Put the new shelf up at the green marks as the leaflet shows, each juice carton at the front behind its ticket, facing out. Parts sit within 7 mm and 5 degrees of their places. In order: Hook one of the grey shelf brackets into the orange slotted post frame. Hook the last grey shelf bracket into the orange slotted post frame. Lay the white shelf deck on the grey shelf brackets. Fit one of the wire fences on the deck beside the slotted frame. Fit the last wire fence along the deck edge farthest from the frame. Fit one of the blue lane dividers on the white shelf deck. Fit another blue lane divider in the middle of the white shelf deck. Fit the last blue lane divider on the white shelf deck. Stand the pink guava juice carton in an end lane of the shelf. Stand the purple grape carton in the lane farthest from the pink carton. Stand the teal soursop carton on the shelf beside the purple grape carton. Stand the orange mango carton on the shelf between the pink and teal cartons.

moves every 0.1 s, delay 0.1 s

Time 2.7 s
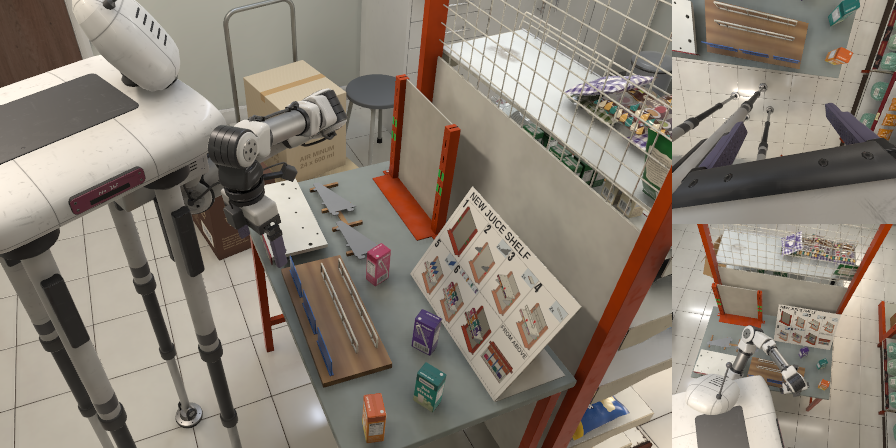C542 R464692449513599500566491426110e491666527

hold
R500497500
R500490500e500491500
R500482500e500482500
R499476500e500476500
R500478500e500477500
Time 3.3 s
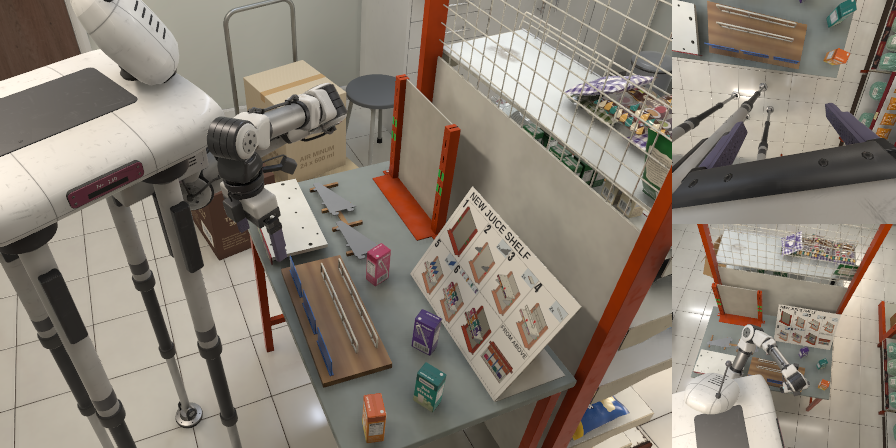C542 R464687449513599500566491426110e491662527

R500483500e501481500
R500492500
R500498500
hold
hold
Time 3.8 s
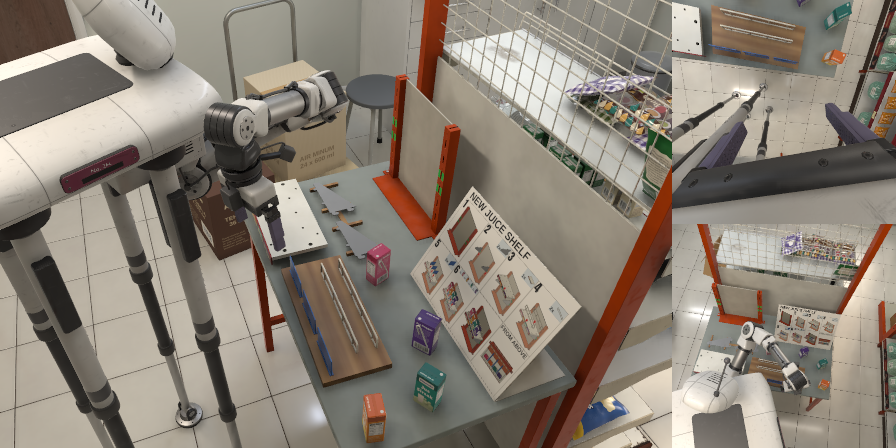C542 R464682449513599500566491426110e491655527

hold
hold
B499503499
B498508498
B497515496
B497521494
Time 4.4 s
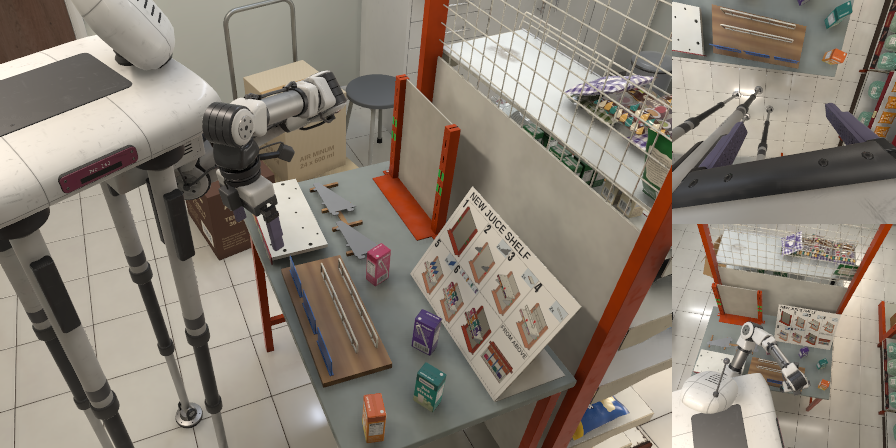C542 R463682449513599500566491426110e490655528

B496526491
B494531490
B493535489
B493539488
B493542487
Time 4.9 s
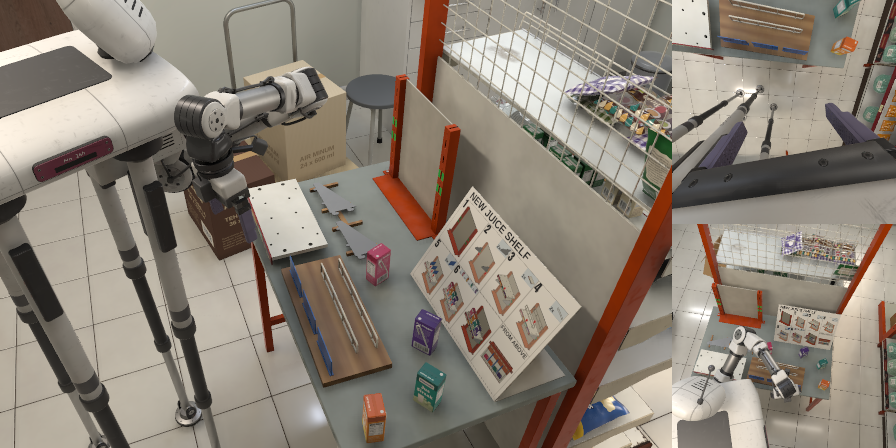C542 R449682455513599499564491424110e481655532

B492545486
B492546486
B492546486
B492545486
B492544486
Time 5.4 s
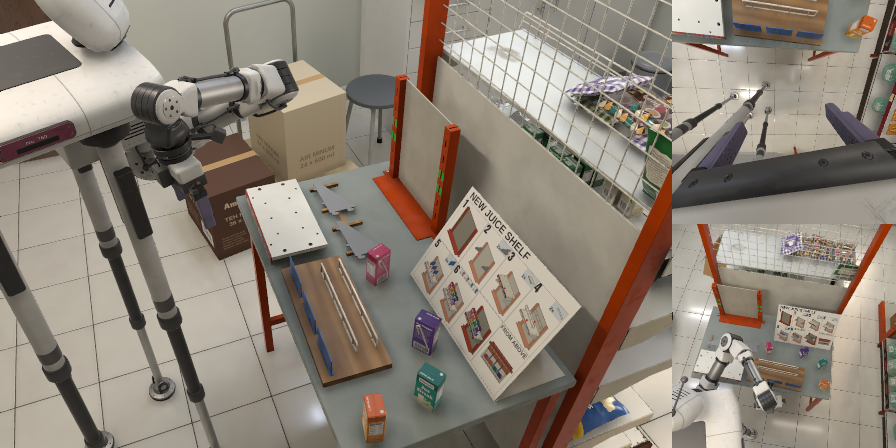C542 R429681465513599499560491421110e465655540

B492542487
B493539488
B494534489
B495530490
B495525492
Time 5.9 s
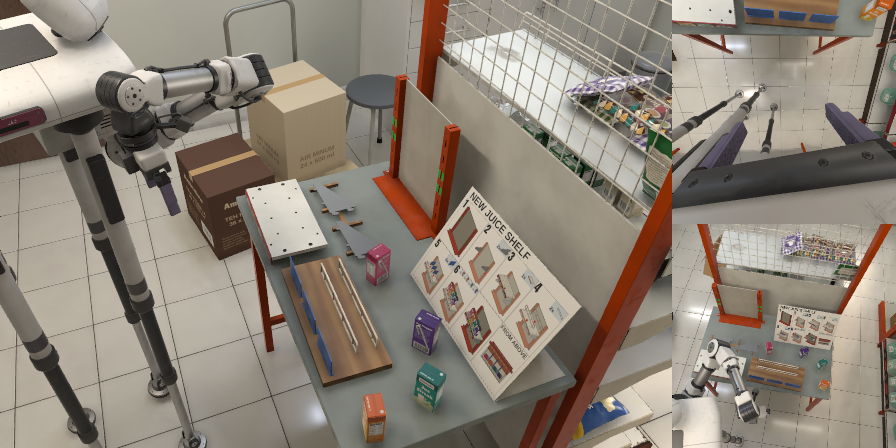C542 R412681474513599498556491418110e450655548

B496520494
B497514496
B499508498
hold
hold
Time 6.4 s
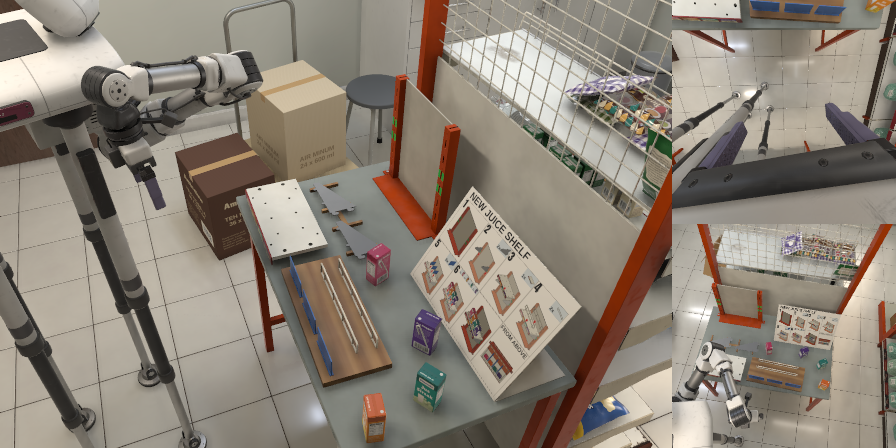C542 R406681478513599498555491417110e444655552

hold
hold
hold
hold
R502501500500499500500
R506502501500497501500
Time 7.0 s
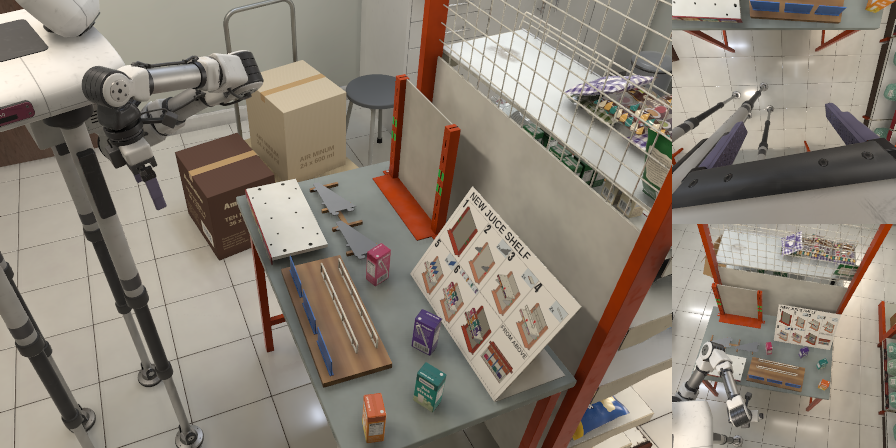C542 R406681478513599498555491417110e444655551

R513505502499494501500e502502511
R521508504499491502500e502503518
R529511506499488502500e503504524
R536513509498486503500e503506529
R542515513497483503500e502507535
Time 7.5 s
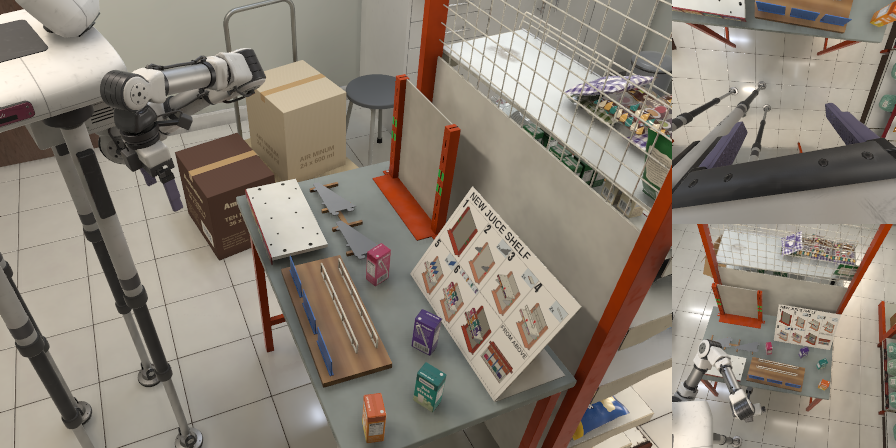C542 R414684479511599498565491424110e445656558

R548518518497480503500e500508541
R552520524497477503500e497508545
R556522530496475503500e494509549
R558524537496474503500e490510552
R559525544496473503500e486511554
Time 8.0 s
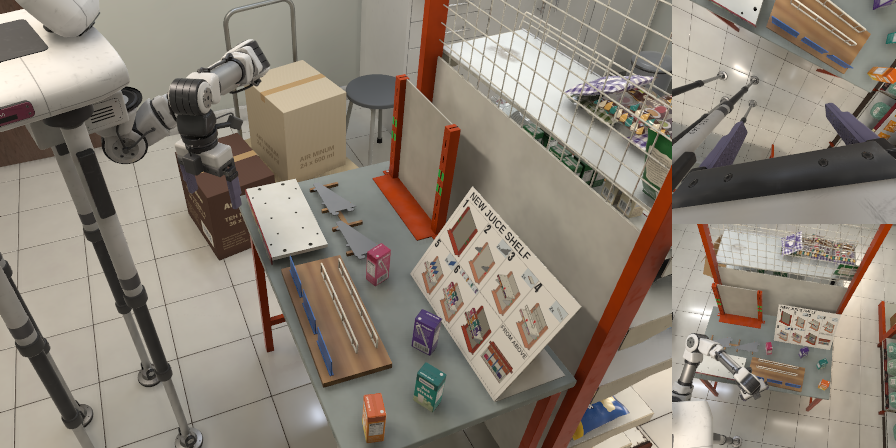C542 R441695491506600495590492456110e443662584

R558527551496472502500e482511555
R555528558495472502500e477512556
R551529564495472502500e472512555
R545529569495472501500e468512552
R539529573496472501500e465511548
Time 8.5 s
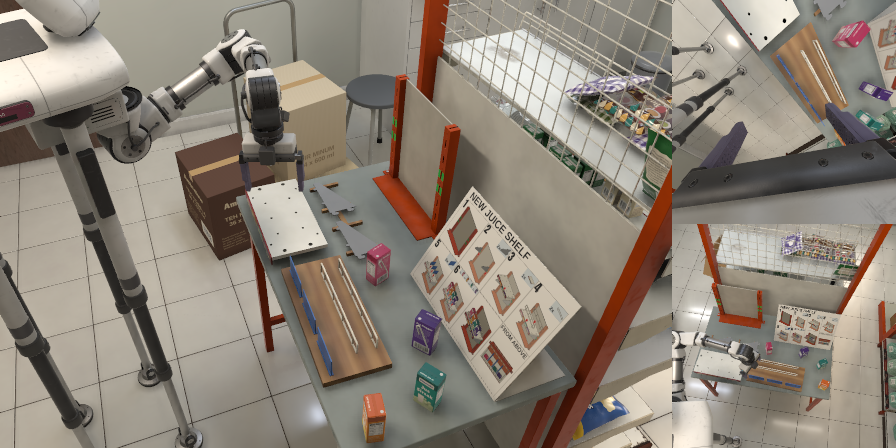C542 R466707516505599490600495499110e435667606

R532528574496473501500e462511545
R526527573496474500500e461511540
R519525571497476500500e461509535
R513524567497478500500e462509530
R508522561498481500500e464507525
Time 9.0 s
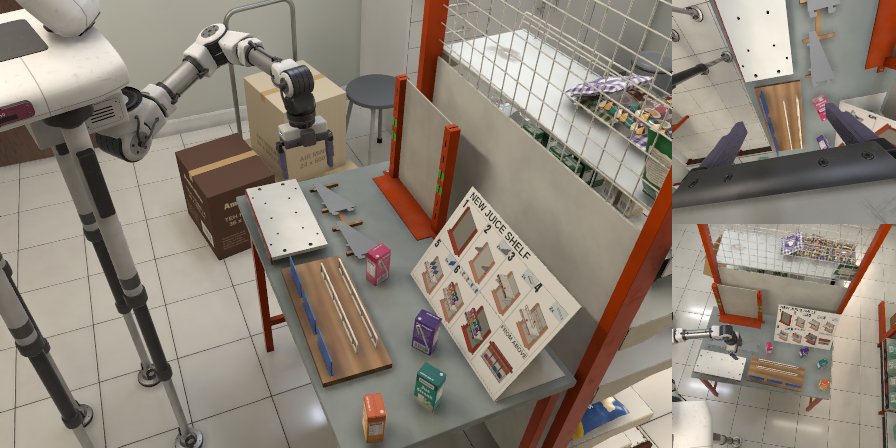C542 R482721552509599486590498544110e416672628

R504519554498483499500e467508521
R501516546498486499500e472506516
R499513537499488500500e477504512
R499510527499491500500e483503508
R499506517e489502505
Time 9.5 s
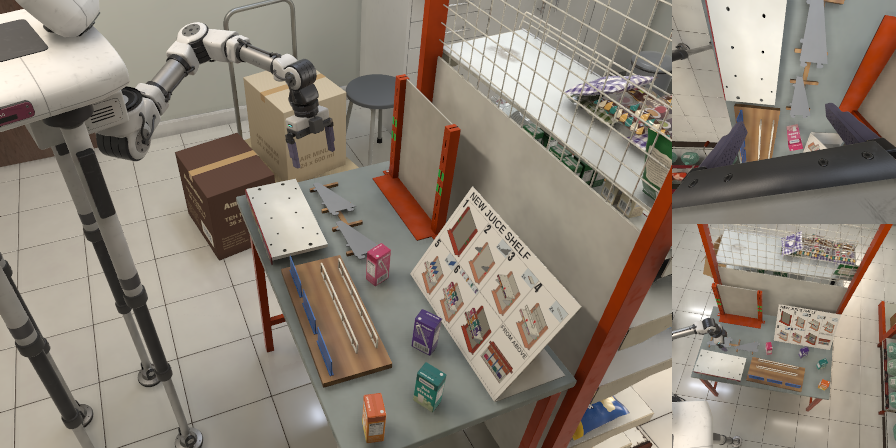C542 R484730578514598485574500567110e400676638

R499503508500498500500
hold
R500500500
hold
hold
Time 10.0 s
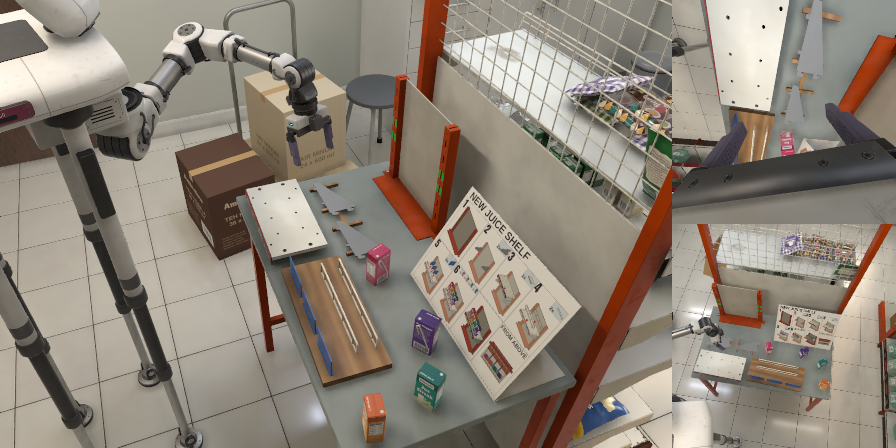C542 R483732583514598485571500571110e398676639

R504509496499500498472
R510520492497500497500
R515533487495500496500
R519541484494500495500e513528501
R522548480494499494500e516532499
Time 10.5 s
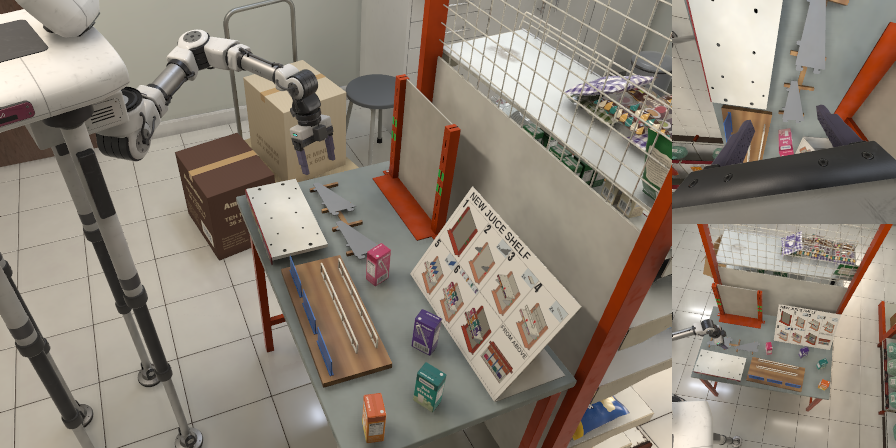C542 R488741579518596481571500571082e400682639

R524551479494499493500e517533497
R525553478493499492500e516538496
R525553479493500492500e515540495
R523549479493500493500e514540493
R521543482494500494500e512537492
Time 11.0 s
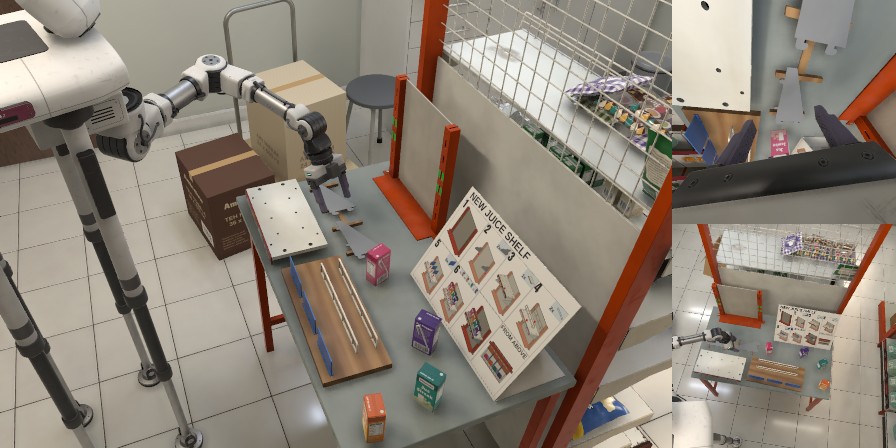C542 R500767569530591471570500571082e408699638

R516534486495499495500e507528494
R511525490497499496500
R507513495
R503505498499500499500
hold
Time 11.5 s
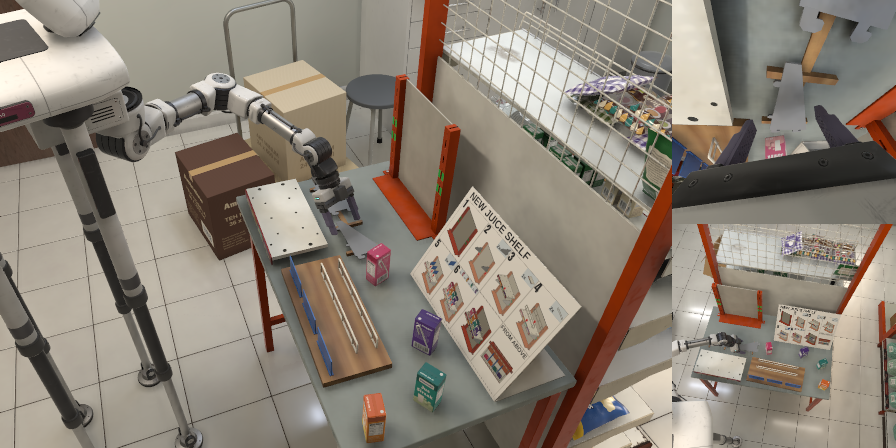C542 R506780564535587465570500572082e412712635

hold
hold
R506505494500500500497
R511511489
R513516486
R511517488
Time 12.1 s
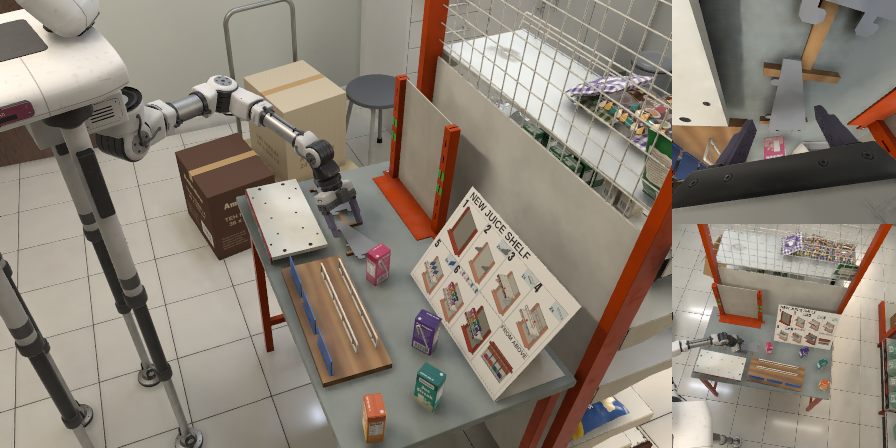C542 R508782562535587465570500571082e415714633

R509516490
R506515493
R503510497e505502496
R501504499
hold
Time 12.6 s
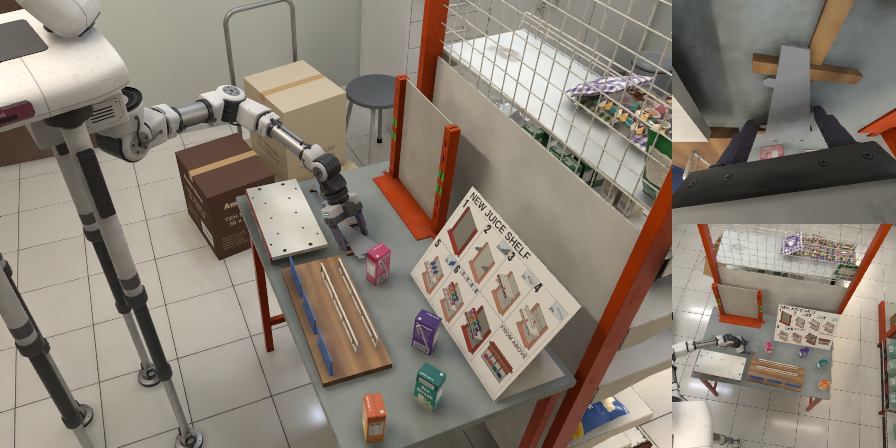C542 R512789558535587465570500571079e419719629

R500499499500500500474
hold
hold
hold
hold
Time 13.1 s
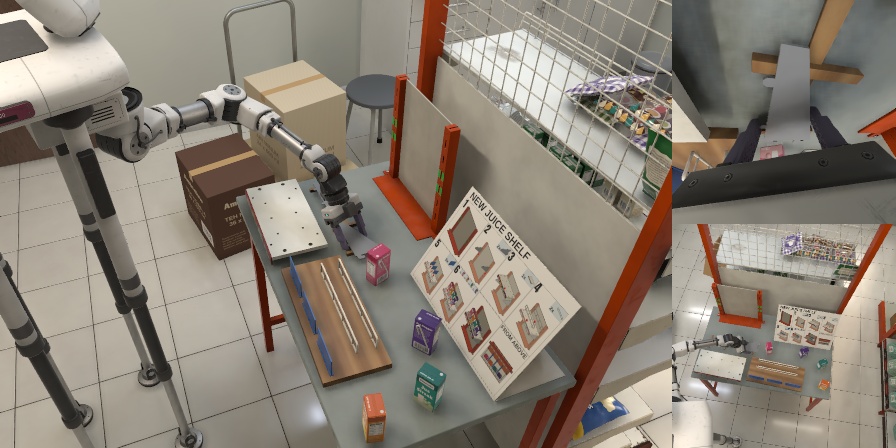C542 R513789558536587465570500571067e420718629

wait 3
R500488500
R500476501500499501500
R503466501496495504500
R505466500492490508500e503488500
R509472500488484512500e504493498
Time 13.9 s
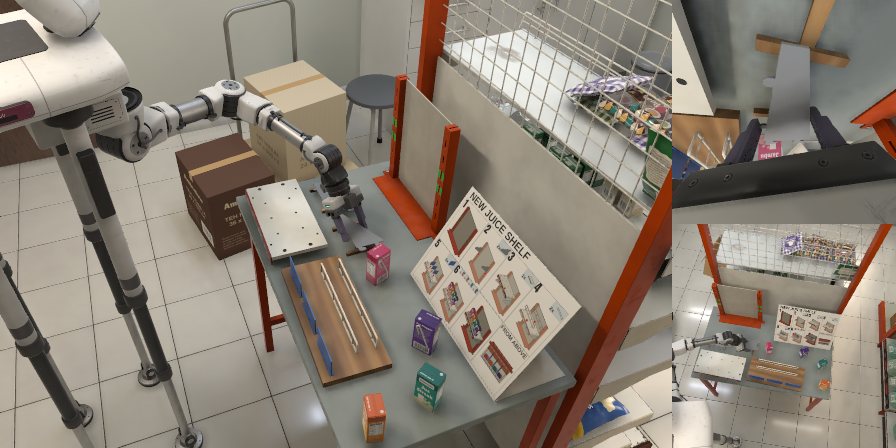C542 R513780558534587464567505574067e420715629

R510479499485481515500e507498495
R511483500484479516500
R511483500484478516500
R512483499483478516500
R512483498482479515500
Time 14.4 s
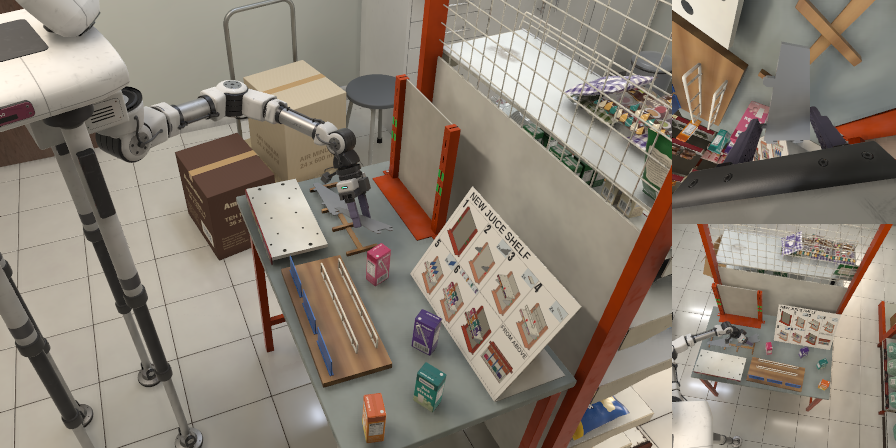C542 R518769557527583452532539586067e422714628

R513483499481479514500
R513482500481479512500e498507500
R514481500480479510500e495508502
R515480499479478509500e493510503
R515480499477478507500e491517503
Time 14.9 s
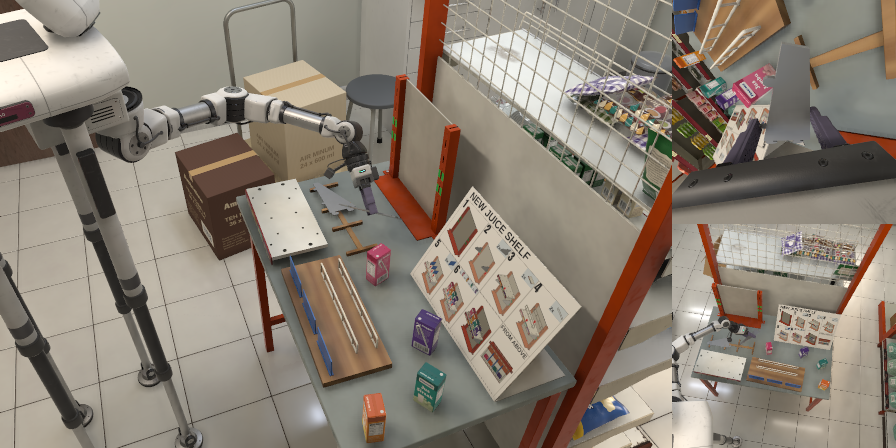C542 R525761557530570436491569571067e423718626

R516479500477479505500e490518503
R516479500477479503500e487519504
R516479501477478501500e486519504
R516480501477478500500e485519504
R516479502477479500500e488517502
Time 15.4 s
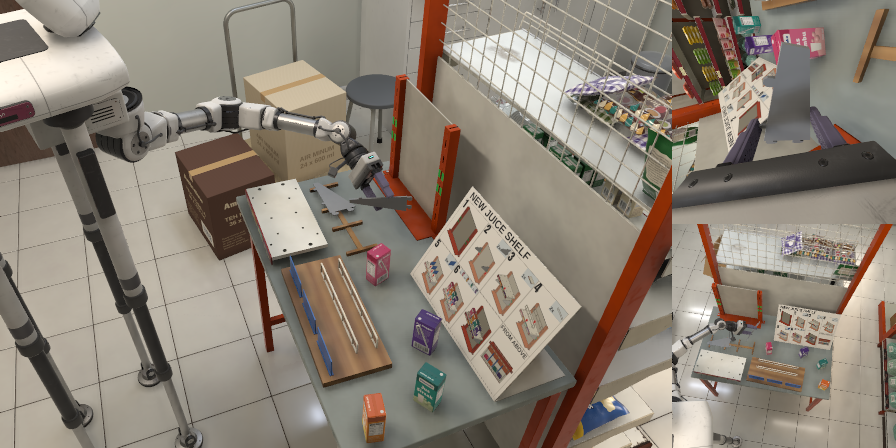C542 R533751557553545428466589530067e417726628

R517480503477480500500e490514501
R519482505479480500500
R523487507484485500500
R527492510490491500500
R528497511495495500500
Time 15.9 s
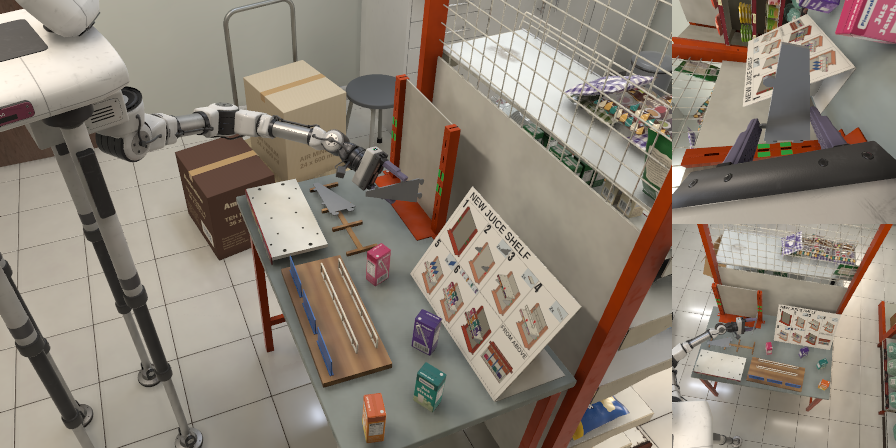C542 R544742559575521437463592486067e415733627

R523499510
R514500506
hold
R501499500
R500499500
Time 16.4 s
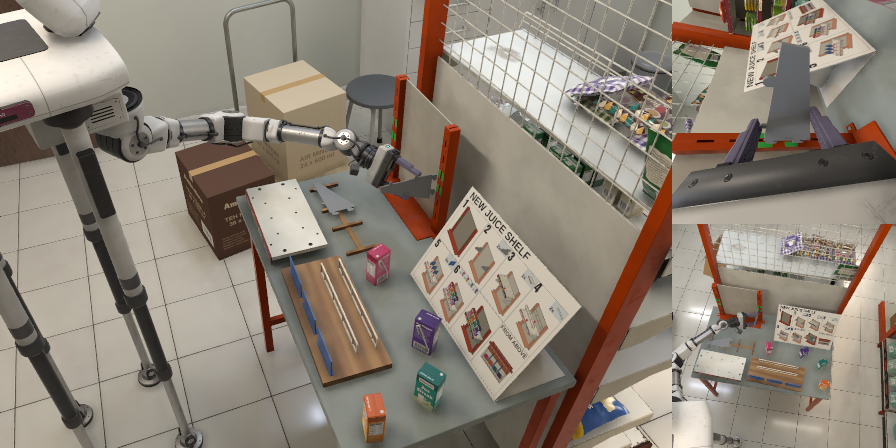C542 R551742562576519438463592484067e419735623

hold
hold
R500499499
R501497497
R501495496
R501494496
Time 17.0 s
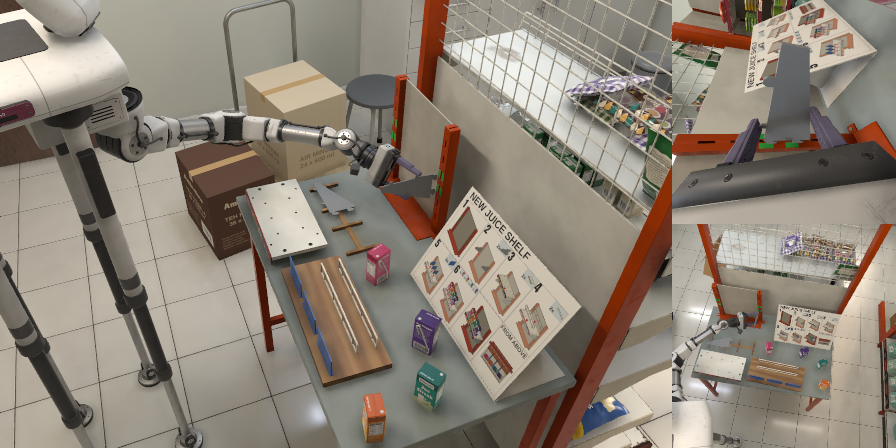C542 R551741562576520438463592484067e419734623

R501495497500501499500
R502496498
R504498500
R505499502
R505500503
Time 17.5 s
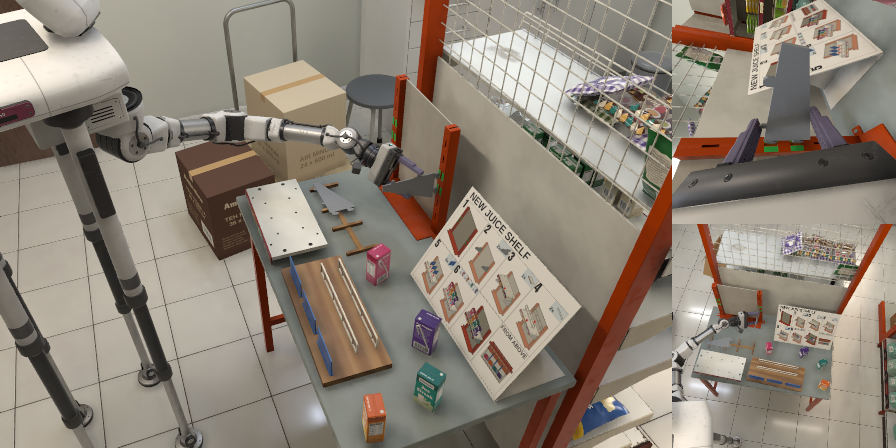C542 R553739561576519437464592484067e421734622

R505500502
R506499502
R506499502
R506499503
R506500503
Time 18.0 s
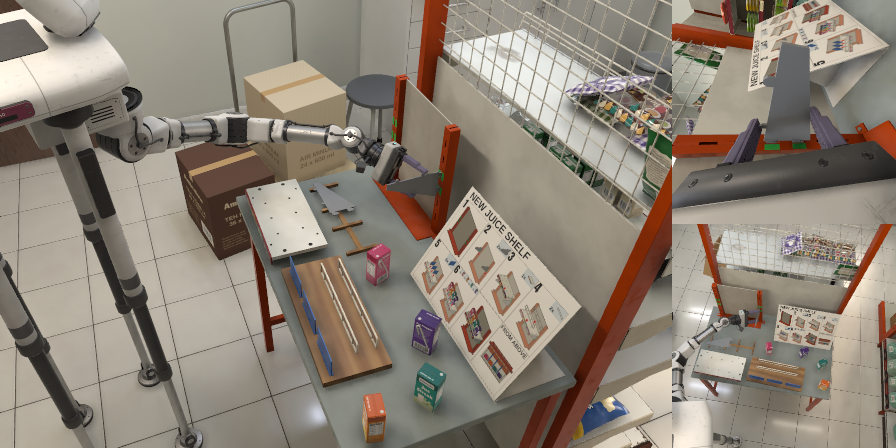C542 R555739562576519437464592484067e423734620

R505500502
R505500502
R504500502
R500500500
hold
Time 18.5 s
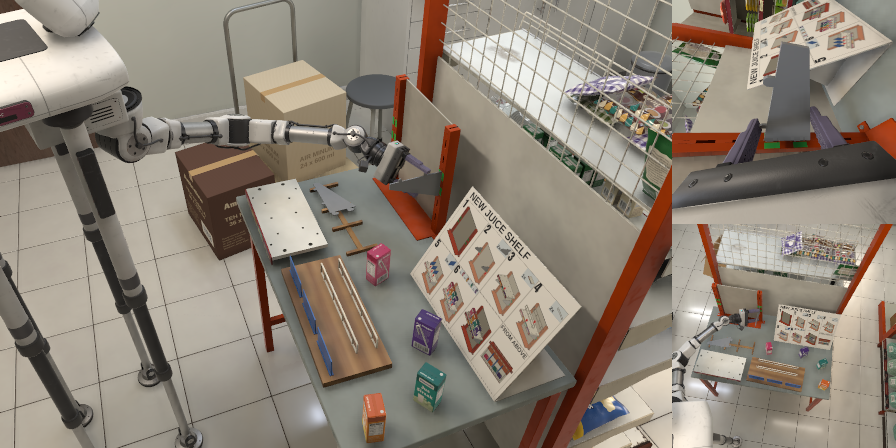C542 R557739562575519437464592484067e424735618

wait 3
R500499500
hold
R500501501
R501503501
R501504501
R501505500
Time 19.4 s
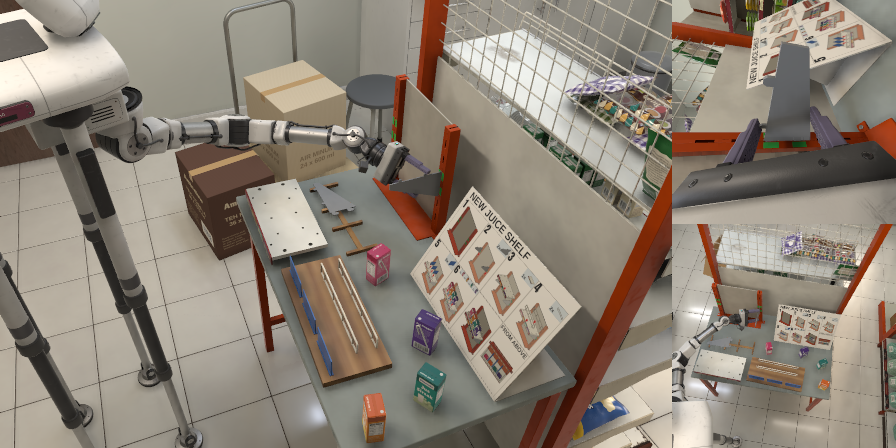C542 R557740563575519437464592484067e424735618

R501505500
R502505501
R501503501
R501502501500499500500
R502501501
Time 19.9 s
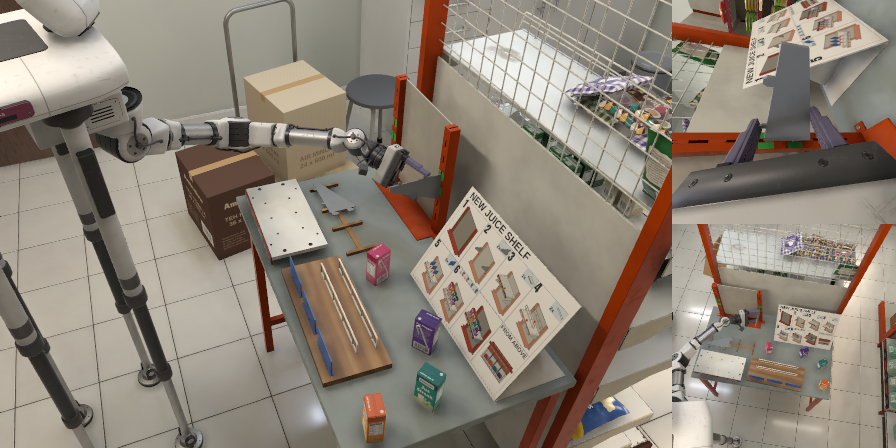C542 R557742563575519437464592484067e424737618

hold
hold
R500500500500500500500
hold
hold
hold
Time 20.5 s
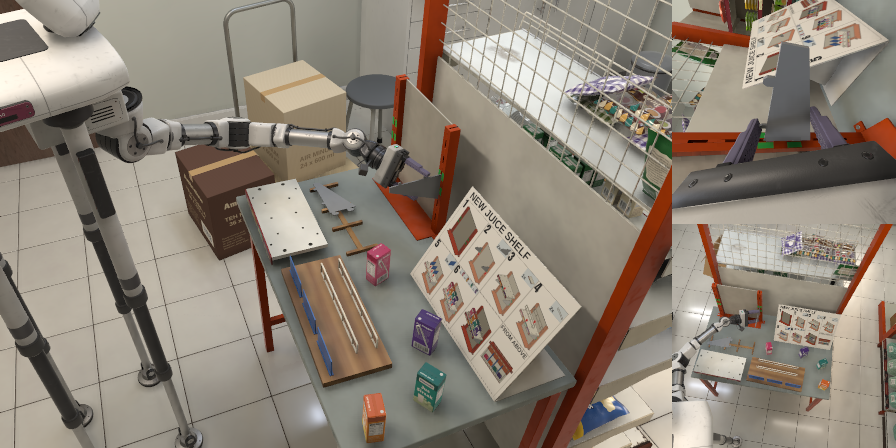C542 R557742562576519437464592484067e424737618

R501500500500500500517
hold
hold
hold
hold
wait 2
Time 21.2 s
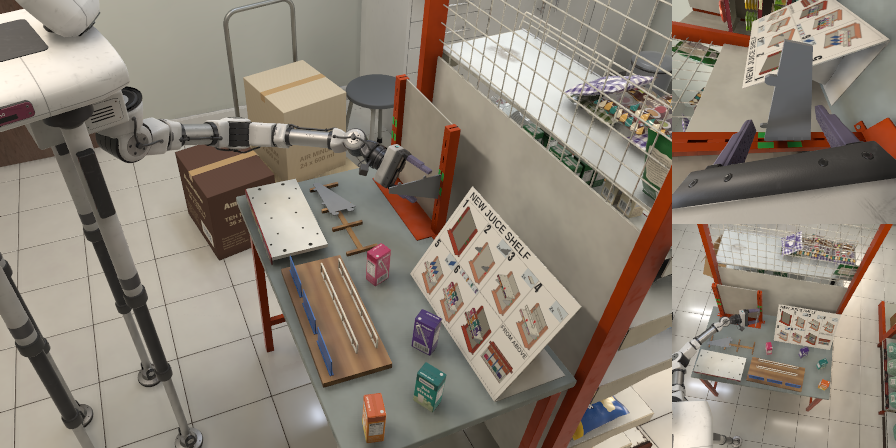C542 R557742563576519437464592484084e424737618

hold
R491499508
R482497516
R472497524504503500500
R467501524508508500500e476498520
R465510523515514500500e482494517
R465517519520519500500e489490513
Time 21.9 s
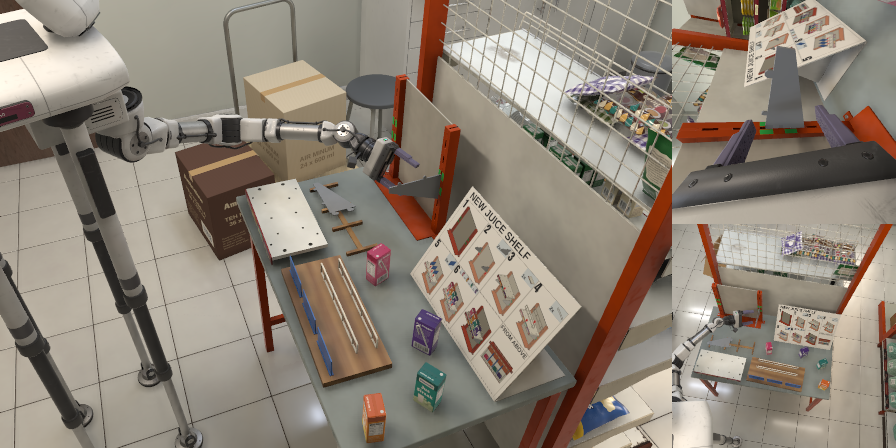C542 R547742570573522435463593491084e416737624

R466521518523522500500e494485511
R467522519524523500500
R467523519524523499500
R466523520524523498500
R466523521524523497500
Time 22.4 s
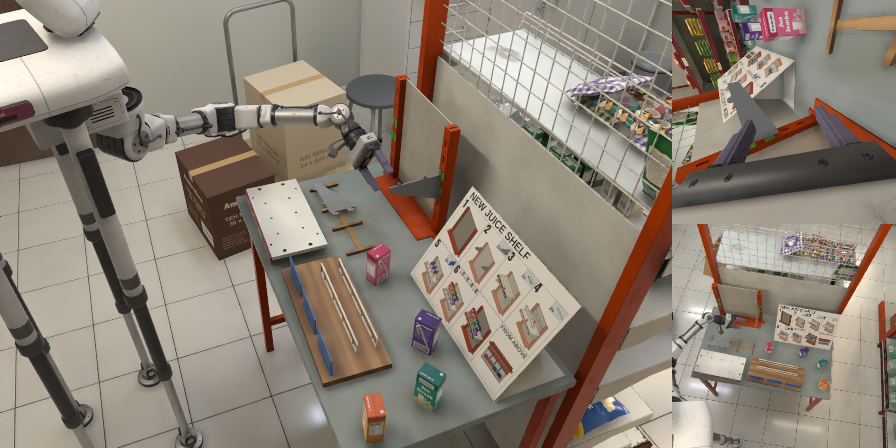C542 R531752580549549427469587537084e412731630

R467522521524522496500e493483510
R468522521523522493500e489485511
R468521523522522491500
R468521522521522489500
R469520522521522488500
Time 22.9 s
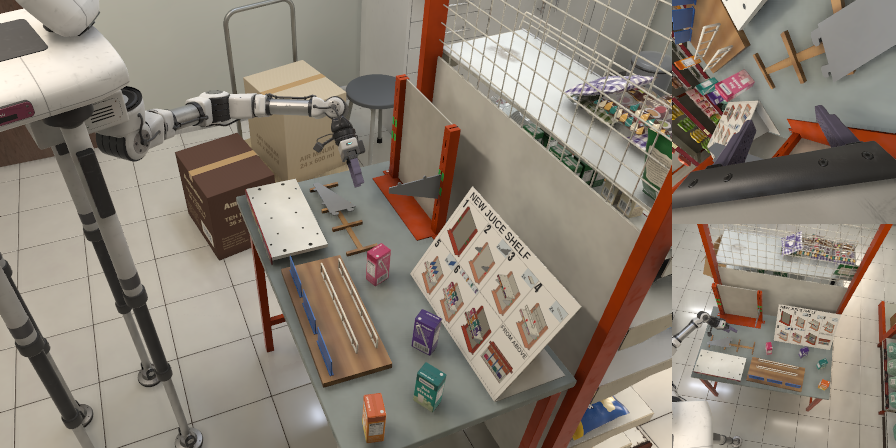C542 R514763591529573438498565576084e407724635

R471520522519522486500e473499512
R472519522518521485500
R472518521517521484500
R472517520517521483500
R474516520516521484500
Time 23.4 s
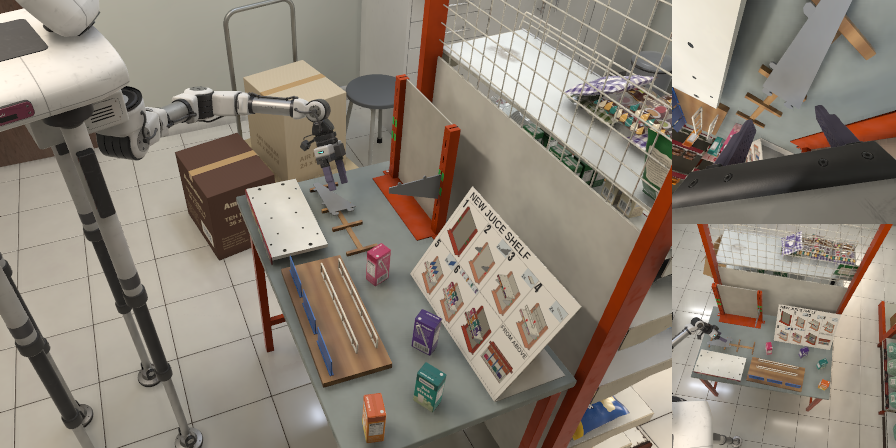C542 R499773602528585455541532585084e393725641

R477515518514519486500e468505506
R483512514511514489500e475503504
R488509509507510492500e483503502
R494504504504506496500
R497502502
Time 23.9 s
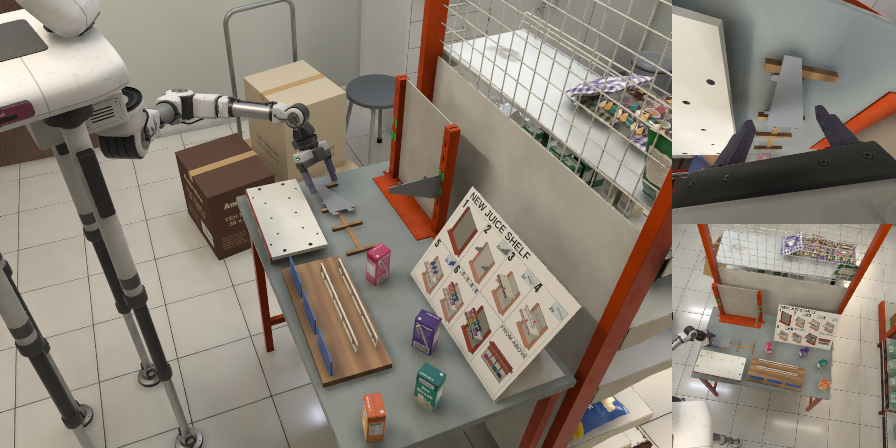C542 R489780610535587464568502573084e378728643

hold
hold
hold
R506505494500500500496
R510511489
R512516486
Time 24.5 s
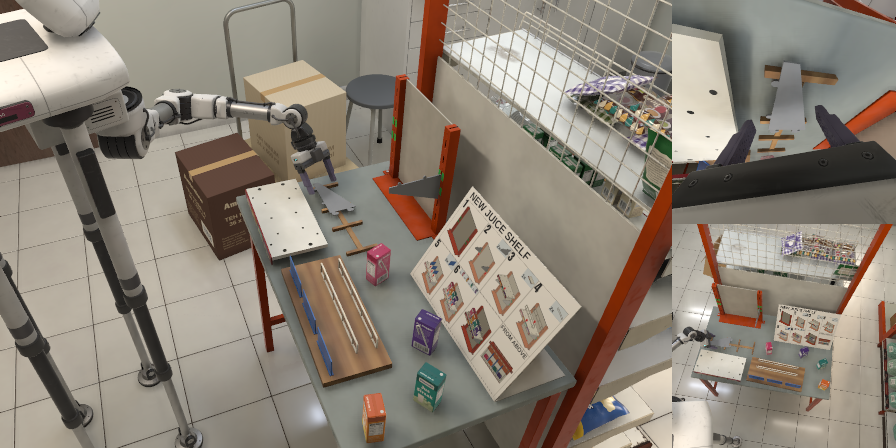C542 R488781610535587465570500572084e378729643

R510517488
R508516491
R506514493
R504509497
hold
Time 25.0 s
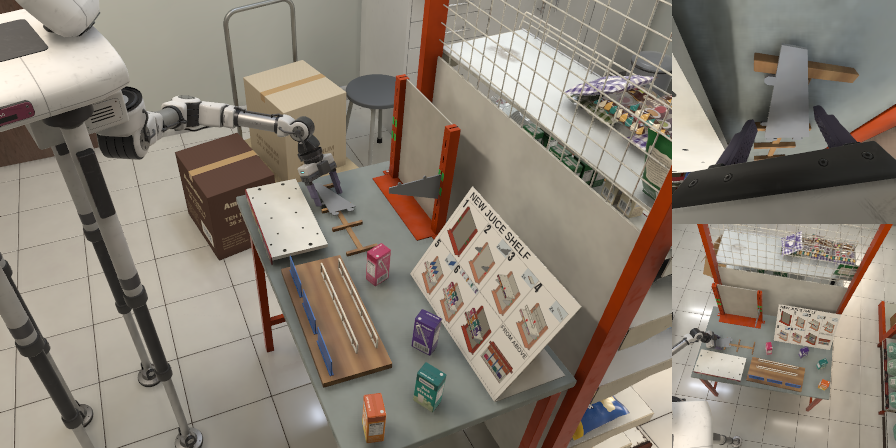C542 R493788604535587465570500571080e384733640

R500500500
R499500500500500500473
R500500500
hold
hold
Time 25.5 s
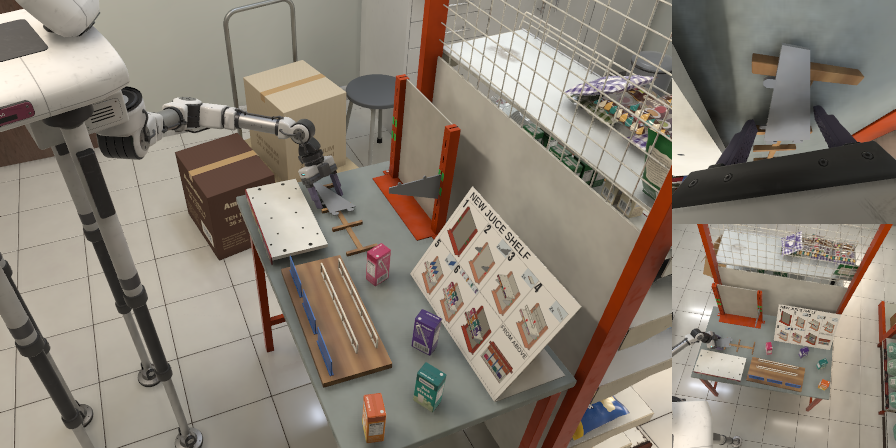C542 R494790604535587465570500572080e384733640

hold
hold
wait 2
R500488500e499492503
R500476501e500486505
R501466503496495503500e503482506
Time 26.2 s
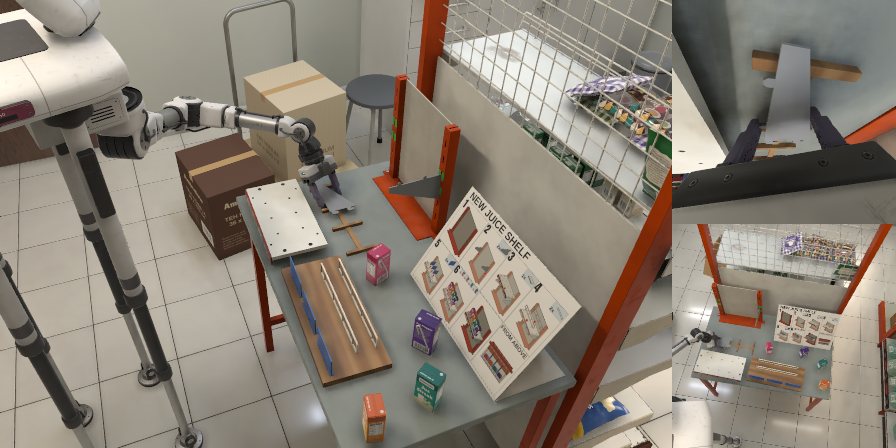C542 R494787604535587465570500572067e384733640

R502465504492490508500
R505470507488484513500
R506477508485481515500
R507482508483479516500
R507483508483478516500
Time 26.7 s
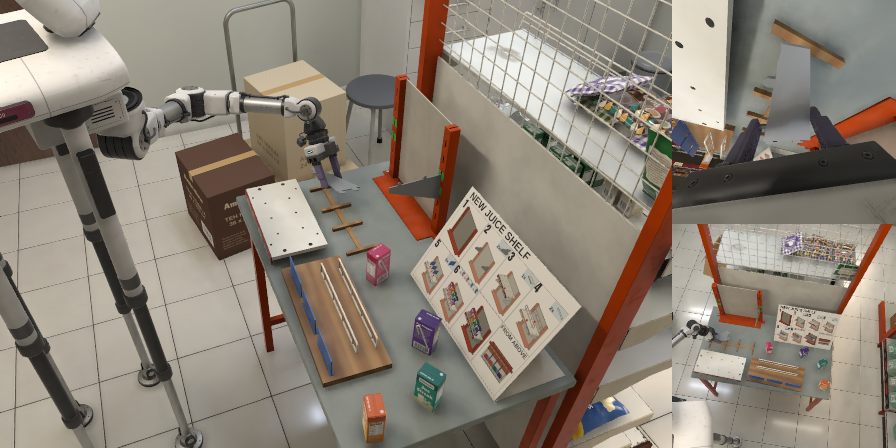C542 R496773607529585457549525583067e388726642

R508482508483478516500e512491499
R507482508483479516500
R508480509482479514500
R509481508481479512500
R510480509479479510500
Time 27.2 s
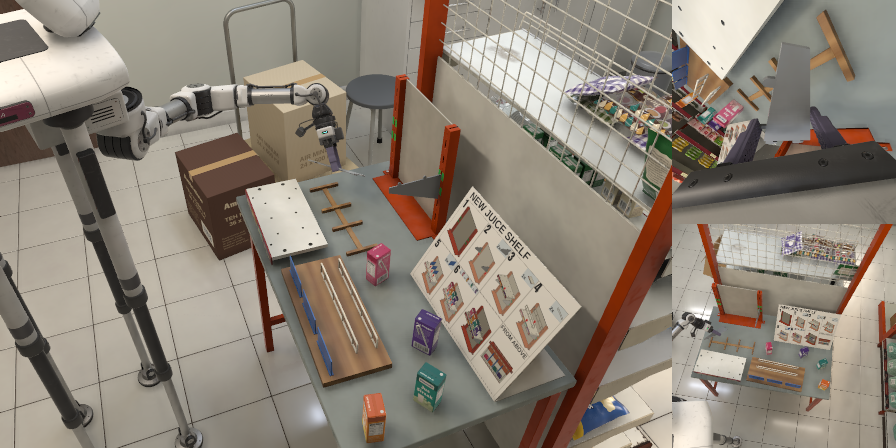C542 R500763611527577442506559581067e393723641

R510480509478479509500
R511479509478478507500e494507500
R511479509478478505500
R512478510477479503500
R512478510476479502500
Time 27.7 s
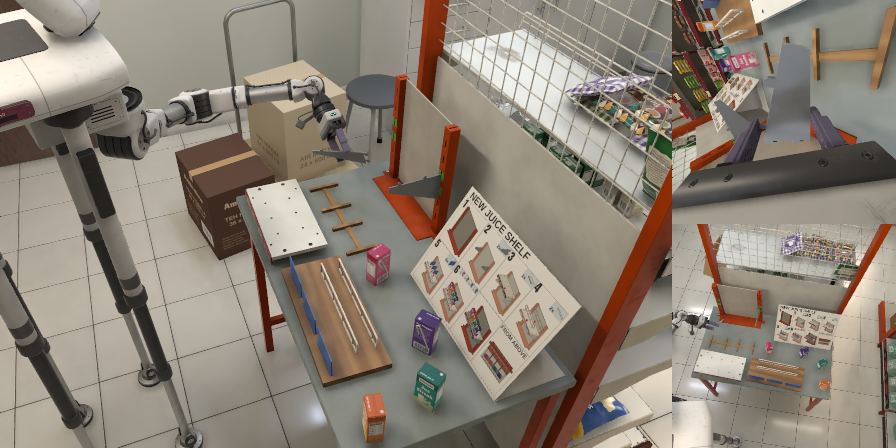C542 R505753615542556429472583549067e392727641

R512478510476478501500
R512478511477478500500
R513479512478479499500e484517497
R515481513479481500500
R520485513484485500500
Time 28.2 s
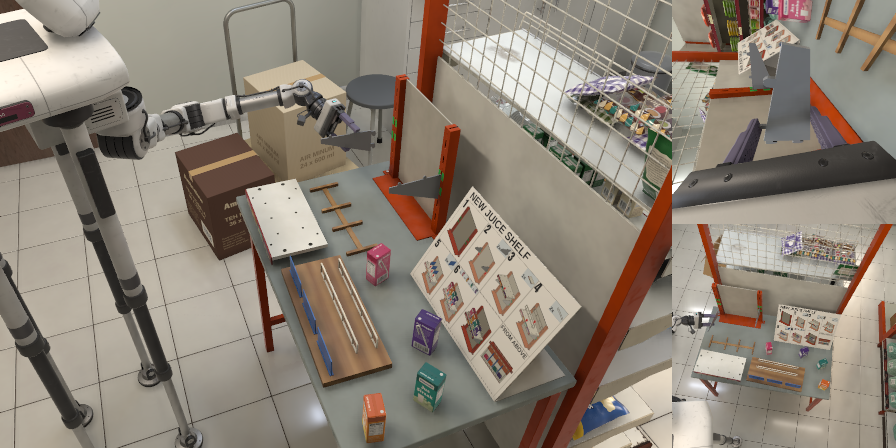C542 R511743621568528432462593500067e384736639

R526491513490490500500
R527496512
R523499510
R514499506
R506500503
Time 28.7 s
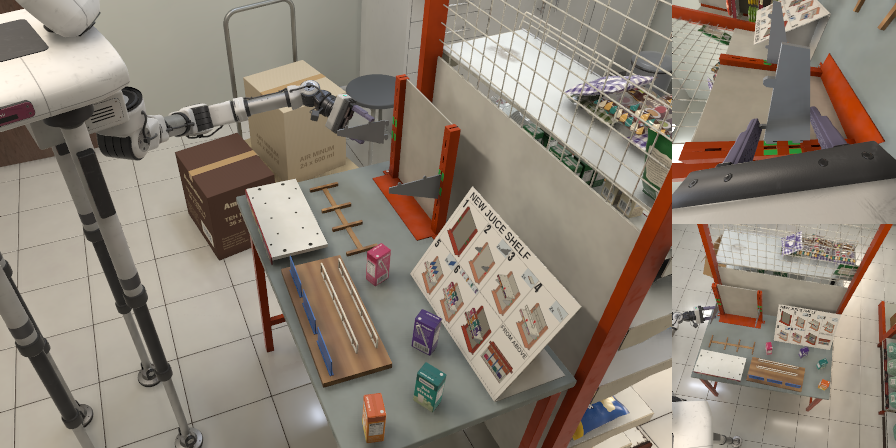C542 R523739627576520438463592485067e391737637

R501500501499500500500
hold
hold
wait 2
R501500501
R503501502
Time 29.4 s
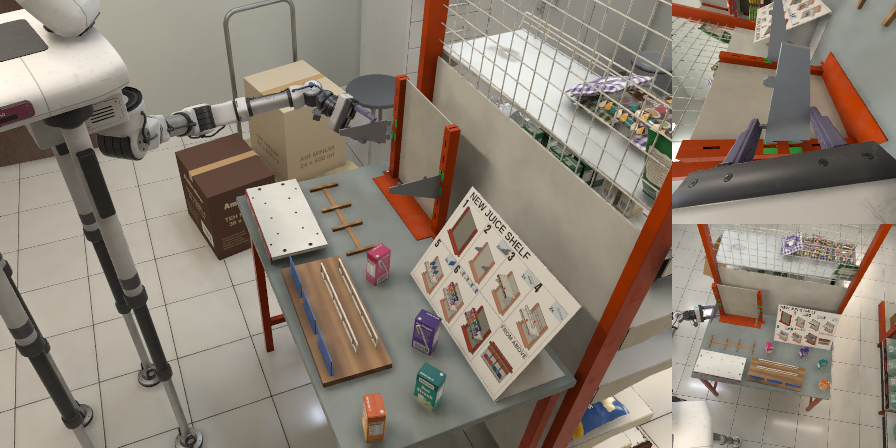C542 R524739627576520438463591484067e393737636

R505501502
R506501502
R505500503
R505499503
R505499502
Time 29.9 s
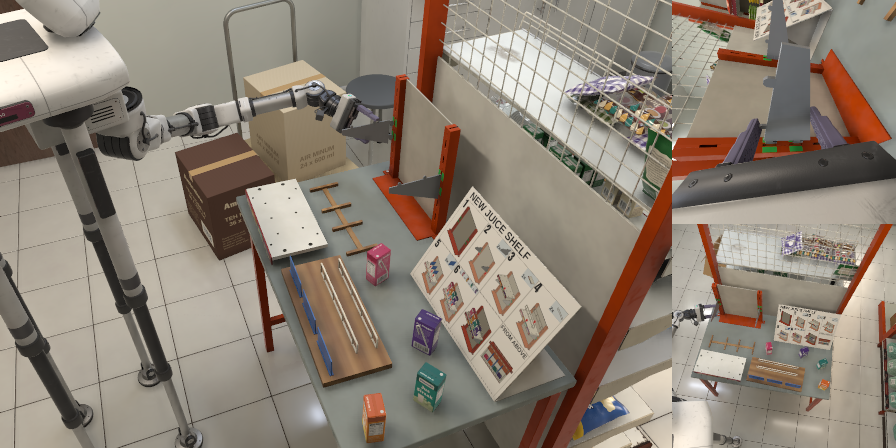C542 R526740628576520438463591484067e396736636

R506500502
R506500503
R500500500
hold
hold
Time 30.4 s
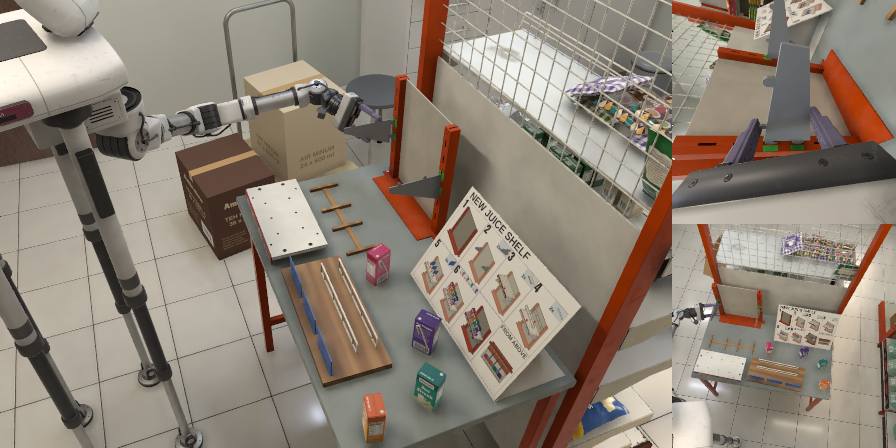C542 R527739629575520437462591484067e398735635

hold
hold
hold
hold
R500500501
hold
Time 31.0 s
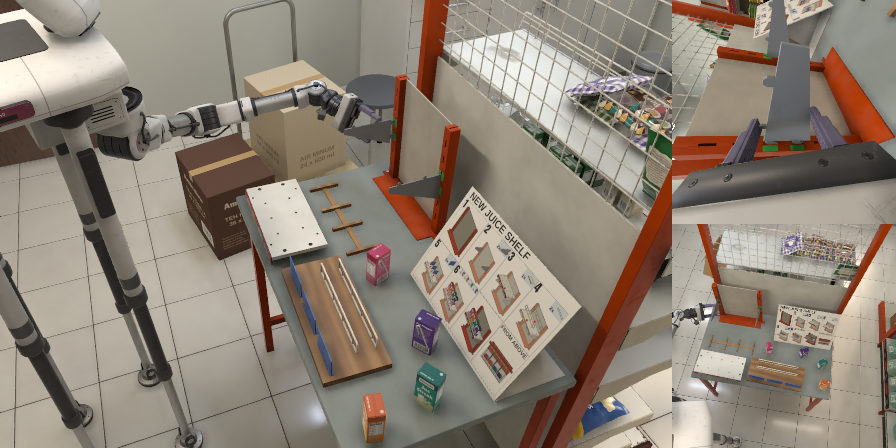C542 R527740628576520438463592484067e397736635

R501500501
R501500501
R501500501
R501500501
R502499500
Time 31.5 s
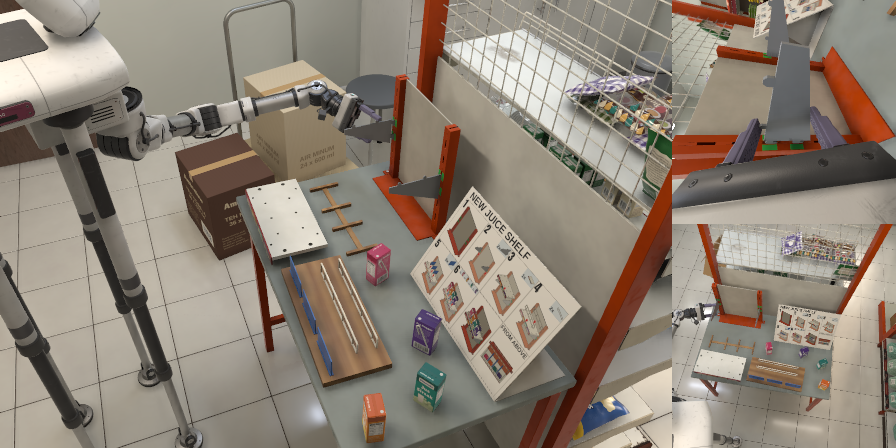C542 R528740629576520438463592484067e398736635

R501499499
hold
R500500500
R501500501
hold
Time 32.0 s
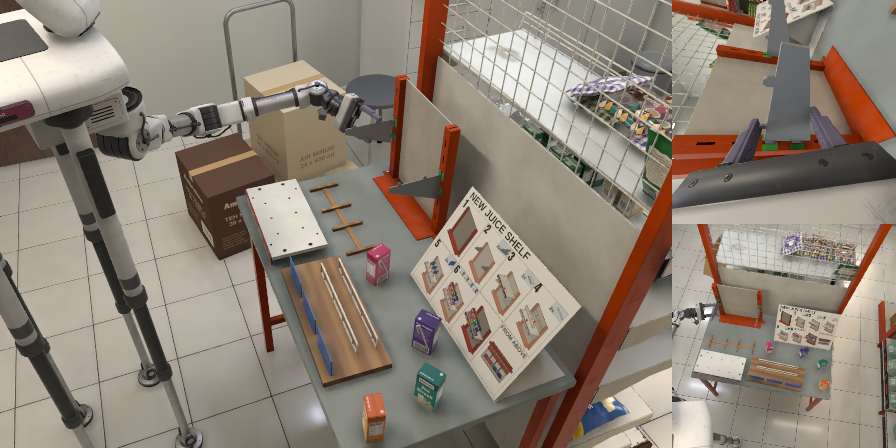C542 R528740629576520438463592484067e398736635

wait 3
R501499500
hold
R502500501
R501500501
hold
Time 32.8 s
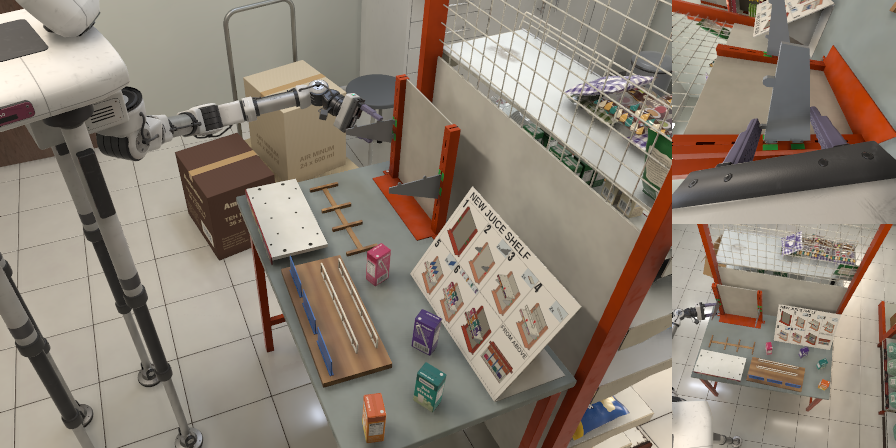C542 R529740629576520438463592484067e399736635

hold
hold
R501499500500500499500
hold
R502499499
R501499500
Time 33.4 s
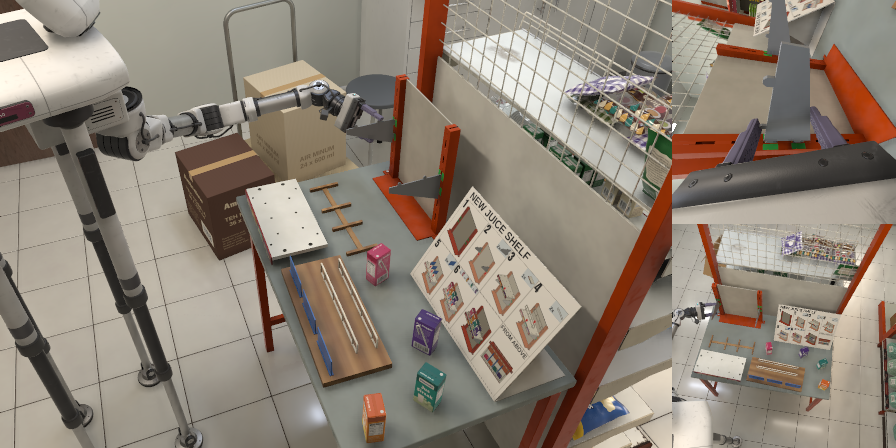C542 R529740629576519438464592484067e400736634

R501499501
R500499503
hold
hold
hold
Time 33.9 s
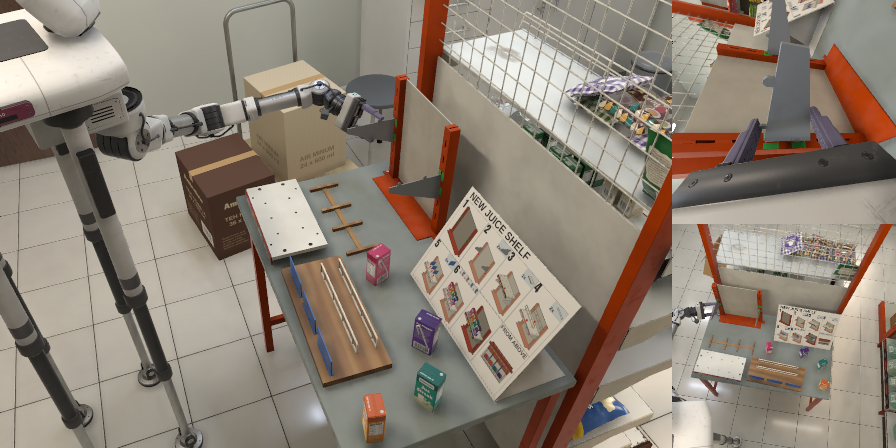C542 R529740630576519437464592484067e400735634

R501500501
hold
R501499500
hold
hold
R500500500
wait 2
R500501500
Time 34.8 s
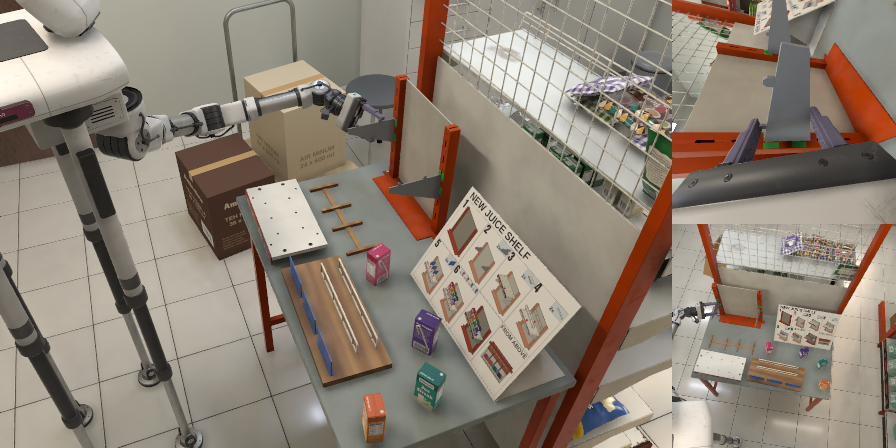C542 R530740630576519438464592484067e401735634

R501503500
R501505500
R501505500
R501505501
R501505501
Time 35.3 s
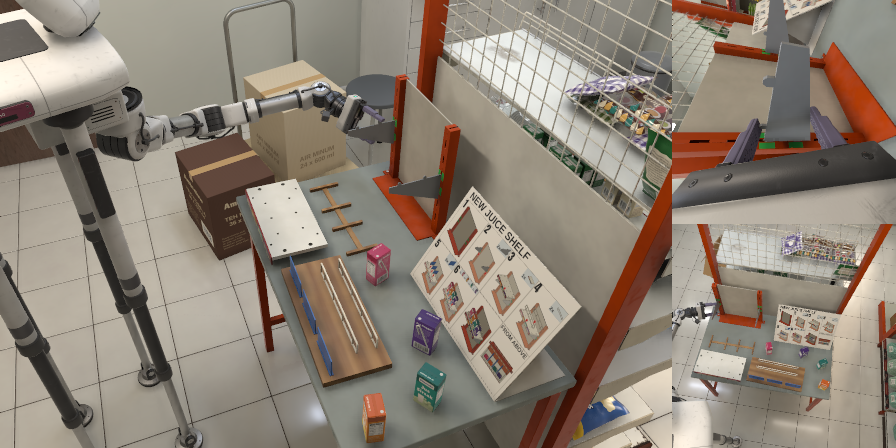C542 R530742630576519438464592484067e401736633

R501505500
hold
R502504500
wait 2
R501501500500500500500
hold
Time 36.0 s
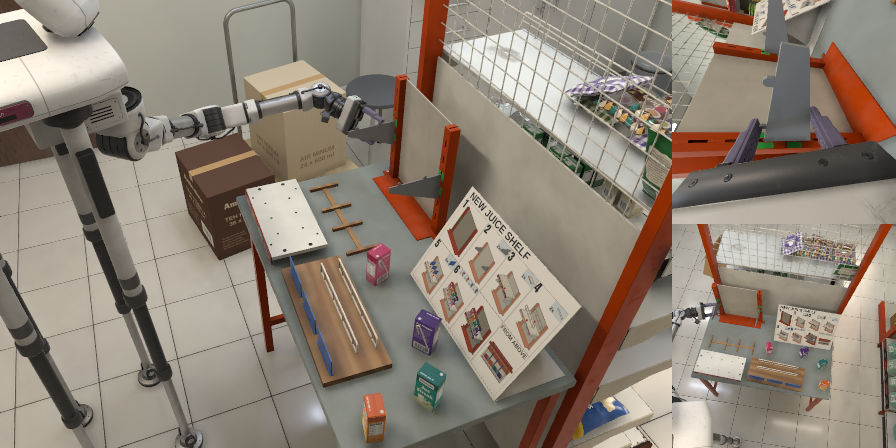C542 R530742630576519437464592484067e401737633

hold
hold
R500500500
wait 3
R500500500500500500517
hold
hold
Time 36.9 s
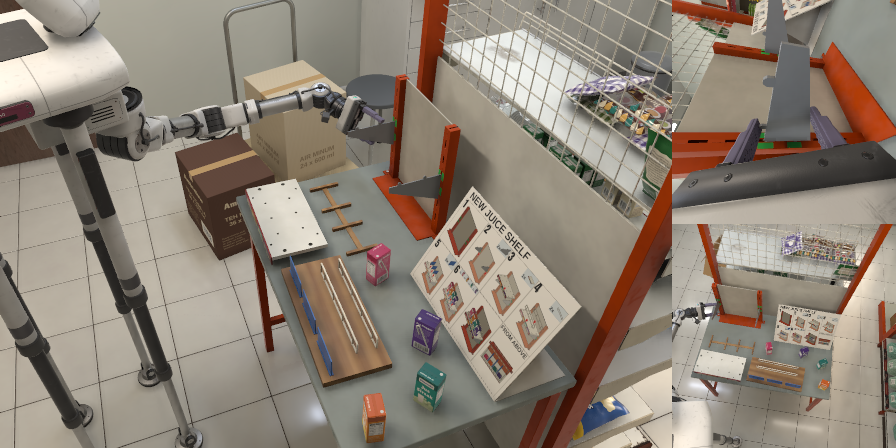C542 R530742630576519437464592484067e401737633

hold
hold
hold
R493500507
R484500514500500501460
R473499519500501500460
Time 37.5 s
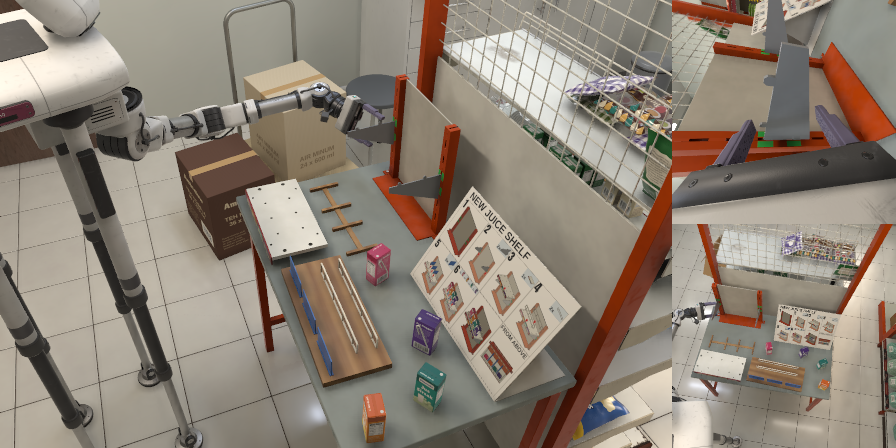C542 R528742632576519438464592484084e401737633

R465499516501503500460
R454505507504506499460e465508508
R445512496506510498462e458511507
R439517490507512498500e455514503
R437518488508513498500e457515500
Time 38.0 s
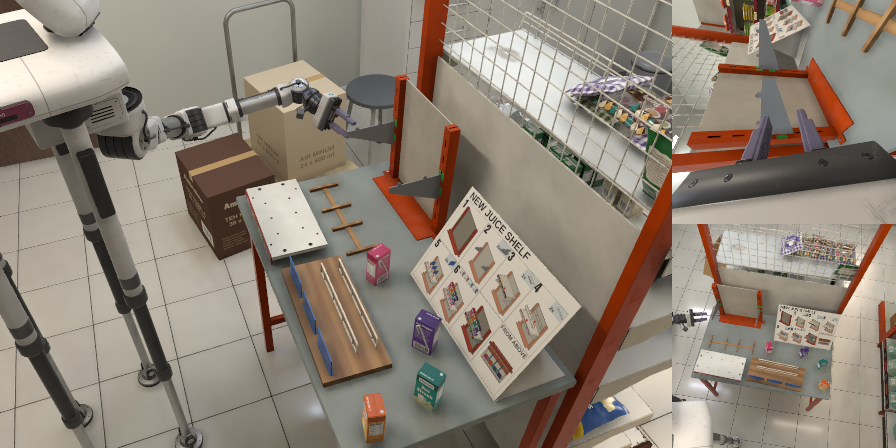C542 R504746635569522431464593495026e381742637

R437519488508513498500e458514498
R437520487508513498500e459514496
R437519488508513497500e460513493
R436519488508514497500e461512491
R436519488507514497500e462511490
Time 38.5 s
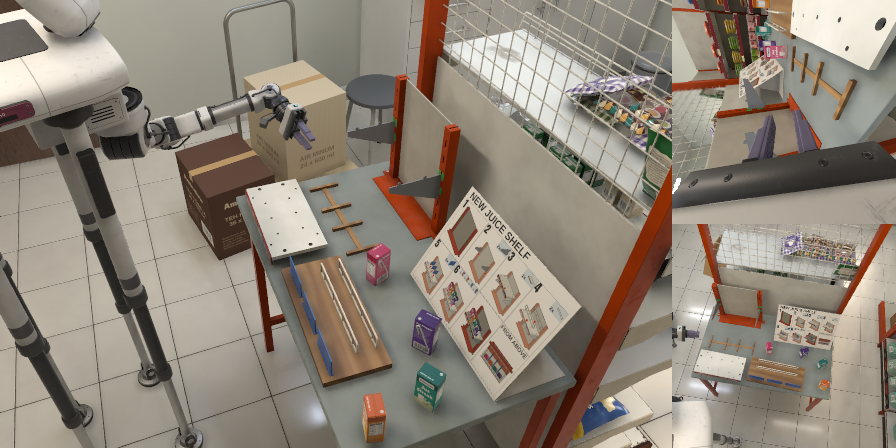C542 R475755629556530422468594513026e364748635

R437520489507514497500e462510488
R437519490507513496500e463509486
R438519489508513496500e464508485
R441518490507513496500e466507485
R447516491506512497500e471506485
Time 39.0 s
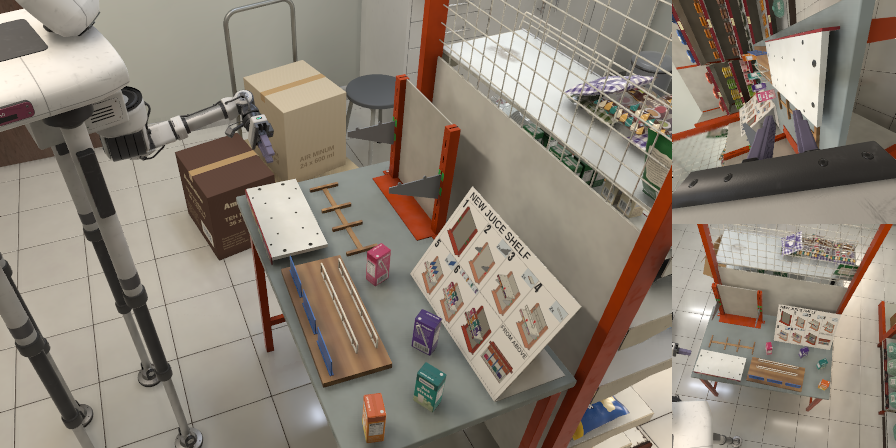C542 R444765624540537416478593531026e345753628

R459513493505509498500e478504488
R470510495504507498500e484502491
R483506497
R493502499
hold
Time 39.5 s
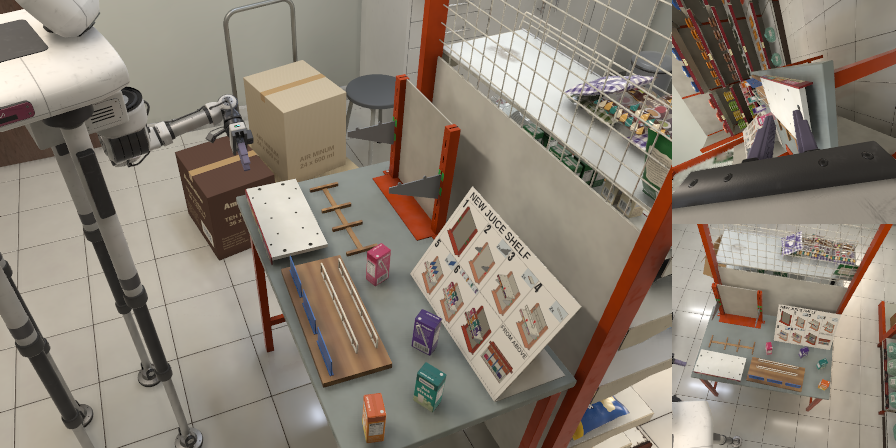C542 R428770621532541415486591538026e334755622

R500500500
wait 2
R501505499497500499500
R501510497493501498500
R502516494489501496500
R503519492486500495500
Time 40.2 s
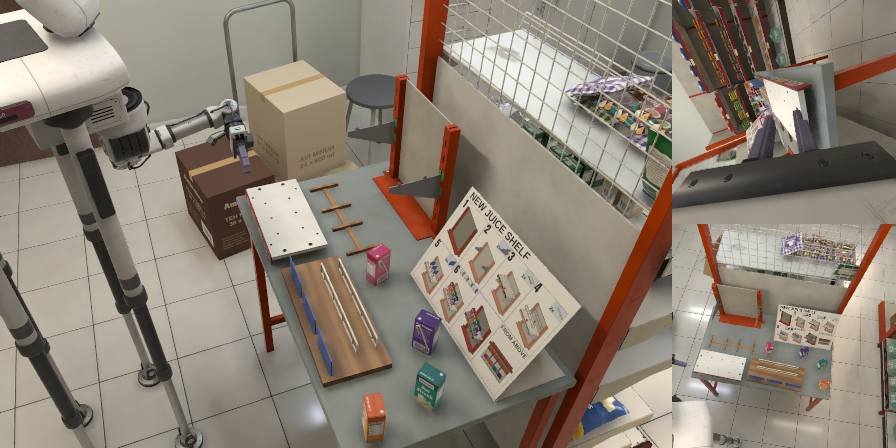C542 R428773620532533411488594531026e336759620

R503523491484500494500
R503524491483500494500
R503523491484501495500
R504519490486501495500e513514489
R505512487491500497500e507510491
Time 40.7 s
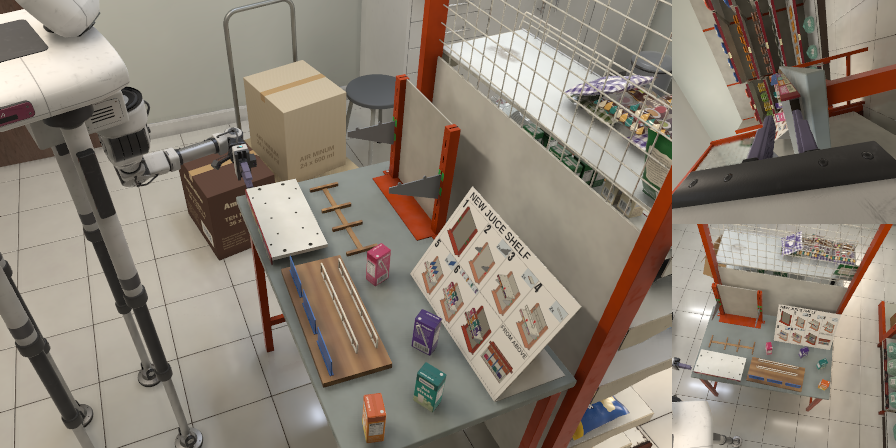C542 R429783616533507406497600506026e341768613

R506506484
R506501482499500500500
R506500483
R506499483
R507499480
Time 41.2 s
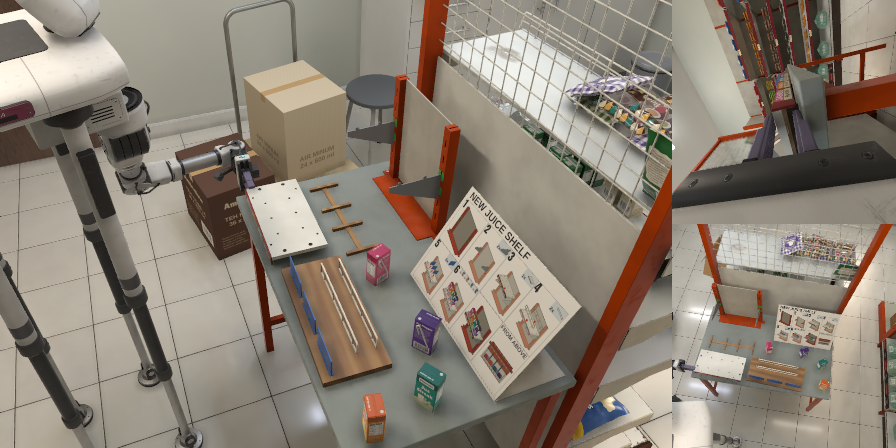C542 R432786610534501406499600500026e342772609

R509499474499501499497
R510499470
R510498469
hold
R501499498500500500510 B500500500
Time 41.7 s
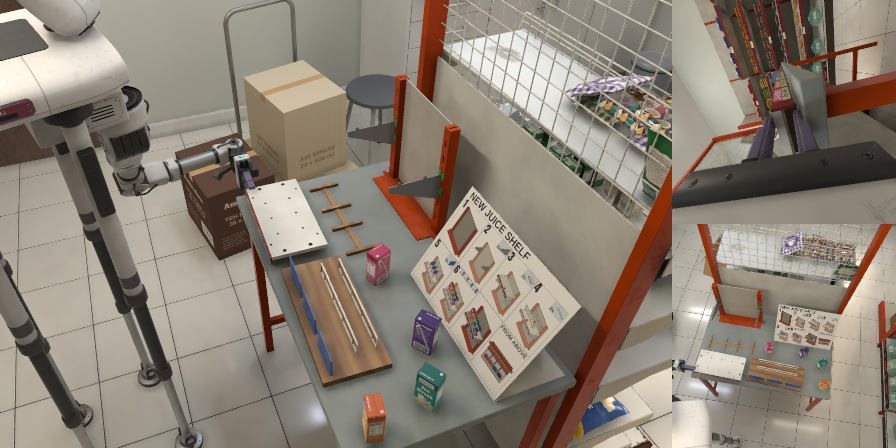C542 R432786610537505407497600504025e340772607

R501499498
hold
R501500497498501499503
hold
R500506500
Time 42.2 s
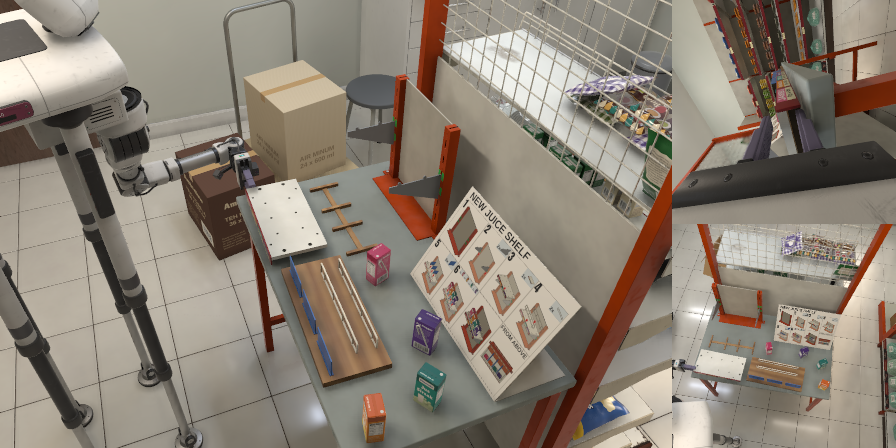C542 R433784609536506407498600505033e341772607

hold
hold
R498501501498501499500
R497500502496502499500
R496500502496502499500
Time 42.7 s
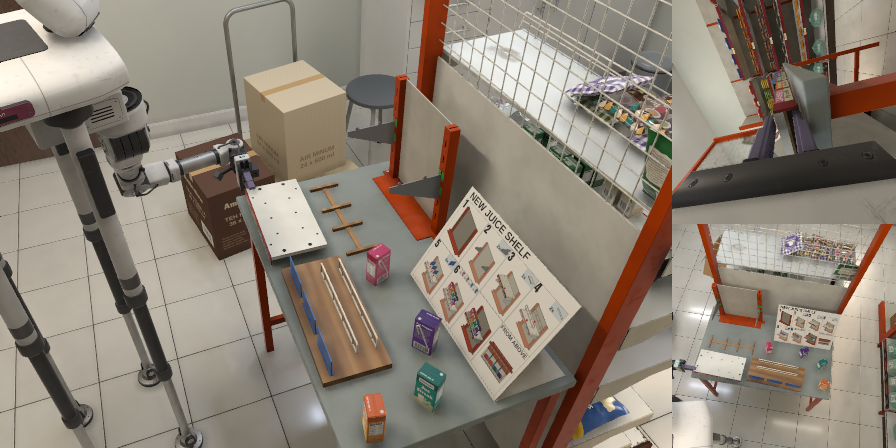C542 R432785609535502406499600502025e342773607

R496500502497502499500
hold
hold
hold
R498500501
R498498501501501500500e497495505
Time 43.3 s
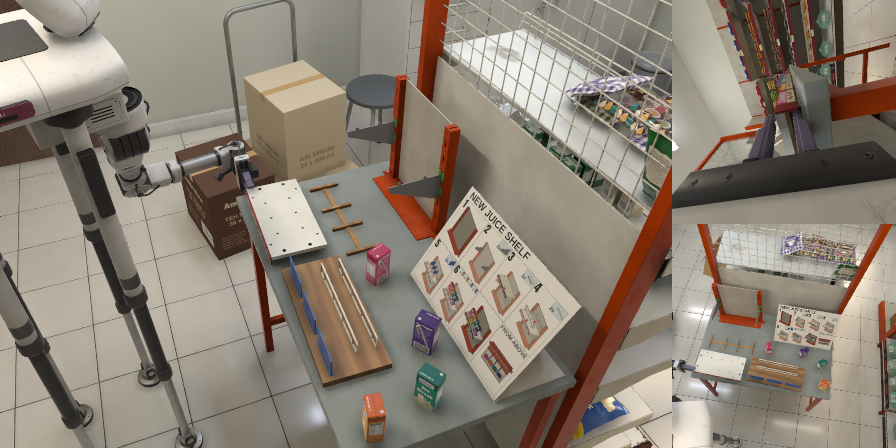C542 R431785609534499406500600499025e342773607

R497496501e495492508
R499496499501501500497e495492509
R500498497e495494506
R502500495e497497504
R502500495
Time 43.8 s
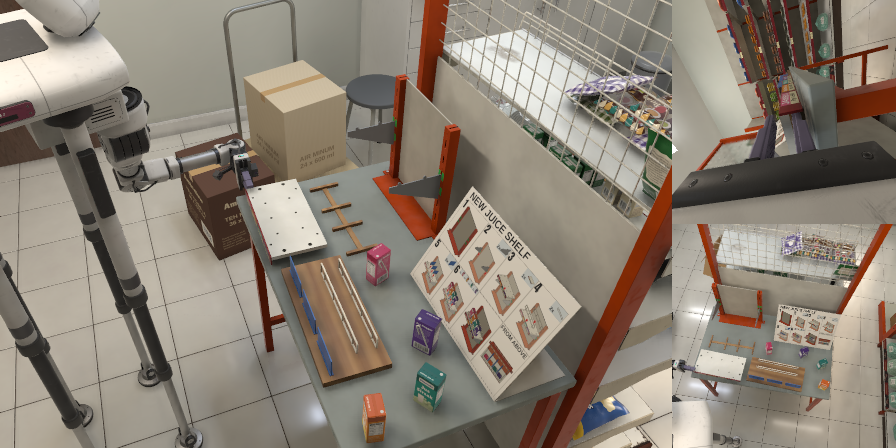C542 R431784608533500405500600500023e340770610

R502500494
R502500494
R502500494
R502500495
R502500495
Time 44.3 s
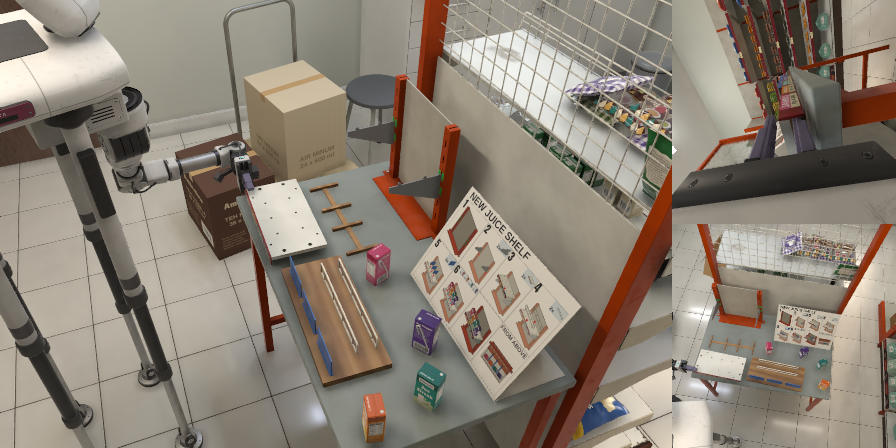C542 R432784605533500405500600500023e340771609

R502500494
R502500494
R502500494
hold
R501500498
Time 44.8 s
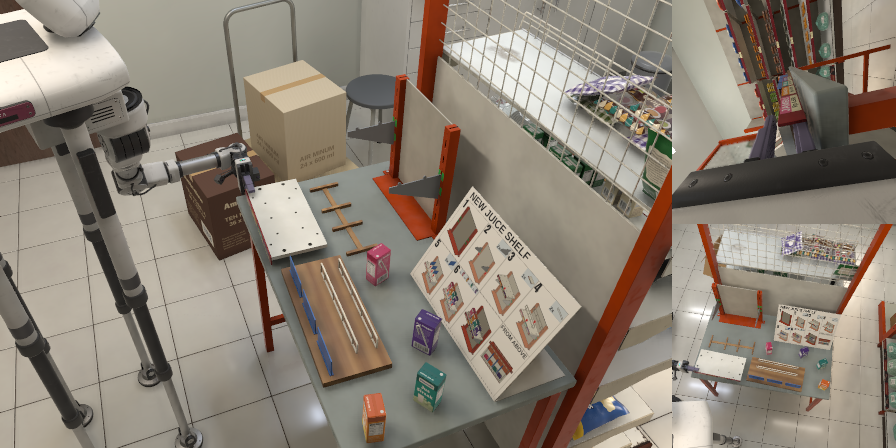C542 R433784602533500406500600500023e339772608

R500500500500500500477
hold
R500500500
hold
hold
hold
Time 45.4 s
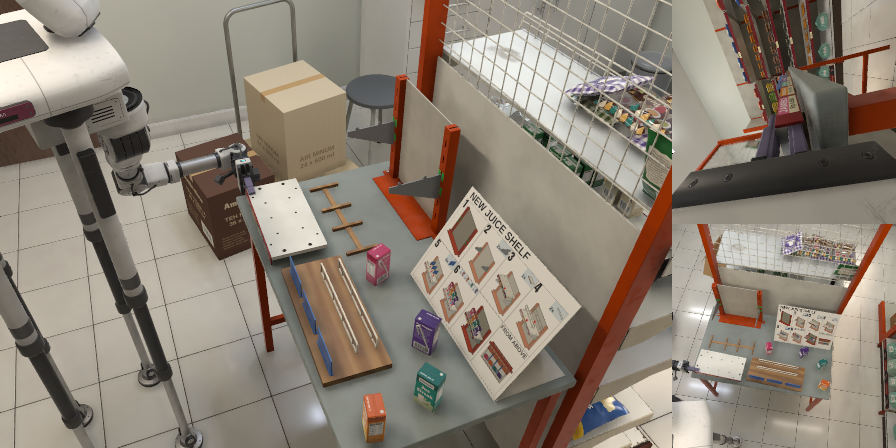C542 R433784602533501406499600501012e339772608

hold
hold
R500490500
R500481500
R502472500
R506467501e500494507
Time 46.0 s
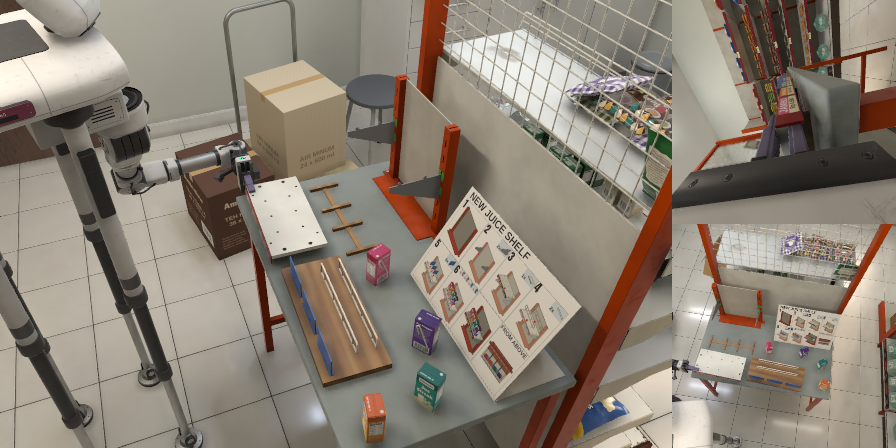C542 R433781602533503406498600502012e339771609

R515462502e507493513
R525459502e515492517
R532457502498499498500e521492519
R534456502497499498500e523489520
R534456503497499498500e525488521
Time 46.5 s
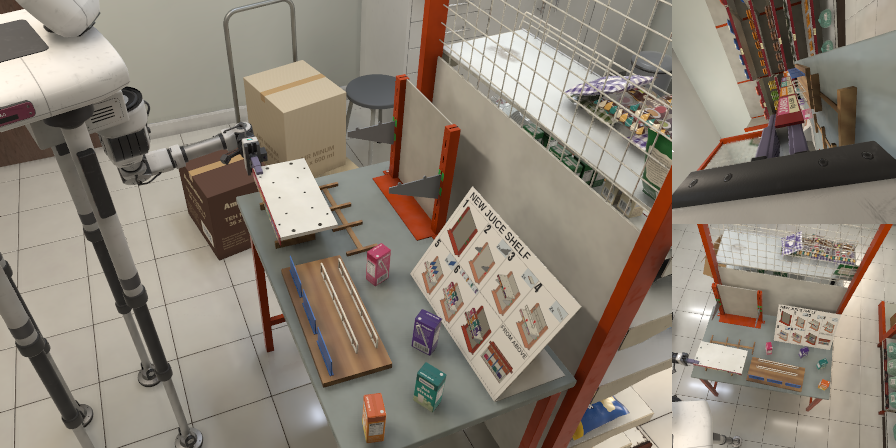C542 R442763603533503406498600502012e343766616

R535455503497499498500e527486521
R535456503e528484521
R535456503498499498500e529482520
R535457503498499498500e530481519
R537459503e532480517
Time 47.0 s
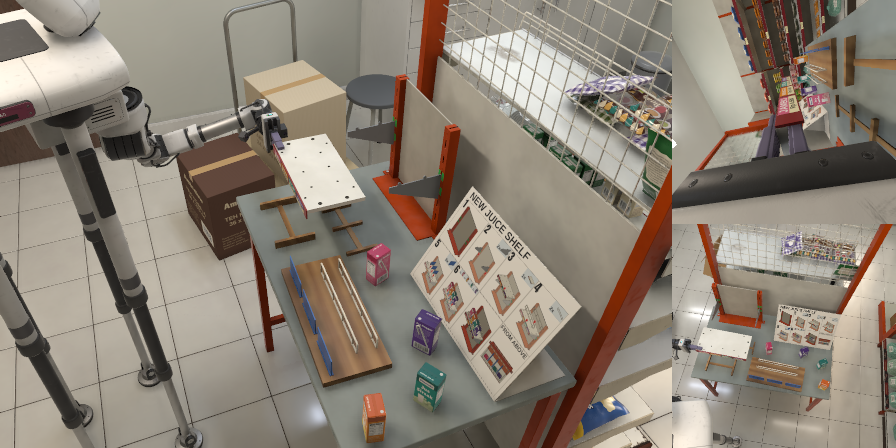C542 R460741604534501406499600501012e356758628

R539466503498499497500e534481514
R540474504497498498500e536483511
R539484506e534486507
R536491508
R532496509e533495498
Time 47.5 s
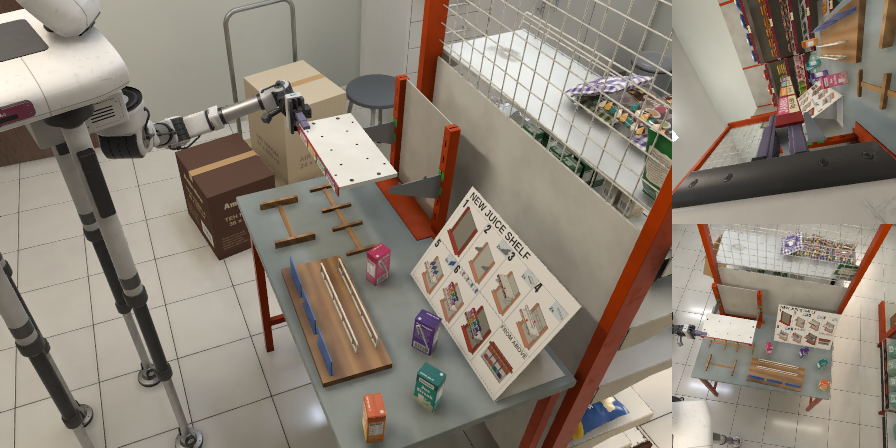C542 R479726606536500407500600500012e373747636

R528500510e532500494
R526502510
R526502510
R526501510
R525501510
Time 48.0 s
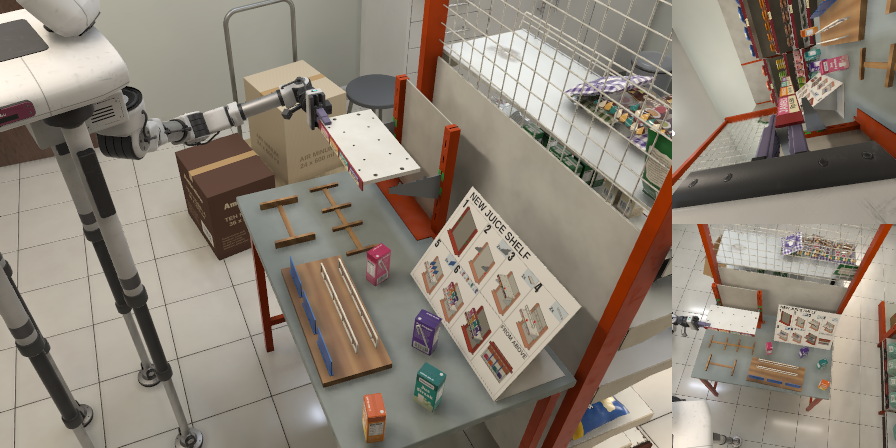C542 R494726611537500407500600500012e389743635

R523501510
R520501508e525497491
R513500505
hold
hold
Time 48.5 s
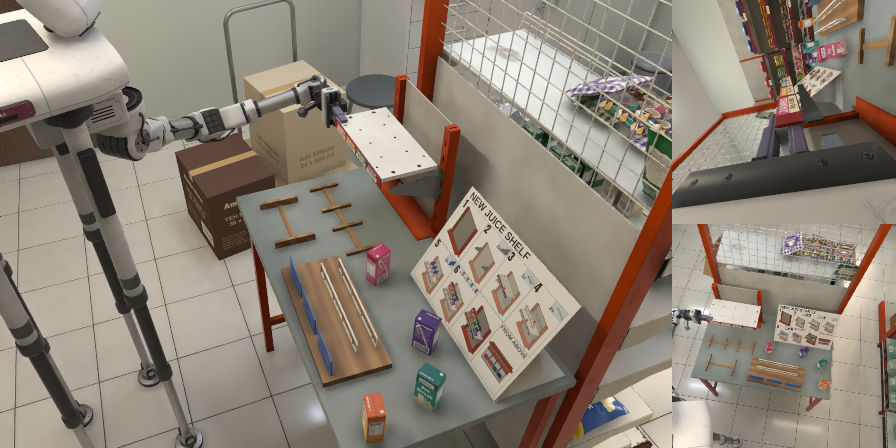C542 R505727615537500407500600500012e401739632

hold
R500498500498500497500
R500498500497500497500
R500498500
hold
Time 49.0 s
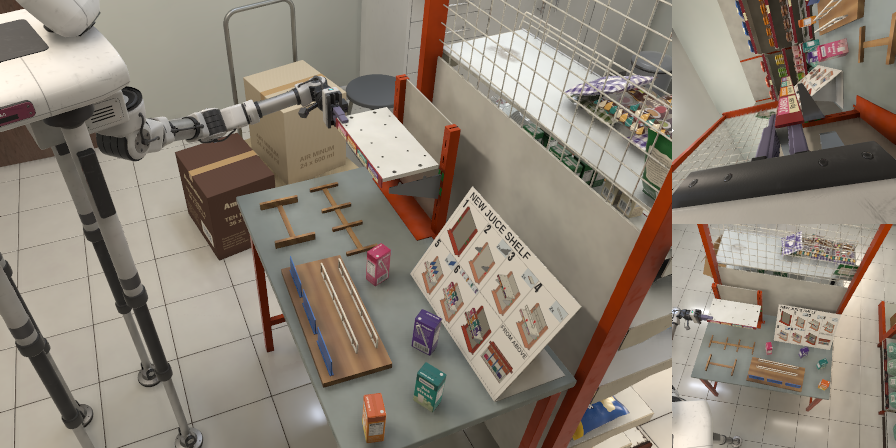C542 R505727615537499407501600499012e401739632

hold
hold
hold
R499497500
hold
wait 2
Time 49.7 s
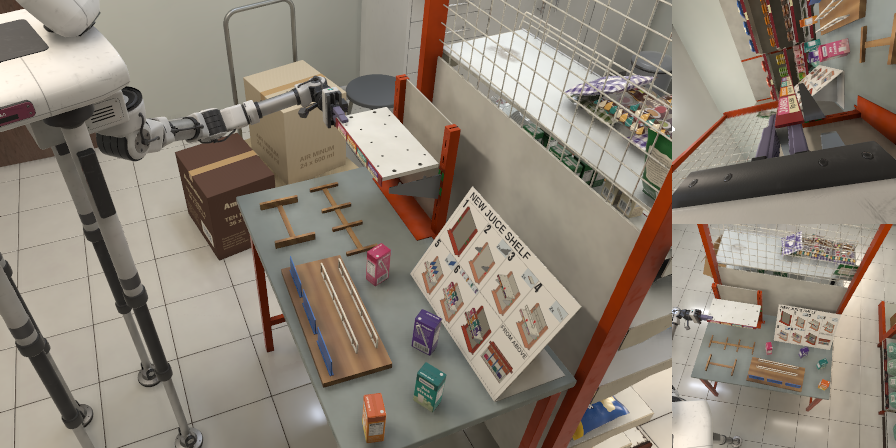C542 R505726615537499407501600499012e401739632

R499502500499500497500
R499505500
R499507500
R500506500
R500505500
R500505500
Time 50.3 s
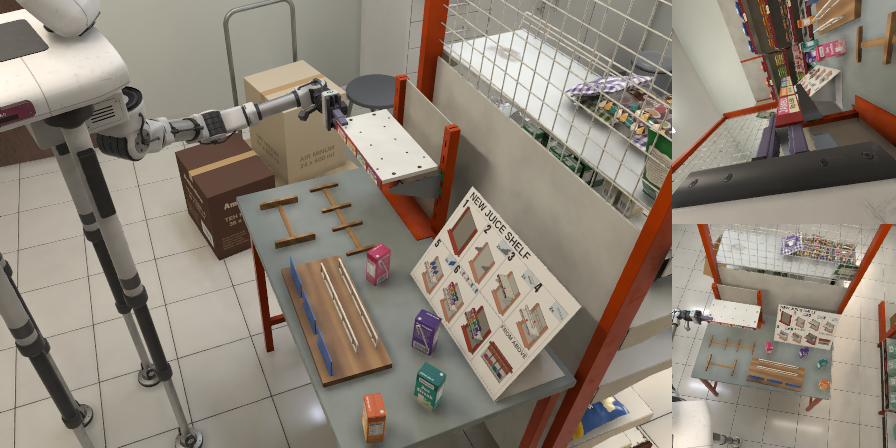C542 R505729615537499407502600500012e401740631

R499505499
R499505499
hold
R500501500501500500514
hold
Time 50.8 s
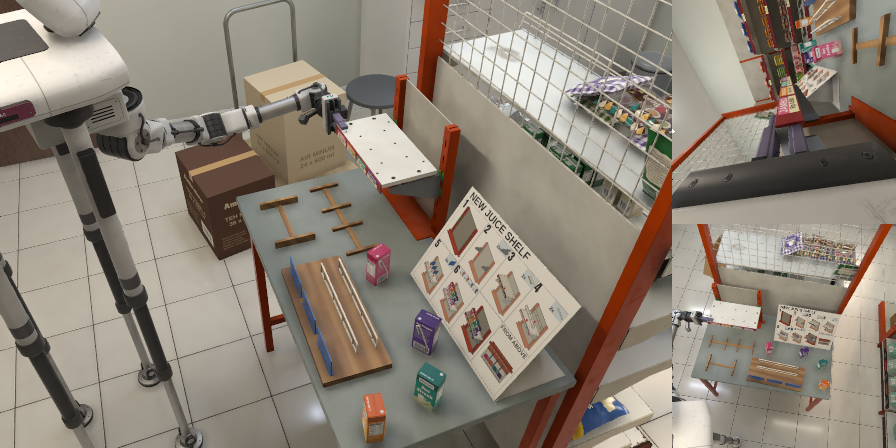C542 R505732615537499407502600500012e401742631

hold
hold
hold
hold
hold
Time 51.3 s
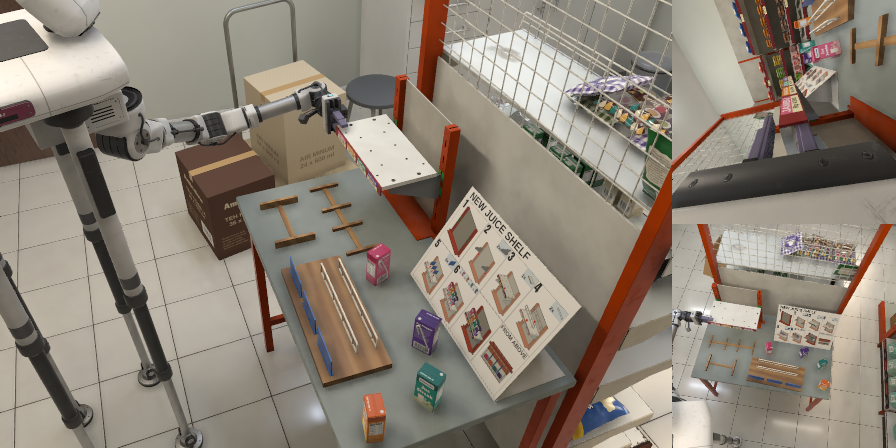C542 R505732615537500407502600501026e401741631

hold
hold
hold
R500501500
hold
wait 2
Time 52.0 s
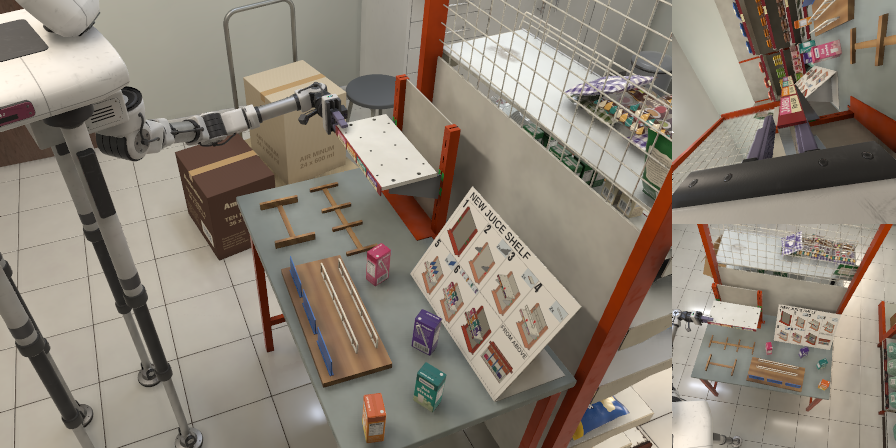C542 R505732615537500407502600501026e401741631

R497500510
R493500519
R490500526
R489501524
R484500518500498500500e486499507
R479500509500495500500
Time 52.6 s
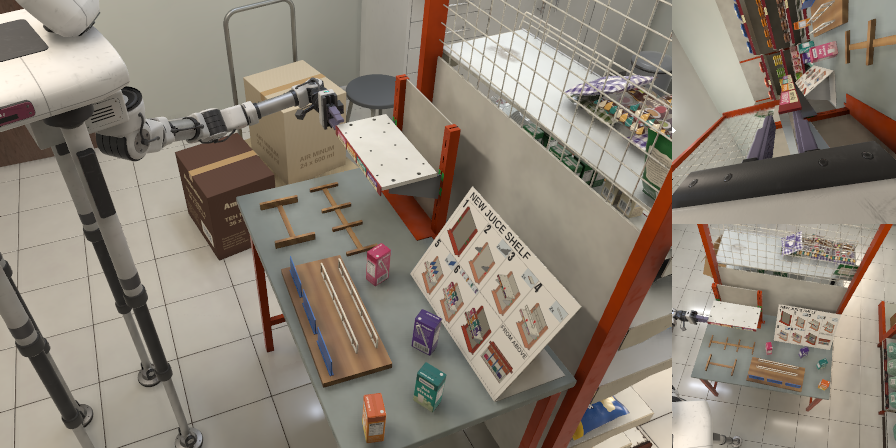C542 R501733624537500407502600500026e402739632

R474500495500491500500
R474501482500488500500
R485502469499486500500
R499504461499484500500e461537481
R511506457499484500500e472531480
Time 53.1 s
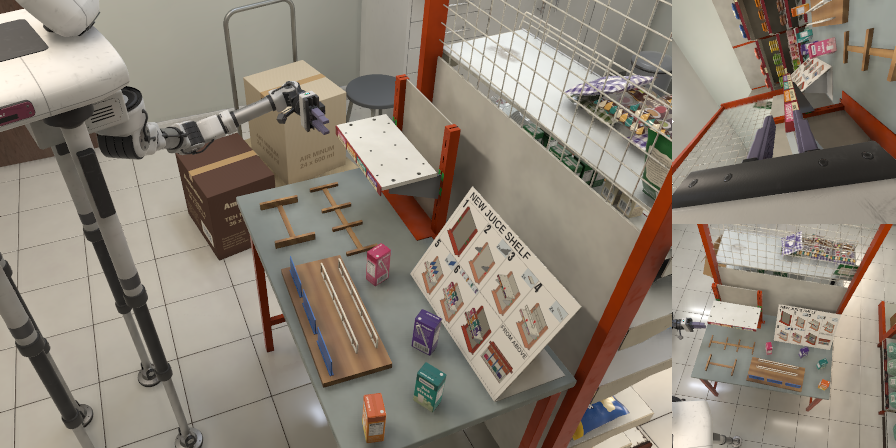C542 R491733620551500414502600501026e380753631

R515506458500483500500
R517506458500483500500
R517506458500483500500
R517506458499484501500e489517483
R517506460499484501500e492510489
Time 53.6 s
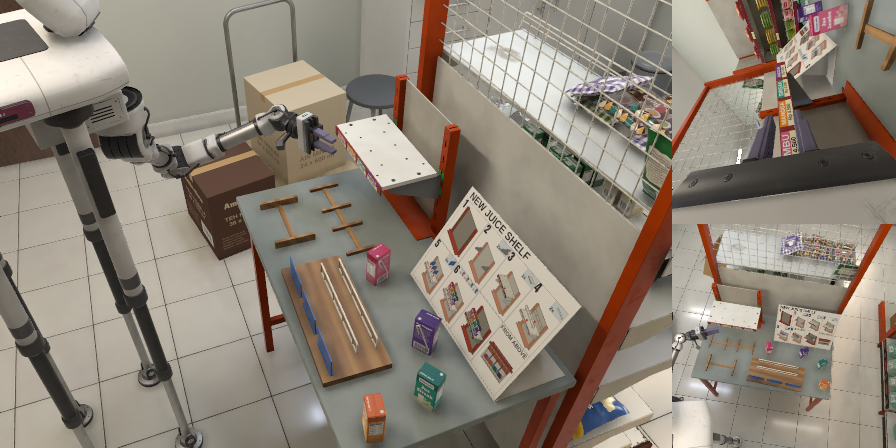C542 R498737598574499433502600501026e370767620

R517506463500485500500e495505495
R518505468500486500500
R519503482500491500500
R519502496500496500500
R513502504
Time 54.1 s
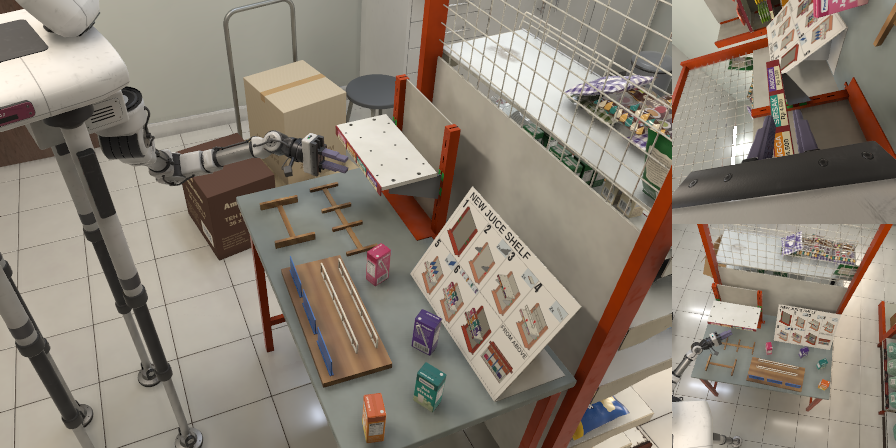C542 R507740582588499452501600500026e370769618

hold
hold
hold
hold
R501500500
R502500501
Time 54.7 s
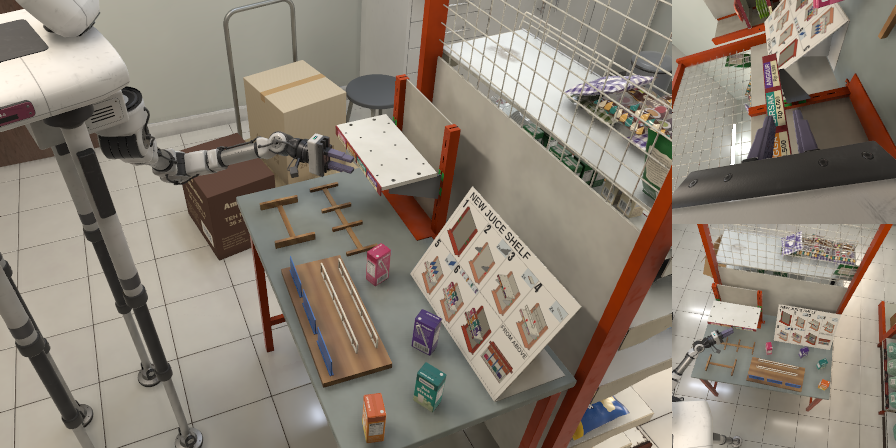C542 R510740583588499452501600500026e372768618

R504500502
R505500502
R505500502500499501500
R505501502
R505501503
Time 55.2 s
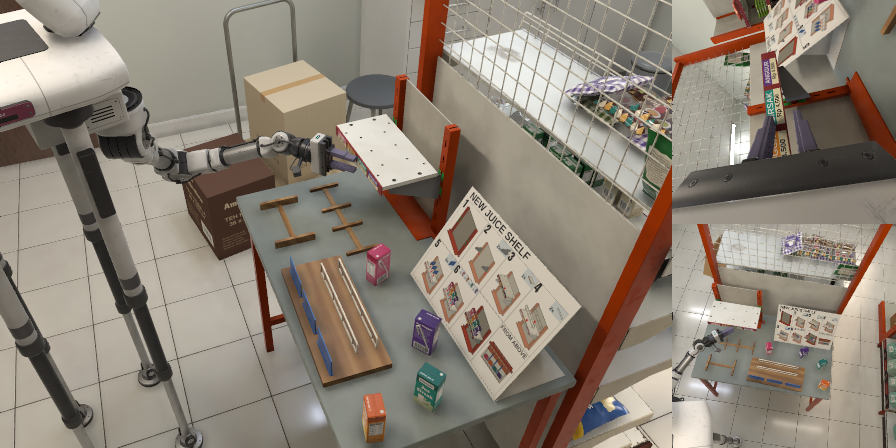C542 R512740583588500453500600500026e374768619

R506501503499500500500
R506500503
R505500502
R505501501
R504503502
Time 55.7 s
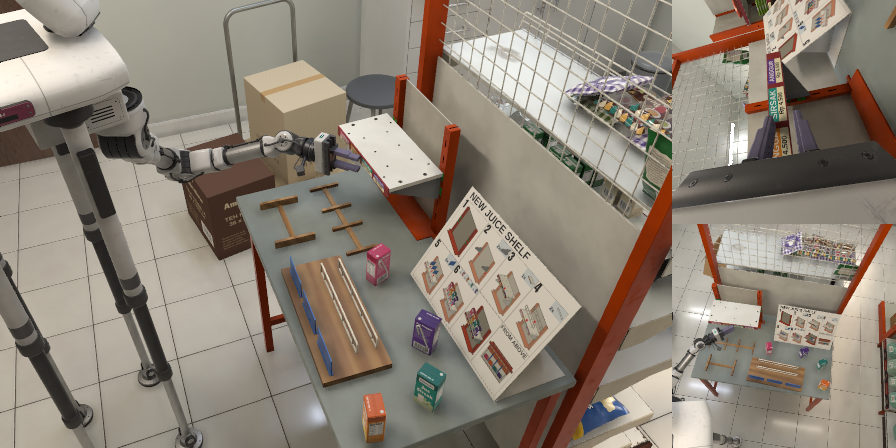C542 R514740584588499453500600499026e376767619

R504504502
R504504502
R504503501
R503502501
hold
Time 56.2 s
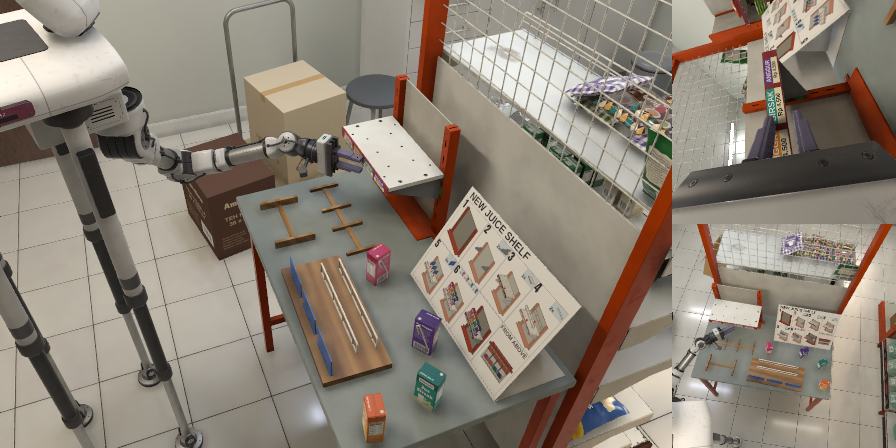C542 R516742585588499453501600500026e377768618

hold
R494500498e493498503
R485499494500499501500e486499503
R478494489499497503500e480499503
R477489485498494506500e483505497
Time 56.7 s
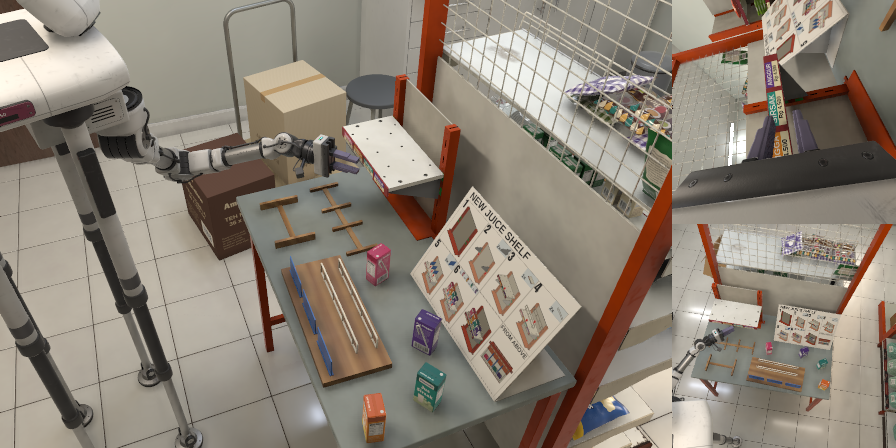C542 R513742584589500454500600500026e375767619

R481481483496491509500e495518479
R486477484495488512500e511528464
R488473486493484515500e523525463
R487471485491481517500e533512476
R486469485490480516500e540498492
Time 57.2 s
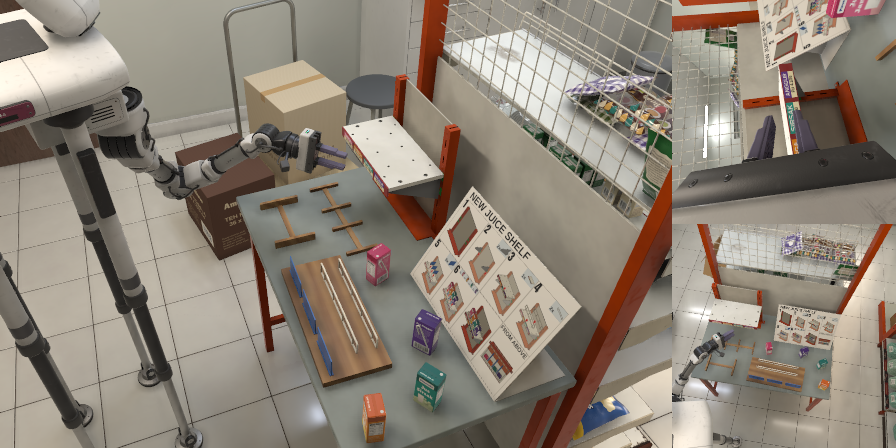C542 R504731575595514471482598490026e375776608

R486471485490482514500e544486504
R488476488491485511500e542480509
R491481490493488509500
R494488494496492506500
hold
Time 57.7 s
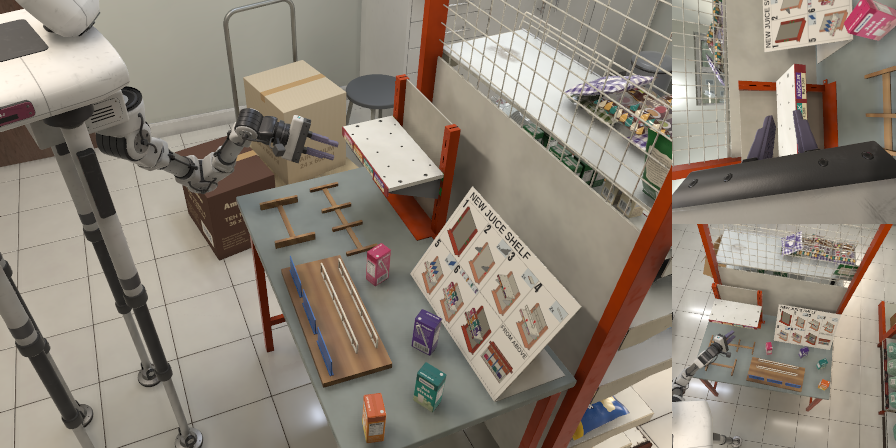C542 R498718568595532494468589468026e397769610

hold
hold
R500500499
hold
hold
R502498499500500498500
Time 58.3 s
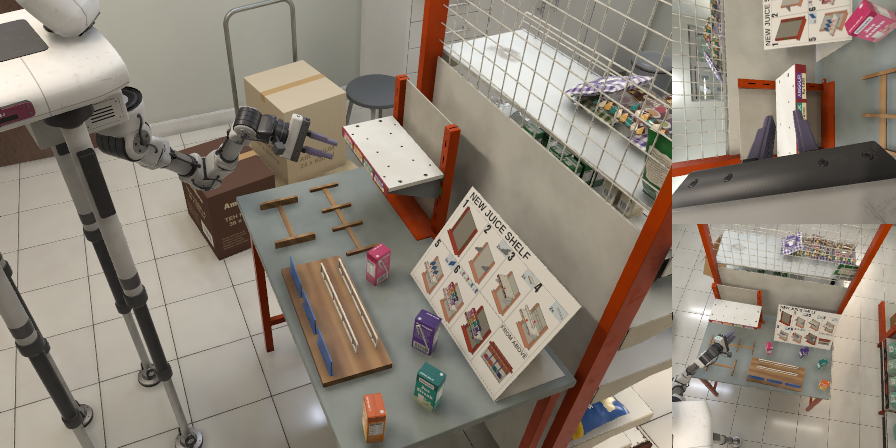C542 R498717568595532494468589468026e398768610

R506493498502500496500
R510488496504501494500
R512483494506502491500e507493504
R515478491507502488500e508492505
R517472487508503486500e512490504
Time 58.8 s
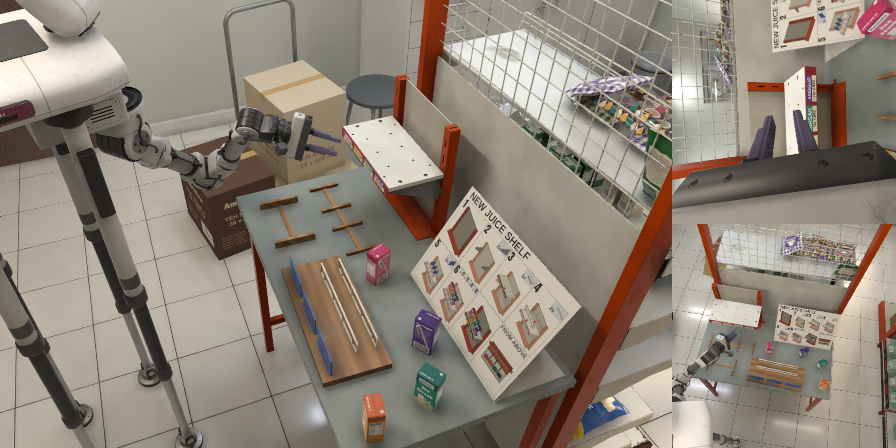C542 R501713567597525494475593472026e400767610

R518466482510504483500e515488503
R518461478513504480500e516487503
R517457472516505477500e518485503
R514453464518507475500e520483502
R509451456520508473500e522482501
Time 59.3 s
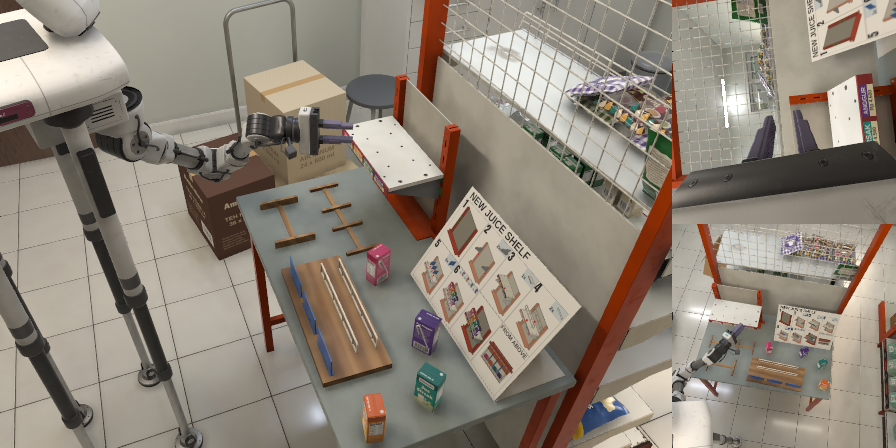C542 R510696557599496490503600492026e408760612

R503450447522509471500e525480500
R495453438524511469500e526478499
R487457429527513467500e526476497
R478463421529514465500e527474495
R470473413531515463500e529472492
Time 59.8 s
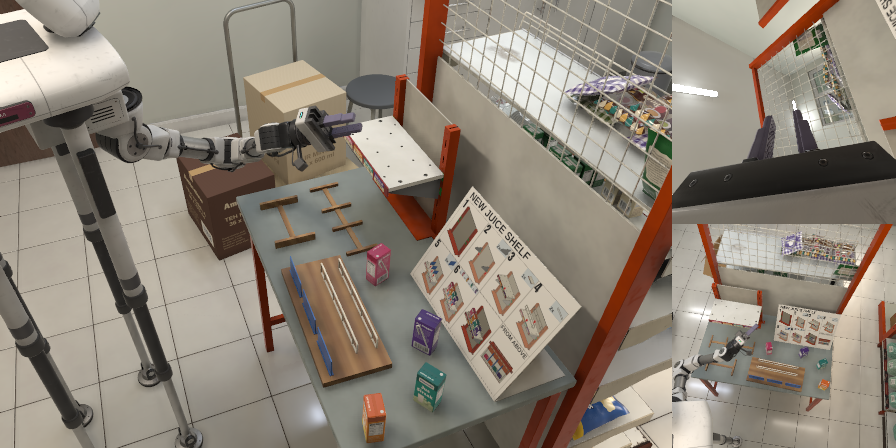C542 R510672529583458464552582524026e420750612

R462487408533516463500e529471491
R456502408536517462500e529469487
R451518410538518462500
R450535415539518462500e528467482
R453550424540519462500e527466480
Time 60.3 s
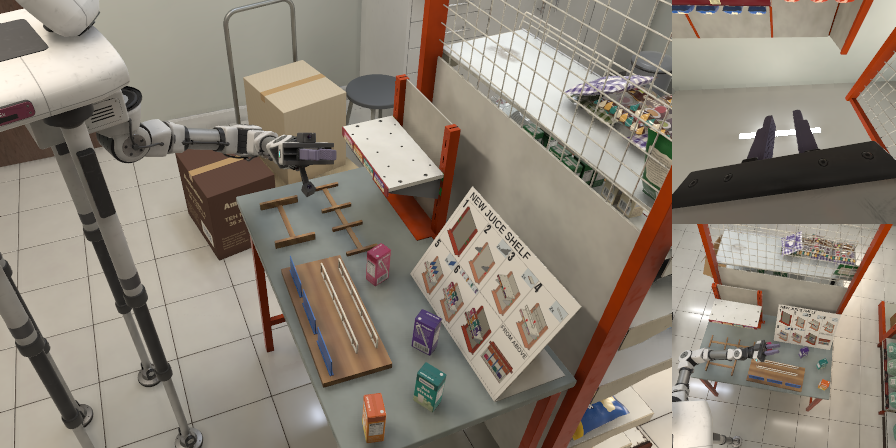C542 R491668485535454419594514533026e435735607

R459564435542518463500e526465476
R467572449543518464500e524463475
R478578464543516465500e521463475
R490578480543515466500e519463473
R502574494543513467500e516464474
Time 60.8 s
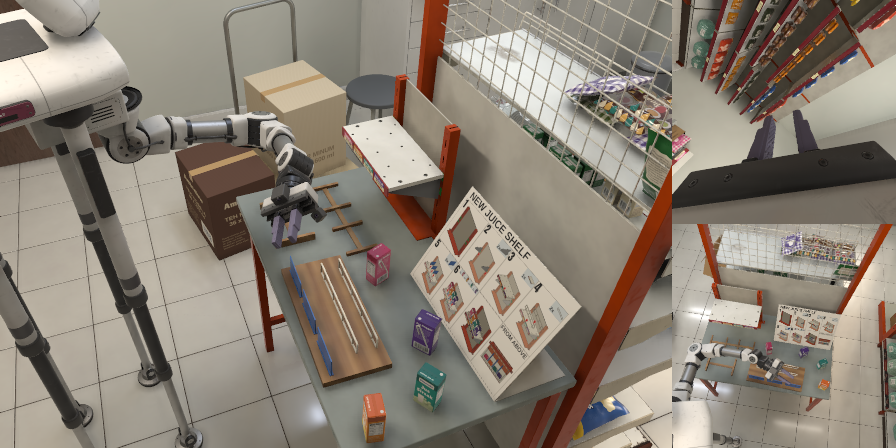C542 R473699455493514401583445487026e447718595

R513566506543511469500e514465472
R523554516542509471500e512466470
R530541523540507473500e510466470
R535528529538504475500e507468473
R537515532536502476500e505470473
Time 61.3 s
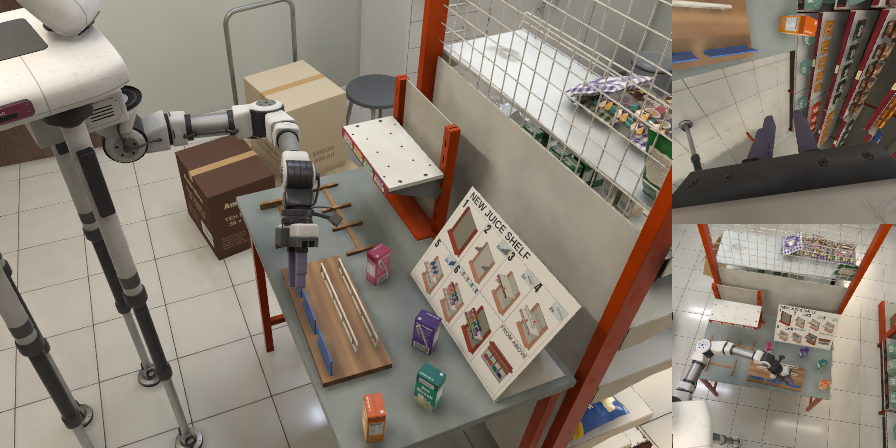C542 R480729459503578437543442431026e454702581

R536503532534500478500e503473474
R534491531530498480500e502475475
R530485529527497482500e500476479
R526481527524496485500e499480482
R522478523521496487500e499482481
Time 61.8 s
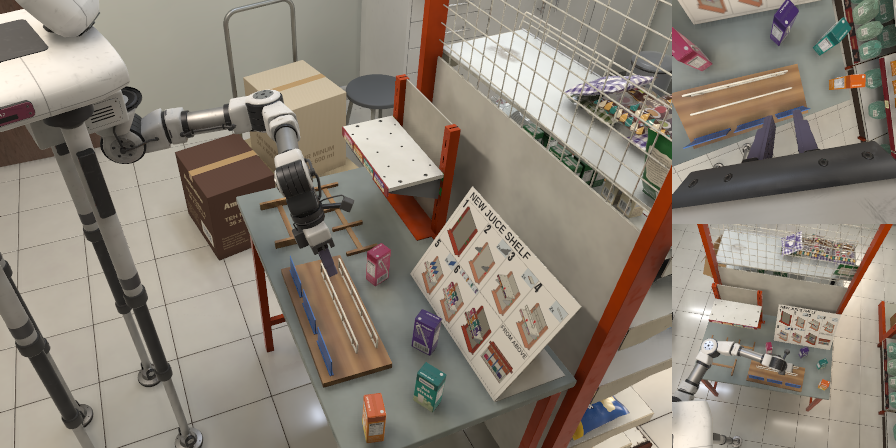C542 R498730474535593486527476407026e455689569

R517478519517496488500e499486485
R513479516514496490500e498487489
R509482513511496492500e498490491
R506487509508497495500e499495493
R503492505504499497500
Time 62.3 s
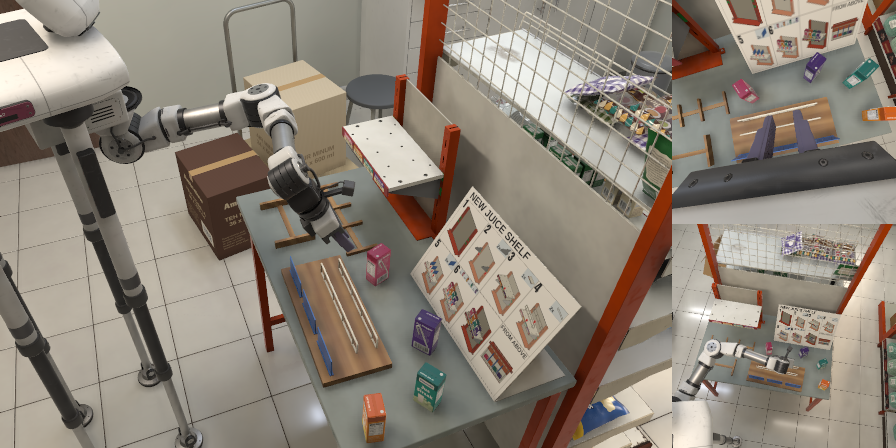C542 R506719484552584515532497405026e454681562

R501496502502499499500
R501499501
R500500499500500500500
hold
R500500500
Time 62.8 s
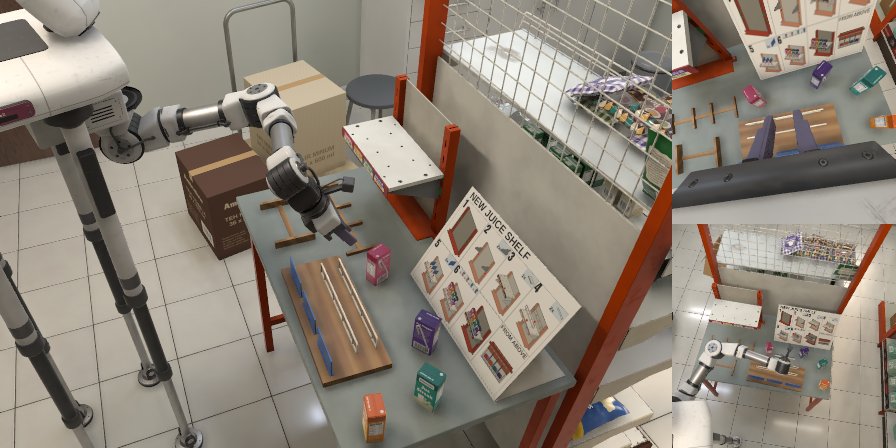C542 R507716485554582519533500406026e454680561

R500504502500500499500
R498514504
R496527507501500498500
R494541511501500497500
R493550513501500495500
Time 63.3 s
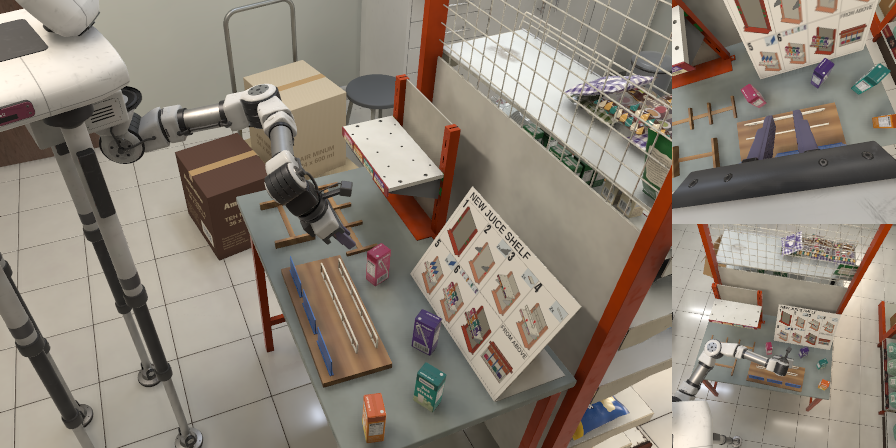C542 R506723487556581520533500406026e455685565

R493557515502500495500
R492559515502500495500
R492561516502500495500
R491560516501500495500
R492556515501500496500
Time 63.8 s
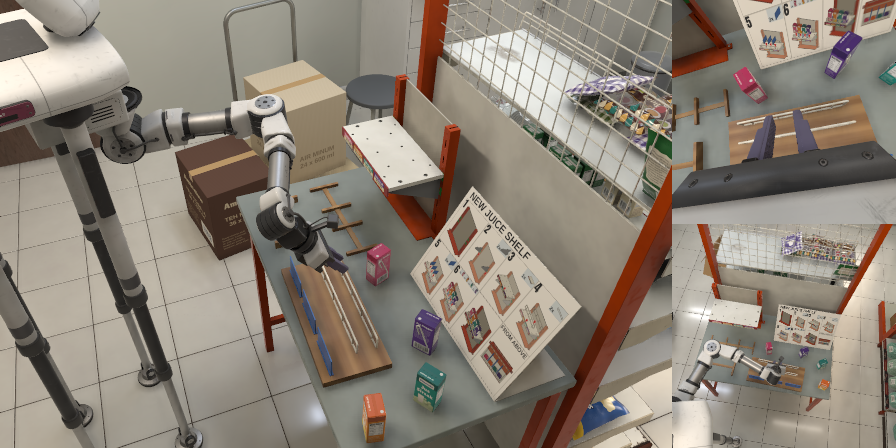C542 R503749494562575522533500406026e456695570

R493548513501500496500
R494536509501500497500
R496524507501500498500
R498512503
R500505501
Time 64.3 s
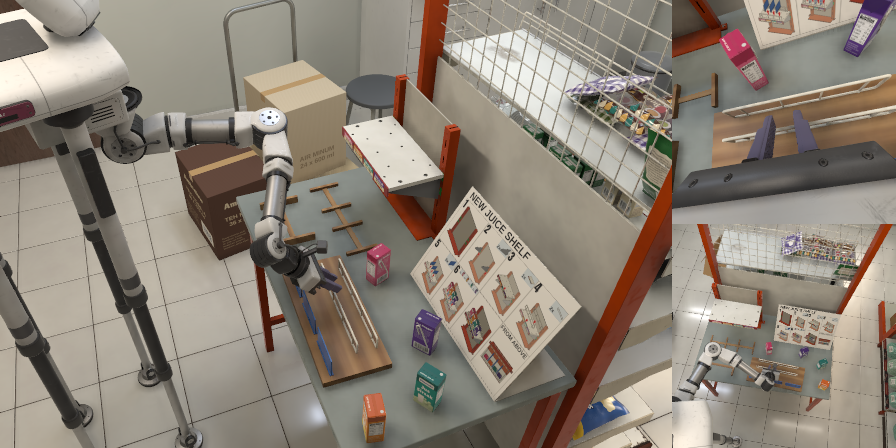C542 R500771500567571523533500406026e455705573

hold
hold
hold
R506506503500500500497
R511512505500500500497
R515517507
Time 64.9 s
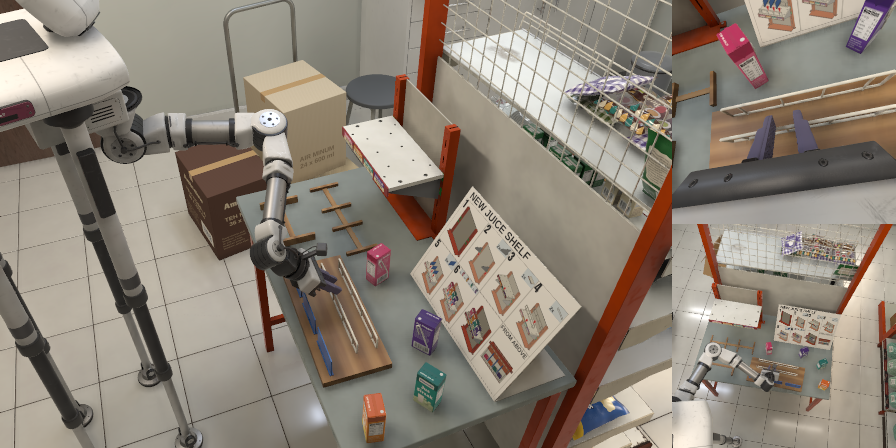C542 R501773500567571523533500406026e455706573

R516517507
R515516506
R512514504
R510512503
R510510503
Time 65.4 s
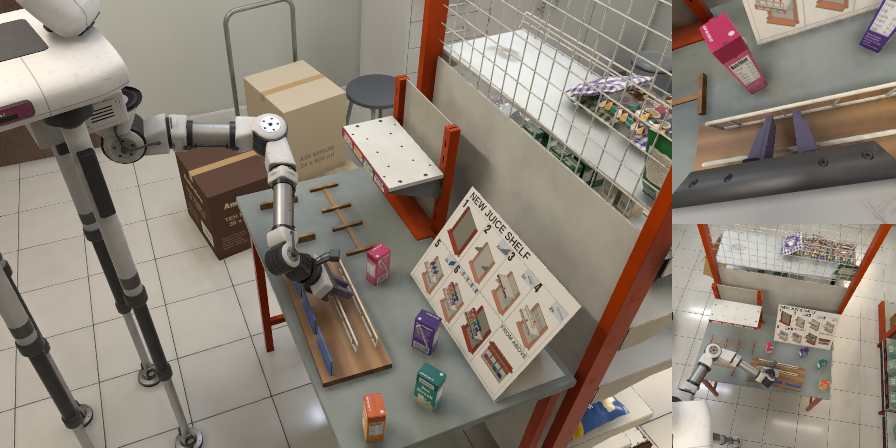C542 R508781503567571523533500406023e455710574

R507506503
hold
R500501500
R500501500500500500477
hold
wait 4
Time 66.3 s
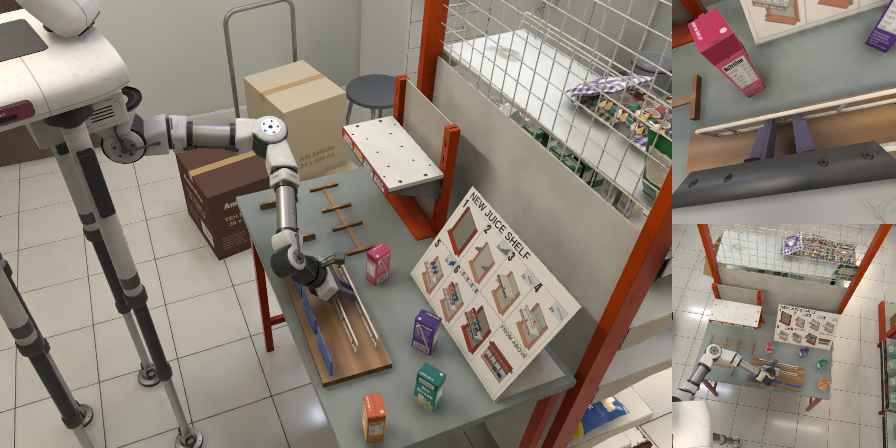C542 R511783504567571523533500406023e455712574

hold
hold
hold
hold
R501490500
R501479501
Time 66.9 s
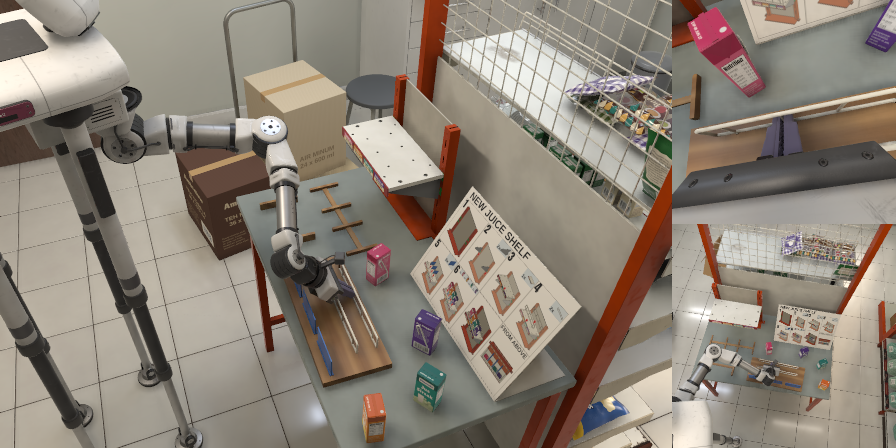C542 R511783504567571523533500406003e455712574

R502468504
R503464511
R506461525e496472525
R509459540
R511458550500499500500
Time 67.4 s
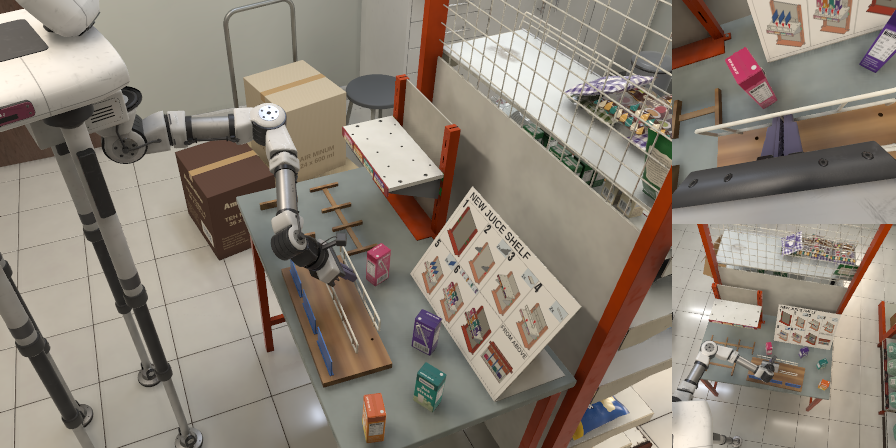C542 R511769509567571523533500406003e454703580

R511458553
R512458554
R512457554500499499500
R512457554
R512457553500499499500
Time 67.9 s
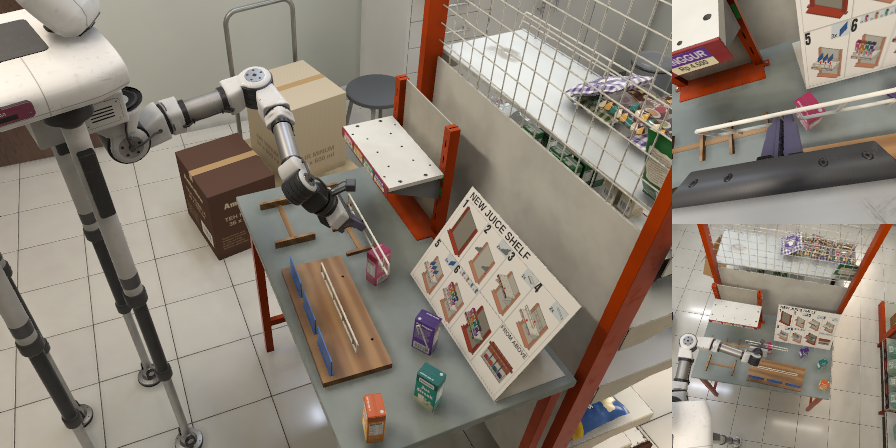C542 R517748535566571524534500406003e444689603

R512457554500498500500
R512457554
R513459554
R514461555
R519466557500499499500
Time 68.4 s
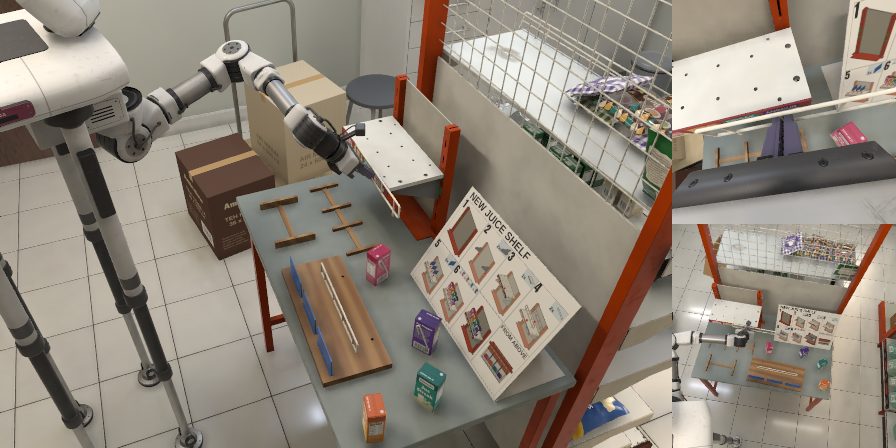C542 R522727561566571525535500406003e429679619

R524473558e481492514
R530482558500499500500
R534489558500499500500
R537497556
R538502553
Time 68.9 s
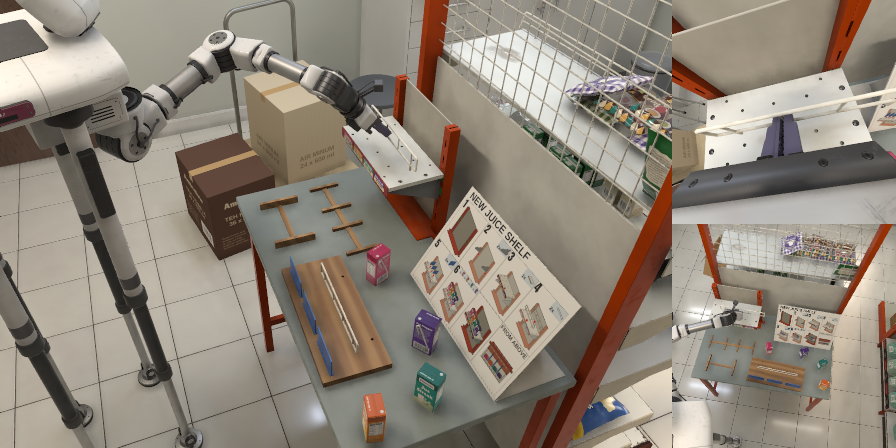C542 R535715590565571526536500407003e421677625

R532509544
R524516532500499499500
R513522516
R505523505
R500516499
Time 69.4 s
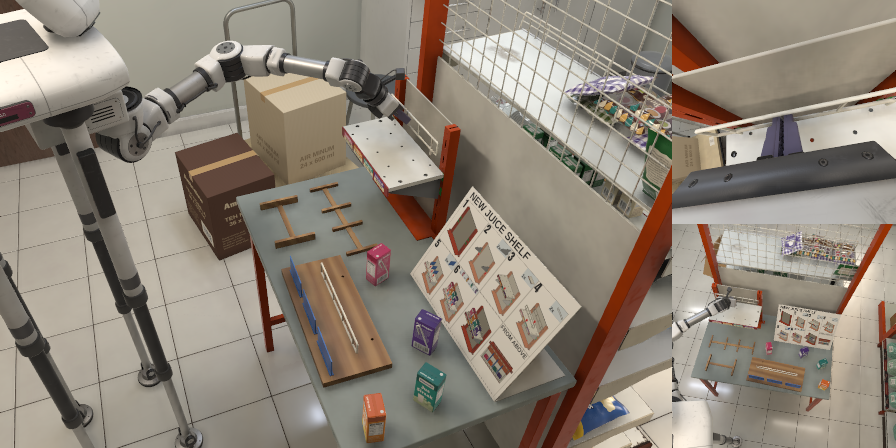C542 R549720610565571526538500407003e425684624

hold
hold
R500500500
hold
hold
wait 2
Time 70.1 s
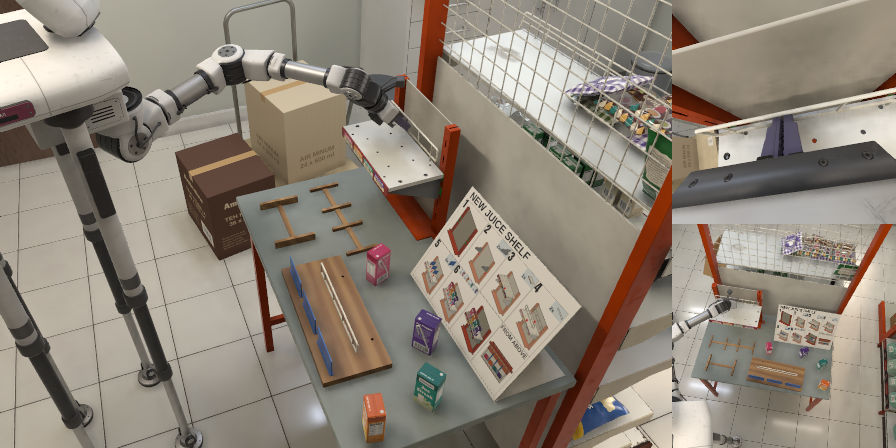C542 R549724610566571526538500407003e425686625

R500501500
R501504500
R501505500
R501505500
R501505500
R500506500
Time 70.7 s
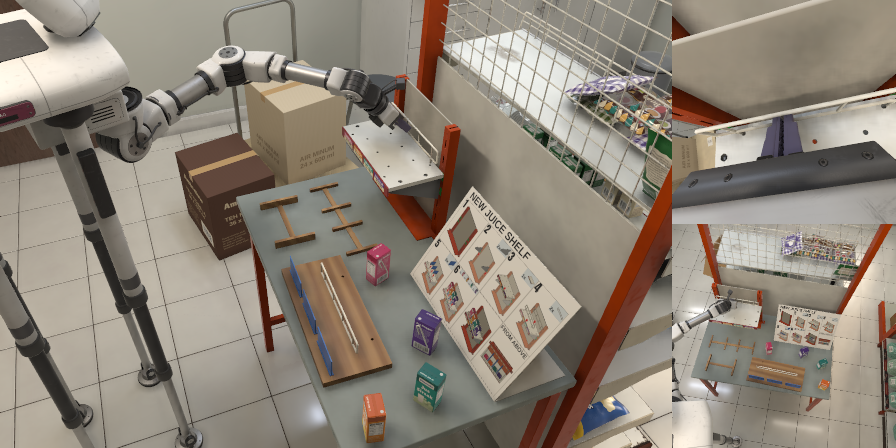C542 R549726610566571526538500407003e426687625

R500506499
R500506500
R500505500
R500505500
R500505499
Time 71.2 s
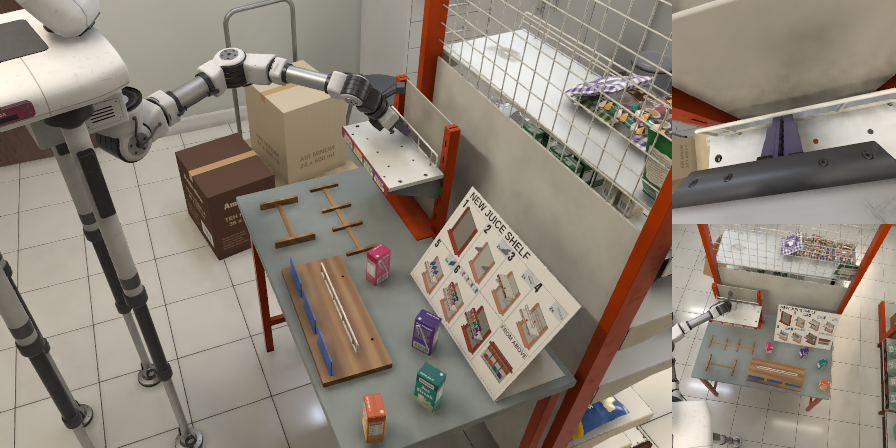C542 R550729610566571526538500407003e426688625

R500505499
hold
R500501500500500500517
hold
hold
hold
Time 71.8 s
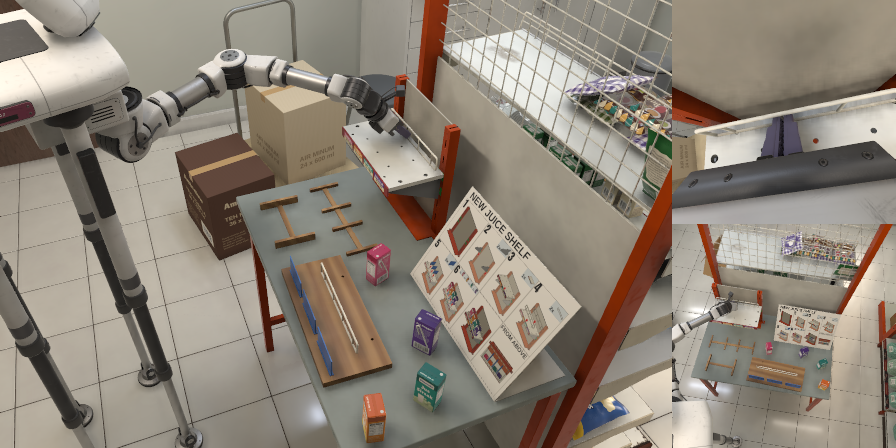C542 R550731610565571527538500407003e426689625

hold
hold
hold
hold
hold
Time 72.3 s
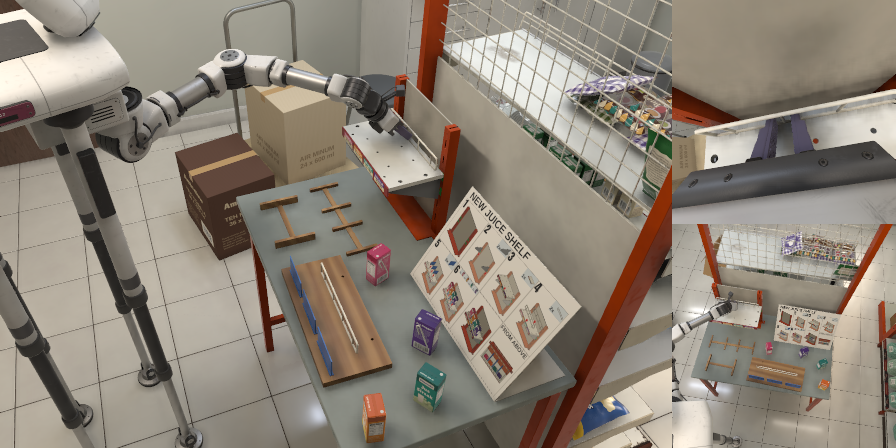C542 R550731610566571526538500407020e426689625

hold
R492492497
R484483493500501500506
R476476487
R473478480500500501500
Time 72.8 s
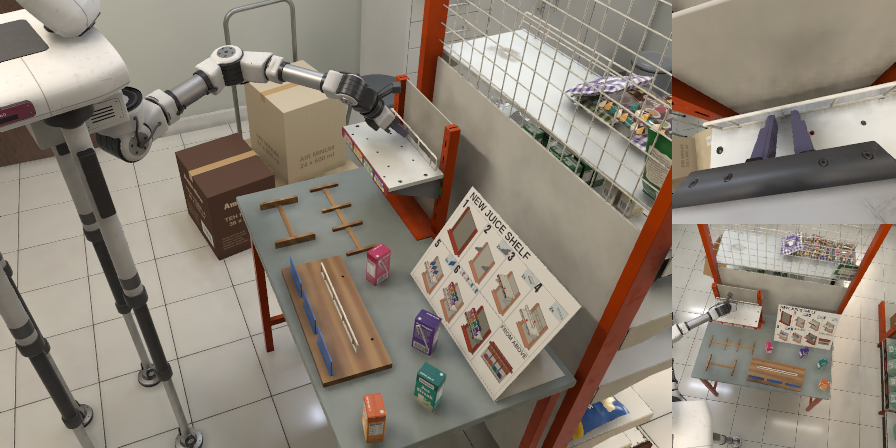C542 R546726608566571526537500407020e424687626

R472489464499500502500
R472501449499500503500
R471509440499501503500
R471511437499501503500e511493489
R471513437498501504500e515493485
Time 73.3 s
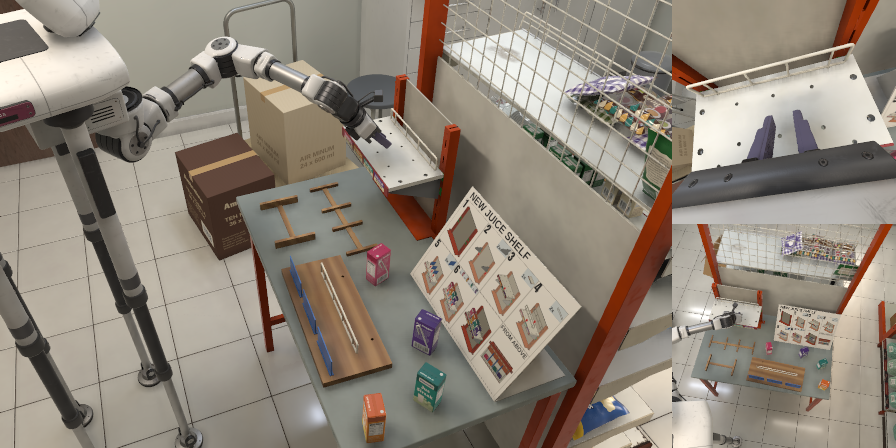C542 R531725586564573525536500407026e421681627

R472514437499501504500
R472517438499501504500
R472520439499501504500
R472524440498501504500
R473527441498501503500
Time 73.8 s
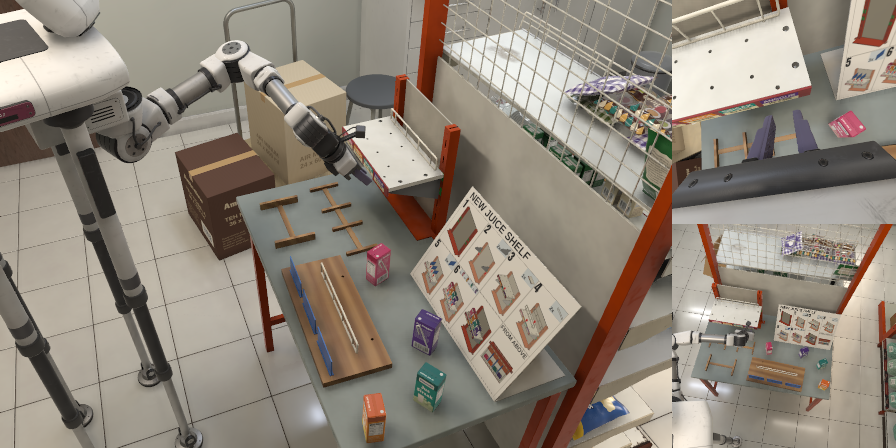C542 R517733555559577522535500406026e431680618

R473531442499501503500
R474533444499501503500
R475536445499501504500
R475538447
R475539447499500503500
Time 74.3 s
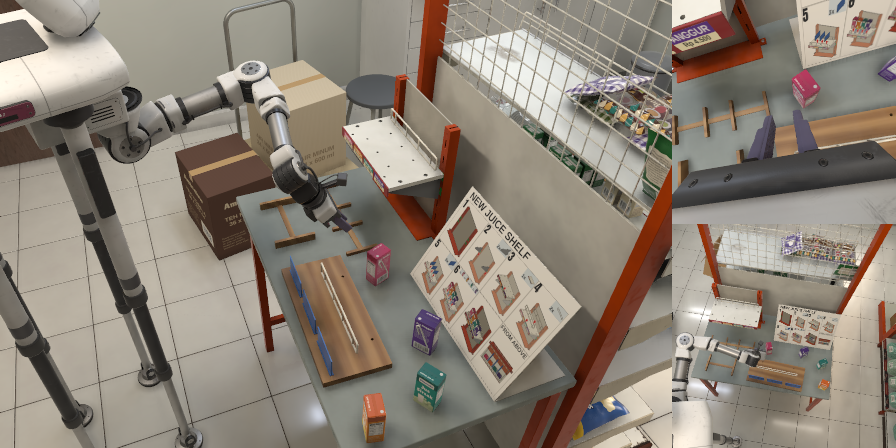C542 R504749527556581520534500406026e444687602

R475538448499501503500
R477536450499501503500
R478533455499501503500
R483526464
R488519475
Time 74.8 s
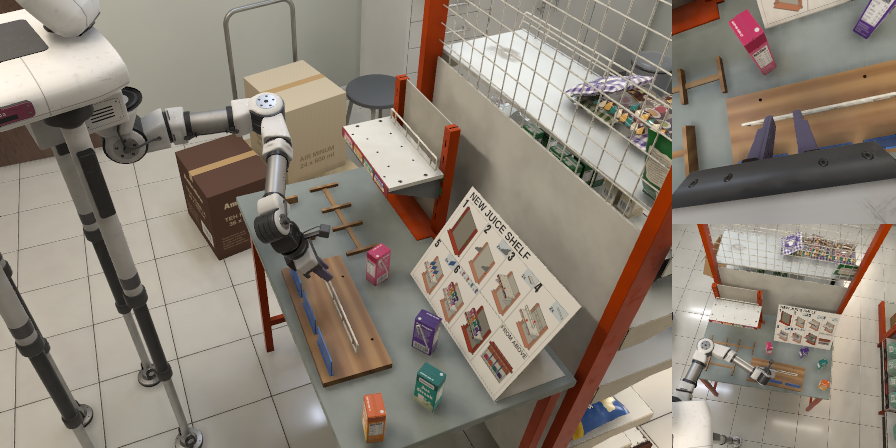C542 R493767502552583518533500406026e454699581

R493510486499500501500
hold
R500500499
hold
hold
R504508501500500500497
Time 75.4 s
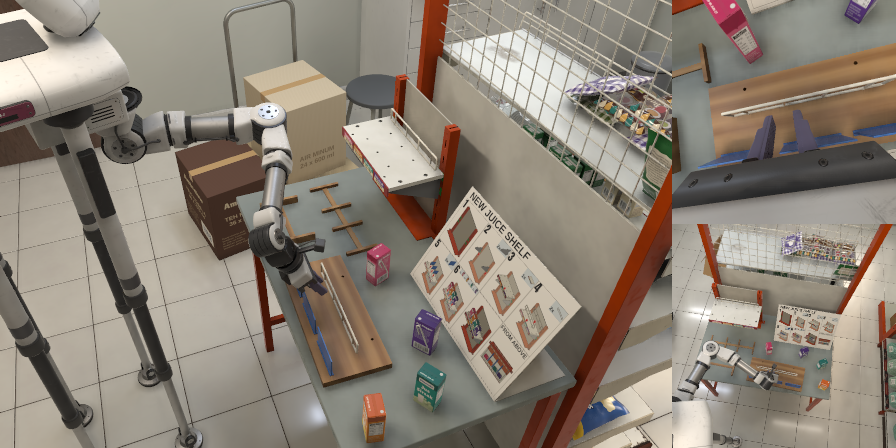C542 R491771497551584518533500406026e455703575

R508515503500500500497
R511521504
R511520504
R510518504
R509515503
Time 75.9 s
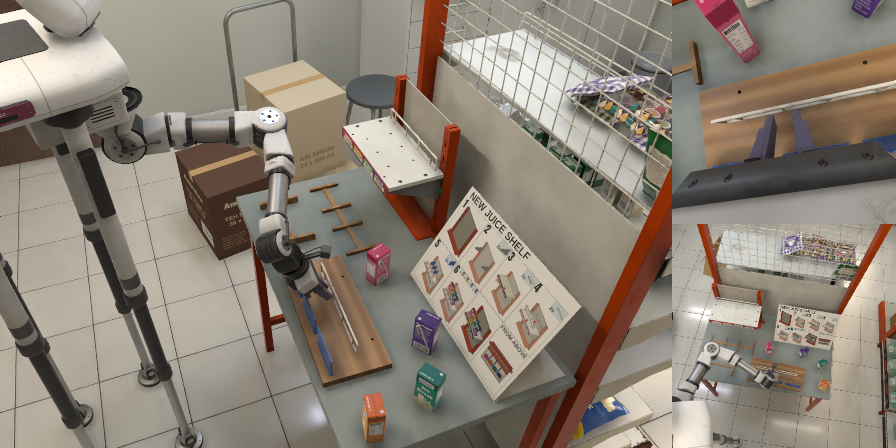C542 R495778498551584518533500406023e455706575

R508513503e500504498
R507512503e500502499
R504508502
hold
hold
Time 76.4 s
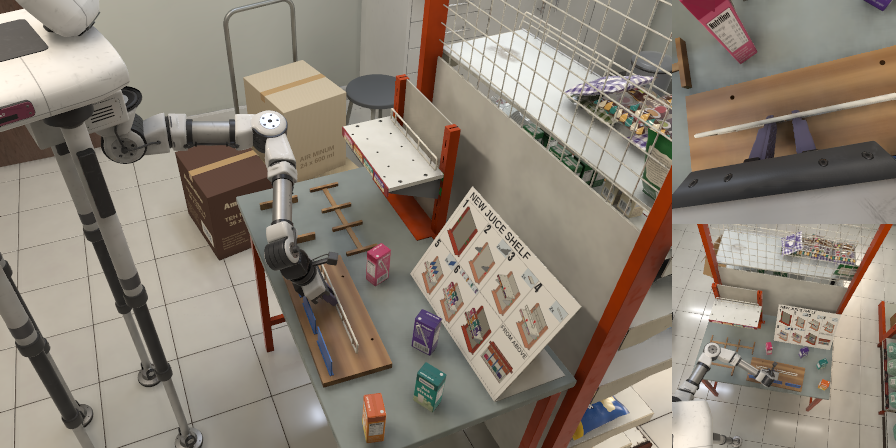C542 R498784500551584518533500406023e455709575

R500500500500500500477
hold
hold
hold
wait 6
R501490500
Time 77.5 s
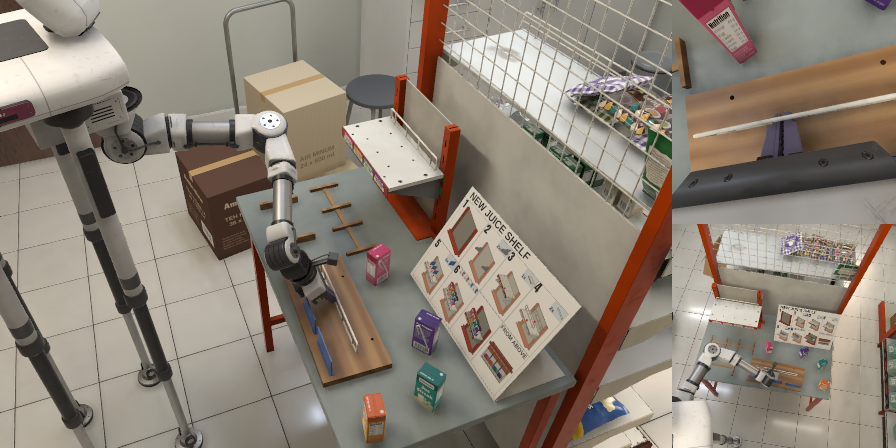C542 R498784500551584518533500406003e455709575

R501479500
R502469503
R502467510
R506466526
R509467541500499500500
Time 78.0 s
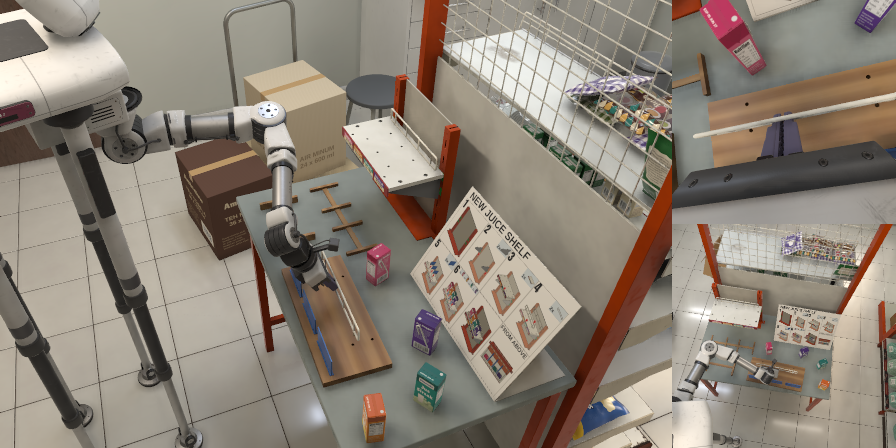C542 R499772502551584518533500405003e454703578

R512467552
R512467555500499500500
R512466557
R512466557500499500500
R512467557
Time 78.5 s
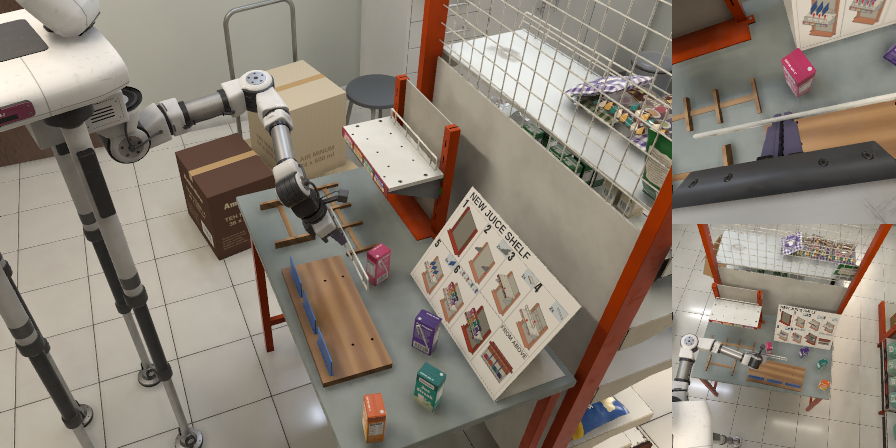C542 R505754532551584518534500406003e443690604

R512467556500499499500
R512466557500499499500
R512467557
R512467557500499500500
R512467557
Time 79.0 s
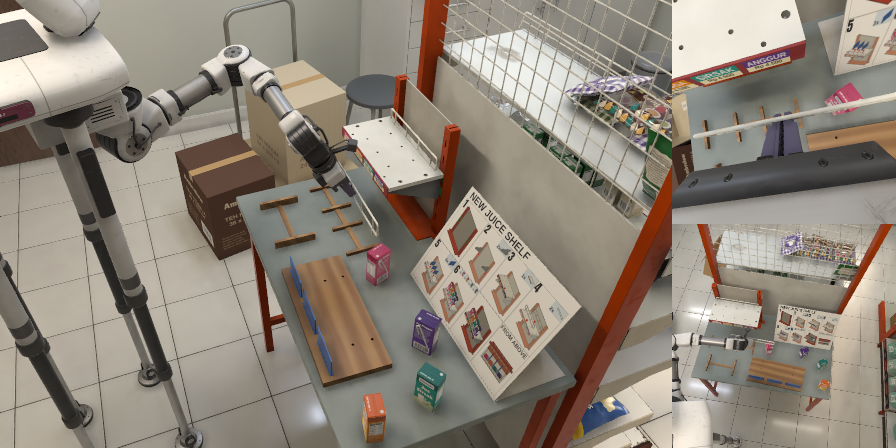C542 R510739557551584519535500406003e431684619

R512466557500498499500
R512467557
R512468556
R511470554500499500500
R509481546
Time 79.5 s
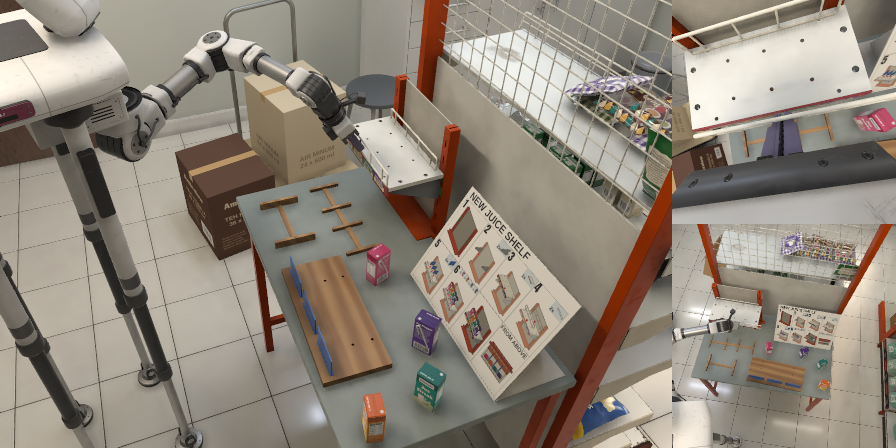C542 R516723585551584520536500407003e416678630

R507495535
R504510518
R502517506
R500514500
R500507500
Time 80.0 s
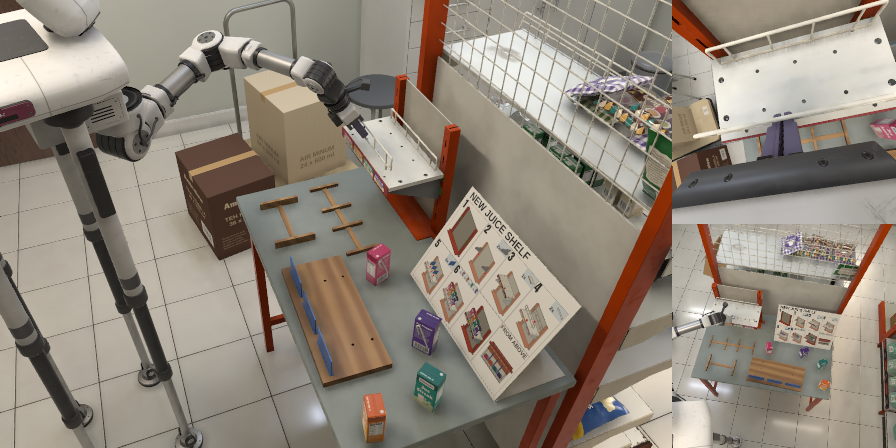C542 R518724597550584520537500407003e411680633

hold
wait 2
R499500499
R499502499
R499504500
R499506500
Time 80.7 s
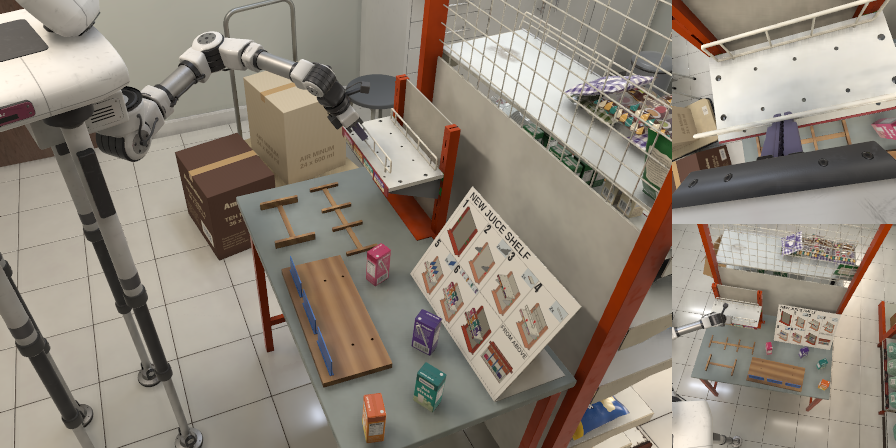C542 R518725597551584520537500407003e411681634

R499506500
R500505500
R500505500
R500505500
R499505500
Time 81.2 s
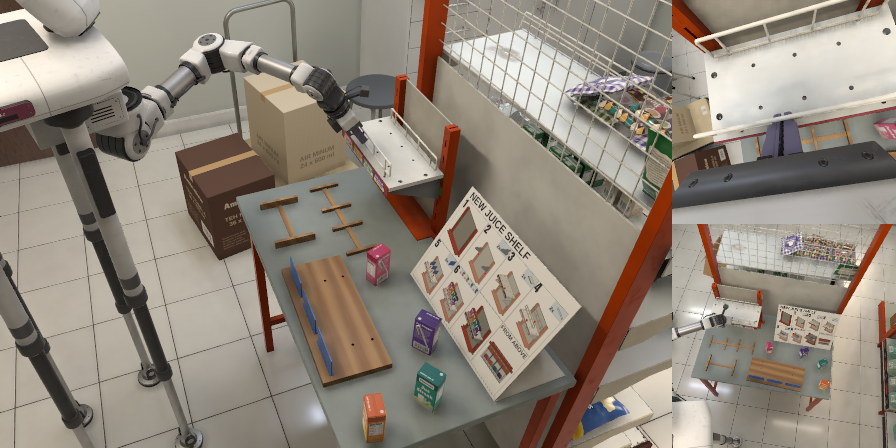C542 R518728597551584520537500407003e411682634

R500505500
R500505500
R500505499
R500504500
hold
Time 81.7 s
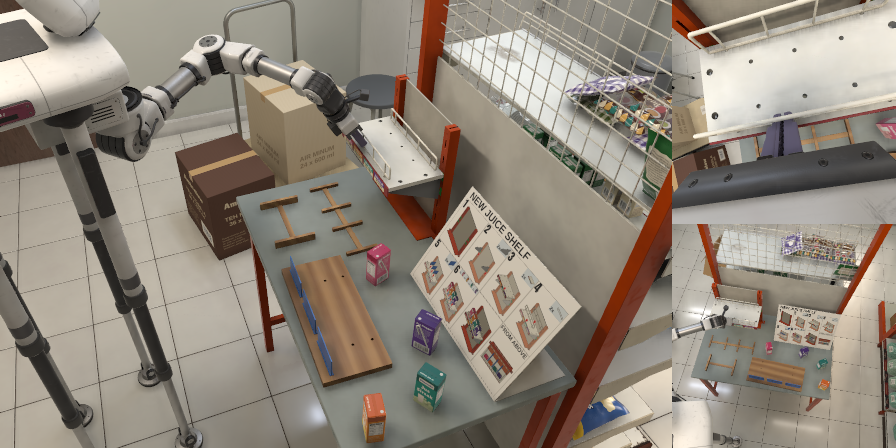C542 R517731597551584520537500407003e411683634

R500501500500499500517
hold
hold
hold
hold
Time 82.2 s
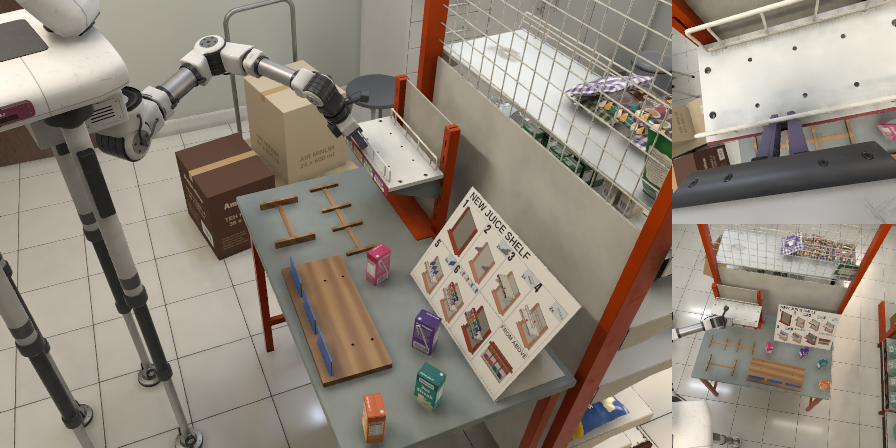C542 R517732597550584521538500407018e412684634

hold
hold
hold
R494490498
R488481495500501500508
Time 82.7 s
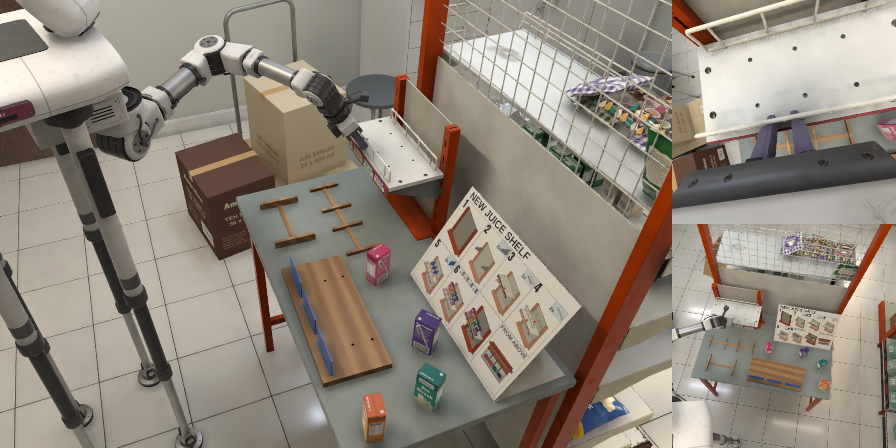C542 R517732597550584521538500407020e412684634

R482474489500503500500
R478478482500507500500
R477496468500516501500
R476516457500524501500
R476530449500530502500
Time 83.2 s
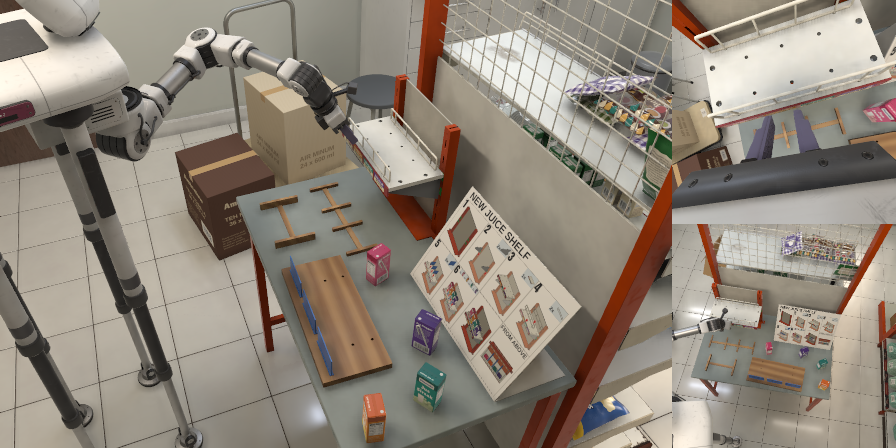C542 R509723590552584515528500404028e406679636

R475532448500531502500
R475532447500531502500
R475532447500531502500
R474533447500532502500
R474532448500532501500
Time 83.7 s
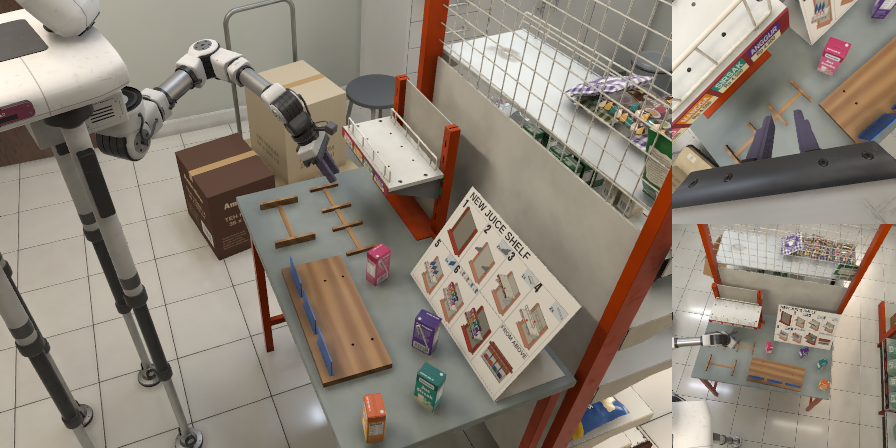C542 R496739564550586489476501403028e407689638

R473532448500532501500
R473532449501531501500
R473532449501531502500
R472532450501531502500
R474530453501529501500
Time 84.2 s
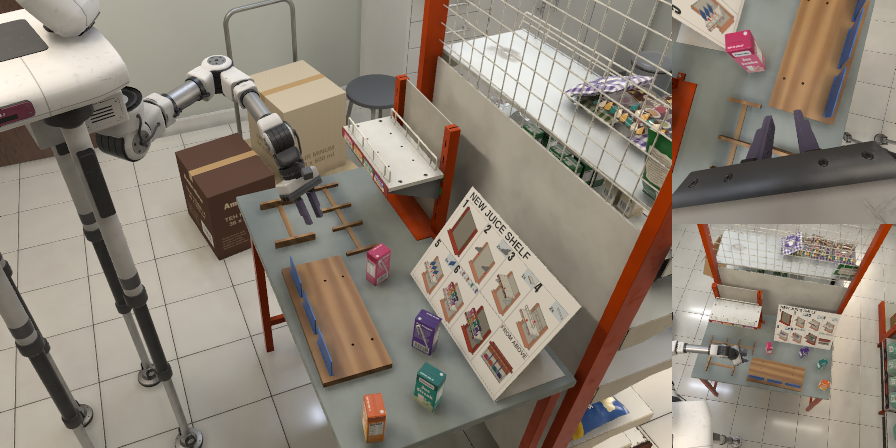C542 R483756538535587466429501430028e415699634

R476527458501526501500
R481521467501521501500
R486515477500515501500
R493509487500508500500
R497504495500503500500
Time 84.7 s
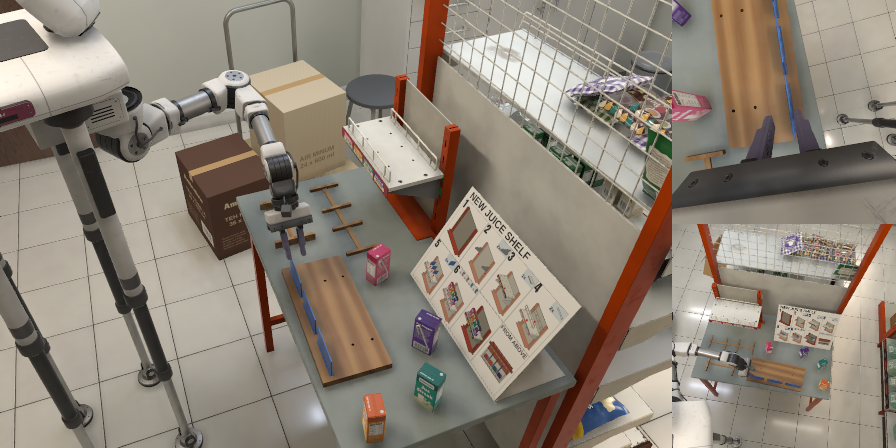C542 R473768519517589457407500464028e425706626

R500501499500501500500
hold
hold
hold
R500507498500500500497
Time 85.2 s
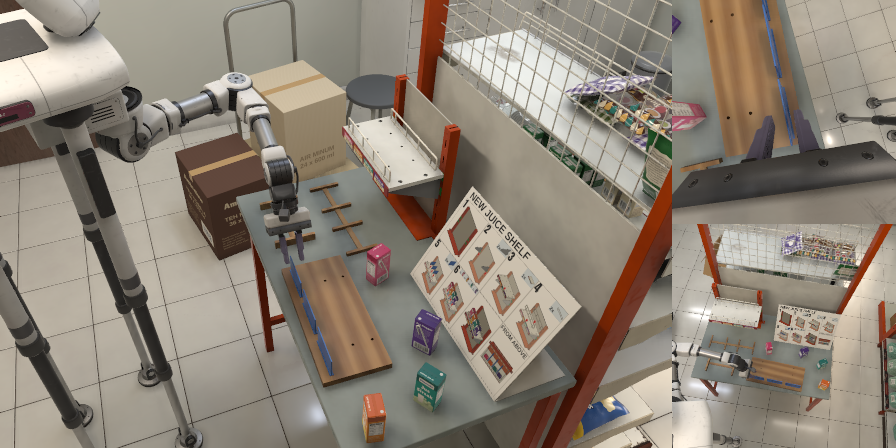C542 R472769518515589456406500467028e426707625

R501515495
R501521493
R502521493500501500500
R502519493
R502516493
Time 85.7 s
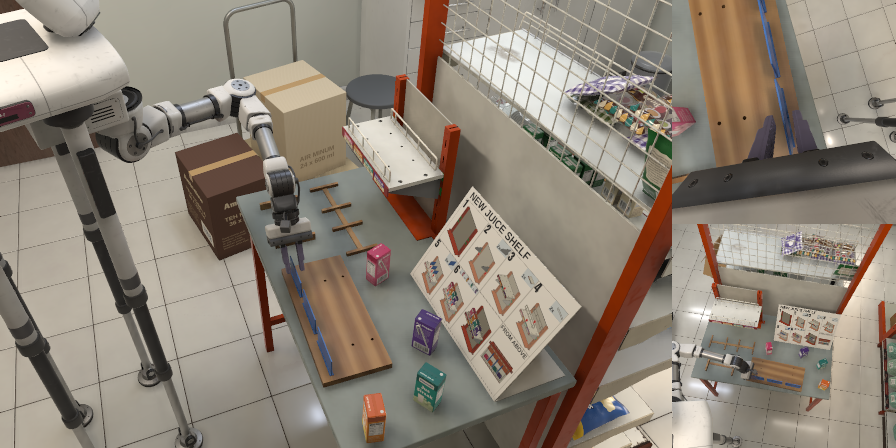C542 R473777515515589456405500468025e428711623

R502514493
R502512494
R501507496
R500503498
hold
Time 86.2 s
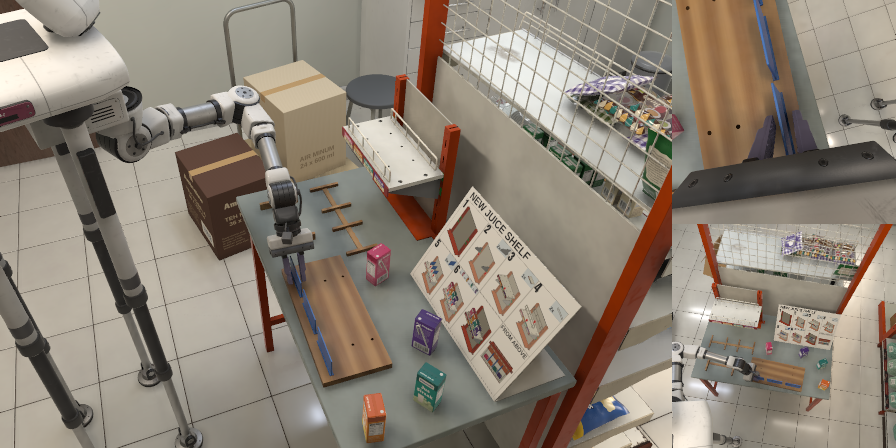C542 R474783512515589456405500468025e430715620

R500500500500500500475
hold
hold
hold
hold
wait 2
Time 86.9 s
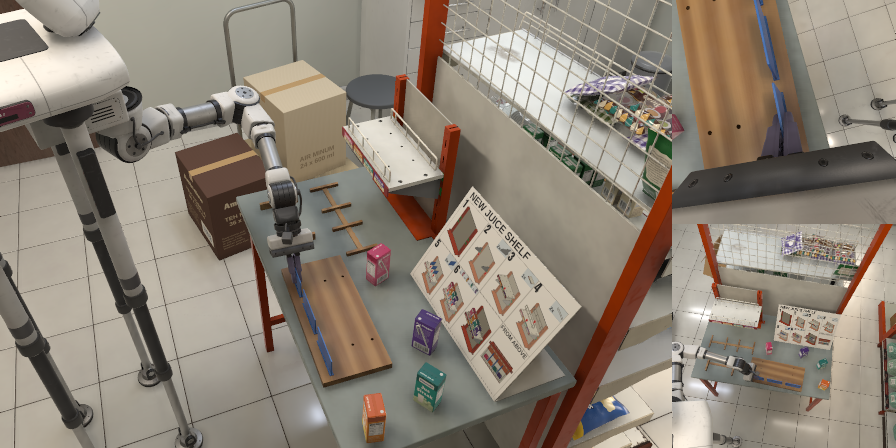C542 R474783512515589456405500468002e431715620

hold
R500490500
R501479501500499500500
R502469504500498500500
R504465509500495500500
R511462523500489500500
R518460537500482500500
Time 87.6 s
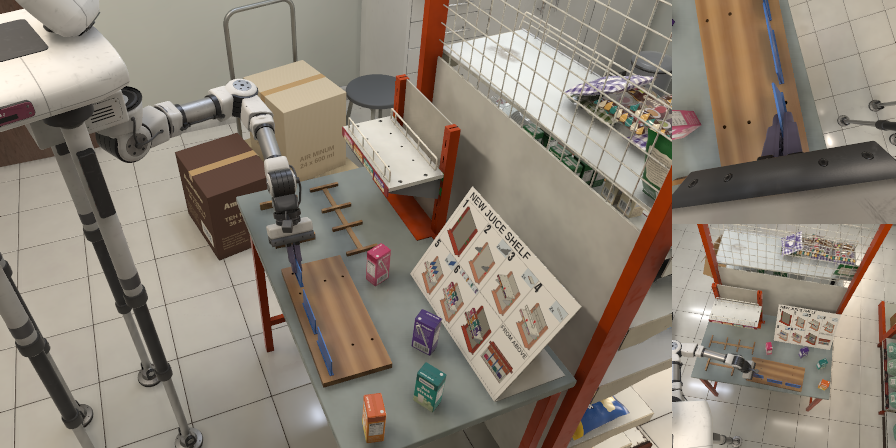C542 R474772514516589457406500465002e430709622

R523458546500477500500
R523457548500475500500
R523456549500475501500
R523457550500475501500
R524457551500475500500
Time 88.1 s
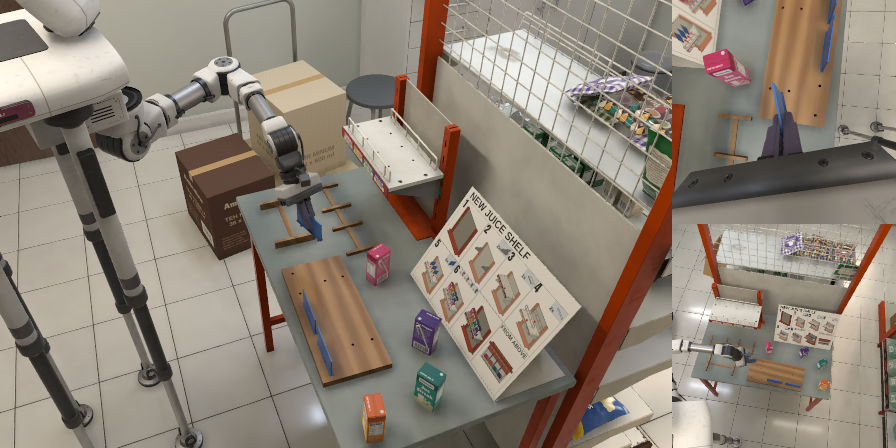C542 R484751535531589465426500433002e418696632

R524457551501474500500
R523457551501474500500
R522457551500475500500
R522458551500475500500
R524459552500475500500
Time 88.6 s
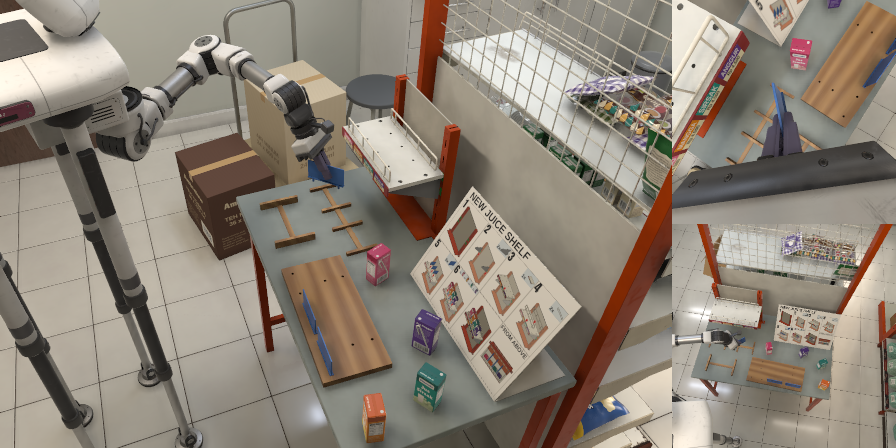C542 R495729560543589482461500408002e408683636

R528464552501475500500
R532471554501475500500
R537479554501476500500
R541487555500478500500
R544494554500479500500
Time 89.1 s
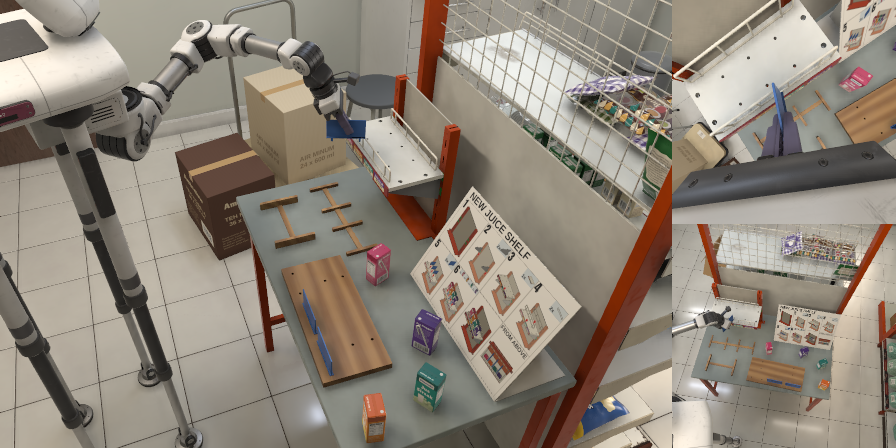C542 R510712587546589501503500400002e407672634

R544499552501480500500
R541506545501483500500
R534512537501486500500
R521521523501491500500
R509527509
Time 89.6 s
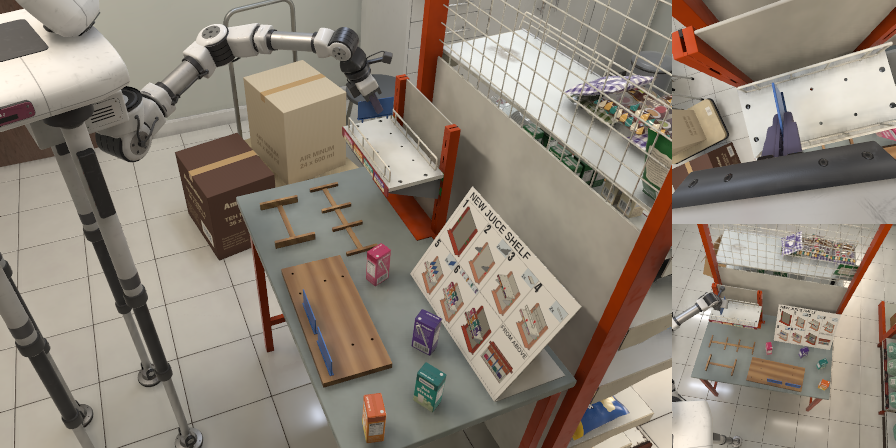C542 R530711611543589515535499406002e418673626

R502529501
R500525499
R500516499
R500507499
hold
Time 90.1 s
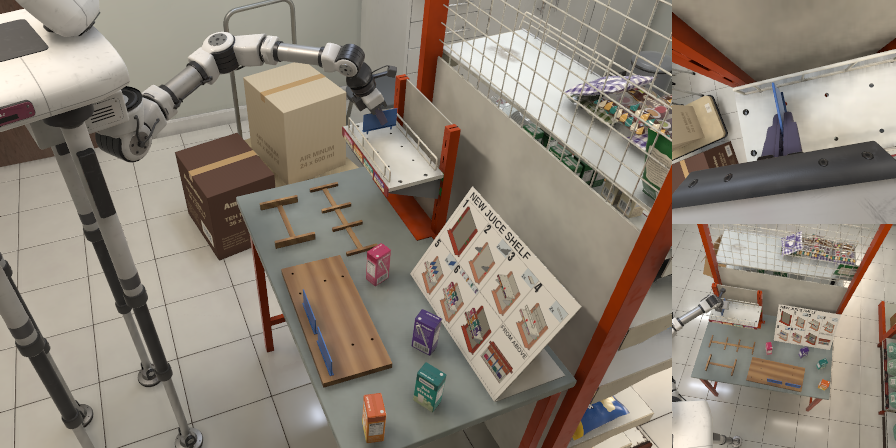C542 R532723613543589518538500407002e420678627

hold
hold
R500501500
R500503499
R500505499
R500506499
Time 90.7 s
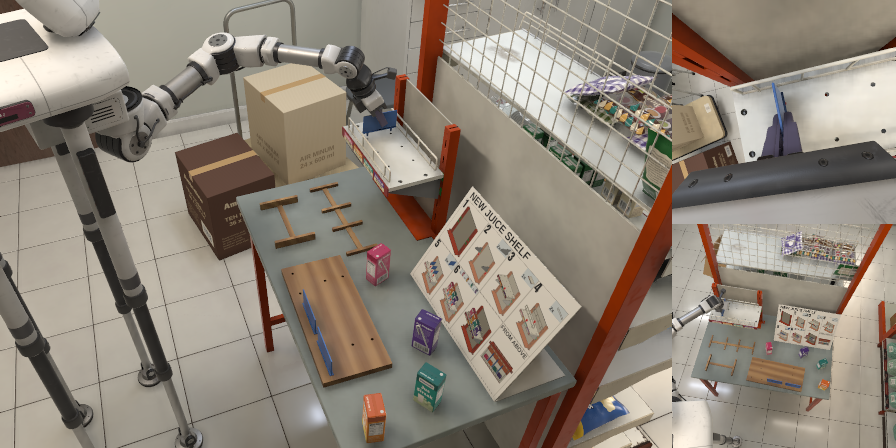C542 R532724613543589518538500407002e420679627

R500505499
R500505499
R500505500
R500505500
R500505500
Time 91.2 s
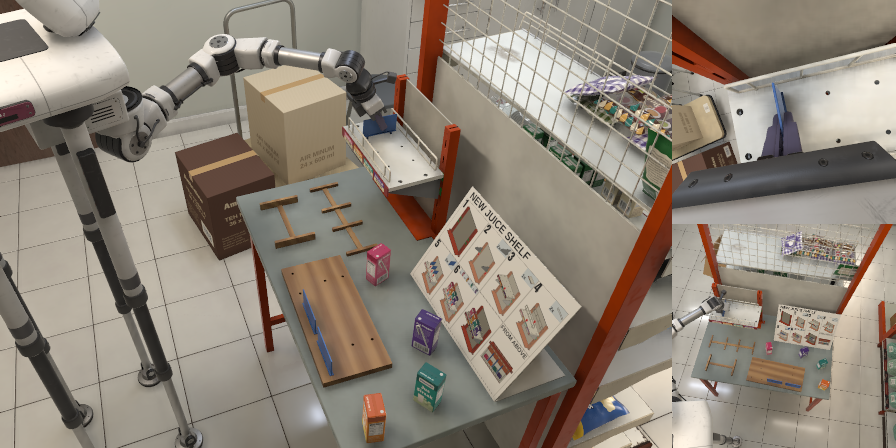C542 R532727613543589518538500407002e420680627

R500505500
R500504500
hold
R500500500500500500520
hold
hold
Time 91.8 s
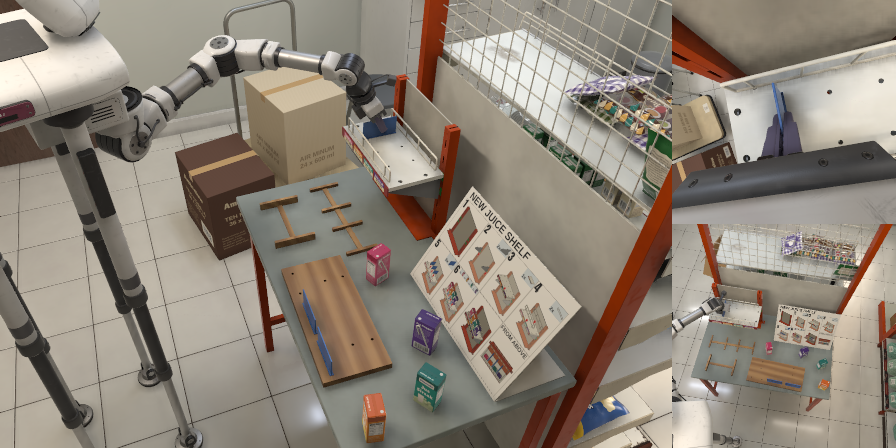C542 R532729613543589518538500407002e420681628

hold
hold
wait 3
R495490498
R490480495500500500506
R485470491500502500500
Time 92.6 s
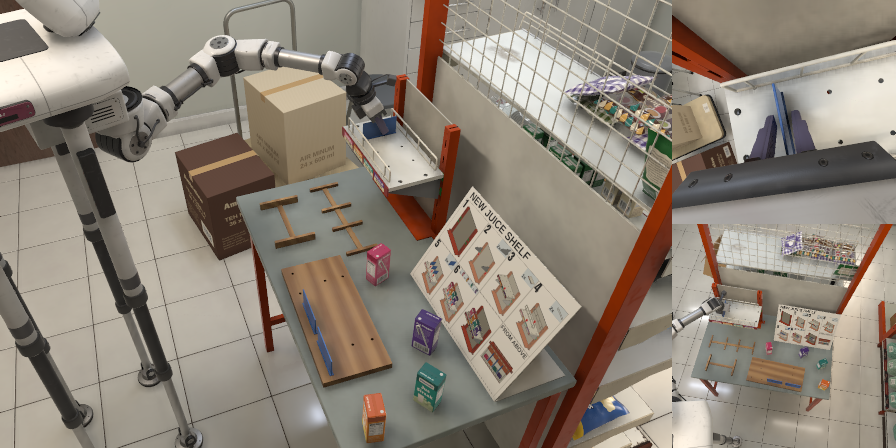C542 R532728612543589518538500407022e420680628

R482470484500505500500
R480477466500512499500
R479488449500518499500
R478496438499523499500
R478502435499525500500
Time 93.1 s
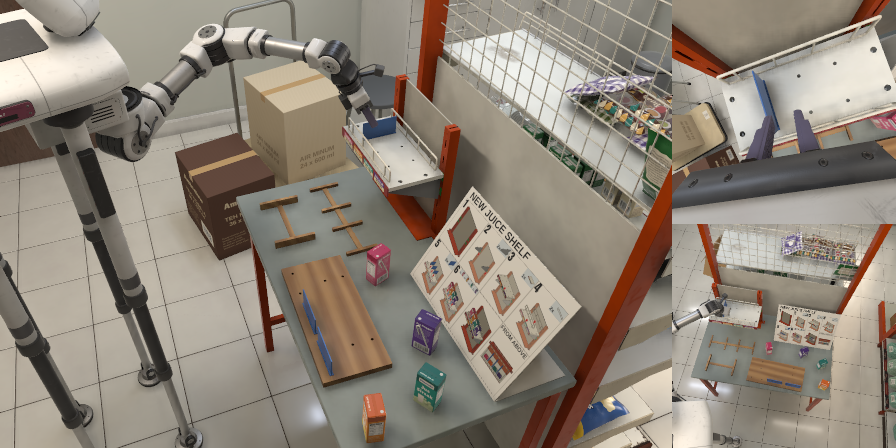C542 R523716599546588511524500403028e414674630

R477511435499525500500
R478518436500525500500
R478526439500523499500
R479531441499522499500
R479534443499522500500
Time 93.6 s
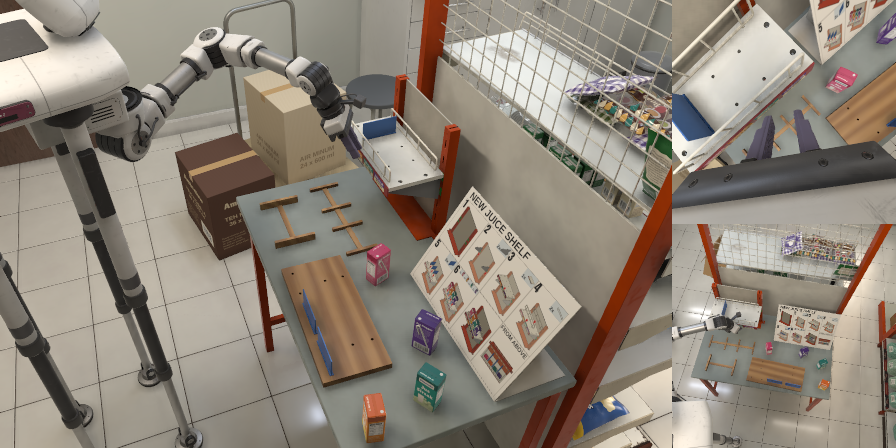C542 R511724565547588490478501402028e416679630

R479534443499522500500
R479534443499522500500
R478534443499522500500
R478534444499522499500
R478534443499522499500
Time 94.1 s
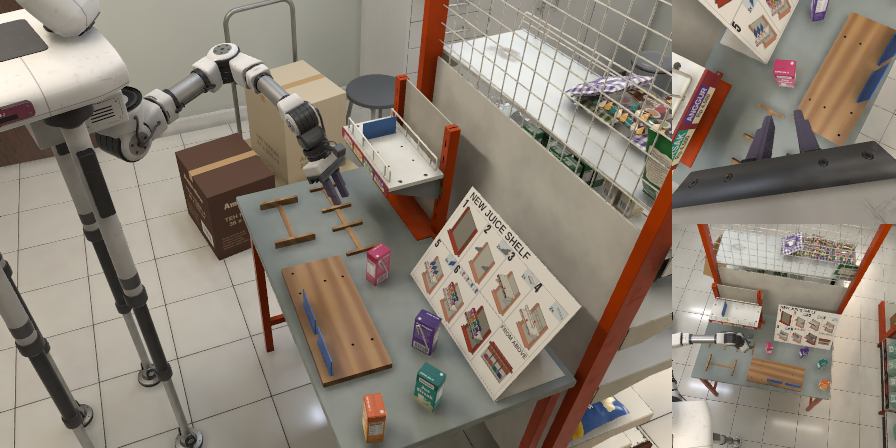C542 R501740540540588474447500415028e423687627

R478534444500522500500
R478534444500521500500
R478534444499521499500
R477533445499521499500
R479531449499520500500
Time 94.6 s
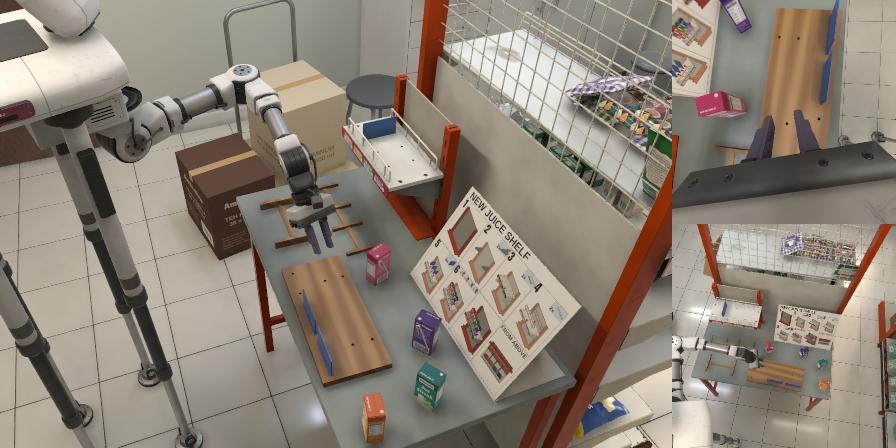C542 R491757511529587461419500441028e435698616

R481528455500518500500
R485522465500514500500
R489516475500510500500
R494508487499506500500
R498503494
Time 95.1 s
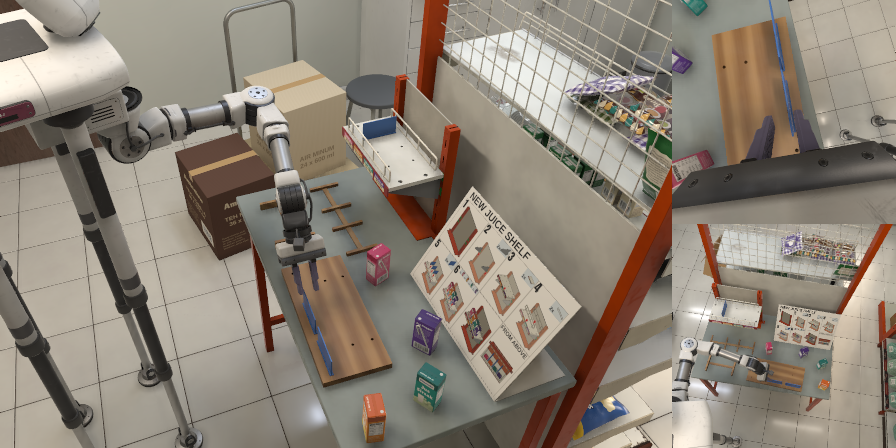C542 R482770491517587454406500465028e444706603

hold
R500500500
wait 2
R502509494500500500497
R504517488
R504522486
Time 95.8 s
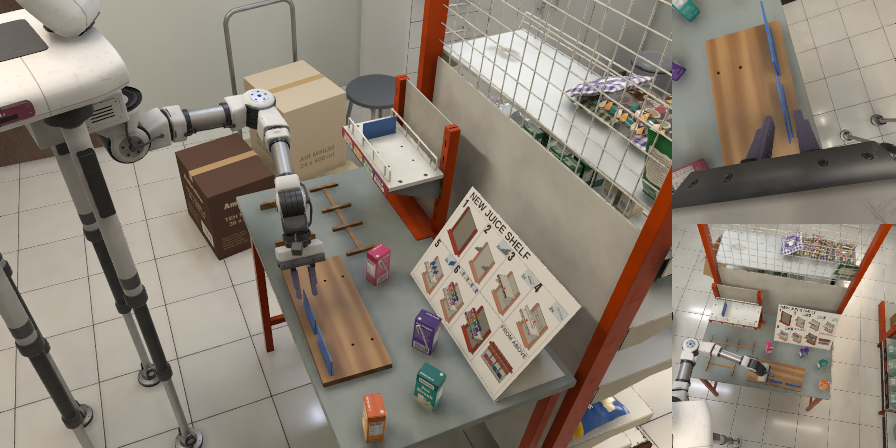C542 R482771489516587453405500468028e445708602

R504519488
R503518490
R503516491
R502510495
hold
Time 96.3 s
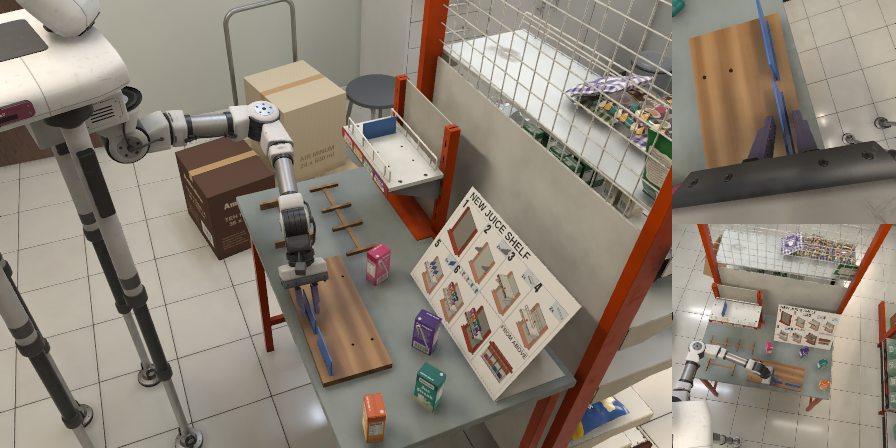C542 R484781483516587453405500468025e448714595

hold
R500500500500500500475
hold
hold
hold
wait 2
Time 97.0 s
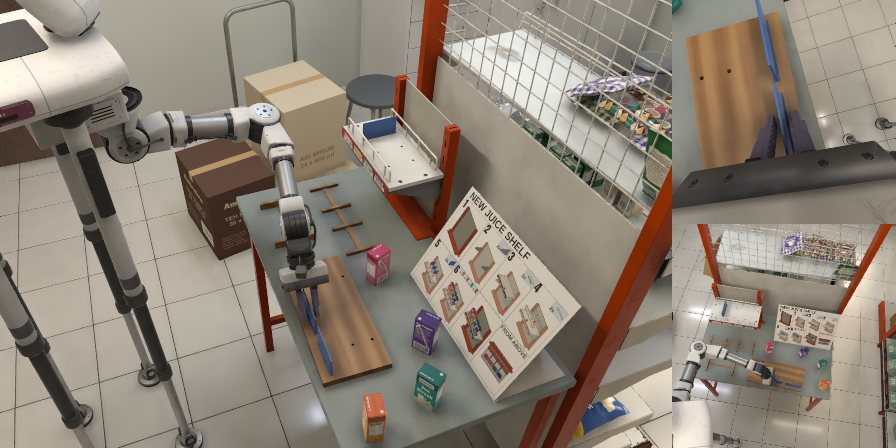C542 R484782482516587453405500468014e448714594

hold
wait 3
R500490500
R500479501
R502470503500498500500
R504467509500496500500
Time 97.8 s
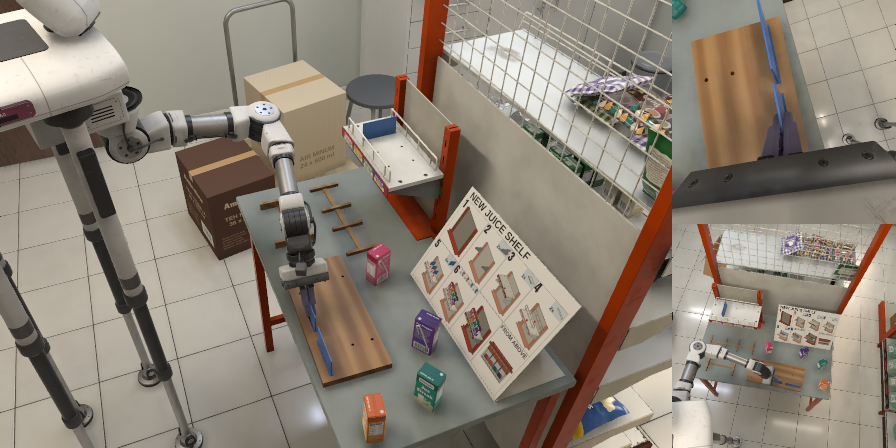C542 R484778482516587453405500468002e448712595

R509464522500490500500
R514463537500484500500
R519461547500479500500
R520461550500478500500
R520460551501477500500
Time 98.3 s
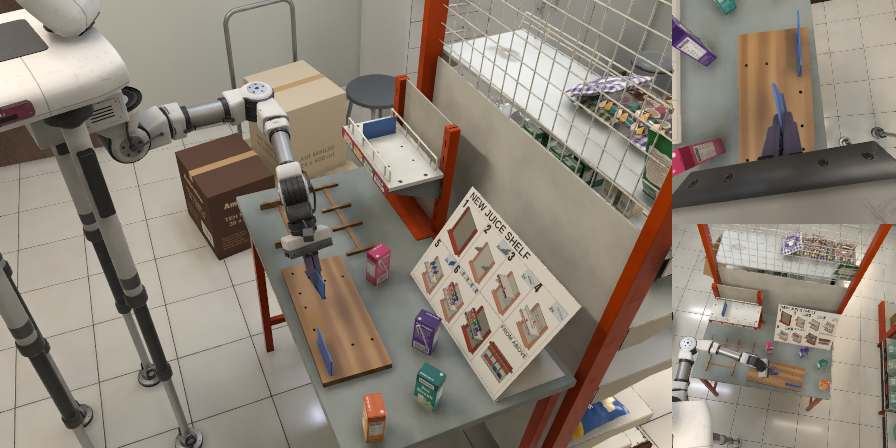C542 R489761495525587457414500449002e443701605

R520461551501477500500
R520460552500477500500
R519461552500477501500
R519461553500477501500
R519461553501477500500
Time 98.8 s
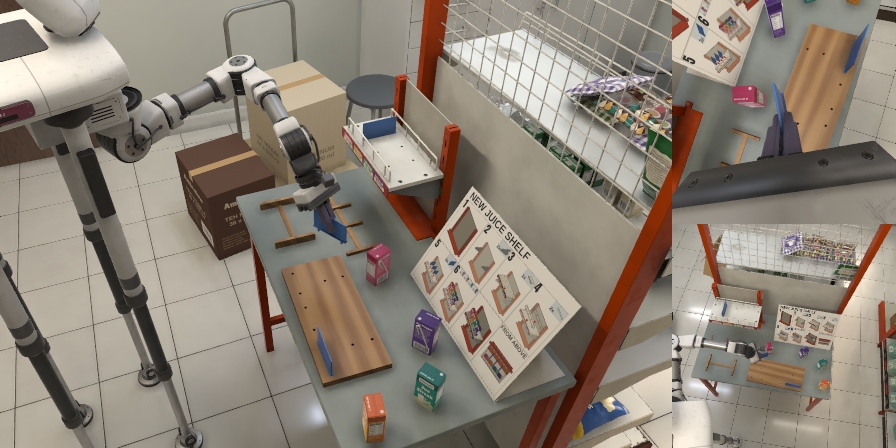C542 R498741521540587470440500420002e432689619

R519461553501477500500
R519461553500477500500
R521463553500477500500
R523466554500477500500
R527471555501478500500
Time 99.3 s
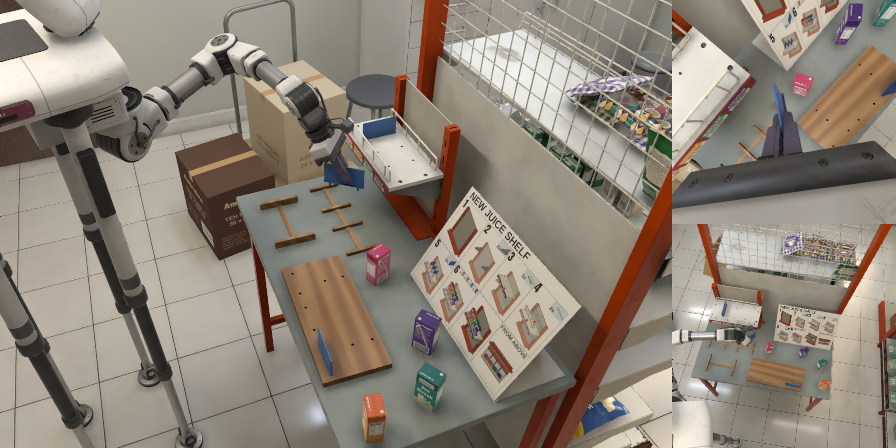C542 R508721548548587488476499403002e422677625

R530478557501478500500
R534485556501479500500
R537491555500480500500
R540496554500481500500
R540501552501482500500
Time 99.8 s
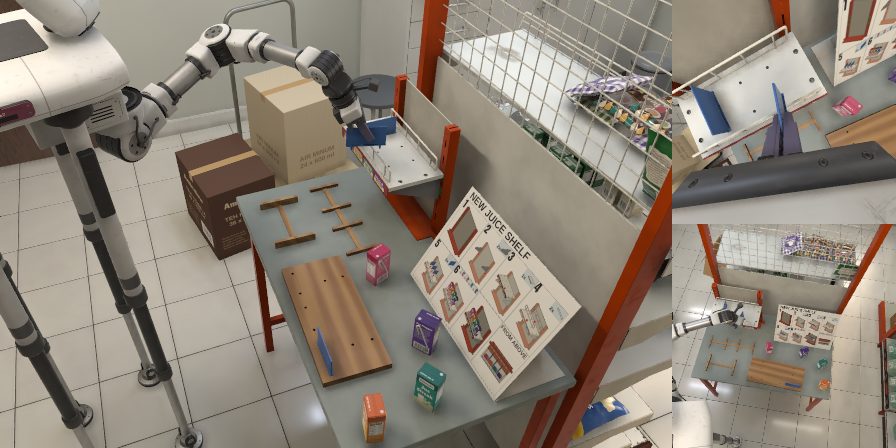C542 R523710575549587506513500401002e421671624

R536507545501484500500
R529513536501488500500
R517521522501493499500
R507526508
R501527500500499500500
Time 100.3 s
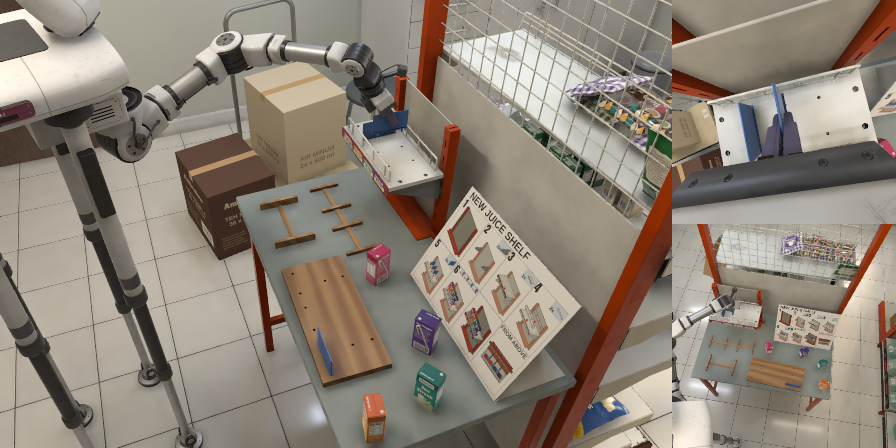C542 R539714596546587518537500407002e428675618

R500523499
R500515499500500500500
R500507499
hold
hold
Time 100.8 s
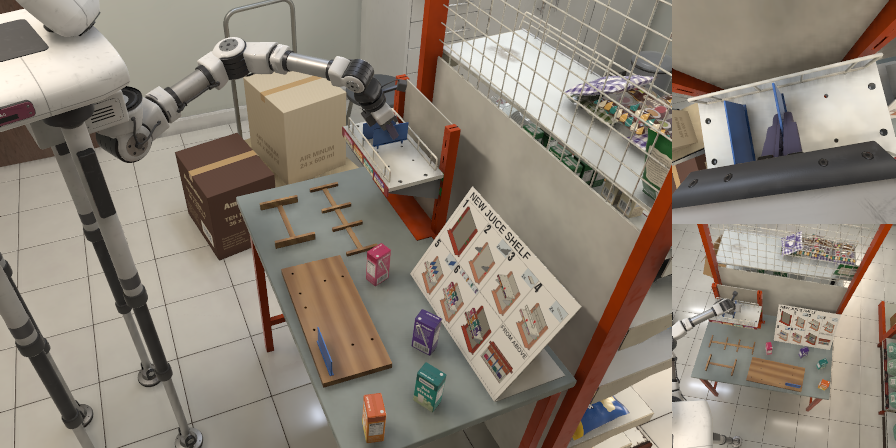C542 R539723596546587519538500407002e428679620

R500500500
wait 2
R500501500
R501503500
R501505500
R500505500
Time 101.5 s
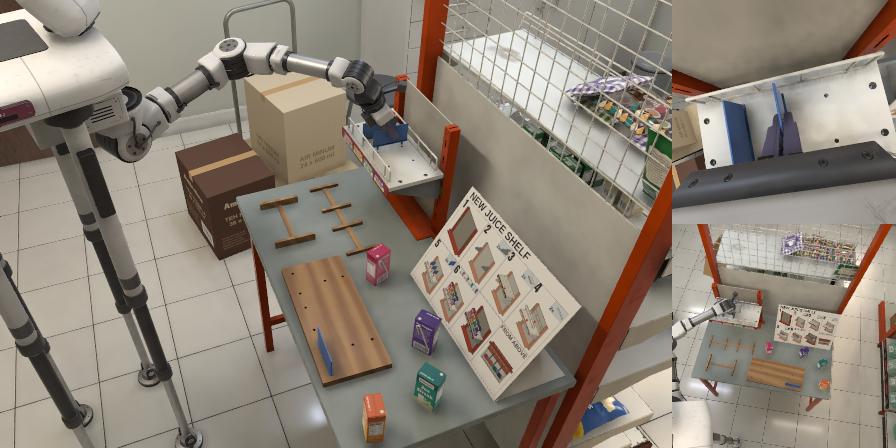C542 R539724596546587519538500407002e429679620

R500505500
R500505500
R500505500
R500505500
R500505501
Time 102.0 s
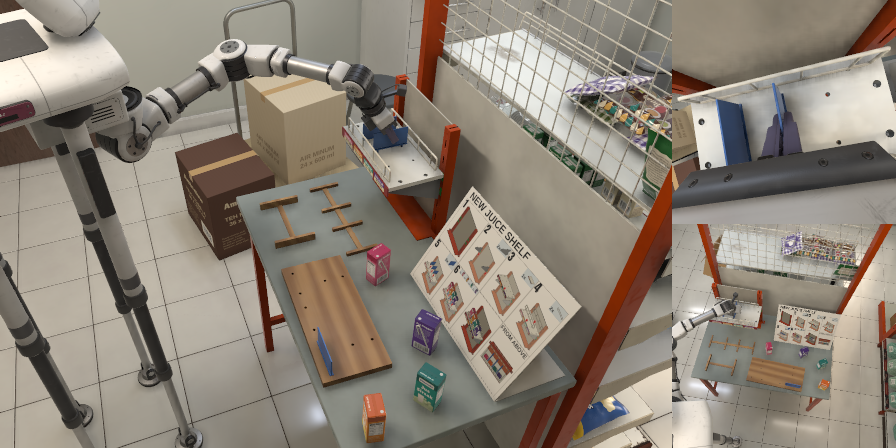C542 R539727596546587519537500407002e429680620

R500505500
R500504500
hold
R500501500500500500520
hold
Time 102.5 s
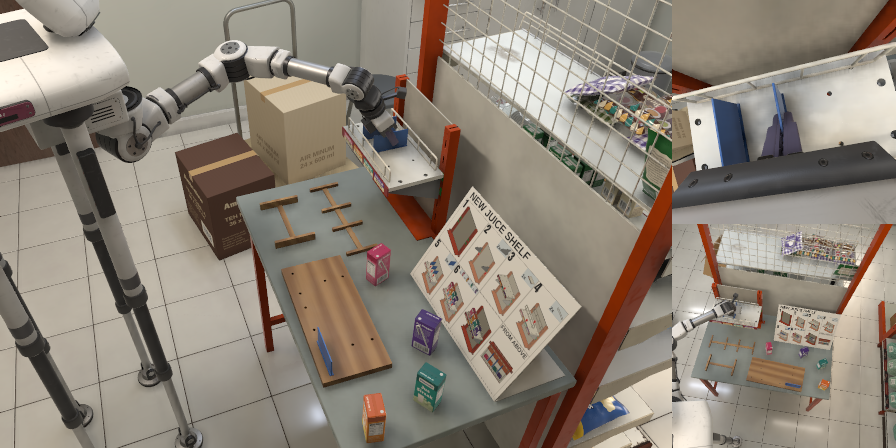C542 R539728596546587519538500407002e429681620

hold
hold
hold
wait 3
R495490498
R489480495500500500506
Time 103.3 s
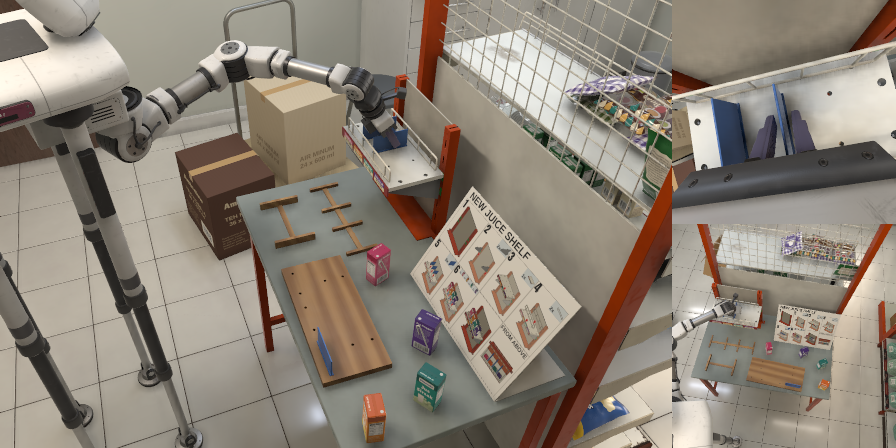C542 R539728596546587519538500407022e429681620

R484471491500501500500
R482471485500504500500
R482478467500510500500
R482487450500517500500e496497502
R482495438500521499500
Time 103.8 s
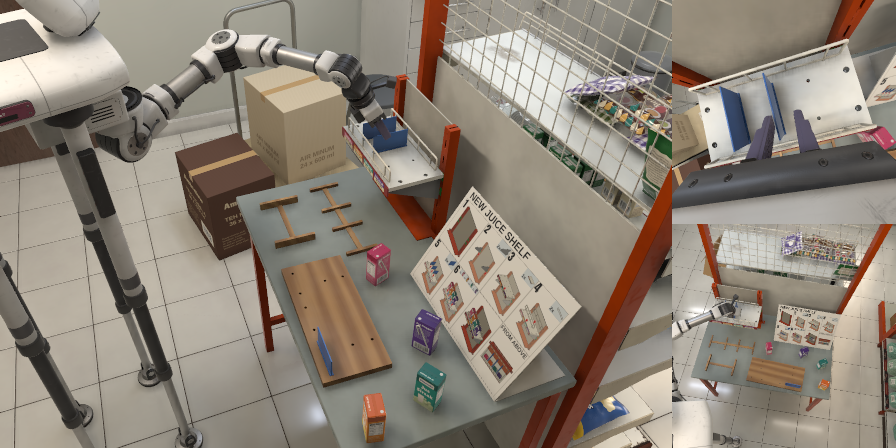C542 R531717586548587515529500404028e424674622

R482499435499522499500
R481506435499522500500
R481512436500523500500
R482520437500522499500
R482525439499521499500
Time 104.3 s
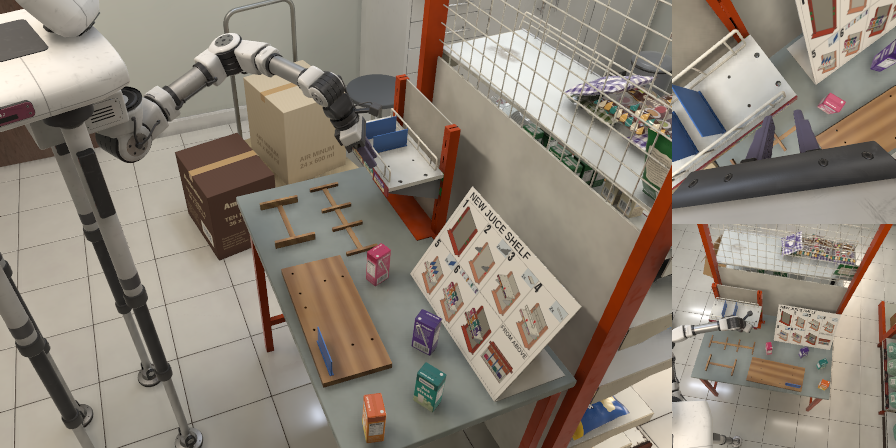C542 R522719554550586496491500400028e427676620

R482529441499520500500
R482531442499520500500
R482531442499520500500
R482531442499520500500
R482531442499520500500
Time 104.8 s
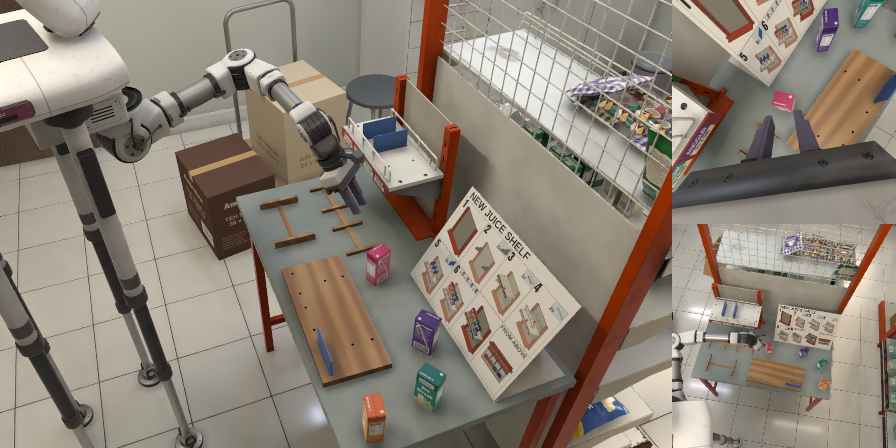C542 R513734525546586478457500410028e435684614

R482531443500520499500
R481532443500520499500
R481531443499520499500
R481531443499520500500
R481531444499520500500
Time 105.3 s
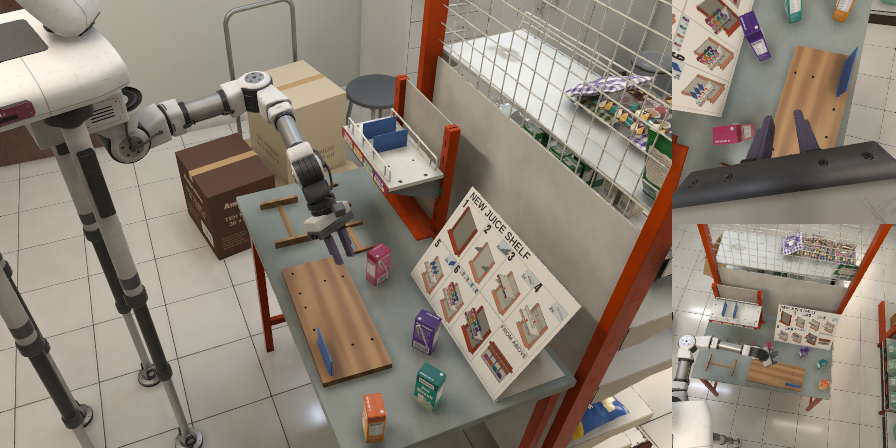C542 R504750496537585463429500430028e445694602

R480531443499520500500
R481531445499520499500
R482529448500518499500
R484526455500516499500
R487520465500513500500
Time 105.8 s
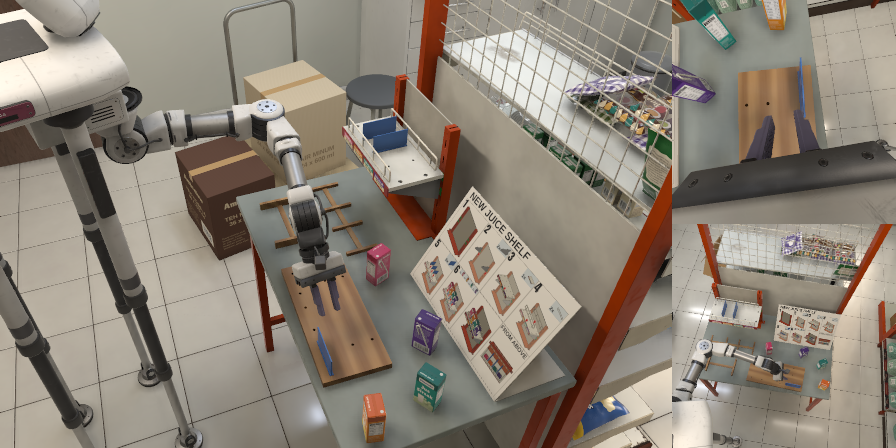C542 R495765469523585453410500457028e453705584

R491514475499509500500
R495507486499505500500
R498503494
hold
hold
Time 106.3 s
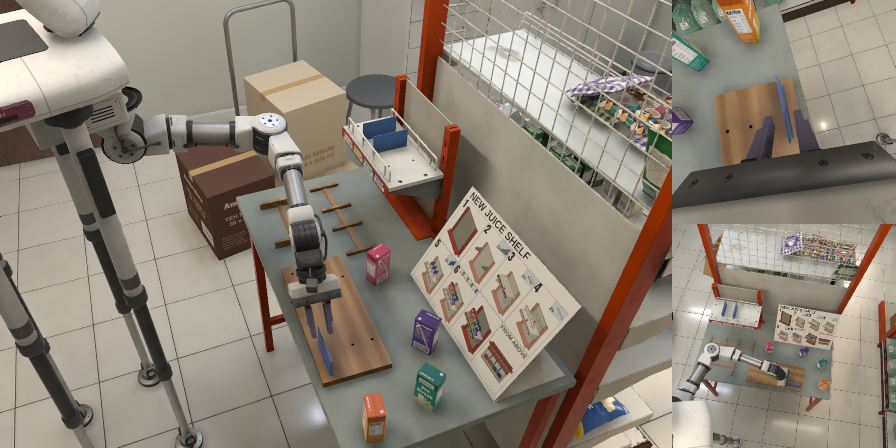C542 R492770460517585450405500468028e455710575

hold
R502509494500500500497
R504517488
R504522485
R504520488
R503518489
R503515491
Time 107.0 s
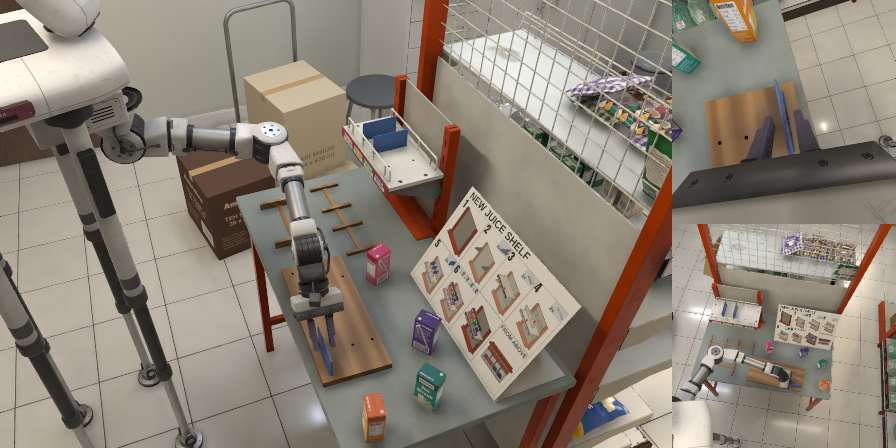C542 R493777455517585450405500468028e455714569

R502510494
hold
hold
R500499500500500500475
R500500500
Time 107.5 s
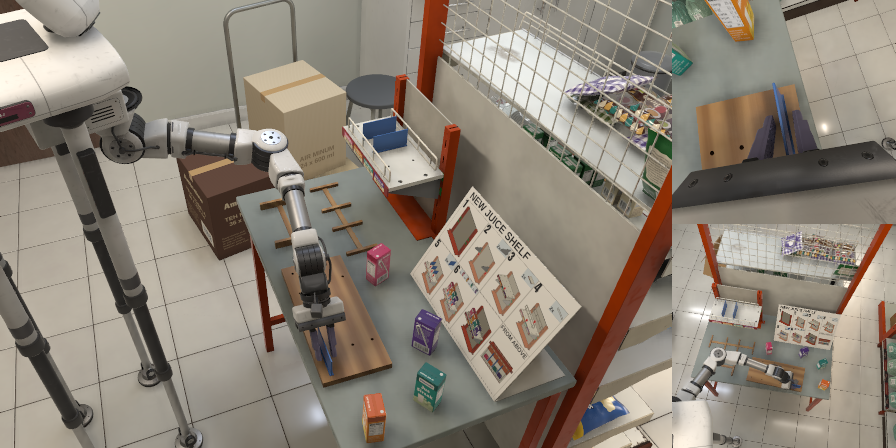C542 R494782452517585450405500468025e455716566

hold
hold
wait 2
R500490500
R500479501
R502469504500499500500
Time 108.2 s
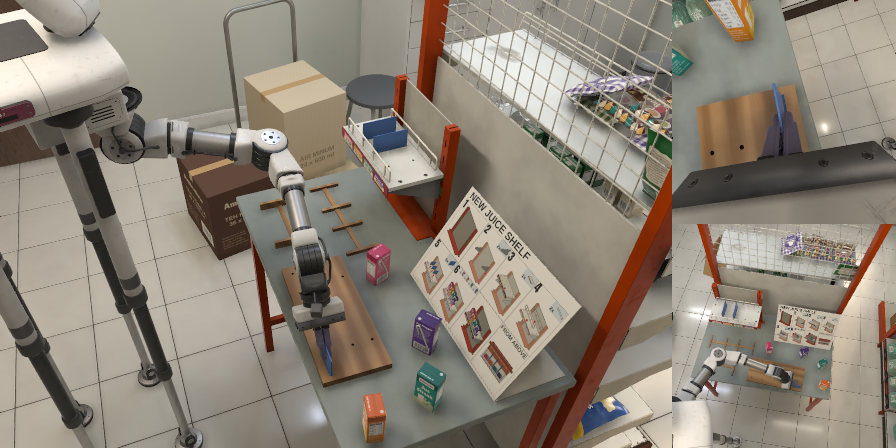C542 R494781452517585450405500468002e455716566

R505466510500496500500
R513465526500490500500
R519464541500485500500
R524464552500481500500
R524465554500480500500
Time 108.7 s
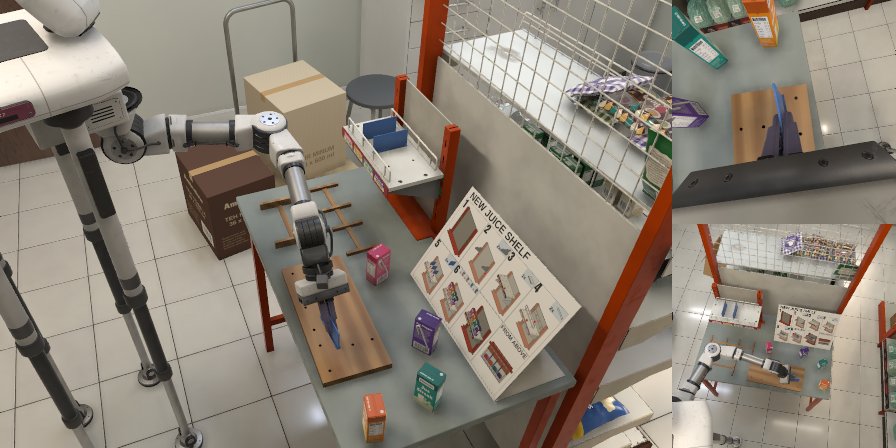C542 R499764462523585452410500456002e455706575

R525465555501479500500
R525465555501479501500
R524464555500479501500
R524464555500480500500
R524465556500480500500
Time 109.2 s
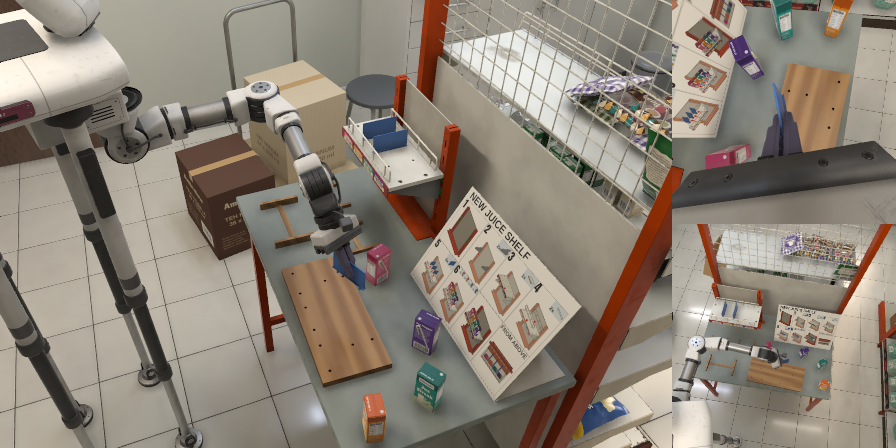C542 R510746489538585463431499428002e449694593

R524465556501480500500
R524465557501479500500
R524465556501479500500
R524465557500479500500
R523465557500479500500
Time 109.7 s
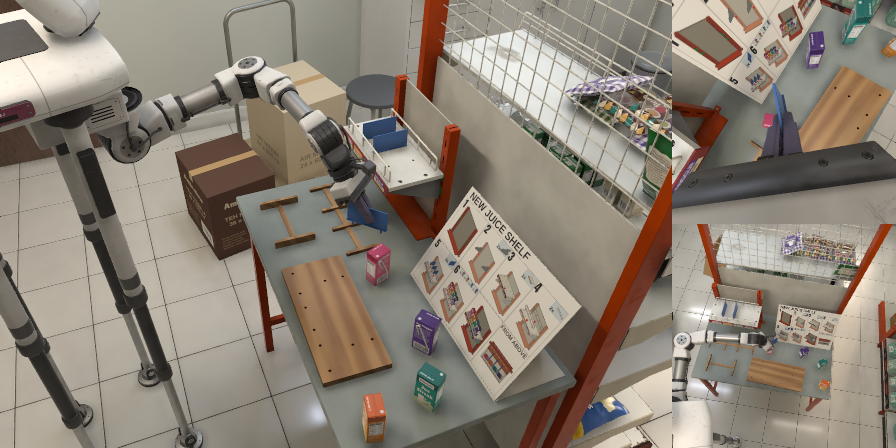C542 R523727520549585481464500407002e441681605

R523467558500479500500
R524469558501479500500
R524476561501478500500
R525482563500477500500
R525490565500476500500
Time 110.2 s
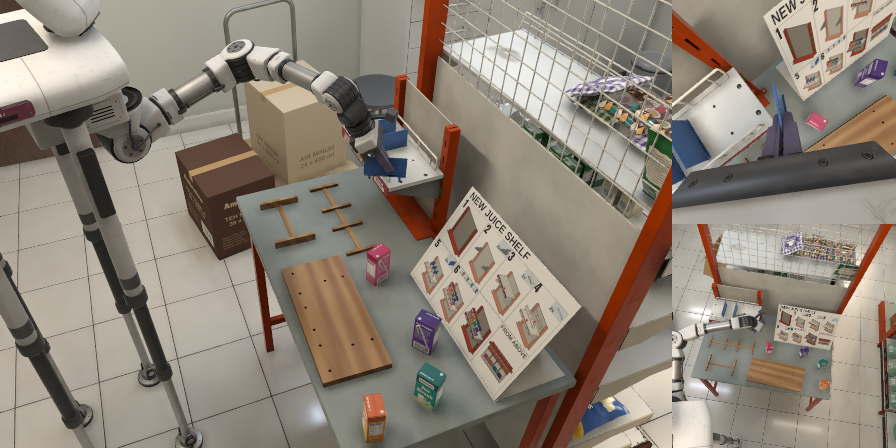C542 R533712546553585498496500400002e436674608

R525496565501476500500
R522504558501479500500
R518511548501482500500
R511519529500489500500
R504526512
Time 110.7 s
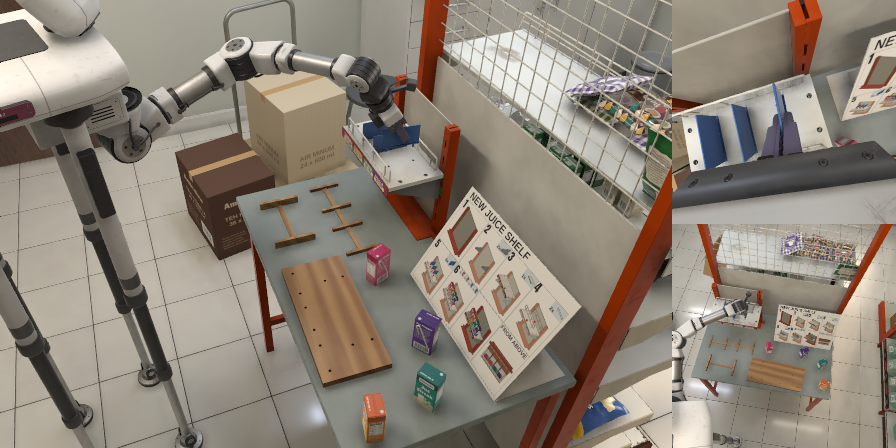C542 R545711576550585517533500406002e436674608

R500527502
R499524500
R500515499500500500500
R500507500
hold
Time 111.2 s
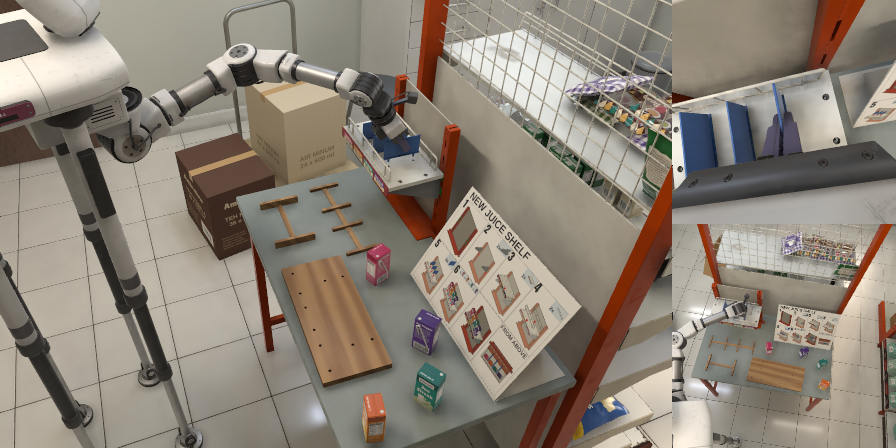C542 R546722579549585519537500407002e437679610

hold
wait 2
R500502500
R500504500
R500505500
R500505499
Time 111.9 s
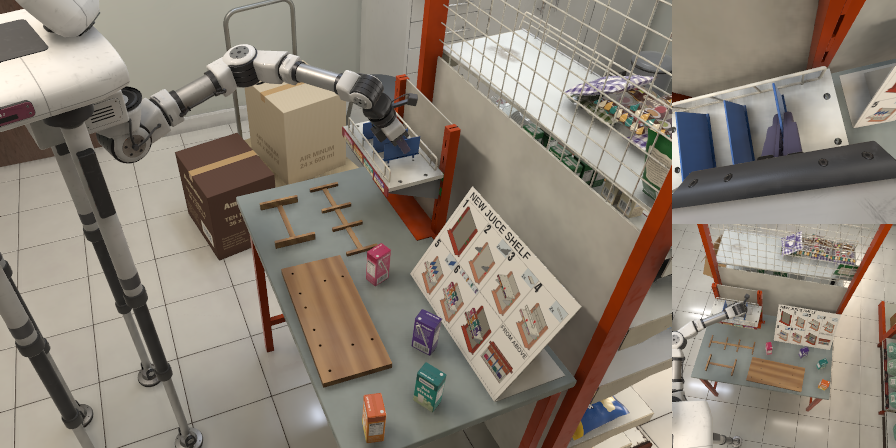C542 R546724579549585520537500407002e437680610

R500505499
R500505500
R500505500
R499505500
R499505499
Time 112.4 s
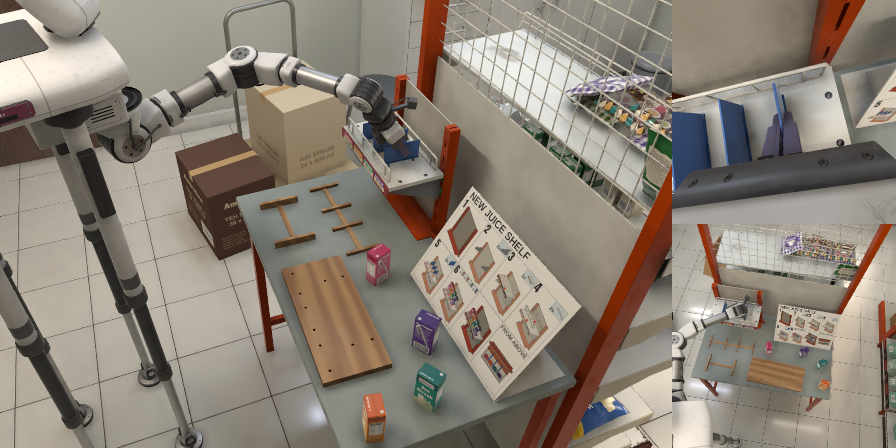C542 R546726579549585520537500407002e437680610

R499505500
R500503500
R500502500500500500520
hold
hold
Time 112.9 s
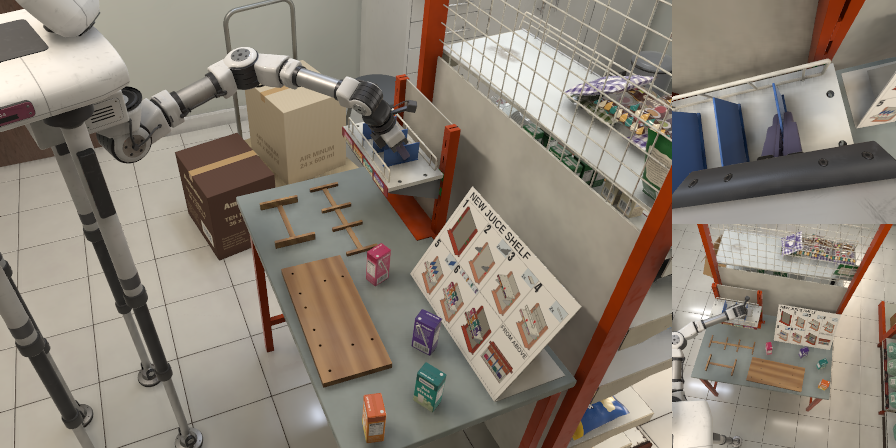C542 R546728579549585520537500407002e437681611

hold
hold
hold
hold
hold
R494490498
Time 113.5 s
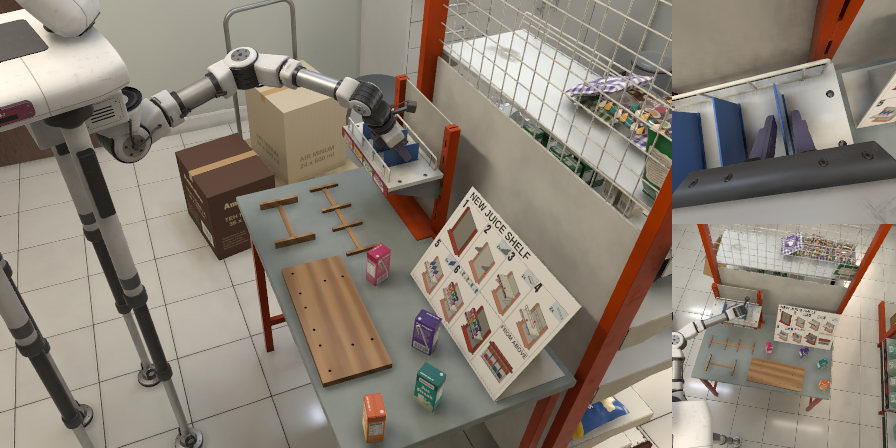C542 R546728579549585520537500407022e437681611

R488479495500500500540
R481470490500502500540
R476472483500506500540
R469482470500515500540
R464493456500525499540
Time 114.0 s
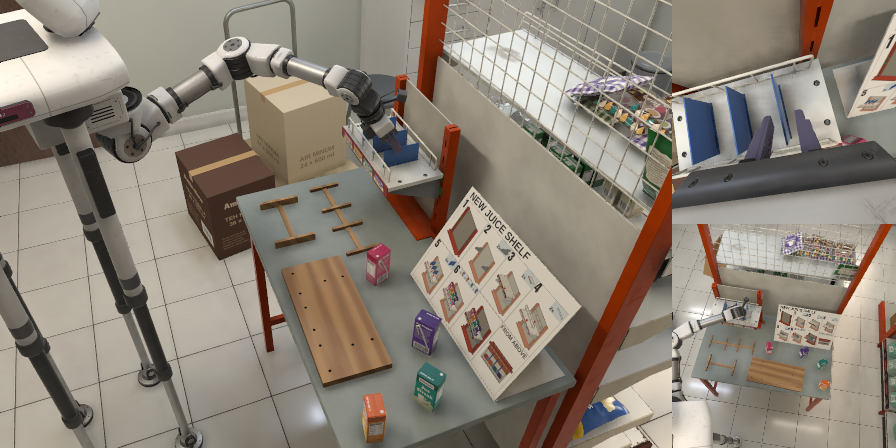C542 R537718574550585517532500405038e433676613

R462501449499530499527
R464507448499532499500
R470517450499532499500
R477526453500533499500
R487537457500533499500
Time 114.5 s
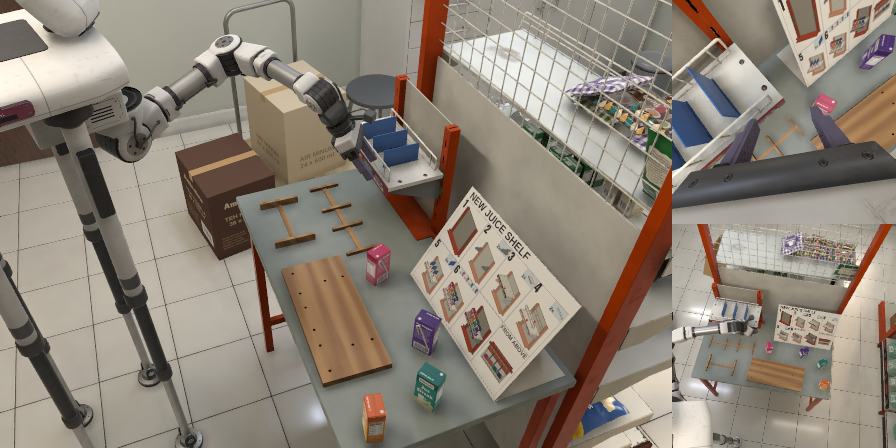C542 R520722550554584490481500402072e427677621

R495545461499532499500
R501550466499530499500
R503548471499527499500
R503540478499522500500
R502529484499516500500
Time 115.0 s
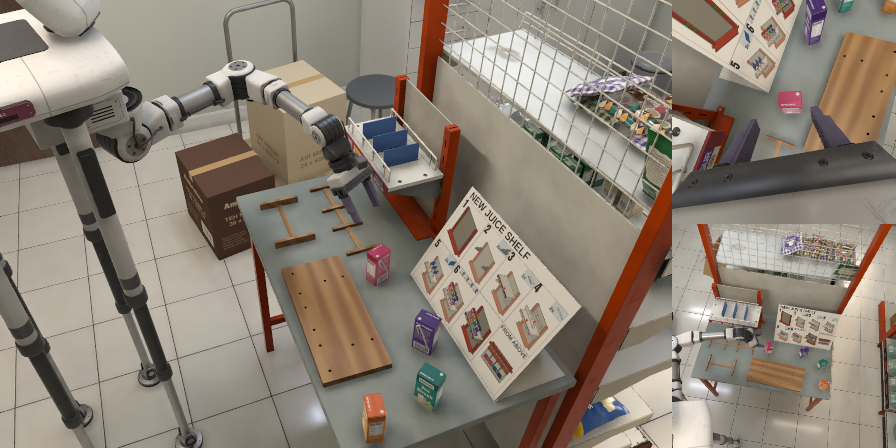C542 R519744533542583464435500424072e432695620

R502515491500509499500
R501506496500504499500
hold
hold
hold
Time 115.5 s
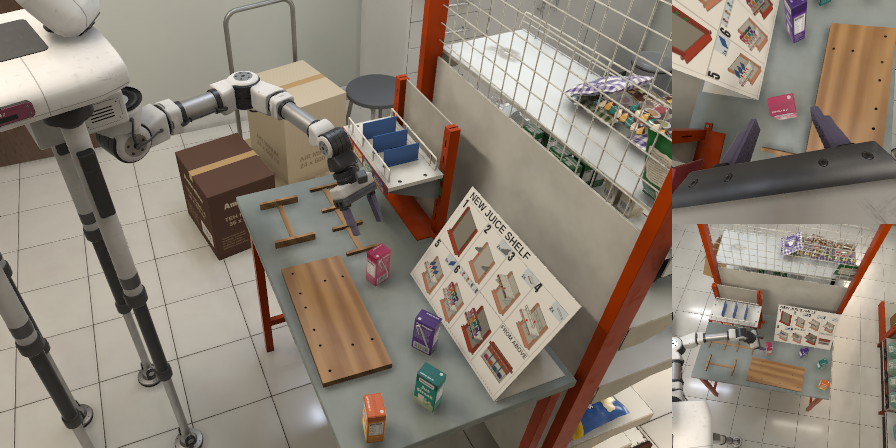C542 R520750529538583459427500432072e434702618

R504511499500501500500
R508522498500503500500
R508528498500503501500
R505524499500502500500
R502515499
R500507500
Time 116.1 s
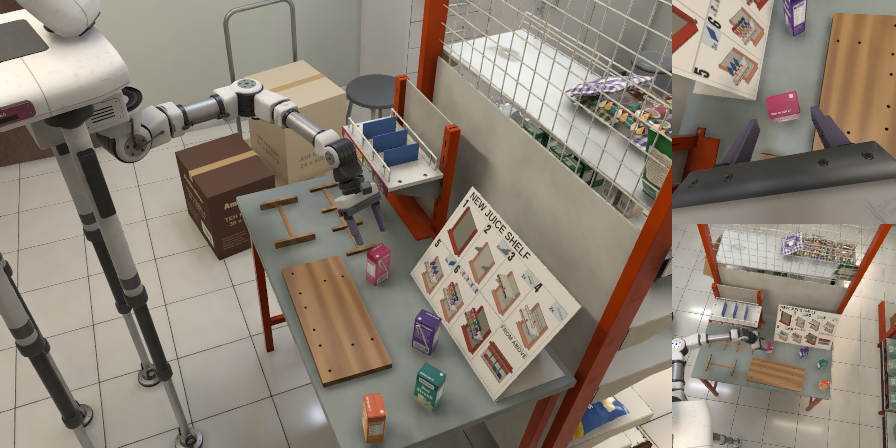C542 R523759529536583458424500435072e436707616

hold
hold
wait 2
R503507497500500500497
R506514493500499500497
R508520490
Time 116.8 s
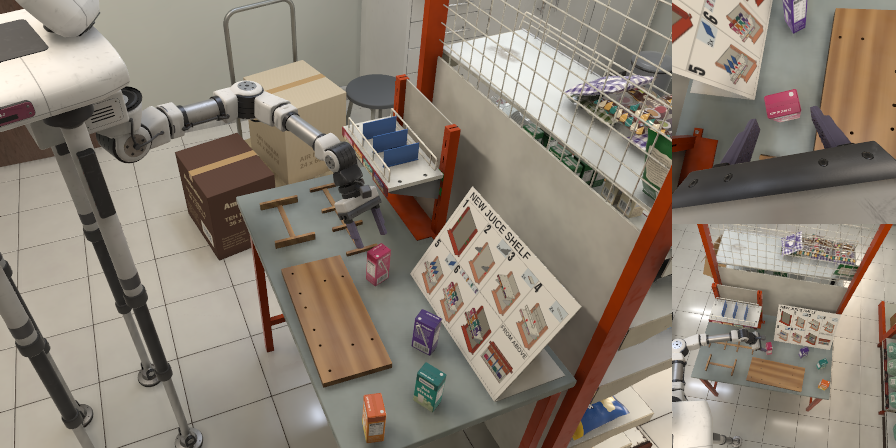C542 R523761529537583458424500435072e436708615

R508519490500499500500
R507518492500499500500
R506515493
R506513494
R505512494
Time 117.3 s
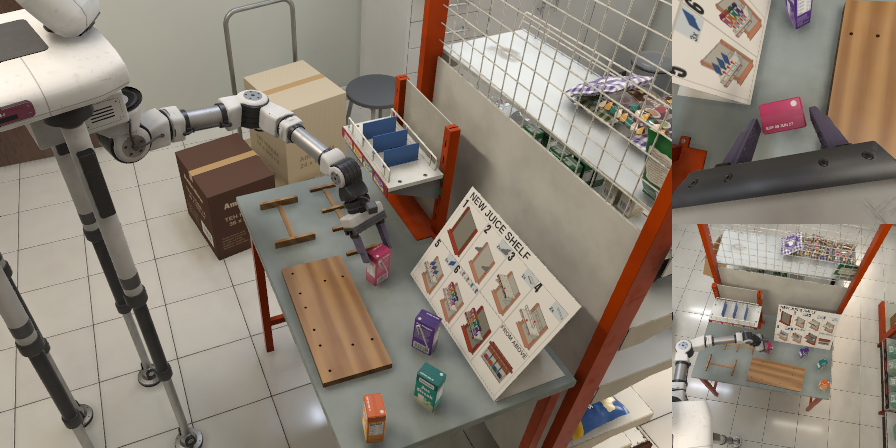C542 R527770524537583458425500434069e439713610

R503508496
hold
hold
R500500500500500500479
R500500500
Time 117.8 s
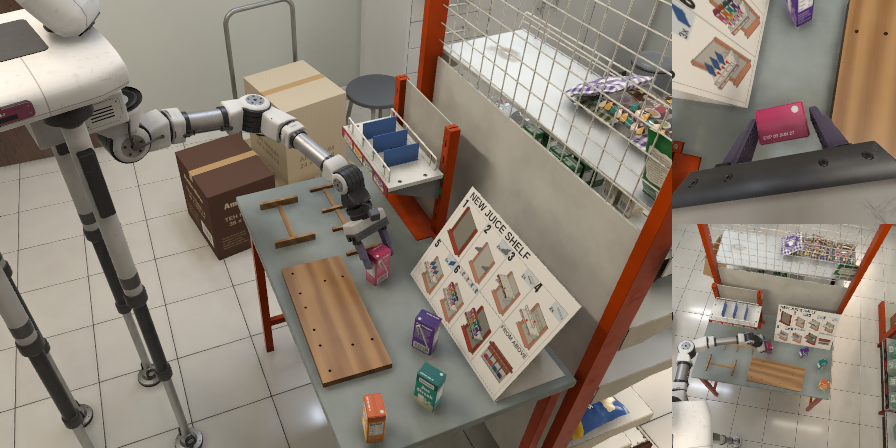C542 R528773523537583458425500434069e440715608

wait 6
R500499500
hold
hold
hold
hold
R500498500
hold
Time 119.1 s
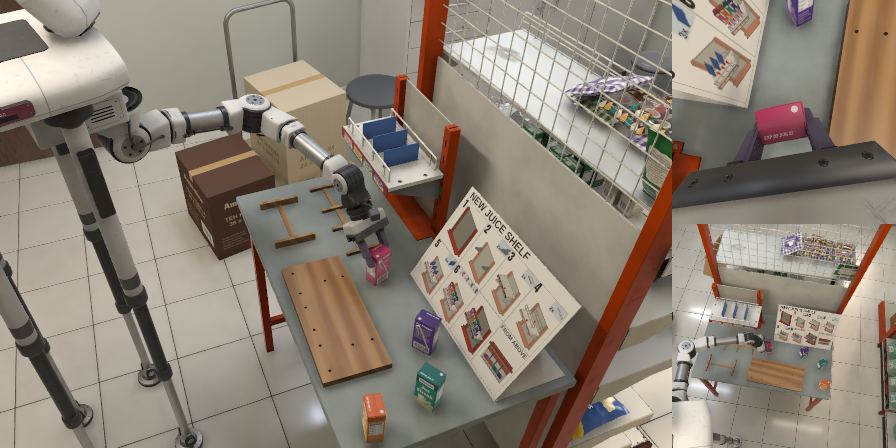C542 R528773523537583458425500434049e440715608

hold
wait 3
R500488500
R499475501
R496461504500498500500
R490455509500495500500
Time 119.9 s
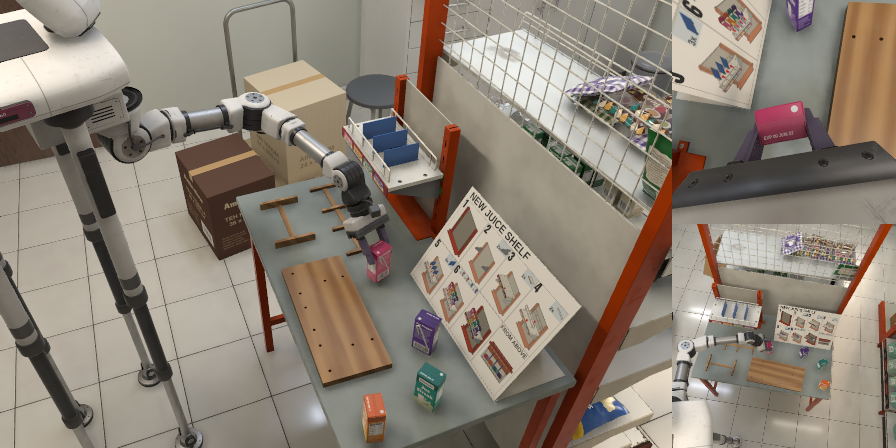C542 R528769523537583458425500434049e440712609

R481450518500490500500
R472449527500486500500
R470449535500484500500
R473450540500482500500
R481452547500480501500
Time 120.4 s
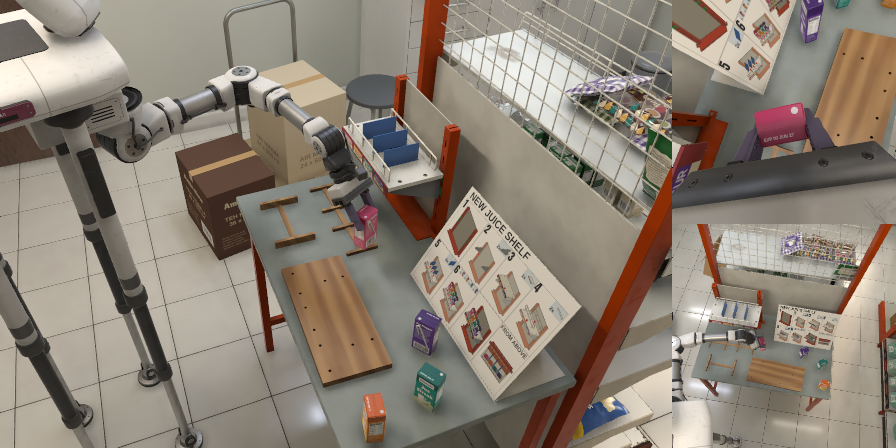C542 R518745532544583466438500421049e432697620

R487454552500479501500
R492456556500479501500
R494457557500479500500
R495458558500479500500
R496458558500479500500
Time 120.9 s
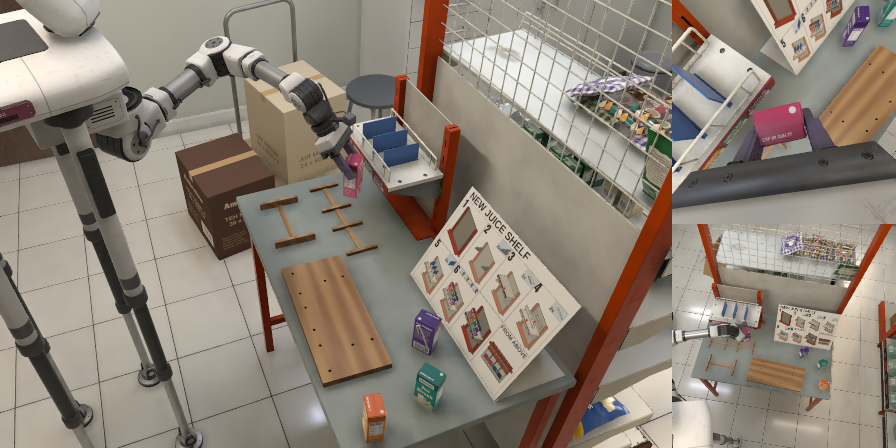C542 R511723558553583483470500405049e415681631

R496458558500479501500
R496459558500479500500e477480505
R500462560500478500500
R506466562500479500500
R515472563501480500500e499491497
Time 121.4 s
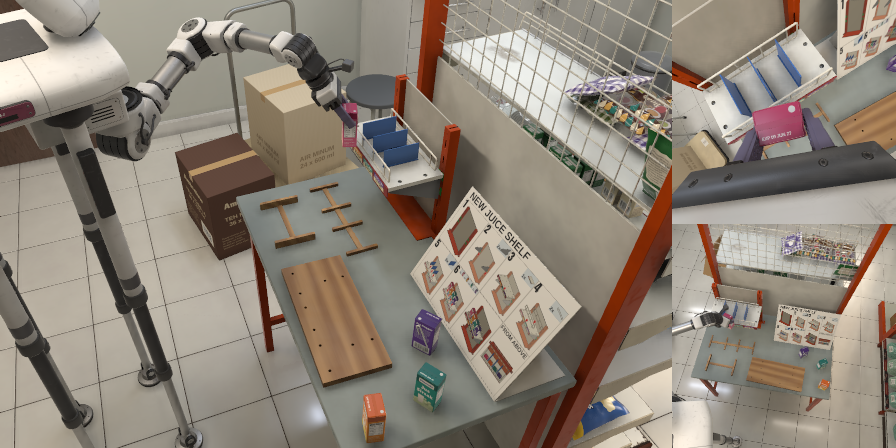C542 R509702587556583503506499400049e402671635

R521479561501481500500e512504496
R523490553500484501500
R520500543500487500500
R512511525501493500500
R505517509
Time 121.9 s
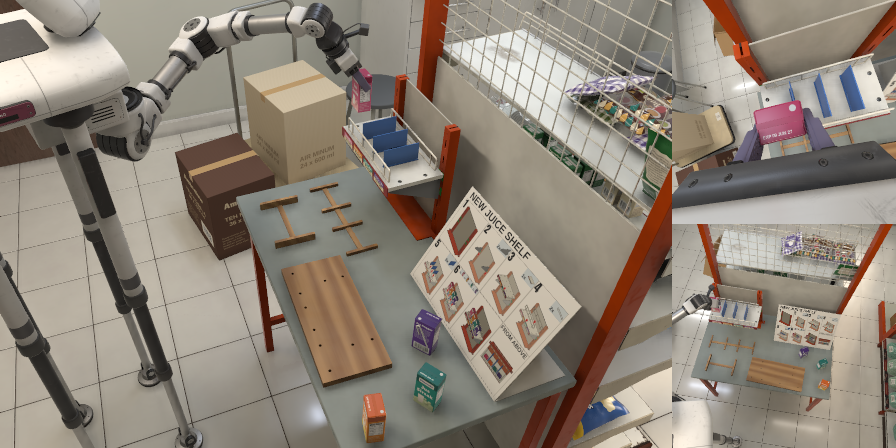C542 R518694615552583519535499406049e405670633

R501515500
R500507500
hold
R500500499
hold
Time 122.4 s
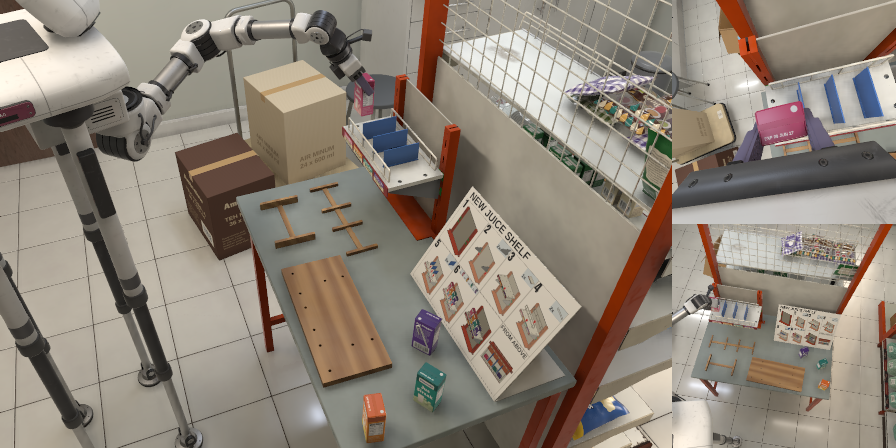C542 R519699617552583521537500407049e406673634

hold
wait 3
R500500500
R499507500
R499514500500501500500
R499520500
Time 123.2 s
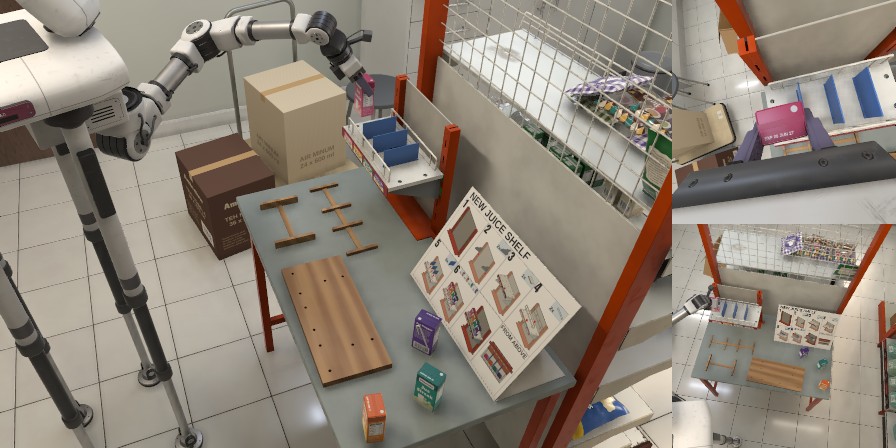C542 R519700617552583521537500407049e406673634

R499522500
R499523500
R500522500
R500519500
R500515499
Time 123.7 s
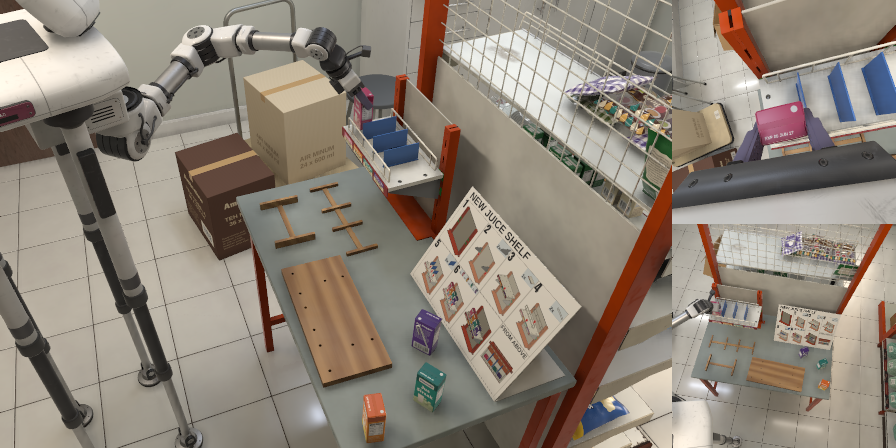C542 R519711617552583520536500407049e405678636

R499510499
R499506499500500499508
R500503500
R500501500500500500500
hold
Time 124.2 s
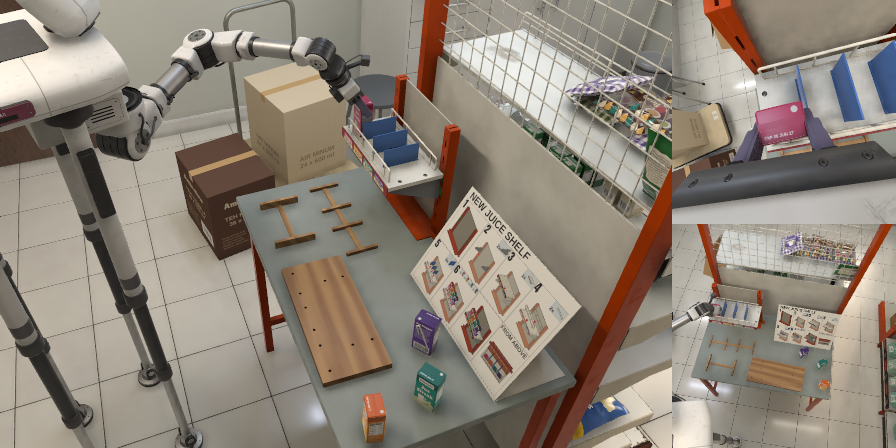C542 R519716617552583520536500407049e404681637

hold
R500500500
hold
hold
hold
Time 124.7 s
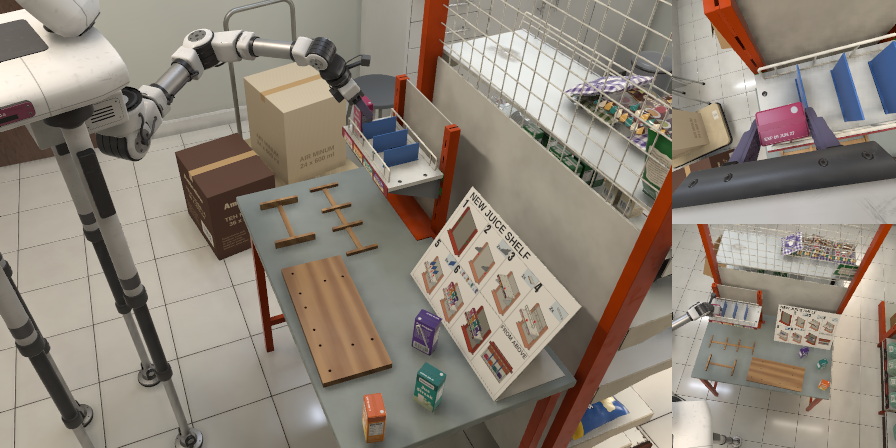C542 R519716617552583520536500407057e405680637

hold
R500501500
hold
hold
hold
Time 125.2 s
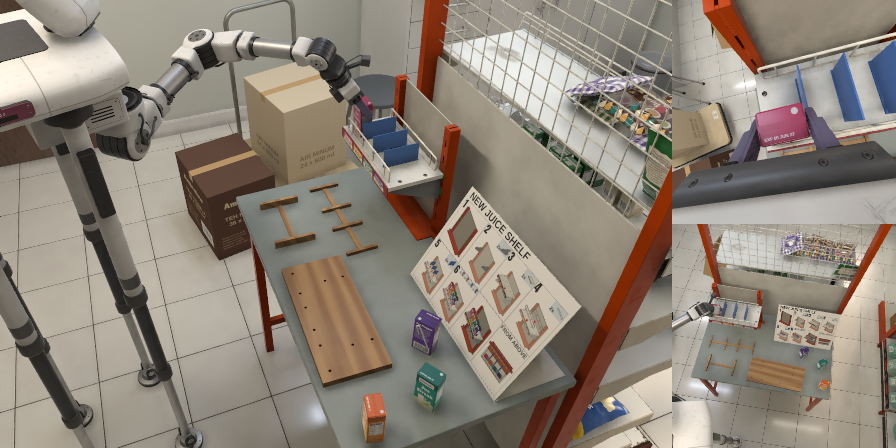C542 R519716617552583520536500407057e405680637

hold
R495492498
R490483496
R486476495
R485473495
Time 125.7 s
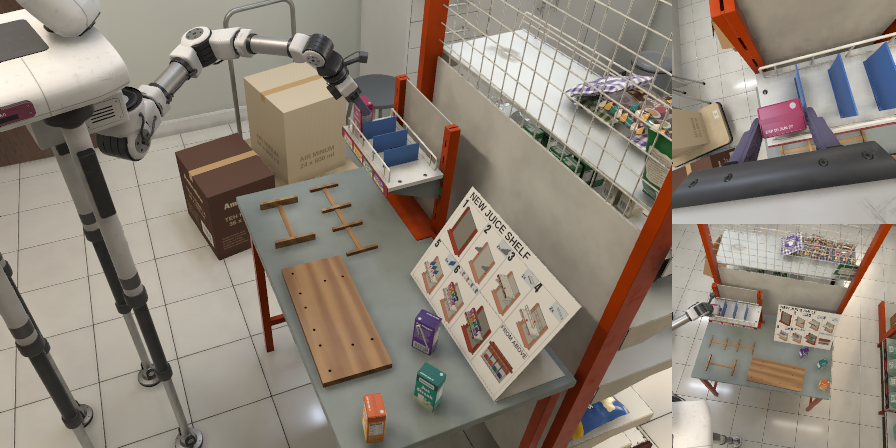C542 R517712616552583520536500407057e403679637

R488469496
R493467498
R497469500
R499476500
R500486500
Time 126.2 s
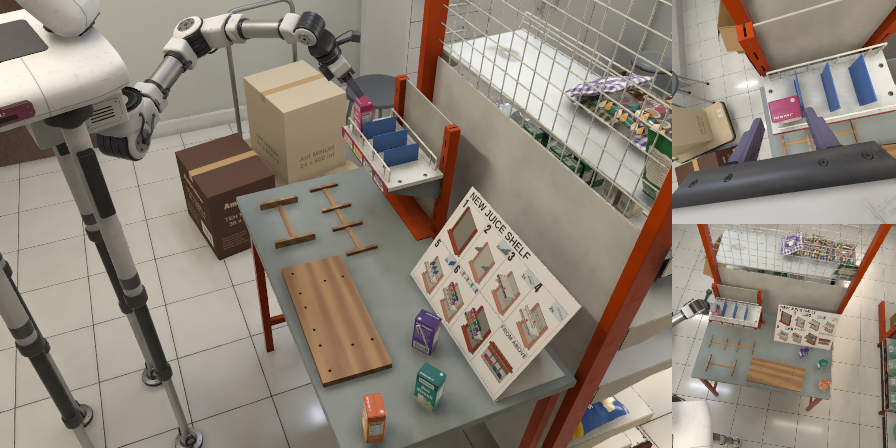C542 R512697615552583520536500407057e400672636

hold
hold
hold
B502498496
B506492483
B513484464
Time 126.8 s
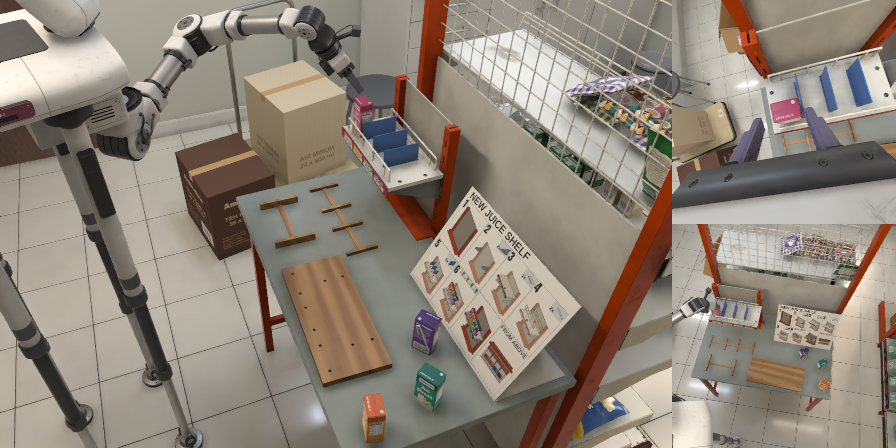C542 R512695614552583520536500407057e401670635

B518475447
B522470438
B522470437
B520473443
B515480456
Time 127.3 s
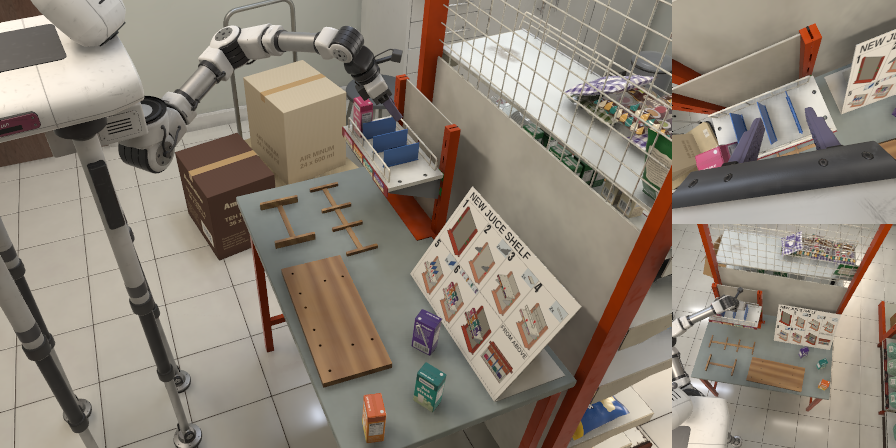C542 R539695575555583511520500402057e433670615

B509488474
hold
hold
hold
hold
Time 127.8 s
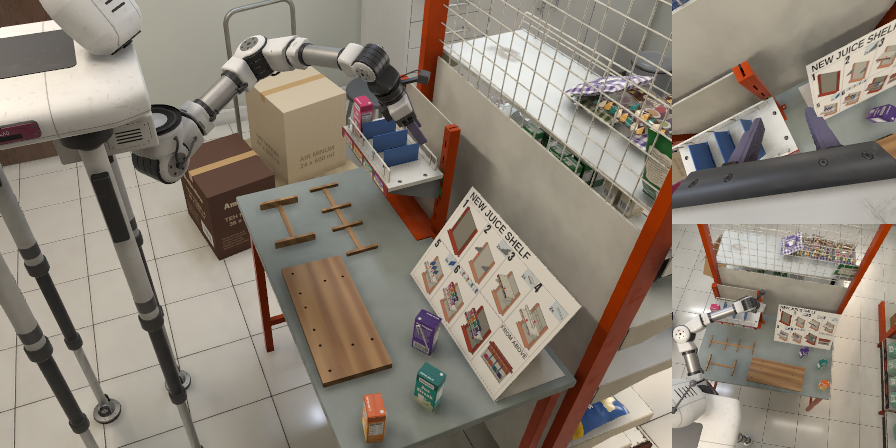C542 R550695554555583506511500401057e447670603

hold
hold
hold
R500505492500506501515
R500510482501512503500
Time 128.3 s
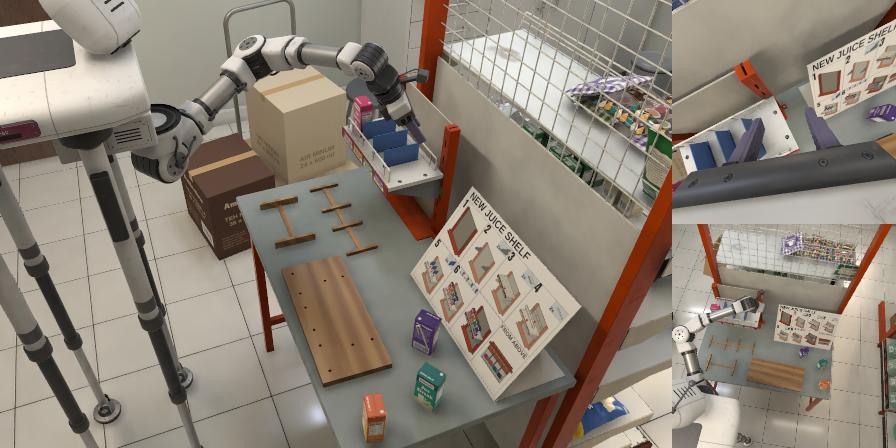C542 R550695554555583506511500401057e447670603

R500516471501519505500
R499520464501524506500
R499524458502528507500
R499526455503531507500
R499526454504532506500
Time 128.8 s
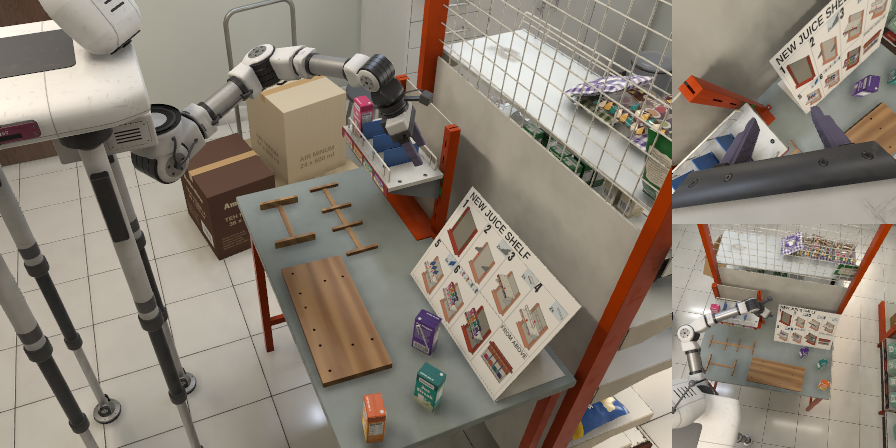C542 R549703540548587491478502402072e453676600

R498527455505532505500
R498526456506531504500
R498526457508531503500
R499526457509531502500
R499526457509531502500
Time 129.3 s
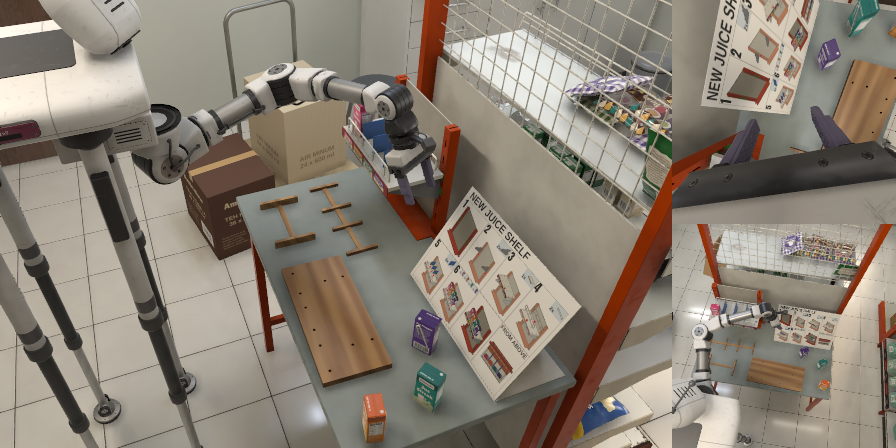C542 R549716518530593478430506429072e465683589

R499526458508531502500
R498526458508531502500
R498526459509531502500
R499526459509531502500
R499526459509531502500
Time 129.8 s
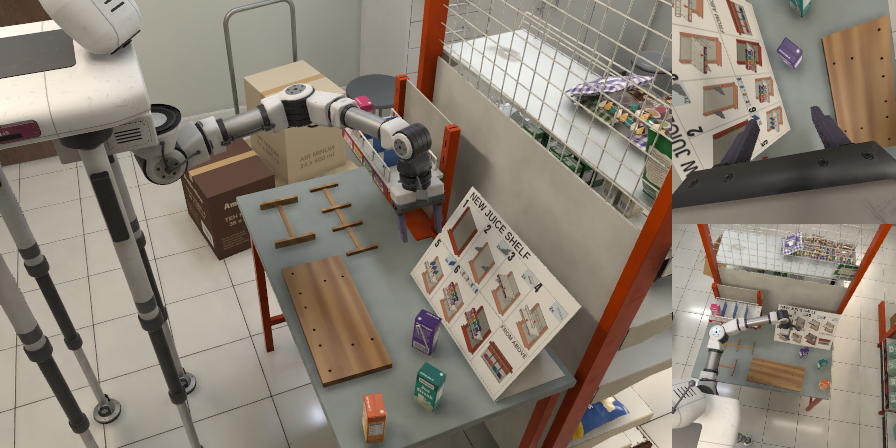C542 R548730494514597482402510482072e478689567

R499526459509531502500
R499526460509531502500
R500525460509531501500
R500524463508529501500
R500521467507526501500
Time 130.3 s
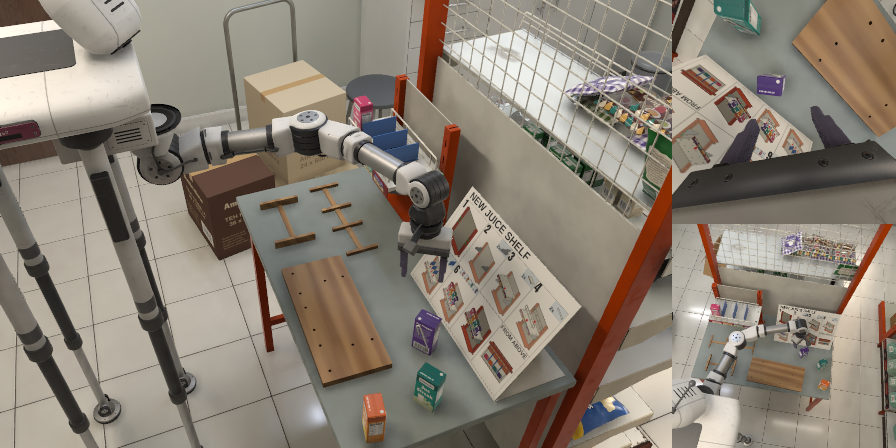C542 R548742476503600492405506530072e483692546

R500517475506520501500
R500511482504514501500
R500506491502507500500
R500502496500503500500
hold
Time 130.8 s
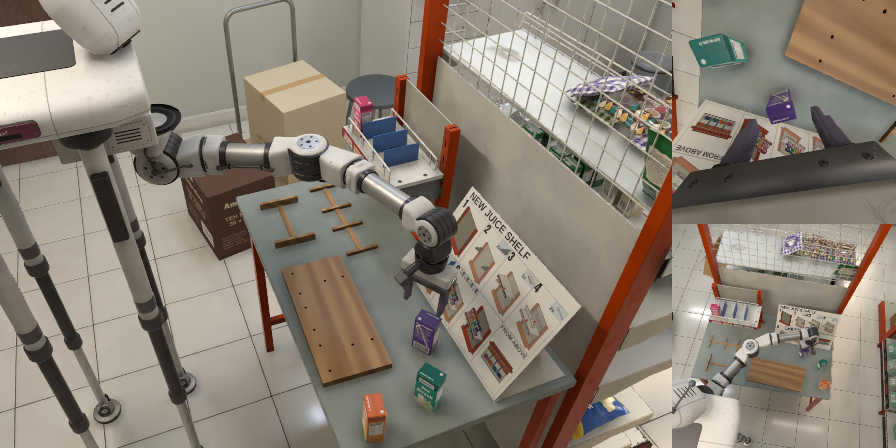C542 R548749464500600500419500559072e484695527

R500500500500500500500
hold
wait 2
R504507503500499500500
R508515505500498500500
R512523508500497500500
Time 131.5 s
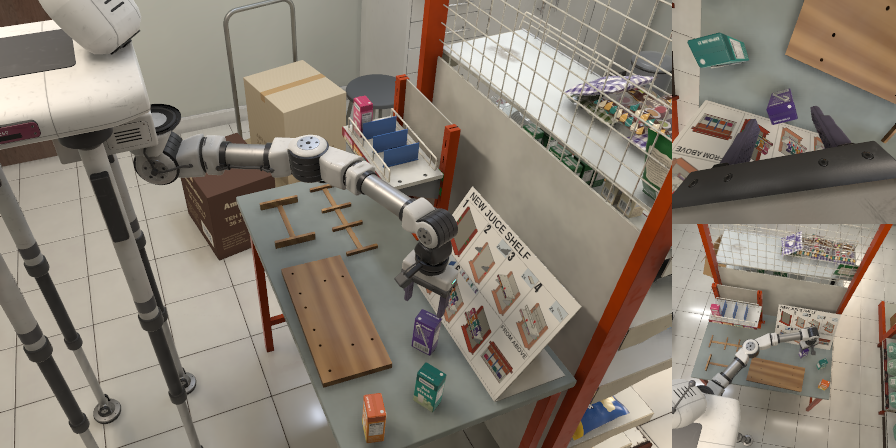C542 R549751465500600500419500558072e484696527

R513526508500497500500
R509524507
R504519503500499500500
R501511501
hold
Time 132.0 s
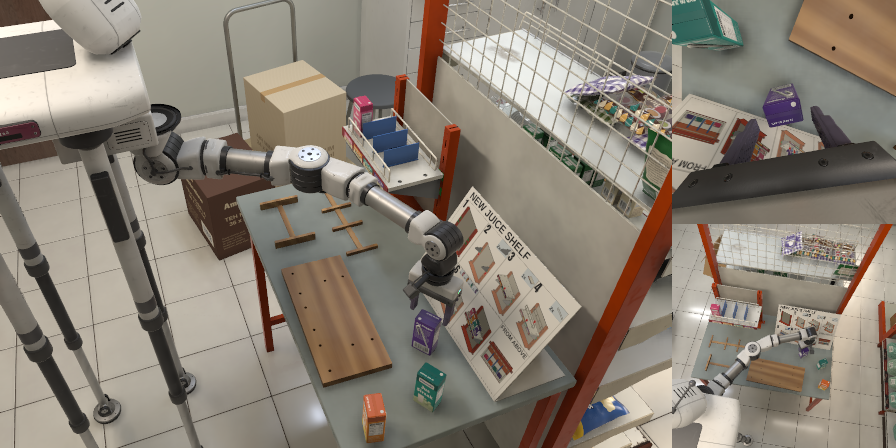C542 R554761468500600500417500556072e484701525

R500501500
hold
hold
R500509500500500500497
R500518501
R500522501
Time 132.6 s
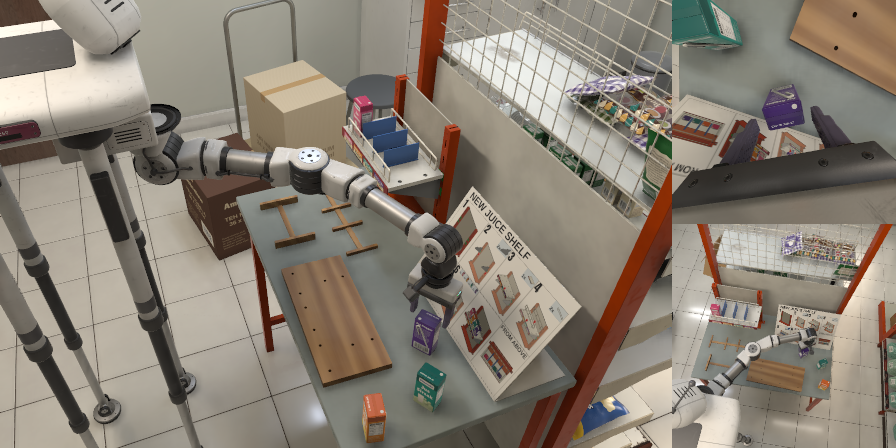C542 R554764468500600500417500556072e484703525

R501519500
R500518500
R500516500
R500510500
hold
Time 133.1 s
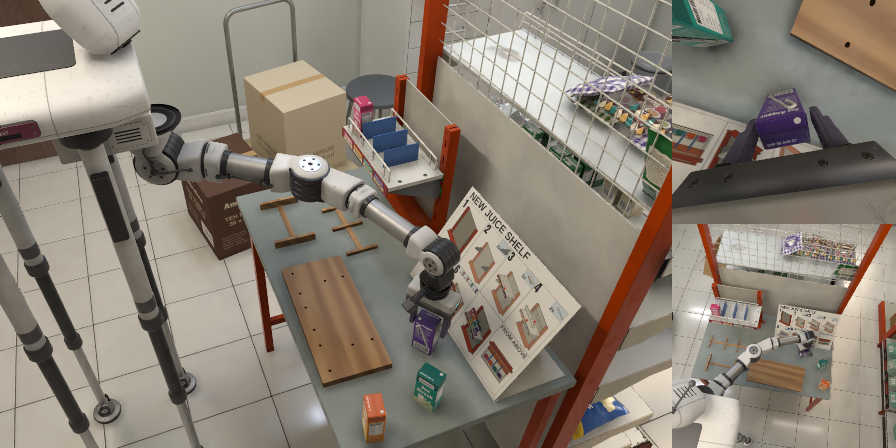C542 R554773468500600500417500555069e483707524

hold
R500500500500500500478
hold
hold
hold
hold
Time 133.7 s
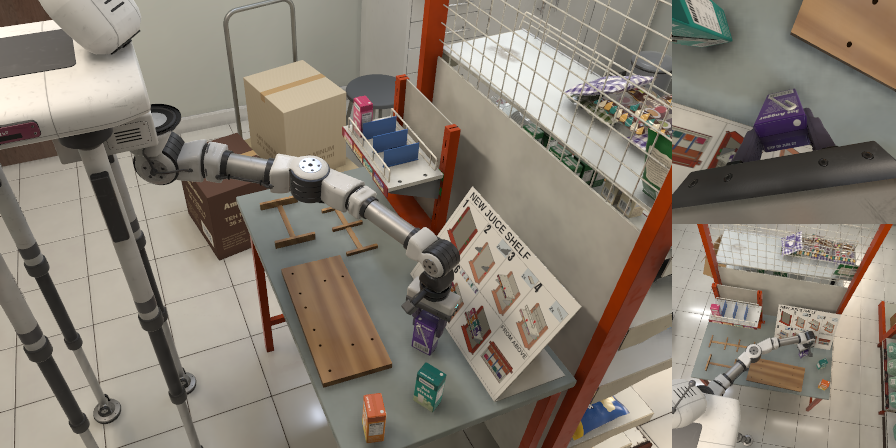C542 R554774468500600500417500556050e483708524

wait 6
R500489500
R500477501500499500500
R500464505500496500500
R499459512500491500500
R497460525500482500500
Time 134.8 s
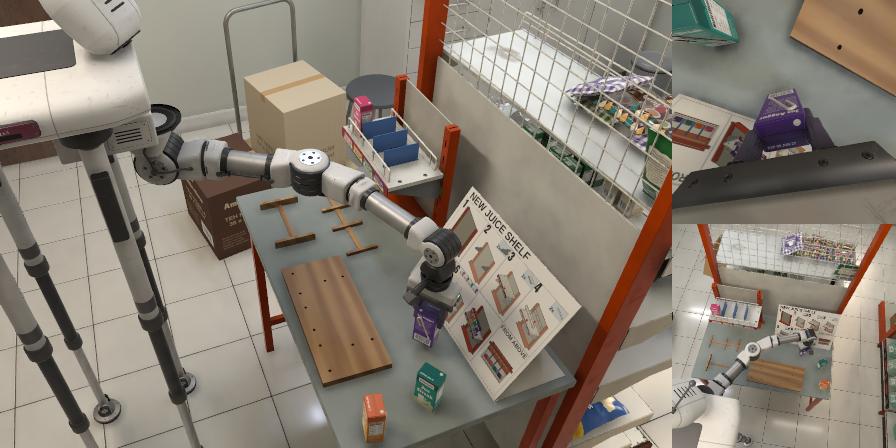C542 R553762470500600500414500551049e484702528

R495465534500474500500
R494469541500470500500
R493470541500470500500
R493470542500470501500
R494470541500469501500
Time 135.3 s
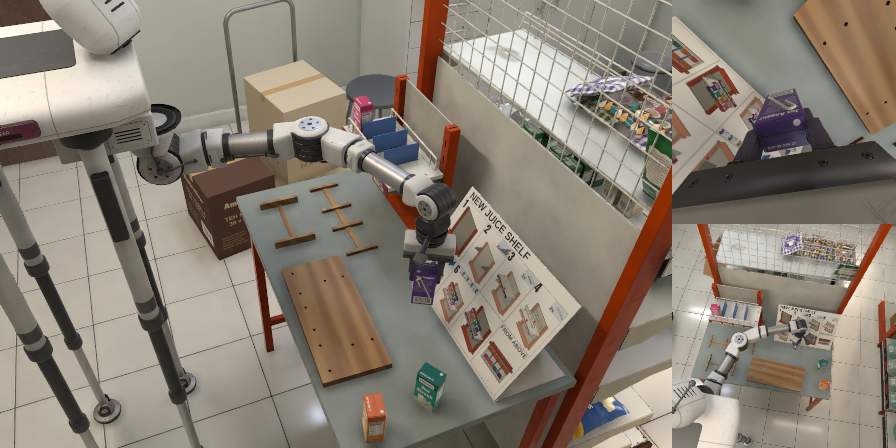C542 R551748487501600500401501510049e484695546

R494471541500469501500e492487535
R494471541500470500500e491488534
R493471541500470500500
R494470541501469500500
R493470541501469501500
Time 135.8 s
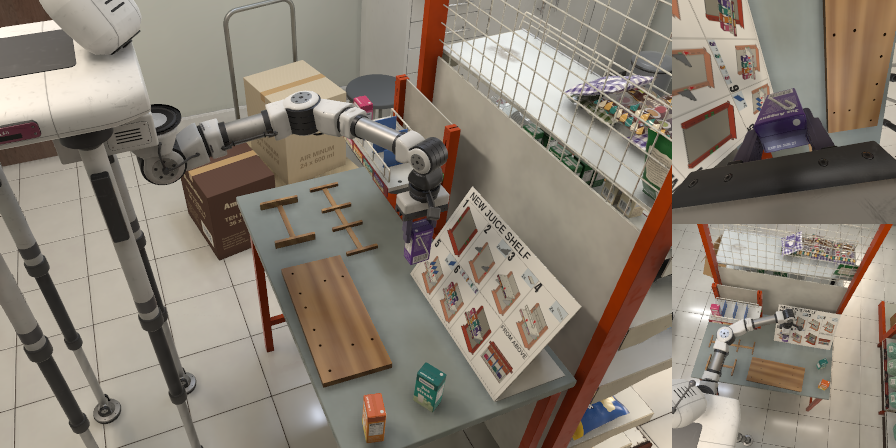C542 R547734507501600500409500458049e479688564

R494471541500470501500
R494471542500470500500
R494471542500470500500
R493471541500469501500
R493471541500469501500
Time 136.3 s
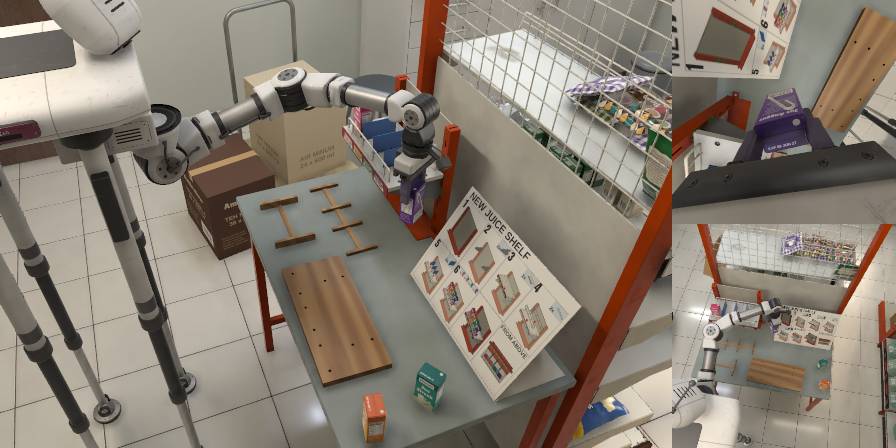C542 R544720528500600500443500418049e471679578

R494471542500470500500
R494470542501470500500
R493471542501470501500
R493471541500470501500
R494471541500470500500
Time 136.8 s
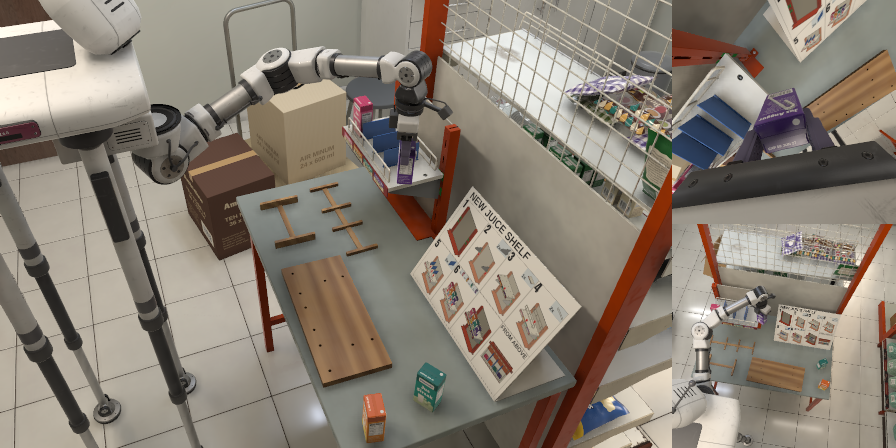C542 R540705549500600500492500400049e463671587

R494473540500471500500
R494481535501474500500
R495492528501479501500
R498505516500488500500
R499514506
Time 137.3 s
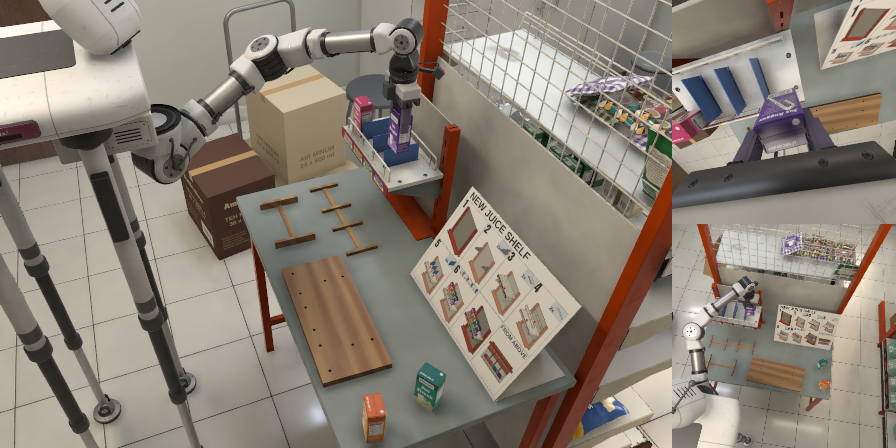C542 R538697566500600500537500407049e455665593

R500514501500500500500
R500506500
R500501499
hold
hold
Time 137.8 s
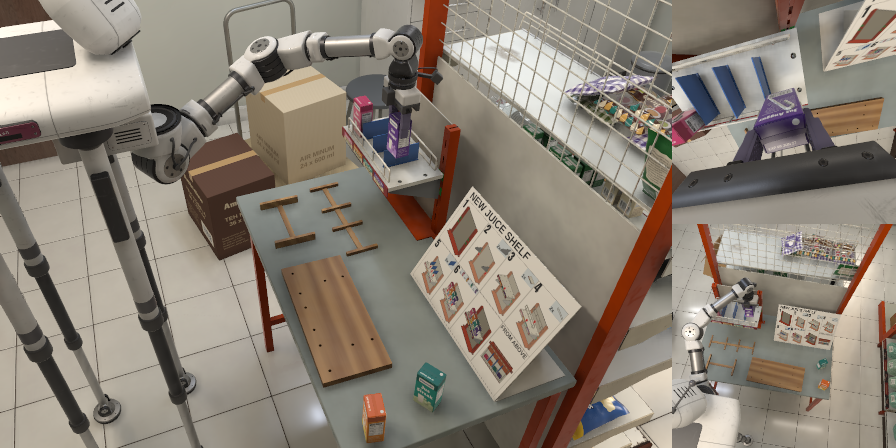C542 R538701566500600500537500407049e455667594

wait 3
R499505500500502500500
R498512499500504500500
R498518499
R499520499
R500521500
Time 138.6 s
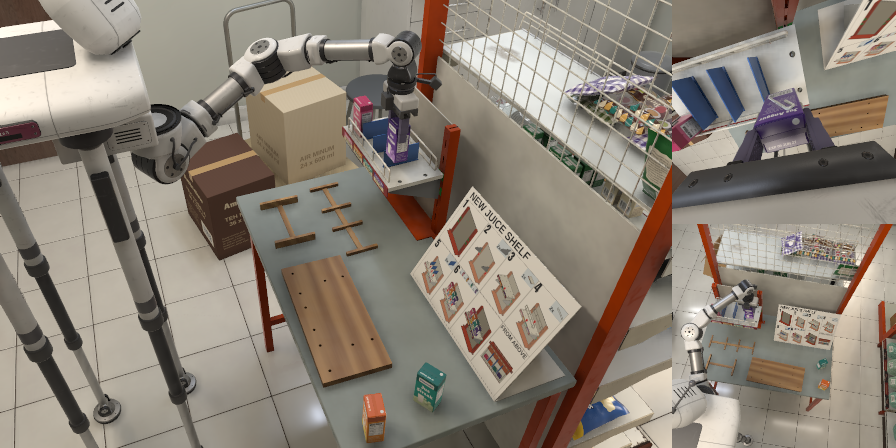C542 R537705566500600500533500406049e454669596

R500521500
R499519500
R499515500
R500510500
R500507500500500500508
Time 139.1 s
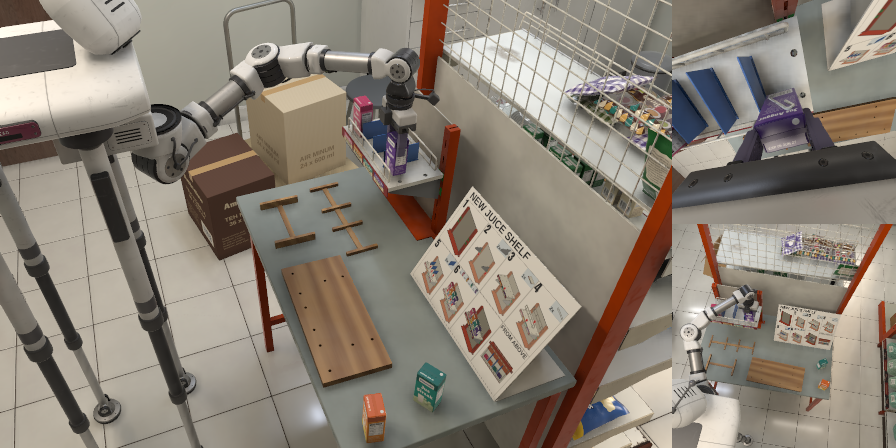C542 R537715566500600500533500406049e454673598

hold
hold
hold
hold
hold
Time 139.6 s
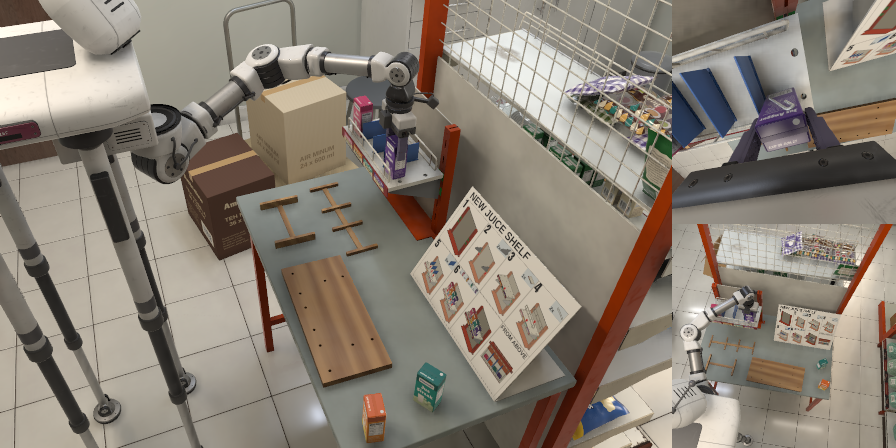C542 R537717566500600500533500406057e454674599

hold
hold
hold
R500489500
R500477500
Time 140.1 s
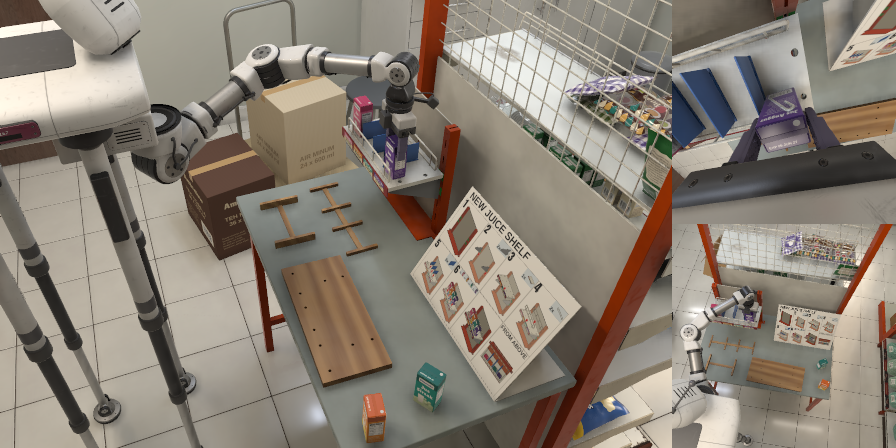C542 R537717566500600500533500406057e454674599

R500466500
R500464499500501500500
R501461495500502499500
R501464486500503498500
R502484467501507496500
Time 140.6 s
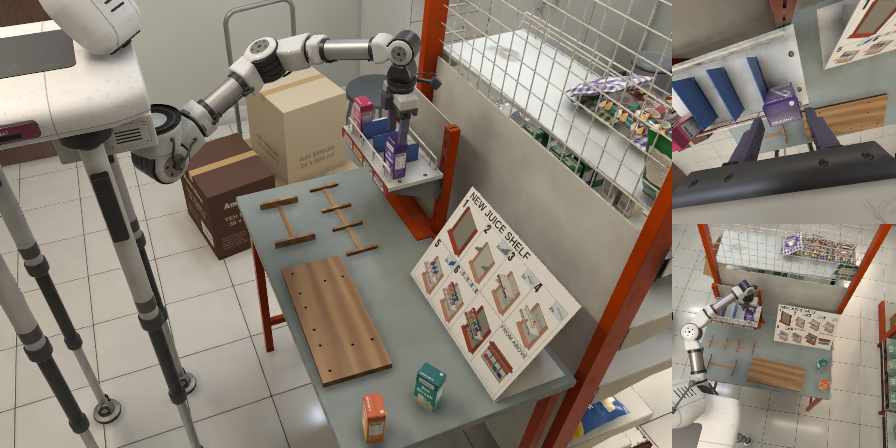C542 R537702566500600500532500405057e454667595

R503508449501511493500
R504525439501513492500
R504528437500514492500
R503527437500514492500
R503526436500514492500
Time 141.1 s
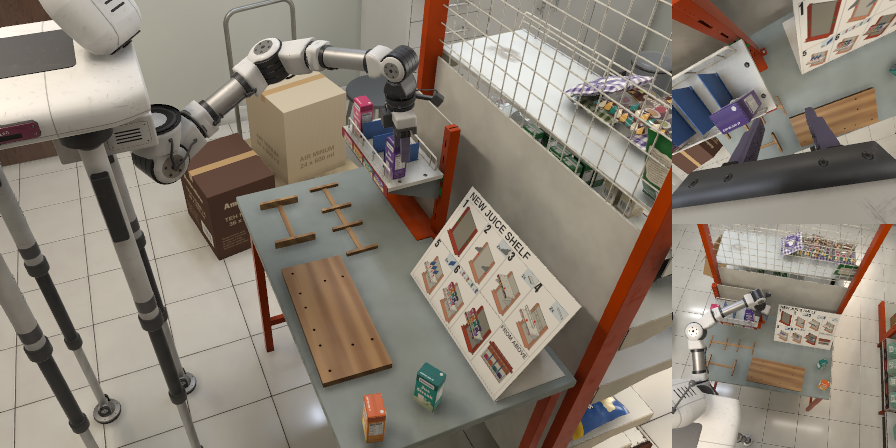C542 R539704542511599500515499401057e458667590

R503527437500513491500
R503527437500513491500e520514480
R503527437499514492500
R503526436499514492500
R503527436498514492500
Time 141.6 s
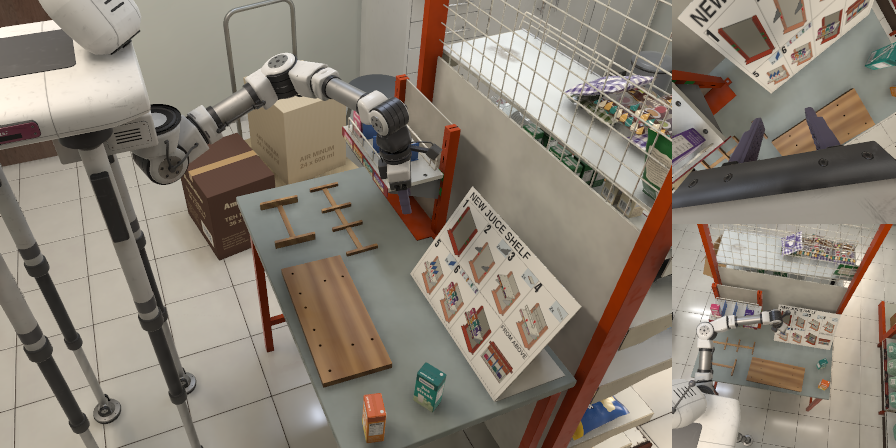C542 R540718510525597497491499400057e468673581

R503527436498513492500
R503526436497513492500
R503526436497514492500
R502527436497514492500
R502527436496514492500
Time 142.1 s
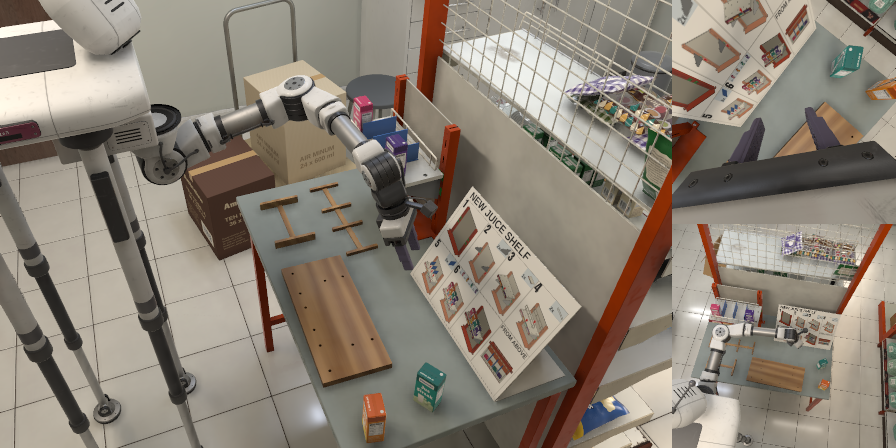C542 R542731478535593486467498405057e477680565

R502527436496513492500
R503526437496513492500
R502525440497513493500
R502522446497512494500
R501517457497509495500
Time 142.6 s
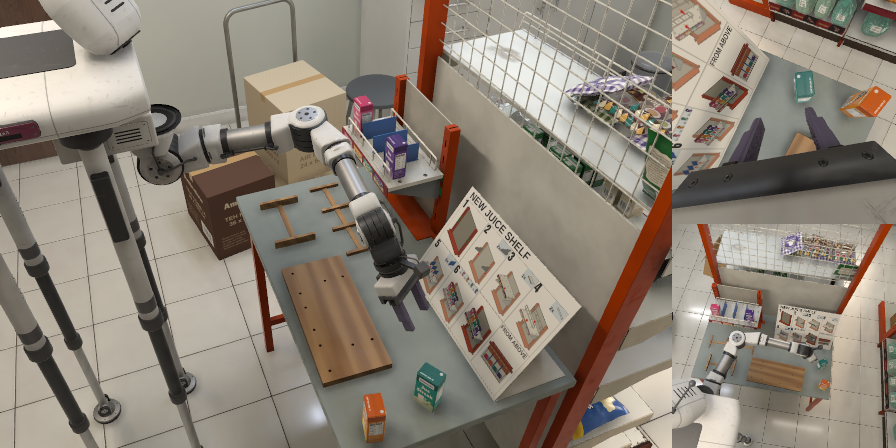C542 R543744447542586472446499416057e483690546

R501513470498506496500
R502507484499503497500
R501503494
R501500499
R500499500499500500500
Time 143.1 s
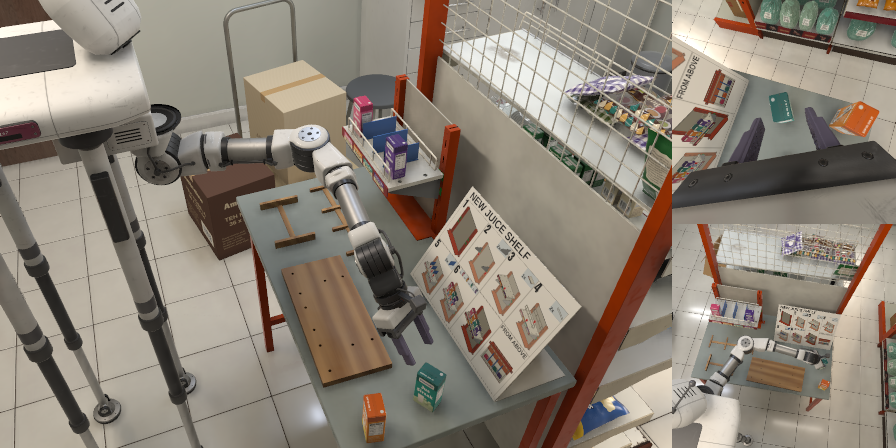C542 R544750433544583466438500421057e484695536

hold
hold
hold
R503511502
R505522503
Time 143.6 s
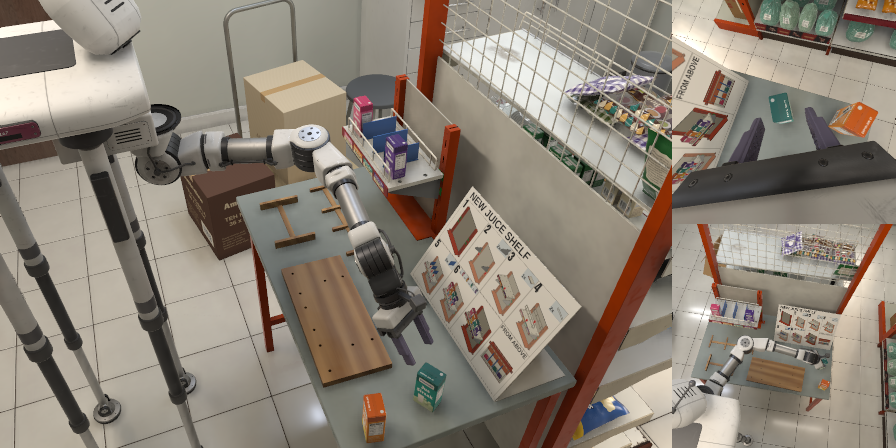C542 R544750433544583465438500422057e484695537

R506528503
R505523502500499500500
R503515502
hold
R500501500
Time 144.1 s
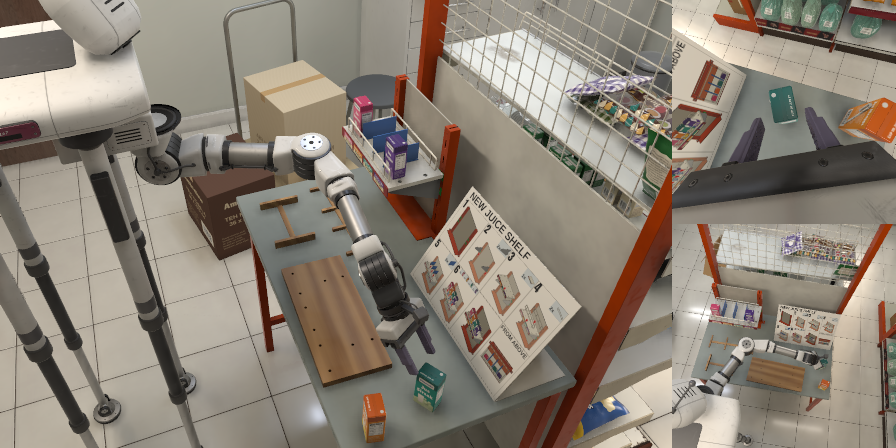C542 R546760434544583466439500421057e484700536

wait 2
R503507497
R507515494
R509521492
R509520492
R508518493
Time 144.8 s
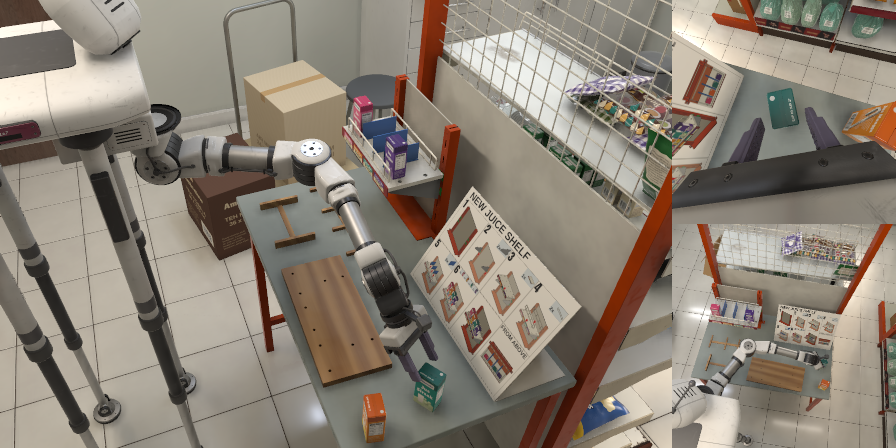C542 R548765432544583466439500421057e484704533

R507515494
R507514495
R506512495
R504507497
hold
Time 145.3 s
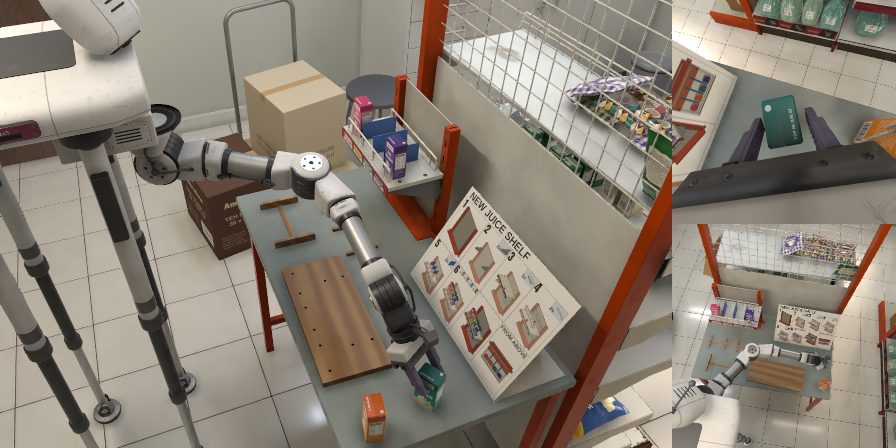C542 R552772429544583466439500421057e484709527

hold
R500500500500501500477
hold
hold
hold
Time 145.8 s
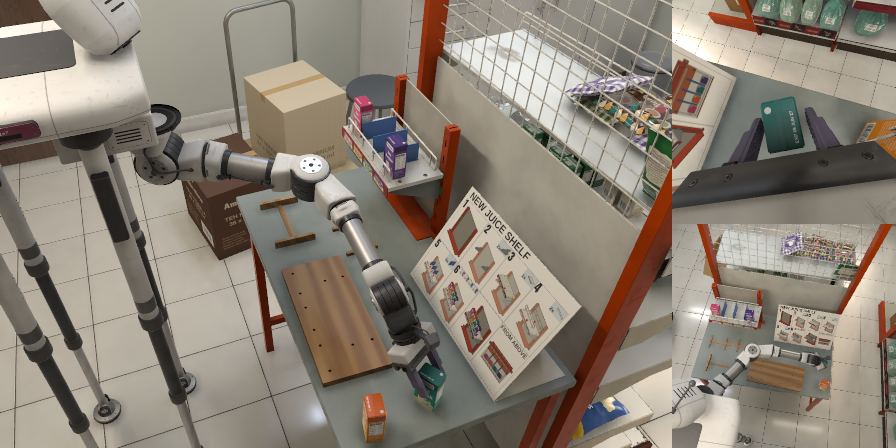C542 R553773429544583465438500422053e484709527

hold
R500500500500500500496
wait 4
R500499500500500500496
R500499500500500500509
hold
hold
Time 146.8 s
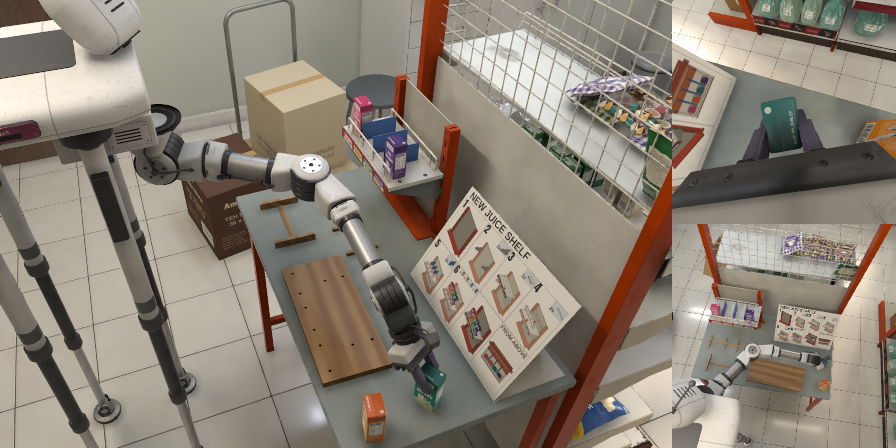C542 R553773429544583465438500421035e484709527

hold
R500500500
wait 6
R500498500
R500488500
R500476501
R498464508
R495460519
R490462536500501500500
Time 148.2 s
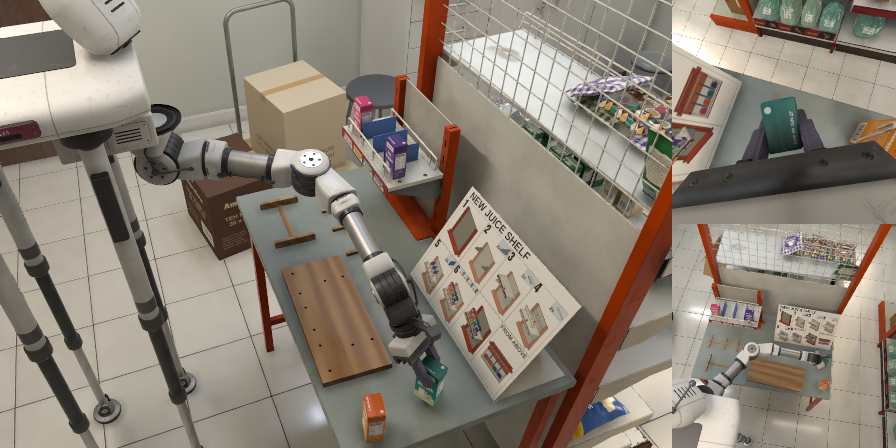C542 R552763431544583465438500421035e484703532

R485468550500502500500
R483472559500502500500
R483473561500503500500
R483473561500503500500
R483473561500504500500
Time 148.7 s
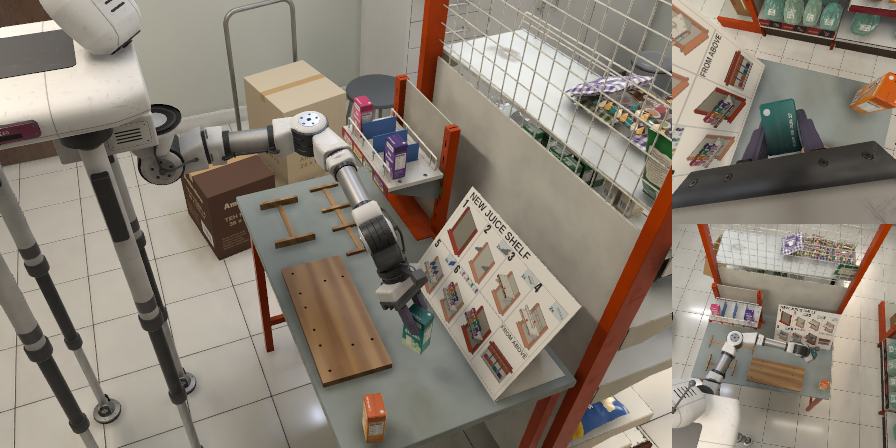C542 R545750453543583464436500423035e482695556

R483472560499505500500
R484472560499505501500
R485473560500506501500
R486472561500507500500
R486472561500507500500
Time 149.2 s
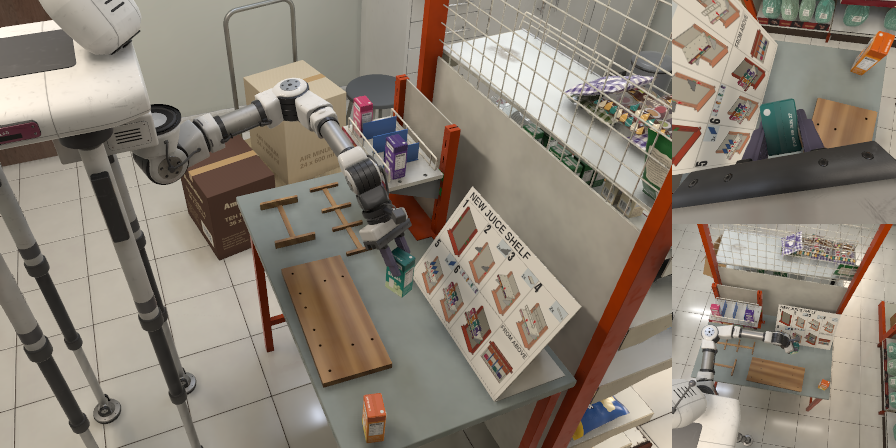C542 R537737483540583461430500429035e469689586

R486471561500507500500
R486472561500508500500
R486472561500508500500
R486472561500508500500
R486472561500507500500
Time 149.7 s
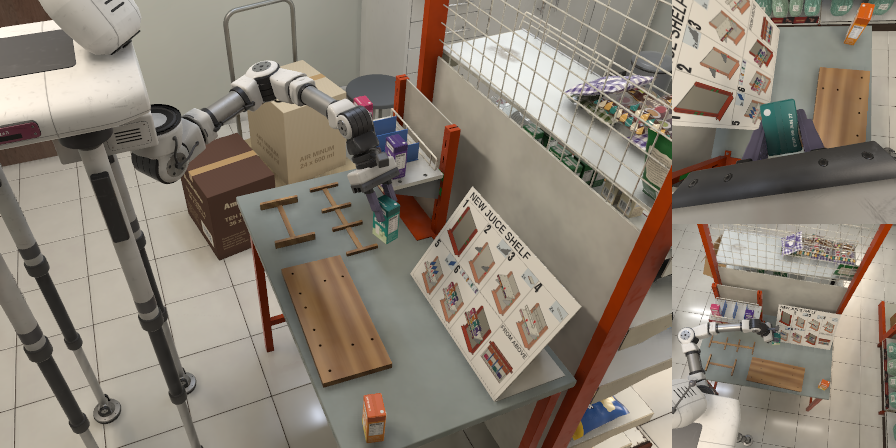C542 R529724514535583456422500438035e450688607

R486472562500507500500
R486472562500507500500
R487472562499508500500
R487473561499508500500
R489473561500508500500
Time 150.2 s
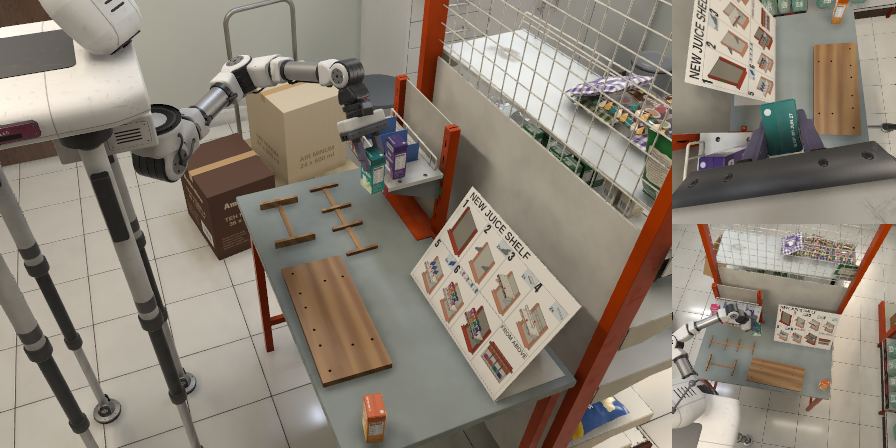C542 R522710544529583452414500448035e432690618

R494473561500507500500
R509474558500507500500
R524477553500506500500
R532486542500506501500
R531496532500504501500
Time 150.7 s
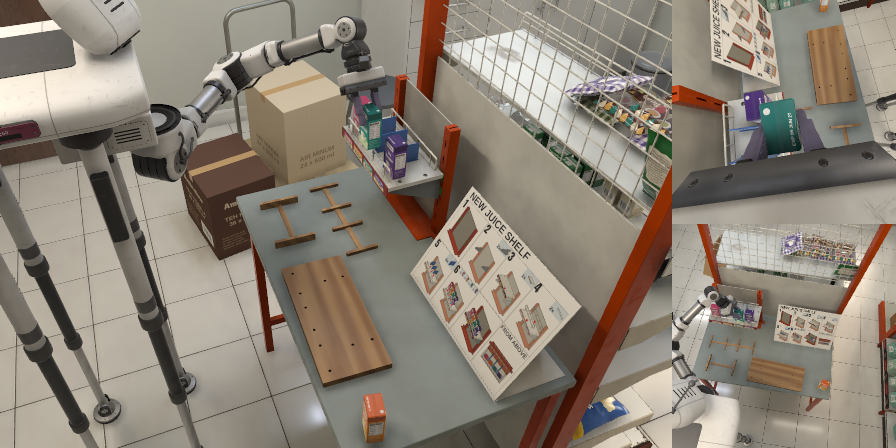C542 R523697572523583449409500459035e429688619

R520509518
R509517507
R502515501
hold
R501501500
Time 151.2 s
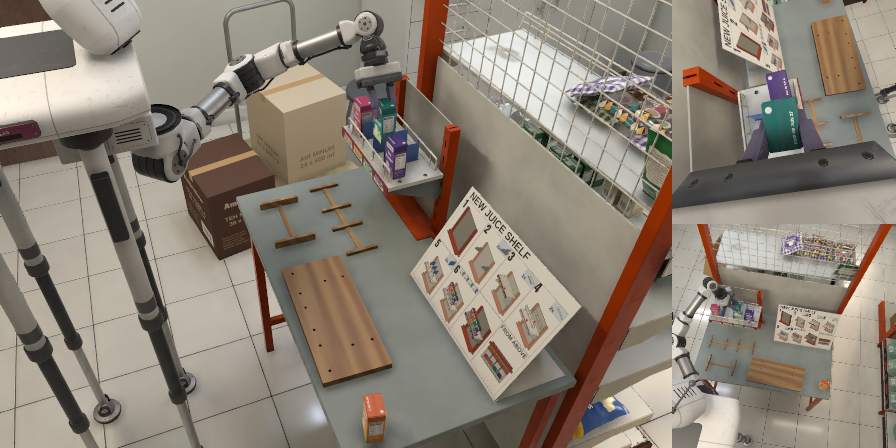C542 R531700581520583448407499463035e436689616

hold
hold
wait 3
R500507501
R501515501
R501521501
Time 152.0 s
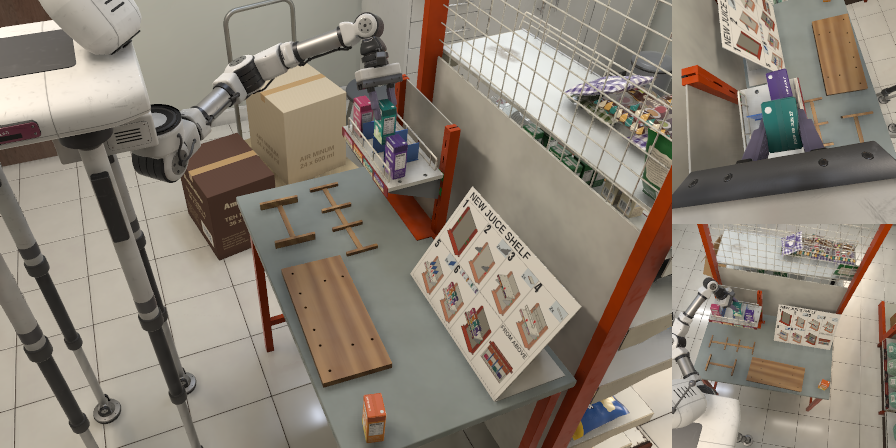C542 R531701581521583448407500463035e436690616

R501522500
R500522500
R500522500
R499519500
R499516500
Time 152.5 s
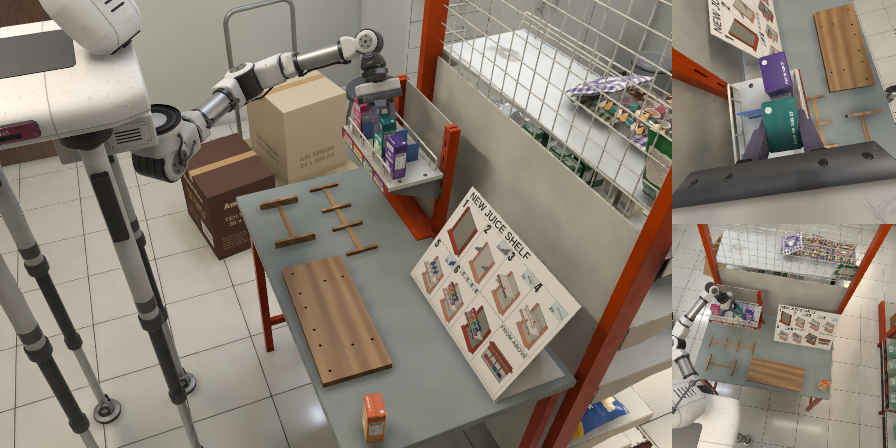C542 R532712581521583448407500463035e435696617

R500510500
R500507500500500499513
hold
hold
hold
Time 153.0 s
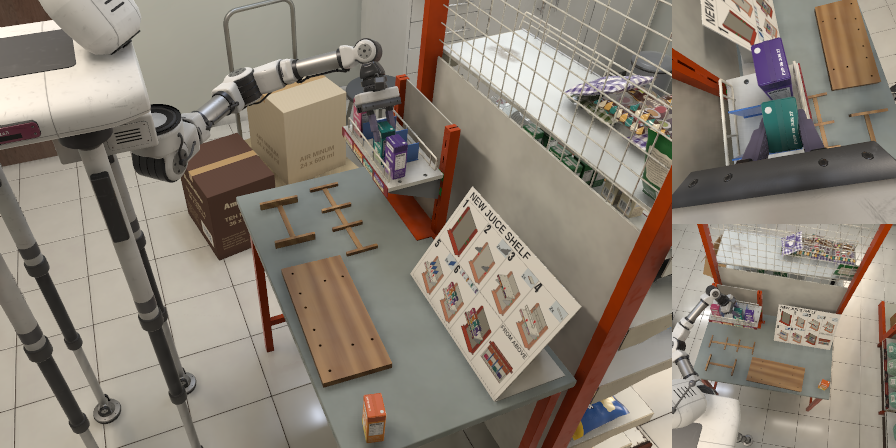C542 R531717581521583448407500463037e433699618

hold
hold
R500500500
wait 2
R498491506
R495481512
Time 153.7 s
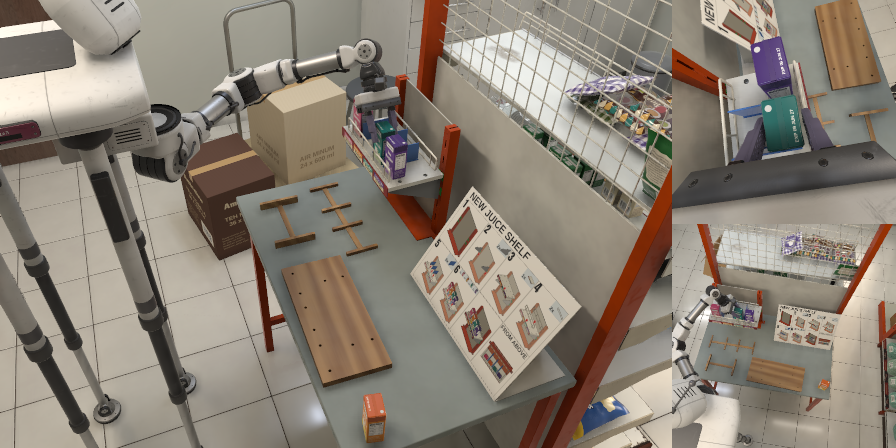C542 R532718581521583448407500463048e433699618

R493472516
R494468515500500500510
R496462507
R498458494
R497466469500501500500
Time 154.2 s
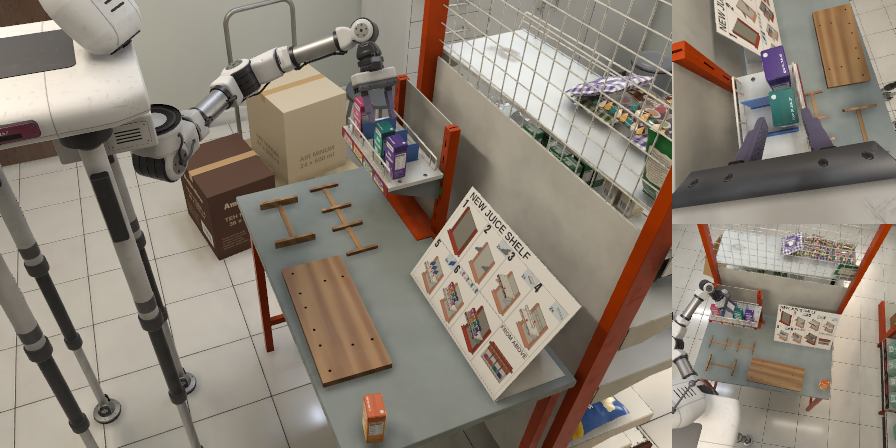C542 R529704587521583448407500462048e433692618

R496478448500502501500
R496489435500503501500
R497494433500503500500
R496500433500503500500
R495504433500503500500
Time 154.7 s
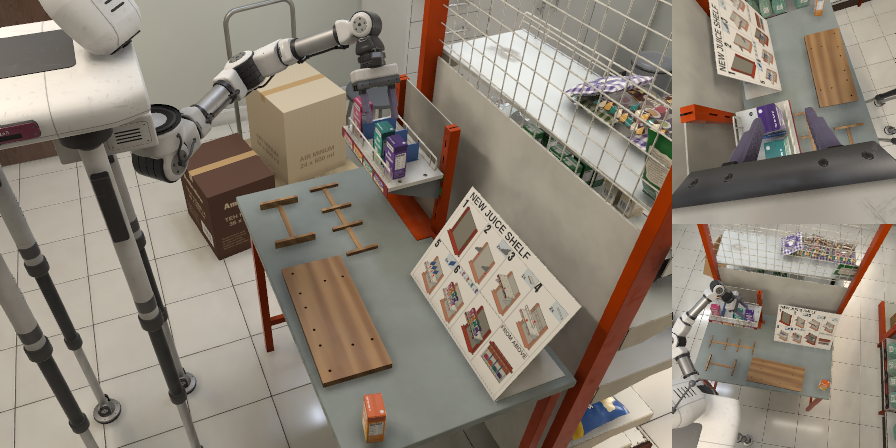C542 R527694563519583448406500466058e437686614

R496511433500503500500
R496515434499503500500
R496518435499503500500
R495519435499503500500
R495520435500503500500
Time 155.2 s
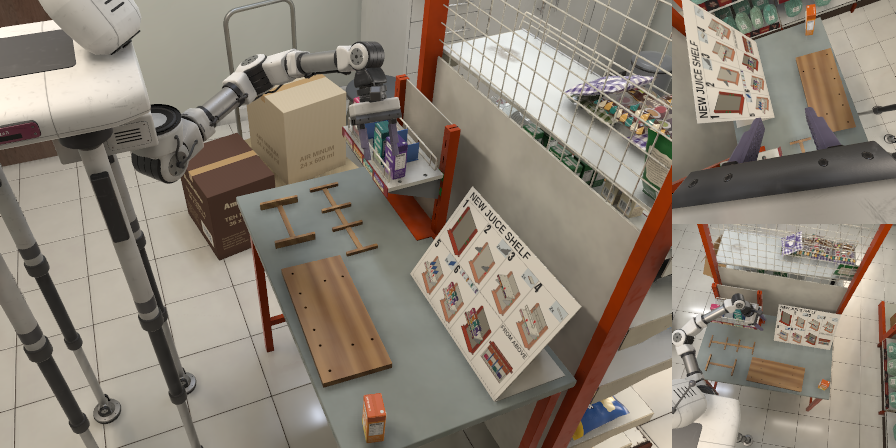C542 R525699530516583447404500470058e446686609

R496519435500503500500
R496519436500503500500
R496520435499503500500
R496520436
R495520435500503500500
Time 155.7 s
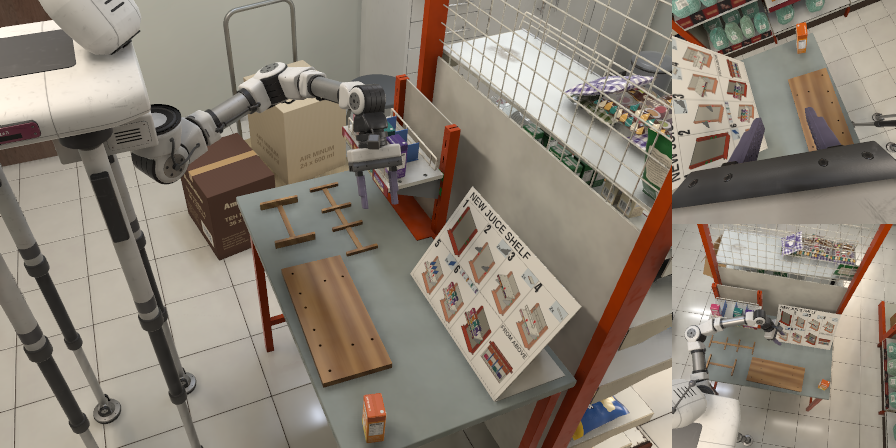C542 R523709497513583446403500475058e460686597

R495520436500503500500
R496521436500503499500
R496523437500502499500
R496526438500502500500
R496530440500503500500
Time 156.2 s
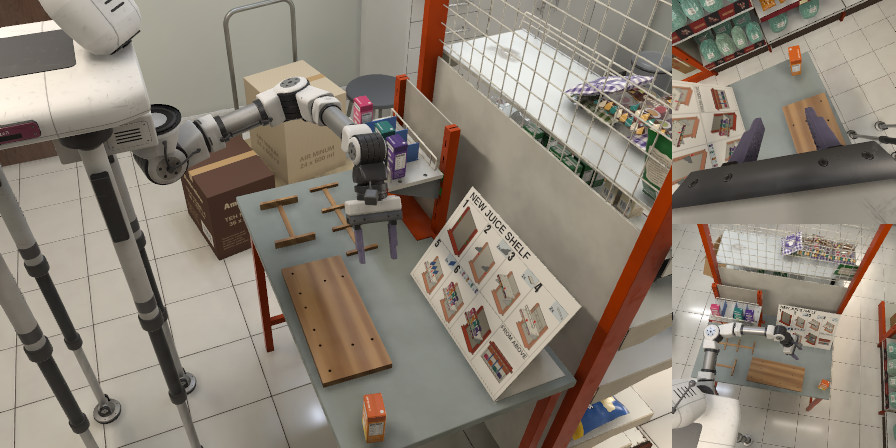C542 R521720465511583446402500480058e474686577

R496534442
R496537443500502500500
R496539445500502500500
R497541448500502500500
R498541453499502500500
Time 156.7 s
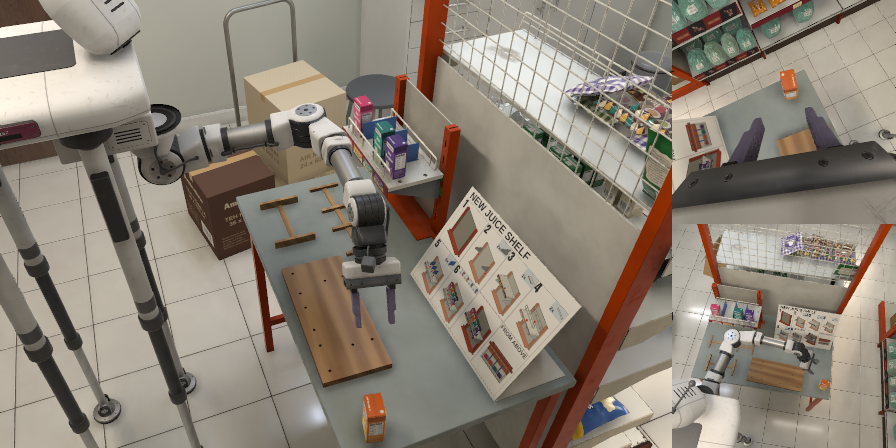C542 R519737436508583445401500484058e482692553

R499541464
R500539475
R501533485500500499500
R501527491
R502516496
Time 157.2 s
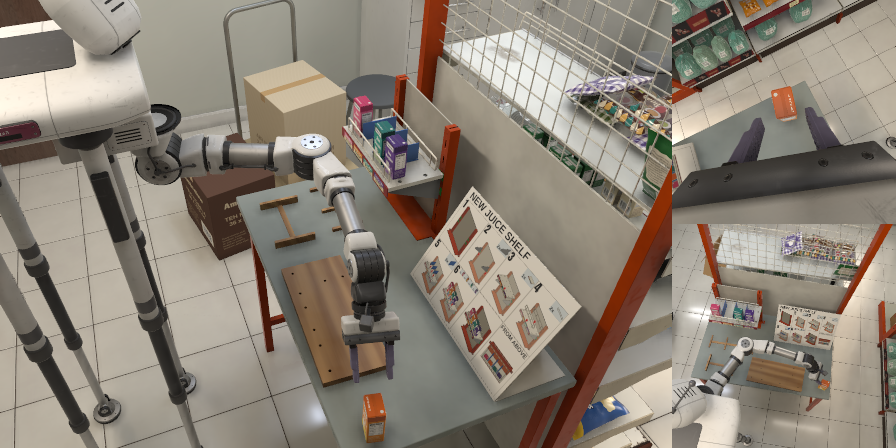C542 R519756419507583444401500486058e484702537

R501507498
hold
hold
hold
R500507496500499500497
R501514491
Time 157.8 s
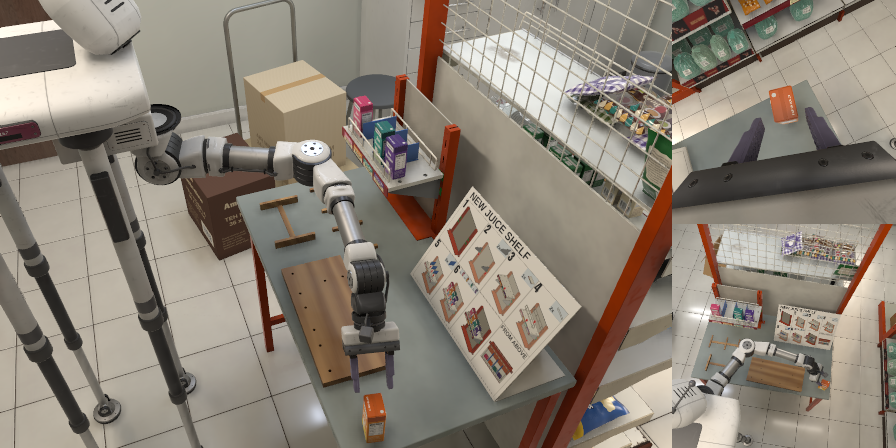C542 R519760418508583445401500486058e484704535

R500521487
R501521487500499500500
R501518488
R501515490
R501513491
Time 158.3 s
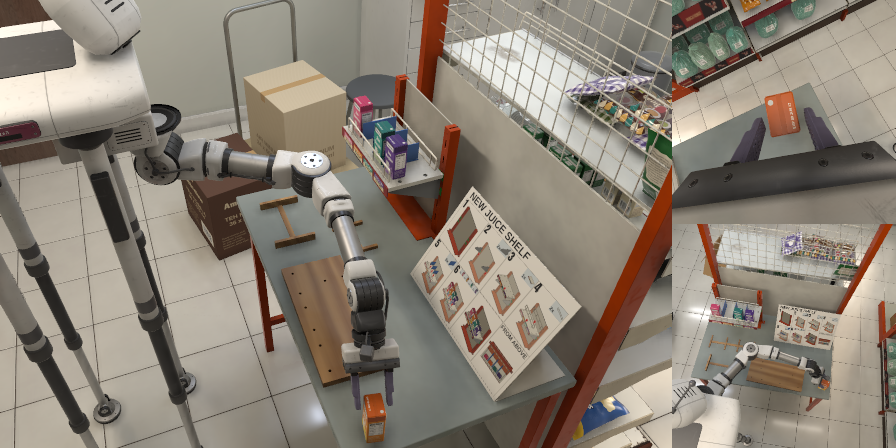C542 R520768412508583445401500485055e484709529

R501512492
R501508495
hold
hold
R500500500500500500479
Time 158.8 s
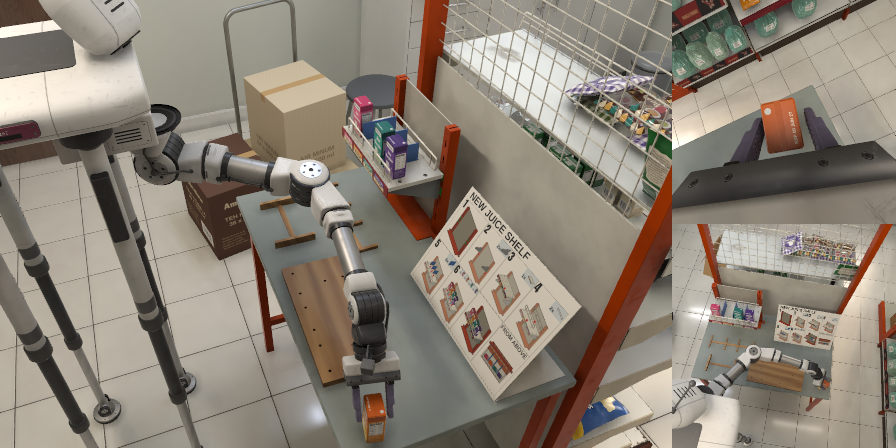C542 R520773409509583444401500485055e483712525

R500500500
hold
hold
hold
hold
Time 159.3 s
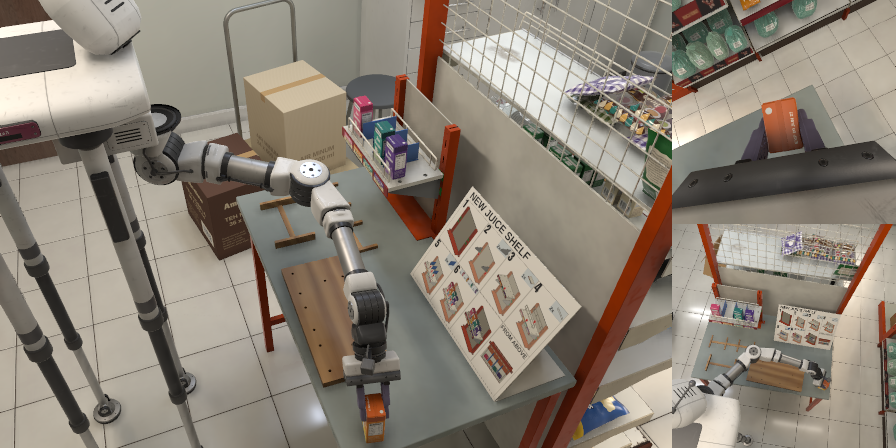C542 R520773409509583445401500485036e483712525

hold
R500499500
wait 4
R500499500
hold
hold
hold
R500487500
R500474502
R499463509
R498462522
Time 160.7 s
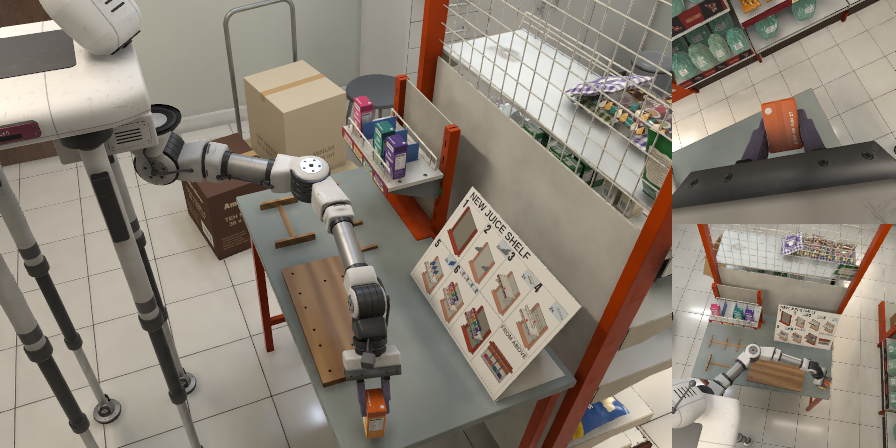C542 R520767409509583445401500485036e483709526

R496465540500499500500
R494471555
R493476563
R492477565500499500500
R493478566
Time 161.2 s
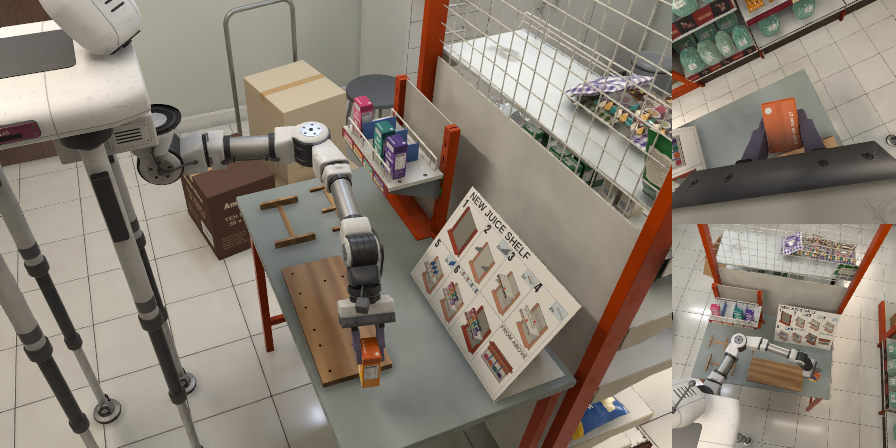C542 R517752433510583445401501483036e484699548

R492477566
R493477565500499501500
R494477565
R495477566500499500500
R495476566
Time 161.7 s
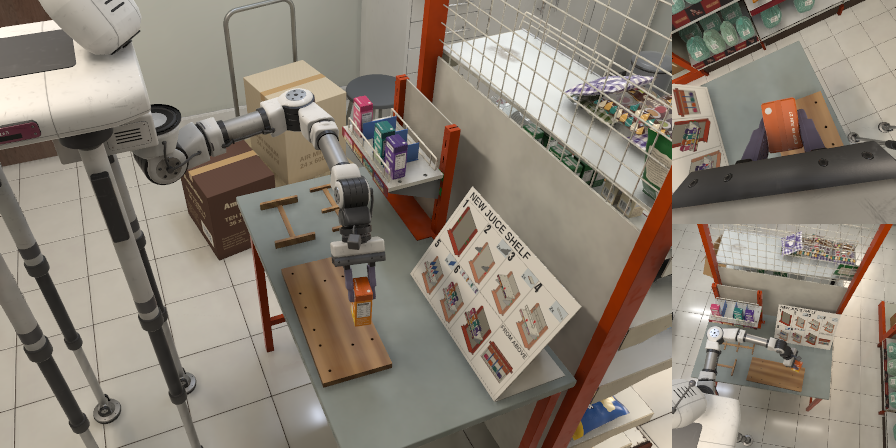C542 R513741465511583445402500481036e474694578

R495476566500499500500
R496476565
R496476565
R496476565499499501500
R496477566
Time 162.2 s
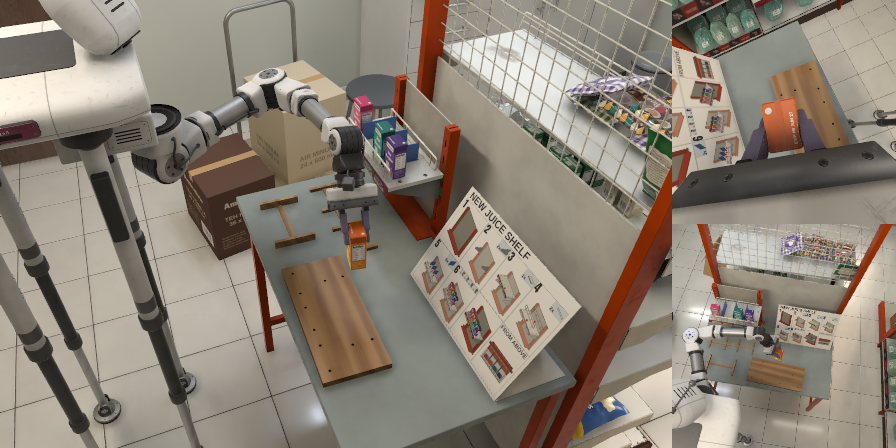C542 R511730498512583445402501480036e455692602

R497477566500499500500
R497477566
R496476566500499500500
R496477566
R496477566500499500500
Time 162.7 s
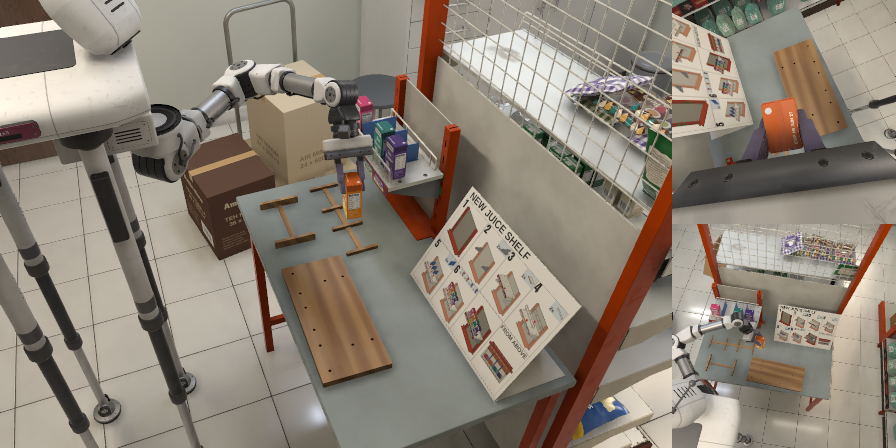C542 R508718530512583445402500478036e435693617

R497477566500499500500
R496477566
R496477566500499500500
R498477566500498500500
R506477564501497500500
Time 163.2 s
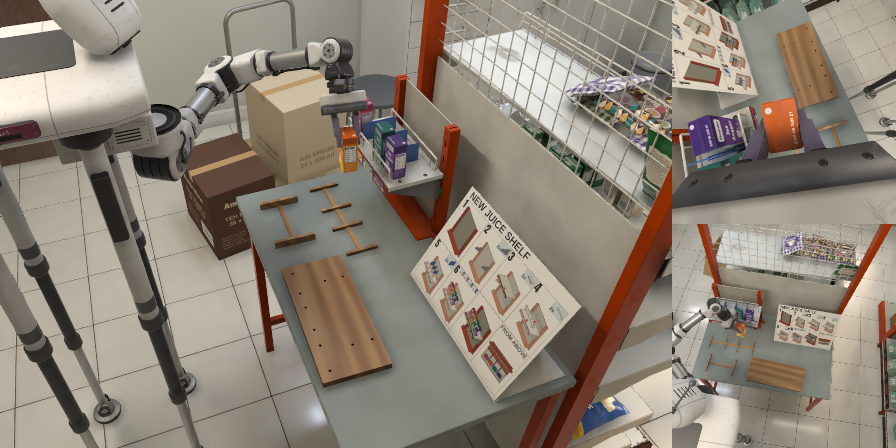C542 R506707563513583445403500476036e420693623

R516477562501496501500
R529478557500494501500
R538480551500493500500
R540488542500493500500
R534496532501494500500
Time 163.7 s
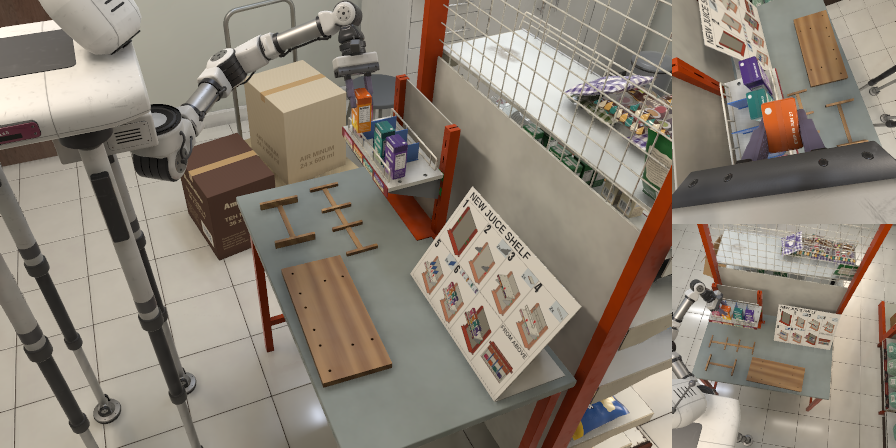C542 R518696591518583446405500468036e423687621

R522509519501495500500
R510517507
R503515501
R501507499
R500501499
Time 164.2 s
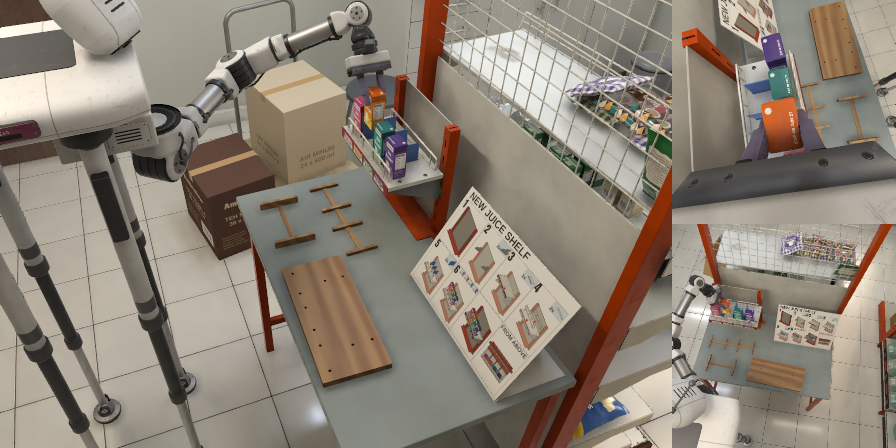C542 R525700598521583448407500463036e430687618

hold
hold
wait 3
R500507500
R500515499
R500521499
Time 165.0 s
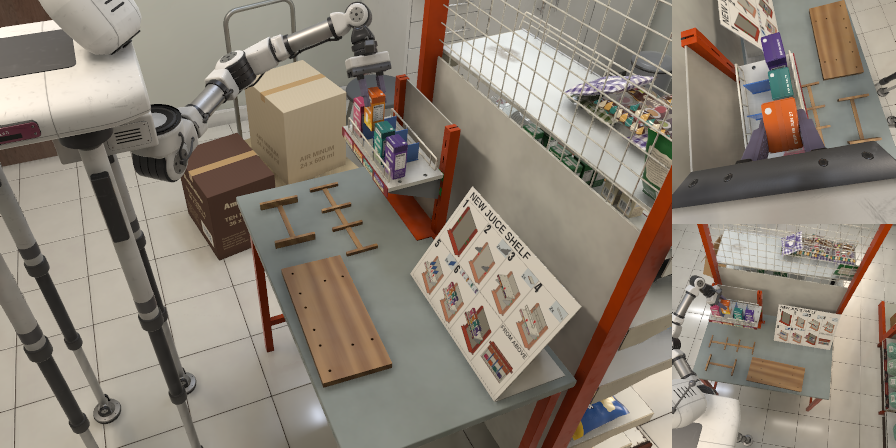C542 R525701598521583448407500463036e430688619

R500521500
R499522500
R499521500
R500518499
R500514500
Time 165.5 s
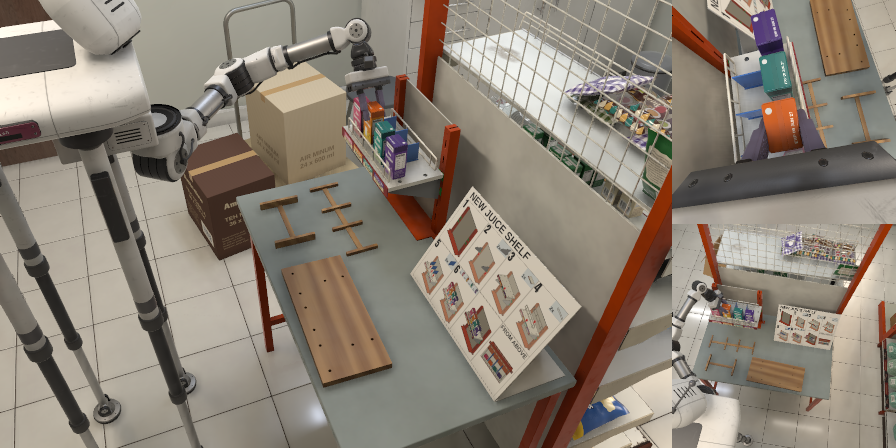C542 R525712598521583448407500463036e427694620

R500510500
R499507500500500500512
R500503500
hold
hold
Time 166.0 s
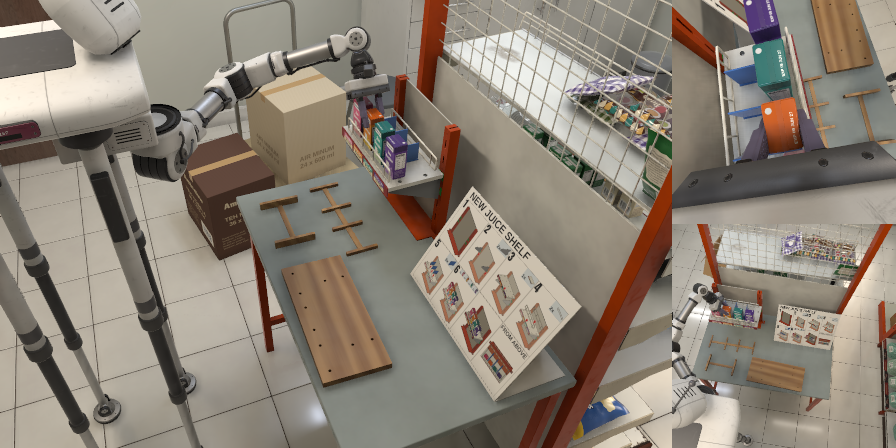C542 R525717598521583448407500463036e427697621

hold
hold
hold
hold
hold
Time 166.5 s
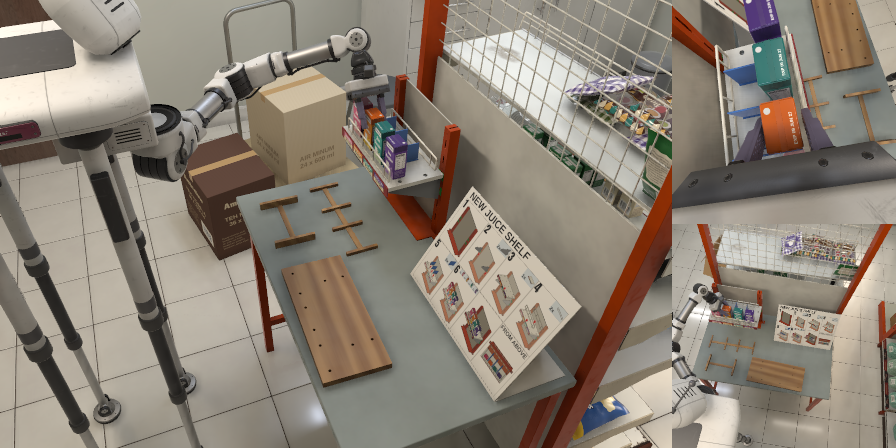C542 R525717598521583448407500463048e427697621

hold
R498491506
R495481512
R493472516
R493469516500500500540
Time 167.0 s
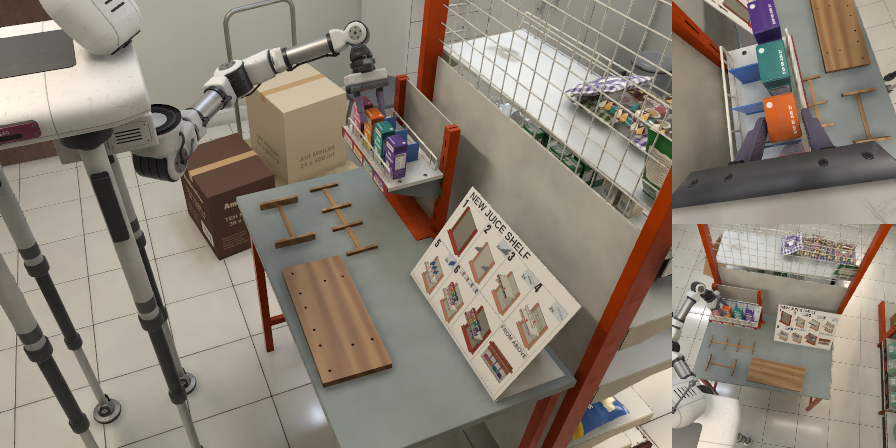C542 R524712601521583448407500463048e427695621

R494463510500501500540
R492458502501502501540
R478458489505507501540
R464463478509513502540e483471500
R458471473513519502528e478463498
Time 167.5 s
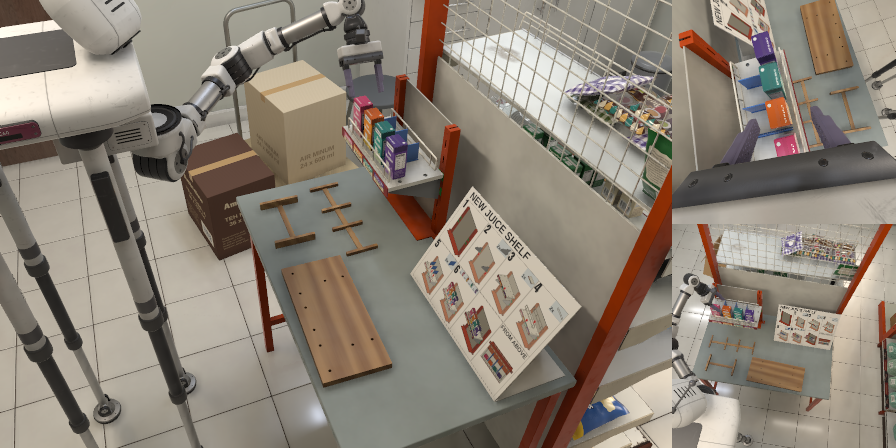C542 R517693601517585450405501469079e427684619

R463476472515523501500e484462494
R473483474517525500500
R483487477517526500500
R490491480518525500500
R496493483517525499500
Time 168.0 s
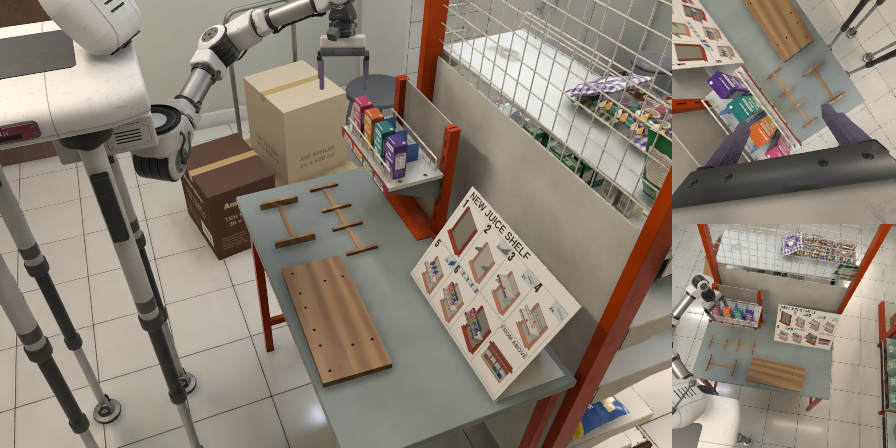C542 R502684589500596473400503509100e421669617

R508500489516524497500
R520506495514522497500
R527511500511517497500
R525511502508512497500
R516507502
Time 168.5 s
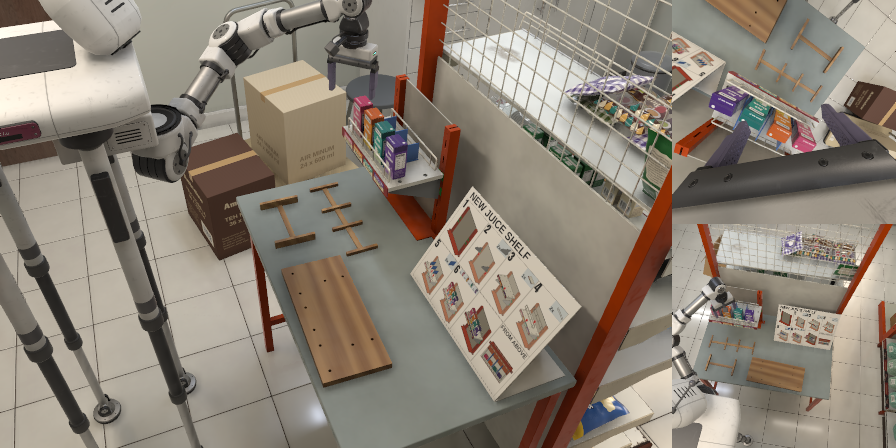C542 R509685585498600497410500544100e430664611

R507503501502502499500
hold
hold
hold
hold
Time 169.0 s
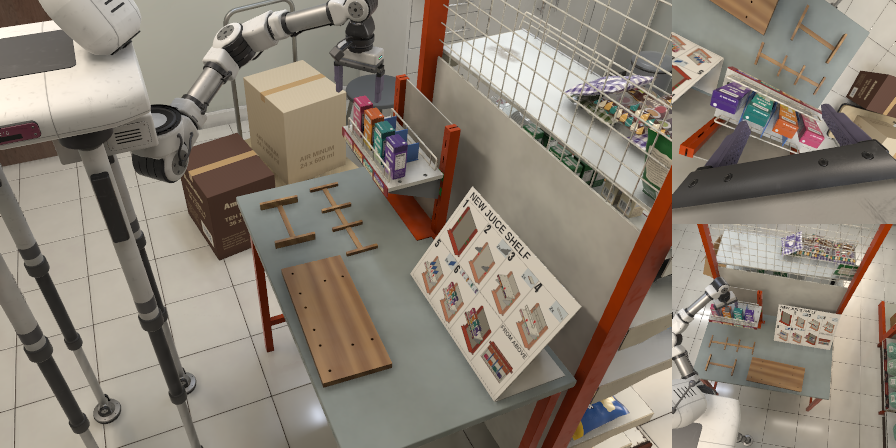C542 R512687585500600500412500547100e433665610

hold
hold
hold
hold
hold
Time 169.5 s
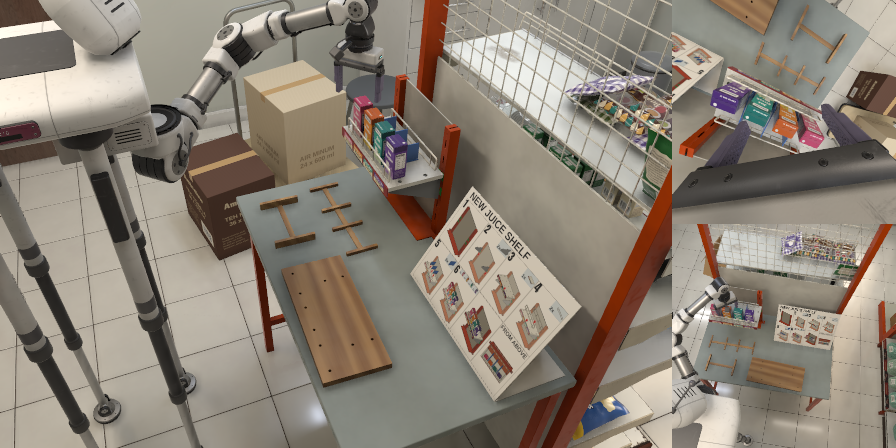C542 R512686585500600500412500547100e433665610

done
